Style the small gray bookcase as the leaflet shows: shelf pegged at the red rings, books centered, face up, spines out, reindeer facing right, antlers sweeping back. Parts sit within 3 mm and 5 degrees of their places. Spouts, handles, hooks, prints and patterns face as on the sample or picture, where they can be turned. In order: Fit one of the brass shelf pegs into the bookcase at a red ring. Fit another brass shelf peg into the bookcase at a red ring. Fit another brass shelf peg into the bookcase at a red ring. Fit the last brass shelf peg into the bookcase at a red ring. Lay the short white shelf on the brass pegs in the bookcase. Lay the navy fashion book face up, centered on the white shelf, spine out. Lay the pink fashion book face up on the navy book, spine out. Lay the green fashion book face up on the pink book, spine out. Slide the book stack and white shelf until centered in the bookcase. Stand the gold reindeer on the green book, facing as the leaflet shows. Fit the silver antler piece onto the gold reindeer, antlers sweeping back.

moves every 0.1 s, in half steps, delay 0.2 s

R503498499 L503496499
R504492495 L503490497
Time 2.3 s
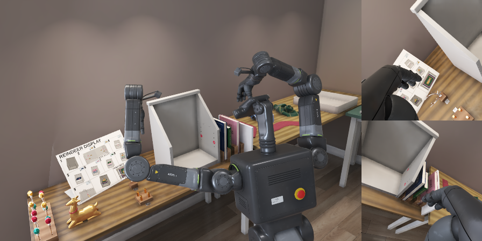C521 R570591528501600500473500596096t515488623i521606624m504606625r487607622l472604602e642578531 L445609521501600500527500404096t515512623i521394624m504394625r487393622l472396602e449623453

R504476491502500501500e500478491 L505474494502500501500e496494514
R505458489e501460487 L506456492e496482520
R505444489e500450489 L504442491502500501500e498466523
R504444495e494454495 L502440495e504458521
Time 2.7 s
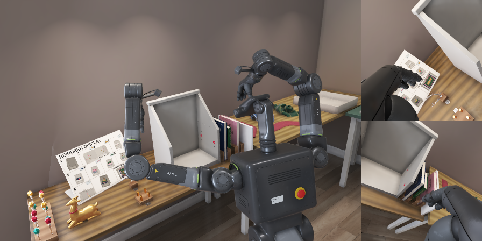C521 R570588528500600501473500596096t515488623i521606624m504606625r487607622l472604602e642576530 L445606521500600501527501404096t515512623i521394624m504394625r487393622l472396602e449622455

R502446501e495456496 L502444501e505456513
R502454505e497458497 L503452503e505456504
R502462505e498462499 L501460503e503462499
R502462505e498462499 L503462503e504462502
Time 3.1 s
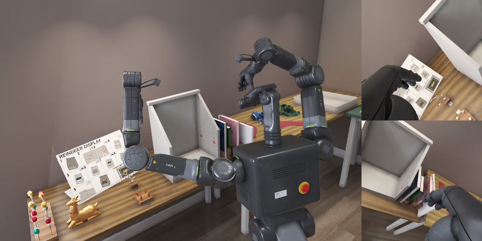C521 R570577526500600501473499596096t515488623i521606624m504606625r487607622l472604602e642566528 L445594520500600501527501404096t515512623i521394624m504394625r487393622l472396602e449614459

R502470505e502464501 L502470505e502468496
R501484507e502478505 L502486505498500499500e501480494
R502496505498500499500e500492504 L501498503
R501502503 L501502503
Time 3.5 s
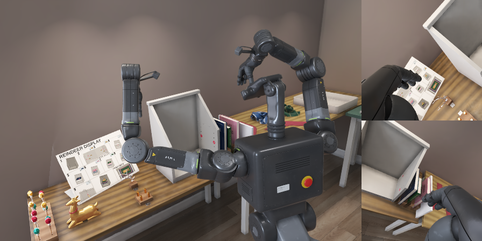C521 R570570528500600501473499596096t515488623i521606624m504606625r487607622l472604602e642559528 L445588521500600501527501404096t515512623i521394624m504394625r487393622l472396602e450606459

hold
hold
hold
B501498502
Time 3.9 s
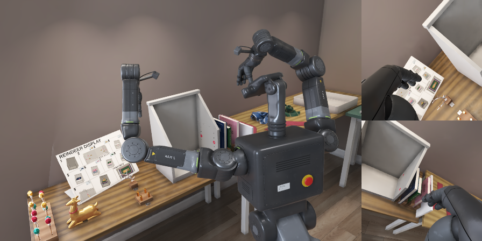C521 R570570528501600500473501596096t515488623i521606624m504606625r487607622l472604602e642558529 L445588521501600500527500404096t515512623i521394624m504394625r487393622l472396602e450605458

B506491509
B513479521
B522467534
R512500512499500502500 B528457544
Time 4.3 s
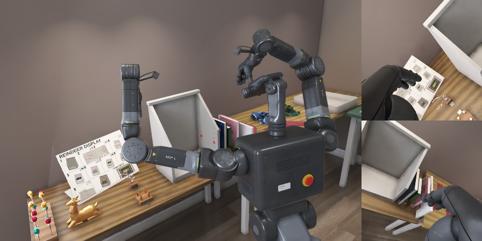C521 R570570529501600500470500596096t515488623i521606624m504606625r487607622l472604602e644558534 L445588519501600501530500404096t515512623i521394624m504394625r487393622l472396602e453605458

B533451550
B534449552
B534449552
B531454547
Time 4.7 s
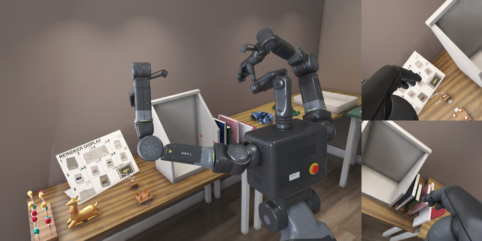C521 R576570544500600500459500591096t515488623i521606624m504606625r487607622l472604602e647558552 L453588519500600500540500408096t515512623i521394624m504394625r487393622l472396602e464605458

B526462540
B518473529
B509485515
hold
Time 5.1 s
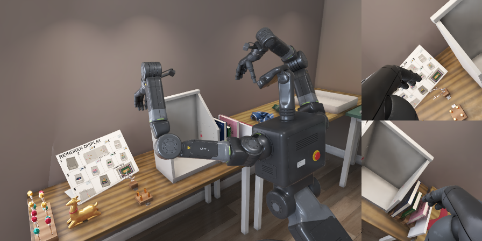C521 R577570559500600500448500585096t515488623i521606624m504606625r487607622l472604602e647558577 L459588519501600500552500415096t515512623i521394624m504394625r487393622l472396602e479605458

hold
hold
hold
hold
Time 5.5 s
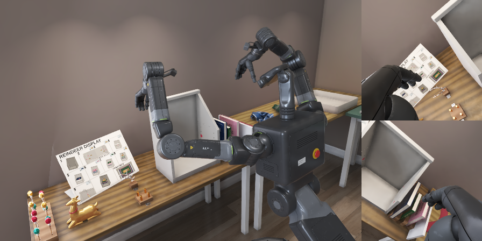C521 R577570559501600500446500584096t515488623i521606624m504606625r487607622l472604602e647558581 L460588517501600501553500415096t515512623i521394624m504394625r487393622l472396602e482605459

hold
hold
hold
hold
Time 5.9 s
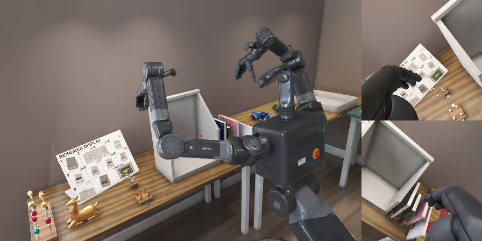C521 R577570561500600500447500585096t515488623i521606624m504606625r487607622l472604602e647558582 L460588518501600500553500415096t515512623i521394624m504394625r487393622l472396602e482605459

L503498499m500501500
Li498500500m500515500r500508501l500501501
Li496500500m500547485r500538496l502520507
Li495500500m501555465r502563471l505552498
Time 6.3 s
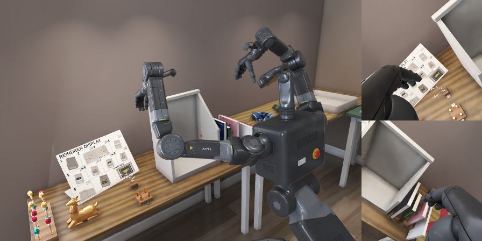C521 R577570560501600500447500585096t515488623i521606624m504606625r487607622l472604602e647558581 L460588518501600501553500415096t515512623i521394624m504398625r487395622l472396602e482605459

Lm502540454r502552451l507562471
Li498500500m502516465r502525452l505540452
Lr501504474l502512464
Ll500499483
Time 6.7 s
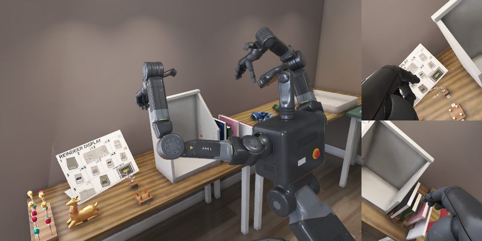C521 R577570560501600500447500585096t515488623i521606624m504606625r487607622l472604602e647558581 L460588518501600500553500415072t515512623i516396624m506455580r489460576l479462577e482605459

Lr500500498
L501508503498502504500t500495501i500505501r500500498l500500497
L499528508497504507500t500489502i500511502
L492556512496506514500t500488501i500512501
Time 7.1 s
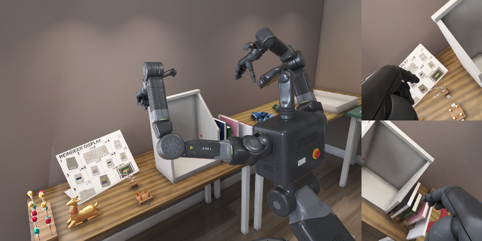C521 R577570560501600500447500585096t515488623i521606624m504606625r487607622l472604602e647558581 L460588518501600500553500415072t515512623i515395624m506456575r490460567l478461561e482605459

L488580517494510519500t500487500i500513500
L486596518492512523500t500490500i500511500
L485604519491512525500t500489500i500512500
L485606519492512527500t500488500i500512500
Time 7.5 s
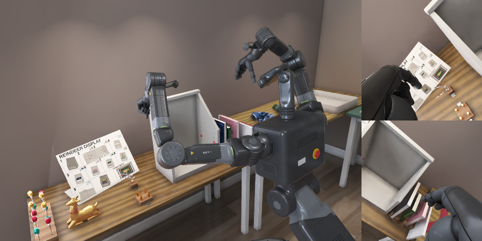C521 R577570560501600500447500585096t515488623i521606624m504606625r487607622l472604602e647558581 L456604521488599496547502412045t515495625i515413625m506456575r490460566l478461560e483614451

L487608520492512527500t500489500i500512500
L485606519492514527500t500491500i500512500
L485608519493514525500t500491500i500505500
L486608518493514525500t500491500i500505500
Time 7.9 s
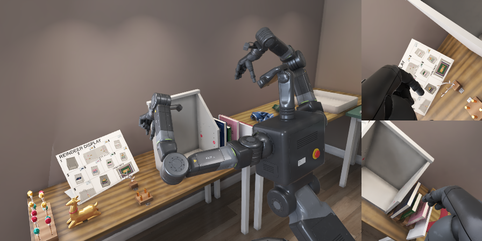C521 R577570560501600500447500585096t515488623i521606624m504606625r487607622l472604602e647558581 L452626525469595492539505408025t515482625i516428626m506456575r490460566l478461560e486620441

L486610518492514527500t500495498i500509498m500500499l501500499
L486612516492514527500t500499500i500502500l501500500
L487610514492516527500t500497499i500502499
L487610510491518525500t501488498i501509498m500500498r500499498l500499498
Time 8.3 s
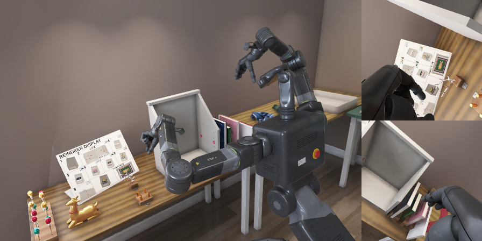C521 R577570560501600500447500585096t515488623i521606624m504606625r487607622l472604602e647558581 L448646528453588490530505405013t515474624i516436625m506456574r490460566l479461559e489622435

L488610503493518521500t500501500i500499500m500500501r500500501l500499500
L487610499494518519500t500496499i500504499m500501500r500500499l500500499
L487608499495518517500t499505501i499494501m500500501r500500501l500500501
L487610499494518515500
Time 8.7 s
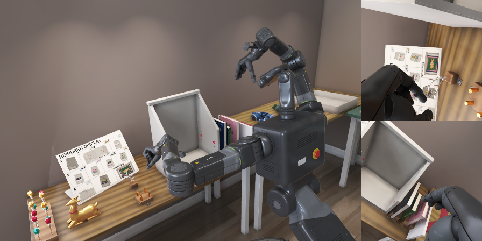C521 R577570560501600500447500585096t515488623i521606624m504606625r487607622l472604602e647558581 L445669529439578492518503402008t516470623i516438624m506456574r490460566l479460559e490623433

L487608499495516511500i499495501l500500501
L489598500496512509500
L496576500
L500554500
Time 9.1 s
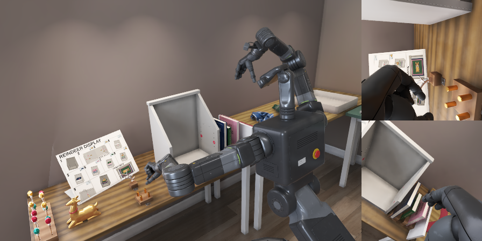C521 R577570560501600500447500585096t515488623i521606624m504606625r487607622l472604602e647558581 L441693528430572497505500400013t515473624i515434625m507456574r490460566l478461559e489627436

L502542501
L502528501
hold
hold
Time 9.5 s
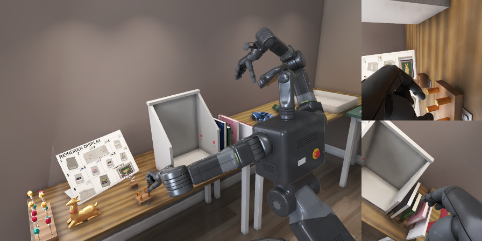C521 R577570560501600500447500585096t515488623i521606624m504606625r487607622l472604602e647558581 L441703528430571497504500400013t515473624i515434625m507456574r490460566l478461560e487629438

hold
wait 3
L501494503
hold
hold
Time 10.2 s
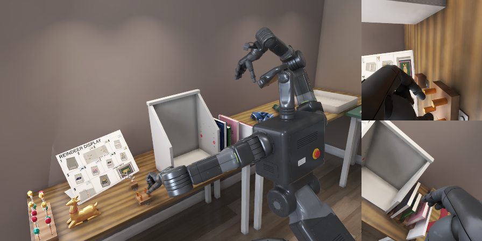C521 R577570560501600500447500585096t515488623i521606624m504606625r487607622l472604602e647558581 L441704529430571497504500400013t515473624i515434625m507456574r490460566l478461560e487630439

hold
L503510499
L504522500
L504530502
L502526501
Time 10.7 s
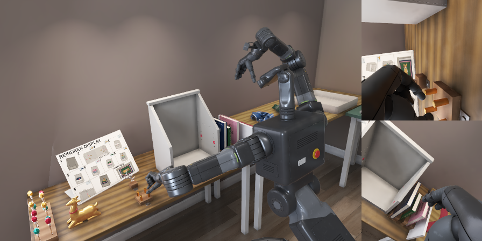C521 R577570560501600500447500585096t515488623i521606624m504606625r487607622l472604602e647558581 L441705529430571497504500400013t515473624i515434625m507456574r490460566l478461560e487630440

L502514501
hold
hold
Lt500498500i500501500
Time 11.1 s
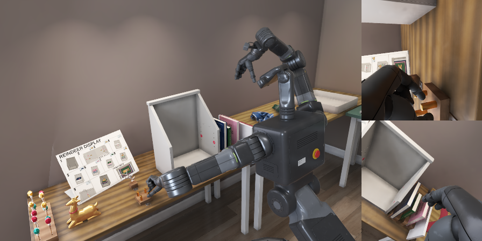C521 R577570560501600500447500585096t515488623i521606624m504606625r487607622l472604602e647558581 L442709529430571497504500400013t515473624i515434625m507456574r490460566l478461560e486632441

Lt500496500i500503500
hold
Lt500496500i500503500
Li500503500
Lt500497500i500504500
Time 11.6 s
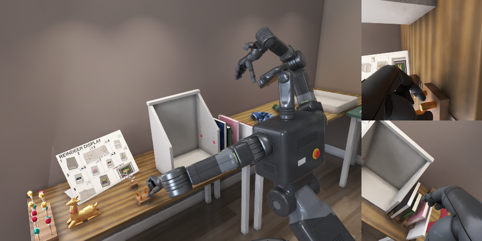C521 R577570560501600500447500585096t515488623i521606624m504606625r487607622l472604602e647558581 L442709529430571497504500400008t515469624i515436625m507456574r490460566l478461560e486632441

Lt500497500
Lt500497500i501504500
Lt500497500i501504500
Lt500501500i500501500
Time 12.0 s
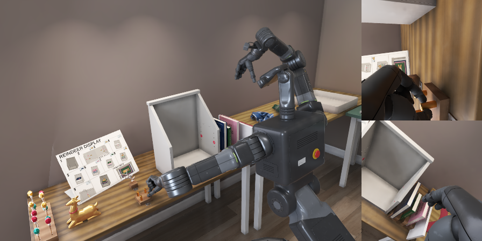C521 R577570560501600500447500585096t515488623i521606624m504606625r487607622l472604602e647558581 L442709529430571497504500400002t515466624i516440625m507456574r490460566l478461560e486632441

Lt500497499i500503499
Lt501492497i501507497m500500497r500500497l501500497
Lt501490497i501508497
Lt501490497m500500497r500500497
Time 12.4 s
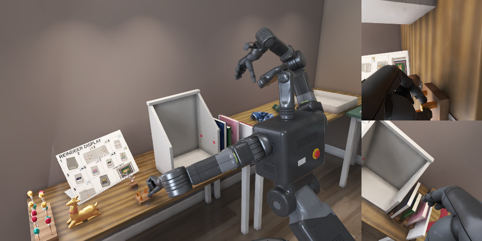C521 R577570560501600500447500585096t515488623i521606624m504606625r487607622l472604602e647558581 L442709529430571497504500400002t515466624i516442625m507456574r490460566l478461559e486632441

L502498501i501508498m500500497r500500497l501500498
Lm500500497l501500498
Lt501492498m500500497r500500497l500500498
Lm500500497r500500497l500500498
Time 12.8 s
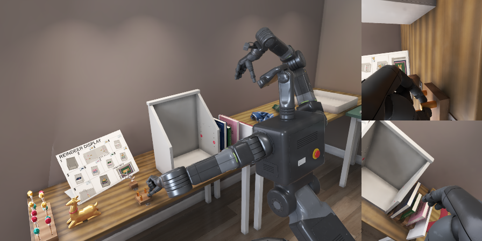C521 R577570560501600500447500585096t515488623i521606624m504606625r487607622l472604602e647558581 L442709529430571497504500400000t515464624i516442625m507456569r490460561l479461555e486632441

hold
Lm500500497r500499497l500499498
L500500500
Lm500500497l500499498
hold
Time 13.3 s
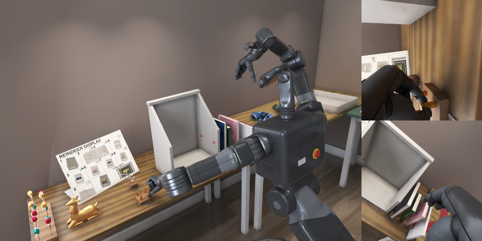C521 R577570560501600500447500585096t515488623i521606624m504606625r487607622l472604602e647558581 L442709529430571497504500400001t515464624i516442625m507456565r490459558l479460553e486632441

Lm500499498r499499499l500499499
hold
hold
L502480501r500498499
L502462501
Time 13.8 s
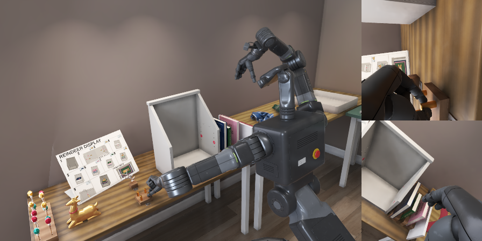C521 R577570560501600500447500585096t515488623i521606624m504606625r487607622l472604602e647558581 L441709529430571497504500400001t515464624i516442625m507455562r490458556l478458551e486632441

R504498502 L502444501499500502500
L509442504498502505500
L522444510490504513500
L538454517484506521500
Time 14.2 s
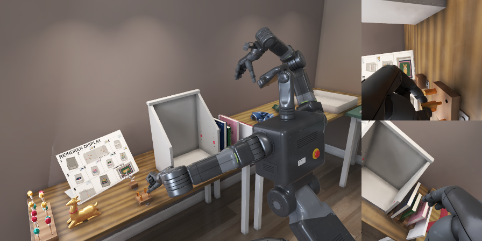C521 R577570560501600500447500585096t515488623i521606624m504606625r487607622l472604602e647558581 L442701529429570497504499400001t515464624i516442625m507455562r490457556l478458551e487629438

L550464525479510528500
L555476529476510529500
L559484530476510529500
L563488535475510531500
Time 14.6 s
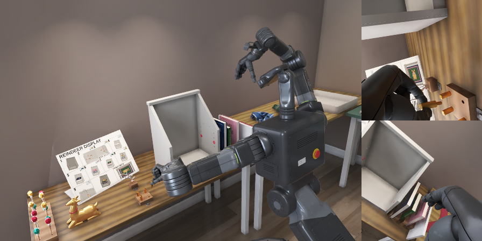C521 R577570560501600500447500585096t515488623i521606624m504606625r487607622l472604602e647558582 L449693532419559493500488401001t515464624i516442625m507455562r490457556l478458551e487629439

L568492535477510531500
L572494539475510531500e485538574
L575498542476510529500e487540584
L578498550475512531500
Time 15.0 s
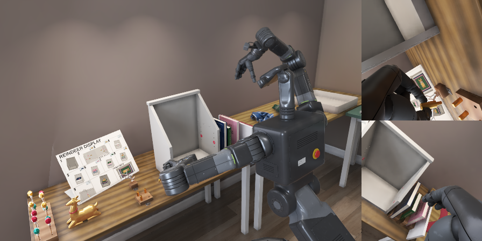C521 R577570560501600500447500585096t515488623i521606624m504606625r487607622l472604602e647558581 L463691540407537491497469405001t515464624i516442625m507455562r490457556l478458551e483638453

L581502554475512531500
L578500556476510529500
L573500558476508529500
L565498560475508531500e523536611
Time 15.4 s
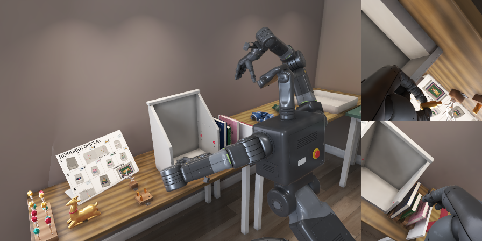C521 R577570560501600500447500585096t515488623i521606624m504606625r487607622l472604602e647558581 L478690551401515495497452412001t516464624i516442625m507455562r490457556l478458551e482648473

L556498560475508531500e526526604
L546496560475508531500e528518594
L533494558476506529500e529512583
L522492558475506531500
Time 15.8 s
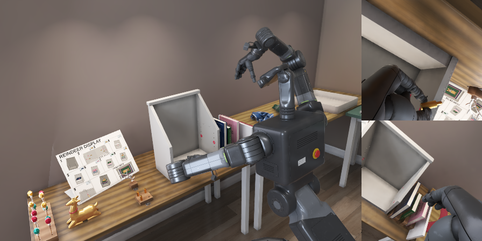C521 R577570560501600500447500585096t515488623i521606624m504606625r487607622l472604602e647558581 L488690562400496499503440420001t516464624i516442625m507455562r490457556l478458551e486653490

L513490554475504531500
L506490551475504531500
L491488544476504529500
L477488536477504527500
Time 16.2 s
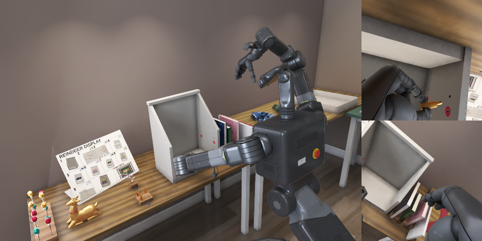C521 R577570561501600500447500585096t515488623i521606624m504606625r487607622l472604602e647558581 L492687576404473506517427434001t516464624i516442625m507455562r490457556l478458551e493655508

L464490512484504521500
L456494491491502511500
L457496479
L467496481
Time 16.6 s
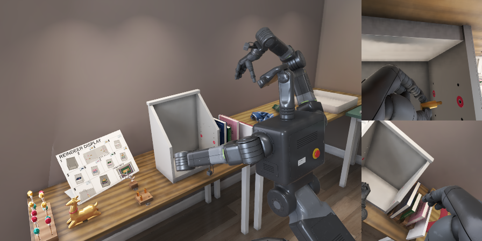C521 R577570561501600500447500585096t515488623i521606624m504606625r487607622l472604602e647558581 L487685580409460512526423442001t516464624i516442625m507455562r490457556l478458551e494653511

L482498487
hold
hold
hold
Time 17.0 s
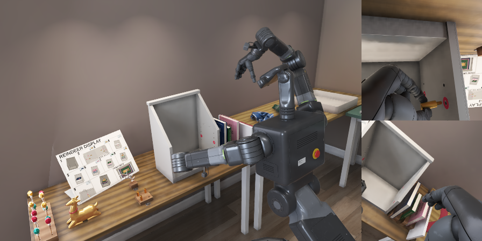C521 R577570560501600500447500585096t515488623i521606624m504606625r487607622l472604602e647558581 L481685577409460512526422443001t516464624i516442625m507455562r490457556l478458551e490651506

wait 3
L503496497
L503496497501500503500
Le500494504
hold
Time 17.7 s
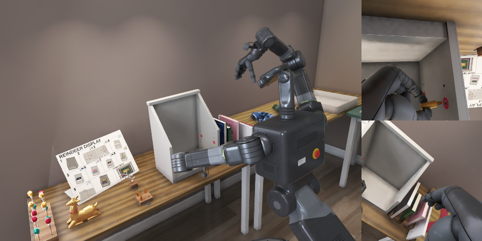C521 R577570560501600500447500585096t515488623i521606624m504606625r487607622l472604602e647558581 L481685577409460512526422443001t516464624i516442625m507455562r490457556l478458551e490651505

L502496501500500500500t500492498i502509497
L503498499
L501498498
L497498497499496502500
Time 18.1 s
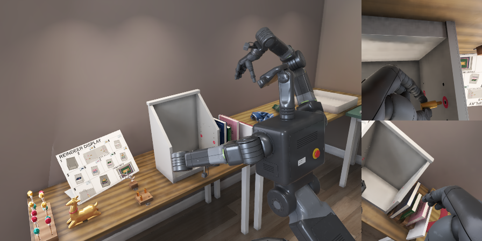C521 R577570560501600500447500585096t515488623i521606624m504606625r487607622l472604602e647558581 L481685577409459512527423442001t515464624i516442625m507455562r490457556l478458551e490650506

L496500498496494505500
L496500498496494505500
L499498497498496504500
L499498497
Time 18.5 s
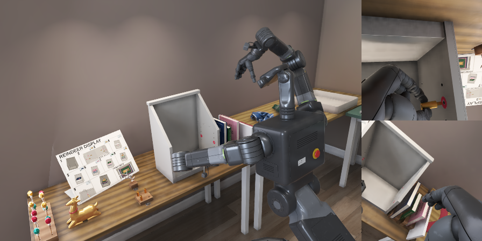C521 R577570560501600500447500585096t515488623i521606624m504606625r487607622l472604602e647558581 L480685576410458510529423444001t515464624i517442625m507455562r490457556l478458551e490651507

hold
hold
L503496499
hold
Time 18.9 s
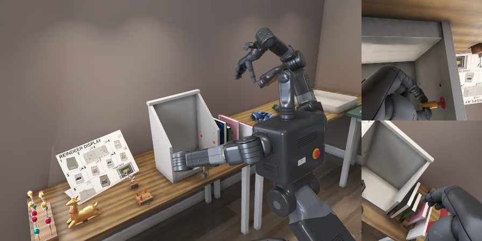C521 R577570560501600500447500585096t515488623i521606624m504606625r487607622l472604602e647558581 L480685576410457509532423445001t515464624i517442625m507455562r490457556l478458551e491651507

L503496499501502498500
L501496498
L499496497501504498500
L497496497t502492498
L495496496
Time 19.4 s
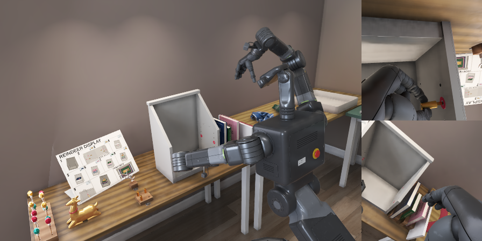C521 R577570560501600500447500585096t515488623i521606624m504606625r487607622l472604602e647558581 L480685576410458510530422444001t515464624i517442625m507455562r490457556l478458551e490651506

L494496495
hold
hold
hold
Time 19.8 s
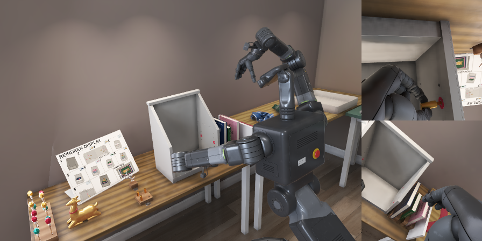C521 R577570561501600500447500585096t515488623i521606624m504606625r487607622l472604602e647558581 L479685576410458511529422444001t515464624i517442625m507455562r490457556l478458551e490650505

L496498494t502489496i501512495m500500501r500500501
L492498492t503480492i503520491m500501502r500501501l501500501
L491498491t504472487i505527486m500501501
L489496491
L489496491i506528486r500499499
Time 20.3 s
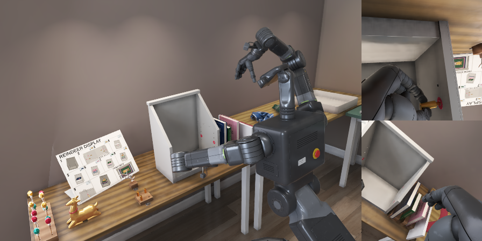C521 R577570561501600500447500585096t515488623i521606624m504606625r487607622l472604602e647558581 L478685575410458511529422444000t515463624i516443625m507455564r490457556l478458551e489650505

L489496491t505473488m500499499l500500499
hold
hold
hold
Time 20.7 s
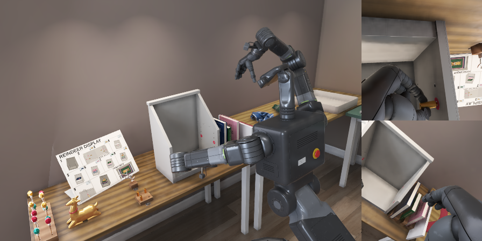C521 R577570561500600500447500585096t515488623i521606624m504606625r487607622l472604602e647558581 L477685574410458511529422444000t514463624i516442625m507455563r490457556l478458551e489650503

L492496494
L490498493
L489496491
L489496491
hold
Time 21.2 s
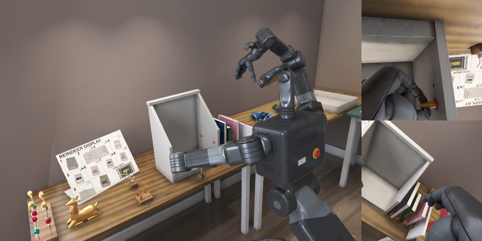C521 R577570561500600500447500585096t515488623i521606624m504606625r487607622l472604602e647558581 L477685574410458511529422444000t514463624i516443625m507455563r490457556l478458551e488649502

L490496493
Lt507473488
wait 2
L495498496t503486495i502515494
L501498498t499500500i500501500
Lt500501500i500499500
Lt500501500i500499500
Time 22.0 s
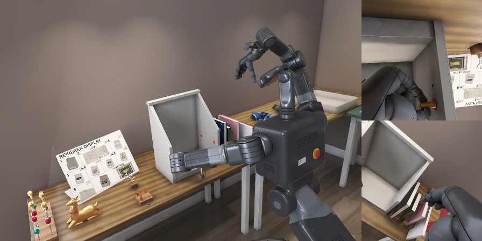C521 R578570561500600500447500585096t515488623i521606624m504606625r487607622l472604602e647558581 L477685574410458512529422444000t514463624i516442625m507455563r490457556l478458551e488649502

Lt501502500i500499500
Lt501502500i500498500
Lt501508500i500493500m500502503r500502504l500501503
Li499493500m500501504r500501503
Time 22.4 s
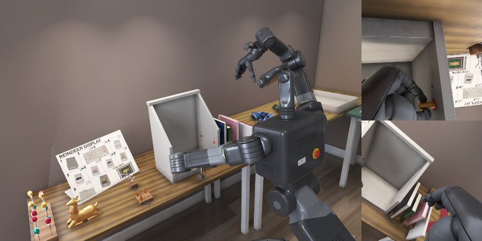C521 R577570560501600500446500584096t515488623i521606624m504606625r487607622l472604602e647558581 L476685573410458511529422444003t514466624i516440625m507455563r490457556l478458551e488650502

Li499496500m499501507r500502507l501502506
hold
Lm500500503r500500504l500500503
L504496502m500500502r500500502l500500502
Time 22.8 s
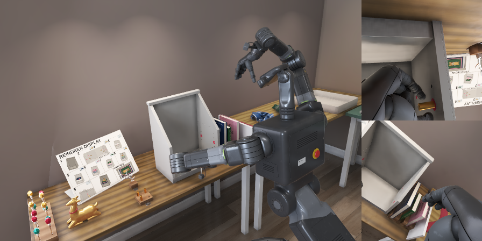C521 R577570560501600500447500585096t515488623i521606624m504606625r487607622l472604602e647558581 L476685573410458511529422444013t515473624i515433625m506456568r490459561l479460556e488650503

Lm500500502r500500502l500500502
Lm500500502
Lm500500502
Lm500500502r500501501
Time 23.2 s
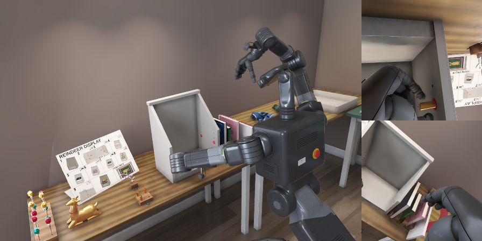C521 R577570560501600500447500585096t515488623i521606624m504606625r487607622l472604602e647558581 L477685574410458511529422444013t515473624i515433625m506457571r490459565l478461559e488650503

Lm500500502
L512500503
L527502508
L544504513501500498500
L553504513503500499500
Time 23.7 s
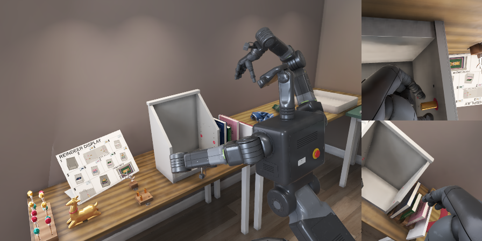C521 R577570560501600500447500585096t515488623i521606624m504606625r487607622l472604602e647558581 L479686575410458511529422444013t515473624i515433625m507457574r490460566l478461559e489651504

L552508501508498492500e517514525
L544512480514496482500
L531512459518496473500
L515512447522494470500
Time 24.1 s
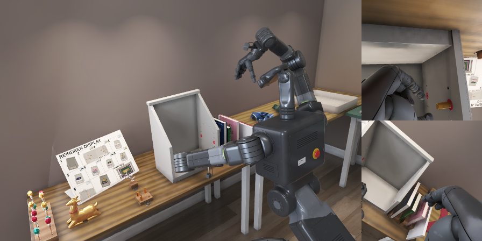C521 R577570561501600500447500585096t515488623i521606624m504606625r487607622l472604602e647558581 L488688575407463508525424440013t515473624i515433625m507457574r490460566l478461559e493654509

L502510442525494469500
L491508441525494469500
L480506441524494471500
L470502441524492471500
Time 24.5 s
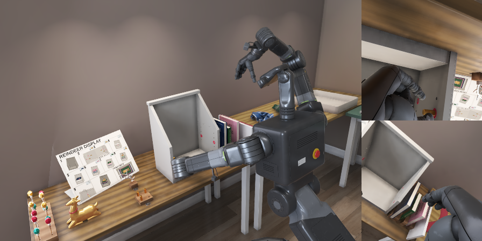C521 R577570560501600500447500585096t515488623i521606624m504606625r487607622l472604602e647558581 L490691565402481501513429431013t515473624i515433625m507457574r490460566l478461559e490656501

L459500440526492472500
L445498441526492472500e474462401
L434498442526492472500
L425494447526490472500
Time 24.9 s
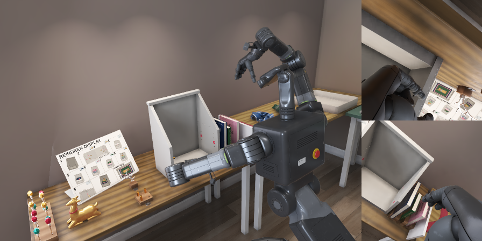C521 R577570560501600500447500585096t515488623i521606624m504606625r487607622l472604602e647558581 L483693553400502494504441419013t515473624i515433625m507457574r490460566l478461559e485653484

L420494449526490472500
L417494455526490472500
L418496457526490472500
L420496458526490472500
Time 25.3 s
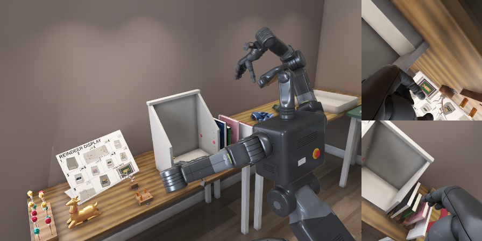C521 R577570560501600500447500585096t515488623i521606624m504606625r487607622l472604602e647558581 L465693540404526489499458409013t515473624i515433625m507457574r490460566l478461559e482641458

L426498460526492472500
L429502464526492472500
L432506465526492472500
L436510467524492471500
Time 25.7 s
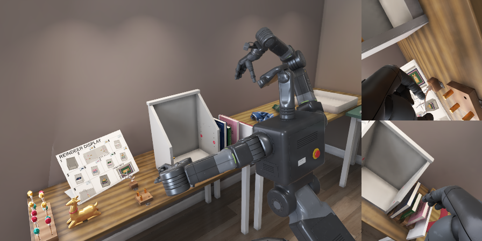C521 R577570560501600500447500585096t515488623i521606624m504606625r487607622l472604602e647558581 L449694532412546490499476403013t515473624i515433625m507457574r490460566l478461559e485632443

L438514468525492469500
L441520470525492469500
L450532474520494474500
L466544483514496484500
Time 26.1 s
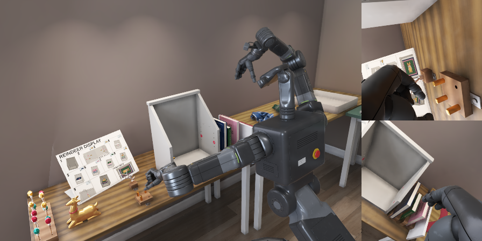C521 R577570560501600500447500585096t515488623i521606624m504606625r487607622l472604602e647558582 L437698525424565494502494400013t515473624i515433625m507457574r490460566l478461559e488628437

L484550493508498492500
L497544501
L502528501
L504512502500500500500
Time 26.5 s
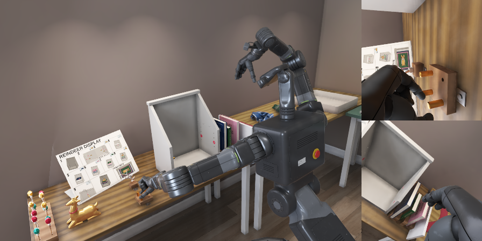C521 R577570560501600500447500585096t515488623i521606624m504606625r487607622l472604602e647558582 L432708523429571497504500400013t515473624i515433625m507457574r490460566l478461559e487630438

hold
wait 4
L499496502
hold
hold
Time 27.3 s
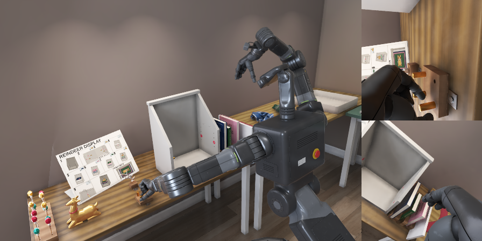C521 R577570560501600500447500585096t515488623i521606624m504606625r487607622l472604602e647558582 L432710523430571497504500400013t515473624i515433625m507457574r490460566l478461559e487631439

hold
Lt500496500i500505500
hold
Li500505500
Lt500497501i501505500
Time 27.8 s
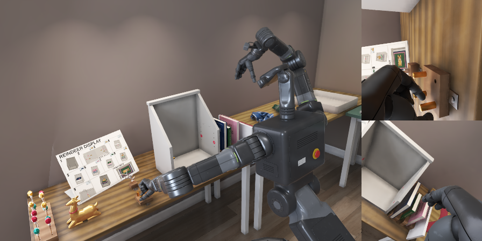C521 R577570560501600500447500585096t515488623i521606624m504606625r487607622l472604602e647558582 L432710523430571497504500400010t515471624i515435626m507457574r490460566l478461559e487631439

Li501505500
Lt500496500i501506500
Lt500494500i500505500
Lt500498500i500503500
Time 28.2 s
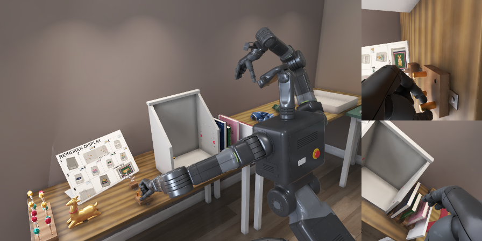C521 R577570560501600500447500585096t515488623i521606624m504606625r487607622l472604602e647558582 L432710523430571497504500400004t515468625i516442626m507457574r490460566l478461559e487631439

Lt501495498i501505498r500500499
Lt501491497i502510496m500500497r500500497l501500498
Lt501489496i502510496
Lt501489497i502510497m500500497r500500497l501500497
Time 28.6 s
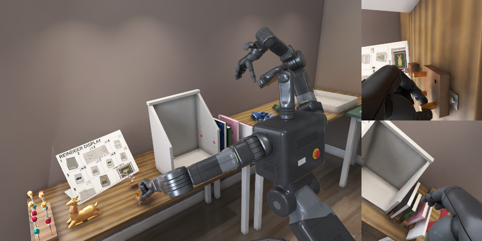C521 R577570560501600500447500585096t515488623i521606624m504606625r487607622l472604602e647558582 L432710523430571497504500400001t515466624i516444626m507457573r490460565l479461559e487631439

Lm500500497r500500497
Li501511496m500500497r500500497l500500498
Lm500500497r500500497l500500498
L502496501
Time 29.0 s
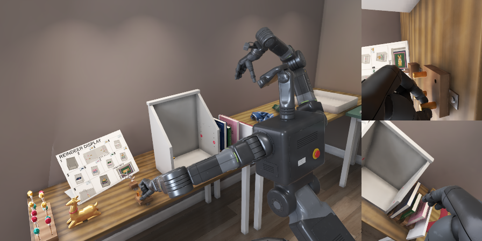C521 R577570560501600500447500585096t515488623i521606624m504606625r487607622l472604602e647558582 L432710523430571497504500400000t515465624i517443626m507457569r490460562l479461556e487631439

L502480501m500500497r500499497l500499498
L502460501
L506444501499500502500m500500497l500499498
L517444505496502505500r499499499l500499498
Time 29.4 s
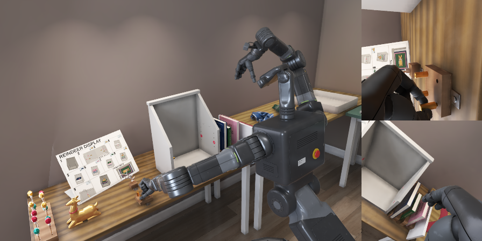C521 R577570560501600500447500585096t515488623i521606624m504606625r487607622l472604602e647558582 L432706523430571497504500400001t515466624i516444626m507456566r491460558l479460553e488629438

L544448519488504512500
L572454534482508521500m500499498r499499499l500499499
L593464546477512527500
L601472549474512528500
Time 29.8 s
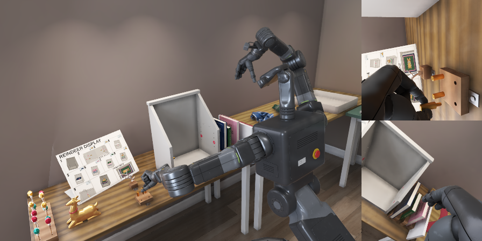C521 R577570560501600500447500585096t515488623i521606624m504606625r487607622l472604602e647558582 L440696526424565495501493400001t515466624i516444626m507456564r490459557l478459551e488627436

L604482553474512528500r500498499e477530562
L604488553474512528500
L603492559474514528500
L605500560473514527500
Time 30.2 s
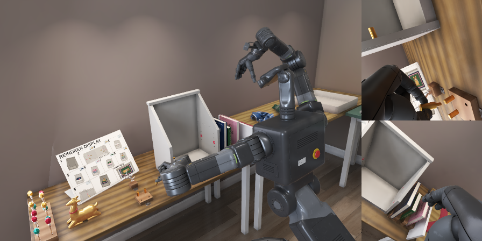C521 R577570560501600500447500585096t515488623i521606624m504606625r487607622l472604602e647558581 L460691537412547492495475403001t515466624i516444626m507455562r490457556l478458551e484633447

L596504565473514527500
L588506568473514527500
L577508574473512527500e510546631
L566506578473512527500
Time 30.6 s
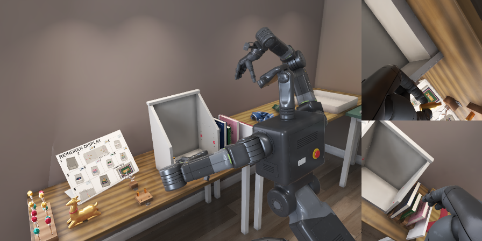C521 R577570560501600500447500585096t515488623i521606624m504606625r487607622l472604602e647558581 L479691550404529495492456411001t515466624i516444626m507455562r490457556l478458551e482645470

L550504584473512527500
L534502585473512527500
L517498591473510527500
L502494595473510527500
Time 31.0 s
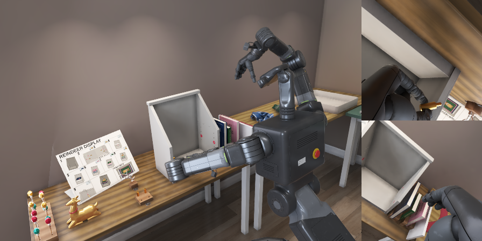C521 R577570560501600500447500585096t515488623i521606624m504606625r487607622l472604602e647558581 L489692567400510499495438422001t515466624i516444626m507455562r490457556l478458551e486651495

L486490596473510527500e531486582
L472486597474510530500e532480576
L460484596474510528500e533480569
L450484594474508528500e534484561
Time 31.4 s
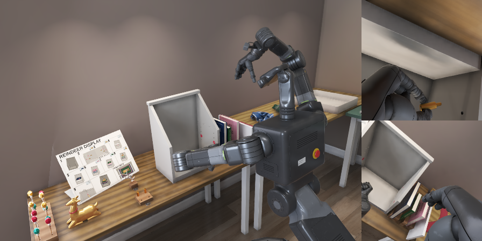C521 R577570561501600500447500585096t515488623i521606624m504606625r487607622l472604602e647558581 L486690587401490505505424435001t515466624i516444626m507455562r490457556l478458551e493649513

L438482591475508526500e533484554
L432482579478508525500e529486543
L431486548484506517500e513488521
L438492512491504509500
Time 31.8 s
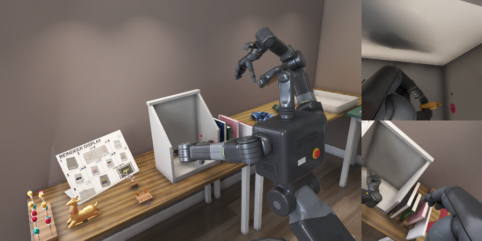C521 R577570561501600500447500585096t515488623i521606624m504606625r487607622l472604602e647558581 L476687604404474512516416448001t515466624i516444626m507455562r490457556l478458551e498647522

L451496487497502503500
L462498481
L480498487500502500500
hold
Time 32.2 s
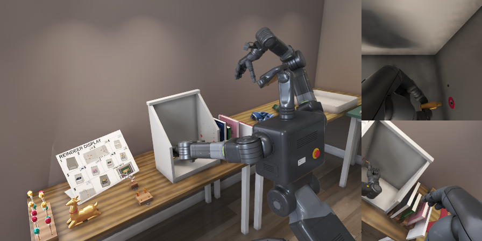C521 R577570560501600500447500585096t515488623i521606624m504606625r487607622l472604602e647558581 L464685606406469516520414453001t515466624i516444626m507455562r490457556l478458551e498645523

hold
hold
hold
hold
hold
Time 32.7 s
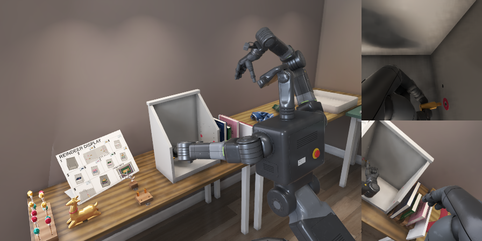C521 R577570560501600500447500585096t515488623i521606624m504606625r487607622l472604602e647558581 L462685606406469516520414453001t515466624i516444626m507455562r490457556l478458551e497645522

L502498496
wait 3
L499496497499498502500
L496496498498494505500
L495498498498494505500
L496498498498496505500
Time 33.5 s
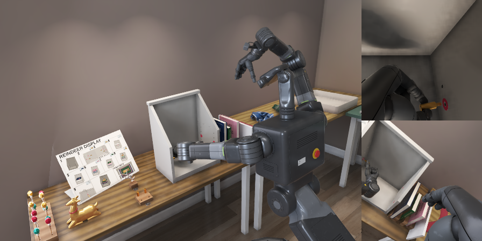C521 R577570560501600500447500585096t515488623i521606624m504606625r487607622l472604602e647558581 L462685605406468516521414453001t515466624i516444626m507455562r490457556l478458551e498645522

L497498497
L501498498499498502500
hold
hold
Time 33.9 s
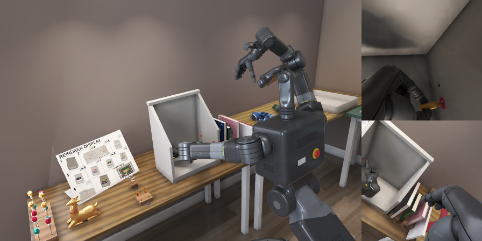C521 R577570561501600500447500585096t515488623i521606624m504606625r487607622l472604602e647558581 L461685605407466514525414455001t515466624i516444626m507455562r490457556l478458551e499646523

L499498497
L495498496500502500500
L494498493
L494496493
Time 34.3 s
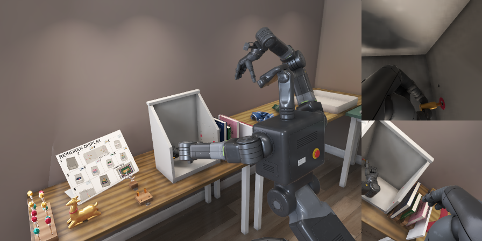C521 R577570560501600500447500585096t515488623i521606624m504606625r487607622l472604602e647558581 L461686605407466513525414455001t515466624i516444626m507455562r490457556l478458551e499646523

L495496496
hold
hold
hold
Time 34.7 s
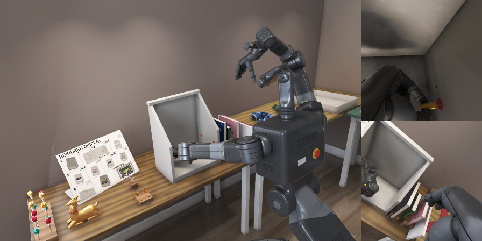C521 R577570561501600500447500585096t515488623i521606624m504606625r487607622l472604602e647558581 L460686604407466514525414455001t514466624i516444626m507455562r490457556l478458551e498646522

L496496494t502482494i503518493m500500501r500500501l500500501
L492496492t504472488i506527486
L489496491t504470486i506529484
L485494489t505470487i506530484r500500499l501500500
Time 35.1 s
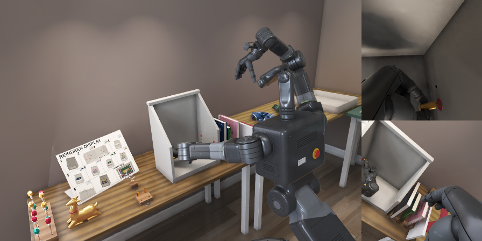C521 R577570561501600500447500585096t515488623i521606624m504606625r487607622l472604602e647558581 L460686604407466514525414455000t514465624i516444626m507455563r490457556l478458551e498646522

L483494488l501500499
L482494487m500500499
Lt507471487
L489494491
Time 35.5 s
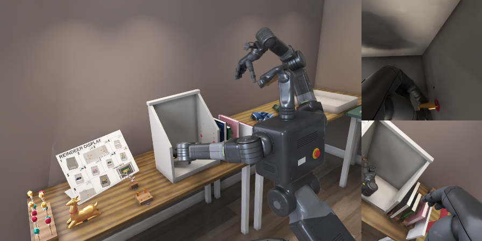C521 R577570561500600500447500585096t515488623i521606624m504606625r487607622l472604602e647558581 L459686603407466515524414455000t513464624i516444625m507455563r490457556l478458551e497646521

L492494492499498502500
hold
hold
L497494497t503485495i502516494
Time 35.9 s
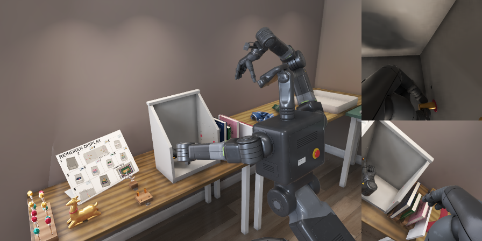C521 R577570561500600500447500585096t515488623i521606624m504606625r487607622l472604602e647558581 L458686603407466515525414455000t513464624i516444625m507455563r490457556l478458551e496645520

L501496498t499500500i500501500
Lt500501500i500499500
Lt500501500i500499500
Lt500502499i500499499
Lt500503500i500498500
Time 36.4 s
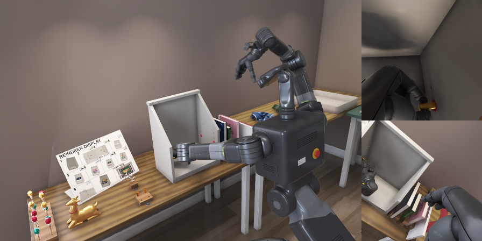C521 R577570560501600500446500584096t515488623i521606624m504606625r487607622l472604602e647558581 L458686603407466514525414456002t513466624i516442626m507455563r490457556l478458551e497646520

L500496500t501508500i499491499m500501504r500501504l500501503
Lt502506500
Li500494500m500501508r500502507l501502506
Lt501501500i500499500l500501503
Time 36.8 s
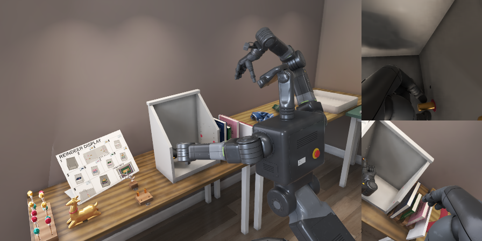C521 R577570560501600500447500584096t515488623i521606624m504606625r487607622l472604602e647558581 L458686602407465514525414456007t513470624i516438626m507456563r490457557l478458552e497646520

Lr500499503l500500503
L504498500m499500502r500500502l500500502
Lm499500502r500500502
Lm500500502
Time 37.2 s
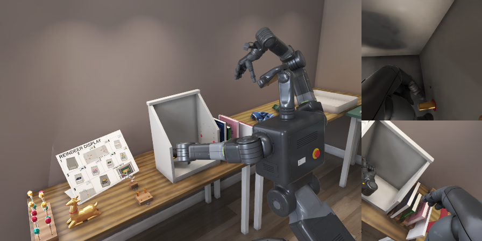C521 R577570560501600500447500585096t515488623i521606624m504606625r487607622l472604602e647558581 L458685603407465514525414456013t514473624i515433625m507457571r490459563l478460557e497646521

Lm500500502r500501501l500500501
Lm500499502r500501501
hold
L510498502l501501501
L527500508
L545502511501500498500
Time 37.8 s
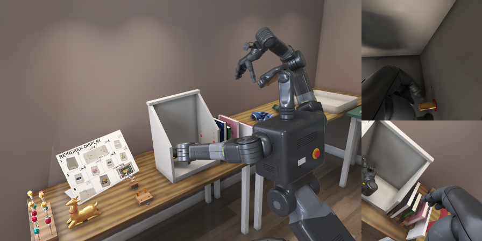C521 R577570560501600500447500585096t515488623i521606624m504606625r487607622l472604602e647558581 L458686603407465514525414456014t514473624i515433625m506456574r490460566l478460559e497646521

L558504513e520504524
L562508495508498492500e510504511
L568514465516496483500e494508489
L563518436522494475500
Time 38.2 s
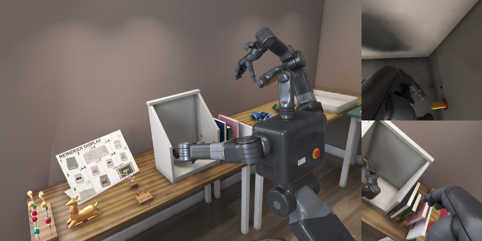C521 R577570560501600500447500585096t515488623i521606624m504606625r487607622l472604602e647558581 L465687605407466514525414455014t514473624i515433625m506456574r490460566l479461560e499647524

L556516422526494472500
L546516416528492471500
L538514414528492471500
L533514410526490470500
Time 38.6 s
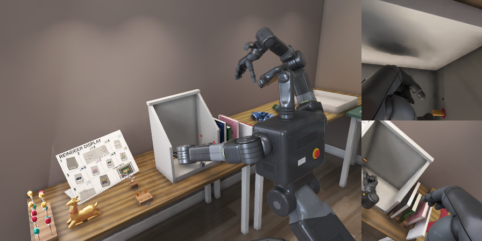C521 R577570560500600500447500585096t515488623i521606624m504606625r487607622l472604602e647558581 L478691595402479507513418444014t514473624i515433625m506456574r490460566l479461560e496649518

L527512409528490471500e468508429
L518508410527490473500
L508506407527490473500
L495500408527490473500
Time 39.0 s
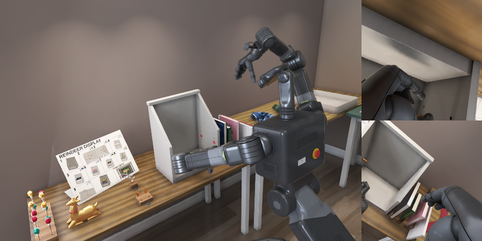C521 R577570560501600500447500585096t515488623i521606624m504606625r487607622l472604602e647558581 L486695574400502499499431428014t514473624i515433625m506456574r490460566l479461560e488652500

L480498408527488473500
L462492413527488473500
L443488418527486475500
L424486429527486475500
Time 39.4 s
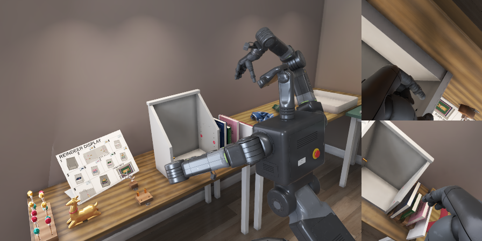C521 R577570560501600500447500585096t515488623i521606624m504606625r487607622l472604602e647558581 L484696556403522494493447416014t514473624i515433625m506456574r490460566l479461560e483649477

L410488441527484475500e498438385
L403488457527486475500
L401492471527486473500
L403500481527486473500
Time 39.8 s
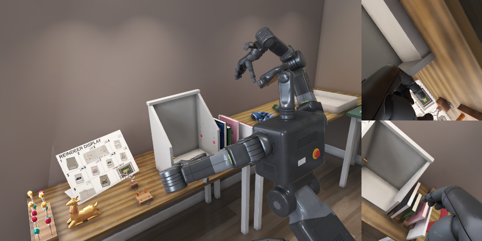C521 R577570560501600500447500585096t515488623i521606624m504606625r487607622l472604602e647558581 L471695543408539491494463407014t514473624i515433625m506456574r490460566l479461560e482641459

L408506490527488473500
L412512496527488475500
L415518499527488475500
L429530501523490477500
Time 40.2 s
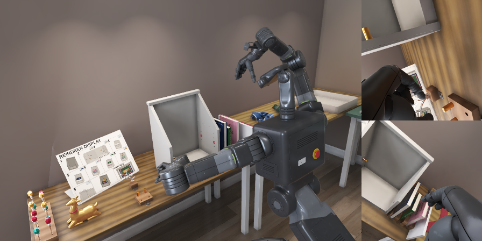C521 R577570560501600500447500585096t515488623i521606624m504606625r487607622l472604602e647558581 L451696538418557491498482402014t514473624i515433625m506456574r490460566l479461560e484633447

L451542502518494484500
L477546503510498491500
L495544502
L502530501
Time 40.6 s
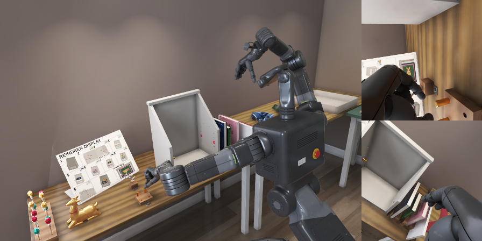C521 R577570560501600500447500585096t515488623i521606624m504606625r487607622l472604602e647558582 L436704538429571497504499400014t514473624i515433625m506456574r490460566l479461560e484635447

hold
L502500501
hold
hold
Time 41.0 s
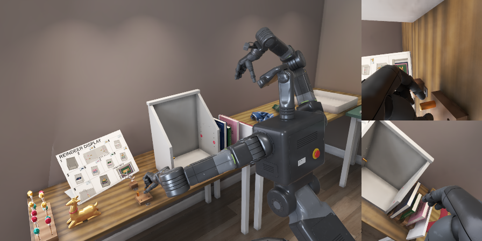C521 R577570560501600500447500585096t515488623i521606624m504606625r487607622l472604602e647558582 L436710538430571497504500400014t514473624i515433625m506456574r490460566l479461560e484637448

Lt501498500i500502500
Lt501496500i500504500
hold
Lt500497500i500504500
Lt500497500i500504500
Li500504500
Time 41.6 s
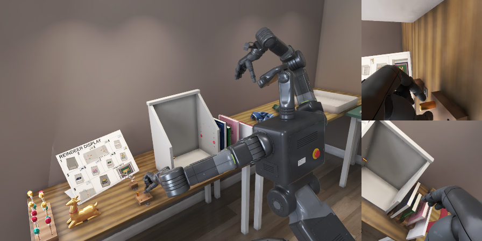C521 R577570560501600500447500585096t515488623i521606624m504606625r487607622l472604602e647558582 L436710538430571497504500400008t515470624i515437625m506456574r490460566l479461560e484637448

Lt500497500i501504500
Lt500497500i501504500
Lt500497500i501504500
Lt500501500i500501500
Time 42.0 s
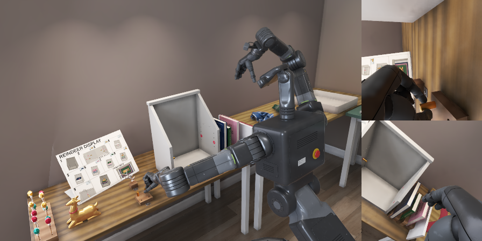C521 R577570560501600500447500585096t515488623i521606624m504606625r487607622l472604602e647558582 L436710538430571497504500400003t515467624i516441626m506456575r490460566l479461560e484637448

Lt500496499i500505498m500500499r500500499l500500499
Lt501491497i501509496m500500497r500500497l500500497
Lt501490497l501500497
Lt501490497m500500497r500500497
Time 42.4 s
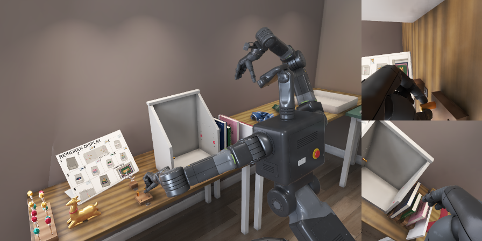C521 R577570560501600500447500585096t515488623i521606624m504606625r487607622l472604602e647558582 L436710538430571497504500400001t515466624i516443625m506456573r490460565l479461559e484637448

Li501508498m500500497r500500497l501499497
Lm500500497r500500497
Lm500500497r500500497l500500498
Lm500500497r500500497l500500498
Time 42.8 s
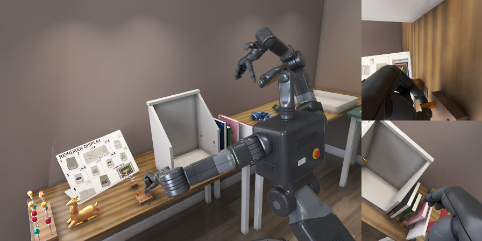C521 R577570560501600500447500585096t515488623i521606624m504606625r487607622l472604602e647558582 L436710538430571497504500400001t515465624i516443625m506456570r490460561l479460555e484637448

L502486501
L502468501m500500497r500499498l500499498
L504452500
L510444498501500498500m500500497
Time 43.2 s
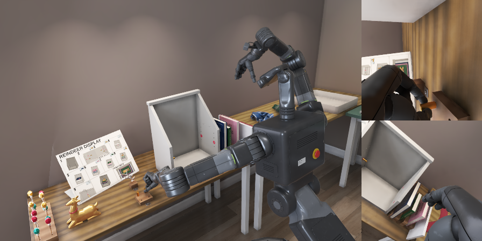C521 R577570560501600500447500585096t515488623i521606624m504606625r487607622l472604602e647558582 L436708538430571497504500400001t515465624i516443625m506456567r491460558l479460553e484637448

L530442500506500492500r499499499l500499499
L562448503514498482500
L587458506520498474500
L602464508523498469500m500499499r500499499
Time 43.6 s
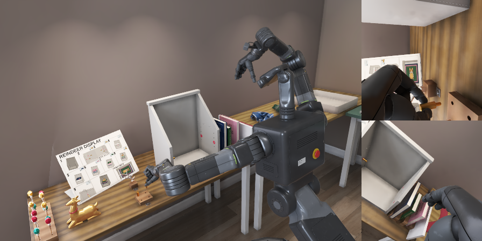C521 R577570560501600500447500585096t515488623i521606624m504606625r487607622l472604602e647558582 L442697539434575501504505400001t515465624i516443625m507456564r490459557l478459551e485631443

L604472513524498467500
L603478519524498467500
L600482527524498467500t500491498r500498499
L596486534522498466500
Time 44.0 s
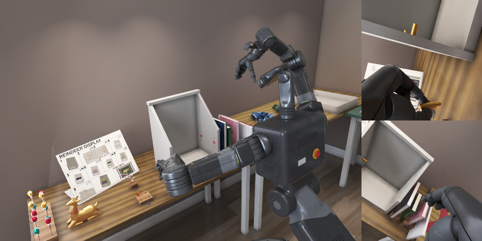C521 R577570560501600500447500585096t515488623i521606624m504606625r487607622l472604602e647558582 L460692541449585512508518402001t515465624i516443625m507455563r490458556l478459551e487628438

L595490542522498466500
L592492550520500465500
L587494556520500465500e486520537
L582496563521500463500
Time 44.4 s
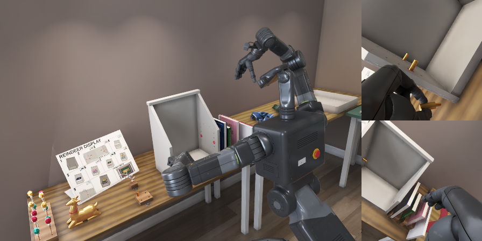C521 R577570560501600500447500585096t515488623i521606624m504606625r487607622l472604602e647558581 L483690551473592527516532407001t515465624i516443625m507455563r490457556l478459551e486631441

L575494568521500463500
L570496573518500464500
L565494575520500465500
L562492578520500465500
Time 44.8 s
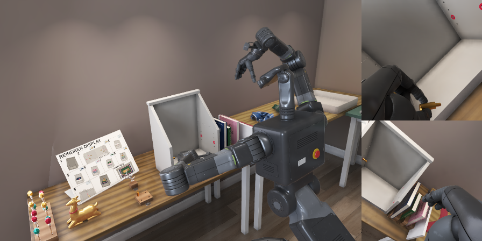C521 R577570560501600500447500585096t515488623i521606624m504606625r487607622l472604602e647558581 L499689565497592540526539412001t514465624i516443625m507455563r490457556l478459551e483637451

L559492579520500465500
L555490579520498465500e505552563
L553488578520498465500e510554561
L553486583520498465500e517562565
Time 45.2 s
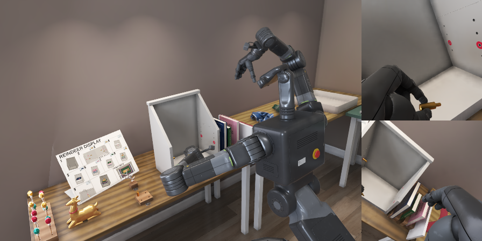C521 R577570560501600500447500585096t515488623i521606624m504606625r487607622l472604602e647558581 L511688581518584552536543418001t514465624i516443625m507455563r490457556l478459551e483647464

L554486585520496465500e527570567
L556486586520496465500e535574568
L556488575517496472500e537566565
L555492559512498483500t502491497
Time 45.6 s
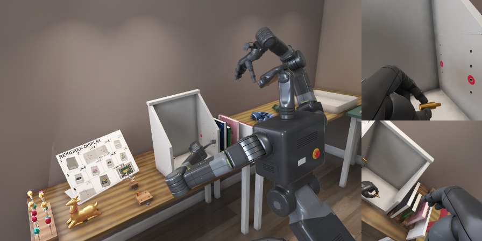C521 R577570560501600500447500585096t515488623i521606624m504606625r487607622l472604602e647558581 L522685599536569563549544425001t514465624i516443625m507455563r490457556l478459551e488660478

L546492540506498492500
L540496529
L529498517
hold
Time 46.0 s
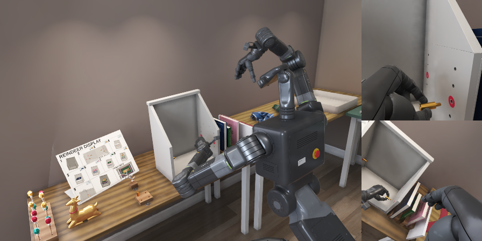C521 R577570561501600500447500585096t515488623i521606624m504606625r487607622l472604602e647558581 L531684609541562567554543427001t515465624i516443625m507455563r490457556l478459551e492668486

hold
L501496498
hold
hold
hold
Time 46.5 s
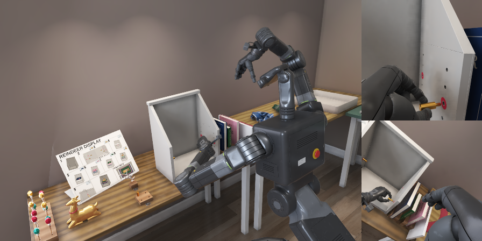C521 R577570560501600500447500585096t515488623i521606624m504606625r487607622l472604602e647558581 L534684610541562567554543427001t515465624i516443625m507455563r490457556l478459551e494670489

L501498498
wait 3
L503496499503502499500
L504496502503506497500
L504498502504506495500
L504498502502506496500
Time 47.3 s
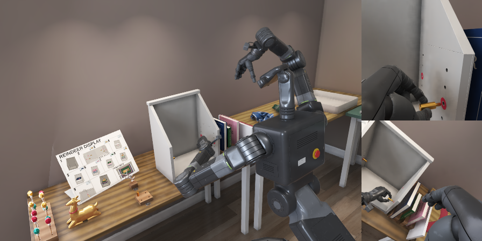C521 R577570560501600500447500585096t515488623i521606624m504606625r487607622l472604602e647558581 L534684610542561567553544427001t515465624i516443625m507455563r490457556l478459551e494670489

hold
hold
hold
L506496501503500499500
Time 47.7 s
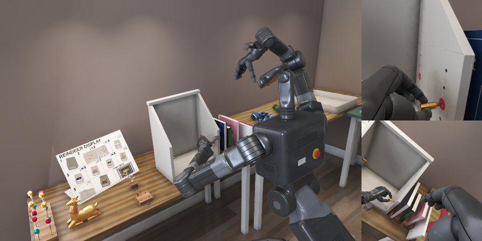C521 R577570560501600500447500585096t515488623i521606624m504606625r487607622l472604602e647558581 L534684611545559566552543426001t515465624i516443625m507455563r490457556l478459551e494669489

L510496502
L512498503
L507498503
L505498502
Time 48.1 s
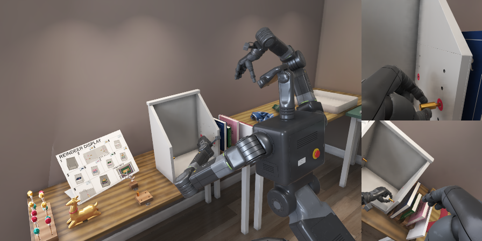C521 R577570560501600500447500585096t515488623i521606624m504606625r487607622l472604602e647558581 L535683611546558567552544427001t515465624i516443625m507455563r490457556l478459551e495670489

hold
L504498500
hold
hold
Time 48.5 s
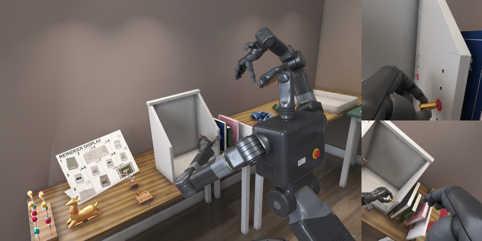C521 R577570560501600500447500585096t515488623i521606624m504606625r487607622l472604602e647558581 L535683612546558567552544427001t514465624i516443625m507455563r490457556l478459551e495671489

L508498501t504484494i503516493m500501501r500501501l500500501
L512498503t505475489i505526487
L514498504t505472487i505528485
L515498505t505472487i506528486m500500499r500499500l500500499
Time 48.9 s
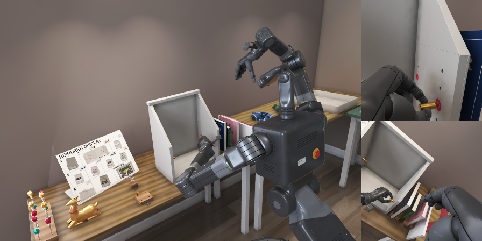C521 R577570560501600500447500585096t515488623i521606624m504606625r487607622l472604602e647558581 L536683612546558567552544427000t515464624i516444625m507455564r490458556l478459552e496671490

L517498505
L518498504
Lr499500499
hold
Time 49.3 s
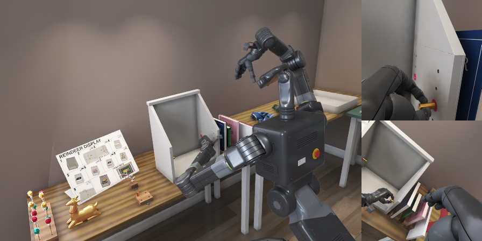C521 R577570560501600500447500585096t515488623i521606624m504606625r487607622l472604602e647558581 L538683613545559567552544427000t514463623i516443625m507455563r490457556l478459551e496672491

hold
L506498501t504479492i504522490
L504498500t501493498i501508498
Lt500501500i500499500
L504498500t500501500i499499500
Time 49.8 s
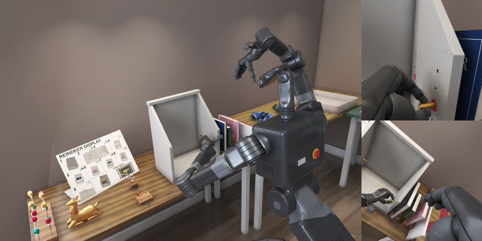C521 R577570560501600500447500585096t515488623i521606624m504606625r487607622l472604602e647558581 L538683613545558567552544427000t514464623i517443625m507455563r489457556l478459551e496672491

Lt501501500i500499500
Lt501502500i500498500
Lt501506500i500494499m500500502r500501502l500501501
Lt500507500i499492499
Li499494500m500501507r501502506l500501504
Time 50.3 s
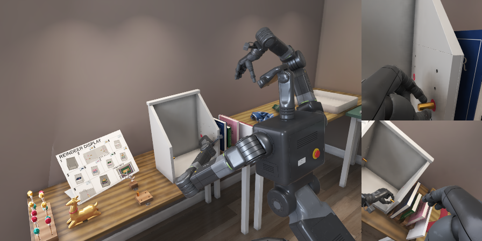C521 R577570560501600500447500585096t515488623i521606624m504606625r487607622l472604602e647558581 L538683613546558567552544426003t514466624i516440626m507455563r489457556l478459551e496672491

Lt500503501m500501504r500501504l501501503
Lm500502505l501501506
Li500501500m500501504r500500502
L501498498l501500504
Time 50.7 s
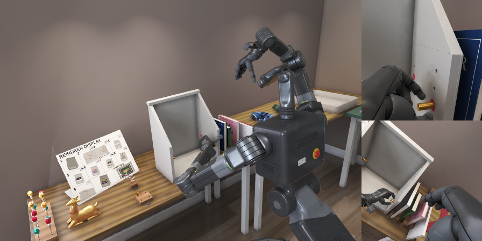C521 R577570560501600500447500585096t515488623i521606624m504606625r487607622l472604602e647558581 L538683613546558567552544426013t514473624i515432625m507456568r490459561l478460554e496672491

Lr500500502
L501498498m499499502r500500502
Lr500500502
Lr500500502
L492496492m500499501
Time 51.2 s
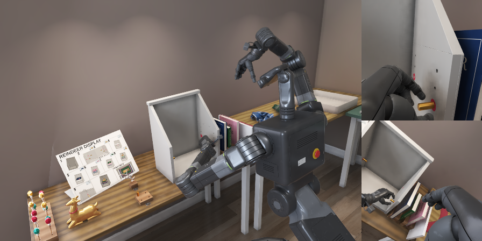C521 R577570560501600500447500585096t515488623i521606624m504606625r487607622l472604602e647558581 L538684613546558567552544426013t514473625i515433625m506457573r490459564l479461559e496672491

L479492482r500501501
L465490469499500502500e475472467
L460488462498500504500
L453492448493500510500
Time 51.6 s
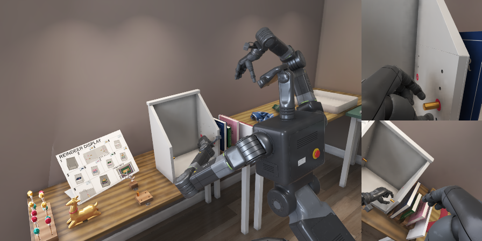C521 R577570561501600500447500585096t515488623i521606624m504606625r487607622l472604602e647558581 L534683609545559567552544426014t514473625i515433625m506456574r490460566l479461559e494669487

L448498431489500519500
L441502417485500528500
L439506410483500534500
L438508409479500537500e471418423
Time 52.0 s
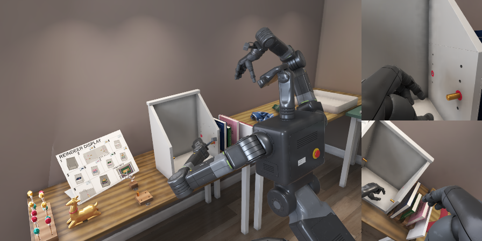C521 R577570560501600500447500585096t515488623i521606624m504606625r487607622l472604602e647558581 L523683596538568563547545424014t514473625i515433625m506456574r490460566l479461559e487659474

L438512409479500537500e479420423
L437512411479500537500
L437512411481500538500
L433512413481500538500
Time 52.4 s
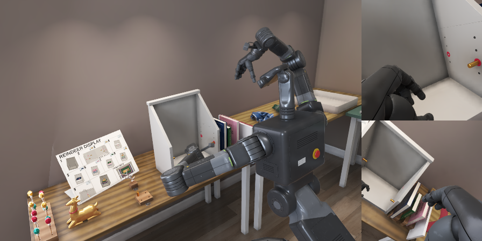C521 R577570560501600500447500585096t515488623i521606624m504606625r487607622l472604602e647558581 L511685579521582554537544418013t514473625i515433625m506456574r490460566l479461559e483647462

L430514416479500537500
L426516421479498537500
L421514428480498535500
L416516434480500535500
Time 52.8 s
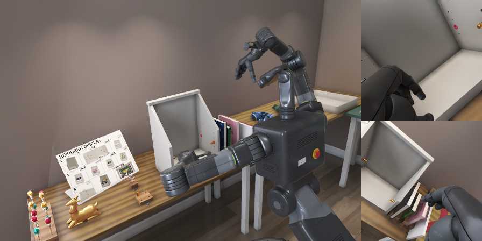C521 R577570560501600500447500585096t515488623i521606624m504606625r487607622l472604602e647558581 L496689561498591541526541412013t514473625i515433625m506456574r490460566l479461559e484635447

L408514442480500535500
L402514450477500536500
L400512458477500536500
L397510465477502536500
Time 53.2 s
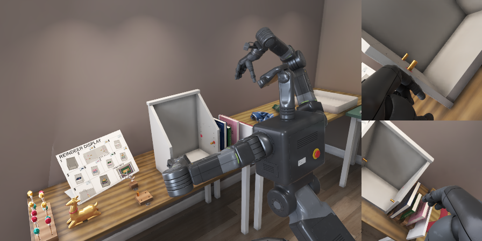C521 R577570560501600500447500585096t515488623i521606624m504606625r487607622l472604602e647558581 L477692547475592528517533407013t514473625i515433625m506456574r490460566l479461559e488628438

L397512470476502533500
L396512473476502533500
L395514475476502535500
L394518477474502534500
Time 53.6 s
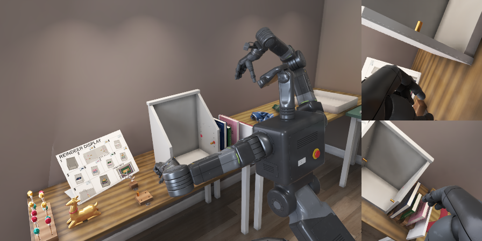C521 R577570560501600500447500585096t515488623i521606624m504606625r487607622l472604602e647558582 L452695538451586512509519402013t514473625i515433625m506456574r490460566l479461559e488628437

L393526479475502532500
L409534484479502528500
L439544490487502520500e488516532
L468548494492502512500e493520525
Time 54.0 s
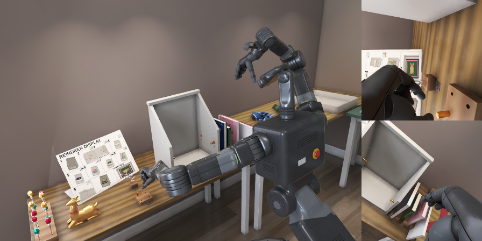C521 R577570560501600500447500585096t515488623i521606624m504606625r487607622l472604602e647558582 L430700533433575499505503400013t514473625i515433625m506456574r490460566l479461559e486632442

L489540500e496520520
L501532498e497512512
Le497504507
hold
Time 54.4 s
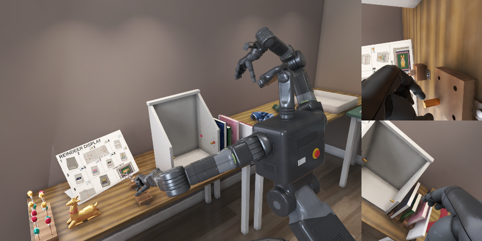C521 R577570560501600500447500585096t515488623i521606624m504606625r487607622l472604602e647558582 L426709532430571497504500400013t514473625i515433625m506456574r490460566l479461559e485635446

hold
hold
hold
hold
L504498502
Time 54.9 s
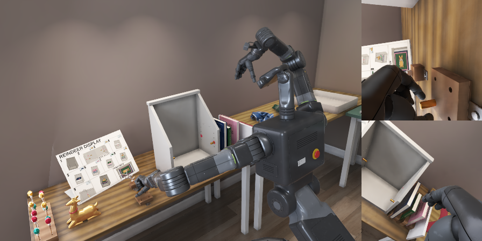C521 R577570560501600500447500585096t515488623i521606624m504606625r487607622l472604602e647558581 L425710532430571497504500400013t514473625i515433625m506456574r490460566l479461559e484635446

hold
hold
L502496501
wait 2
L504496502
L505496502
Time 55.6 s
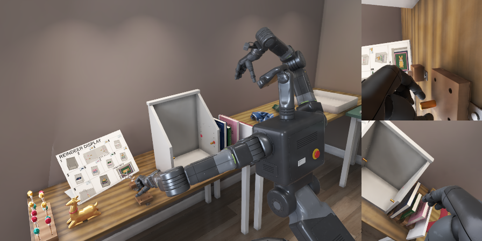C521 R577570560501600500447500585096t515488623i521606624m504606625r487607622l472604602e647558581 L426710532430571497504500400013t514473625i515433625m506456574r490460566l479461559e484635446

hold
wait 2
Lt500494500i500505500
hold
Lt500494500i500505500
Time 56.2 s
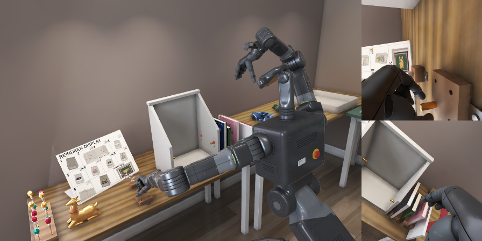C521 R577570560501600500447500585096t515488623i521606624m504606625r487607622l472604602e647558581 L426709532430571497504500400013t514473625i515433625m506456574r490460566l479461559e484635446

Lt501495500i501506500
Lt501495500i501505500
Lt500495500i500506500
Lt500498499i500503499
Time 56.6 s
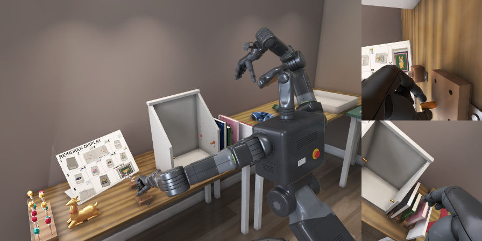C521 R577570560501600500447500585096t515488623i521606624m504606625r487607622l472604602e647558581 L426710532430571497504500400004t515466625i515439626m506456574r490460566l479461559e484635446

Lt501494498i501507498m500500499r500500499l500500499
Lt501489496i502510496m500500497r500500497l500500497
hold
Lt501488496i502511496m500500497r500500497l501499497
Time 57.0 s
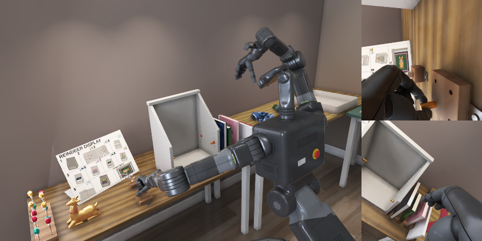C521 R577570560501600500447500585096t515488623i521606624m504606625r487607622l472604602e647558581 L426709532430571497504500400001t515465625i516442626m506456574r490460566l479461559e484635446

Lt501489497m500500497r500500497
Lm500500497l501499498
Lm500500497r500500497l500500498
hold
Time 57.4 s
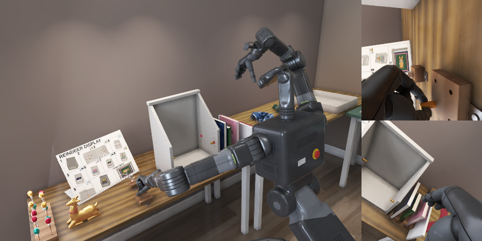C521 R577570560501600500447500585096t515488623i521606624m504606625r487607622l472604602e647558581 L426710532430571497504500400000t515464624i516442626m506456570r490460562l479460555e484635446

L502494501m500500497r500499497l500500498
L502478501
L503460499m500500497r500499498l500499498
L507448499
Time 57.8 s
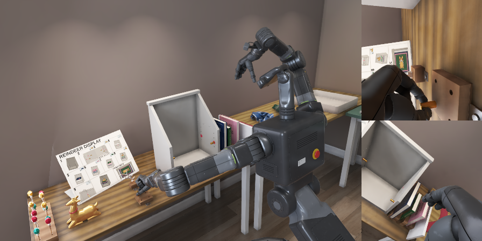C521 R577570560501600500447500585096t515488623i521606624m504606625r487607622l472604602e647558581 L426708532430571497504500400000t515464625i516442626m506456566r490459558l479460553e484634446

L515446500503500499500m500499498r500499499
L546452505508502492500
L577464508513504486500
L599474513517506481500m500500499r499499499
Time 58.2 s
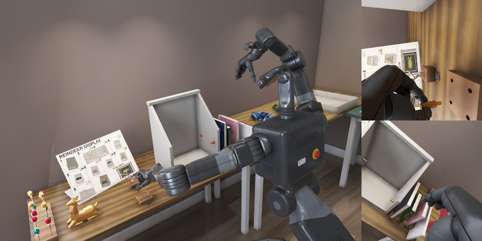C521 R577570560501600500447500585096t515488623i521606624m504606625r487607622l472604602e647558581 L428700533430572499504502400000t515464625i516442626m506455564r490459557l478459551e485631443

L608480517521506478500
L608482522519506476500
L609484526520506474500
L606486532518508473500
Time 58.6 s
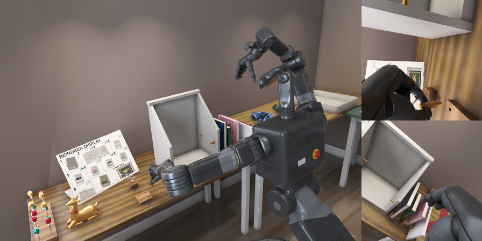C521 R577570560501600500447500585096t515488623i521606624m504606625r487607622l472604602e647558581 L451695537442581512501515401001t515464625i516442626m506455563r490458556l478459551e488627436

L604486537518508473500
L599484544517508471500
L598486550518508469500
L592486558518508469500
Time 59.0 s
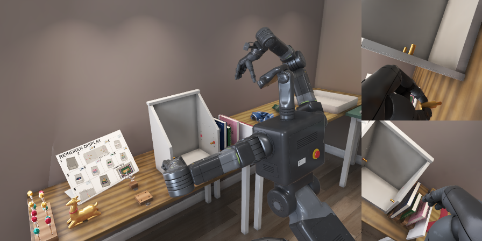C521 R577570560501600500447500585096t515488623i521606624m504606625r487607622l472604602e647558581 L470692544457587524500527404001t515464625i516442626m506455563r490458556l478459551e488627436

L588484568519508467500
L579484574519508467500
L570486579519508467500
L562486587519506467500e484538565
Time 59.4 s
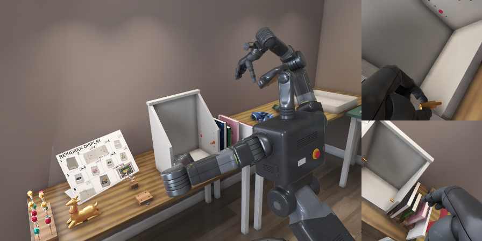C521 R577570560501600500447500585096t515488623i521606624m504606625r487607622l472604602e647558581 L489690557479590538502539408001t515464625i516442626m506455563r490458556l478459551e486631442

L553486592521506468500
L545486601523504469500
L535490603523502469500
L525490607525502469500
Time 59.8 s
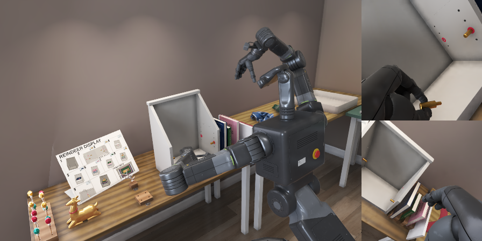C521 R577570560501600500447500585096t515488623i521606624m504606625r487607622l472604602e647558581 L503687578504585553510552415001t515464625i516442626m506455563r490458556l478459551e482643458

L517492608526500472500
L510494610526498472500
L508494611525496474500t502489497r500499500
L503494611527496475500
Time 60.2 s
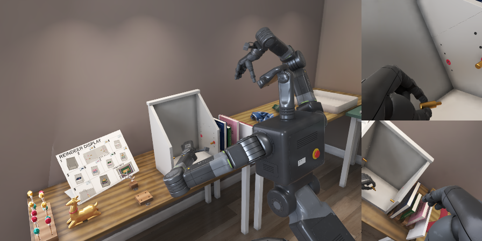C521 R577570560501600500447500585096t515488623i521606624m504606625r487607622l472604602e647558581 L507686598519574564520561424001t515464625i516442626m506455563r490458556l478459551e485654471

L503494611526496476500
L505496607523494477500
L509496603522494481500
L523498582515496487500
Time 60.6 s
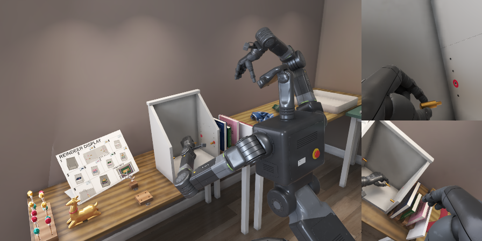C521 R577570560501600500447500585096t515488623i521606624m504606625r487607622l472604602e647558581 L507684621530557576533569435001t515464625i516442626m506455563r490457556l478459551e495671489

L533498558510496493500
L535494535
L532498521
L519496511
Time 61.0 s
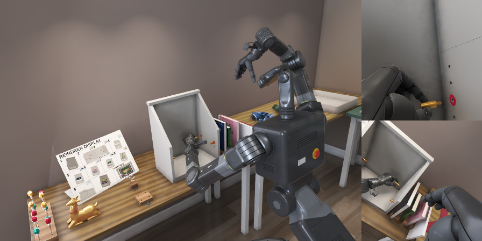C521 R577570561501600500447500585096t515488623i521606624m504606625r487607622l472604602e647558581 L512684637532547582541571443001t515464625i516442626m506455563r490457556l478459551e508678505

hold
hold
hold
hold
hold
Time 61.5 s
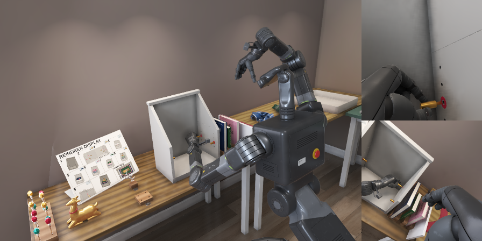C521 R577570560501600500447500585096t515488623i521606624m504606625r487607622l472604602e647558581 L515684639532547582541571443001t515464625i516442626m506455563r490457556l478459551e512680508

L502498496
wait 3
L504496502500502500500
L508496506
L508496506499502502500
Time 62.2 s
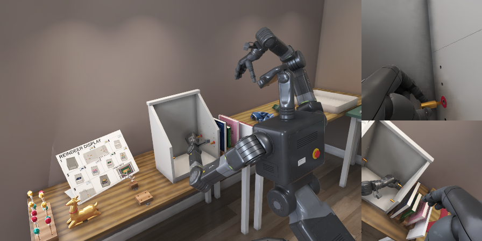C521 R577570560501600500447500585096t515488623i521606624m504606625r487607622l472604602e647558581 L515684639532547582541571443001t515464625i516442626m506455563r490457556l478459551e511680508

L509498504
L507496503
L507498503
hold
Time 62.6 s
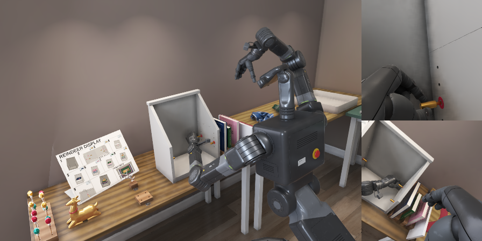C521 R577570561501600500447500585096t515488623i521606624m504606625r487607622l472604602e647558581 L517684640532548582540571442001t515464625i516442626m506455563r490457556l478459551e512679510

hold
L504496500
hold
hold
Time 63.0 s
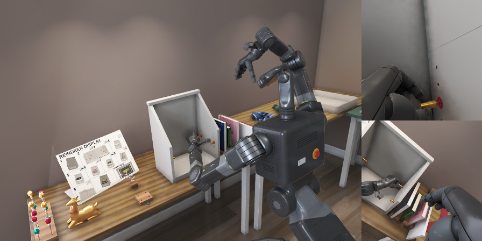C521 R577570560501600500447500585096t515488623i521606624m504606625r487607622l472604602e647558581 L517684640532548582540571442000t515464625i516442626m506455563r490457556l478459551e512679510

L508498501t504481493i503518493m500500501r500500501
L512498503t505472487i505527487l500500501
L514498504t505469485i505530485
L514496502r500500499l500499500
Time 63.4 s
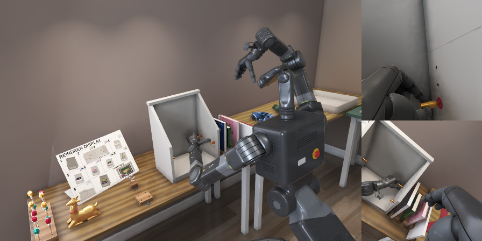C521 R577570560501600500447500585096t515488623i521606624m504606625r487607622l472604602e647558581 L517684640532548582540571442000t515464625i517442626m506455563r490457556l478459551e512680510

L516496503t506471486l500500499
L518496504m500500499
L515498505
hold
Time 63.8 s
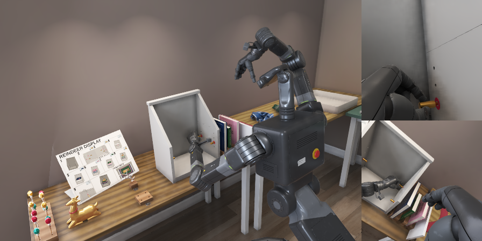C521 R577570560501600500447500584096t515488623i521606624m504606625r487607622l472604602e647558581 L518684641532548582540571442000t514462624i516442626m506455563r490457556l478458551e513680510

hold
hold
L512498503
L515498505
hold
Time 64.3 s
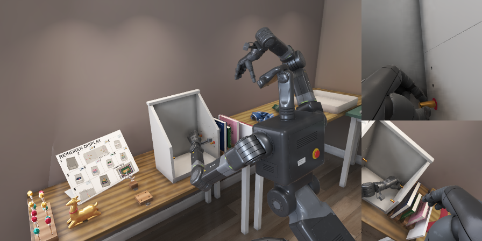C521 R577570560501600500447500585096t515488623i521606624m504606625r487607622l472604602e647558581 L519684641532548582540571443000t514462624i516442626m506455563r490457556l478459551e513680511

L514498502
hold
hold
L508498501t504485495i503516494
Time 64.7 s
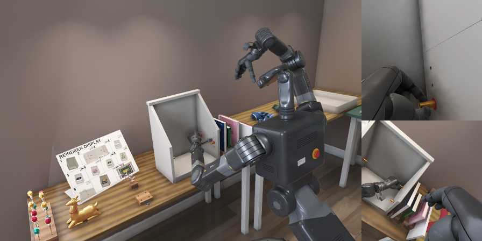C521 R577570560501600500447500585096t515488623i521606624m504606625r487607622l472604602e647558581 L519684641532548582540571443000t514462624i516442626m506455563r490457556l478459551e514681511

L503500499t500501500i500501500
Li500499500
Lt500501500i500499500
Lt500501500i500499500
L503498499t500502500i499498500
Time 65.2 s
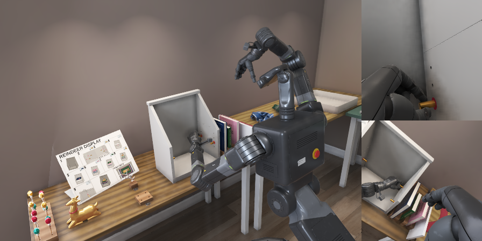C521 R577570560501600500447500585096t515488623i521606624m504606625r487607622l472604602e647558581 L519684641532548582540571443001t514464624i516440626m506455562r490457556l478459551e514680511

Lt501510500i499493499m500501504r500501502l501501503
Lt501509500i499492499r500502506
Lt501506500i500496499m500501508r500500505l501502506
Lm500500505r500501502
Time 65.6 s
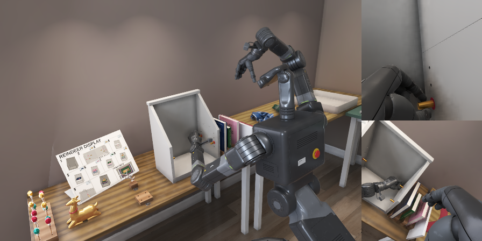C521 R577570561501600500447500585096t515488623i521606624m504606625r487607622l472604602e647558581 L520684641533548582540571442009t514469624i515435626m506456565r490458557l478459552e514680511

L499498497i500502500m500499504r500500502l500500503
L490494489m500500502r500500502l500500502
L479492478m500500502r500500502
L470490469m500500502r500500502
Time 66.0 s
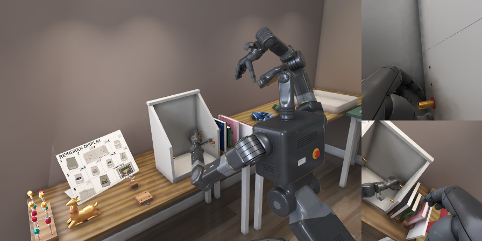C521 R577570561501600500447500585096t515488623i521606624m504606625r487607622l472604602e647558581 L520684641532548582540571442014t515473624i515432625m507456571r490459562l478461557e513680510

L472488465m500500502r500500502l501500501
L481480459496498505500r500500502
L495472452491498509500m500500501
L509470456491498511500r500501501
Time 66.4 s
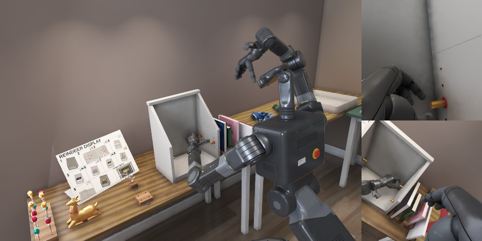C521 R577570560501600500447500585096t515488623i521606624m504606625r487607622l472604602e647558581 L514683636532548582540571442013t515473624i515433625m507456573r490459564l478461559e509679505

L511476465493498510500
L511486481
L505494494498500504500
hold
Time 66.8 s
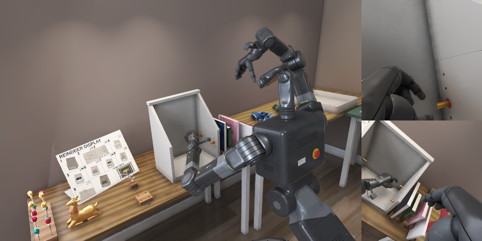C521 R577570560501600500447500585096t515488623i521606624m504606625r487607622l472604602e647558581 L515678627527555579536571439013t515473624i515433625m507456574r490460566l479461559e501676497

hold
hold
hold
hold
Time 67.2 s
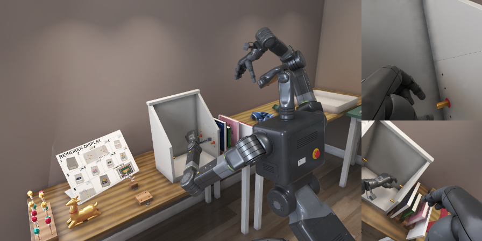C521 R577570561501600500447500585096t515488623i521606624m504606625r487607622l472604602e647558581 L515678627527555579535571439013t515473624i515433625m507456574r490460566l479461559e501676497

L503496499e496492500
hold
hold
hold
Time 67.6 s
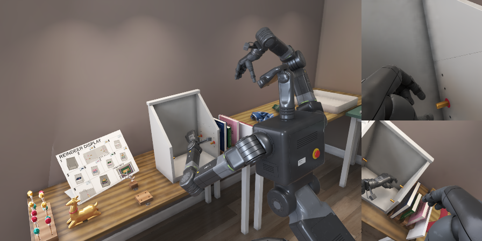C521 R577570560501600500447500584096t515488623i521606624m504606625r487607622l472604602e647558581 L515677627527555579535571439013t515473624i515433625m507456574r490460566l479461559e500674497

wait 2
Lt500504501i500494501m499500504r500500501
Lt500516502i500484502m499497521r500501514l501502505
Lt500529501i501471501m497476543r498489539l501500526
Lt500533498i504473499m497452544r497461552l497477545
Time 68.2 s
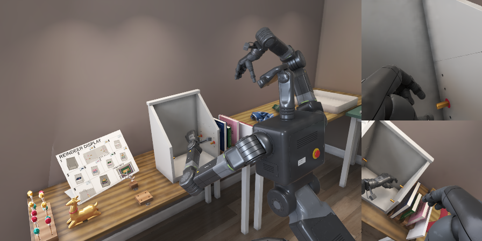C521 R577570560501600500447500585096t515488623i521606624m504606625r487607622l472604602e647558581 L515678627527555579535571439022t515478625i515426627m506457581r490461570l479462561e500675497

Lt500524497i506479497m499444527r496436538l492441538
Lm501462508r500452516l491441517
Lm501481500r501471500l497464498
Lr501488498l500487495
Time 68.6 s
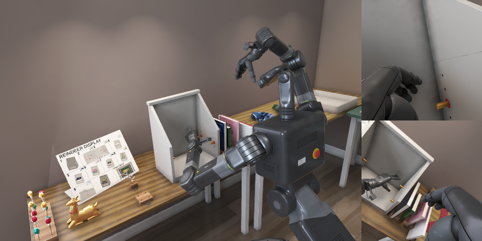C521 R577570560501600500447500585096t515488623i521606624m504606625r487607622l472604602e647558581 L515678627527555579535571439093t515510624i520399626m504405626r487412623l474422610e500675497

Lr500493499l501492496
hold
hold
hold
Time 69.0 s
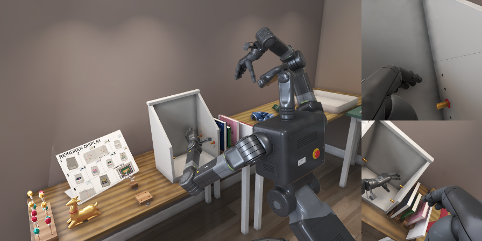C521 R577570560501600500447500585096t515488623i521606624m504606625r487607622l472604602e647558581 L515678627527555579535571439096t515512623i521396625m504394625r488393622l472396603e500674497

L512484483495498506500t500492501i500502500m500503500r500503500l500502501
L525468468488498512500t500487501i500508500m500509500r500509500l500506503
L542448449482500521500t500485501i500510500m500512500r500511500l500510505
L555440441476502524500t500487500i500508499m500512500r500511500l500511504
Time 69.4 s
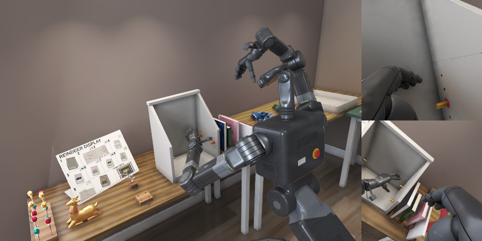C521 R577570561501600500447500585096t515488623i521606624m504606625r487607622l472604602e647558581 L516676625525558578534570437095t515507624i521399626m504396625r488395622l473398604e500674496

L560436439473506527500t500487500i500509499m500512500r500511500l500512503
L559436445471512526500t500486500i500512500m500512500r500511500l500510501
L551434448470516524500t500486500i500513500m500512500r500511500l500511500
L543434451471518522500t500490500i500513500m500512500r500512500l500510500
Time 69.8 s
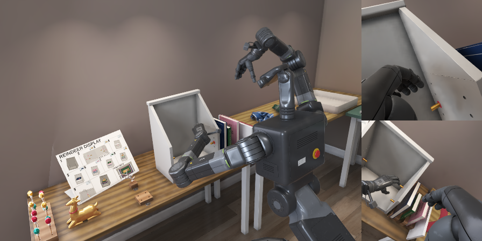C521 R577570560501600500447500585096t515488623i521606624m504606625r487607622l472604602e647558581 L528664612515575565519562424058t515488624i521414625m504414625r488412622l473416609e487654494

L540434454472522523500t500498500i500507500m500511500r500512500l500505500
L538442460472524523500t500499500i500505500m500505500r500505500l500504500
L539446467473526521500t500501500i500501500m500499500r500505500l500502500
L540452474474526519500t501493499i500504500m500500499e505418528
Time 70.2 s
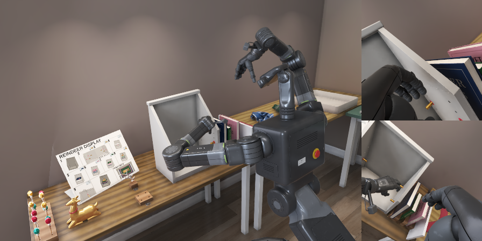C521 R577570560501600500447500585096t515488623i521606624m504606625r487607622l472604602e647558581 L535653603510587549501549413038t515480624i521426625m504426625r488425622l473424609e483639496

L540460483475526517500t500499500i500502500m500502500
L538464488477528518500t500496500i500502500m500502500
L536470494477528518500t500490498i500506499m500504500
L530476496477530518500t500499500i500501500m499500500
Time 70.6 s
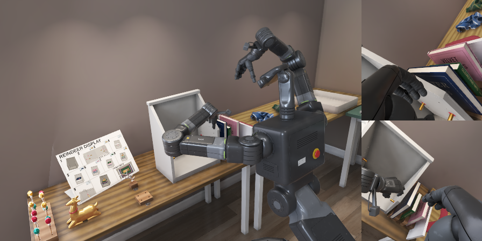C521 R577570560501600500447500585096t515488623i521606624m504606625r487607622l472604602e647558581 L543644598504596529476529407033t515477624i521429625m504428625r488428622l473426609e484620503

L526482496477530516500t500504500i500498500m500501500
L521484496477530516500t500507501
L519486497479530517500
L516488498479530517500
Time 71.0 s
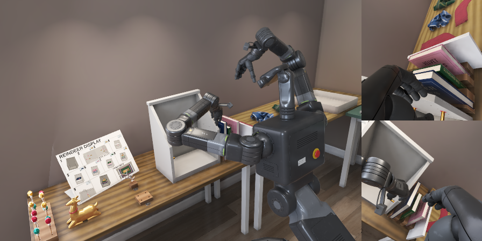C521 R577570561501600500447500585096t515488623i521606624m504606625r487607622l472604602e647558581 L547641597498599515457513410031t515475624i521430625m504429625r488428622l473426609e487614509

L513490499480532515500
L511492500480532515500
L509494500479532517500
L507494499479530517500
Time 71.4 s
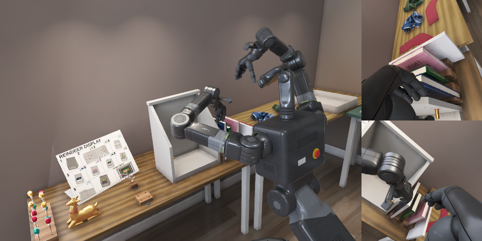C521 R577570560501600500447500585096t515488623i521606624m504606625r487607622l472604602e647558581 L549639596487599500436492423033t515478624i521429625m504429625r488428622l473426609e494609519

L507494499480530515500m500499500
L505494498481528513500
L505496498486522511500
L503498497490514509500
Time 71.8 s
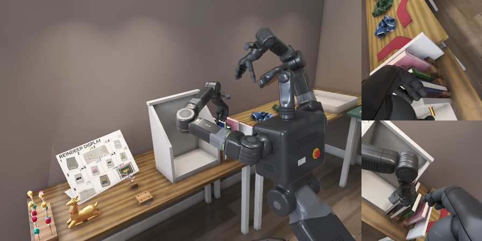C521 R577570561501600500447500585096t515488623i521606624m504606625r487607622l472604602e647558581 L550638596476597490423475441034t515478624i521429625m504428625r488428622l473426609e501606527

L501498498496508505500
hold
L501498498500500500500
L501498498
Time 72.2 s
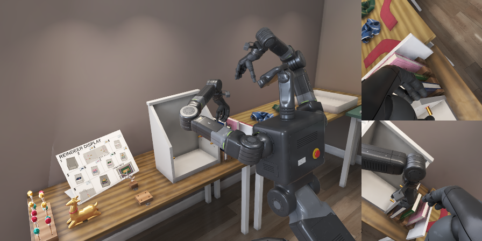C521 R577570561500600500447500585096t515488623i521606624m504606625r487607622l472604602e647558581 L550638596471595488420469448034t515478624i521429625m504428625r488428622l473426609e503605529

hold
B500497500
B501489500
B501478500
B502465500
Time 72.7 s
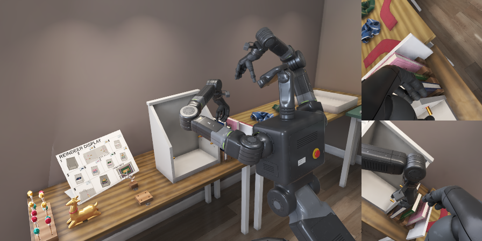C521 R577570561501600500447500585096t515488623i521606624m504606625r487607622l472604602e648558582 L550638596472595488420469448034t515478624i521429625m504428625r488428622l473426609e505605530

B502454500
B503445500
B503441500
B504436500
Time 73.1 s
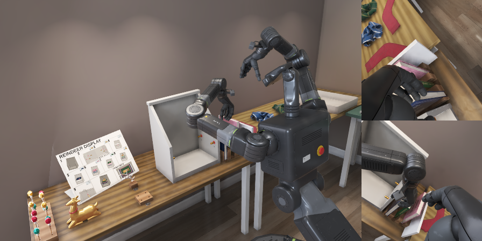C521 R590570570501600500447500585096t515488623i521606624m504606625r487607622l472604602e663558593 L563638605472595488421469448034t515478624i521429625m504428625r488428622l473426609e519605541

B504435500
B504436500
B503441500
B503446500
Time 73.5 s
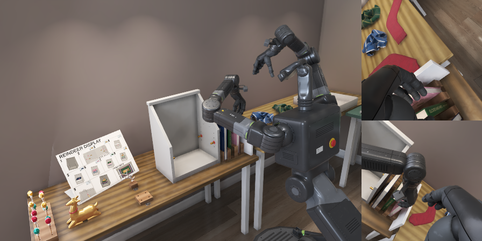C521 R612570585501600500447500585096t515488623i521606624m504606625r487607622l472604602e684558608 L585638620471595488420469448034t515478624i521429625m504428625r488428622l473426609e541605556

B503455500
B502465500
B501475500
B501487500
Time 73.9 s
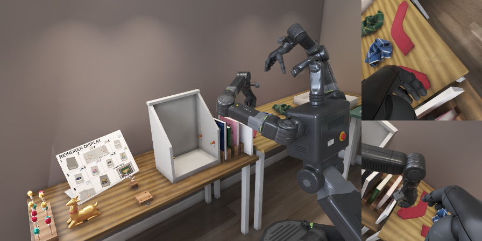C521 R630570598500600500447500585096t515488623i521606624m504606625r487607622l472604602e699558619 L603638633471595487421469448034t515478624i521429625m504428625r488428622l473426609e556605567

hold
hold
hold
hold
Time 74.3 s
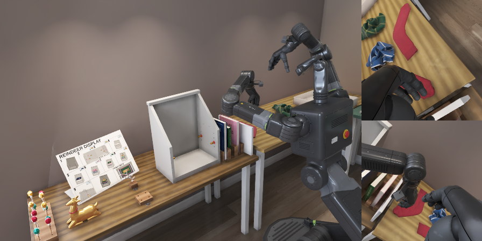C521 R634570601500600500447500585096t515488623i521606624m504606625r487607622l472604602e702557621 L607638636471595487421469448034t515478624i521429625m504428625r488428622l473426609e559605569

hold
hold
hold
hold
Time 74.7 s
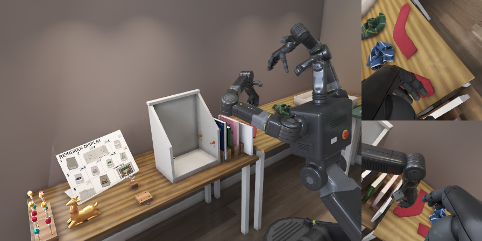C521 R633570600500600500447500585096t515488623i521606624m504606625r487607622l472604602e702558621 L606638635471595487421469448034t515478624i521429625m504428625r488428622l473426609e559605569

L490500513
L478504530
L464510552
L454514565
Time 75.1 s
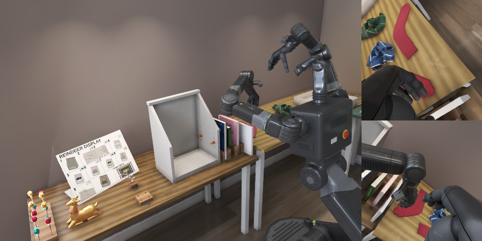C521 R633570600500600500447500585096t515488623i521606624m504606625r487607622l472604602e702558621 L605638636471595488421469448034t515478624i521429625m504428625r488428622l473426609e559605570

L445522574
L443528573
L450538563
L458544549
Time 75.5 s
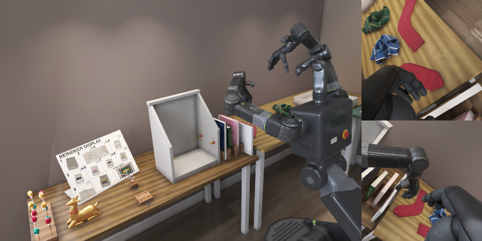C521 R633570601501600500447500585096t515488623i521606624m504606625r487607622l472604602e702558621 L595642651472595487420469448034t515478624i521429625m504428625r488428622l473426609e567609577

L475548526e514518513
L487546505
L494544495
L496536494
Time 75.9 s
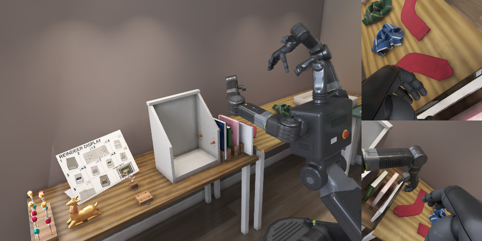C521 R633570601500600500447500585096t515488623i521606624m504606625r487607622l472604602e702558621 L587651660471595487421469448034t515478624i521429625m504428625r488428622l473426609e570613581

L497520497
L501506498
hold
hold
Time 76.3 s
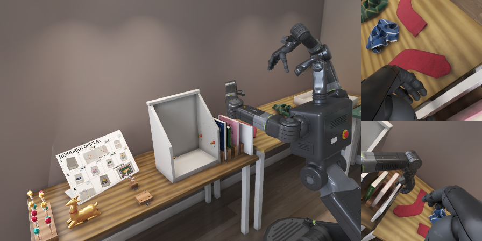C521 R633570600500600500447500585096t515488623i521606624m504606625r487607622l472604602e702558621 L586658659471595487421469448034t515478624i521429625m504428625r488428622l473426609e569616580

hold
L499512497
L499528497
L499542497
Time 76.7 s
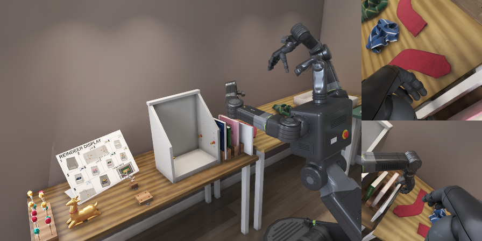C521 R633570600500600500447500585096t515488623i521606624m504606625r487607622l472604602e702558621 L586658659471595488421469448034t515478624i521429625m504428625r488428622l473426609e569616580

L499546497
L499548497
L499548497
L501540498
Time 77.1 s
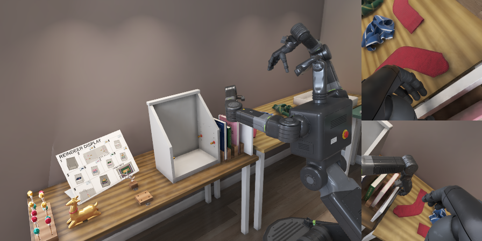C521 R633570600500600500447500585096t515488623i521606624m504606625r487607622l472604602e702558621 L586667659471595488421469448034t515478624i521429625m504428625r488428622l473426609e568620580

L501534498e498512499
L501518498
L501506498
hold
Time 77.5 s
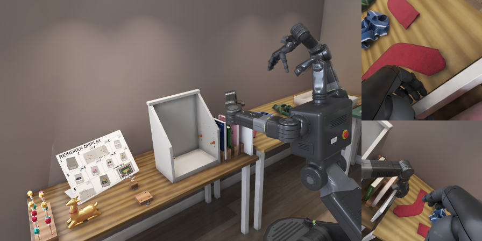C521 R633570600500600500447500585096t515488623i521606624m504606625r487607622l472604602e702558621 L586675659471595487421469448034t515478624i521429625m504428625r488428622l473426609e567625579

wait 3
L499498497
hold
hold
L502498496
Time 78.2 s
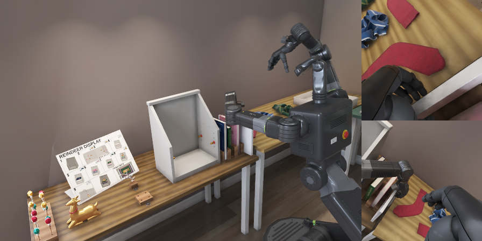C521 R633570600500600500447500585096t515488623i521606624m504606625r487607622l472604602e702558621 L586675659471595488421469448034t515478624i521429625m504428625r488428622l473426609e567625579

hold
hold
Lt500496500i500504500m500504500r500506500l500505500
hold
Lt500496500i500504500m500504500r500506500l500505500
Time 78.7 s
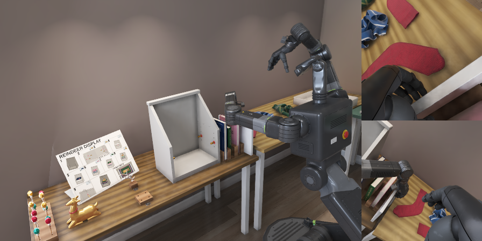C521 R633570600500600500447500585096t515488623i521606624m504606625r487607622l472604602e702558621 L586675659471595488421469448033t515477624i521430625m504429625r488430622l473427609e566625579

Lt500496500i500504500m500504500r500506500l500505500
Li500504500m500504500r500506500l500505500
Lt500497500i500504500m500504500r500506500l500505500
Lt500496500i500504500m500504500r500506500l500505500
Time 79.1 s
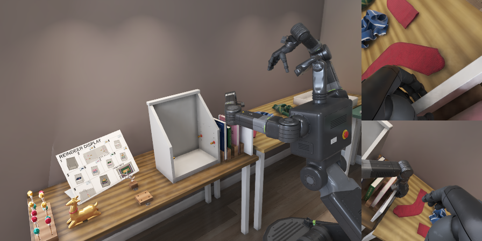C521 R633570600500600500447500585096t515488623i521606624m504606625r487607622l472604602e702558621 L586675659471595488421469448022t515472624i521435625m504435625r488438622l472435609e566625579

Li500504500m500504500r500501499l500505500
Lt500501500i500504500m500504500r500500499l500505500
Li500505500m500504500l500506500
Lt500493498i500503499m500501499l500501500
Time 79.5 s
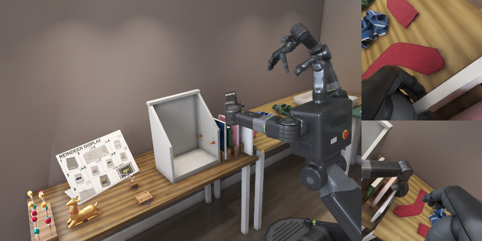C521 R633570600500600500447500585096t515488623i521606624m504606625r487607622l472604602e702558621 L586675659471595488421469448016t515471625i521439625m504439625r488440622l472441609e566625579

Lt501479494i500507497m500502498r500502499
Lt503469488i499512494m500505497r500503499
Lt503470488i499515494m500508497r500504499
Li499517494
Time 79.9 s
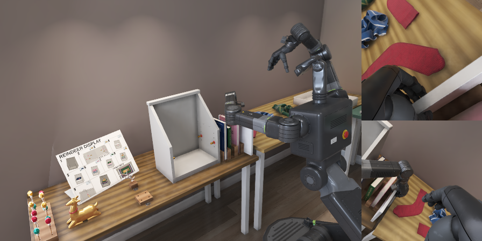C521 R633570600500600500447500585096t515488623i521606624m504606625r487607622l472604602e702558621 L586675659471595488420469448013t515467624i521440625m504439625r487440621l472442609e566625579

Lt503473489r501505498
Lm501509496
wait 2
L503484493
L508468488
L513444482
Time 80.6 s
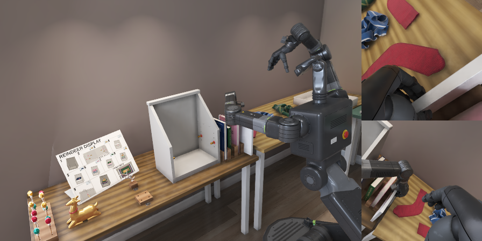C521 R633570600500600500447500585096t515488623i521606624m504606625r487607622l472604602e702558621 L586675659472595488420470448012t515467624i520440625m504439625r488440621l472442609e566625579

L515428476
L522412470
L525408469
L526414470e497456492
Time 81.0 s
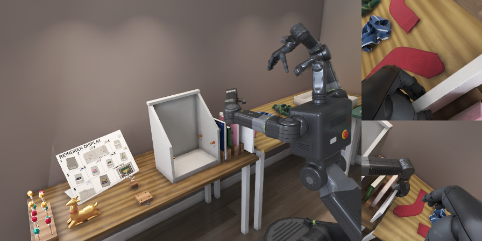C521 R633570601501600500447500585096t515488623i521606624m504606625r487607622l472604602e702558621 L588668656472595488420470448012t515467624i520440626m505439625r488440621l472442609e564621577

L529424474e502456495
L526438481
L520452485i500519492
L510476491
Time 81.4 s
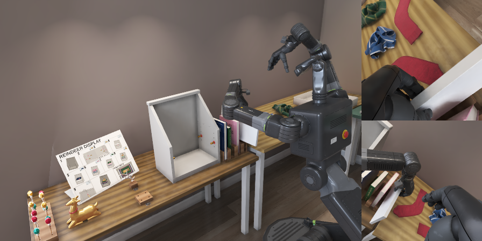C521 R633570600501600500447500584096t515488623i521606624m504606625r487607622l472604602e703557621 L593650650471595488420469448011t517465624i520438626m505439625r488442621l472442609e563611574

hold
hold
hold
L503494497
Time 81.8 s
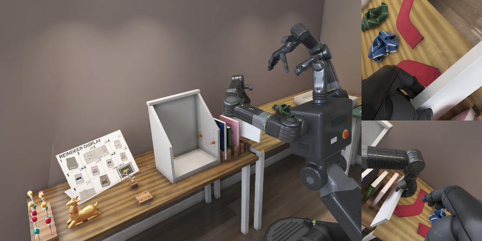C521 R633570600500600500447500585096t515488623i521606624m504606625r487607622l472604602e703557621 L595646648471595488421469448011t517465624i522439626m505439625r488441621l472442609e563610574

B497498500
Lt500475489r500503499 B488493500
B475485501
B462477501
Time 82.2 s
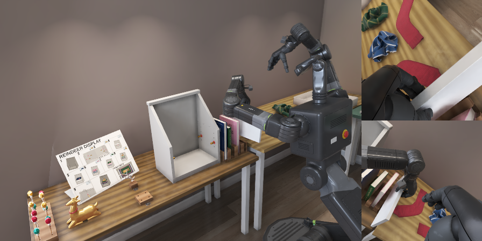C521 R633570600501600500447500585096t515488623i521606624m504606625r487607622l472604602e704557620 L596646648472595487420469448011t517465624i522439626m505439625r488441621l472442609e564610573

B453472501
L513488495501500503500 B449469501
B447468501
B450470501
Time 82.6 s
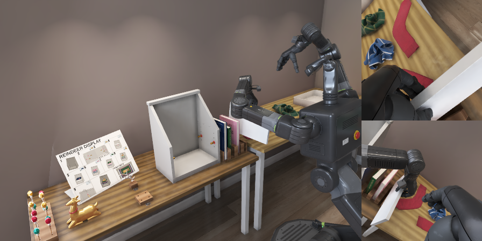C521 R648570593501600500446500584096t515488623i521606624m504606625r487607622l472604602e718557613 L610646641472595488421469448011t517465624i522439626m505439625r488441621l472442609e577610566

B458475501
B467480501
B481488501
hold
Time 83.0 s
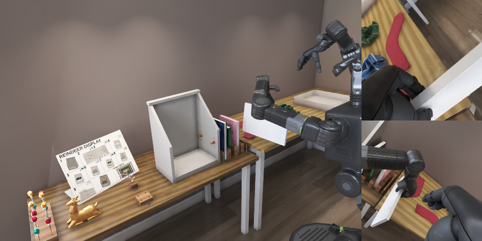C521 R672570581500600500446500584096t515488623i521606624m504606625r487607622l472604602e741558602 L633646629471595487421469447011t517465624i522439626m505439625r488441621l472442609e602610554

hold
hold
Lt499476490r500504499
hold
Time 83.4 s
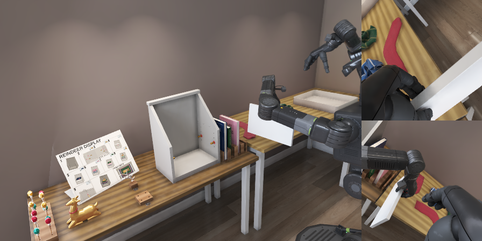C521 R674570580501600500446500584096t515488623i521606624m504606625r487607622l472604602e743558601 L635646627471595487421469447011t517465624i522439626m505439625r488441621l472442609e604610553

hold
hold
Lr501505498
hold
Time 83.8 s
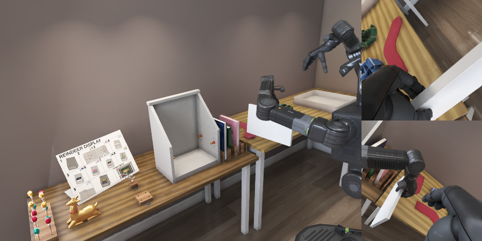C521 R674570579500600500446500584096t515488623i521606624m504606625r487607622l472604602e743557601 L636646627471595488421469447011t516466624i522439626m505439625r487441622l472442609e604610553

hold
L496490485498506505500
L490484469498512510500
L479482453495522515500
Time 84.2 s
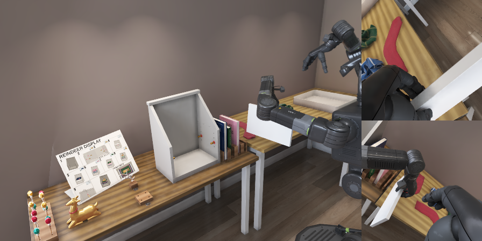C521 R674570580501600500446500584096t515488623i521606624m504606625r487607622l472604602e743558601 L636646627471595487421469447011t516466624i522439626m505439625r488441621l472442609e604610553

L471482441494528519500
L467488437494532519500
L465492436496534518500
L466500439497536516500
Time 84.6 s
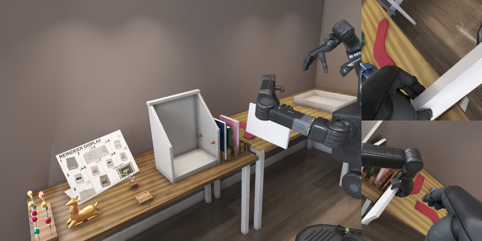C521 R674570579500600500446500584096t515488623i521606624m504606625r487607622l472604602e743557601 L631644619461591489418460459011t516466624i522439626m505439625r488442621l472442609e600608549

L468504440497538516500e468498459
L468510444498538514500e469500458
L467514446501538513500e468506455
L466520448501538513500e465512450
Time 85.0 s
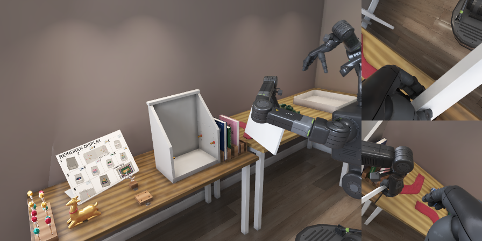C521 R674570580501600500446500584096t515488623i521606624m504606625r487607622l472604602e743558601 L623645606448585501416449484011t516466624i522439626m505439625r488442621l472442609e592608539

L468524449502538514500
L467526450504536515500
L466528452506536516500
L466530454507534518500
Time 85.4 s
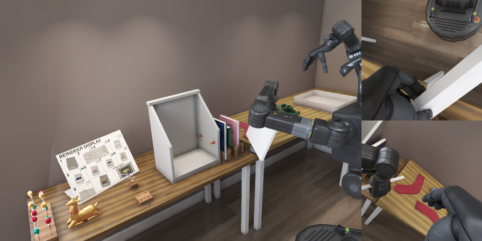C521 R674570579501600500446500584096t515488623i521606624m504606625r487607622l472604602e743558601 L616649597443581515419442503012t516466624i522439626m505439625r488442621l472442609e586611531

L466532454511534520500
L465534456512532523500
L465536456515528526500
L467534461516524527500
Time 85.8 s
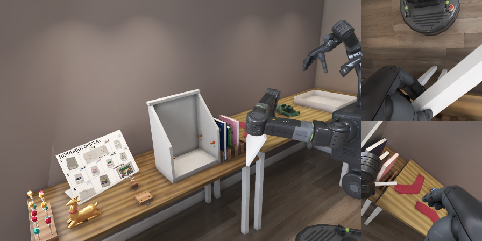C521 R674570579501600500446500584096t515488623i521606624m504606625r487607622l472604602e743558601 L608657588440571536431431521012t516466624i522439626m505439625r488442621l472442609e579616514

L467534461518524528500
L466534463519522530500
L464532462519520530500
L464532462521518531500
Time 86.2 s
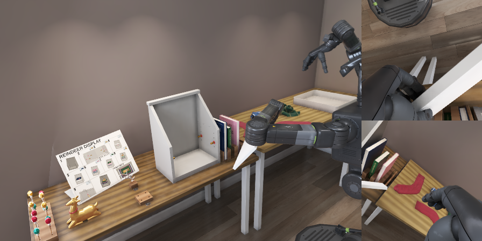C521 R674570579501600500446500584096t515488623i521606624m504606625r487607622l472604602e743558601 L601664581436557552446419523012t516466624i522439626m505439625r488442621l472442609e577620503

L462530463523516532500t499476490i498520492
L459530464525516533500
L457528463526516531500
L452526461526514531500
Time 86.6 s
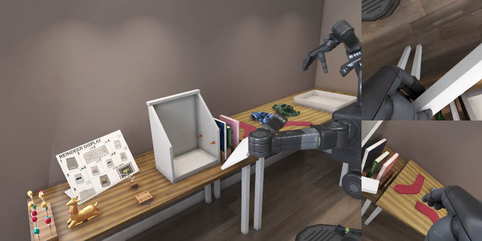C521 R674570579501600500446500584096t515488623i521606624m504606625r487607622l472604602e743558601 L592672574435532568470406516012t516466624i520439626m505439625r488442621l472442609e577627482

L448524459525514533500
L439522455525512533500
L431518449527512532500
L419512442526514531500
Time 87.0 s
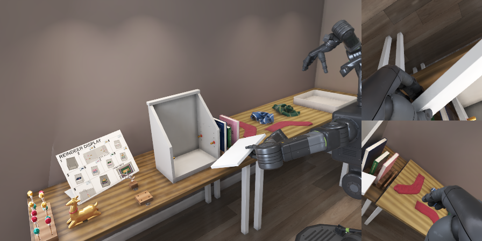C521 R674570579501600500446500584096t515488623i521606624m504606625r487607622l472604602e743558601 L583677567437511577488401504012t516466624i519439625m504439625r488442621l472442609e580629467

L408506437522514529500
L402498435517512525500
L401490436515510520500e539482441
L400482438512510516500
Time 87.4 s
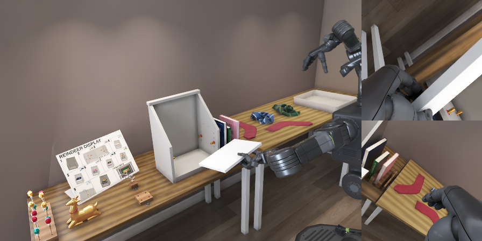C521 R674570579501600500446500584096t515488623i521606624m504606625r487607622l472604602e743558601 L565680554446484583510401487012t516466624i519439625m504439625r488442621l472442609e591624446

L402478445510508513500
L414480466505504509500
L431482493504502506500t498476490i501521491
L455484522
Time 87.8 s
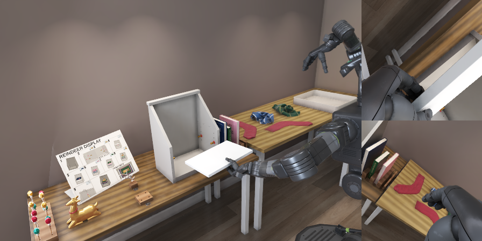C521 R674570579501600500446500584096t515488623i521606624m504606625r487607622l472604602e743558601 L545678542454474585517403480012t516466624i519438625m504439625r488443621l472442609e597623438

L472488534
L490490528
Li499519492
hold
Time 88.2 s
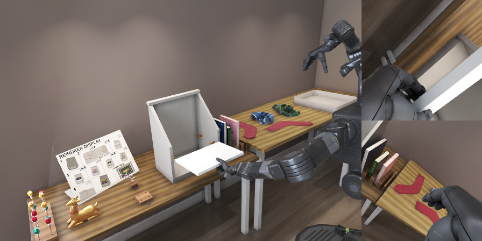C521 R674570579501600500446500584096t515488623i521606624m504606625r487607622l472604602e744558601 L536677545455474585518404480012t516466624i521439625m505439625r488442621l472442609e594624442

L504490502503500503500
hold
hold
L505492502504500502500
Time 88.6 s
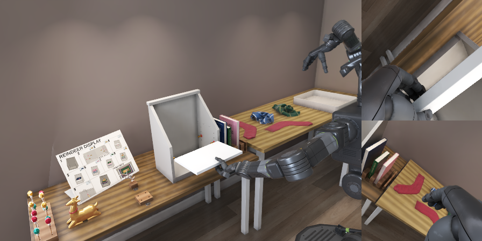C521 R674570579501600500446500584096t515488623i521606624m504606625r487607622l472604602e743558601 L536677545455473585519404480012t516466624i522439625m505439625r488442621l472442609e594624442

hold
hold
L503492503
L503492503
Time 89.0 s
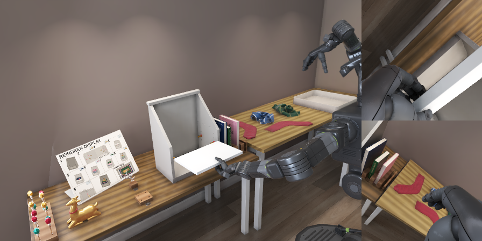C521 R674570579501600500446500584096t515488623i521606624m504606625r487607622l472604602e743558601 L536677545455473585519404480012t516466624i522439625m505439625r488442621l472442609e594624442

L502494505505500504500
L499496508506502505500
L497498512508504506500
L495500511509504504500
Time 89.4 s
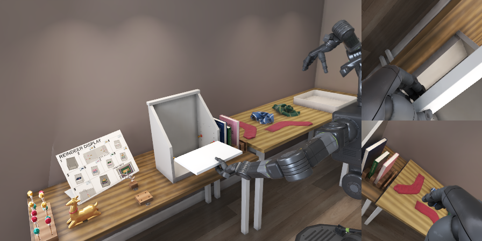C521 R674570579501600500446500584096t515488623i521606624m504606625r487607622l472604602e743558601 L535677545455472585520404478012t516466624i522439625m505439625r488442621l472442609e593625443

L500498511507504503500
hold
hold
hold
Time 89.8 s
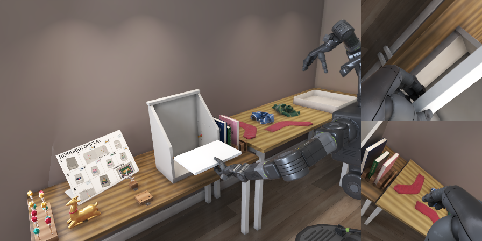C521 R674570579501600500446500584096t515488623i521606624m504606625r487607622l472604602e743558601 L534678547458469585520405475012t516466624i522439625m505439625r488442621l472442609e592626445

hold
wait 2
L505492504
hold
hold
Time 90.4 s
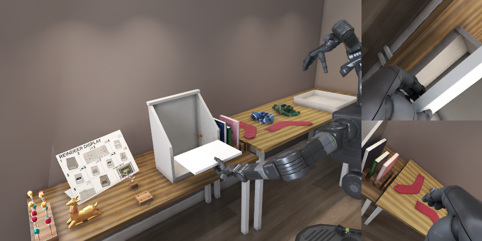C521 R674570579501600500446500584096t515488623i521606624m504606625r487607622l472604602e743558601 L534678547458469585520405475012t516466624i522439625m505439625r488442621l472442609e592626445

hold
L502496505
L500498511
L495496517
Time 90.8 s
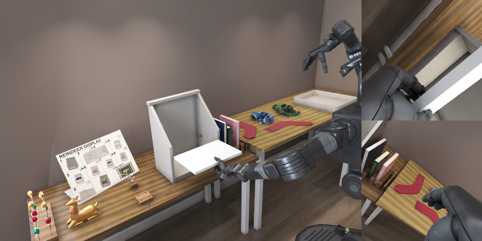C521 R674570579501600500446500584096t515488623i521606624m504606625r487607622l472604602e743558601 L535678547458469585520405475012t516466624i522439625m505439625r488442621l472442609e591626445

L491494525
L482492536
L476494549
L467494560
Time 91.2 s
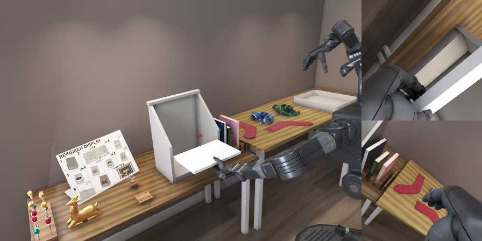C521 R674570579501600500446500584096t515488623i521606624m504606625r487607622l472604602e743558601 L533679551458469585520405475012t516466624i522439625m505439625r488442621l472442609e589626449

L464496567
L463494569e468500573
L463494569t499476491i498520492m500510496
L463492569
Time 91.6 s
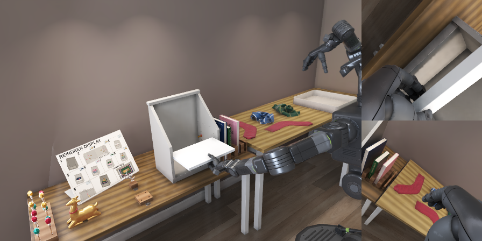C521 R674570579501600500446500584096t515488623i521606624m504606625r487607622l472604602e743558601 L525679563458468585520405475012t516466624i522439625m505439625r488442621l472442609e582627462

L463494569
L463494569
L464494567
L467496564
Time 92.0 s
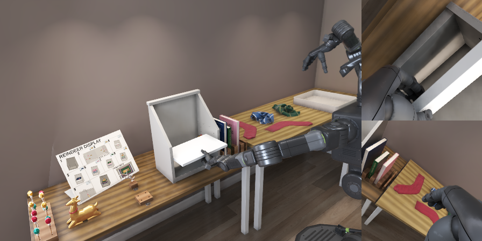C521 R673570579501600500446500584096t515488623i521606624m504606625r487607622l472604602e744558601 L516679577458468585521405475012t515466624i519439625m504439625r488442621l472442609e578628477

L470498557
L477498547
L485498533
L494498519
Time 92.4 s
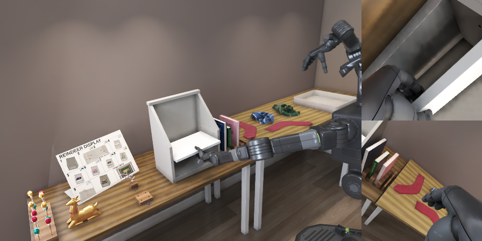C521 R673570579501600500446500584096t515488623i521606624m504606625r487607622l472604602e744558601 L508680589458468585521405475012t516466624i519439625m504439625r488443621l472442609e576631491

hold
L506494501
hold
hold
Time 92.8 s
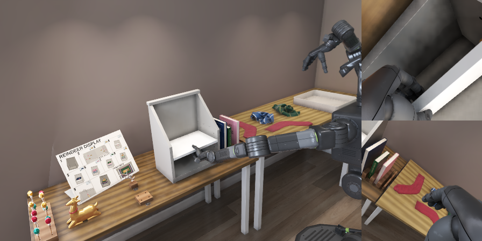C521 R673570579501600500446500584096t515488623i521606624m504606625r487607622l472604602e744558601 L506680592458468585521405475012t516466624i519439625m504439625r488442621l472442609e576632495

hold
L505496498
L504496500502500505500
L504498500
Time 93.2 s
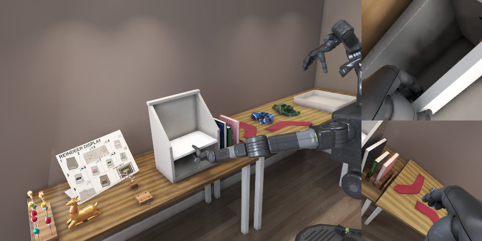C521 R673570579501600500446500584096t515488623i521606624m504606625r487607622l472604602e744558601 L506680592458468585521405475012t516466624i519439625m504439625r488442621l472442609e576632495

L504498500500500504500
L503502499
L503504499503500503500
L505502498503500503500
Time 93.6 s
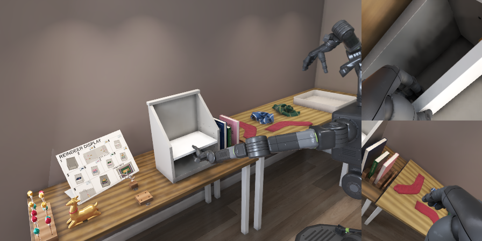C521 R674570579501600500446500584096t515488623i521606624m504606625r487607622l472604602e744558601 L506681593458469585523406476012t516466624i519439625m504440625r488443621l472442609e577632496

L505498498
hold
hold
L505500498500500500500t499481494i501515495m500507497r500502499
Lt499494498i500505498m500502499r500501500
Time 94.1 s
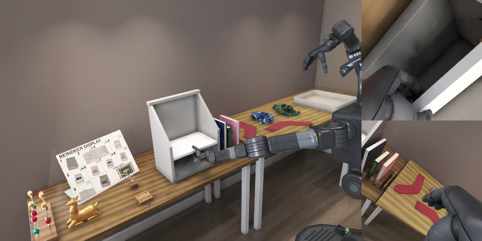C521 R674570579501600500446500584096t515488623i521606624m504606625r487607622l472604602e743558601 L506682593458468585523406476012t515467624i519439625m504440625r488443621l472442609e577633496

Lt500501500i499499500m500499500r500499500
Li499498500m500498500r500498500l500498500
Lt500501500i500498500m500498500r500498500l500497500
Lt499501500i500498500m500497500r500497500l500496500
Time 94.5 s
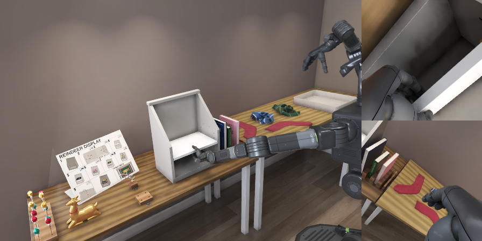C521 R674570579501600500446500584096t515488623i521606624m504606625r487607622l472604602e743558601 L506682593458469585523406477015t516469624i519438625m504439625r488442621l472442609e577633496

Lt499505500i500495500m500494500r500493500l500493500
Lt499512499i501490500m500490500r500487500l499485500
Lt499512499i501492500m500491500r500490500
L503494499500500500500t500506500r500492500l501492500
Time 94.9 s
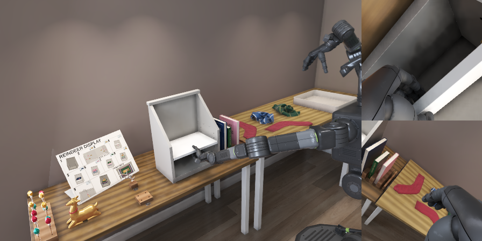C521 R674570579501600500446500584096t515488623i521606624m504606625r487607622l472604602e743558601 L506682592459468585523406476028t515475624i520432625m504432625r488434621l472432610e577633496

hold
Lt500499500i501499500
Lt500499500
hold
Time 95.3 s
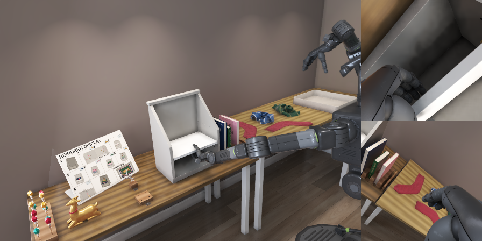C521 R674570579501600500446500584096t515488623i521606624m504606625r487607622l472604602e743558601 L506682592459468585523406476039t515481624i521427625m504426625r488426621l473424610e577633496

hold
hold
L503496499
L501496498
hold
L503496499
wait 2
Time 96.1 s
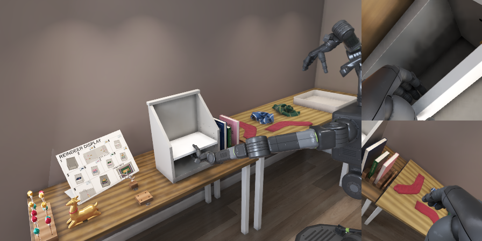C521 R674570579501600500446500584096t515488623i521606624m504606625r487607622l472604602e743558601 L506682592458468585523406476039t515480624i521426625m504426625r488426621l473424610e577633496

L515498481
L527498459
L538496440
L541494437
L539496443
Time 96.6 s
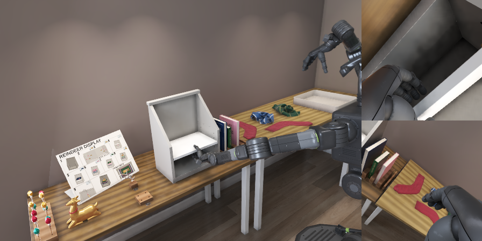C521 R674570580501600500446500584096t515488623i521606624m504606625r487607622l472604602e743558601 L508683589458469585523406476039t515480624i521426625m504426625r488426621l473424610e577633491

L530496457e505488454
L519496476e504486476
Le501494492
L504496500
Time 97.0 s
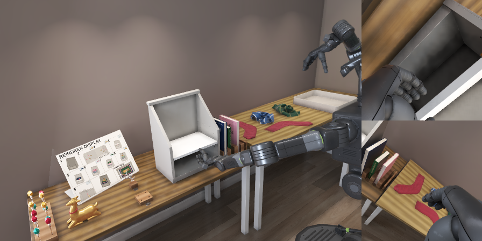C521 R674570579501600500446500584096t515488623i521606624m504606625r487607622l472604602e743558601 L516682577458469585523406476039t515480624i521426625m504426625r488426621l473424610e578630477

hold
hold
B503503505
B511510518
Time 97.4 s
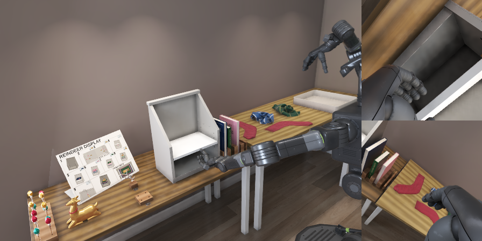C521 R674570579501600500446500584096t515488623i521606624m504606625r487607622l472604602e743558601 L516682576459468585523406476039t515480624i521426625m504426625r488426621l473424610e578630476

B523521536
B533530552
B539537562
B541539565
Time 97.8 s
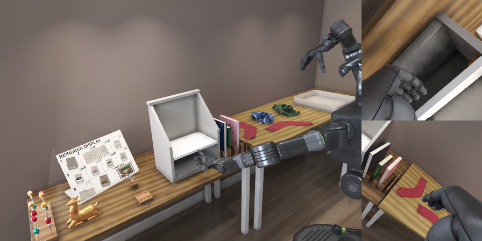C521 R664570578500600500440499580096t515488623i521606624m504606625r487607622l472604602e725558606 L506681565453468582525406478039t515480624i521426625m504426625r488426621l473424610e571630468

B538535559
B530527547
B517516528
hold
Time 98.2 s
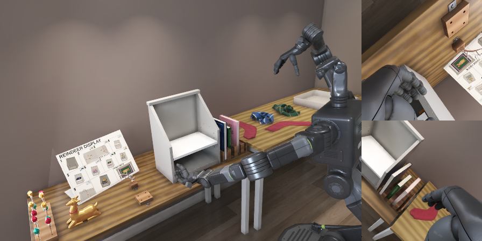C521 R627571574501600500427501569096t515488623i521606624m504606625r487607622l472604602e688558612 L476683533439469573528405483039t515480624i521426625m504426625r488426621l473424610e561630449

hold
hold
hold
hold
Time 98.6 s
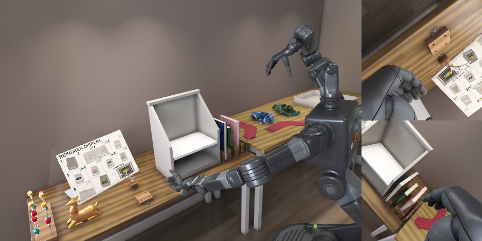C521 R624570572500600500425500566096t515488623i521606624m504606625r487607622l472604602e686558612 L473682526437468571529406483039t515480624i521426625m504426625r488426621l473424610e560630446

hold
hold
hold
hold
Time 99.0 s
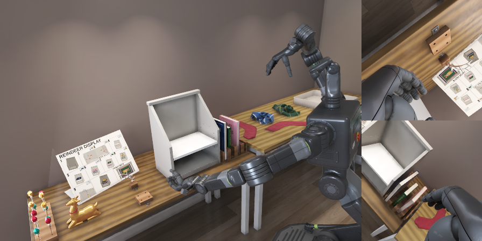C521 R623570572501600500425500566096t515488623i521606624m504606625r487607622l472604602e685558612 L473683526437468571529406483039t515480624i521426625m504426625r488426621l473424610e560630447

hold
R487506514501492503500t500501501i500499501m500498500r500498500l500499501e506502507 L513492506502504505500t500501500i500499500m500499500r500499500l500498500
R471514531503484503500t500507501i500493501m500493500r500493500l500495503e513510519 L525488513503510512500
R455524552504476506500t500511501i500488501m500488500r500488500l500492504e507526538 L539482522504518519500
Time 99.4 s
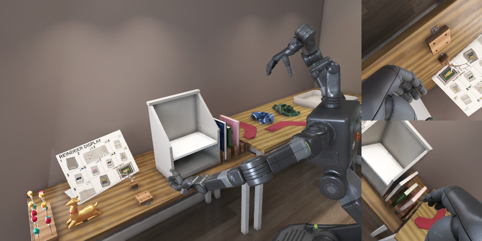C521 R624570572500600500425500566096t515488623i521606624m504606625r487607622l472604602e685558612 L473682526437468571529406483039t515480624i521426625m504426625r488426621l473424610e560630447

R444532567507470510500t500515501i500486501m500488500r500488500l501492504e496542553 L550476526504522526500
R434536576507464510500t500513500i500488500m500488500r500488500l501492504e489554559 L555472529505524528500
R431538577509462510500t500512500i500489500m500488500r500488500l500492503 L557474530507526529500
R430540578509462510500t500513500i500490500m500488500r500488500l500491502 L557474530507526529500
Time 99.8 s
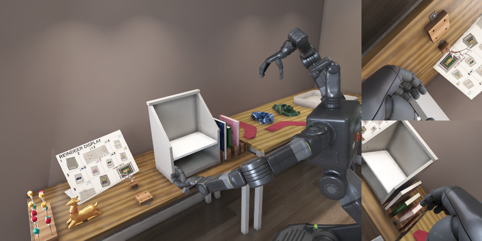C521 R613576583496600504414494551075t515502624i521591626m504593625r488593622l472596607e686565622 L482678531452458577540411477040t515481624i521425625m504425625r488425621l473422610e561631445

R431538577509462510500t500511500i500489500m500488500r500488500l500488501 L558474528507526529500
R431538577508464512500t500504500i500499500m500500499r500495500l500492500 L558474528507526529500
R432540575508464512500t501513498i500494499m500498499r500496500l500493500 L560474529507528529500
R435546576508464512500t500501500i500497500m500496500l500499500 L558474528508528532500
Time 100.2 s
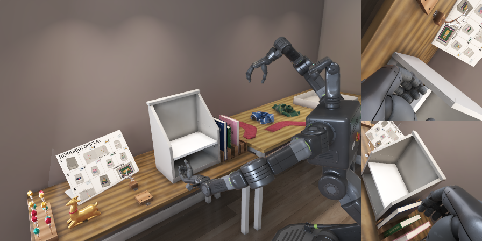C521 R598584598488599507404487526047t515516624i521578626m504578625r488578622l473582609e682579632 L494673537476447581551422465041t515481624i521425625m504425625r488425621l473422610e561632445

R437550577510462511500t500504499i500495499m500497500l500498500 L558476528508526532500
R442556577510462513500t501513497i500490498m500494499 L558476528507526529500
R444560576510464513500t500499500i500499500m500500501 L557476530507526529500
R449564571509464515500t499494501i500503501m500499501 L555478529506526531500e489500524
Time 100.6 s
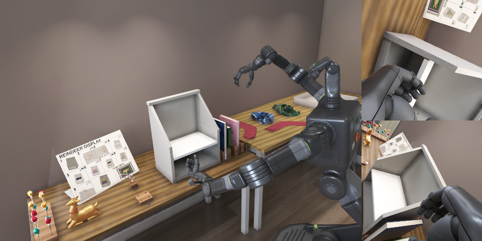C521 R583594614479597508402479499038t515522624i521573625m504576625r488576622l472578609e679593639 L506668543503441581559435451041t515481624i521425625m504425625r488425621l473422610e560633447

R448568567511464516500 L557480530508526532500e488500527
R452574560511464516500 L556480527509526530500e488500527
R452582553511464516500i500501500 L556482527509526530500
R454582545512464516500 L553480528509524530500
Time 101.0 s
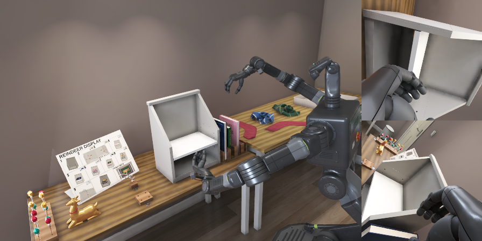C521 R571607628468594507408470473040t515519624i521574625m504575625r488576622l472578609e676608642 L518664549529441575560451438041t515481624i521425625m504425625r488425621l473422610e558633452

R457584538512466518500 L553484528509524530500
R458588531510468517500 L553486528508524532500
R459586523509474515500e466556483 L551486527508524532500
R464572506507482510500 L549488528509524530500
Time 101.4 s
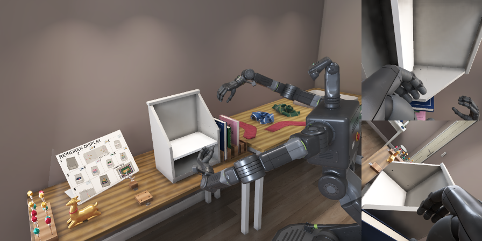C521 R561625636456589504422463450041t515519624i521575625m504575625r488576622l472578609e669623641 L529662554554446565557467425041t515481624i521425625m504425625r488425621l473422610e556634457

R471556491 L548490530509524530500
R479540484 L546492529509524530500
R484534486 L546492529510524531500
R492518492 L543494530509524528500
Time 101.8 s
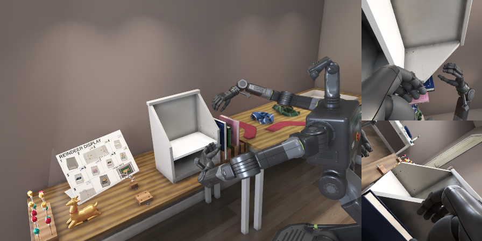C521 R553639637450587501430461441041t515519624i521575625m504575625r488576622l472578609e664630638 L539660560574457551549483414041t515481624i521425625m504425625r488425621l473422610e553634465

L542494529509522528500
L531494523508516521500
L524496515504512515500
L512498508501506507500
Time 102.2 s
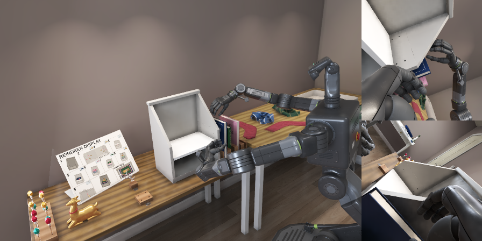C521 R551643635450587502430461441041t515519624i521575625m504575625r488576622l472578609e663631638 L547660565587469537538496408041t515481624i521425625m504425625r488425621l473422610e552634471

hold
hold
hold
hold
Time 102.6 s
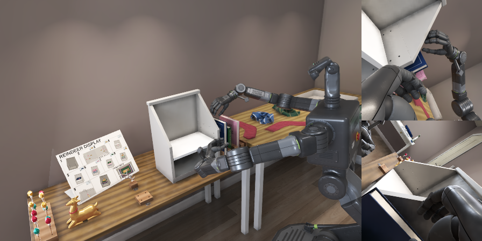C521 R551642635450587502430461441041t515519624i521575625m504575625r488576622l472578609e663631638 L550660567591474532533500406041t515481624i521425625m504425625r488425621l473422610e552634475

hold
R506494501
hold
L504496500
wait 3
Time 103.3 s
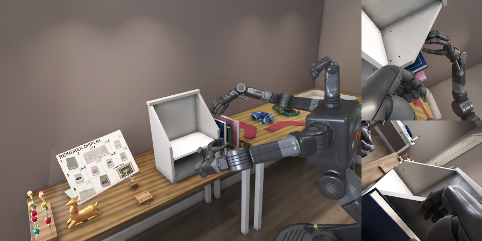C521 R551642636450587502430461441041t515519624i521575625m504575625r488576622l472578609e664631638 L550660567591474532533500406041t515481624i521425625m504425625r488425621l473422610e552634474

R497506497
R492514494
R492524494
R497526497
R501528498
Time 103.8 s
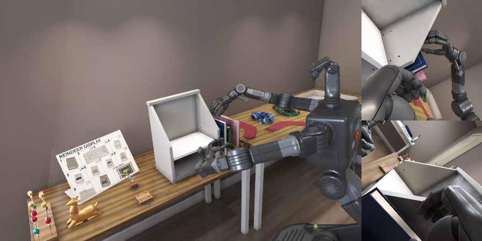C521 R550644635450587502430461441041t515519624i521575625m504575625r488576622l472578609e662632637 L550660567591474532533500406041t515481624i521425625m504425625r488425621l473422610e552634474

R503528499
R504530502
R504528502
R504526500
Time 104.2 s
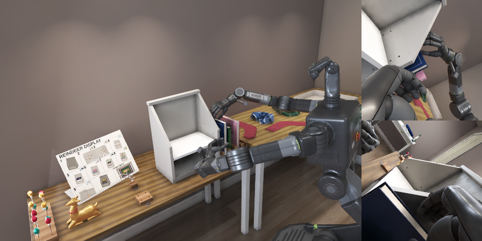C521 R549650634450587502430461441041t515519624i521575625m504575625r488576622l472578609e663636636 L550660567591474532533500406041t515481624i521425625m504425625r488425621l473422610e552634474

R503522499
R503514499e500502500
hold
hold
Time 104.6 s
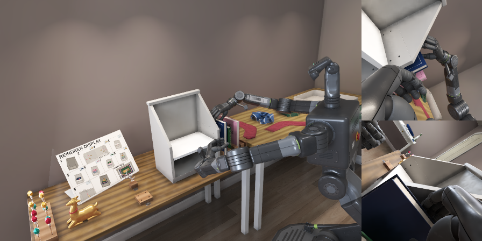C521 R549655635450587502430461441041t515519624i521575625m504575625r488576622l472578609e663639636 L550660567591474532533500406041t515481624i521425625m504425625r488425621l473422610e552634474

hold
Rt500502500i500497500m500497500r500497500l500498500
Rt500505500i500495500m500495500r500495500l500495500
Ri500495500m500495500r500495500
Rt500504500i500501500m500495500r500495500l500495500
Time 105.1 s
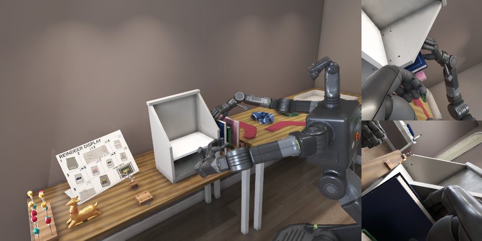C521 R549656634450587502430461441037t515521624i521572625m504572626r488573622l472575609e663638637 L550660567591474532533500406041t515481624i521425625m504425625r488425621l473422610e552634474

Rt500503500m500494500r500495500l500495500
Rt500503500m500494500r500494500l500495500
Rt500503500m500494500r500494500l500495500
Rt501506499i500496499m500499499r500499499
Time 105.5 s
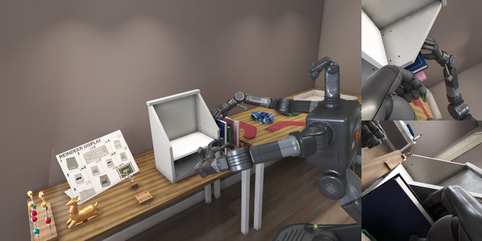C521 R549656634450587502430461441031t515524624i521573625m504567626r488568622l472570609e663638637 L550660567591474532533500406041t515481624i521425625m504425625r488425621l473422610e552634474

Rt502518495i500490498m500496498r500497499 L502498501
Rt503528490i499485496m500493496r500495498
Rt503528490i499487497m500491496
Rt503528490i500487497m501489496r501494498l500497500
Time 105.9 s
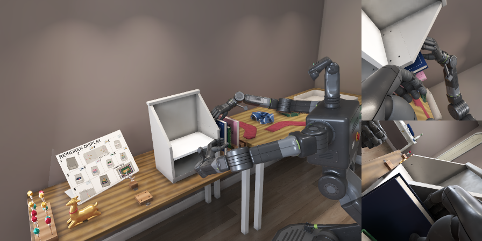C521 R549656634451587502430461440024t515528624i521567624m504566626r487568622l472566609e663638637 L550660567591474532533500406041t515481624i521425625m504425625r488425621l473422610e552634475

hold
hold
Rm500489496
Rt502527490
R506490496
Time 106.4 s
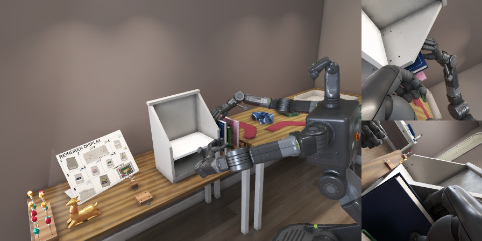C521 R549656634451587502430461440023t515528624i521567625m505566626r488568622l472565610e663638636 L550660567591474532533500406041t515481624i521425625m504425625r488425621l473422610e552634475

R511476490
R521456477
R530438463
R538422445
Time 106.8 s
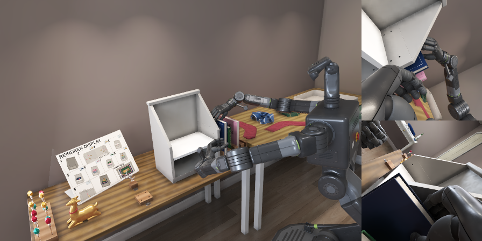C521 R550656634451587502429462440023t515528624i522566625m504566626r488568622l472565610e664638637 L550660567591474532533500406041t515481624i521425625m504425625r488425621l473422610e552634474

R549414430t503530489i499490497r500496499l501500500
R556416418e539464522
R562432416t504534487i499487496m500488496l500497500e539466520
R565458413e537476516
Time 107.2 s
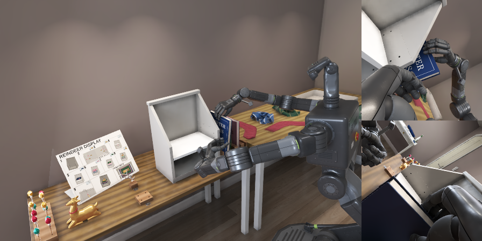C521 R558643623451587503429462440023t515526624i521565625m504564626r488566621l473564609e673631643 L550660567591474532533500406041t515481624i521425625m504425625r488425621l473422610e552634474

R566476411e533486515
R566486411e530490511
R563494417t499533487i499486495r500497499l500499500e526492510
R555492430e519492506
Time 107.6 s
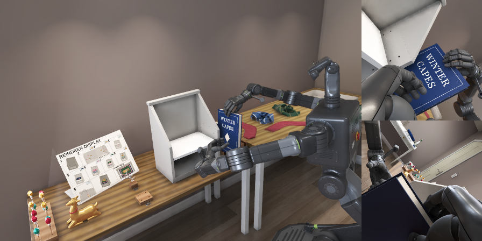C521 R569636607450587502429461441022t518527624i521565625m504563626r488565621l472562609e678628645 L550660567591474532533500406041t515481624i521425625m504425625r488425621l473422610e552634474

R542494449e509496504
R526492466e504496502 Le499496506
R513492486e502498501
Rt498533487m501488495e500498500
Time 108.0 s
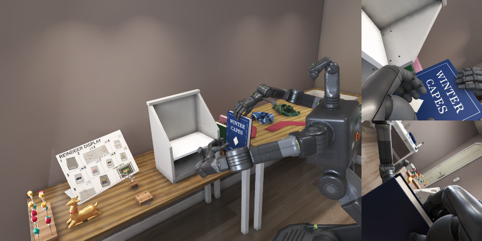C521 R580636592451587502429461441022t517527625i520565625m504563626r487564621l472561609e683627647 L550660567591474532533500406041t515481624i521425625m504425625r488425621l473422610e551634475

hold
hold
R512492497502492501500
R520492494503482499500
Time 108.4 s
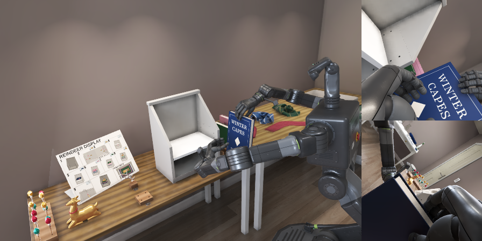C521 R580636591451587502429461441022t517527625i520565625m504563626r487564621l472561609e683626647 L550660567591474532533500406041t515481624i521425625m504425625r488425621l473422610e551633475

R527492494503472499500
R531492494503466497500
R536492492503460497500t498533487r500498500
R535490489503460499500
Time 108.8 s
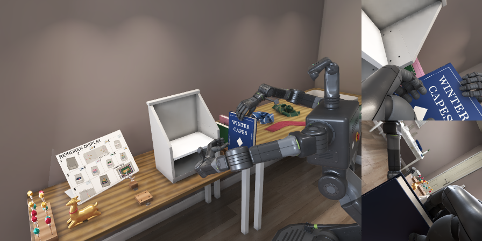C521 R584636590452588497438463431022t516527625i520565625m504563626r487564621l472561609e684628647 L550660567591474532533500406041t515481624i521425625m504425625r488425621l473422610e551633475

R537494490503458499500
R536494494503458499500
R536496498503458499500
R535496500503458499500e487510494
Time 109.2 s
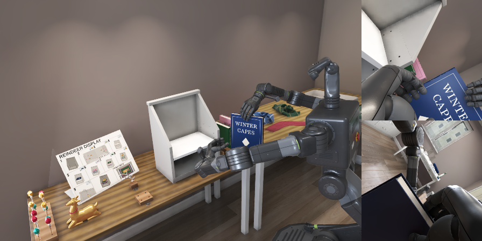C521 R590636588455588487456466417022t516527625i520565625m504563626r487565622l472561609e684631647 L550660567591474532533500406041t515481624i521425625m504425625r488425621l473422610e551633475

R535498500503458499500t497533487i500486496r501497499e484506493
R534496498503458499500e481504494
R534498498503458499500e477506492
R530496500503460499500e475506491 L506496501
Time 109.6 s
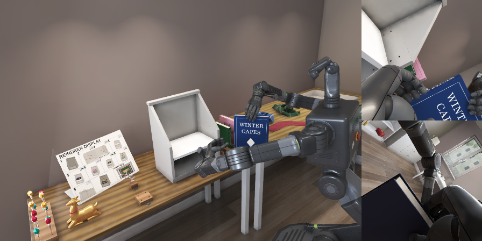C521 R597637587462589475486468406022t516527625i521565625m504563626r488565622l472561609e681634645 L550660567591474532533500406041t515481624i521425625m504425625r488425621l473422610e551633475

R530496500502460501500e474502490 L522494505
R530498502502458501500e472500490 L543496512
R528496501502458501500e470498489 L560496518
R527496503502460501500e469496486 L570496520
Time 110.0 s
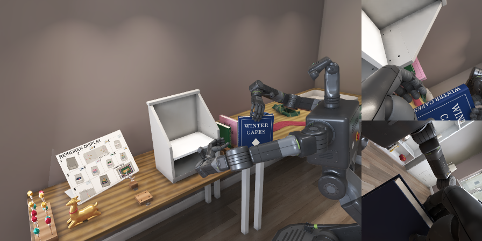C521 R603638587471590466513469406022t515527625i521564625m504563626r488565622l472561609e676635644 L552660568591474532533500406041t515481624i521425625m504425625r488425621l473422610e551633474

R525498502502462501500e471498487 L574496522
R523498502500464500500e471496487 L571496523
R519498502501470498500e474496489 L562498519
R514494502500478500500e482494492 L546496514
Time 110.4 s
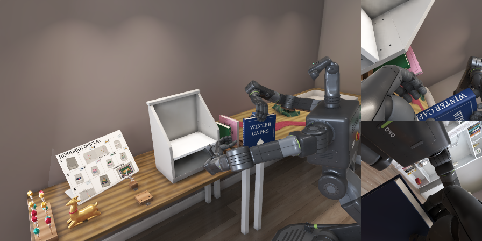C521 R608639587481590460539470413022t515527625i521564625m504563626r488565622l472561609e670635641 L566660572591474532533500406041t515481624i521425625m504425625r488425621l473422610e552633473

R510494502502488501500 L529496509
hold
hold
hold
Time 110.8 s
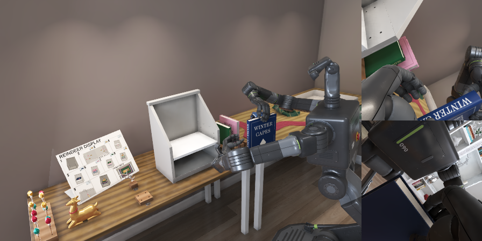C521 R611639588487590459551470419022t515527625i521564625m504563626r488565622l472561609e668635640 L574660575591474532533500406041t515481624i521425625m504425625r488425621l473422610e552633473

hold
hold
L503498499
L501498498
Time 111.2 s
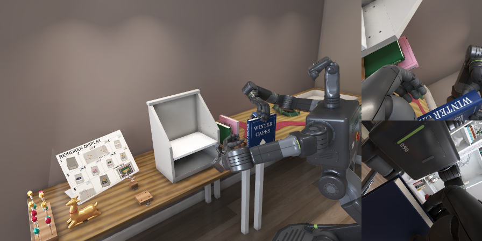C521 R610639588487590459550470419022t515527625i521564625m504563626r488565622l472561609e668635640 L574660575591474532533500406041t515481624i521425625m504425625r488425621l473422610e552633473

hold
Ri500488496m501487494r500498500 L503498499
hold
hold
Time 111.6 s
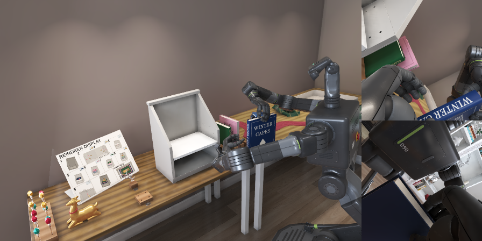C521 R610639588487590459550470419022t515527625i521564625m504563626r488565622l472561609e668635640 L573660575591474532533500406041t515481624i521425625m504425625r488425621l473422610e552633473

L519498497500494500500
Rr500496499 L533498495500488500500
L545498496501488498500
L550498500500490500500
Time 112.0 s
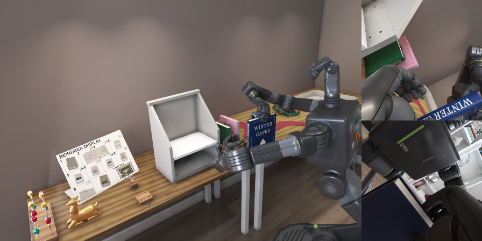C521 R610639588487590459550470419022t515527625i521564625m505564626r488566622l472561609e668635640 L574660575591474533534500406041t515481624i521425625m504425625r488425621l473422610e552633472

L554498511500494500500
L555498518
L555496524
L551496523
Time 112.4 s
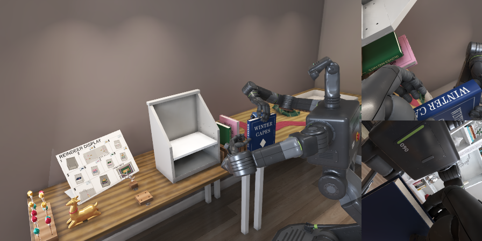C521 R610639588487590459550470419022t515527625i521564625m505563626r488565622l472561609e668635640 L584660575588474540541499409041t515481624i521425625m504425625r488425621l473422610e553636468

L548496519
L542498514
L525498509
hold
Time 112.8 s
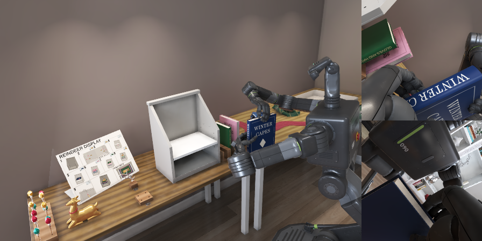C521 R610639588487590459550470419022t515527625i521564625m505563626r488565622l472561609e668635640 L595660581588473539541499409041t515481624i521425625m504425625r488425621l473422610e553640472

hold
hold
Lt500495500i500504500m500504500r500504500l500503500
hold
Li500504500m500504500r500504500l500503500
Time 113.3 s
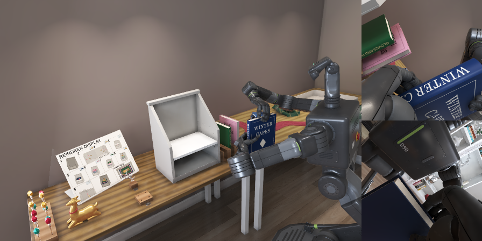C521 R610639588487590459550470419022t515527625i521564625m505563626r488565622l472561609e668635640 L597660581588473539541499409041t515481624i521425625m504425625r488425621l473422610e553641473

Lt500496500i500504500m500504500r500504500l500503500
Li500504500m500504500r500504500l500504500
Lt500497500i500504500m500504500r500504500
Lt500497500i500504500m500504500r500504500l500504500
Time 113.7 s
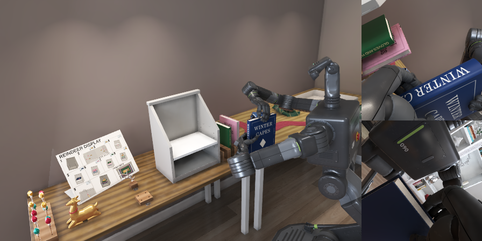C521 R610639588487590459550470419022t515527625i521564625m505563626r488565622l472561609e668635640 L597660581588473539541499409029t515475624i521431625m504431625r488431621l473427610e553641473

Lt500497500i500504500m500505500r500504500l500505500
Lt500501500i499500500m501500500r500504500l500506500
Rt500534486 Lt501489497i500504499m500502499r500504500l500506500
Lt502477493i500510497m500504498r500502500
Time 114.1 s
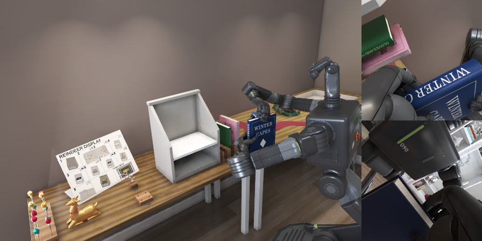C521 R610639588487590459550470419022t515527625i521564625m505563626r488565622l472561609e668635640 L596660581588473540541499409024t515474625i521435625m504435625r488435621l472432610e553641473

Lt503469488i500515495m500508497r500503499
Lt502471489i499515495r500505499l500502499
Lt502471489i499516495m501509497r500505498l501504499
Ll501503499
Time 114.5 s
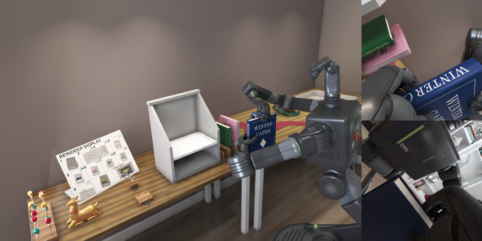C521 R610639588487590459550470419022t515527625i521564625m505563626r488565622l472560609e668635640 L597660581588474540541500409021t516471624i522435625m504435625r487435622l472436610e553641473

hold
Lm500508497
R503498499t499526491i499491497m500490495r500498500
Rt499509498i500497499m500497499r500499500
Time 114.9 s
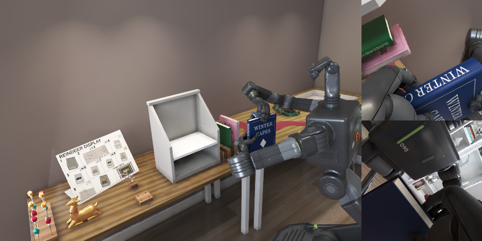C521 R610639588487590459550470419022t515527625i521564625m505563626r488565622l472560609e668635640 L596660581588473539541500409020t516471624i521436625m504436625r487436621l473437609e553641473

Rt500499500i500501500m500501500r500501500
Ri500501500m500501500r500502500l500502500
Rt499499499i500502500m500502500r500503500l500503500 L504494500
Ri500502500m500503500r500503500l500504500 Lr501503499l500501500
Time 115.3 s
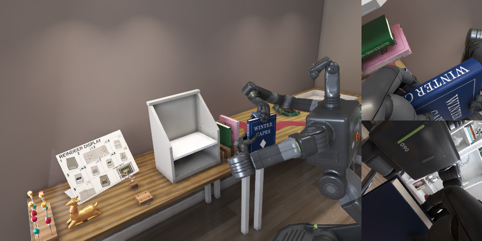C521 R610639588487590459550470419026t516524625i521565625m505564626r488565622l472560609e668635640 L596661581588474540541499409020t516471624i521436625m504436625r487437621l473437609e553641473

Rt499495499i500506500m500507499r500505500l500507500
Rt499492499i500511500m500511499r500510500l499514500
Rt500492500i500511500m500511499r500510500l500515500 Lt503470488i499516494r500501500l499501500
Rt500496500i500506500
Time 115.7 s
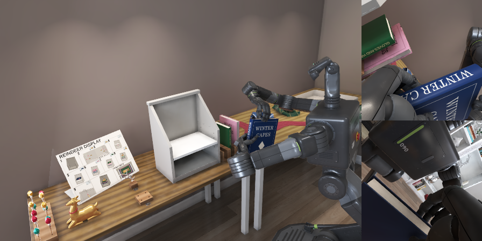C521 R610639588487590459550470419037t515519624i521572625m505572625r488572622l472570610e668635640 L596661581588475540541499409020t515472624i521436626m504436625r488437620l473438609e553640473

Rm499502500
hold
R503498499
hold
hold
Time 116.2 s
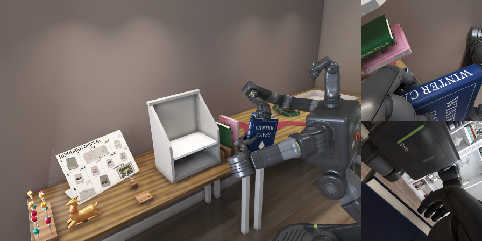C521 R610639588487590459550470419048t515515624i521578625m504578625r487579622l472580609e668635640 L596661581588475540541499409020t515471624i520436625m504436625r487436621l472438609e553640473

hold
R503478499t500503500i500498500m500497500r500497499l500498500
R503458499t500505500i500495500m500495500r500494499l500496500
R503444499t500505500l500496500
R502442501500502500500t500500501i500501500m501500500r500497500l500497500
R499438508503510499500t500506500i500498500m500499500e496458500
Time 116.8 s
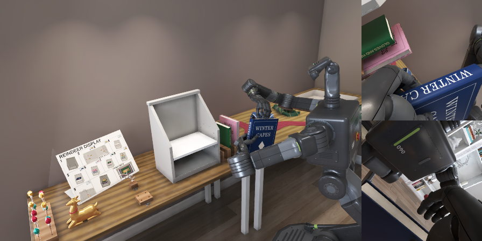C521 R610633588487590459550470419039t515519624i521574625m504573625r488574621l472577609e667631640 L596661581588475540541499409020t515471624i520436625m504436625r487436621l472438609e553640473

R492438518503518497500t500501500i500499500m500499500e501452503 L500494500502498496500
R484448530505528498500t500505499i500498500m500498500 L490488498501494492500
R478466539505536498500t500499500 L476484494501490483500
R476480544507540499500 L458476490501484474500e504502480
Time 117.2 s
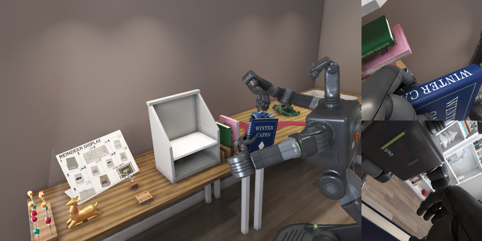C521 R608621591483591462540471413035t515522624i521573625m504572625r488573621l472575609e667623640 L596660581587474541542499409020t514471624i520436625m504436625r487436621l472438609e553641472

R475488546507540499500 L447474487501480468500
R473496547507540499500 L441468485500478465500
R472502549508542497500 L440470482501476463500
R472508549508540497500 L441470480501476463500
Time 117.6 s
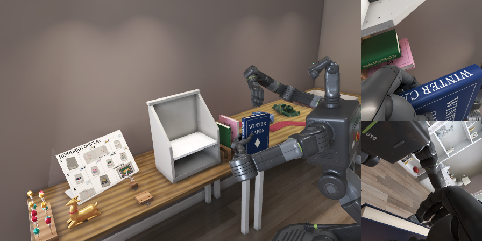C521 R603619600476593471518475405036t515522624i521573625m504572625r488573621l472575609e670620642 L586657580577460550551492415020t514471624i520436625m504436625r487436621l472438609e554641468

R471512551507540499500e520490509 L444476479501476463500
R469514554507540499500 L444478477501478463500t505470488m501507498l498501500
R470516557507540499500 L445482476503478464500
R470518557508540497500i500498500 L444476473506476461500
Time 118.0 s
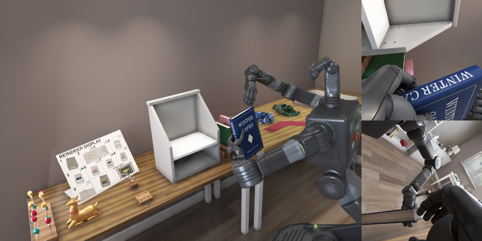C521 R594621612471595485485480403037t515522624i521574625m504572625r488573621l472575609e675617644 L571652575554444563562475426020t512471624i519436625m504436625r487436621l471437609e557642458

R468514558509540500500 L447486472502476461500
R469510561509540500500 L447486472502476461500e508492477
R471510560507540499500 L448486475502478461500e506488481
R473512560507540499500 L449486477501478463500e505490483
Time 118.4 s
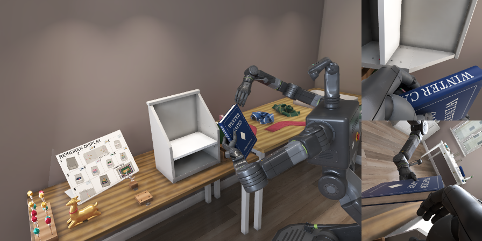C521 R588625623470595497462485409036t515522624i521573625m504572625r488573621l472575609e676617644 L560649570531434569566462435020t514471624i520436625m504436625r487436621l471437609e559642453

R472516562509540500500 L447486476501478463500e506490481
R471524561509540500500 L450488475501478463500t507470488l500503500e505488483
R471532560507540499500 L452486474501478463500
R473546560507540499500 L456490472499478462500
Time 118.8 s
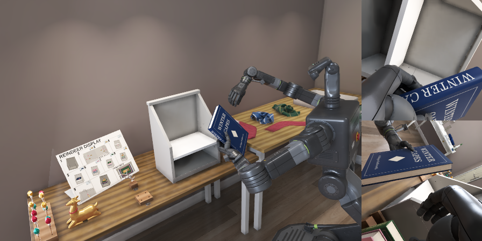C521 R581629638473596511435491425036t515522624i521573625m504572625r488573621l472575609e677615644 L546648564499431572564444447020t513471624i520436625m504436625r487435621l471436609e561638447

R474554558509538500500 L457492470501478463500
R482560540506526501500e499516502 L457494468501478463500
R490562522504514500500 L458494466501476463500
R500554509502506501500 L462496468500478465500
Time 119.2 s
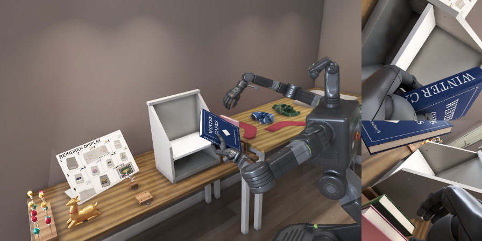C521 R575638648478595521419495442036t515522624i521573625m504572625r488573621l472575609e676617644 L536648558474435571557430456020t514471624i520436625m504436625r488435621l472436610e562636444

R504544502 L463498470500478465500
R504526500 L467502476501478463500
L470504484501478463500
L475508493498480464500
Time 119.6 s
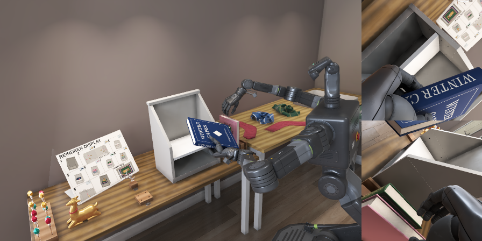C521 R574649650479595523416495445036t515522624i521573625m504572625r488573621l472575609e678622645 L526650551445448565542415468020t513472624i520436625m504435625r488435621l472436610e564632440

L479510504498480464500t509469488l499503499
L485514515497480463500
L490518528497482463500
L489522543498484466500
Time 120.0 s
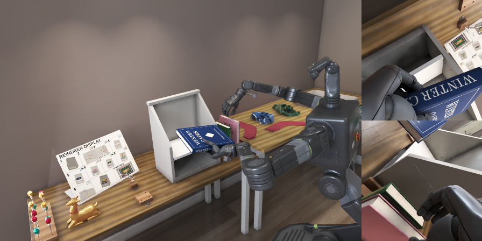C521 R574649650479595523417495445036t515522624i521573625m504572625r488573621l472575609e678622645 L521654550427464559526407475021t513472624i520437625m505435625r488435621l472436610e562631442

L488524556498486471500e467500579
L483522558500490480500
L478516554
L474512548t511468487i500514495m499507498
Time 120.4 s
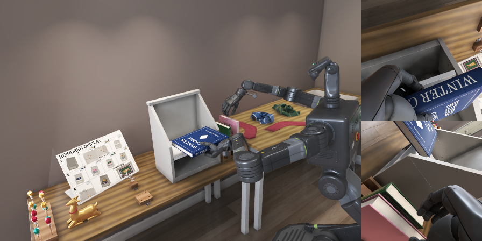C521 R574649650479595523417495445036t515522624i521573625m504572625r488573621l472575609e678622645 L517661559415485551507402482021t513472624i520437625m505435624r488434621l472435609e556632455

L475512546
L478508540
L480506535
L488500521
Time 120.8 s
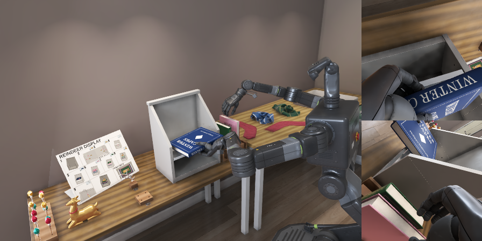C521 R574649650479595523417495445036t515522624i521573625m504572625r488573621l472575609e678622645 L511665569414486550505402482021t513472624i521437625m504435624r488434621l472435609e552634469

hold
hold
hold
hold
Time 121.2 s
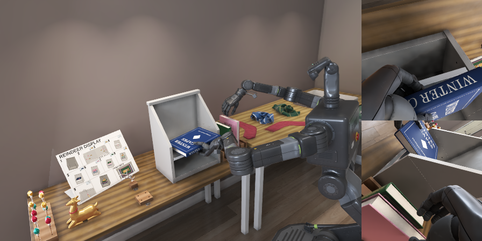C521 R574649650479595523417495445036t515522624i521573625m504572625r488573621l472575609e678622645 L509667572415486550505402482021t513472624i521437625m504435624r488434621l472435609e552634471

Lt512468487m500506499
L502492501506500501500
hold
hold
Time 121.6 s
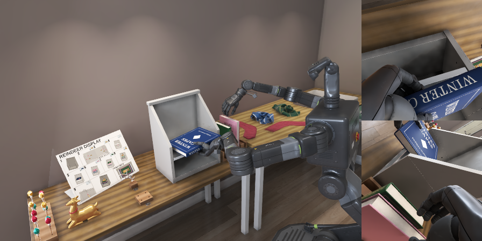C521 R574649650479595523417495445036t515522624i521573625m504572625r488573621l472575609e678622645 L509666572415486550505402481021t514472624i521437625m504435624r488434621l472435609e552634471

hold
L501508507502506505500
L499524513500510509500
L498536514500512511500
L499534513500510509500
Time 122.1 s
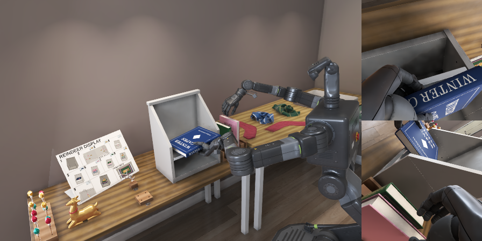C521 R575649650479595523417495445036t515522624i521573625m504572625r488573621l472575609e678622645 L509668573416484552507402482021t515472624i521436625m504435625r488434621l472436609e552636471

L499526506501506507500
L503518503
hold
L504496502
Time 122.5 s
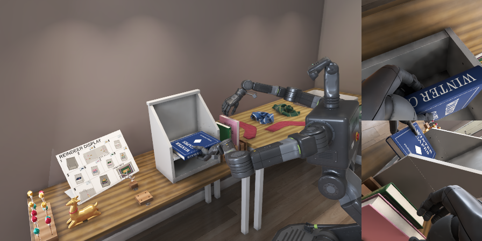C521 R574649650479595523417495445036t515522624i521573625m504572625r488573621l472575609e678622645 L508675575420482557511402484021t514472624i521436625m504435625r488434621l472436609e553639472

hold
hold
L503496499500500500500t506483495i499508498m500503500r500502500l500502500
Lt500501500i500501500m500501500r500501500l501500500
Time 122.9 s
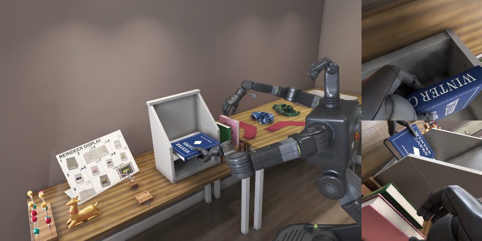C521 R575649650479595523417495445036t515522624i521573625m504572625r488573621l472575609e678622645 L508677575420481557511402484021t514472624i521436625m504435625r488434621l472436609e553640473

Li500499500m500499500r500499500l500499500
Lt501501500i500498500m500498500r500498500l499498500
Lt501501500i500498500m500498500r500497500l499498500
Lt501502500i500498500m500497500r500497500l500498500
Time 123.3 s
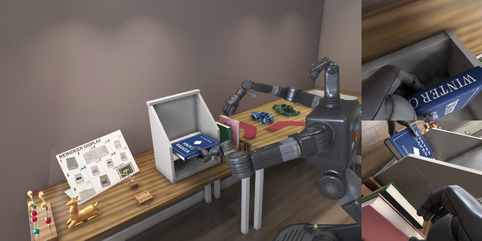C521 R575649650479595523417495445036t515522624i521573625m504572625r488573621l472575609e678622645 L508676575420482557511402485025t514474625i521435625m504434625r488433621l472435610e553640473

Lt500508499i500491500m500491500r500492500l501490500
Li500490500m500490500
Lt500504500i500494500m500495500r500497500
Li500500501m500501500
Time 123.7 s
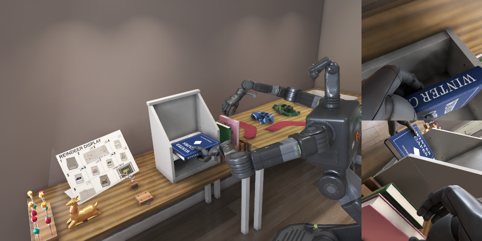C521 R575649650479595523417495445036t515522624i521573625m504572625r488573621l472575609e678622645 L508676575420481557511402484036t515479624i521428625m504427625r488427622l472428610e553640473

Li500502500
hold
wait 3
L501498498
hold
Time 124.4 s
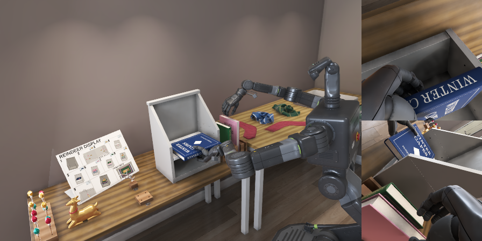C521 R575649650479595523417495445036t515522624i521573625m504572625r488573621l472575609e678622645 L508677575420481557511402484040t515481624i521426625m504426625r488426622l473424610e553640473

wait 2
L514498482
L528498466
L540498450
L545498443
L546496440499500497500e511486450
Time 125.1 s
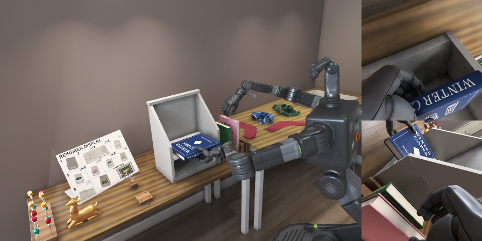C521 R575649650479595523417495445036t515522624i521573625m504572625r488573621l472575609e678622645 L512677571420482557511402484040t515481624i521426625m504426625r488426622l473424610e554640467

L542494444495500496500
L525486468490500489500
L509482491482498481500
L499474508478498479500
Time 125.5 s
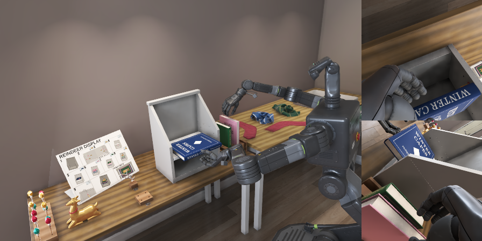C521 R575649650479595523417495445036t515522624i521573625m504572625r488573621l472575609e678622645 L520676560420485558508401486040t515481624i521426625m504426625r488426622l473424610e556636458

L498474510477500477500
L499474508479500478500
L497474507479498478500
L497476507478498479500
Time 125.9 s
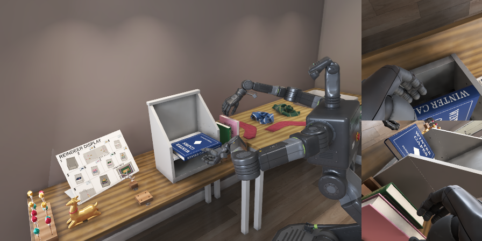C521 R575649650479595523417495445036t515522624i521573625m504572625r488573621l472575609e678622645 L520673561419506558493400500040t515481624i521426625m504426625r488426622l473424610e554630461

L496476509478498479500
L495482511484500482500
L494486513490500487500
L497492507494500493500
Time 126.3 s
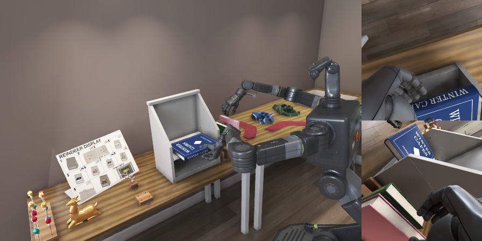C521 R575649650479595523417495445036t515522624i521573625m504572625r488573621l472575609e678622645 L519670562420524555480403513040t515481624i521426625m504426625r488426622l473424610e553626466

L501496503
hold
hold
L500496504
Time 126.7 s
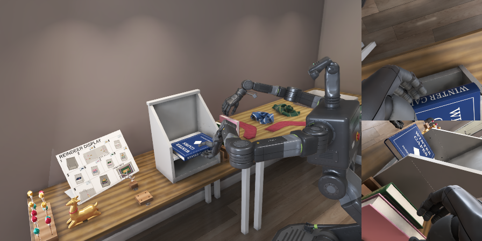C521 R575649650479595523417495445036t515522624i521573625m504572625r488573621l472575609e678622645 L518669563422531554474405518040t515481624i521426625m504426625r488426622l473424610e552625469

L495496511
L491494516
L490494517
L488494521
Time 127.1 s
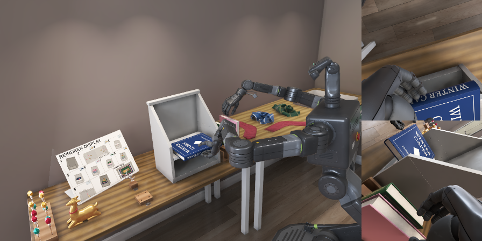C521 R575649650479595523417495445036t515522624i521573625m504572625r488573621l472575609e678622645 L517669565422532554474405518040t515481624i521426625m504426625r488425621l473424610e552625470

L488496523
L485496524
L485496524r499502500
L485494524
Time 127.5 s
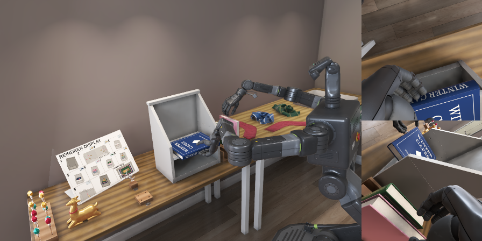C521 R575649650479595523417495445036t515522624i521573625m504572625r488573621l472575609e678622645 L515668569422532554474405518040t515481624i521426625m504426625r488424621l473424610e551625475

L487494520
L492494514
Lr500503500
L503496499
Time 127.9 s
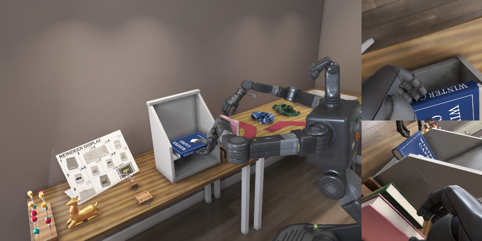C521 R575649650479595523417495445036t515522624i521573625m504572625r488573621l472575609e678622645 L512668573422532554474405518040t515481624i521426625m504426625r487424622l473424610e551625478

Lr500504500
L503498497
Lr500501500
Lr500499500
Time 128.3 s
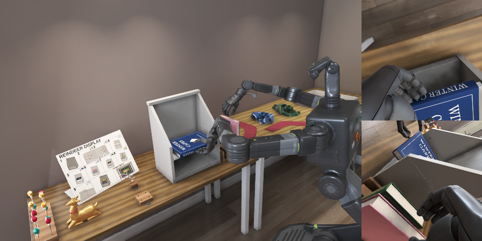C521 R575649650479595523417495445036t515522624i521573625m504572625r488573621l472575609e678622645 L512668573422531554474405518040t515481624i521426625m504426625r487428622l473424610e551625478

Lr500498500
hold
L504498500
L513498501
L512498508
L503496512
L493496516
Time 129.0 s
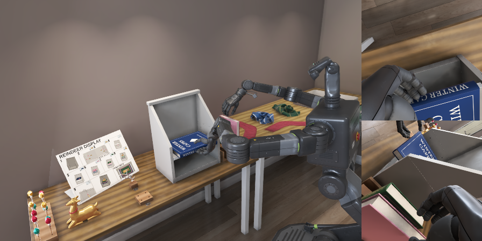C521 R575649650479595523417495445036t515522624i521573625m504572625r488573621l472575609e678622645 L513668573422531554474405518040t515481624i521426625m504426625r487426622l473424610e551625479

L490496517e499492522
L489496519
L489494519
L491496520
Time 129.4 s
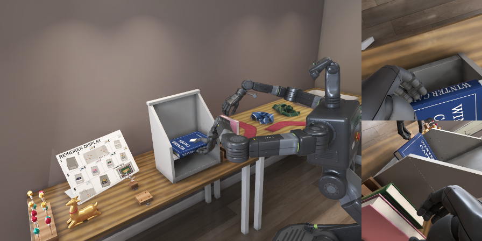C521 R575649650479595523417495445036t515522624i521573625m504572625r488573621l472575609e678622645 L512668576422532554474405518040t515481624i521426625m504426625r488425621l473424610e550624482

L491494520
L494496515
hold
hold
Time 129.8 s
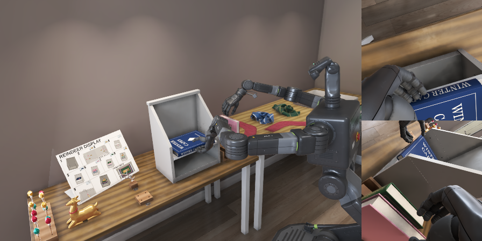C521 R575649650479595523417495445036t515522624i521573625m504572625r488573621l472575609e678622645 L510668579422532554474405518040t515481624i521426625m504426625r488424622l473424610e550624485

L503496499r500502500
L503496497
hold
Lr500499500
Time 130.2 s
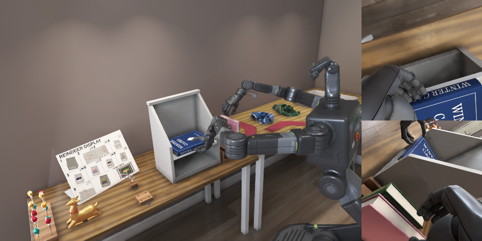C521 R575649650479595523417495445036t515522624i521573625m504572625r488573621l472575609e678622645 L510668580422531554474405518040t515481624i521426625m504426625r488426622l473424610e550624485

Lr500499500
hold
L504498495i500499500m500499501r500499500l500499500
L513498482
L522498466
L531498455502502505500
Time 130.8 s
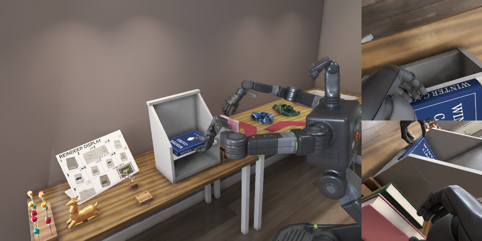C521 R575649650479595523417495445036t515522624i521573625m504572625r488573621l472575609e678622645 L510667579422531554474405518040t515481624i521426625m504425625r488425622l473423610e550624484

L539500452504504511500
L543502458507510518500
L544504469511518525500
L543506482513522530500
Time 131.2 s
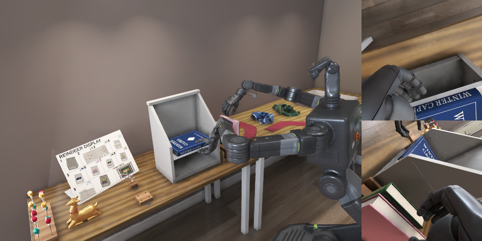C521 R575649650479595523417495445036t515522624i521573625m504572625r488573621l472575609e678622645 L517668570422526556479404516041t515481624i521425625m504425626r488425622l473423610e551625473

L541506487514522532500
L538506493514522532500
L535504496515522531500
L534506498514524532500
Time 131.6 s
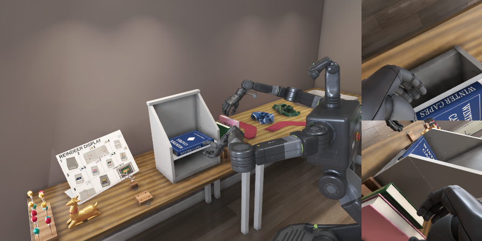C521 R575649650479595523417495445036t515522624i521573625m504572625r488573621l472575609e678622645 L524668567427508568499401510041t515481624i521425625m504425626r488425622l473423610e553628465

L531504499514524532500
L529504498514524532500
L527502499515524531500
L527502499515524531500
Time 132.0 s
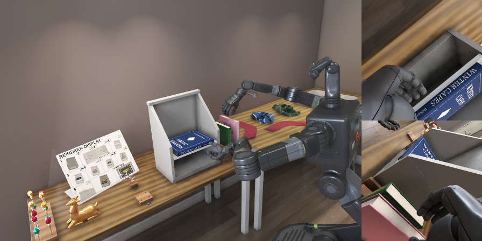C521 R575649650479595523417495445036t515522624i521573625m504572625r488573621l472575609e678622645 L532669567441483579524403498041t515481624i521425625m504425626r488425622l473423610e556635458

L522498499514524532500
L522496499514524532500
L522496499514524532500
L522496499514524532500
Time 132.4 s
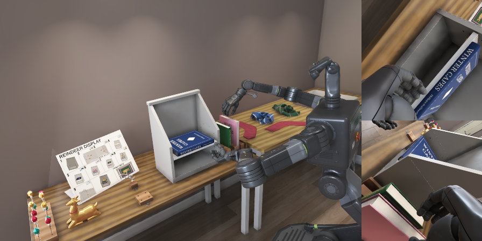C521 R575649650479595523417495445036t515522624i521573625m504572625r488573621l472575609e678622645 L537669568458467584541410485041t515481624i521425625m504425626r488425622l473423610e558638454

L524494500512524532500e507510490
L524494500512524532500e504506491
L526494501511526534500
L524494500511526534500
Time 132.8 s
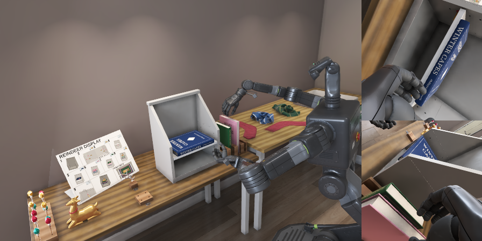C521 R575649650479595523417495445036t515522624i521573625m504572625r488573621l472575609e678622645 L542668568481452586555423469041t515481624i521425625m504425626r488425622l473423610e560641451

L524490500510526533500
L524490500510526531500
L522490501510524531500
L516492503511526534500
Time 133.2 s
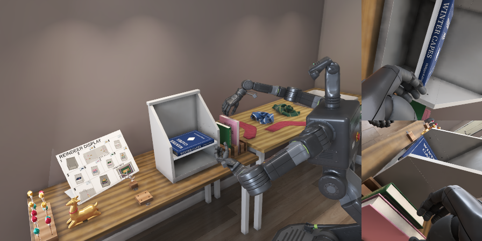C521 R575649650479595523417495445036t515522624i521573625m504572625r488573621l472575609e678622645 L548667568511444582565441451041t515481624i521425625m504425626r488425622l473423610e561643450

L510492502510526533500
L508494501510528531500
L506494501509526530500
L504492502509528530500
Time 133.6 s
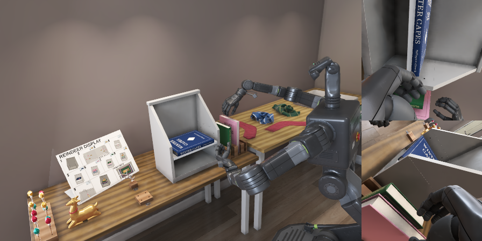C521 R575649650479595523417495445036t515522624i521573625m504572625r488573621l472575609e678622645 L551666568538444574565459436041t515481624i521425625m504425626r488425622l473423610e559643453

L501494503509528530500
L501494503509528530500
L503494503509528530500e485490544
L501492503509528530500
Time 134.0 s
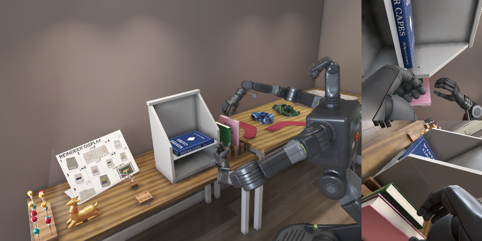C521 R575649650479595523417495445036t515522624i521573625m504572625r488573621l472575609e678622645 L552665567562451561558477422041t515481624i521425625m504425626r488425622l473423610e557642459

L500492504507528529500
L500494504507526529500
L501494503506524527500
L502494501504520521500
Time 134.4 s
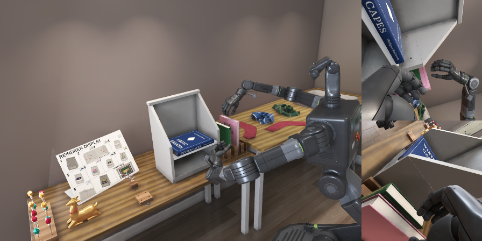C521 R575649650479595523417495445036t515522624i521573625m504572625r488573621l472575609e678622645 L553665568580461546547490412041t515481624i521425625m504425626r488425622l473423610e554641466

L502494501502514514500
L502496501503508508500
hold
hold
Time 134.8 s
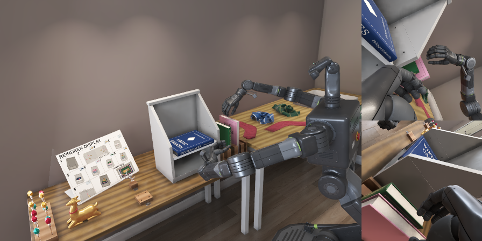C521 R575649650479595523417495445036t515522624i521573625m504572625r488573621l472575609e678622645 L553665567590473533534499406041t515481624i521425625m504425626r488425622l473423610e553639473

R503504499498500504500
R502512501497498507500
R502524501495498506500
R502530501496498505500
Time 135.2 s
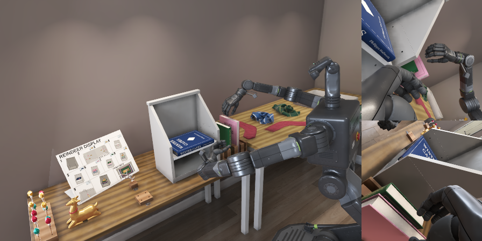C521 R574650650478595523417493445036t515522624i521573625m504572625r488573621l472575609e679624645 L553665567591474532533500406041t515481624i521425625m504425626r488425622l473423610e553640474

R503534499
R503534499
R503534499
R503536499
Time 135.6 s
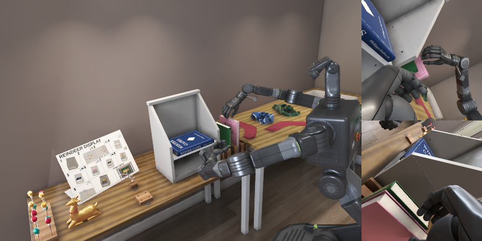C521 R574657650475595520418490444036t515522624i521573625m504572625r488573621l472575609e680628646 L553665568591474532533500406041t515481624i521425625m504425626r488425622l473423610e553640474

R503534499
R503530499
R503518499
Re499496502
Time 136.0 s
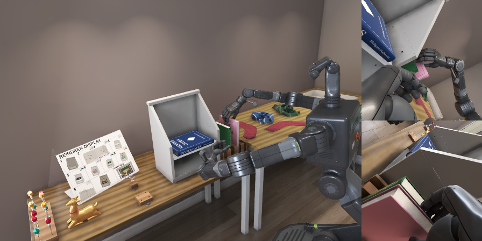C521 R574664650475595520418490444036t515522624i521573625m504572625r488573621l472575609e681632646 L553665568591474532533500406041t515481624i521425625m504425626r488425622l473423610e553640474

hold
hold
hold
hold
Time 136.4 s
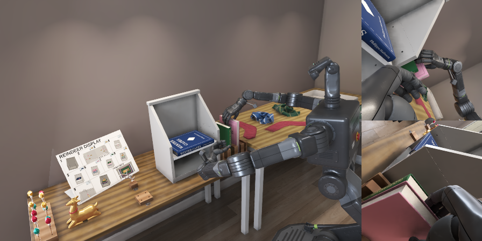C521 R574666650475595520418490444036t515522624i521573625m504572625r488573621l472575609e681631646 L553665568591474532533500406041t515481624i521425625m504425626r488425622l473423610e553640473

Rt500502500i500498500m500497500r500498500l500498500
Rt500505500i500496500m500495500r500496500l500496500
Rm500495500r500496500l500496500
Rt500504500i500496500m500495500r500496500l500495500
Rt500504500i500496500m500495500r500496500l500495500
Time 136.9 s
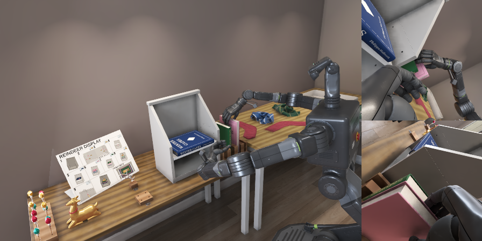C521 R574666650475595520418490444029t515525624i521570625m504568625r488570621l472573609e681631646 L553665568591474532533500406041t515481624i521425625m504425626r488425622l473423610e553640474

Rt500504500i500496500m499500500r500496500l500495500
Rt500499500i500496500m500501499r500496500l500494500
Rt500501499i500501500m500498499r500501500
Rt501514497i500496499m500495499r500499500l501499500
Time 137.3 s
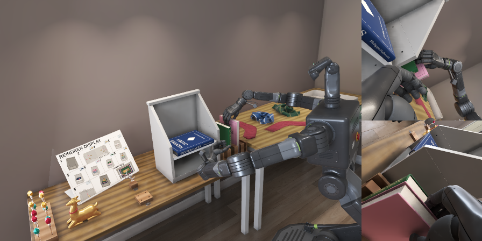C521 R574665650475595520418490444024t515527625i521566625m504566626r487566621l472567609e681631646 L553665567591474532533500406041t515481624i521425625m504425626r488425622l473423610e553640474

Rt502526492i500490497m500492498r500497499l501497499
Rt503532488i500485495m501491497
Rr500496499
Rm501490496
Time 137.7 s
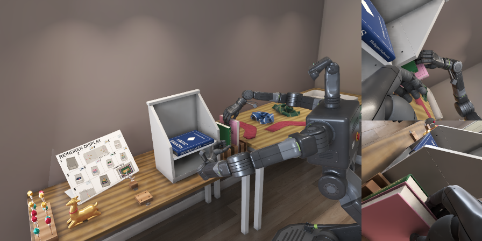C521 R574666650475595520418490444021t515529624i521564625m504564625r487565621l472565609e681631646 L553665568591474532533500406041t515481624i521425625m504425626r488425622l473423610e553640474

hold
hold
Rr501496499
hold
R501498498
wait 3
R508484492
R512470483
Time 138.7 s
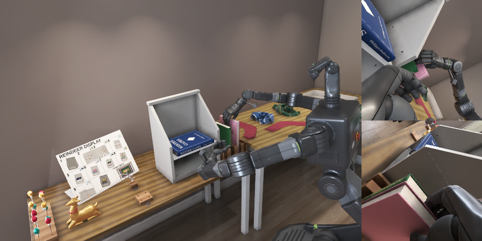C521 R574666650475595520418490444021t515529624i521564625m505564625r488565621l472565609e681631646 L553665568591474532533500406041t515481624i521425625m504425626r488425622l473423610e553640474

R520452470
R528436458
R539424443
R548426432l499498500
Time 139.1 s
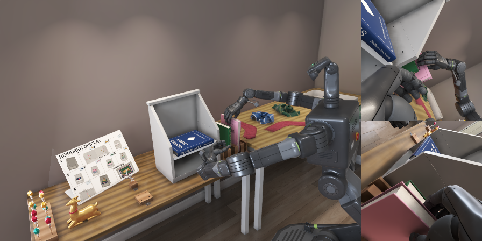C521 R577659645475595520418491444021t516528624i522564625m505564625r488564621l473565609e684629647 L553665568591474532533500406041t515481624i521425625m504425626r488425622l473423610e553640473

R554436423
R559444417e541472507
R562462416e537476505
R563476412e540480504
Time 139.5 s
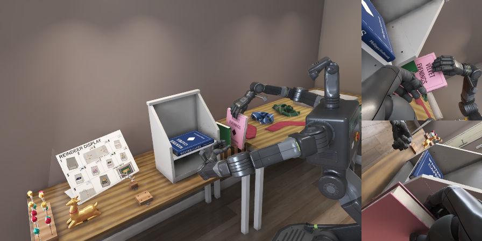C521 R588648631474594521418490444021t516528624i522564625m505564625r488564621l473564609e692623649 L553665568591474532533500406041t515481624i521425625m504425626r488425622l473423610e553640473

R560494419
R554494428t500530488i499484495l501498500
R545496443
R531494459
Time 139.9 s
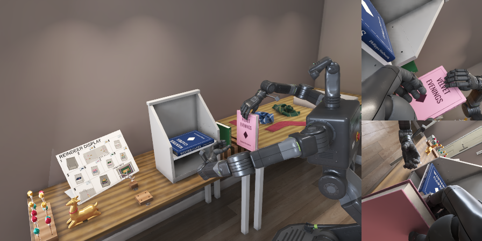C521 R600646614475595520418490444021t518529624i522565625m505564625r488563621l472563609e700621650 L553665568591474532533500406041t515481624i521425625m504425626r488425622l473423610e553640474

R516494479
R508494492
Rt498530488m500490496
hold
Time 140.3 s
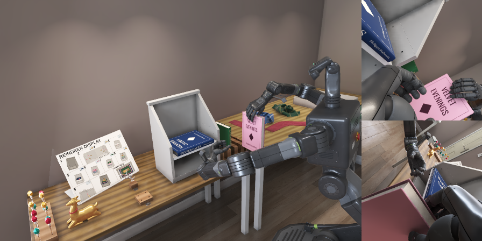C521 R604646609475595520418490444020t518529624i522565625m505564625r488563621l473562609e701620650 L553665568591474532533500406041t515481624i521425625m504425626r488425622l473423610e553640474

hold
R503494493500492500500
R506494487500484500500
R506494481501476498500
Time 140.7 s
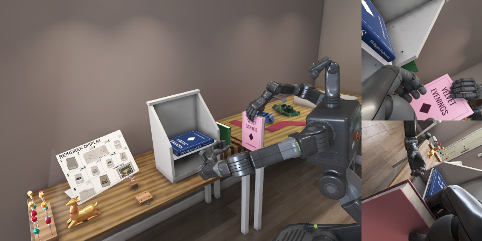C521 R604646609475595520418490444020t518529624i522565625m504564625r488563621l473562609e701620650 L553665568591474532533500406041t515481624i521425625m504425626r488425622l473423610e553640474

R507492475501468498500
R508492473503464499500t497530488l501498499
R508494473503462499500e485504500
R510496474501462498500e483506499
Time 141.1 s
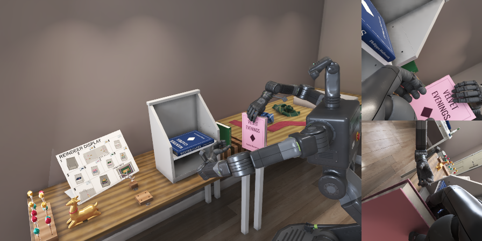C521 R605646604472595515432492427020t518529624i522565625m504564625r488563621l473562609e699622650 L553665568591474532533500406041t515481624i521425625m504425626r488425622l473423610e553640474

R509496475501462498500t497530488i499484494l501500500e483506499
R509496475500462500500
R509496475500462500500
R510498478500460500500
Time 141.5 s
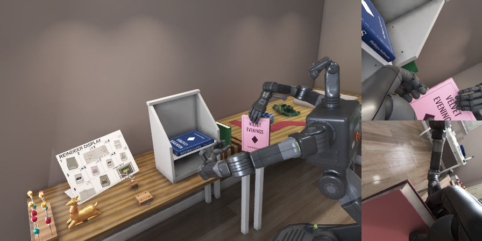C521 R606646599470595508453493412020t517529624i521565625m504564625r488563621l473563609e696623649 L553665568591474532533500406041t515481624i521425625m504425626r488425622l473423610e553640474

R510498483500462500500
R510498483500462500500
R510498483502462501500
R510496483502462501500t496530488r500498500
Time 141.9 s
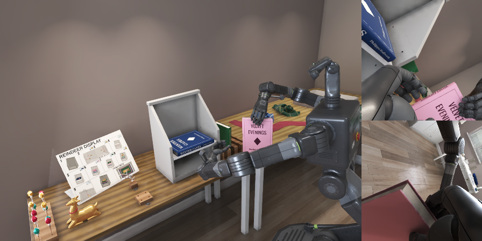C521 R607647595469595500479493402020t517529624i521565625m504564625r488563621l473563609e691626649 L553665568591474532533500406041t515481624i521425625m504425626r488425622l473423610e553640474

R509498484500462500500e470504493 L506496501
R508498486500462500500e470504493 L522496505
R508498486501462503500e468504492 L541496512
R510498487501462503500e469506491 L558498517
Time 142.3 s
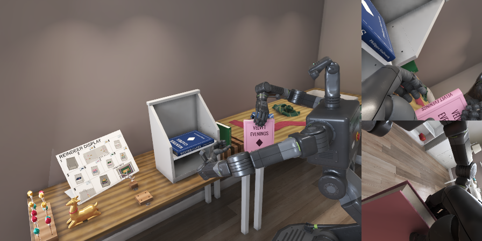C521 R608648592470595493503493400021t516529624i521564625m504564625r488564622l473563609e686628648 L553665568591474532533500406041t515481624i521425625m504425626r488425622l473423610e553640474

R509498489499462502500e467504490 L569498522
R509496491499464502500e468504488 L573498524
R507498490500466500500e470502489 L572498521
R506496492502474501500 L560496518
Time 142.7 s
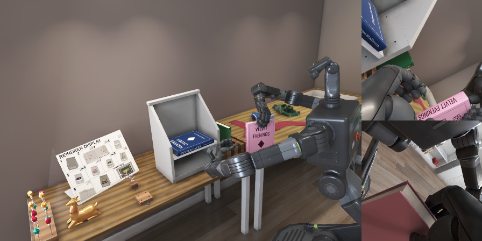C521 R610648589472595484532493406021t516529624i521564625m504564625r488564622l473563609e679629645 L567665572591474532533500406041t515481624i521425625m504425626r488425622l473423610e553640472

R505496494502482501500 L546498514
L527498508
hold
hold
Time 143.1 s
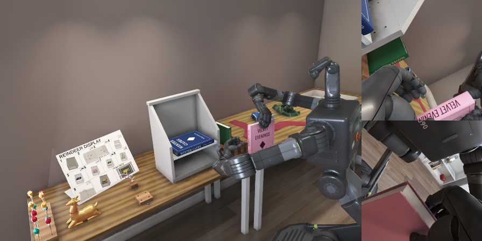C521 R610649587474595480545494411021t516529624i521564625m504564625r488564622l473564609e675629644 L576665576591474532533500406041t515481624i521425625m504425626r488425622l473423610e553641472

L503496499
hold
L511496500500498500500
L526498501501494498500
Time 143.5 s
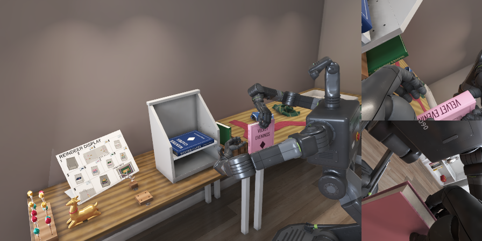C521 R610649587474595480545494411021t516529624i521564625m504564625r488564622l473564609e675629644 L576665575591474532533500406041t515481624i521425625m504425626r488425622l473423610e553641472

L540498503502492496500
L550498507501492498500
L552496512
L554496517500498500500
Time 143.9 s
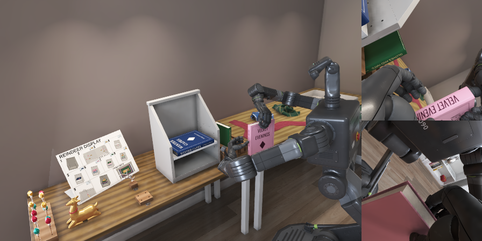C521 R610649587474595480545494411021t516529624i521564625m504564625r488564622l473564609e675629644 L583665576589472536537500407041t515481624i521425625m504425626r488425622l473423610e554643470

L555496520
L555496520
L549496517e500512520
L542496514
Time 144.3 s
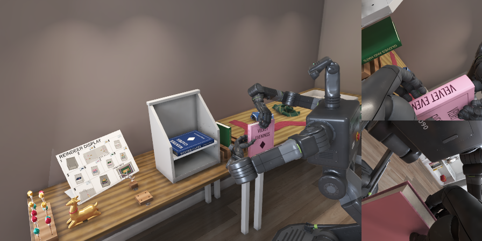C521 R610649587474595480545494411021t516529624i521564625m504564625r488564622l473564609e675629644 L593664581589472536538500407041t515481624i521425625m504425626r488425622l473423610e555646472

R503494499499498502500 L531496509
hold
Rt496530488i499486495m500489495r500496499l500499500 L506498501
hold
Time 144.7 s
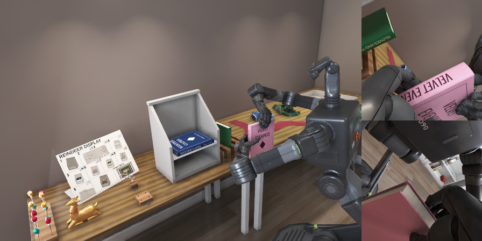C521 R610649587474594480546494411021t516529624i521564625m504564625r488564622l473564609e675630644 L599664583589472536538500407041t515481624i521425625m504425626r488425622l473423610e555648474

hold
Lt500495500i500504500m500506500r500505500l500503500
hold
Lt500495500i500504500m500506500r500505500l500503500
Lt500495500i500504500m500506500r500505500l500504500
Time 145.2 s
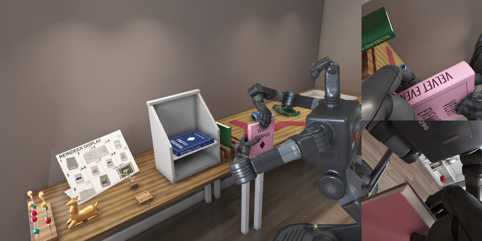C521 R610649587474594480546494411021t515529624i521564625m504564625r487563622l472564609e675630644 L599664583589472537538500407036t515478624i521427625m504428626r488427622l473424610e555648474

Lt500496500i500504500m500506500r500505500
Lt500496500i500504500m500506499r500505500l500504500
Lt501500500i500504500m500500499r500505500l500505500
Li500504500r500505500
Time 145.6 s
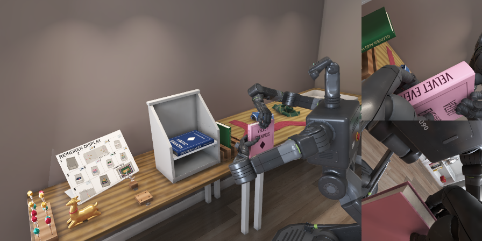C521 R610649587474594480546494411021t515529624i521564625m504564625r487563622l472564609e675630644 L599664583589472537538500408025t515473625i521432625m504434626r488434622l473429610e555648474

Lt500500499i500504500r500500499l500505500
Lt500492498i500502499m500503499r500502499l500505500
Lt501480495i500507498m500506499r500502499
Lt503470490i499513496m500508498
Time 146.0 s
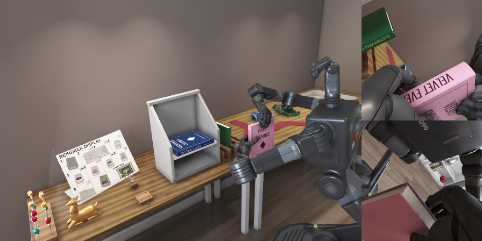C521 R610649587474594480546494411021t515528624i521564625m504564625r487564622l472564609e675630644 L599664583589472537538500408025t515474624i521435626m504434625r487436622l473434610e555648474

Lt503469488i499515495m501508497r501504499l500503499
Li499516494m501510496r501505499
Lt503470488
hold
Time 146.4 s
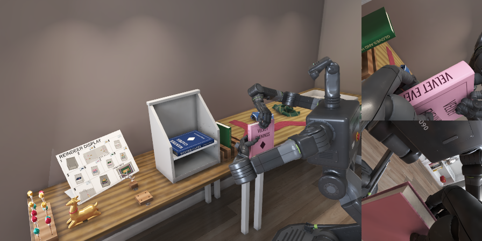C521 R610649587474594480546494411021t515528624i521564625m504563625r487563622l472563609e675630644 L599664583589472536538500408020t515471624i520435625m504435625r487436622l473437610e555648474

Li500516495
R503498499t498523492i500490497m501492496r501498499l500499500
Rt499508498i500496499m500497499r500499500
Rt500499500i500501500m500501500r500501500l500501500
Rt499499500m500502500r500502500l500502500
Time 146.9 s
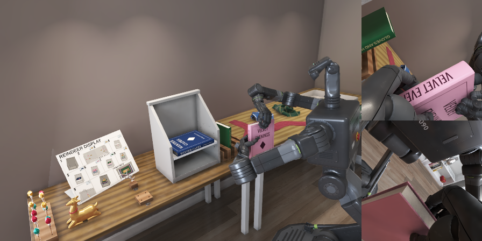C521 R610649587474594480546494411021t516527625i521564625m504563625r488563621l472563609e675630644 L599664583589472537538500408020t515471624i521436625m504436625r488436622l473437609e555648474

Rt499499500i500502500m500502500r500503500l500503500
Rt499499499i500502500m500503500r500503500l500503500
Rt499495499i500506500m500506500r500506500l500508500
Rt499491499i500510500m500509500r500510500l500511500
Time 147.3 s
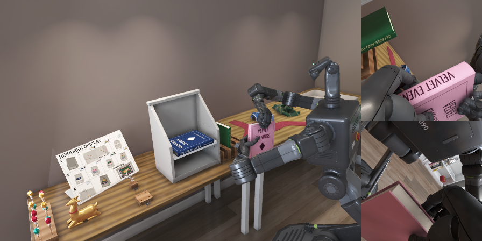C521 R610649587474594480546494411027t516525625i521566625m504566625r488566621l472566609e675630644 L599665583589473537538500408020t515471624i521435625m504436625r488437621l473438609e555648474

Rt499494500i500507500r500508500l500510500
hold
hold
Rt500501500
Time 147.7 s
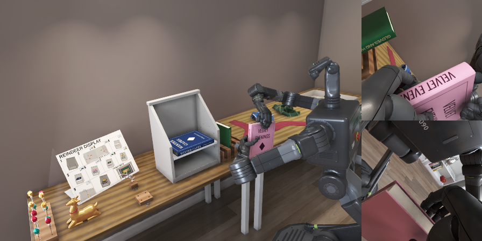C521 R610649587474594480546494411042t515518624i521575625m504574625r488575621l472577609e675630644 L599665583589473537538500408020t515471624i521435625m504436625r488437621l473438609e555648474

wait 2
R503478499
R503458499
R503442499
R505442502501502498500e495466498
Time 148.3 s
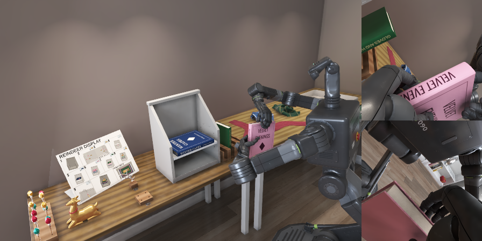C521 R610645587474594480546494411042t515518624i521575625m504575625r488575621l472578609e674628643 L599665583589473537538500408020t515471624i521435625m504436625r488437621l473438609e555648474

R511436509498510499500e509464504
R521434522496520498500e530468511 L501494498502500496500
R531442534495530498500 L490492493500496491500
R537448540493536497500 L475488487498490486500
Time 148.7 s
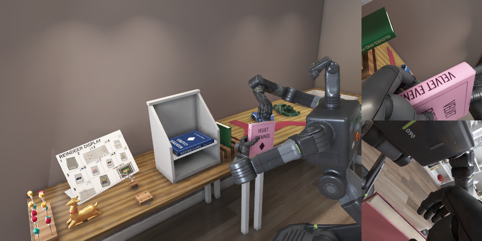C521 R611634589473594480542493409042t515518624i521575625m504575625r488575621l472578609e674623643 L599665583589473537538500408020t515471624i521435625m504436625r488437621l473438609e555648474

R540460544491540496500 L460486478495482478500
R540464544491540496500 L447482472494478473500
R540470544493540497500 L441476470494476469500
R540474544493538497500e578492511 L440476471493476466500
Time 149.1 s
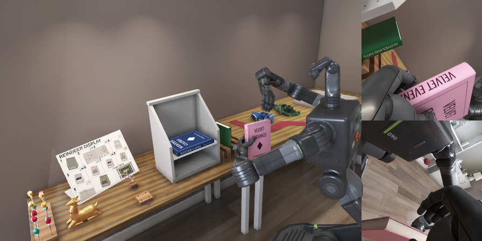C521 R618625597471594482517487402042t515518624i521575625m504575625r488575621l472578609e685619647 L592663580582465545546493411020t515471624i521435625m504436625r488437621l473438609e556648469

R540478544491538496500 L442480472493476466500
R541482545492540494500 L442482474493476466500
R541484545492540494500 L443482475493476466500
R541484545494540495500 L445482476493476466500
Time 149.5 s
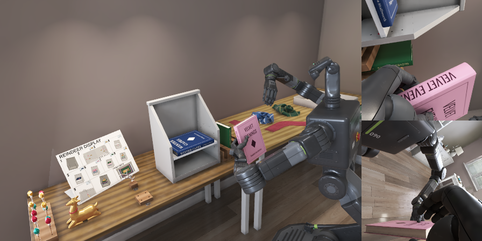C521 R626620608470594486486481403042t515518624i521575625m504575625r488575621l472578609e705618650 L577659574561450561558476422020t515471624i521435625m504436625r488437621l473438609e559647456

R540484542493540497500 L448484479493476466500
R541484540491538496500 L449484482495476467500e509488475
R539484539491538496500 L451486483495476467500e507488479
R539482539492540494500 L451486483494474464500e506486481
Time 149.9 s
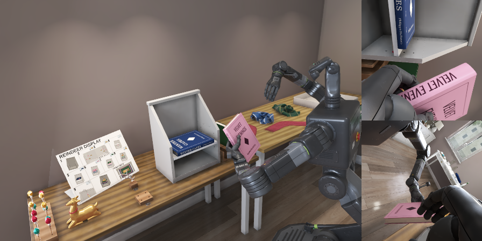C521 R634617617469594489459476412042t515518624i521575625m504575625r488575621l472578609e720619649 L565656570538443573563458435020t515471624i521435625m504436625r488437621l473438609e562645449

R540482538492540494500 L453488483494474464500e505488483
R541480536492540494500 L453488483494476464500e504486486
R538482532494540495500 L455488484496476465500e502486490
R536484533494540495500 L455488484496476465500
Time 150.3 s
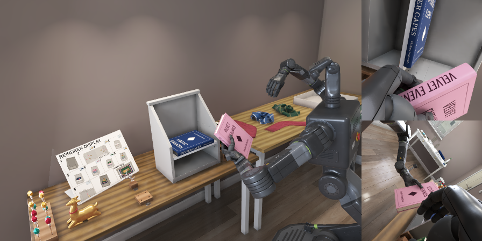C521 R642614625470595491435473429042t515518624i521575625m504575625r488575621l472578609e732618646 L554655566510441580562441448020t515471624i521435625m504436625r488437621l473438609e563642445

R533484530491538496500 L458488486495476467500
R533484530491540496500 L461490485493476466500
R530484526491540496500 L465490485496476465500
R530484526492540494500 L468490484496474465500
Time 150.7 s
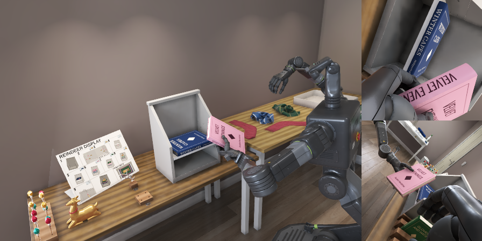C521 R648611632471596494417472451042t515518624i521575625m504575625r488575621l472578609e741618642 L544654563484446582554425461020t515471624i521435625m504436625r488436621l473437609e563639443

R529484524492538494500 L471492487496474465500
R525484522493534497500 L473492488495476467500
R519488517495528498500 L473492488495476467500
R515490511496520498500 L470490489495474467500
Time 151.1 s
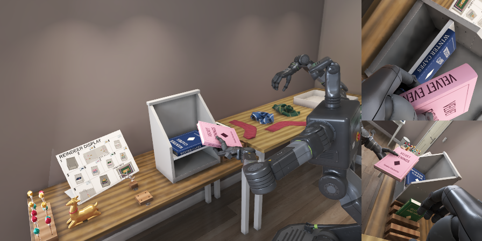C521 R653608637473596496407473474042t515518624i521575625m504575625r488575621l472578609e745618640 L537654560460454580543414472020t515471624i521436625m504436625r488436622l473437609e563636443

R509492504498510499500 L467490490495474467500
L466488492495476467500
L463488495495476467500
L461490500495476467500
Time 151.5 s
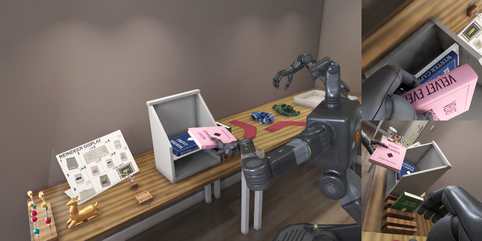C521 R655607639474596496405474486042t515518624i521575625m504575625r488575621l472578609e748618639 L529653558436472572524404485020t514471624i521436625m504435625r488435622l473436609e560633447

L458496512496478470500
L455498524496480474500
L458506536498488484500e480496555
L465510544501494494500e483500547
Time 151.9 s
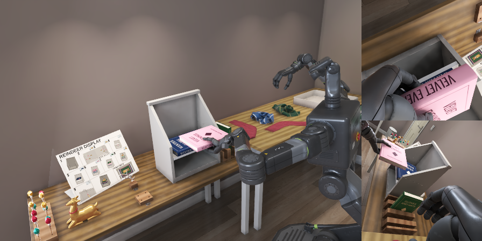C521 R655607639474596496405474486042t515518624i521575625m504575625r488575621l472578609e748618639 L520654559421491561505400492020t514471624i521436625m504435625r488435622l473436609e556631455

L471514546
L474512543
L476510540
L480508535
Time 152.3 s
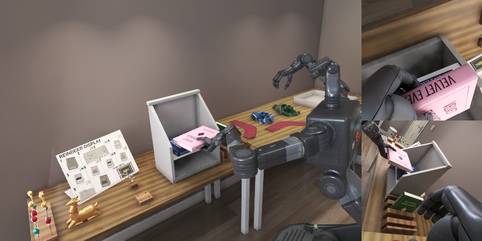C521 R655607639474596496405474486042t515518624i521575625m504575625r488575621l472578609e748618639 L512658568419494559503400493020t514471624i521436625m504435625r488435622l473436609e553632465

L489502519
L498498505
hold
Lt505470488i499516494m500511496l501503500
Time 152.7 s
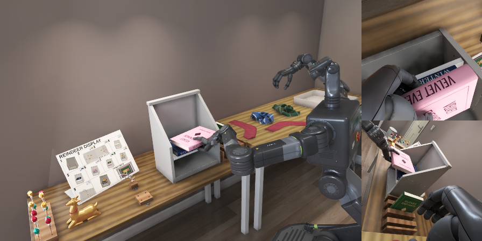C521 R655607640474596496405474486042t515518624i521575625m504575625r488575621l472578609e748618639 L510660573419494559503400493020t514471624i521436625m504435625r488435622l473436609e552633470

L501494498504502500500
hold
L501494498504500500500
hold
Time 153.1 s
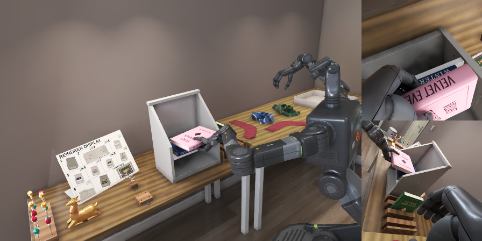C521 R655607639474596496405474486042t515518624i521575625m504575625r488575621l472578609e748618639 L510660573420494560503400493020t514471624i521436625m504435625r488435622l473436610e552633470

hold
L498512504504506502500
L495528506504512506500
L493540506504514506500
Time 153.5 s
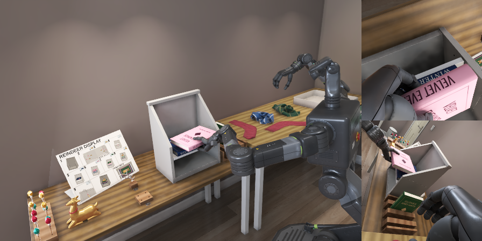C521 R655607639474596496405474486042t515518624i521575625m504575625r488575621l472578609e748618639 L510660573420493560503400492020t514471624i520436625m504435625r488435622l473436610e552634469

R501498498 L495534506502512505500
L497528503
L501518503
L502506501504500500500
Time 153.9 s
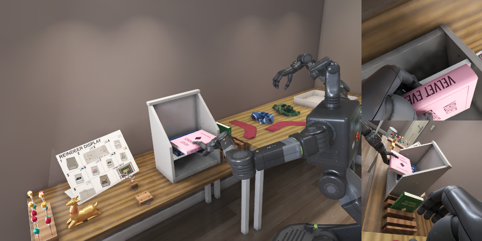C521 R655607639474596496405474486042t515518624i521575625m504575625r488575621l472578609e748618639 L508669575426490566506400492020t514471624i520436625m504435625r488435622l473436610e553637468

hold
Lt506470488r500505498
hold
hold
L502498496500500500500t503484496i500508498m500505498r500502500l500502500
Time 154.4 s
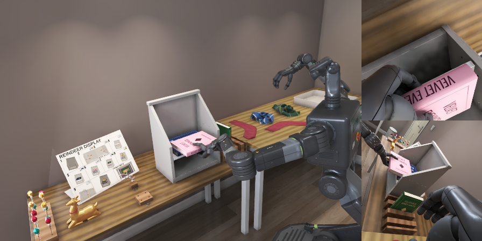C521 R655607640474596496405474486042t515518624i521575625m504575625r488575621l472578609e748618639 L508670576426490566506401491020t514471624i520436625m504436625r488435621l473436610e553638469

Lt499500500i500500501m500500501r500500501l500499500
Lt500501500i500499500m500499500r500499500
L501498498t500501500i500498500m500498500r500498500l500498500
Lt500501499i500498499m500498499r500497500l500497500
Lt500502500i500498500m500497500r500497500l500497500
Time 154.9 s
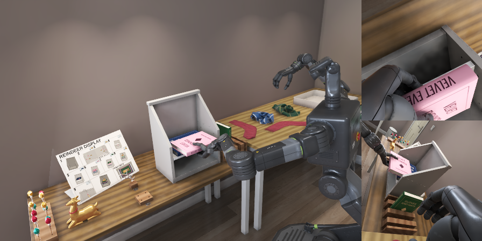C521 R655607639474596496405474486042t515518624i521575625m504575625r488575621l472578609e748618639 L508670575426490566506401491025t514474625i521434625m504434625r488434622l473435610e553638469

Lt501508499i500491500m500492500r500492500l500488499
Lt501507500l500491499
Li500495500l500493499
Lt500501500
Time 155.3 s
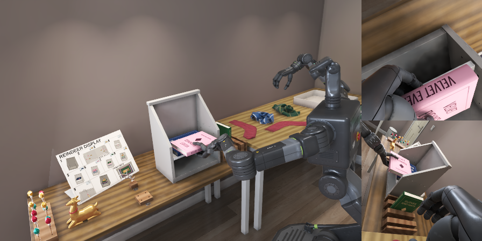C521 R655607640474596496405474486042t515518624i521575625m504575625r488575621l472578609e748618639 L508670576426490566506401491038t515480624i521427625m504427625r488426622l473425609e553638469

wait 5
L499498497
hold
hold
hold
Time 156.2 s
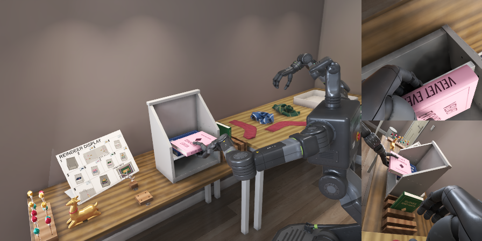C521 R655607640474596496405474486042t515518624i521575625m504575625r488575621l472578609e748618639 L508670576426490566506401491040t515481624i521426625m504425625r488425622l473423609e553638469

L513498480
L528498462
L540498444
L547498438
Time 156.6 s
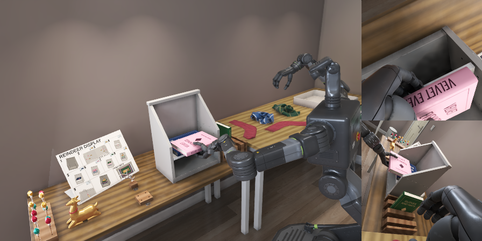C521 R655607640474596496405474486042t515518624i521575625m504575625r488575621l472578609e748618639 L510670573426490566506401491040t515481624i521426625m504425625r488425622l473423609e553638468

L545496439497498497500
L538492449492498492500
L521482472487494485500
L508476492482492481500
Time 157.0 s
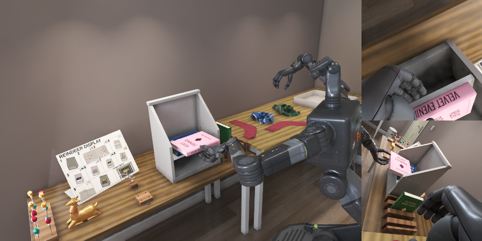C521 R655607639474596496405473486042t515518624i521575625m504575625r488575621l472578609e748618639 L519670562425492566504400493040t515481624i521426625m504425625r488425622l473423609e556637457

L497472507479490478500
L494472508477490477500
L496472509479490478500
L497472507481492478500e486470542
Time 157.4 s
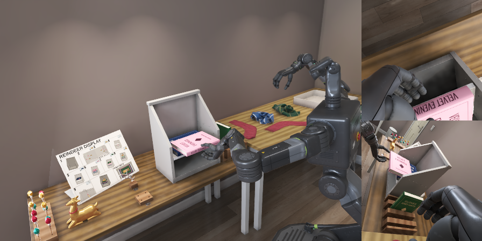C521 R655607639474596496405474486042t515518624i521575625m504575625r488575621l472578609e748618639 L520666560422510562491401505040t515481624i521426625m504425625r488425622l473423609e556633457

L493478510484494482500
L492484512489494486500
L496492509
hold
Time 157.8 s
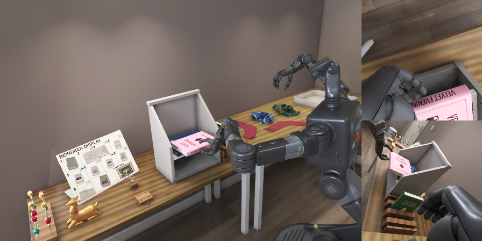C521 R655607639474596496405473486042t515518624i521575625m504575625r488575621l472578609e748618639 L518662562422530555475405517040t515481624i521426625m504425625r488425622l473423609e552627467

L499496497500500500500
hold
hold
L498498504
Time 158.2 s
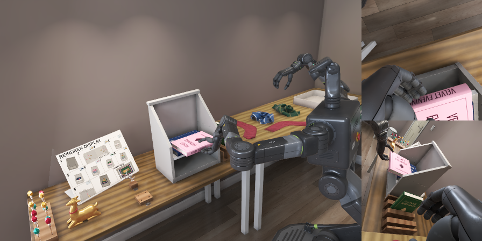C521 R655607639474596496405473486042t515518624i521575625m504575625r488575621l472578609e748618639 L518662563422531554474405518040t515481624i521426625m504425625r488425622l473423609e552627468

L494498508
L492496512
L491496516
L487496518
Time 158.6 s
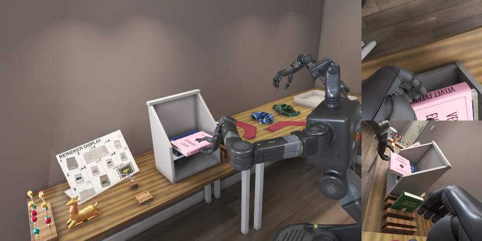C521 R655607639474596496405474486042t515518624i521575625m504575625r488575621l472578609e748618639 L517662564422531554474405518040t515481624i521426625m504425625r488425622l473423609e552627470

L484496521r499501500
L483496523
L485496524
L485498524r499502500
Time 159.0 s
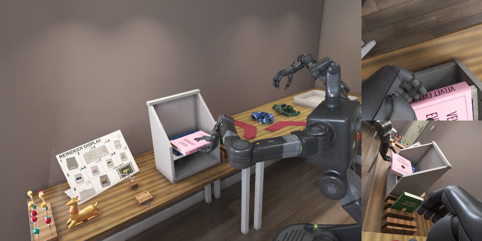C521 R655607639474596496405473486042t515518624i521575625m504575625r488575621l472578609e748618639 L515661567422532554474405518041t515481624i521426625m504425625r488423622l473423609e551627473

L485496524r499503500
L482496527
L482498527
L484498526r499504500
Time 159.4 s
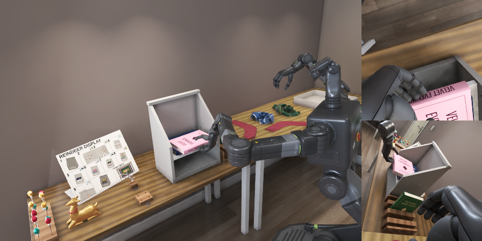C521 R656607639474596496405473486042t515518624i521575625m504575625r488575621l472578609e748618639 L513661571422532554474405519041t515481624i521426625m504425625r488423621l473423609e551627477

L486498522r499505500
L490496517
L493496510
L497496503r500505500
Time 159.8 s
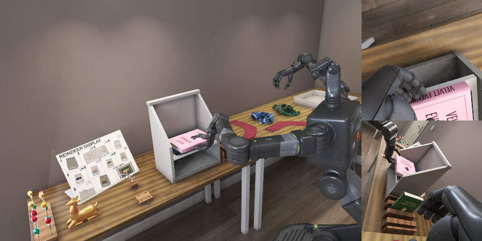C521 R656607639474596496405473486042t515518624i521575625m504575625r488575621l472578609e748618639 L511661574422532554474405519041t515481624i521426625m504425625r487423621l473423609e550627481

L500496500r500505500
L501496498r500505500
hold
hold
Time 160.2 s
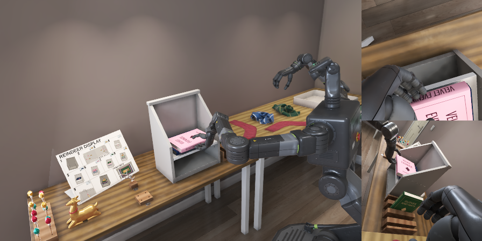C521 R655607640474596496405474486042t515518624i521575625m504575625r488575621l472578609e748618639 L510661575422531554474405518041t515481624i521426625m504425625r487426622l473423609e550627481

Lr500501500
hold
L507498499r500499500
L512498503
L509498509r500498500
L498498514r500498500
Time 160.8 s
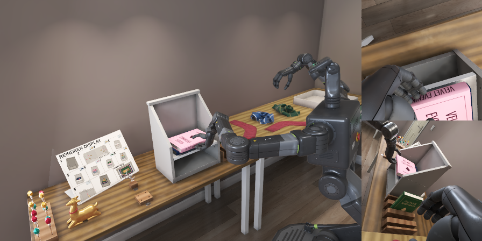C521 R655607640474596496405474486042t515518624i521575625m504575625r488575621l472578609e748618639 L511661575422531554474405518041t515481624i521426625m504425625r487428622l473423609e550627481

L491498516
L487496518r500498501
L486496522r500498501
L484498526
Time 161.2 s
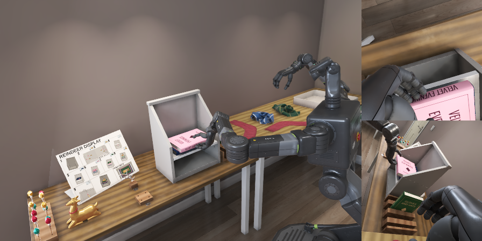C521 R656607639474596496405473486042t515518624i521575625m504575625r488575621l472578609e748618639 L511661577422532554474405518041t515481624i521426625m504425625r488426621l473423609e550627484

L484498526r499499501
L484498521
L489498515r498499501
hold
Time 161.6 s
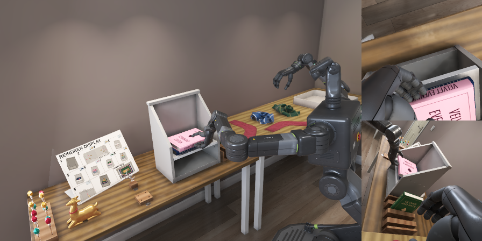C521 R656607639474596496405473486042t515518624i521575625m504575625r488575621l472578609e748618639 L509661581422532554474405519041t515481624i521426625m504425625r489425621l473423609e550627487

L496500505
L497500501
Lr499500501
L500498500
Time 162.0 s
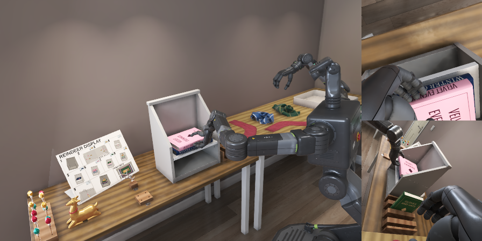C521 R656607639474596496405473486042t515518624i521575625m504575625r488575621l472578609e748618639 L508661582422532554474405518041t515481624i521426625m504425625r487425621l473423609e550627488

hold
hold
hold
L508498486
L514498473
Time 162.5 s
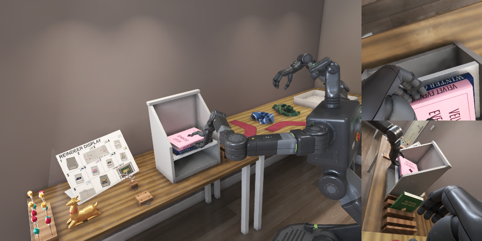C521 R655607640474596496405474486042t515518624i521575625m504575625r488575621l472578609e748618639 L508661582422531554474405518041t515481624i521426625m504425625r487425622l473423609e550627488

L522498461r501500500
L523498458r501501499
L522498461
L515498472
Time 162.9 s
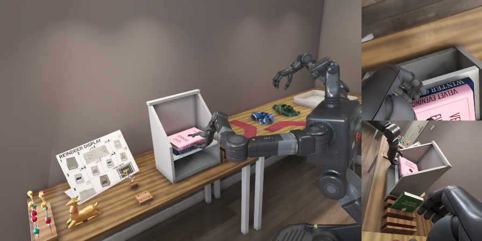C521 R655607640474596496405473486042t515518624i521575625m504575625r488575621l472578609e748618639 L511661577422531554474405518041t515481624i521426625m504425625r487424622l473423609e550627482

L509498484
hold
hold
hold
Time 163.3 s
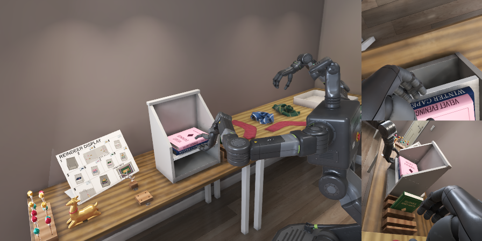C521 R655607639474596496405473486042t515518624i521575625m504575625r488575621l472578609e748618639 L514661572422531554474405518041t515481624i521426625m504425625r488425621l473423609e551627478

B497498495
B489491482
B477483464
B466476448
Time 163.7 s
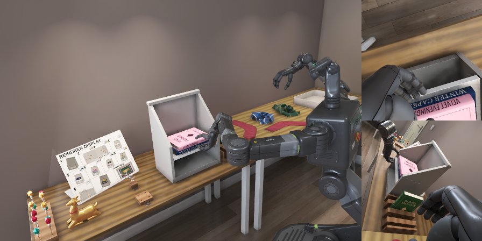C521 R658607640474597497404474487042t515519624i521575625m504575625r488575621l472578609e752618637 L516662575423531556474405518041t515481624i521426625m504425625r488425621l473423609e552627480

B458471437
B456469436
B459471440
B468478452
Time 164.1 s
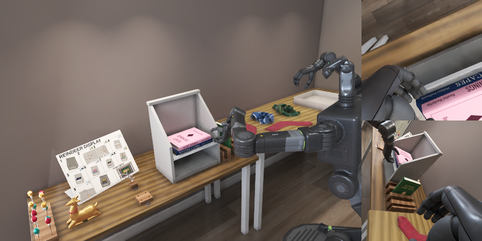C521 R694607639473596501404473501042t515519624i521575625m504575625r488575621l472578609e779618626 L544660595432531566478405521041t515481624i521426625m504425625r488425621l473423609e561627493

R485500500499500497500 B479486467
B492494487
hold
hold
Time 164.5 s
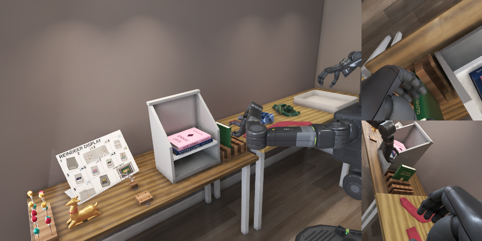C521 R724607633474596504405473513042t515519624i521575625m504575625r488575621l472578609e810618608 L570660609440531574481405524041t515481624i521426625m504425625r488425621l473423609e576627508

hold
hold
hold
hold
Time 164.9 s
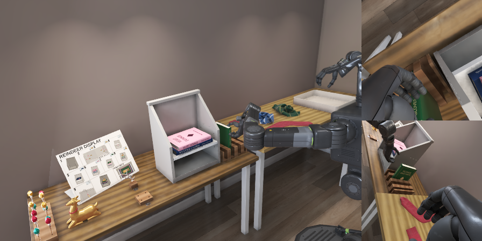C521 R722607635474597503404474513042t515519624i521575625m504575625r488575621l472578609e810618608 L568661610440531574480405524041t515481624i521426625m504425625r488425621l473423609e576627509

hold
hold
hold
Ll500501500
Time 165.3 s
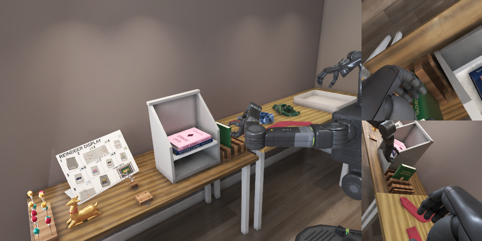C521 R723607634474597503404474513042t515519624i521575625m504575625r488575621l472578609e811618608 L568661610440531574480405524041t515481624i521426625m504425625r488425621l473423609e576627509

L500500496499502506500t501497500i500501500
L500502496498504514500t501493499i500503500m500501500
L498508495496508524500t500498500i500501500m500500501
L497512497495510531500t500502500i500499500m500501500
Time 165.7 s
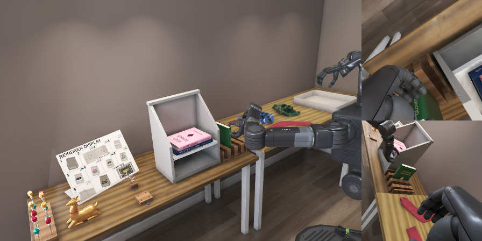C521 R722607634474597503404474513042t515519624i521575625m504575625r488575621l472578609e811618608 L568661609440529574485404525037t515478624i521427625m504425625r488425621l473424609e576627509

L495514496495510535500
L495516496495510537500
L498518495493508536500
L500518496493508536500
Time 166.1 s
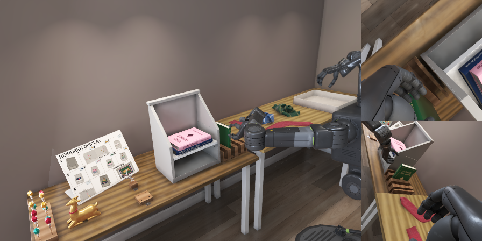C521 R722607634474597503404474513042t515519624i521575625m504575625r488575621l472578609e811618608 L567663609440519577506404529038t515480624i521426625m504426625r488425621l473424609e577628509

L502520496492508538500
L501520498492506538500
L503522499490504537500
L504520500490502537500
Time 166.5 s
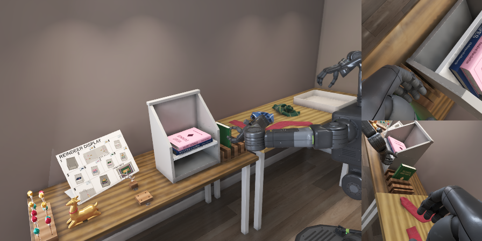C521 R722607634474597503404474513042t515519624i521575625m504575625r488575621l472578609e811618608 L567667609441508580532411533039t515480624i521426625m504426625r488425621l473424609e577631511

L508520501488500536500
L510518502488498536500
L514518504488496536500
L517520505488494536500
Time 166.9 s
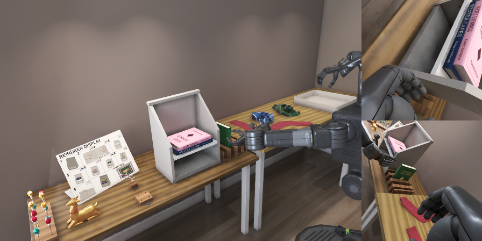C521 R722607634474597503404474513042t515519624i521575625m504575625r488575621l472578609e811618608 L568671610441499581554426539039t515480624i521426625m504426625r488425621l473424609e579634516

L519518506488492536500
L519518506486492536500
L517518505486492536500
L516520507486494536500
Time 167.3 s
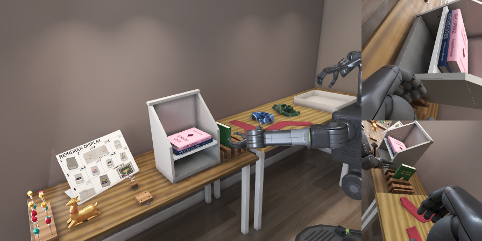C521 R723607634474597503404474513042t515519624i521575625m504575625r488575621l472578609e811618608 L572676611439490578571449549039t515480624i521426625m504426625r488425621l473424609e585639528

L516518509486494536500
L516518509487492534500
L516518509489492535500
L513518510489494535500
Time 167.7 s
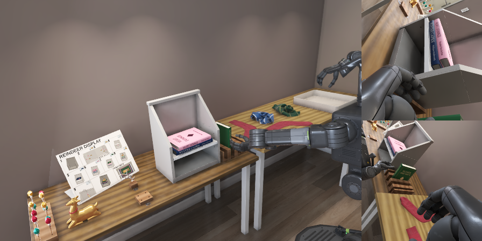C521 R723607634474597503404474513042t515519624i521575625m504575625r488575621l472578609e811618608 L575679613438483577578470556039t515480624i521426625m504426625r488425621l473424609e589643535

L507516518488494532500
L498510525491496525500
L490506528495498515500
L483500528
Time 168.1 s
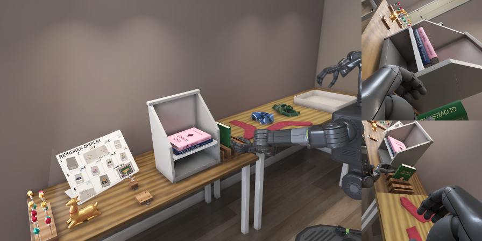C521 R723607634474597503404474513042t515519624i521575625m504575625r488575621l472578609e811618608 L577682617440476576579494561039t515480624i521426625m504426625r488425621l473424609e597648543

L487498518
Le505494509
hold
hold
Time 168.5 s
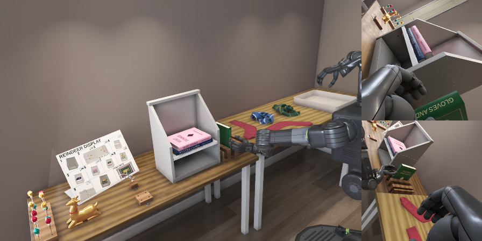C521 R723607634474597503404474513042t515519624i521575625m504575625r488575621l472578609e811618608 L575683622441474576579498561039t515480624i521426625m504426625r488425621l473424609e601650547

hold
L490498507
L484500517
L482500521
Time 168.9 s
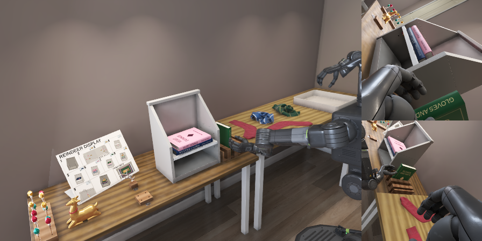C521 R723607634474597503404474513042t515519624i521575625m504575625r488575621l472578609e810618608 L574683622441474576579498561039t515480624i521426625m504426625r488425621l473424609e602650548

L484500521
L482498525
L481498529e519520506
L480498530
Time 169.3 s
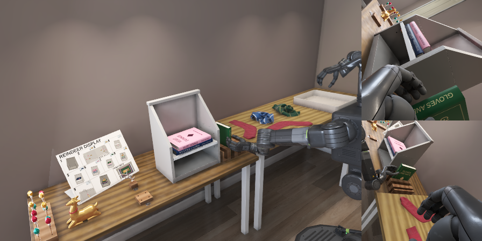C521 R723607634474597503404474513042t515519624i521575625m504575625r488575621l472578609e810618608 L570683627441474576579498561039t515480624i521426625m504426625r488425621l473424609e604651550

L479500528
L481498529
L485498524
L492498514
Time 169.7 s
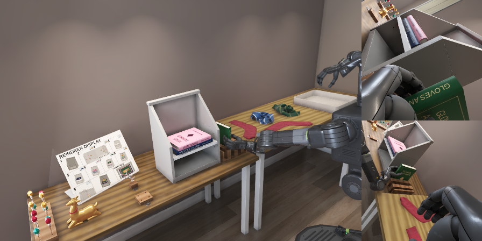C521 R723607634474597503404474513042t515519624i521575625m504575625r488575621l472578609e811618608 L567683633441474576579498561039t515480624i521426625m504426625r488425621l473424609e608654551

hold
hold
L499498497500500500500
hold
Lt500496500i500504500m500504500r500505500l499506500
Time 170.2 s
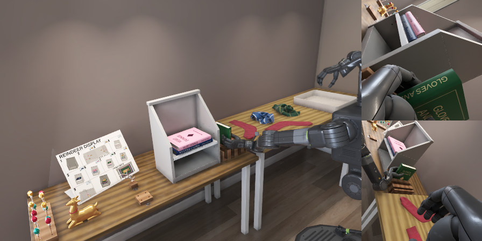C521 R723607634474597503404474513042t515519624i521575625m504575625r488575621l472578609e811618608 L565683636441474576579498561039t515480624i521426625m504426625r488425621l473424609e611655553

hold
Li500504500m500504500l500505500
L499498497t500497500i500504500m500504500r500504500l500505500
Lt500497500i500504500m500504500r500504500l500505500
Li500504500m500505500r500504500l500499500
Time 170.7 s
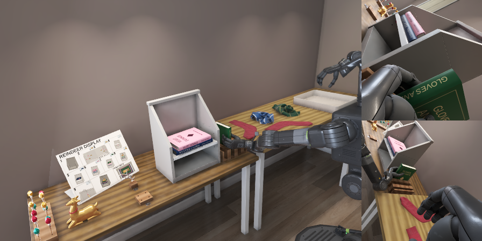C521 R723607634474597503404474513042t515519624i521575625m504575625r488575621l472578609e811618608 L565683636440475576579498561031t515476624i521430625m504430625r488430621l472430609e611655553

Lt500502500i500505500m500499500r500499500
Lt500499500i501500500m499500500r500500501l500501500
Lt501487498i500505499m500503499r500501500l500501500
Lt502475493i500510497m500507498r500503499
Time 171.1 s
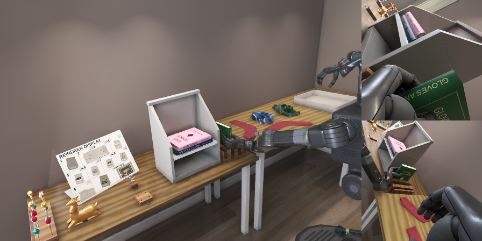C521 R723607634474597503404474513042t515519624i521575625m504575625r488575621l472578609e811618608 L565683636440474576579498561029t515477624i521434626m504433625r488432622l473430609e611655553

Lt503472491i499514495m501508497r500505498l500502500
Lt503471490i499516495m501509497
Lt503472490
Lm500509497l500503500
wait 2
L502488495505500502500
L504480491511502505500
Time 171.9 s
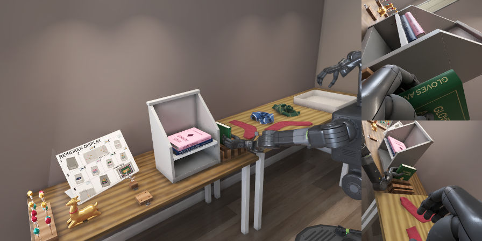C521 R723607634474597503404474513042t515519624i521575625m504575625r488575621l472578609e811618608 L565683636440475576579498561024t515473624i521434625m504433625r487433622l472432609e611655553

L505468489516502509500
L504456486517502510500
L509444480517504510500
L511434474516504507500
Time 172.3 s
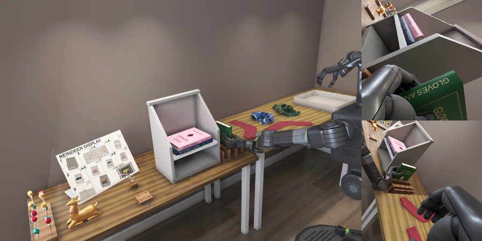C521 R722607634474597503404474513042t515519624i521575625m504575625r488575621l472578609e811618608 L566679634443466575580498560024t514474624i520434625m504434625r487433621l472433609e610654553

L515424472515504506500
L516418470513504506500
L518418469511506505500
L517426471511506505500t505471489m501508497r501503500
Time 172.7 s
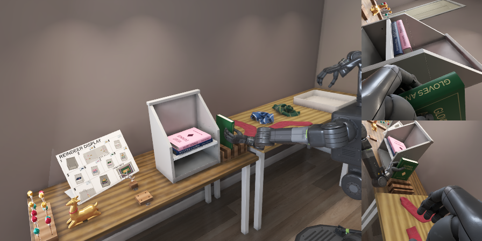C521 R722607634474597503404474513042t515519624i521575625m504575625r488575621l472578609e811618608 L569665629446458573582496558024t514474624i520435625m504434625r487434621l472433609e601645548

L511440474509504504500
L505456483507502503500t503471489l499502500
L504474491
hold
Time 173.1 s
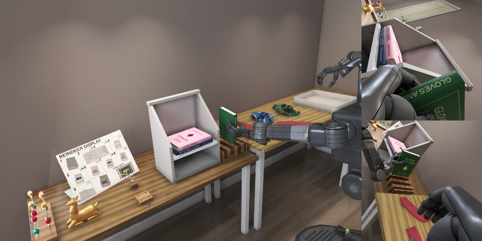C521 R723607634474597503404474513042t515519624i521575625m504575625r488575621l472578609e811618608 L572654625449454573583496555024t516474624i520434625m504434625r488434621l473434609e596639545

hold
L499494497503500503500
hold
L499496497504500502500
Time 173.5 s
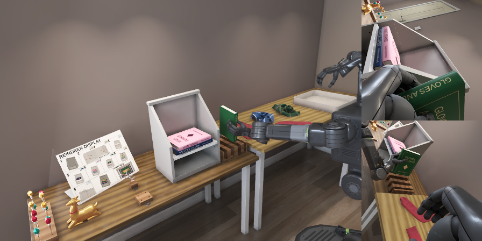C521 R722607634474597503404474513042t515519624i521575625m504575625r488575621l472578609e811618608 L573652624450453573583496555024t516474624i520434625m504434624r488434621l472435609e595637544

hold
hold
L497490492505502494500
L495484487509504484500i500516494m500507498l500502500
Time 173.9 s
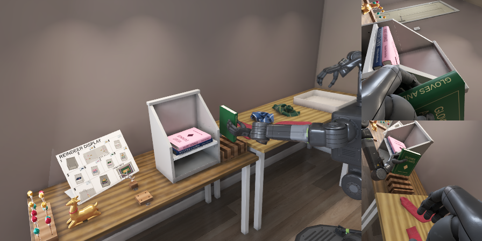C521 R722607634474597503404474513042t515519624i521575625m504575625r488575621l472578609e811618608 L572652624450452572584496555024t516474624i520434625m504434624r488434621l472435609e595637544

L489474475513506475500
L487464466517508471500e468470464
L484454451519508467500
L482448442520508465500
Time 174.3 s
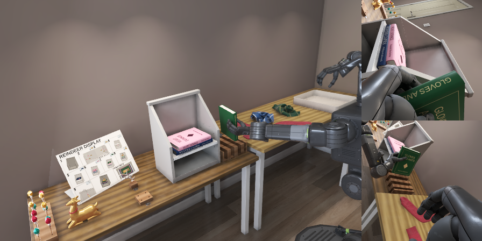C521 R722607634474597503404474513042t515519624i521575625m504575625r488575621l472578609e811618608 L571650621446454571584482552024t516474624i520434625m503434625r488434621l472435609e592636541

L478448431520508465500
L473446427523506464500
L468450424523506464500
L462454422522504466500
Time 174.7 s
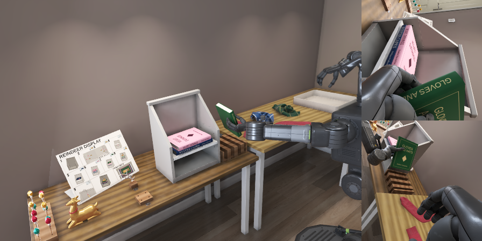C521 R722607634474597503404474513042t515519624i521575625m504575625r488575621l472578609e811618608 L567640607438460568577452542024t515474624i521434625m503434625r488434621l472435609e581627524

L454464421522504466500
L449472423522504466500
L440480423523502464500
L435490425523500464500
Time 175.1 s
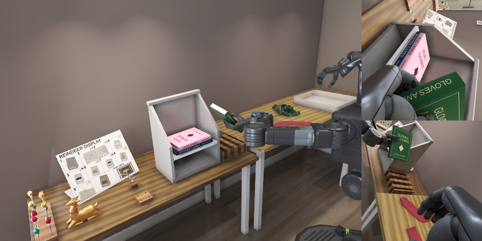C521 R722607634474597503404474513042t515519624i521575625m504575625r488575621l472578609e811618608 L558633591431467565563429531024t515474624i521434625m503434625r488434621l472434610e575624503

L426500425523500464500
L423508426523500464500
L419514427521500463500
L416518428521500463500
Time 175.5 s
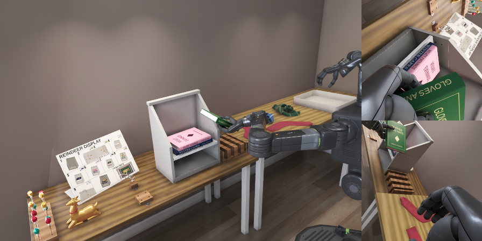C521 R722607634474597503404474513042t515519624i521575625m504575625r488575621l472578609e811618608 L543634576424476561543412520024t514474624i521435625m503434625r488433622l472434610e576624481

L417526437523500464500
L419534451523500464500i500515495m501507498l500504499
L421542471522500466500
L424542493520502470500
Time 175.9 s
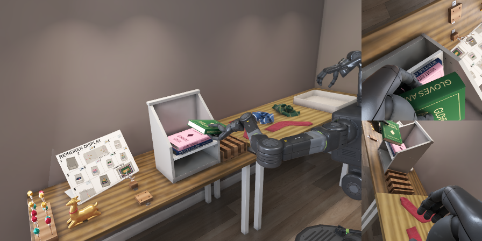C521 R722607634474597503404474513042t515519624i521575625m504575625r488575621l472578609e811618608 L528639564420487558522403508024t514474624i521435625m504434625r488433622l472433610e579624467

L442532518513502482500
L460522537e486498542
L474514550503500499500
L477512551
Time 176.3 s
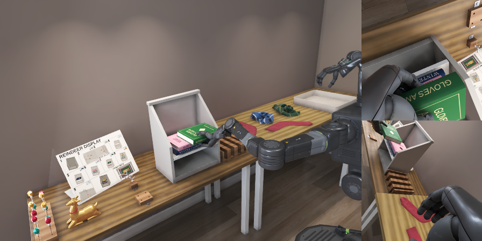C521 R722607634474597504404474513042t515519624i521575625m504575625r488575621l472578609e811618608 L512649564418495557505400498024t515474624i522435625m504434625r488433622l472433609e579625467

L480512546503500499500
L482508536
L489500519t505471489
hold
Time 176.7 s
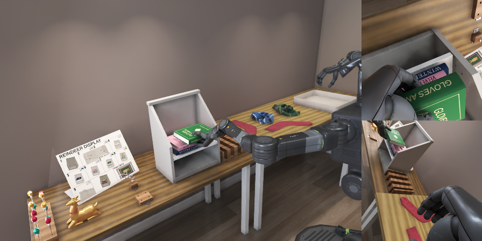C521 R722607634474597503404474513042t515519624i521575625m504575625r488575621l472578609e811618608 L507652574418495557504400497024t514474624i522435625m504434625r488433622l472433609e576625477

hold
hold
hold
hold
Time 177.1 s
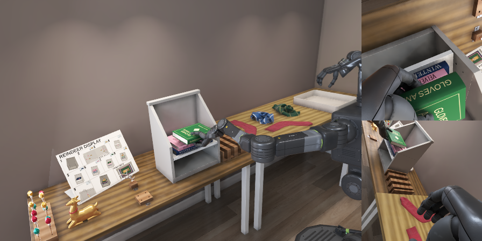C521 R722607634474597504404474513042t515519624i521575625m504575625r488575621l472578609e811618608 L507653575418495557504400497024t515474624i522435625m504434625r488433622l472433609e576625478

hold
L504492500
L506492501
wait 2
L503494499503500499500t506471489l501504499
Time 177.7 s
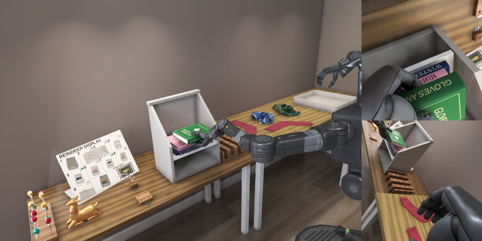C521 R722607634474597503404474513042t515519624i521575625m504575625r488575621l472578609e811618608 L507652575418495557504400497024t515474624i522435625m504434625r488433622l472433609e576625478

hold
L499502502503504497500
L496518509503508493500
L494532513501510492500
L496536514501508492500
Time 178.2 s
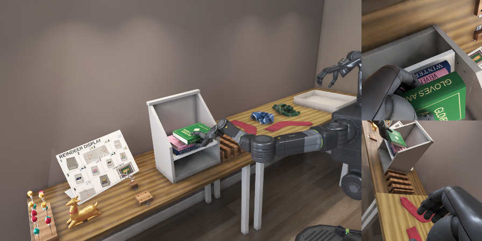C521 R722607634474597504404474513042t515519624i521575625m504575625r488575621l472578609e811618608 L506654576420497559502400497024t516474624i522434625m504434625r488433622l473433609e576626478

L499532508502506495500m500506499l499503500
L500522504
L503512499503502499500
L503500499
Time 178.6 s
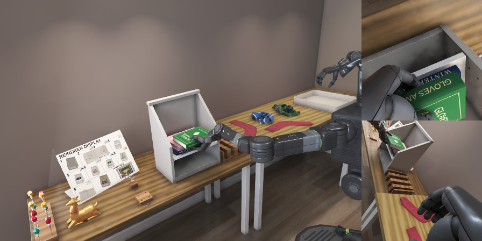C521 R722607634474597503404474513042t515519624i521575625m504575625r488575621l472578609e811618608 L505662578422500563498400497024t516473624i522434625m504433625r488433622l473433609e576627480

Lm500507498l500505499
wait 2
L503498499500500500500t503485496i499508498m500503499r500502500l500502500
Lt500499500i500500501m500500501r500500501l500499500
Lt500501500i500499500m500499500r500499500
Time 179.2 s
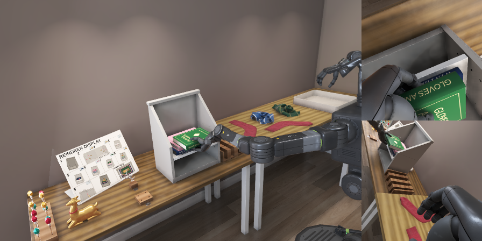C521 R722607634474597504404474513042t515519624i521575625m504575625r488575621l472578609e811618608 L505663578422499563498400497024t515474624i522435625m504434625r488433622l473433609e576628481

Lt500501500i500498500m500498500r500498500l500498500
Lt500501500i500498500m500497500r500497499l500497500
L501498498t500502500i500497500m500497500r500497500l500497500
Lt500508499i500492500m500492500r500492500l499490500
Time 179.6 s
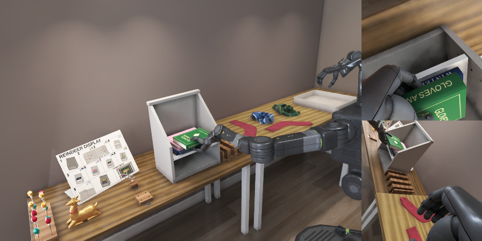C521 R722607634474597503404474513042t515519624i521575625m504575625r488575621l472578609e811618608 L506663578422499563498400497030t515477624i522432625m504431625r488431622l473431610e576628481

Lt500506500m500494500
hold
hold
Li499500500
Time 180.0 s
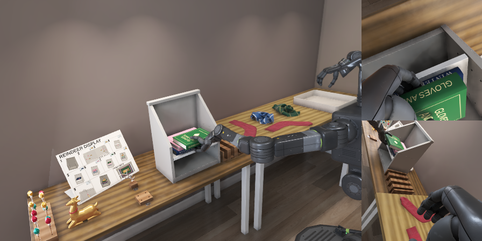C521 R722607634474597503404474513042t515519624i521575625m504575625r488575621l472578609e811618608 L506663578422499563498400497043t515483624i522425625m504425625r488424622l472422610e576628481

Lt500499500
Lr500501499
Ll501501500
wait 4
L501498498
hold
hold
L512498483
L526498466
L541498448
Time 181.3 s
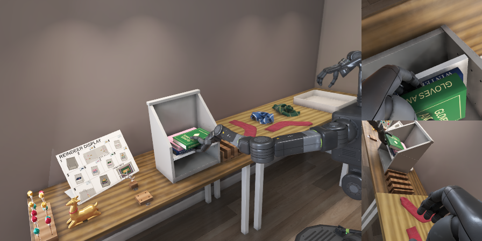C521 R722607634474597503404474513042t515519624i521575625m504575625r488575621l472578609e811618608 L506663577422499563498400497043t515482624i521424625m504424625r488424621l473422610e576628479

L545496443500500500500
L540490450495498496500
L529484465490496489500
L514476484485496485500
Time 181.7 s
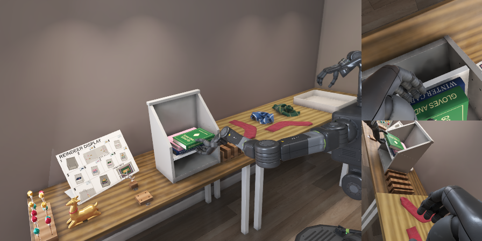C521 R722607634474597503404474513042t515519624i521575625m504575625r488575621l472578609e811618608 L513663568422500563498400497043t515482624i521424625m504424625r488424621l473422610e578627470

L502472501480494480500
L496470509479494478500
L497468512479494478500
L495476511483494484500e490482546
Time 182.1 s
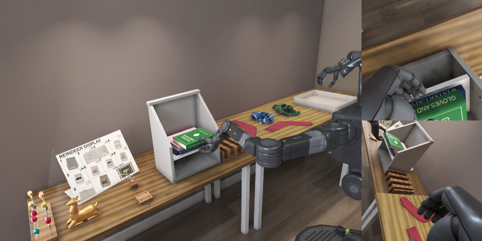C521 R722607634474597504404474513042t515519624i521575625m504575625r488575621l472578609e811618608 L516658565421519559484402510043t515482624i521424625m504424625r488424621l473422610e578625471

L494482513490496489500
L494490508
hold
hold
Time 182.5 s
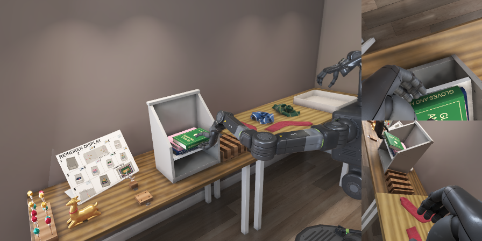C521 R722607634474597503404474513042t515519624i521575625m504575625r488575621l472578609e811617607 L515655567422531555475405517043t515482624i521424625m504424625r488424621l473422610e576622478

hold
L498496504
L496496509
L494496515
L490496517
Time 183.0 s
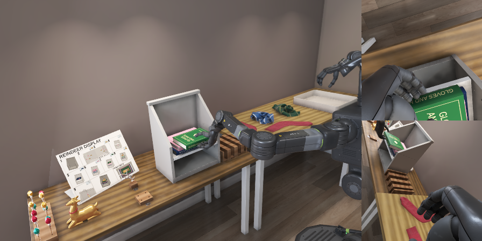C521 R722607634474597504404474513042t515519624i521575625m504575625r488575621l472578609e811618607 L514655568422531554475405517043t515482624i521424625m504424625r488424621l473422610e576622479

L488494521500500500500r499500501
L485496524
L485496528
L483498528
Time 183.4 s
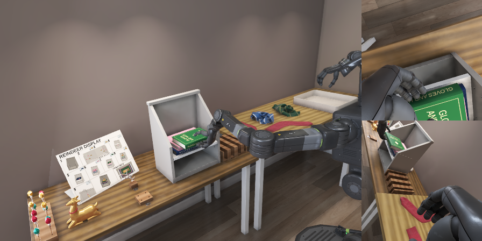C521 R722607634474597504404474513042t515519624i521575625m504575625r488575621l472578609e811618608 L512655570422531554474405518043t515482624i521424625m504424625r488422621l473422610e576622482

L486498527r499502501
L484496526
L487496525
L487496525r499502500
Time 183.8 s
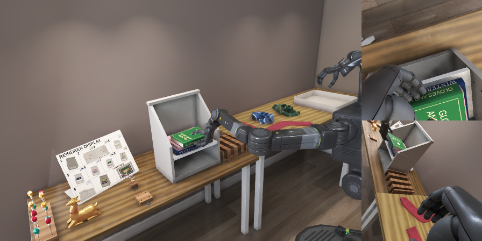C521 R722607634474597504404474513042t515519624i521575625m504575625r488575621l472578609e811618608 L509655575422532554474405518043t515482624i521424625m504424625r488422622l473422610e575622489

Lr499503500
hold
Lr499503500
L502496501
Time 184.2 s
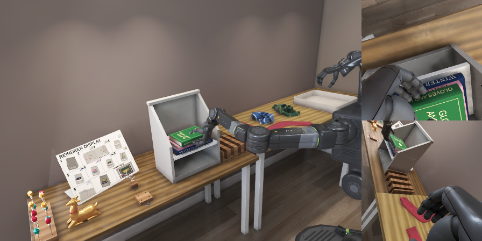C521 R722607634474597504404474513042t515519624i521575625m504575625r488575621l472578609e811618607 L508655578422532554474405518043t515482624i521424625m504424625r487423622l473422610e575622492

L503496499
hold
Lr500501499
hold
Lr501500499
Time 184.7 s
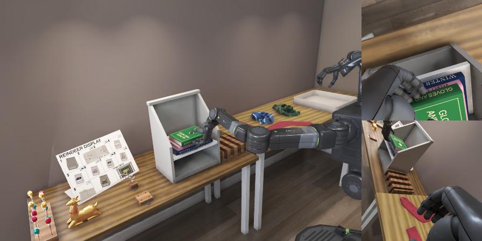C521 R722607634474597503404474513042t515519624i521575625m504575625r488575621l472578609e811618607 L508654578422531554475405517043t515482624i521424625m504424625r487424621l473422610e575622492

Lr501498500
hold
L502498496
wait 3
L495498506
L492496514
L489496519
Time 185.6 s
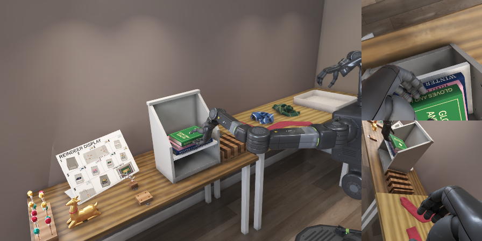C521 R722607634474597503404474513042t515519624i521575625m504575625r488575621l472578609e811618608 L508655578422531554474405517043t515482624i521424625m504424625r488424621l473422610e575622492

L488496521
L487496525r499501501
L487498525
L487496525
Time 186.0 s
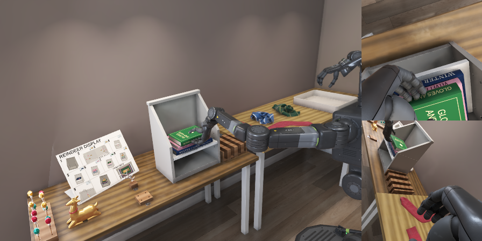C521 R722607634474597504404474513042t515519624i521575625m504575625r488575621l472578609e811618608 L506654580422531554474405518043t515482624i521424625m504424625r488422621l473422610e575622496

L488498523r499502501
hold
L496498509r499503501
L498498504
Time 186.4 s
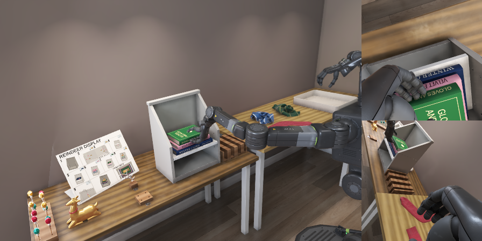C521 R722607634474597504404474513042t515519624i521575625m504575625r488575621l472578609e811618608 L504654584422532554474405518043t515482624i521424625m504424625r488422622l473422610e575622501

L503496499
hold
Lr499502499
Lr500500499
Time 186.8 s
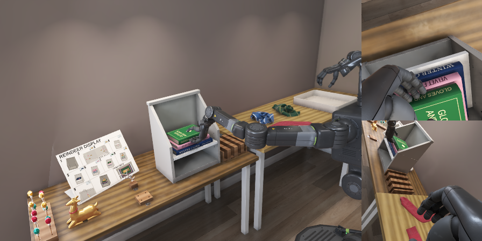C521 R722607634474597503404474513042t515519624i521575625m504575625r488575621l472578609e811618607 L503654585422531555474405518043t515482624i521424625m504424625r487424623l473422610e575622501

Lr501499499
Lr501498500
L498498499
hold
L499498502
L500498504
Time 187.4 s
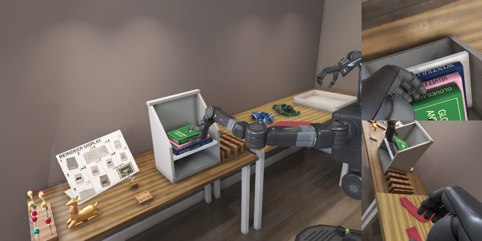C521 R722607634474597503404474513042t515519624i521575625m504575625r488575621l472578609e811618608 L503654585422531554475405517043t515482624i521424625m504424625r488424622l473422610e575622501

hold
L498498504
L498498504e499492506
L498498505
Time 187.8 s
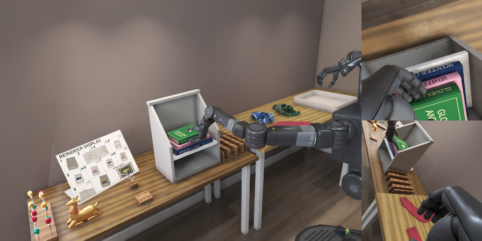C521 R722607634474597504404474513042t515519624i521575625m504575625r488575621l472578609e811618608 L503654585422531554474405517043t515482624i521424625m504424625r488423622l473422610e576622502

Lr499500500
L497498507
hold
hold
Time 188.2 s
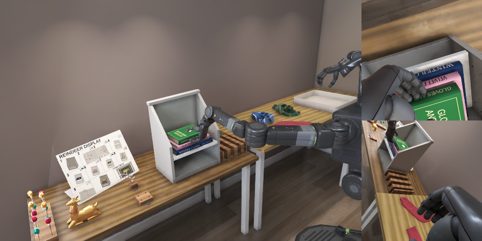C521 R722607634474597504404474513042t515519624i521575625m504575625r488575621l472578609e811618608 L503654586422531554474405518043t515482624i521424625m504424625r488423621l473422610e576621503

Lr499500501
L503496497
hold
hold
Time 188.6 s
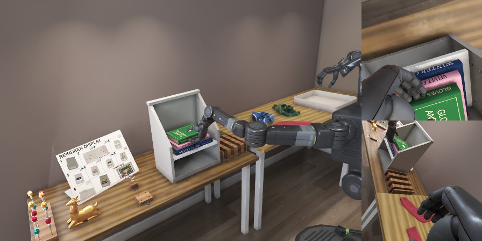C521 R722607634474597504404474513042t515519624i521575625m504575625r488575621l472578609e811618608 L502654586422531554474405518043t515482624i521424625m504424625r487424622l473422610e576621503

Lr501500500
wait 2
R483508503498506504500 L511498481
R461522509494514508500 L523498464
R436536515490522513500 L534500454502496496500
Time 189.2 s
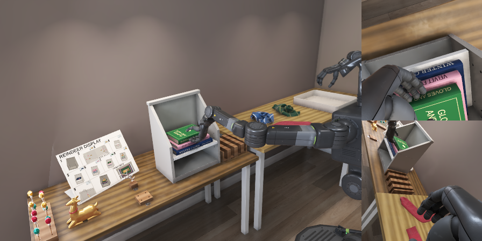C521 R722607634474597504404474513042t515519624i521575625m504575625r488575621l472578609e811618608 L503654586422531554475405517043t515482624i521424625m504424625r488423622l473422610e575621501

R420546522488526517500 L542502460505492494500
R409556527487530520500 L555506474512486488500
R406560528486532522500 L563510491517480481500
R409562527485530524500 L566510505519476476500
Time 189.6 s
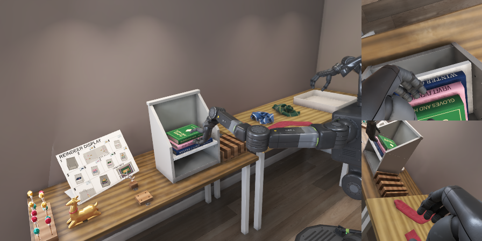C521 R708615638466594501411467530042t515519624i521575625m504575625r488575621l472578609e808620611 L510655578421532552471405514043t515482624i521424625m504424625r488423622l473422610e575622490

R412566531484530526500 L567510512522474475500
R417570533484528526500 L566510518521474477500
R420574532483528528500 L567512521521474477500
R425576535483526528500 L567512526521474477500e499500506
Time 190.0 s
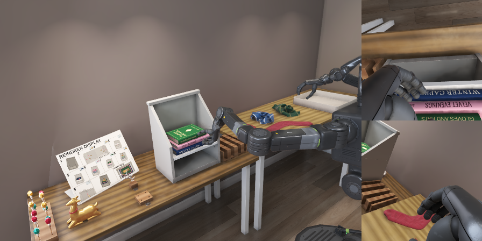C521 R691626643453588500423460550042t515519624i521575625m504575625r488575621l472578609e804622615 L521657579418537545458409497043t515482624i521424625m504424625r488423622l473422610e575623488

R427580536481524529500 L570512529524474476500e499500506
R434580534481524529500 L571512532524476476500
R437580529480526526500 L575514533522476475500
R445574519481526524500 L574514535521474477500
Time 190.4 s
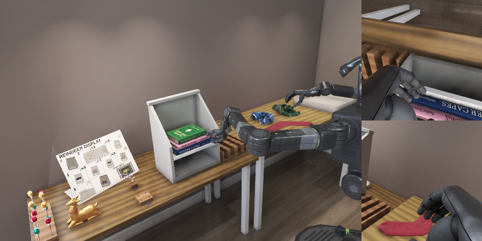C521 R673644651436577498444455569042t515519624i521575625m504575625r488575621l472578609e793633622 L537660585418545535445421472043t515482624i521424625m504424625r488423622l473422610e575624489

R451568511482528525500e451590502 L572512539523474477500
R462562501483530523500 L572514539524476476500
R470552493483532523500 L572512541524476476500
R476542489486532522500 L571510538522476475500
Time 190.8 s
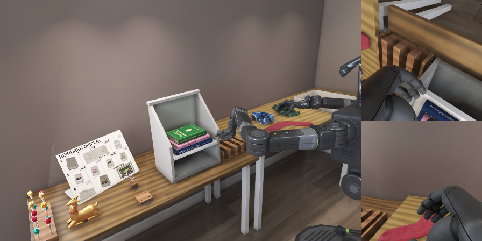C521 R661659654424565501465458584042t515519624i521575625m504575625r488575621l472578609e783651622 L551664592420553528440437450043t515482624i521424625m504424625r488423622l473422610e575626493

R481536489487532520500 L566508538524476476500e502508525
R485528489485534519500 L563510537522476475500
R489524486483534519500 L561508536522476475500
R490520487484534517500 L556506531522476475500
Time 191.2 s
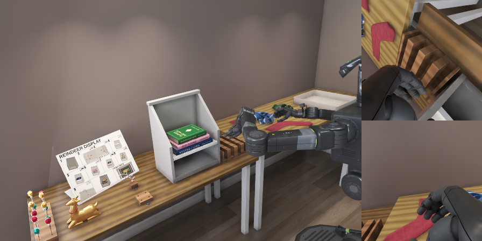C521 R656666653417555511487463592042t515519624i521575625m504575625r488575621l472578609e777665618 L564667599425561525441454433043t515482624i521424625m504424625r488423622l473422610e575628497

R493514490486534516500 L551504527522476475500
R494512489484534517500e445548471 L548504526523476473500
R496510489484534517500e446540474 L544504524523478473500
R496508489485534515500 L540502522522478475500
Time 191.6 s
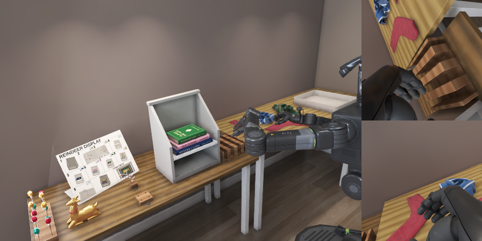C521 R654671651415545527518476595042t515519624i521575625m504575625r488575621l472578609e764680610 L577669607434571523449479417043t515482624i521424625m504424625r488423622l473422610e576632503

R496506489485534515500 L539502520523478473500
R497502492486532516500 L534500517521476472500
R499502493487530514500 L532500516521478472500
R501502494489524510500 L530498516520478474500
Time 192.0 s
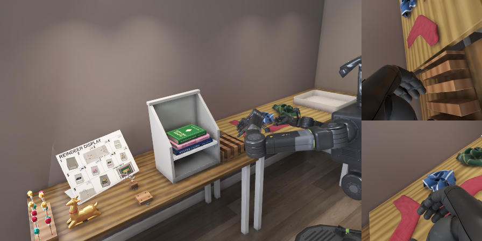C521 R653672650418541540539488591042t515519624i521575625m504575625r488575621l472578609e755686605 L584670611443578525459499409043t515482624i521424625m504424625r488423622l473422610e576636505

R500500496492518508500 L527500512519478476500
L518498508514486484500
R503498499
R504498500499500502500
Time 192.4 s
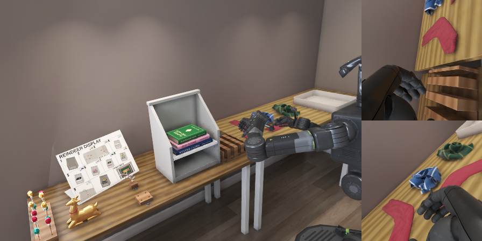C521 R653673650423538551555499584042t515519624i521575625m504575625r488575621l472578609e746690600 L590671615454584528476518405043t515482624i521424625m504424625r488423622l473422610e578641506

R503498499
hold
L506498501504494495500
L515498506512486483500
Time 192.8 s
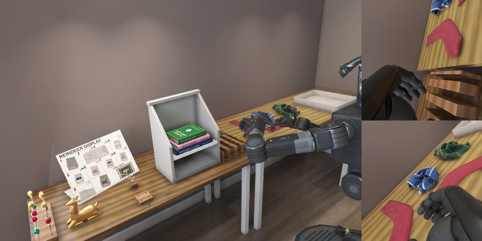C521 R653673650423537552556500583042t515519624i521575625m504575625r488575621l472578609e745690600 L591671615456585529478522405043t515482624i521424625m504424625r488423622l473422610e578642506

L522500510518480475500e505520502
L522500510520478474500
L521500507520478474500
L519500506521478472500
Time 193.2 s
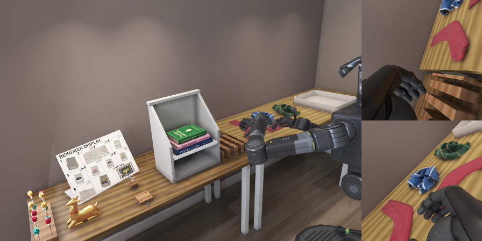C521 R653673650423537552556500583042t515519624i521575625m504575625r488575621l472578609e745690600 L593671617462587532489530405043t515482624i521424625m504424625r488423622l473422610e579645506

L517498505521478472500
L517498505521478472500
L517498505521478472500
L515500505521478472500
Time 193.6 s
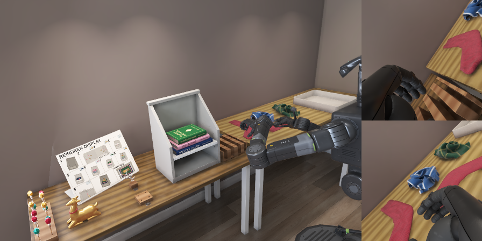C521 R653673650423537552556500583042t515519624i521575625m504575625r488575621l472578609e746690600 L598672619474588541513545412043t515482624i521424625m504424625r488423622l473422610e581653506

L514500504520476474500
L514500504520476474500
L514500504521478472500
L514500504521478472500e522536505
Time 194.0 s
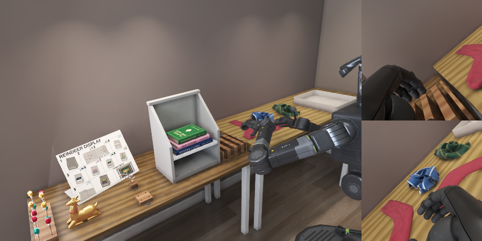C521 R653673650423537552556500583042t515519624i521575625m504575625r488575621l472578609e746690600 L601672620484585550536552423043t515482624i521424625m504424625r488423622l473422610e585662507

L513500501520478474500
L514500502520478474500
L513500501521478472500
L513500501521476472500
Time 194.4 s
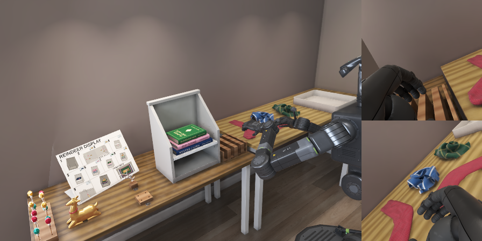C521 R653673650423537552556500583042t515519624i521575625m504575625r488575621l472578609e746690600 L603672621490580559555554436043t515482624i521424625m504424625r488423622l473422610e589667507

L513500501519476471500
L513500501519478471500
L513500501520478474500e535534511
L513502501520476474500e536532512
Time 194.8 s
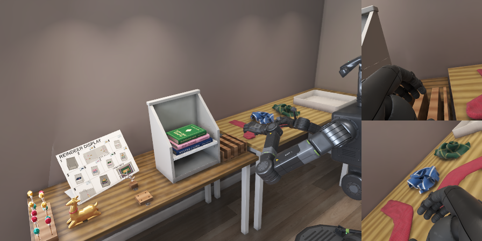C521 R653673650423537552556500583042t515519624i521575625m504575625r488575621l472578609e746690600 L606672622495571570577548457043t515482624i521424625m504424625r488423622l473422610e597678510

L513502501520478474500
L513500501521478472500
L512500499520478474500
L513500499520476474500
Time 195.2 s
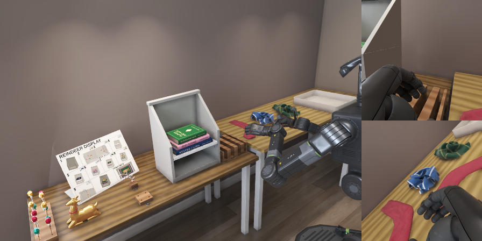C521 R653672650423537552556500583042t515519624i521575625m504575625r488575621l472578609e746690600 L608673623496562578589538474043t515482624i521424625m504424625r488423622l473422610e603683511

L513500501521476472500
L514500502521478472500e547526518
L513500501520478474500e543522517
L512502499520478474500e545520518
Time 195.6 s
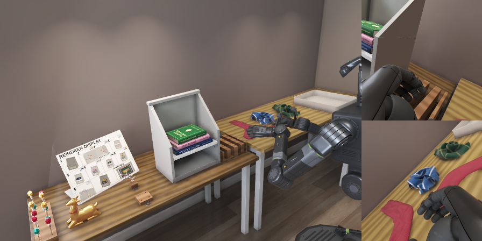C521 R653673650423537552556500583042t515519624i521575625m504575625r488575621l472578609e746690600 L610673624494551586597523494043t515482624i521424625m504424625r488423622l473422610e613690515

Re501494507 L511500500517482477500e537514514
L509500500512486483500e521506512
L504498500507492490500e508500508
hold
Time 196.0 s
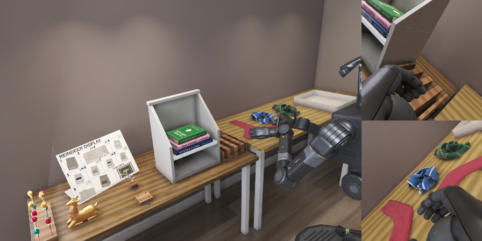C521 R653673650423537552556500583042t515519624i521575625m504575625r488575621l472578609e746690601 L612673624489539591599503511043t515482624i521424625m504424625r488423622l473422610e623694519

hold
Li500499500
Lt500503501i500495501m500504498r500501499
Lt500512502i498486502m500519487r500514494l501506499
Lt500522500i496477500m501527471r501530477l503524491
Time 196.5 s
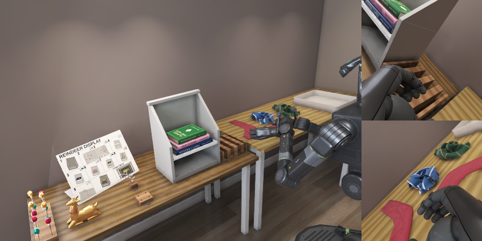C521 R653673650423537552556500583042t515519624i521575625m504575625r488575621l472578609e746690601 L612673624488538592599500514043t515482624i521424625m504424625r488423622l473422610e623694519

Lt500524498i495478498m502525459r502532458l506538471
Lt500518497i496485497m502512466r502519456l505530457
Lm501504484r501507473l502512464
Lm500502493r500501490l500501480
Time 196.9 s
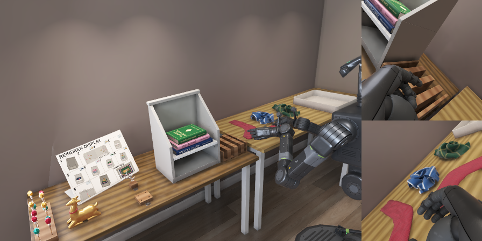C521 R653673650423537552556500583042t515519624i521575625m504575625r488575621l472578609e746690601 L612673624488538592599500513065t515507625i516398625m506455587r489458587l478456590e623694519

Lm500500496
Lr500500498l500499497
Lr500500498l500500499
Lr500500498
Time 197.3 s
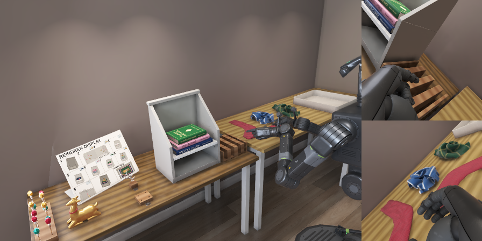C521 R653673650423537552556500583042t515519624i521575625m504575625r488575621l472578609e746690601 L612673624488538592599500513071t515512623i515395624m506456575r490460569l478461560e623694519

Lr500500498
Ri500501501
Rt500494501i499508502m500491495r500496499l501499500
Rt500483502i497517502m501475480r500482489l503486497
Rt500477500i495525498m502473464r502468470l505469484
Rt500477498i495520497m502481460r503470456l506464462
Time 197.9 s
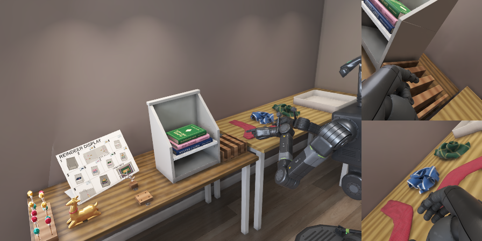C521 R653673650423537552556500583047t515511626i520584627m504563618r488568618l473573609e746690601 L612673624488538592599500513072t515512623i515395624m506456574r490460567l478461560e623694519

Rt500485497i497512497m501493475r502485459l504478459
Rm500499488r501497479l501494470
Rm500499494r500500494
Rr500500498
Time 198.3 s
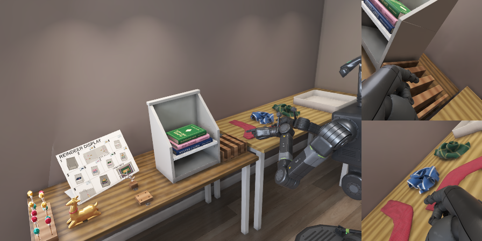C521 R653673650423537552556500583071t515489623i515605624m506544578r490539570l479538565e746690601 L612673624488538592599500513072t515512623i515395624m506456574r490460567l478461560e623694519

Rr500501496l500500498
Rr500501497
hold
B500501500
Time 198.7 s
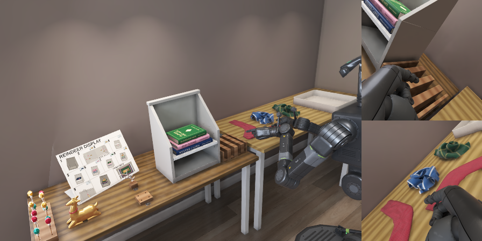C521 R653673650423537552556500583071t515488623i515605624m506543575r490540567l478539560e746690601 L612673624488538592599500513072t515512623i515395624m506456574r490460567l478461560e623694519

B500506500
B500514500
B500523500
R495498496501500498500 B500532500
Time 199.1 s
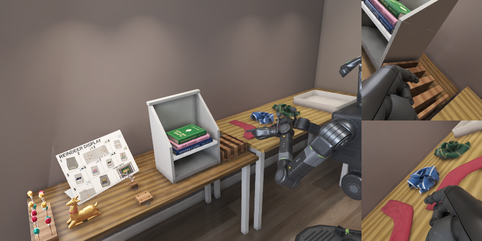C521 R652673649423537552556501583071t515488623i515605624m506543575r490540566l478539560e745690600 L612673624488538592599500513072t515512623i515395624m506456574r490460567l478461560e622694519

B499540500
B499547500
R500496496 B499553501
B500560501
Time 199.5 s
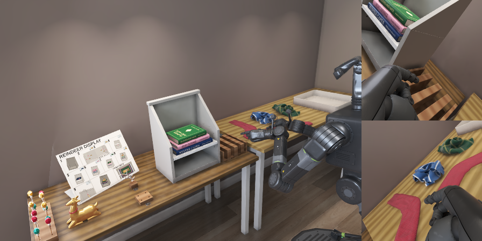C521 R640673642423538552556500583071t515488623i515605624m506543575r490540566l478539560e735689594 L599673616488538592599500514072t515512623i515395624m506456574r490460567l478461560e612694512

B500564500
B500568500
B499571500
B499573501
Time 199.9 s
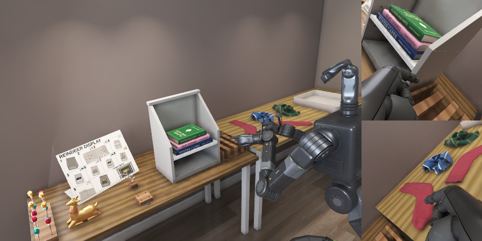C521 R616673626423538552556500583071t515488623i515605624m506543575r490540566l478539560e708690577 L575673601487538592599500514072t515512623i515395624m506456574r490460567l478461560e586694495

B499573500
B499574500
B500572500
B500571501
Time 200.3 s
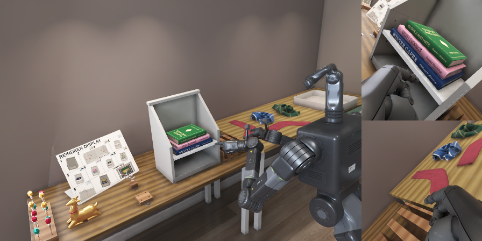C521 R593673611423538552556500583071t515488623i515605624m506543575r490540566l478539560e689690565 L552673586487538592599500514072t515512623i515395624m506456574r490460567l478461560e566694482

B499567501
B499564500
B499558500
B500552500
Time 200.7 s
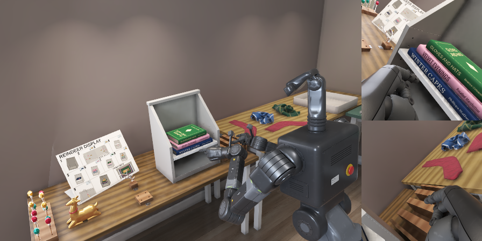C521 R565673594423538552556500583071t515488623i515605624m506543575r490540566l478539560e659690545 L525673568487538592599500514072t515512623i515395624m506456574r490460567l478461560e536694463

B500545500
B500538500
B499530500
B500521500
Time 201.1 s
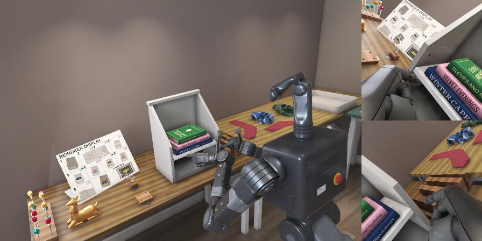C521 R550673584423538552556500583071t515488623i515605624m506543575r490540566l478539560e646690537 L510673559487538592599500514072t515512623i515395624m506456574r490460567l478461560e523694455

B500513500
hold
hold
hold
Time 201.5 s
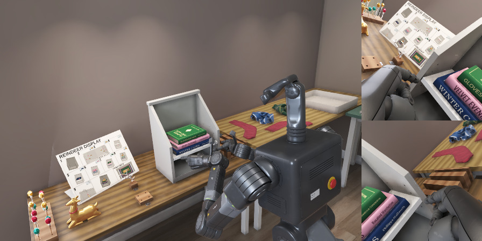C521 R544673580423538552556500583071t515488623i515605624m506543575r490540566l478539560e637690531 L503673554487538592599500514072t515512623i515395624m506456574r490460567l478461560e514694449

hold
hold
hold
hold
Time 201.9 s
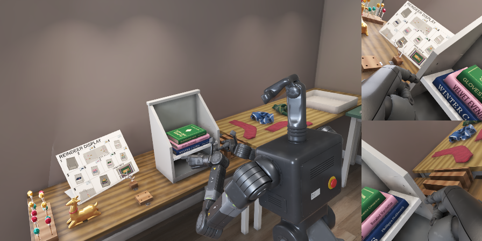C521 R544673580423538552556500583071t515488623i515605624m506543575r490540566l478539560e637690531 L504673555487538592599500514072t515512623i515395624m506456574r490460567l478461560e515694449

hold
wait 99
R489500515 L491500516
R476504533 L478504534
R468506547 L470506548e485480528
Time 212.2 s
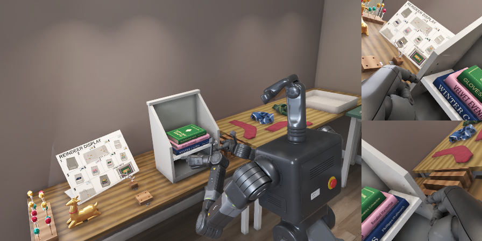C521 R544673580423538552556500583071t515488623i515605624m506543575r490540566l478539560e637689532 L504673555487538592599500514072t515512623i515395624m506456574r490460567l478461560e515694450

R467508549 L467506549502498501500e469470530
R472504544 L470504543e470470528
R476502540 L474502539
R480500535 L478500534
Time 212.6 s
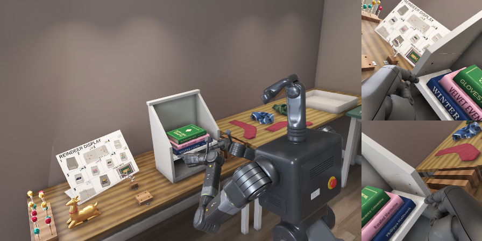C521 R538674588423538552556500583071t515488623i515605624m506543575r490540566l478539560e633687533 L498674563487538592599500514072t515512623i515395624m506456574r490460567l478461560e512690454

R480500530e484484512 L482498531
R482500527 L483498528
R485500524 L485498524
R492500514 L491500516
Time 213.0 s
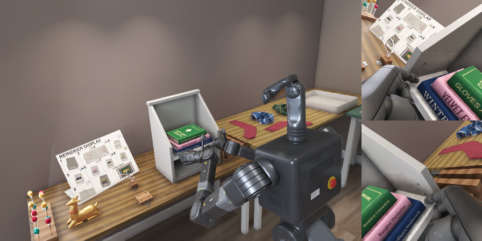C521 R533675597423538552556500583071t515488623i515605624m506543575r490540566l478539560e627684536 L492675572486537592599500515072t515512623i515395623m506456574r490460567l478461560e510686460

R498498505 L498498505
L501498498
hold
hold
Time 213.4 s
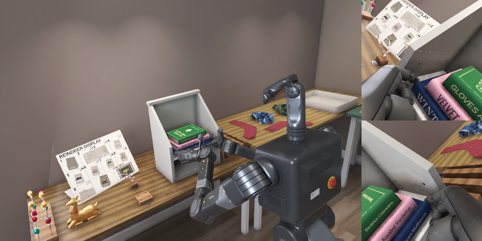C521 R531676600423538552556500583071t515488623i515605624m506543575r490540566l478539560e626683537 L491675575486537592599500515072t515512623i515395623m506456574r490460567l478461560e510685462

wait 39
R499496497 L504498500
L506498501
R497498497 L508498501
R496498494 L505496502
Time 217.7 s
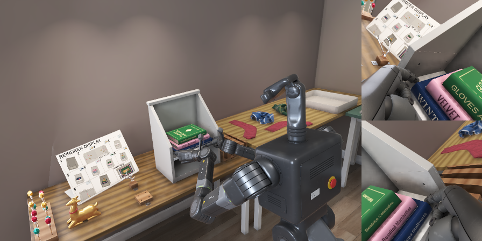C521 R531675600423538552556500583071t515488623i515605624m506543575r490540566l478539560e626683537 L491675574486537592599500515072t515512623i515395623m506456574r490460567l478461560e510685462

R494498493 L507496503
R494496493 L508496501
R494498493 L510496502
R492498492 L512498503
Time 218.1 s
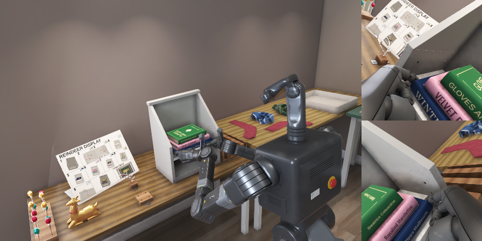C521 R530675599423538552556500583072t515488623i515606624m506543575r490540566l478539560e625683536 L492675575486537592599500515072t515512623i515393623m506456574r490460567l478461560e511685463

R493498490 L512496503i501503501
R493496490i501497501 L511496500i501505502
R496496489i501495502 L509496500i501507503
R496496489i501494503 L510496498i501509503
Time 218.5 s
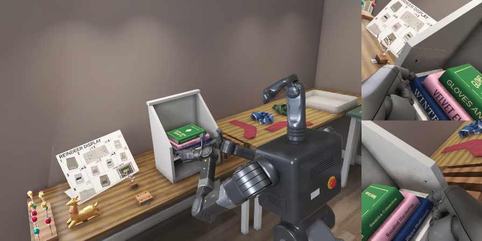C521 R529675598423538552556500583073t515488623i515609622m506543575r490540566l478539560e624683536 L493675576486537592599500515074t515512623i515389621m506456574r490460567l478461560e512685463

R497496488i500492503 L509496495i501511504
R497496488i500492503 L509496495i501512504
R499496488i500490504 L511496496i501512504e496498500
R499496488 L511496496i501513504
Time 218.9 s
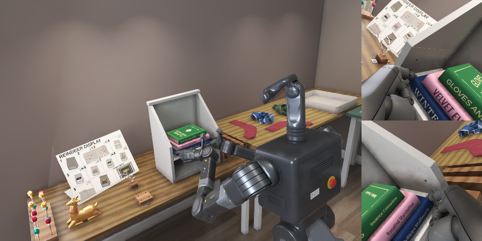C521 R529676598423538552556500583074t515488623i515610622m506543575r490540566l478539560e624683536 L494675576486537592599500515074t515512623i515389621m506456574r490460567l478461560e512685463

R499496488i500489504 L511496496i501515505
R499496488i501488504 L512496497i501517505
R497496488502498501500i501487504 L512496497i501518505
R497496488i501487504 L512496497
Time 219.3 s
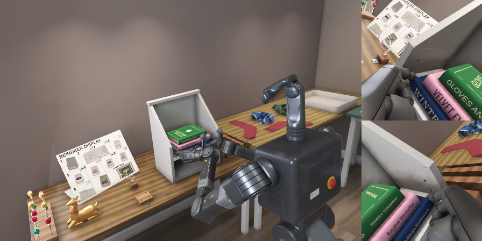C521 R530675597423538552556500583073t515488623i515610622m506543575r490540566l478539560e625684535 L494675575486537592599500516074t515512623i515391622m506456574r490460567l478461560e511685462

Ri501487504
Ri501486505
Ri501485505
L513496501
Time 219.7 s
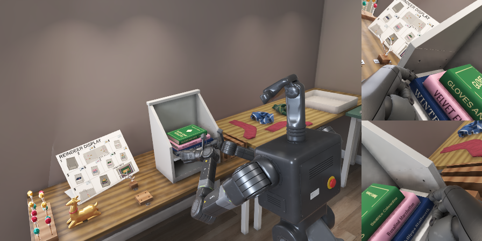C521 R530675596423538552556500583073t515488623i515609622m506543575r490540566l478539560e625684535 L494675574485537592599500516073t515512623i515392623m506456574r490460567l478461560e511686462

Ri501484505
hold
hold
Ri501485504
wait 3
Ri501484504
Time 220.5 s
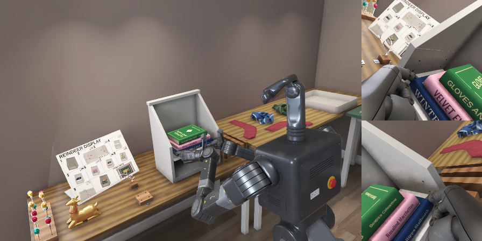C521 R530675597423538552556500583072t515488623i515607623m506543575r490540566l478539560e625684535 L494675574485538592599500516073t515512623i515392623m506456574r490460567l478461560e511686462

hold
hold
hold
Ri502483505
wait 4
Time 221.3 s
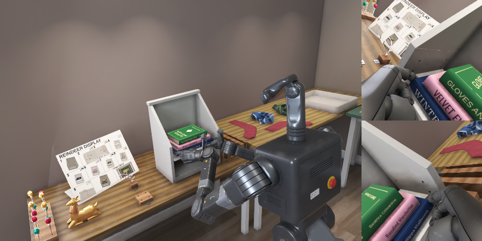C521 R531675597424538553557500582072t515488623i515606624m506543575r490540566l478539560e625684535 L494675574485538592599500516073t515512623i515392622m506456574r490460567l478461560e511686462

Ri501485504
hold
Li502517505
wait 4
Ri501486503
hold
Ri501487503
hold
hold
hold
Ri501488503 Li501517505
hold
Ri501489503
hold
hold
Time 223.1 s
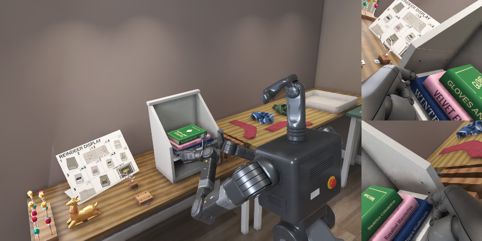C521 R531675597424537553557500582071t515488623i515604624m506543575r490540566l478539560e625684535 L494675574485537592599500516073t515512623i515392623m506456574r490460567l478461560e511686462

hold
hold
Ri501490503
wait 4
R490496487498494499500i502489503 L514498504503504503500
R490496487498492499500 L514500504505502509500
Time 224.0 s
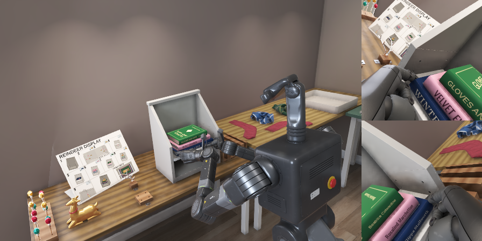C521 R531675597424537553557500582072t515488623i515606624m506543575r490540566l478539560e625684535 L494675574485537592599500516073t515512623i515392623m506456574r490460567l478461560e511686462

R493494486496488500500 L514504502510502513500i501517504
R493494486496486500500 L516506503512502516500
R493492486496484500500e517492512 L516506503512502516500
R493492486496484500500 L514506502514502517500
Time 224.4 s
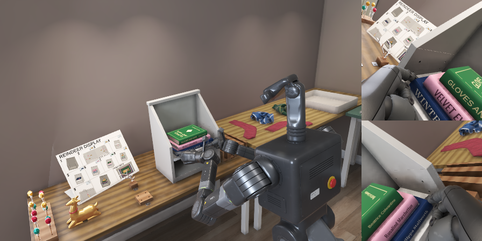C521 R531675596421539548552502585072t515488623i516606624m506543575r490540566l478539560e628684536 L494676574482531593598507517073t515512623i515392622m506456574r490460567l478461560e512687460

R494492484496484500500 L514506502514502517500i501517505
R494492484496486500500i501488504 L514508502512500516500
R493492486496488498500 L514504502508502512500
R490492487498490499500 L514504502505502509500
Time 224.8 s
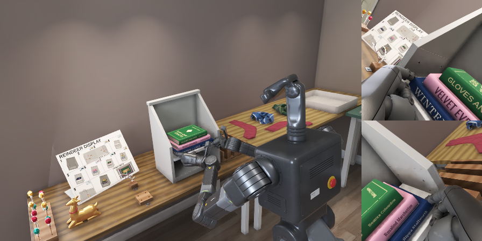C521 R532675596418541541546504588072t515488623i515606623m506543575r490540566l478539560e631683538 L494677574479522595597515518073t515512623i515391622m506456574r490460567l478461560e512688459

Ri501486504 L514502502505502504500
Li502517505
hold
Ri502485504
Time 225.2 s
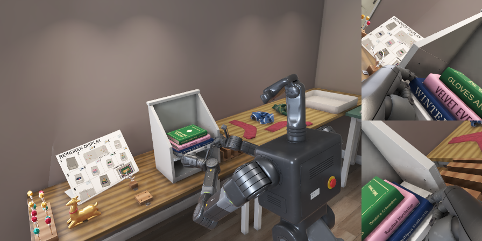C521 R532675595418542538544506590072t515488623i514607623m506543575r490540566l478539560e632682539 L494678574477518596596519519073t515512623i515391622m506456574r490460567l478461560e513689458

hold
hold
Ri502485504
R489496486
Ri503485504
hold
hold
Ri502486504
Ri502487503
hold
Ri502488503
Li502518505
Ri502489503
Ri502489503
Ri502490503
hold
hold
Ri501491503
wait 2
Ri502490503
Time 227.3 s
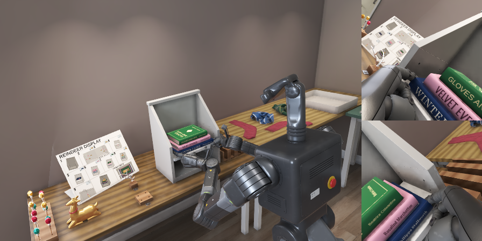C521 R532675595418542538544506590072t515488623i515607623m506543575r490540566l478539560e632683539 L494678574477518596596519520073t515512623i515392622m506456574r490460567l478461560e513689458

hold
Li501517505
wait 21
Ri503489503
hold
hold
hold
hold
hold
Ri502489503
hold
Li500518505
hold
hold
Li501518505
hold
hold
Ri501489503
R490494489
Li502517505
hold
hold
Ri502490503
L515500505500500500500
L515500506499496502500
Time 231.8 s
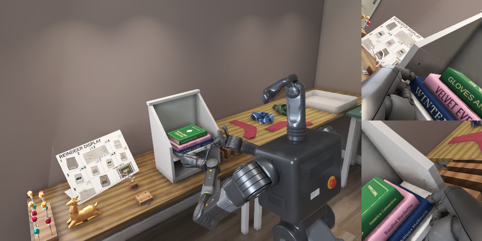C521 R532675595417542537544506590073t515488623i515608623m506543575r490540566l478539560e632683539 L494678574477518596596519520073t515512623i515391622m506456574r490460567l478461560e513689458

L516500507499496502500
L516500507500496500500
R490494487 L516500509500496500500
L516500509500496500500
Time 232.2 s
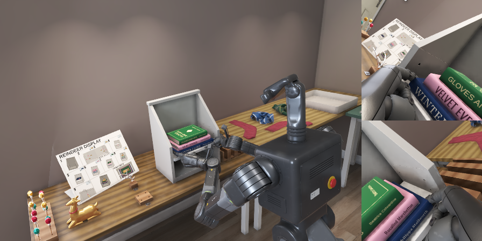C521 R532675595417542537544506590073t515488623i515608623m506543575r490540566l478539560e632683539 L494678574474518595595520523074t515512623i515391622m506456574r490460567l478461560e514689460

L516500509501498503500
R490496487 L516500509501496503500
L515500511t501498501
L517500512500494500500
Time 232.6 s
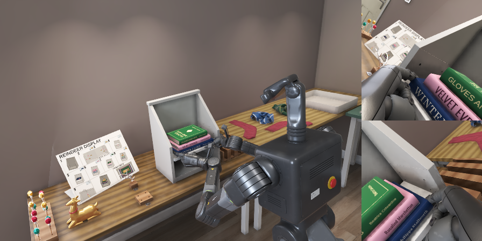C521 R532675595417542537543506590073t515488623i515608623m506543575r490540566l478539560e632683539 L494678574471518594595520526075t514514622i516391622m506456574r490460567l478461560e516689461

L516500514499494502500t502497501i500517505
L516500514499492502500
L514502513501492503500t503496502i500518505
L515502515501492503500t503495502
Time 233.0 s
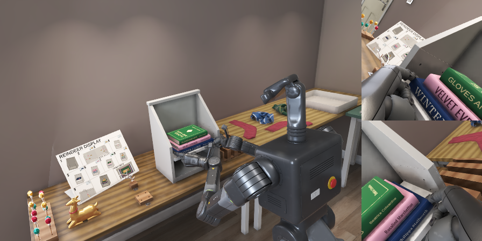C521 R532675595417542537543506590073t515488623i515609622m506543575r490540566l478539560e633683539 L494678575469519593594520528076t514515622i515391622m506456574r490460567l478461560e517688462

Ri502488504 L515502515501490503500e516490529
L514502517t503494502
L514502517501490503500t504493502
L514502517499490502500
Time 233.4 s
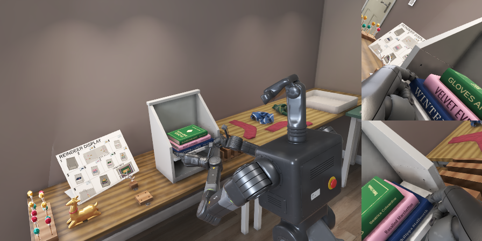C521 R533675595417542537544506590073t515488623i516609622m506543575r490540566l478539560e633683539 L494678574467519592593520530076t513515622i515392623m506456574r490460567l478461560e517688464

L514502517499490502500t505492503
R489494486 L514502517501490503500
Lt505492503
Ri501487504 Lt505492503
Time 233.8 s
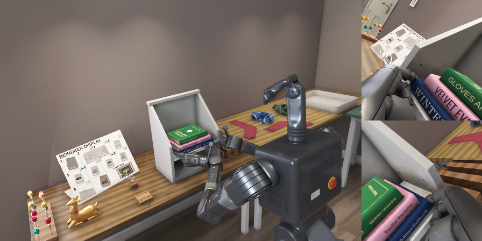C521 R533675595417542537544506590073t515488623i516609622m506543575r490540566l478539560e633683539 L494678575465519592593520531075t514514622i515392623m506456574r490460567l478461560e518688464

hold
Lt506492503
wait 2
Lt506492503
Ri501486504
hold
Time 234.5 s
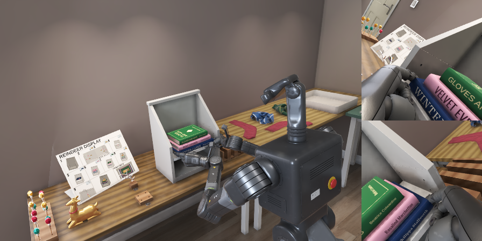C521 R533675595417542537544506590073t515488623i515609622m506543575r490540566l478539560e633683539 L494678575465519592593520532074t515513623i516391622m506456574r490460567l478461560e518688465

Li500518505
Ri502486504
Ri502486504 Lt506491503
Li499518505
hold
hold
Ri502485504 Li500518505
hold
Lt507491503
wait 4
Lt507492502
hold
Ri501485504 L513500515502492501500
Ri501484504 L511500514502490501500
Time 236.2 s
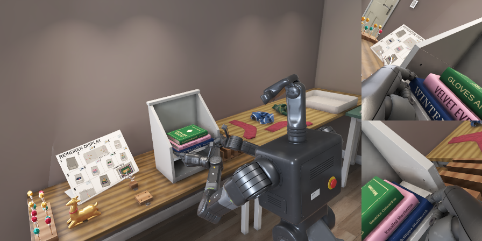C521 R533675595417542537544506590073t515488623i515609622m506543575r490540566l478539560e633683539 L494678575465519592593521532074t515512623i515390622m506456574r490460567l478461560e518688465

L511500516502490501500
L511500516502490501500
R487496485 L511500516502488501500t507491503
Ri502484504 L509500515502488501500
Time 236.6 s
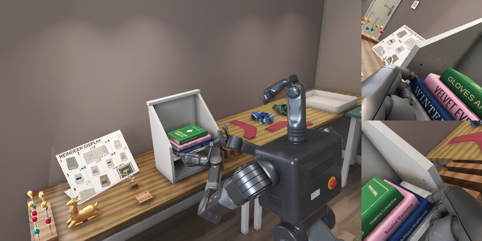C521 R533675595417542537544506590073t515488623i515608623m506543575r490540566l478539560e633683539 L494678575463519591592520533074t515513623i515391622m506456574r490460567l478461560e519687465

L508500517502488501500
hold
hold
hold
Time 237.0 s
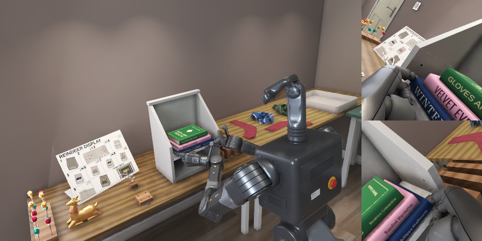C521 R533675595417542537544506590073t515488623i515608623m506543575r490540566l478539560e632683539 L493678576461519590591520535074t515513623i515391622m506456574r490460567l478461560e520687467

hold
hold
hold
hold
hold
hold
Lt507490503
Li499518505
hold
hold
hold
hold
hold
Li500518505
Lt508490503
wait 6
Ri502485504 L511500509502494501500
R488494484 L513500506502498501500
L514500504502500501500
L513500501502502501500
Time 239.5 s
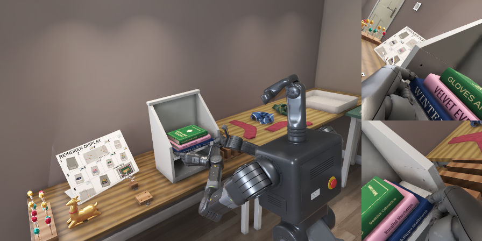C521 R533675595417542537544506590073t515488623i515608623m506543575r490540566l478539560e632683539 L493678576461519590591520535073t515512623i515391622m506456574r490460567l478461560e519687467

R488494482 L513500499502502501500t506492502
hold
L511498500t504494502
hold
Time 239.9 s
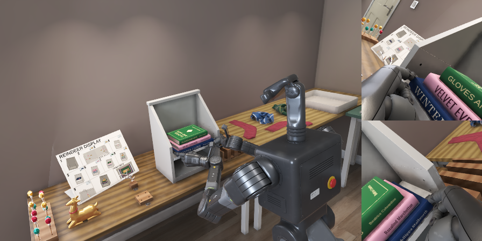C521 R533675595417542537544506590073t515488623i515608623m506543575r490540566l478539560e633683539 L494678575464519591592521532071t518510624i516390622m506456574r490460567l478461560e518688465

Lt503495502
hold
Lt502495502
L513500501t502496502
hold
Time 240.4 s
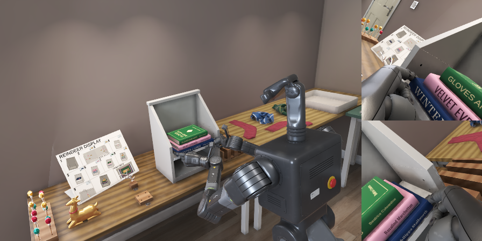C521 R533675595418542537544506590072t515488623i515608623m506543575r490540566l478539560e633683539 L493678575464519591592521532072t517510624i515391622m506456574r490460567l478461560e518688465

Lt502496501
Ri501486504 Lt501497501
hold
Lt501497501i499518505
Ri502487504 Lt501497501
hold
Lt501498501
hold
Lt500498501
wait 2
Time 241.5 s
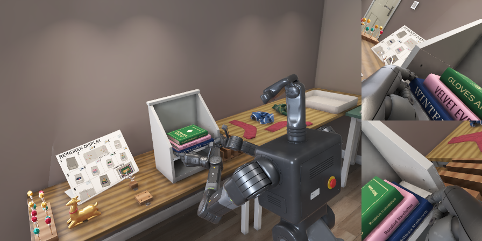C521 R533675595418542538544506590072t515488623i515608623m506543575r490540566l478539560e633683539 L493678575463519591592521533073t516512623i515391622m506456574r490460567l478461560e518688465

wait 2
Lt500498501
Ri502488504 Li500517505
Lt499499500
hold
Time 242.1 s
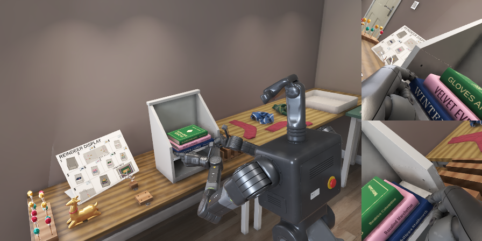C521 R533675595418542538544506590072t515488623i515608623m506543575r490540566l478539560e633683539 L493678575463519591592521533073t516512623i515392622m506456574r490460567l478461560e518688465

Li500518505
Ri502487504
R486494487 L512500503
hold
R485494489 L512502503t500498501
hold
L512502503
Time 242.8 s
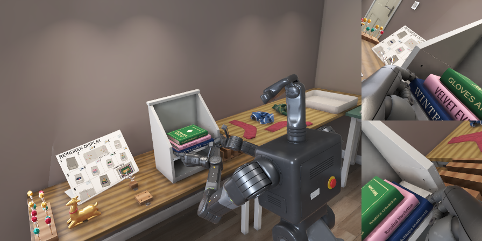C521 R533675595418542538544506590073t515488623i515608623m506543575r490540566l478539560e632683539 L493678575463519591592521533074t515513623i515392623m506456574r490460567l478461560e518688465

hold
hold
Lt500497501
hold
Ri503487504 Li501516504
Ri503487504
Ri503487504
hold
hold
Li500516504
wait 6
Li499515504
hold
Lt499498500
hold
Ri503488504
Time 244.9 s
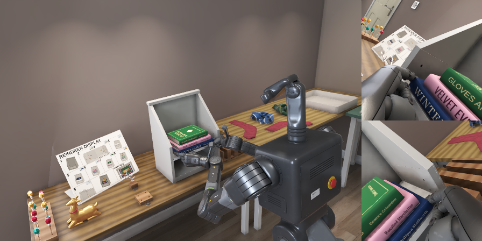C521 R533675595418542538544506590073t515488623i515608623m506543575r490540566l478539560e632683538 L493678575463519591592520533072t515512623i515393623m506456574r490460567l478461560e518688465

Lt500498501
R483496488i504488504 L509500504
hold
L509502504
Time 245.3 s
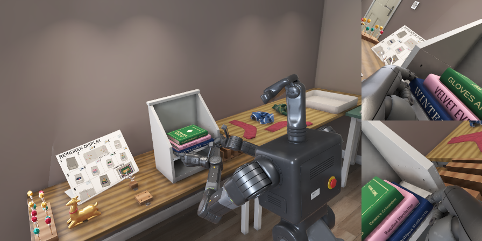C521 R533675595418542538544506590073t515488623i515608623m506543575r490540566l478539560e632683538 L493678575463519591592521533073t515512623i515392623m506456574r490460567l478461560e518688465

R483494490
Li501516505
hold
hold
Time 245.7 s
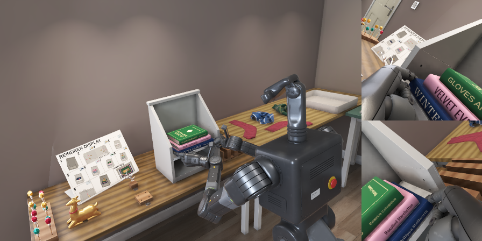C521 R532675595418542538545506589073t515488623i516608623m506543575r490540566l478539560e632683538 L493678575463519591592521533073t515512623i515391622m506456574r490460567l478461560e518688465

Ri503488504 L509502504
hold
L508502506
Lt501497501
hold
L508502506500502500500
R489496491 L506500501500504500500
R496496494i502488504 L505500498500508500500
R501496498 L502500495500508500500
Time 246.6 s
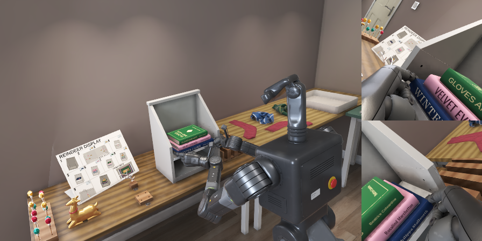C521 R532675595418542538544506589073t515488623i516608623m506543575r490540566l478539560e632683538 L493678575464518591592521533073t515513623i515392623m506456574r490460567l478461560e518688464

R504496500i502489503 L499500493500510500500
R505496498i502491502 L498500490500510500500t500501500
R507496494i501494501 L499500487500508500500t499502499i500511502
R511496481i501497500e517500501 L510500478
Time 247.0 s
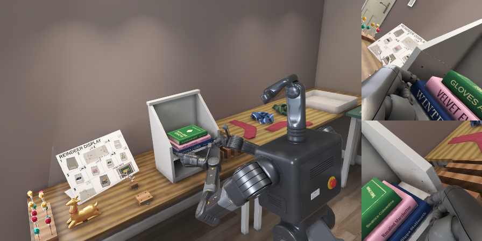C521 R534675596417542537543506590069t515488623i517601625m506543575r490540566l478539560e634683539 L492678573469518593594521527067t516510624i516400626m506456574r490460567l478461560e515689461

R520494465i500499500 L519500467t500501500i500506501
R530490452i499501499 L527496453e497514468
R537486446i499503498 L530490443i499505501
R543480447i499505498 L530486437
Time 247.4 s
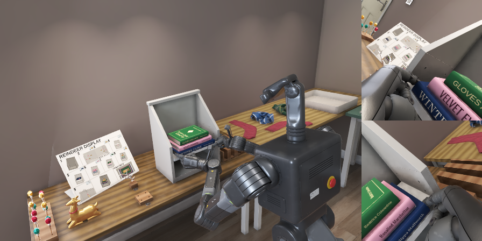C521 R538674591417542536542506591069t515488623i517600626m506543575r490540566l478539560e638684538 L494678568471518594595521525068t515512623i516402626m506456574r490460567l478461560e514691456

R546478450i499507497e538506493 L526482437i500503500
R542478460 L522484446i500498500
R530482472i499505498 L515488461i500490498
R517492486 L507494479i500489497
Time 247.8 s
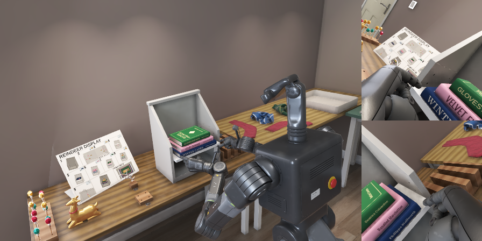C521 R547670581417542536542505591070t515488623i516602625m506543575r490540566l478539560e645686536 L500675556471518594595521525066t515512623i515406627m506456574r490460567l478461560e514694447

R507496494 L501496492
hold
Ri500504499 L501498498
hold
hold
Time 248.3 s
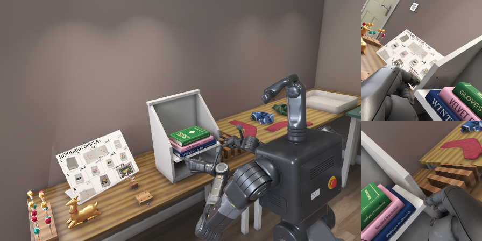C521 R549670580417542536542506591070t515488623i515602625m506543575r490540566l478539560e647686536 L501674554471518594594521526070t515512623i515399625m506456574r490460567l478461560e514695445

hold
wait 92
R519494496t500508501i500497501
R540490494t500514501i500491501 L503498499
R555486494t500515501i500488501 L518502508e505500513
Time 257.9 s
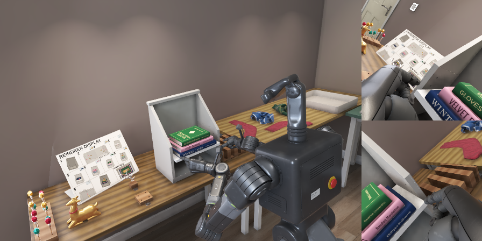C521 R549669580417542536542506591071t515488623i515605624m506543575r490540566l478539560e648686536 L501674553471518594594521526070t515512623i515399625m506456574r490460567l478461560e514695445

R558486493500498500500t500513500i500488500 L537510521e519502526
R559482496502494496500t500506500i500489500e567478506 L555516533e538504539
R558478497505490494500t500505500i500495500e574468511 L567520541e550502544
R546470501512482488500i500499500 L575520544e556500547
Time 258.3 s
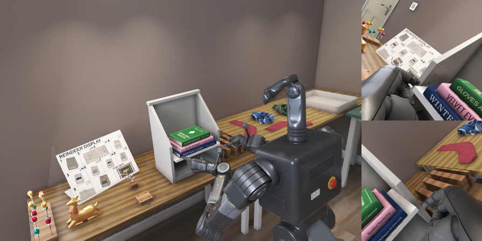C521 R558667579416542536542506591048t515504624i515592625m506543575r490540566l478539560e656685535 L504675556471518594595521525070t515512623i515399625m506456574r490460567l478461560e515695448

R531468503515474481500t500507500i500496500m500500499r500500499l501500499 L576522545e558498548
R518468504519470478500t500501500i500498500m500501500 L572520545e556492547
R511470505518468479500t500503500i500496500 L563520545e541484551
R505472504518468479500t500498500i500501500 L551514549e523472556
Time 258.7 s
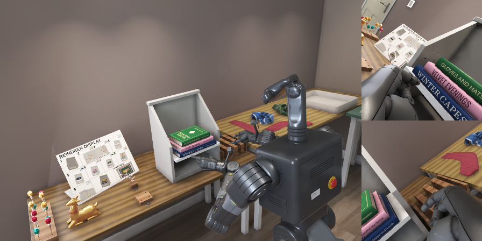C521 R568662579417548527528494596038t515511624i515584625m506543574r490540566l479539559e673674540 L521680566470518594594521526070t515512623i515399625m506456574r490460567l478461560e529695460

R502476505516470479500t500498500i500501500r500500501l500500501 L534510548e511466555
R498478504517470477500 L518504543e502464549
R499480502517468477500m500499500 L506502536e495468541
R498482499518468479500 L497498523e490476528
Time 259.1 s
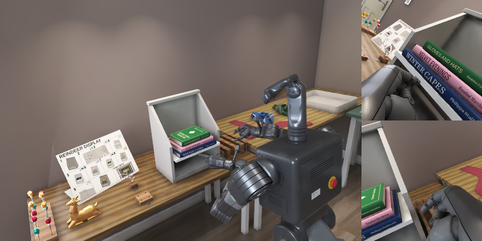C521 R569658580420558516505480598039t515510624i515584625m506544575r490540566l479539560e681663544 L530684576470518594594521526070t515512623i515399625m506456574r490460567l478461560e532688471

R499482497518468479500 L494498515e489482519
R502478496518470479500 L492498508e490486513
R505476498517470477500 L492498508e491486511
R509470495517470477500 L492498508i500495498e491486511
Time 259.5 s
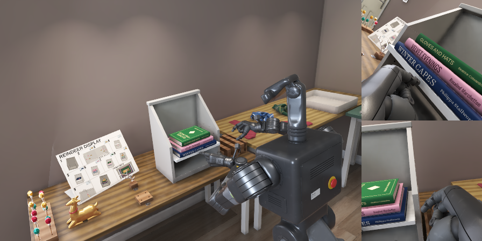C521 R570655580427568507479469593039t515510624i515584625m506543575r490540566l479539560e685653546 L530684581470518594594521526070t515512623i515399625m506456574r490460567l478461560e530684476

R513466495519468478500 L489498510i500494498e490484513
R517460492518468479500 L491498511e489486510
R521454492518470479500 L489498510i501494498e489486510
R525448487516470479500 L490498509i501495498e489486510
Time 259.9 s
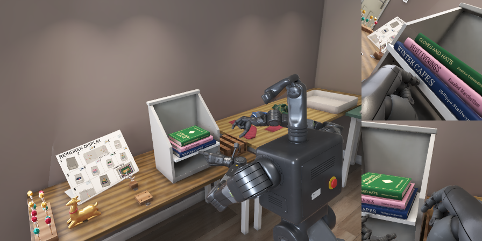C521 R572650579438578501455463581039t515509624i515584625m506543575r490540566l479539560e689643548 L529684583470518594594521526071t515512623i515397624m506456574r490460567l478461560e529681478

R531440483517468477500 L489498510e489484510
R542432479516468479500 L489498510e491484511
R550426476518468479500 L489498510i502495498e491486509
R558422473518468479500
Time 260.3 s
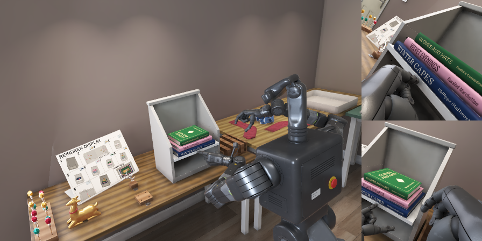C521 R579639577450587499434462564039t515509624i515584625m506543575r490540566l479539560e692635547 L527684585470518594594521526071t516512623i515396624m506456574r490460567l478461560e527679480

R566420470516466479500
R573420469515466481500 Li501494498
R578422467514464482500
R580430468515466485500 Li501493497
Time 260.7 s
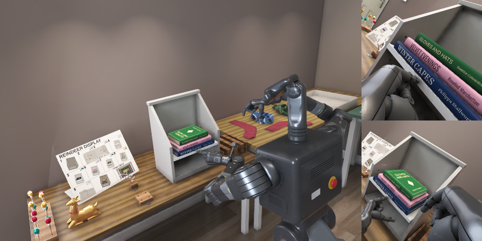C521 R592624572463593500416466543039t515509624i515584625m506543575r490540566l479539560e695628546 L527684586470518594594521526071t516512623i515396624m506456574r490460567l478461560e527678481

R577436469515468485500
R564448474512474488500
R546464481506480492500 Li501496498
R524482491502490495500
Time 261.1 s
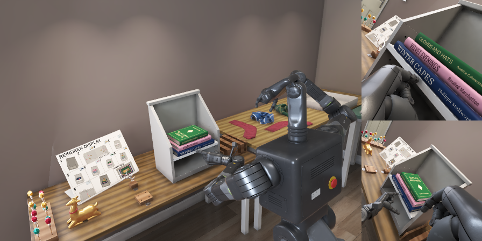C521 R607612568471596503407471522039t515509624i515584625m506543575r490540566l479539560e697625544 L527684586470518594594521526072t516512623i515394623m506456574r490460567l478461560e527678481

R506494496
Li501496498
hold
hold
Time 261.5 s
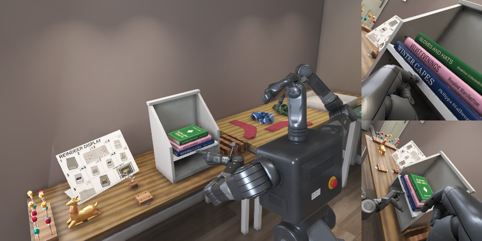C521 R613607565474597503404474513039t515509624i515584625m506543575r490540566l479539560e697624544 L527684586470518594594521526072t515512623i515394624m506456574r490460567l478461560e527678481

hold
hold
R496498498 Li501496498
hold
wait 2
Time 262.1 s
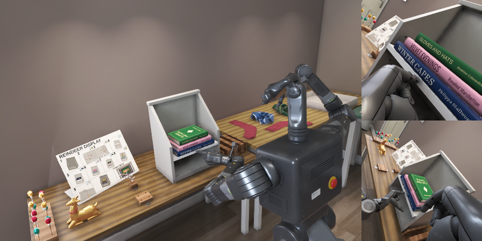C521 R613608566474597503404474513039t515509624i515584625m506543575r490540566l479539560e697624544 L526684586470518594594521526072t515512623i515394624m506456574r490460567l478461560e527678481

L497496503
Le493488506
L496498505i501495498
L495498506i501495497e490484509
L495498506e490486509
L493498506e490486509
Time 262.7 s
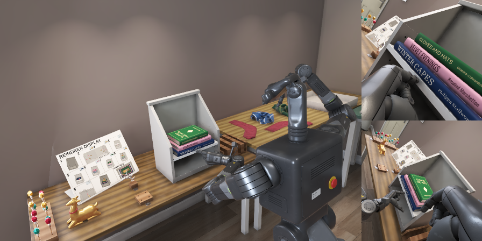C521 R613607565474597503404474513039t515509624i515584625m506543575r490540566l479539560e697624544 L526684586470518594594521527072t515512623i515395624m506456574r490460567l478461560e526676482

L493498506i502495497e492486508
L493498506i502494497e492486508
hold
hold
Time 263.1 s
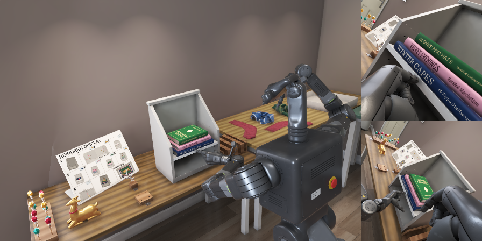C521 R613607565474597503404474513039t515509624i515584625m506543575r490540566l479539560e696624544 L526684587470518594594521527072t515512623i515394623m506456574r490460567l478461560e524673484

L501496494
L504496486
Li501494497
Li499500500
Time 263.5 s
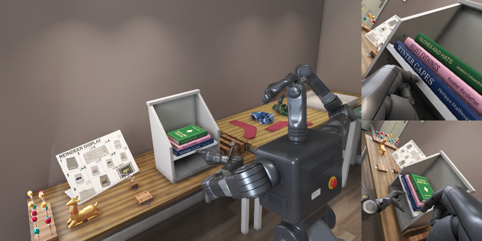C521 R613608566474597503404474513039t515509624i515584625m506543575r490540566l479539560e696624544 L526684587470518594594521526073t515512623i516392623m506456574r490460567l478461560e524673483

R500496496 Li499502501
L502498496
hold
L498498499i500501500
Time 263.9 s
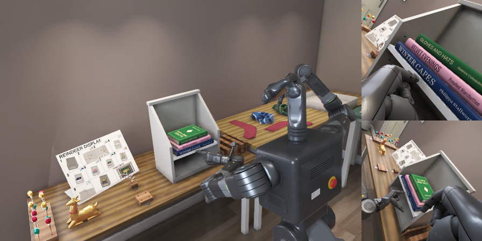C521 R613607566474597503404474513039t515509624i515584625m506543575r490540566l479539560e696624544 L526684586470518594594521526073t515512623i516393623m506456574r490460567l478461560e523674483

L494496504
L494496508
L495498506
L496498505
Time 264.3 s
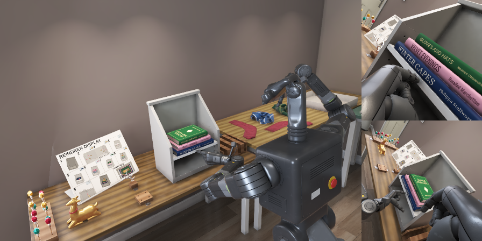C521 R613607566475597503404474513039t515509624i515584625m506543575r490540566l479539560e696624544 L526684586470518594594521526072t515512623i516394623m506456574r490460567l478461560e523674483

L493498506i500501501
hold
hold
L498498499
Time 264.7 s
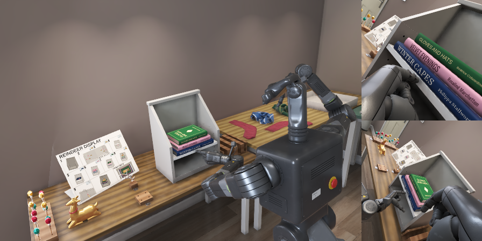C521 R613607565474597503404474513039t515509624i515584625m506543575r490540566l479539560e696624544 L526684587470518594594521526072t515512623i515394624m506456574r490460567l478461560e524673484

L501498494
L502498490
L506498485
L506498487
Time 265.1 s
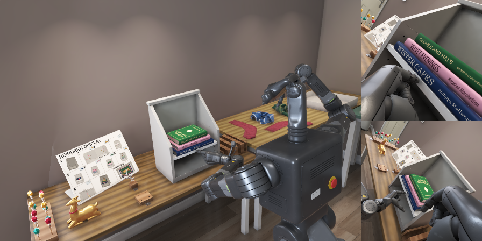C521 R613607566475597503404474513039t515509624i515584625m506543575r490540566l479539560e696624544 L526684587470518594594521526072t515512623i515395624m506456574r490460567l478461560e524673484

hold
hold
hold
L510498483
L519496467
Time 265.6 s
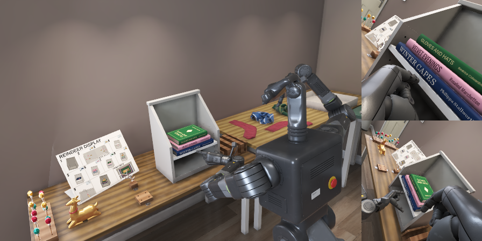C521 R613607566474597503404474513039t515509624i515584625m506543575r490540566l479539560e696624544 L527684585470518594594521526072t515512623i515395624m506456574r490460567l478461560e523674483

L523498458e490510487
L520498465
L512498479
L504498491
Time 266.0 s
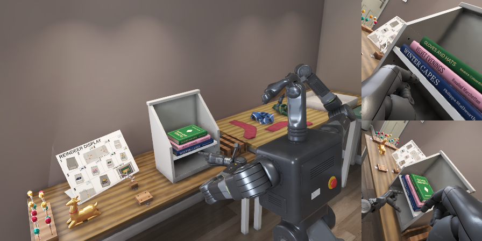C521 R613607565474597503404474513039t515509624i515584625m506543575r490540566l479539560e696624544 L530684580471519594594521526072t515512623i515395624m506456574r490460567l478461560e522676480

hold
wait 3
Li501500500m500501504
Li503500500m499497521r500502511l501501504
Li504499500m498475542r499487540l501499525
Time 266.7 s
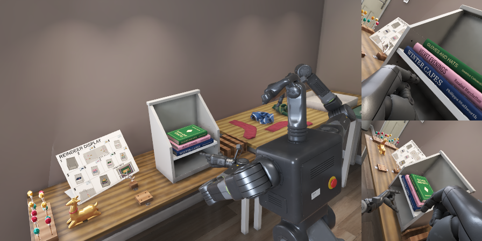C521 R613607566475597503404474513039t515509624i515584625m506543575r490540566l479539560e696624544 L531684578470518594594521526072t515512623i515395624m506456574r490460567l478461560e522676480

Li504499500m498451543r497456553l497476545
Li503500500m499444526r498439540l492441538
Lm500462508r499452514l493438515
Lm500482500r500476501l496464498
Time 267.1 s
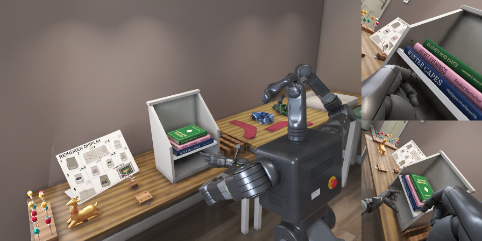C521 R613607566474597503404474513039t515509624i515584625m506543575r490540566l479539560e696624544 L531684578470518594594521526084t515512623i519394624m504433617r489448608l479459588e522676480

Lm500494500r500487498l500488495
L499498493t500497501i500507502m500504500r500500499l501501501
L493500477499502497500t500492501i500513501m500511500r500508499l501507503e489516480
L483506460497506497500t500489501i500515501m500512500r500510499l500505502e476532455
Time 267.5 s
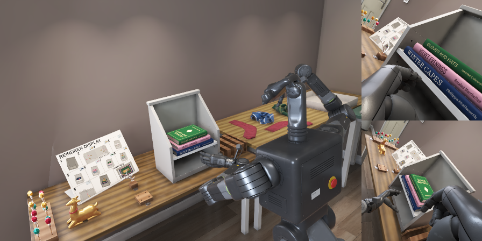C521 R613607566474597503404474513039t515509624i515584625m506543575r490540566l479539560e696624544 L531684578471518594594521526096t515512623i521395624m504394625r487396623l472400605e521677480

L459512440495508491500t499488500i500510500m500512500r500510499l500506503e459546425
L438514429492510488500t499493500m500505500r500504500l500503501
L420516423491510485500t500495500m500504500r500504500l500503501e428530400
L412516426490510483500t500496500i500502500m500501500e430520397
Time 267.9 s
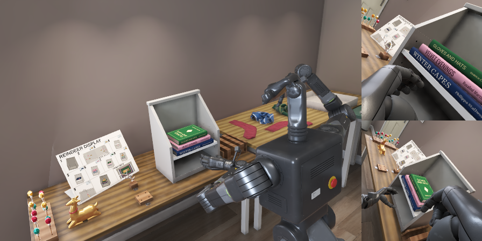C521 R613607566474597503404474513039t515509624i515584625m506543575r490540566l479539560e696624544 L528686571474521594596518522076t515501624i521410625m504408625r487407621l472407608e517682471

L409516429490508478500t500492500i500504500m500502500e442516393
L406512432489506475500t500498500i500501500m500501500e449506398
L404510435488502473500t500501500i500498500l501502501e448490409
L402508439487498470500e445476423
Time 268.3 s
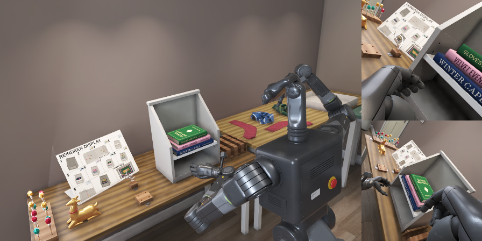C521 R613607566474597503404474513039t515509624i515584625m506543575r490540566l479539560e697624544 L509690554485532594599505514064t515492624i521414626m504412625r488411621l472409608e501687445

L400502438486494468500l500499500e443464431
L402500439484492467500e449462438
L407496439486486468500e455460445
L410494436485482469500e460460452
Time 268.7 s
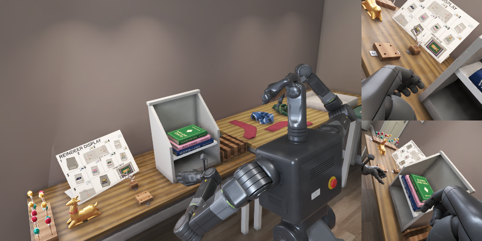C521 R613607565474597503404474513039t515509624i515584625m506543575r490540566l479539560e697624544 L490692541492543590597485516068t515495624i521412626m504412625r488411621l473410609e490681430

L411488430484478471500e463458455
L414486427484476473500e469460458
L420484425484472477500e475462463
L421482421485470480500e478462466
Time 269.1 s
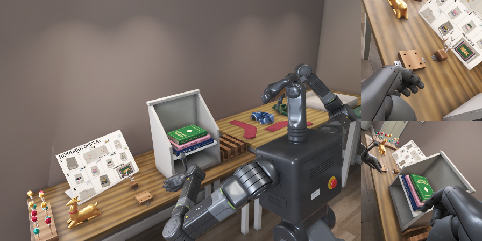C521 R613607565474597503404474513039t515509624i515584625m506543575r490540566l479539560e697624544 L474691530491552585590468529068t515495624i521412626m504412625r488411621l472409609e484674422

L426478421484468482500e479464469
L428476420483468484500e481464474
L430472421483468484500e482464477
L433474424485468485500e484466482
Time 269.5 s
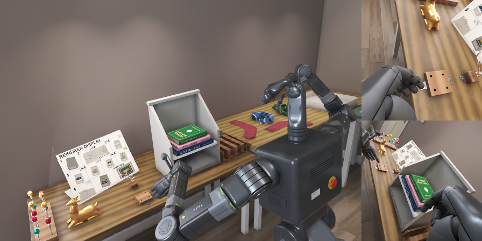C521 R613607565475597503404474513039t515509624i515584625m506543575r490540566l479539560e697624544 L456687511482564575575459552068t515495624i521412626m504412625r488411621l472409609e478665413

L438472427485466485500
L442472428485466485500e485464489
L449478427484466486500e486464487
L452482426485466489500
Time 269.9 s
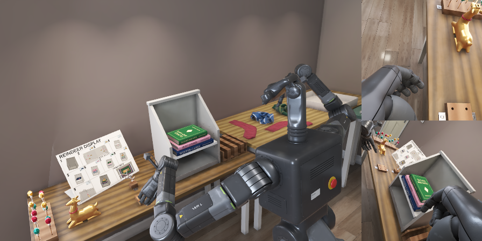C521 R613607565475597503404474513039t515509624i515584625m506543575r490540566l479539560e697624544 L444683497475572564558458570068t515495624i521412626m504412625r488411621l472409609e476660410

L457486424485466489500
L459486425488466488500
L459486425487464490500
L458488427487464490500e490464489
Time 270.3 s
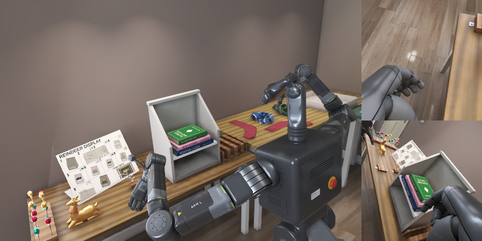C521 R613607565475597503404474513039t515509624i515584625m506543575r490540566l479539560e697624544 L433680480468582548533462586068t515495624i521412626m504412625r488411621l472409609e473653407

L458488427485464489500e486442483
L459488425487464490500e485432480
L460488423487464490500e488436482
L459490425487464490500e492444488
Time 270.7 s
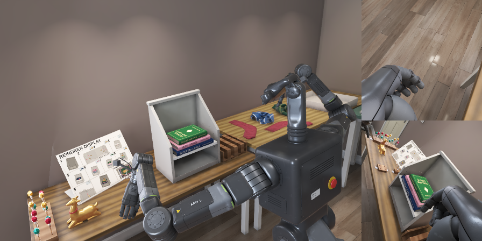C521 R613607565475597503404474513039t515509624i515584625m506543575r490540566l479539560e697624544 L424678464465588531507469595068t515495624i521412626m504412625r488411621l472409609e471643404

L460490428488466488500e494450495
L464492434490468489500e496458498
L472492446492474492500e498470499
L481492463494484495500e496476505
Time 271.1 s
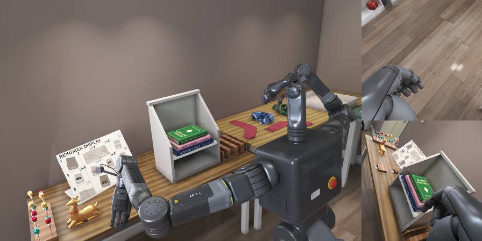C521 R613607565475597503404474513039t515509624i515584625m506543575r490540566l479539560e697624544 L417676450466592517484477596068t515495624i521412626m504412625r488411621l472409609e470635402

L491496481496492498500
hold
hold
hold
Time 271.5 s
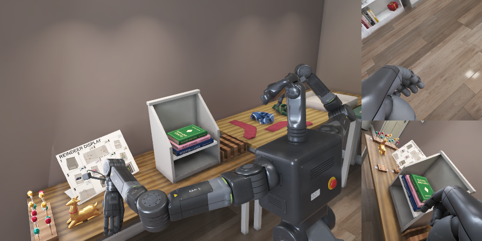C521 R613607565475597503404474513039t515509624i515584625m506543575r490540566l479539560e696624545 L412675441468594508470481594068t515495624i521412626m504412625r488411621l472409609e469630402

hold
hold
hold
L503500503
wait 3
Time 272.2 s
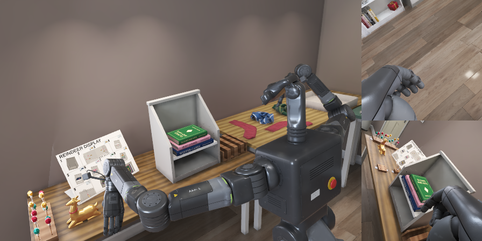C521 R613607565475597503404474513039t515509624i515584625m506543575r490540566l479539560e696624545 L413676442468594509470481594068t515495624i521412626m504412625r488411621l472409609e469630403

hold
B506500500
B518501500
B531502500
B543503500
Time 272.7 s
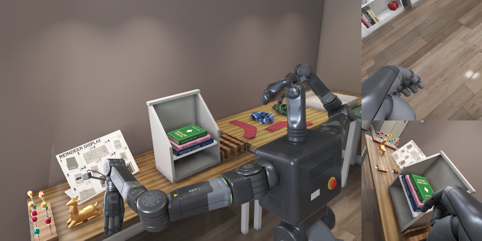C521 R613607565474597504404474513039t515509624i515584625m506543575r490540566l479539560e696624545 L413676442468594509471481594068t515495624i521412626m504412625r488411621l472409609e469630403

B553504499
B560504499
B562505499
L501496498 B563505500
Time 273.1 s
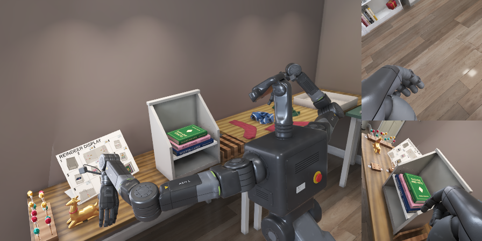C521 R601607582475597503404474513039t515509624i515584625m506543575r490540566l479539560e683624563 L401676458468594509471481594068t515495624i521412626m504412625r488411621l472409609e455630422

B561504500
B557504500
B549503499
L504494495500500500500 B540503499
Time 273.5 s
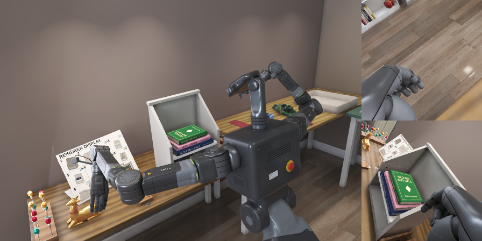C521 R587607600475597503404474513039t515509624i515584625m506543575r490540566l479539560e671624579 L387676477468594509471481594068t515495624i521412626m504412625r488411621l472409609e444630438

B528502500
L505494494 B516501500
hold
hold
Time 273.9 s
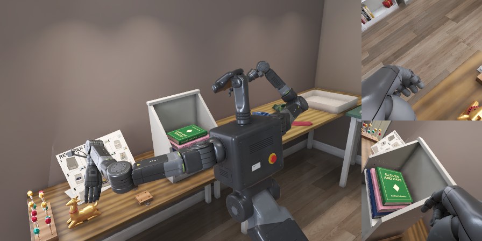C521 R576607615475597503404475513039t515509624i515584625m506543575r490540566l479539560e661624594 L376676492468594508471482594068t515495624i521412626m504412625r488411621l472409609e433630452

hold
hold
hold
hold
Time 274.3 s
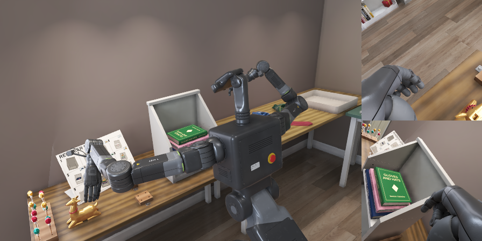C521 R577607614474597504404474513039t515509624i515584625m506543575r490540566l479539560e661624594 L377675492468594509471481594068t515495624i521412626m504412625r488411621l472409609e433630453

hold
hold
L497500497505506502500
L493504501510510502500
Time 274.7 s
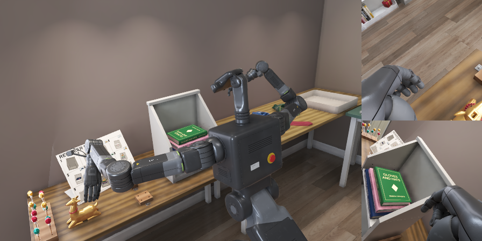C521 R576607615475597503404474513039t515509624i515584625m506543575r490540566l479539560e660624594 L376676493468594508471482594068t515495624i521412626m504412625r488411621l472409609e433630453

L489516519504506502500
L487528540498498499500
L485546539495494498500
L481552522494494499500
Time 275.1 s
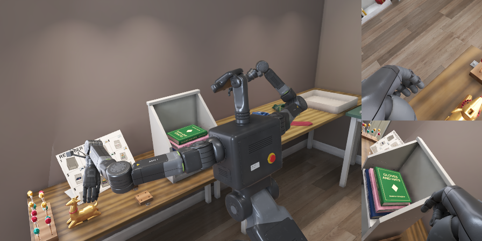C521 R577607615475597504404474513039t515509624i515584625m506543575r490540566l479539560e660624594 L374678495467594513475478594068t515495624i521412626m504412625r488411621l472409609e432631456

L483550508496496500500
L488540503
L494522499
hold
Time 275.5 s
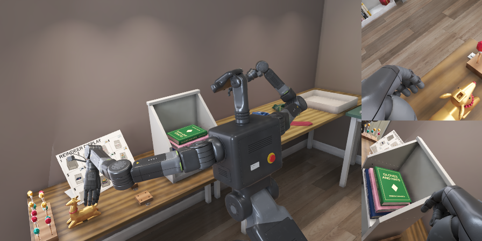C521 R577607615475597503404474513039t515509624i515584625m506543575r490540566l479539560e660624594 L371688499468594508471482594068t515495624i521412626m504412625r488411621l472409609e431635464

hold
hold
hold
hold
hold
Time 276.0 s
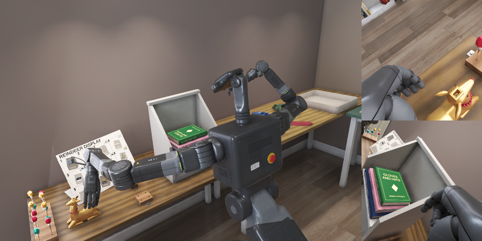C521 R577607615475597503404474513039t515509624i515584625m506543575r490540566l479539560e660624594 L370690499468594508471482594068t515495624i521412626m504412625r488411621l472409609e431635464

L501496498
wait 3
L495516502
L487538505
L480558506
L477564507
L478566505
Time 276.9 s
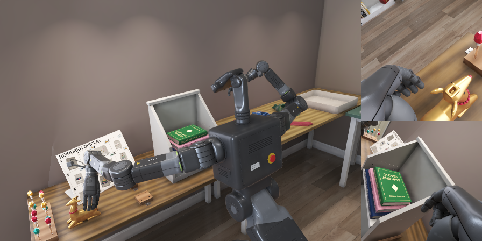C521 R577607615475597503404474513039t515509624i515584625m506543575r490540566l479539560e660624594 L368695500468594508471482594068t515495624i521412626m504412625r488411621l472409609e431637466

L481560504
L485546504
L489532504
L496516500
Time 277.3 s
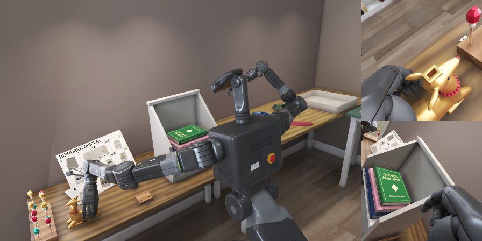C521 R577607615475597503404474513039t515509624i515584625m506543575r490540566l479539560e660624594 L363710501468594508471482594068t515495624i521412626m504412625r488411621l472409609e432644476

hold
hold
hold
hold
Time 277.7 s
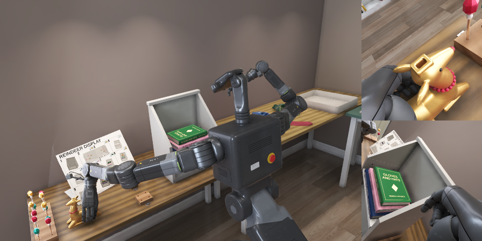C521 R577607615475597503404474513039t515509624i515584625m506543575r490540566l479539560e660624594 L362712501468594508471482594068t515495624i521412626m504412625r488411621l472409609e433645478

Lt500495500i500504500m500505500r500505500l500505501
hold
Lt500495500i500504500m500505500r500505500l500505500
Lt500495500i500505500m500505500r500505500l500504500
Lm500505500r500505500l500504500
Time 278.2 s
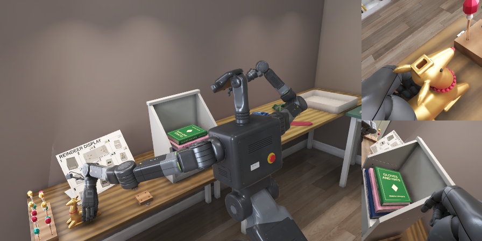C521 R577607615475597503404474513039t515509624i515584625m506543575r490540566l479539560e660624594 L362712501468594508471482594060t515491624i521415625m504416625r488415621l473414610e433645478

Lt500496500i500505500m500505500r500505500l500504500
Lt500496500i500505500m500505500r500505500l500504500
Lt500496500i500505500m500505500r500505500l500504500
Lt500496500i500505500m500505500r500505500l500504500
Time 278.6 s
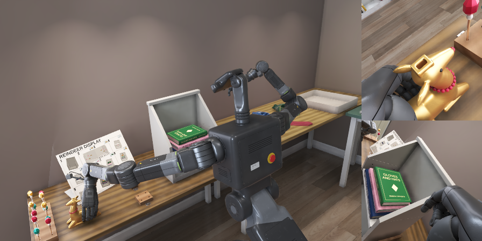C521 R577607615475597503404474513039t515509624i515584625m506543575r490540566l479539560e660624594 L362712501468594508471482594049t515486624i521421626m504422625r488421621l473419609e433645478

Lt500496500i501500500m500505500r500505500l500504500
Lt500495499i500503499m500501499r500504500l500505500
Lt501482497i500510499m500504499
Lt502472493i499516497m500507498
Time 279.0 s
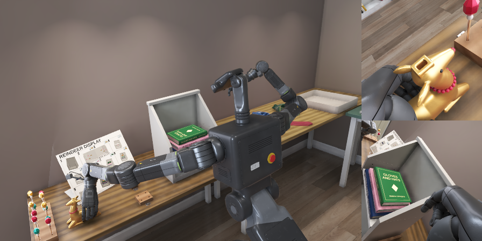C521 R577607615475597503404474513039t515509624i515584625m506543575r490540566l479539560e660624594 L362712501468594508471482594044t515483624i521423625m504426626r488428621l472425609e433645478

Lt502470492i499517497m500509498
Lt502470492i499519496m500511497r500502500l500502500
Li500520496m500512497r500503500l500503500
Lr500504499
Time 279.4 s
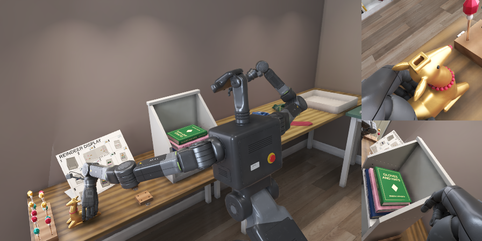C521 R577607615475597503404474513039t515509624i515584625m506543575r490540566l479539560e660624594 L362712501468594508471482594039t516479624i520424625m504426625r488429622l472428609e433645479

Lr500505499
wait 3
L500500500
Lt500471491
hold
hold
L500490500
L500478500
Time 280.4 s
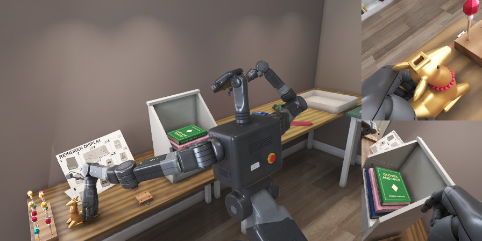C521 R577607615475597503404474513039t515509624i515584625m506543575r490540566l479539560e660624594 L362712501468594508471482594039t516479624i521424626m504426625r487431622l472430609e433645479

L500468500
L501460498e493476486
L502448496502508501500
L503432497502516501500
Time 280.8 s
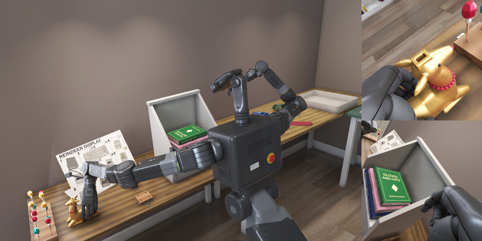C521 R576607615475597503404475513039t515509624i515584625m506543575r490540566l479539560e660624594 L362708501468594508471482594038t515478624i521424626m503426626r487430622l472430609e432643477

L502430496501526498500t501473492m501513496
L502436496501534498500
L502446495500538500500
L504452495500540500500
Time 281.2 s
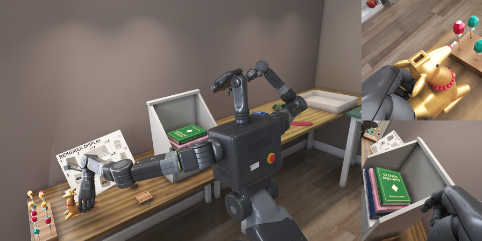C521 R576607615475597503404474513039t515509624i515584625m506543575r490540566l479539560e661624594 L362698501471595513483481597038t514478624i521424626m504426626r487430622l472430609e431638471

L504458495500540500500
L503462497501538498500
L504464495500538500500
L503466497502540501500
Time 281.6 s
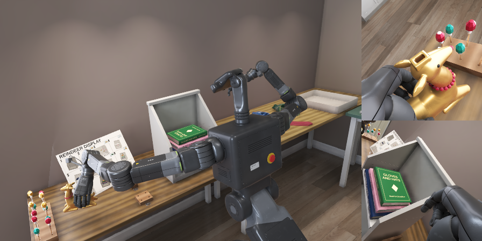C521 R576607615475597503404474513039t515509624i515584625m506543575r490540566l479539560e660624594 L362690501476595521511481598038t514478624i521424626m504426626r487430622l472430609e431634461

L504470495502538501500
L506472496502538501500
L506474496500538500500
L506476496500540500500
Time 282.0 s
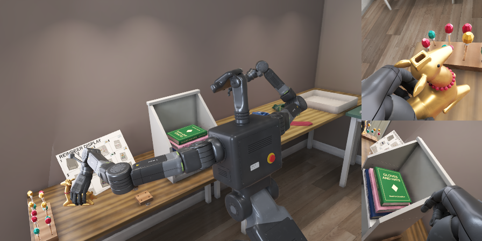C521 R576607615475597503404474513039t515509624i515584625m506543575r490540566l479539560e660624594 L363685500484595528540480590038t514478624i521424626m504426626r487430622l472430609e433631451

L508478497501540503500t503473493i499520495
L509478495501538503500
L509478495501538503500
L509480495501538503500
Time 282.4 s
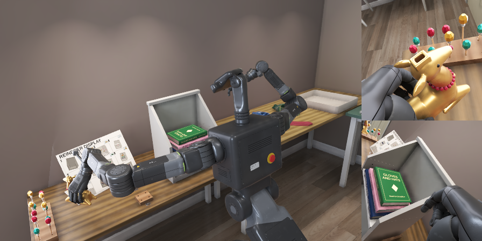C521 R576607615475597503404474513039t515509624i515584625m506543575r490540566l479539560e660624594 L364682500492595531563481575038t515478624i520424626m504426626r487430622l472430609e436629443

L510480498501538503500
L511478496502538501500
L511476496501538503500
L511476496501536503500
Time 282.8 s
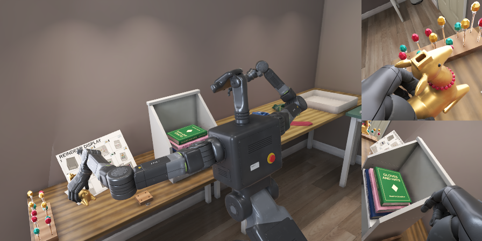C521 R576607615475597503404474513039t515509624i515584625m506543575r490540566l479539560e660624594 L366680500499595532579481558038t515478624i520424626m504426626r487430622l472430609e438627439

L508478497501528503500
L505480498502518501500
L504486500502510501500
hold
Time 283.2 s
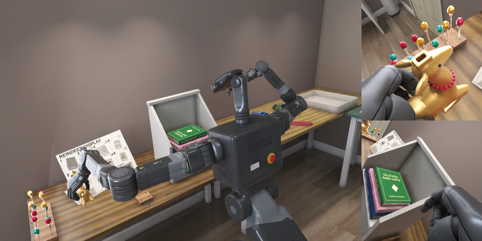C521 R576607615475597503404474513039t515509624i515584625m506543575r490540566l479539560e660624594 L367677499506594532591481538038t515478624i520424626m504426626r487430622l472430609e440624433

Lt501473492r501505499
hold
hold
hold
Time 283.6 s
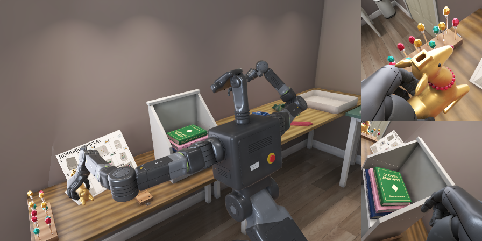C521 R576607615475597503404474513039t515509624i515584625m506543575r490540566l479539560e660624594 L367677499506594532591481536038t515478624i520424626m504426626r487430622l472430609e440624433

L503490499
L505488498
hold
L504490500
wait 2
B496499500
B484496500
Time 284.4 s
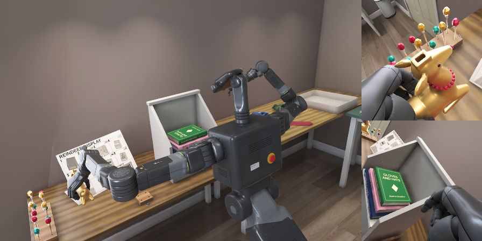C521 R576607615475597503404474513039t515509624i515584625m506543575r490540566l479539560e660624594 L368676499506594533591481536038t515478624i520424626m504426626r488430622l472430609e441624433

B469492501
B458490501
B458490501
B468492501
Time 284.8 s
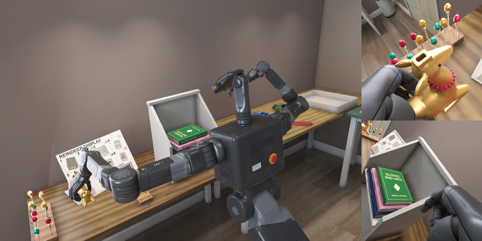C521 R581608610475597503404475513039t515509624i515584625m506543575r490540566l479539560e669624586 L373677494507594532591481537038t515478624i520424626m504426626r488430622l472430609e449624424

B485496501
hold
hold
hold
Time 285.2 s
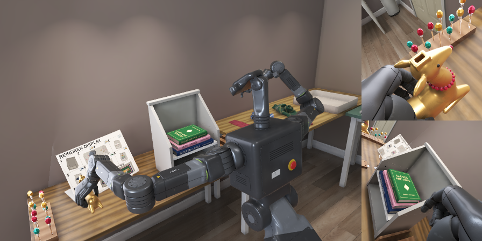C521 R592607600474596504404474513039t515509624i515584625m506543575r490540566l479539560e674624581 L383675483505594533591482537038t515478624i520425626m504426626r488430622l472430609e455624419

hold
hold
hold
hold
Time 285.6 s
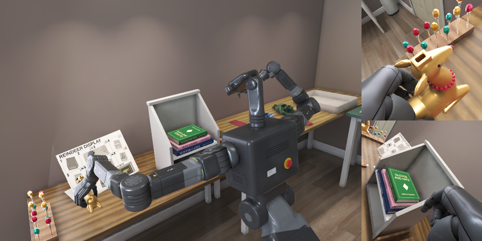C521 R589607602475597503404475513039t515509624i515584625m506543575r490540566l479539560e674624581 L381677485506594532591481537038t515478624i520425626m504426626r488430622l472430609e454624419

hold
hold
hold
L518482513502508501500
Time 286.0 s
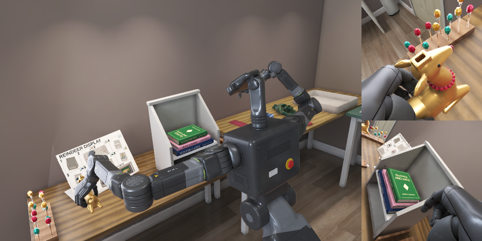C521 R590607602475597503404474513039t515509624i515584625m506543575r490540566l479539560e674624581 L382676485506594533591481537038t515478624i520425626m504426626r488430622l472430609e455624419

L535472529502516501500
L557462549502526501500
L570454559500532500500
L580450566500536500500
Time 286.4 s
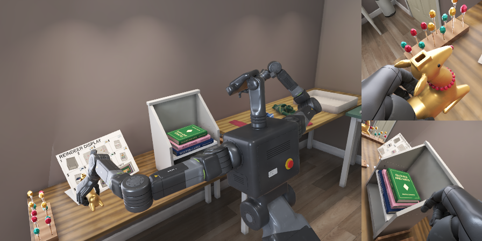C521 R590607602475597503404474513039t515509624i515584625m506543575r490540566l479539560e674624581 L386674489508594533593481530038t515478624i520424626m504426626r488430622l472430609e455624418

L583446570503538499500
L584448568503538499500
L584444568503538499500
L585444564503538499500
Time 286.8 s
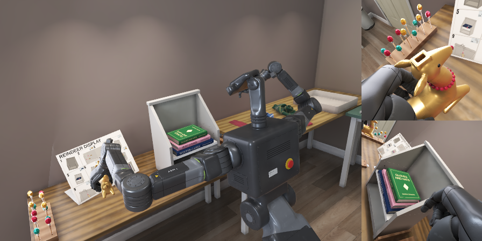C521 R590607602475597503404474513039t515509624i515584625m506543575r490540566l479539560e674624581 L400667501516594530598481509038t515478624i520425626m504426626r488430622l472430609e455624419

L586442562502538501500
L588442559502538501500
L590440558502538501500
L590442558504538502500
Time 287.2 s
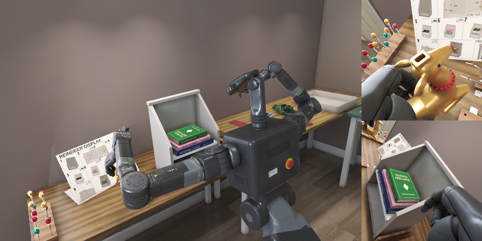C521 R590607602475597503404474513039t515509624i515584625m506543575r490540566l479539560e674624581 L419656515524594525596481480038t515478624i520425626m504426626r488430622l472430609e452625425

L591446560504538502500e482498547
L591450562504538502500
L591452562504538502500
L592458563505538502500
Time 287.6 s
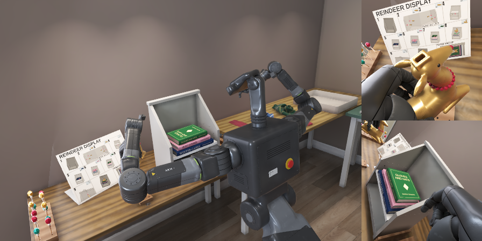C521 R590607602475597503404474513039t515509624i515584625m506543575r490540566l479539560e674624581 L437646528529594519587483455038t515478624i520425626m504426626r488430622l472430609e448625435

L592460563505538502500
L593464566504536502500
L593466567504534502500e492492591
L590470573504534502500e497492595
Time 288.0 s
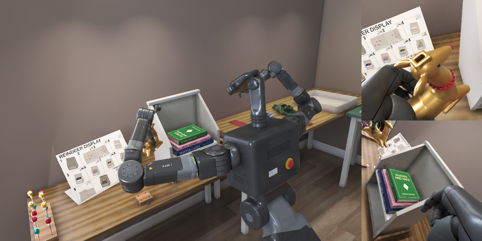C521 R590607602475597503404474513039t515509624i515584625m506543575r490540566l479539560e674624581 L455639541531594513573485433038t515478624i520425626m504426626r488430622l472430609e444625450

L589476577504532502500e503492597
L584482577504528500500e510490596
L582484580504524500500e516490597
L579486583502522501500e523488600
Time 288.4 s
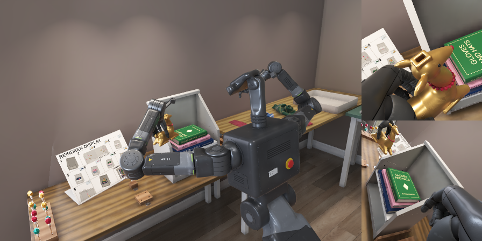C521 R590607602475597503404474513039t515509624i515584625m506543575r490540566l479539560e674624581 L471635554532594508557487419038t515478624i520425626m504426626r488430622l472430609e444624465

L577490587502522501500
L575494588504522502500t501474493m501513495
L569498590504520502500
L564502592502518501500
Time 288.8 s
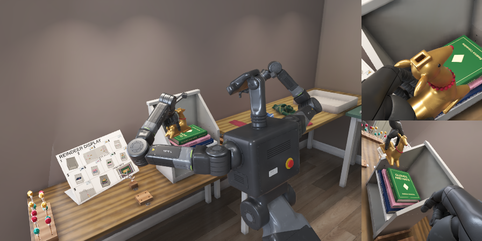C521 R590607602475597503404474513039t515509624i515584625m506543575r490540566l479539560e674624581 L489634574533594503541488410038t515478624i520425626m504426626r488430622l472430609e450622491

L553506592502516501500
L529514577502510501500
L502520560504506502500
L480524546
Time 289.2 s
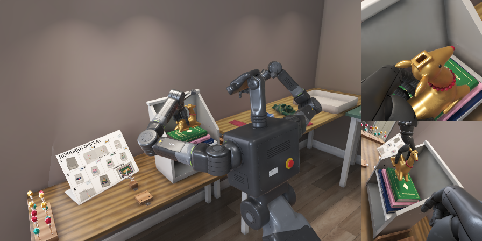C521 R590608602475597503404474513039t515509624i515584625m506543575r490540566l479539560e674624581 L501636593532595499529489405038t514479624i520425626m504427626r488430622l472430609e460621508

L472524538503500499500
L475522532e511510514
L482516527e509502510
L489508515
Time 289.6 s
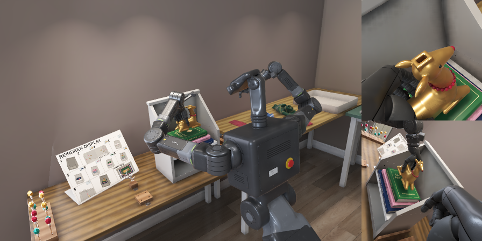C521 R590607602475597503404474513039t515509624i515584625m506543575r490540566l479539560e674624581 L498642603531595499528490405038t514479624i520425626m504427626r488430622l472430609e463624512

hold
hold
hold
hold
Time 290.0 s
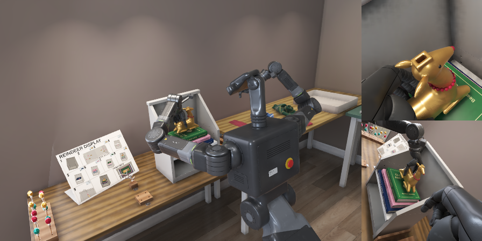C521 R590607602474597503404474513039t515509624i515584625m506543575r490540566l479539560e674624581 L496645607531595499528490405038t514479624i520425626m504427626r488430622l472430609e464624513

L499492497501500498500
L499494497
L497502497501498498500
L496512494499498497500
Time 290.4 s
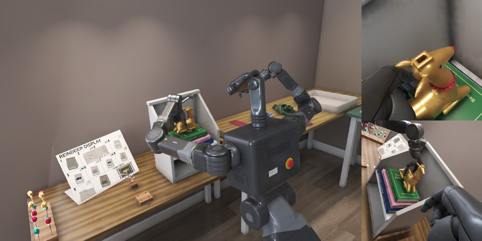C521 R590607602475597503404474513039t515509624i515584625m506543575r490540566l479539560e674624581 L496645607532595499528490405038t514479624i520425626m504427626r488430622l472430609e464624513

L496516494499498497500
L497512497501498498500
L497506497t503473492i501519495
L497504497
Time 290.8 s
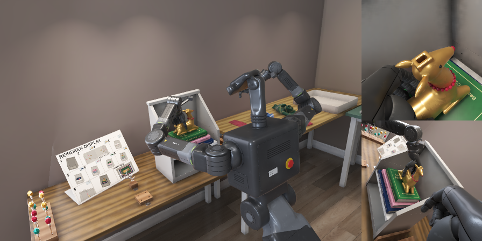C521 R590607602475597503404474513039t515509624i515584625m506543575r490540566l479539560e674624581 L496649606533595499529489405038t514479624i520425626m504427626r488430622l472430609e463627512

L500500496
hold
hold
hold
L499502497t500486497i499509498m500506498r500502499
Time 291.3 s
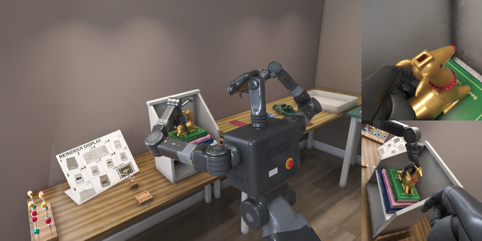C521 R590607602474597503404474513039t515509624i515584625m506543575r490540566l479539560e674624581 L496650606533595500530490405038t515479624i522425626m505427625r488430622l472430609e463627512

Lt500499500i500499500m500500501r500499500
Lt500501500m500499500l500499500
Lt500501500i500498500m500498500r500498500l500498500
Lt500501500i500498500m500498499r500498500l500497500
L499500497t500502500i500497500m500497500r500497500l500496500
Lt500508500i500493500m500493500r500488500l500487500
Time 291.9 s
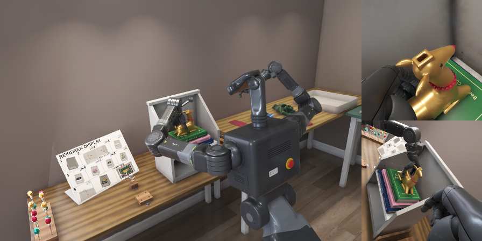C521 R590607602474597503404474513039t515509624i515584625m506543575r490540566l479539560e674624581 L496650606533594500530490405043t516482624i522423626m505425626r488429622l472429610e463628512

Lm500493500l500487500
hold
Li499499500
hold
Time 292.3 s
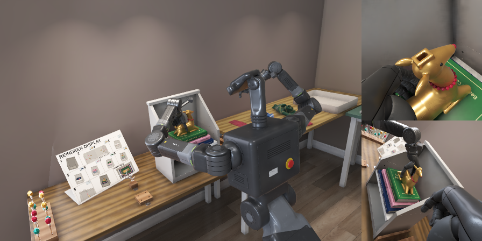C521 R590607602475597503404474513039t515509624i515584625m506543575r490540566l479539560e674624581 L496651606533594500530489405056t515489624i522416626m504418626r488418622l472416610e463628512

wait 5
L498498495
L496498494
hold
hold
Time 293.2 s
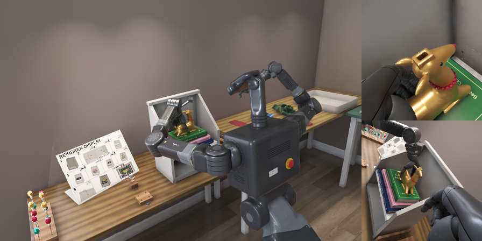C521 R590607602474597503404474513039t515509624i515584625m506543575r490540566l479539560e674624581 L496651606533594500530490405058t515490624i521416626m504416625r488417621l472414610e463628512

hold
L496482494
L492464492
L487444490
L486438487
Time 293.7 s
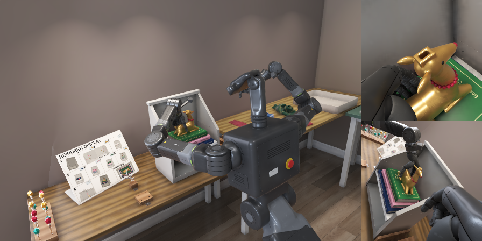C521 R590607602475597503404474513039t515509624i515584625m506543575r490540566l479539560e674624581 L495649606533594500530490405058t515490624i521416626m504416625r488417621l472414610e462626511

L485444489
L489460491
L494478495
hold
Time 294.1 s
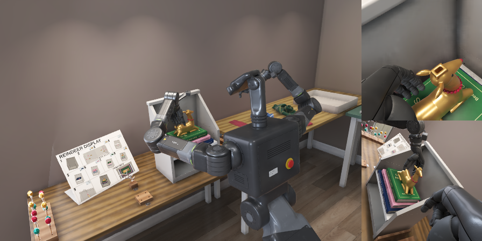C521 R590607602474597503404474513039t515509624i515584625m506543575r490540566l479539560e674624581 L493639604533594500530490405058t515490624i521416626m504416625r488417621l472414610e462622511

hold
hold
L500496496t500501501i500499500m500501500
Lt500505501i499494500m500512496r500506499l500501500
Lt500513501i497486500m500530480r500527488l503518499
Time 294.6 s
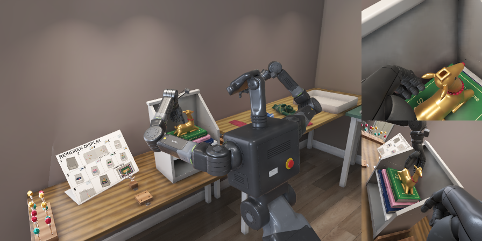C521 R590607602475597503404474513039t515509624i515584625m506543575r490540566l479539560e674624581 L492636604533594500530489405058t515490624i521416626m504416625r488417621l472414610e463621511

Lt500518499i495482498m501535462r501539469l506540485
Lt500516498m502525460r502534455l506544461
Li498492498r501516460l503526456
Lt500504499i499497499r501503477l500505470
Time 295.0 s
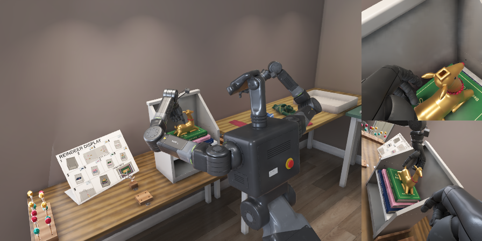C521 R590607602474597503404474513039t515509624i515584625m506543575r490540566l479539560e674624581 L492636604533594500530490405065t515506625i517399625m505452595r489452599l477447601e462621511

Lm500501494l500499489
Lm500500495r501499497l501500497
Lr500500499l501500498
hold
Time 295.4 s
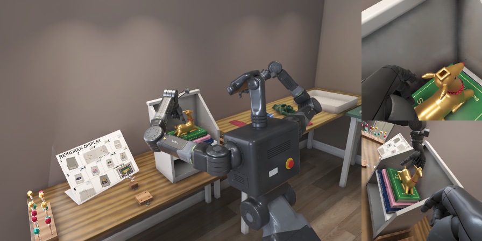C521 R590607602474597503404474513039t515509624i515584625m506543575r490540566l479539560e674624581 L492636604533594500530490405071t515512623i515395624m506457577r490460567l478462563e462621511

Ll500500498
Ll500500498
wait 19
L490490483504502506500t500497501i500510502
L478482462508506512500t500492501i500515502e473490466
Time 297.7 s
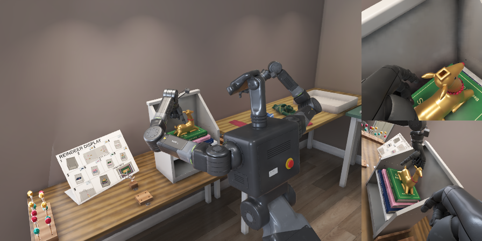C521 R590607602474597503404474513039t515509624i515584625m506543575r490540566l479539560e674624581 L492636604533594500530490405071t515512623i515395623m506457574r490460566l478461560e463621511

L463472440513510521500t500489501i500516501
L455470425515514526500t500488500i500513500
L450472416517514531500t500489500i500512500
L448478416517514531500t500488500i500512500
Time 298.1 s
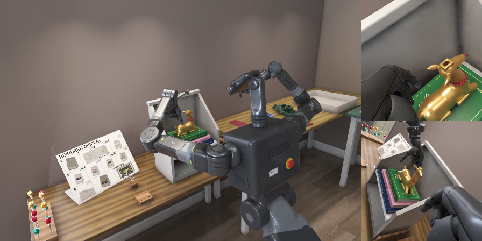C521 R590607602474597503404474513039t515509624i515584625m506543575r490540566l479539560e674624581 L488634598525597503527496404056t515504624i515409625m506457574r490460566l478461560e458620505

L448486416517516531500t500487500i500512500
L448494416516516533500t500488500i500511500
L449506418516516533500t500489500i500505500
L449516418516514533500t500491500i500504500e476518386
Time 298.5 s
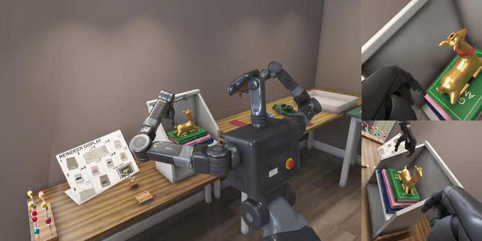C521 R590607602474597503404474513039t515509624i515584625m506543575r490540566l479539560e674624581 L477629581504599514516513402033t515489624i515425625m506457574r490460566l478461560e449621487

L450534421516514533500t500502500e484522379
L452546426514516532500t500495499i501511498m500500499r500500499l501499499e492524374
L450566430513516534500t500498500i500501500m500499500r501500500l500499500
L451574437511516534500t500495500r501500500
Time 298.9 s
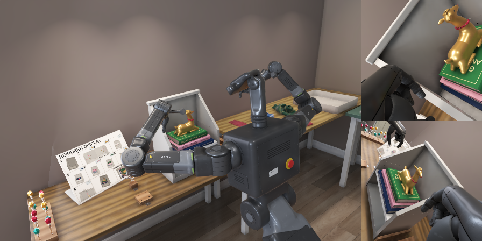C521 R590607602474597503404474513039t515509624i515584625m506543575r490540566l479539560e674624581 L466632566482595526501526404020t515479624i516431625m506457574r490460566l478461560e444624465

L453586444511516534500t500498500i499499500r500500501
L454592451510518533500t501490498i501510497m500500498r499500498l501500498
L456596456510520533500t500498500i500501500m500501500r499500500l501500500
L455596463508522532500i499495501m500500501
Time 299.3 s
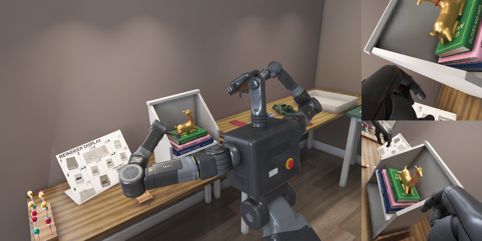C521 R590607602474597503404474513039t515509624i515584625m506543575r490540566l479539560e674624581 L454649552461584538481533408015t515475624i515435625m506456574r490460566l478461559e448629434

L457592470508524532500r500500501
L455586478506526531500
L457582483506526531500i500499500
L456576487505526528500
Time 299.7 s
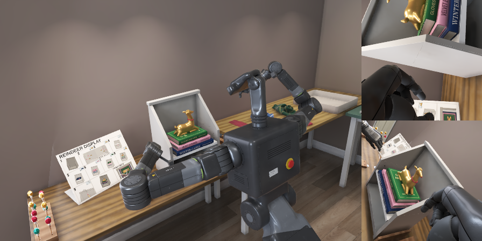C521 R590607602474597503404474513039t515509624i515584625m506543575r490540566l479539560e674624581 L446666545451573547462531413014t516473624i515433625m506456574r490460566l479461559e452628425

L458570490505528528500
L457566494503528528500
L457566498503528528500
L455562504503530528500
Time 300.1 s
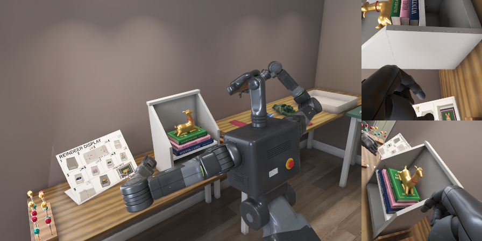C521 R590607602475597503404474513039t515509624i515584625m506543575r490540566l479539560e674624581 L437682543447560560440523423014t515474624i515432625m506456575r490460566l479461559e452630424

L452564509504530526500
L451560517502528525500
L455552528501520518500
L461542538501512512500
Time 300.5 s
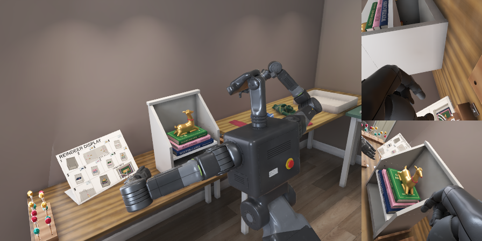C521 R590607602475597503404474513039t515509624i515584625m506543575r490540566l479539560e674624581 L426696544451548573420510440015t515474624i515432625m506456575r490460566l479461559e450637432

L470528539
L478520534499500502500e493516545
L488508521
hold
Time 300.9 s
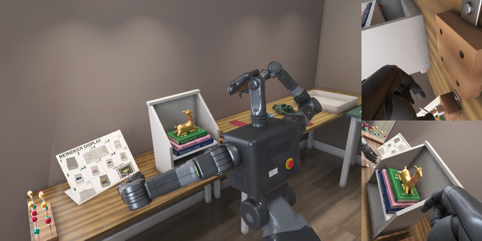C521 R590607602475597503404474513039t515509624i515584625m506543575r490540566l479539560e674624581 L419704551454544577415504447015t515474624i515432625m506456575r490460566l479461559e448643443

hold
hold
hold
hold
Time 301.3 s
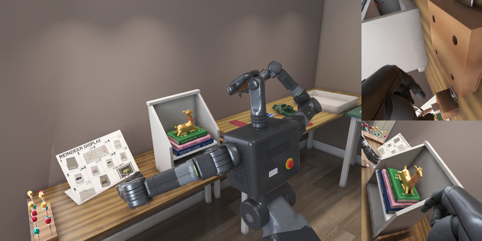C521 R590607602475597503404474513039t515509624i515584625m506543575r490540566l479539560e674624581 L418705553453544577416504447015t515474624i515432625m506456575r490460566l479461559e447643445

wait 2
L495506511
L490512522
L488514527
L489512526
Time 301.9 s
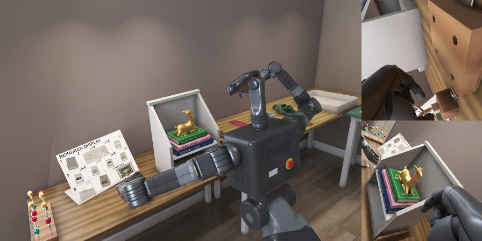C521 R590607602475597503404474513039t515509624i515584625m506543575r490540566l479539560e674624581 L417706554453544577416504446015t515474624i515432625m506456575r490460566l479461559e447645447

L488510521
L490508517
L495504511
hold
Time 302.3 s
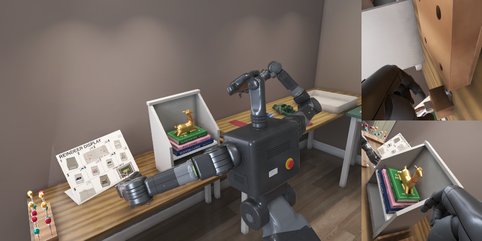C521 R590607602475597503404474513039t515509624i515584625m506543575r490540566l479539560e674624581 L414709559453544577416504446015t515474624i515432625m506456575r490460566l479461559e447647453

L501498498
hold
hold
hold
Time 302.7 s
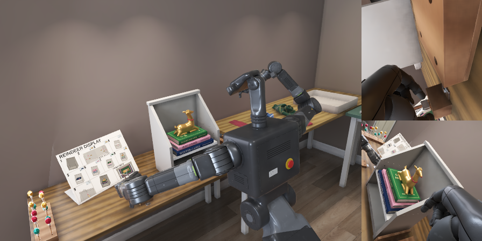C521 R590607602475597503404474513039t515509624i515584625m506543575r490540566l479539560e674624581 L414710560453544577416504446015t515474624i515432625m506456575r490460566l479461559e447648454

Lt500495500i500504500
hold
Li500504500
Lt499496500i500504500
Lt499496500i500504500
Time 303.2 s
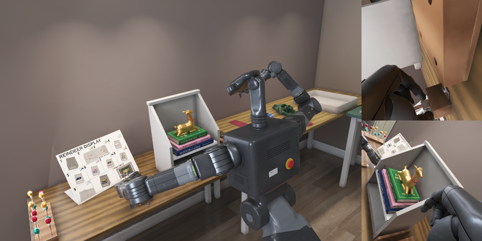C521 R590607602475597503404474513039t515509624i515584625m506543575r490540566l479539560e674624581 L414710560453544577416504446009t516470624i515436625m506456575r490460566l479461559e447648454

Li500505500
Lt501496499i501505499
Lt502485495i503515495m500500497r500500498l500500498
Lt503475490i504524489r500500497
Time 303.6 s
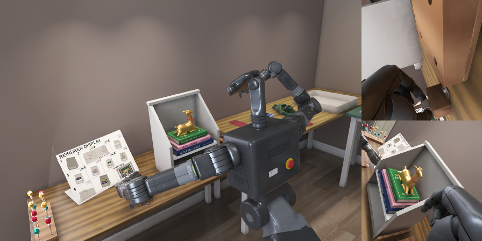C521 R590607602475597503404474513039t515509624i515584625m506543575r490540566l479539560e674624581 L414710560453544577416504446005t515468625i515439626m506456575r490460566l479461559e447648454

Lt503473488i505526488m500500497r500500497l500500497
Lt502473488i501527487m500500497r500500497
Lt500472488m500500497r500500497l501499498
Lt504472489m500500497r500500497l501499498
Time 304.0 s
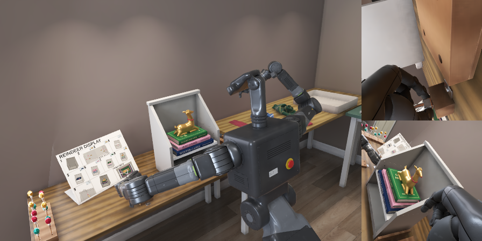C521 R590607602475597503404474513039t515509624i515584625m506543575r490540566l479539560e674624581 L414710560453544577416504446003t515466624i516440625m506456571r490460563l479460556e447648454

Li505526488m500500497r500500497l501499498
hold
L501494498t504472488m500500497r500499497l500500498
L500478500
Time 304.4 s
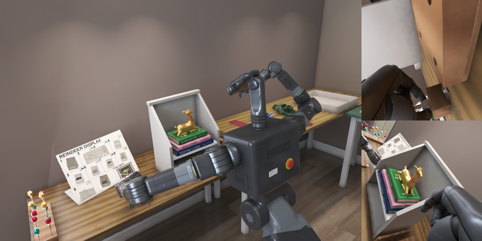C521 R590607602475597503404474513039t515509624i515584625m506543575r490540566l479539560e674624581 L414710560453544577416504446003t515466624i516441625m506456567r490460559l479459554e447648454

L501460498m500500497l500500498
L502444495
L507436490500502500500m500499498r500499499l500499499
L517422477
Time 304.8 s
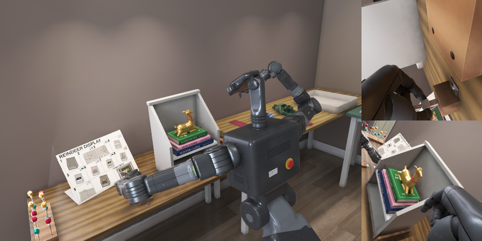C521 R590607602475597503404474513039t515509624i515584625m506543575r490540566l479539560e674624581 L414703560453544577416504446003t515466624i516440625m507456564r490459557l479459552e447644451

L528408462500504500500
L538402453499504502500r499499499
L544398456
L549398463498504499500
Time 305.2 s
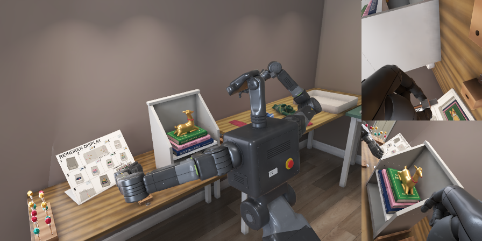C521 R590607602475597503404474513039t515509624i515584625m506543575r490540566l479539560e674624581 L419687554455544577415503448003t515466624i516440625m507455563r490458556l478458551e447634440

L554400472498504499500
L557400484498504499500
L562402495500504500500
L566402510500504500500
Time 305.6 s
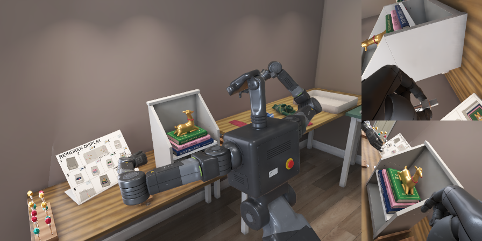C521 R590607602475597503404474513039t515509624i515584625m506543575r490540566l479539560e674624581 L428669548456545578414502450003t515466624i516440625m507455563r490458556l478458551e449627430

L568408519
L569412531498502499500
L572418539e486476531
L576424547500502500500e482468545
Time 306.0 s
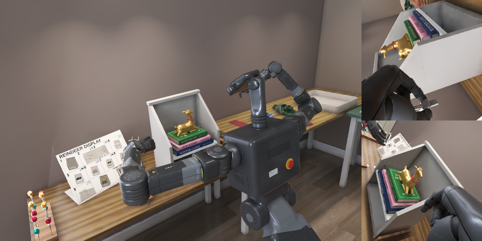C521 R590607602475597503404474513039t515509624i515584625m506543575r490540566l479539560e674624581 L442650550457545578413502451003t515466624i516440625m507455563r490458556l478458551e451624426

L579426553e482462555
L580434555e486458566
L580436557e490448572
L581442558500498500500e494444578
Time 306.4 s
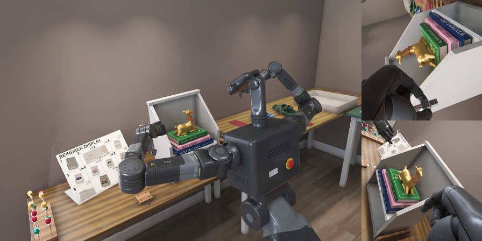C521 R590607602475597503404474513039t515509624i515584625m506543575r490540566l479539560e674624581 L459633562458545579412501452003t515466624i516440625m507455563r490458556l478458551e447616438

L581444560
L584448562500498500500
L585448564502498501500
L585454564502496501500e519446596
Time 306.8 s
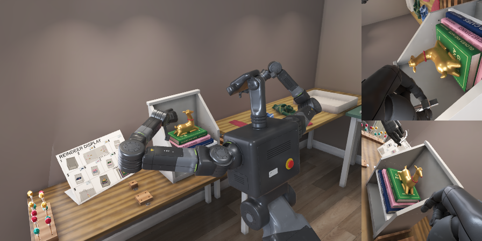C521 R590607602475597503404474513039t515509624i515584625m506543575r490540566l479539560e674624581 L475622575457545578413501451003t515466624i516440625m507455563r490458556l478458551e447605455

L585458564e527448597
L586460567501496498500e534454601
L585464569e543460605
L580470571502496501500e549464601
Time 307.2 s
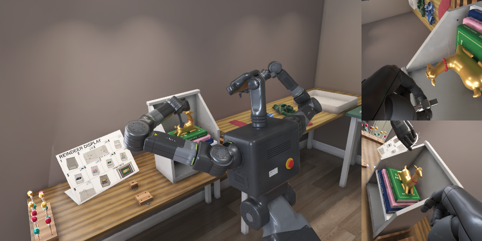C521 R590607602475597503404474513039t515509624i515584625m506543575r490540566l479539560e674624581 L492613589455545577414500449003t515466624i516440625m507455563r490458556l478458551e451594475

L569476570t505472488r500499500e547486597
L541498560502498501500e528516576
L508518547e512540558
L485524533e500544535
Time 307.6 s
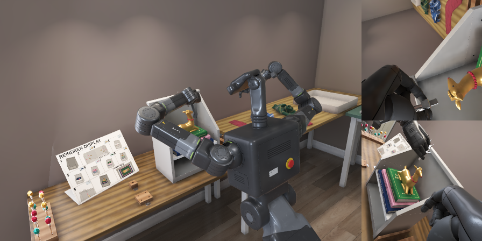C521 R591607602475597503404474513039t515509624i515584625m506543575r490540566l479539560e674624581 L505609602453545576415500447003t515466624i516440625m507455563r490457556l478458551e458590490

L484520521e497534521
L491514511e501518513
Le500506504
hold
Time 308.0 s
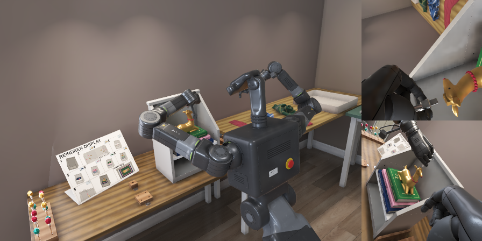C521 R590607602475597503404474513039t515509624i515584625m506543575r490540566l479539560e674624581 L503614609453545576415500447003t516466624i516440625m507455563r490457556l478458551e459597498

hold
hold
L497498497
hold
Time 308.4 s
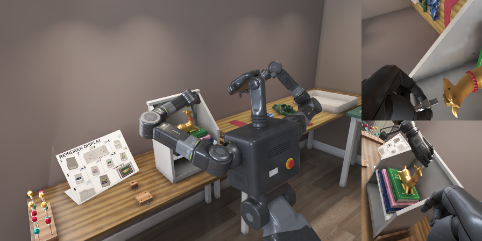C521 R590607602474597503404474513039t515509624i515584625m506543575r490540566l479539560e674624581 L504614610453544576415500447003t516466624i516440625m507455563r490457556l478458551e459598499

L498498495
L496498494
hold
hold
hold
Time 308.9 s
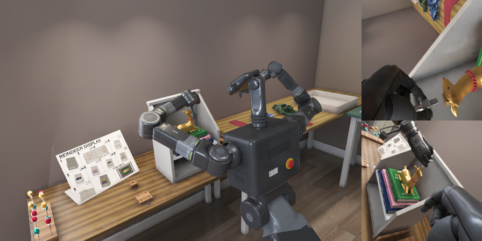C521 R590607602474597503404474513039t515509624i515584625m506543575r490540566l479539560e674624581 L503614609453544576415500447003t516466624i516440625m507455563r490457556l478458551e459598498

L499502497498498499500
L499506497496498498500
L501508498495498498500
L499508497495500498500
L499504497
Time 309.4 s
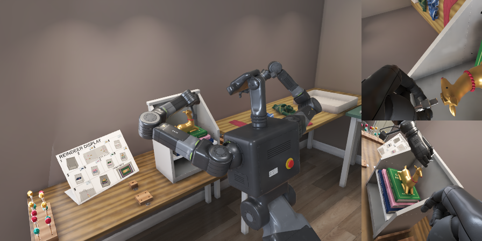C521 R590607602474597503404474513039t515509624i515584625m506543575r490540566l479539560e674624581 L503615609452546575416500446003t516466624i516440625m507455563r490457556l478458551e459598499

hold
hold
hold
hold
L501498498
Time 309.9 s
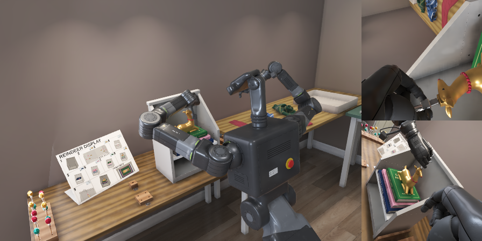C521 R590607602474597503404474513039t515509624i515584625m506543575r490540566l479539560e674624581 L503616609453548574416500446003t516466624i516440625m507455563r490457556l478458551e459599499

hold
L502498496
hold
hold
L499496497
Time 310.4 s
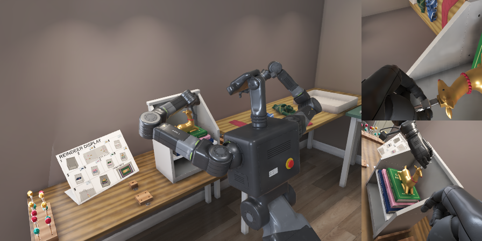C521 R590607602474597503404474513039t515509624i515584625m506543575r490540566l479539560e674624581 L503617609453548574415500447003t516466624i516440625m507455563r490457556l478458551e459599499

hold
L499496497502500501500
L497498497504500502500
L497498497504502502500
L496498498504502502500
hold
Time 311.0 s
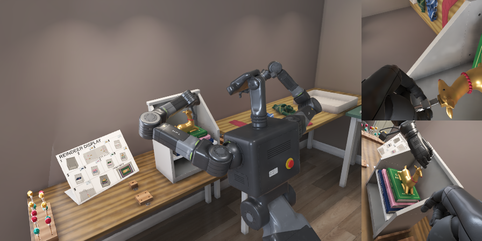C521 R590607602474597503404474513039t515509624i515584625m506543575r490540566l479539560e674624581 L503616609453546575415500447003t516466624i516440625m507455563r490457556l478458551e459599499

L499498497502500501500
hold
hold
L498500495
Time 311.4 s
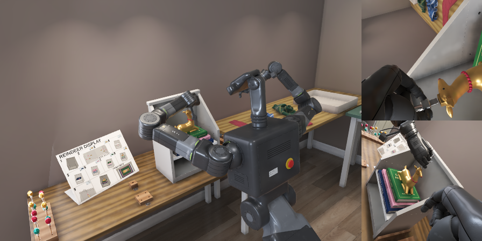C521 R590607602474597503404474513039t515509624i515584625m506543575r490540566l479539560e674624581 L503616610453545576415500447003t516466624i516440625m507455563r490457556l478458551e459599499

L498504495
L500508496
L499508497e497516503
L499510497e494524504
L499514497e495528506
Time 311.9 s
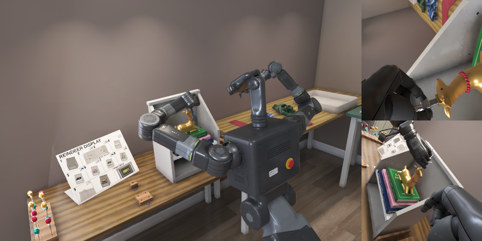C521 R590607602475597503404474513039t515509624i515584625m506543575r490540566l479539560e674624581 L503617609453545576415500447003t516466624i516440625m507455563r490457556l478458551e458600499

L499518497e497526507
L499518497e496526505
L499520497e496526505
L499518497e496528505
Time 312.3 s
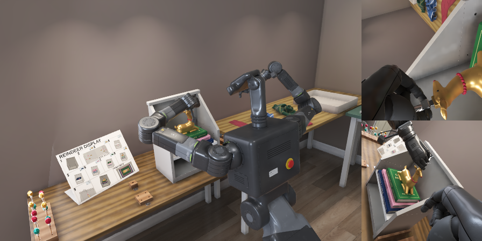C521 R590607602474597503404474513039t515509624i515584625m506543575r490540566l479539560e674624581 L503620609453545576415500447003t515466624i516440625m507455563r490457556l478458551e457605500

L499514497
L498512499
L498506499
L498500499
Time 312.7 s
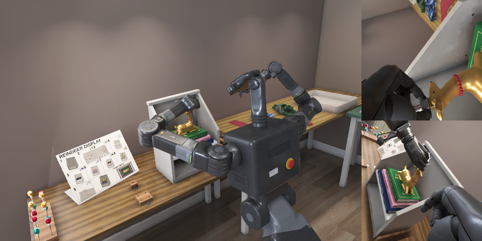C521 R590607602474597503404474513039t515509624i515584625m506543575r490540566l479539560e674624581 L503621609453544576415500447003t514466624i516440625m507455563r490457556l478458551e457609501

L498500499
L499500497
hold
hold
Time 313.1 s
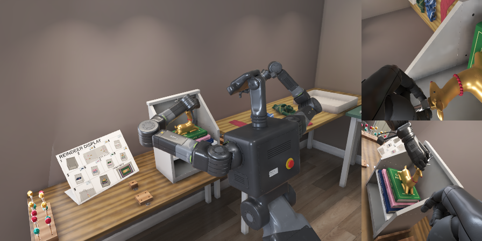C521 R590607602475597503404474513039t515509624i515584625m506543575r490540566l479539560e674624581 L503621609453545576415500447003t515466624i516440625m507455563r490457556l478458551e457609501

L499500497t504478492i503520492
L499498497t501493498i501507498
Lt500501500i500499500
Lt500501500i500499500
Lt500501500i500499500
Lt500502500i500498500
Lt501506500i500495500m500500502r500501501l500501501
Lt501507500i500493500m500499504r500502504l500502504
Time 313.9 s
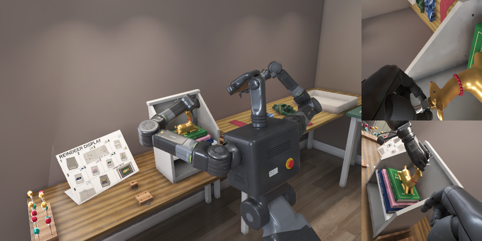C521 R590607602474597503404474513039t515509624i515584625m506543575r490540566l479539560e674624581 L503621609453545576415500447007t515469624i515438626m507455563r490457556l478458551e457609501

Lt500505500i499496500m500501505r500501503l500501503
Lt500502500m500502507r500501506l501501505
L503492488r500501505l501501504
L512484473m500500505r500501505l501501504
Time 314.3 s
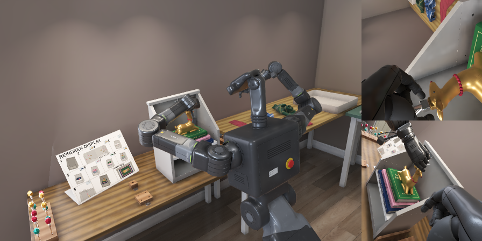C521 R590607602474597503404474513039t515509624i515584625m506543575r490540566l479539560e674624581 L503621609453545576415500447016t515475624i515432625m507456569r490459560l478460555e457609501

L525476454t500499500r500500502
L536474439r500500502
L545480424m499500501e494516495
L554486408e492540503
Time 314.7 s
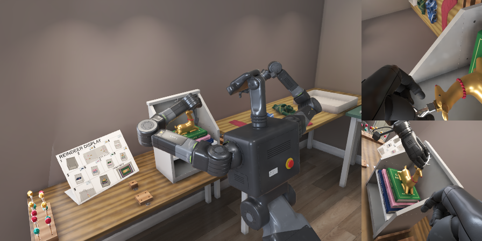C521 R590607602474597503404474513039t515509624i515584625m506543575r490540566l479539560e674624581 L506618603453545576415500447016t515475624i515432625m507456573r490460565l479461559e456607499

L559492402m500500501e501550518
L558492403500500500500e508550527
L551494415e514542532
L537494436e517532531
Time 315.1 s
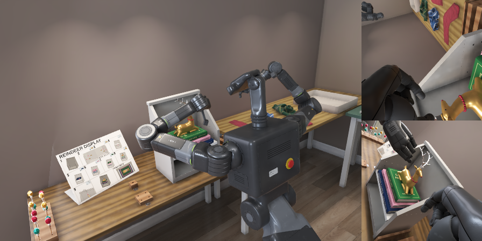C521 R590607602475597503404474513039t515509624i515584625m506543575r490540566l479539560e674624581 L518615586453545576415500447015t515474624i515432625m506456574r490460566l479461559e455613499

L522496460e514518524
L509498480e508508512
hold
hold
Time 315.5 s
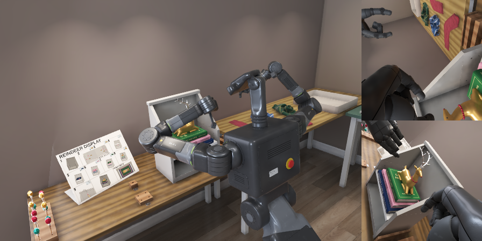C521 R590607602474597503404474513039t515509624i515584625m506543575r490540566l479539560e674624581 L525615575453545576415500448015t515474624i515432625m507456574r490460566l479461559e458620505

hold
hold
hold
hold
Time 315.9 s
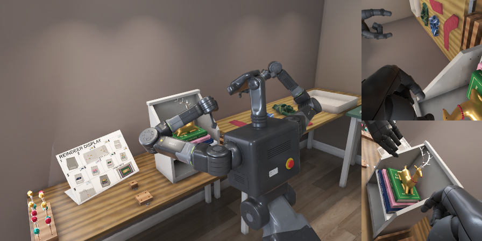C521 R590607602474597503404474513039t515509624i515584625m506543575r490540566l479539560e674624581 L525615574453545576415500447015t515474624i515432625m507456574r490460566l479461559e458620505

hold
hold
hold
hold
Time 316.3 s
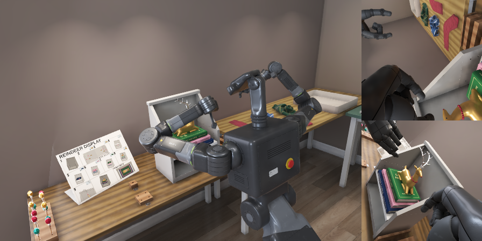C521 R590607602475597503404474513039t515509624i515584625m506543575r490540566l479539560e674624581 L525615574453545576415500448015t515474624i515432625m507456574r490460566l479461559e458620505

done
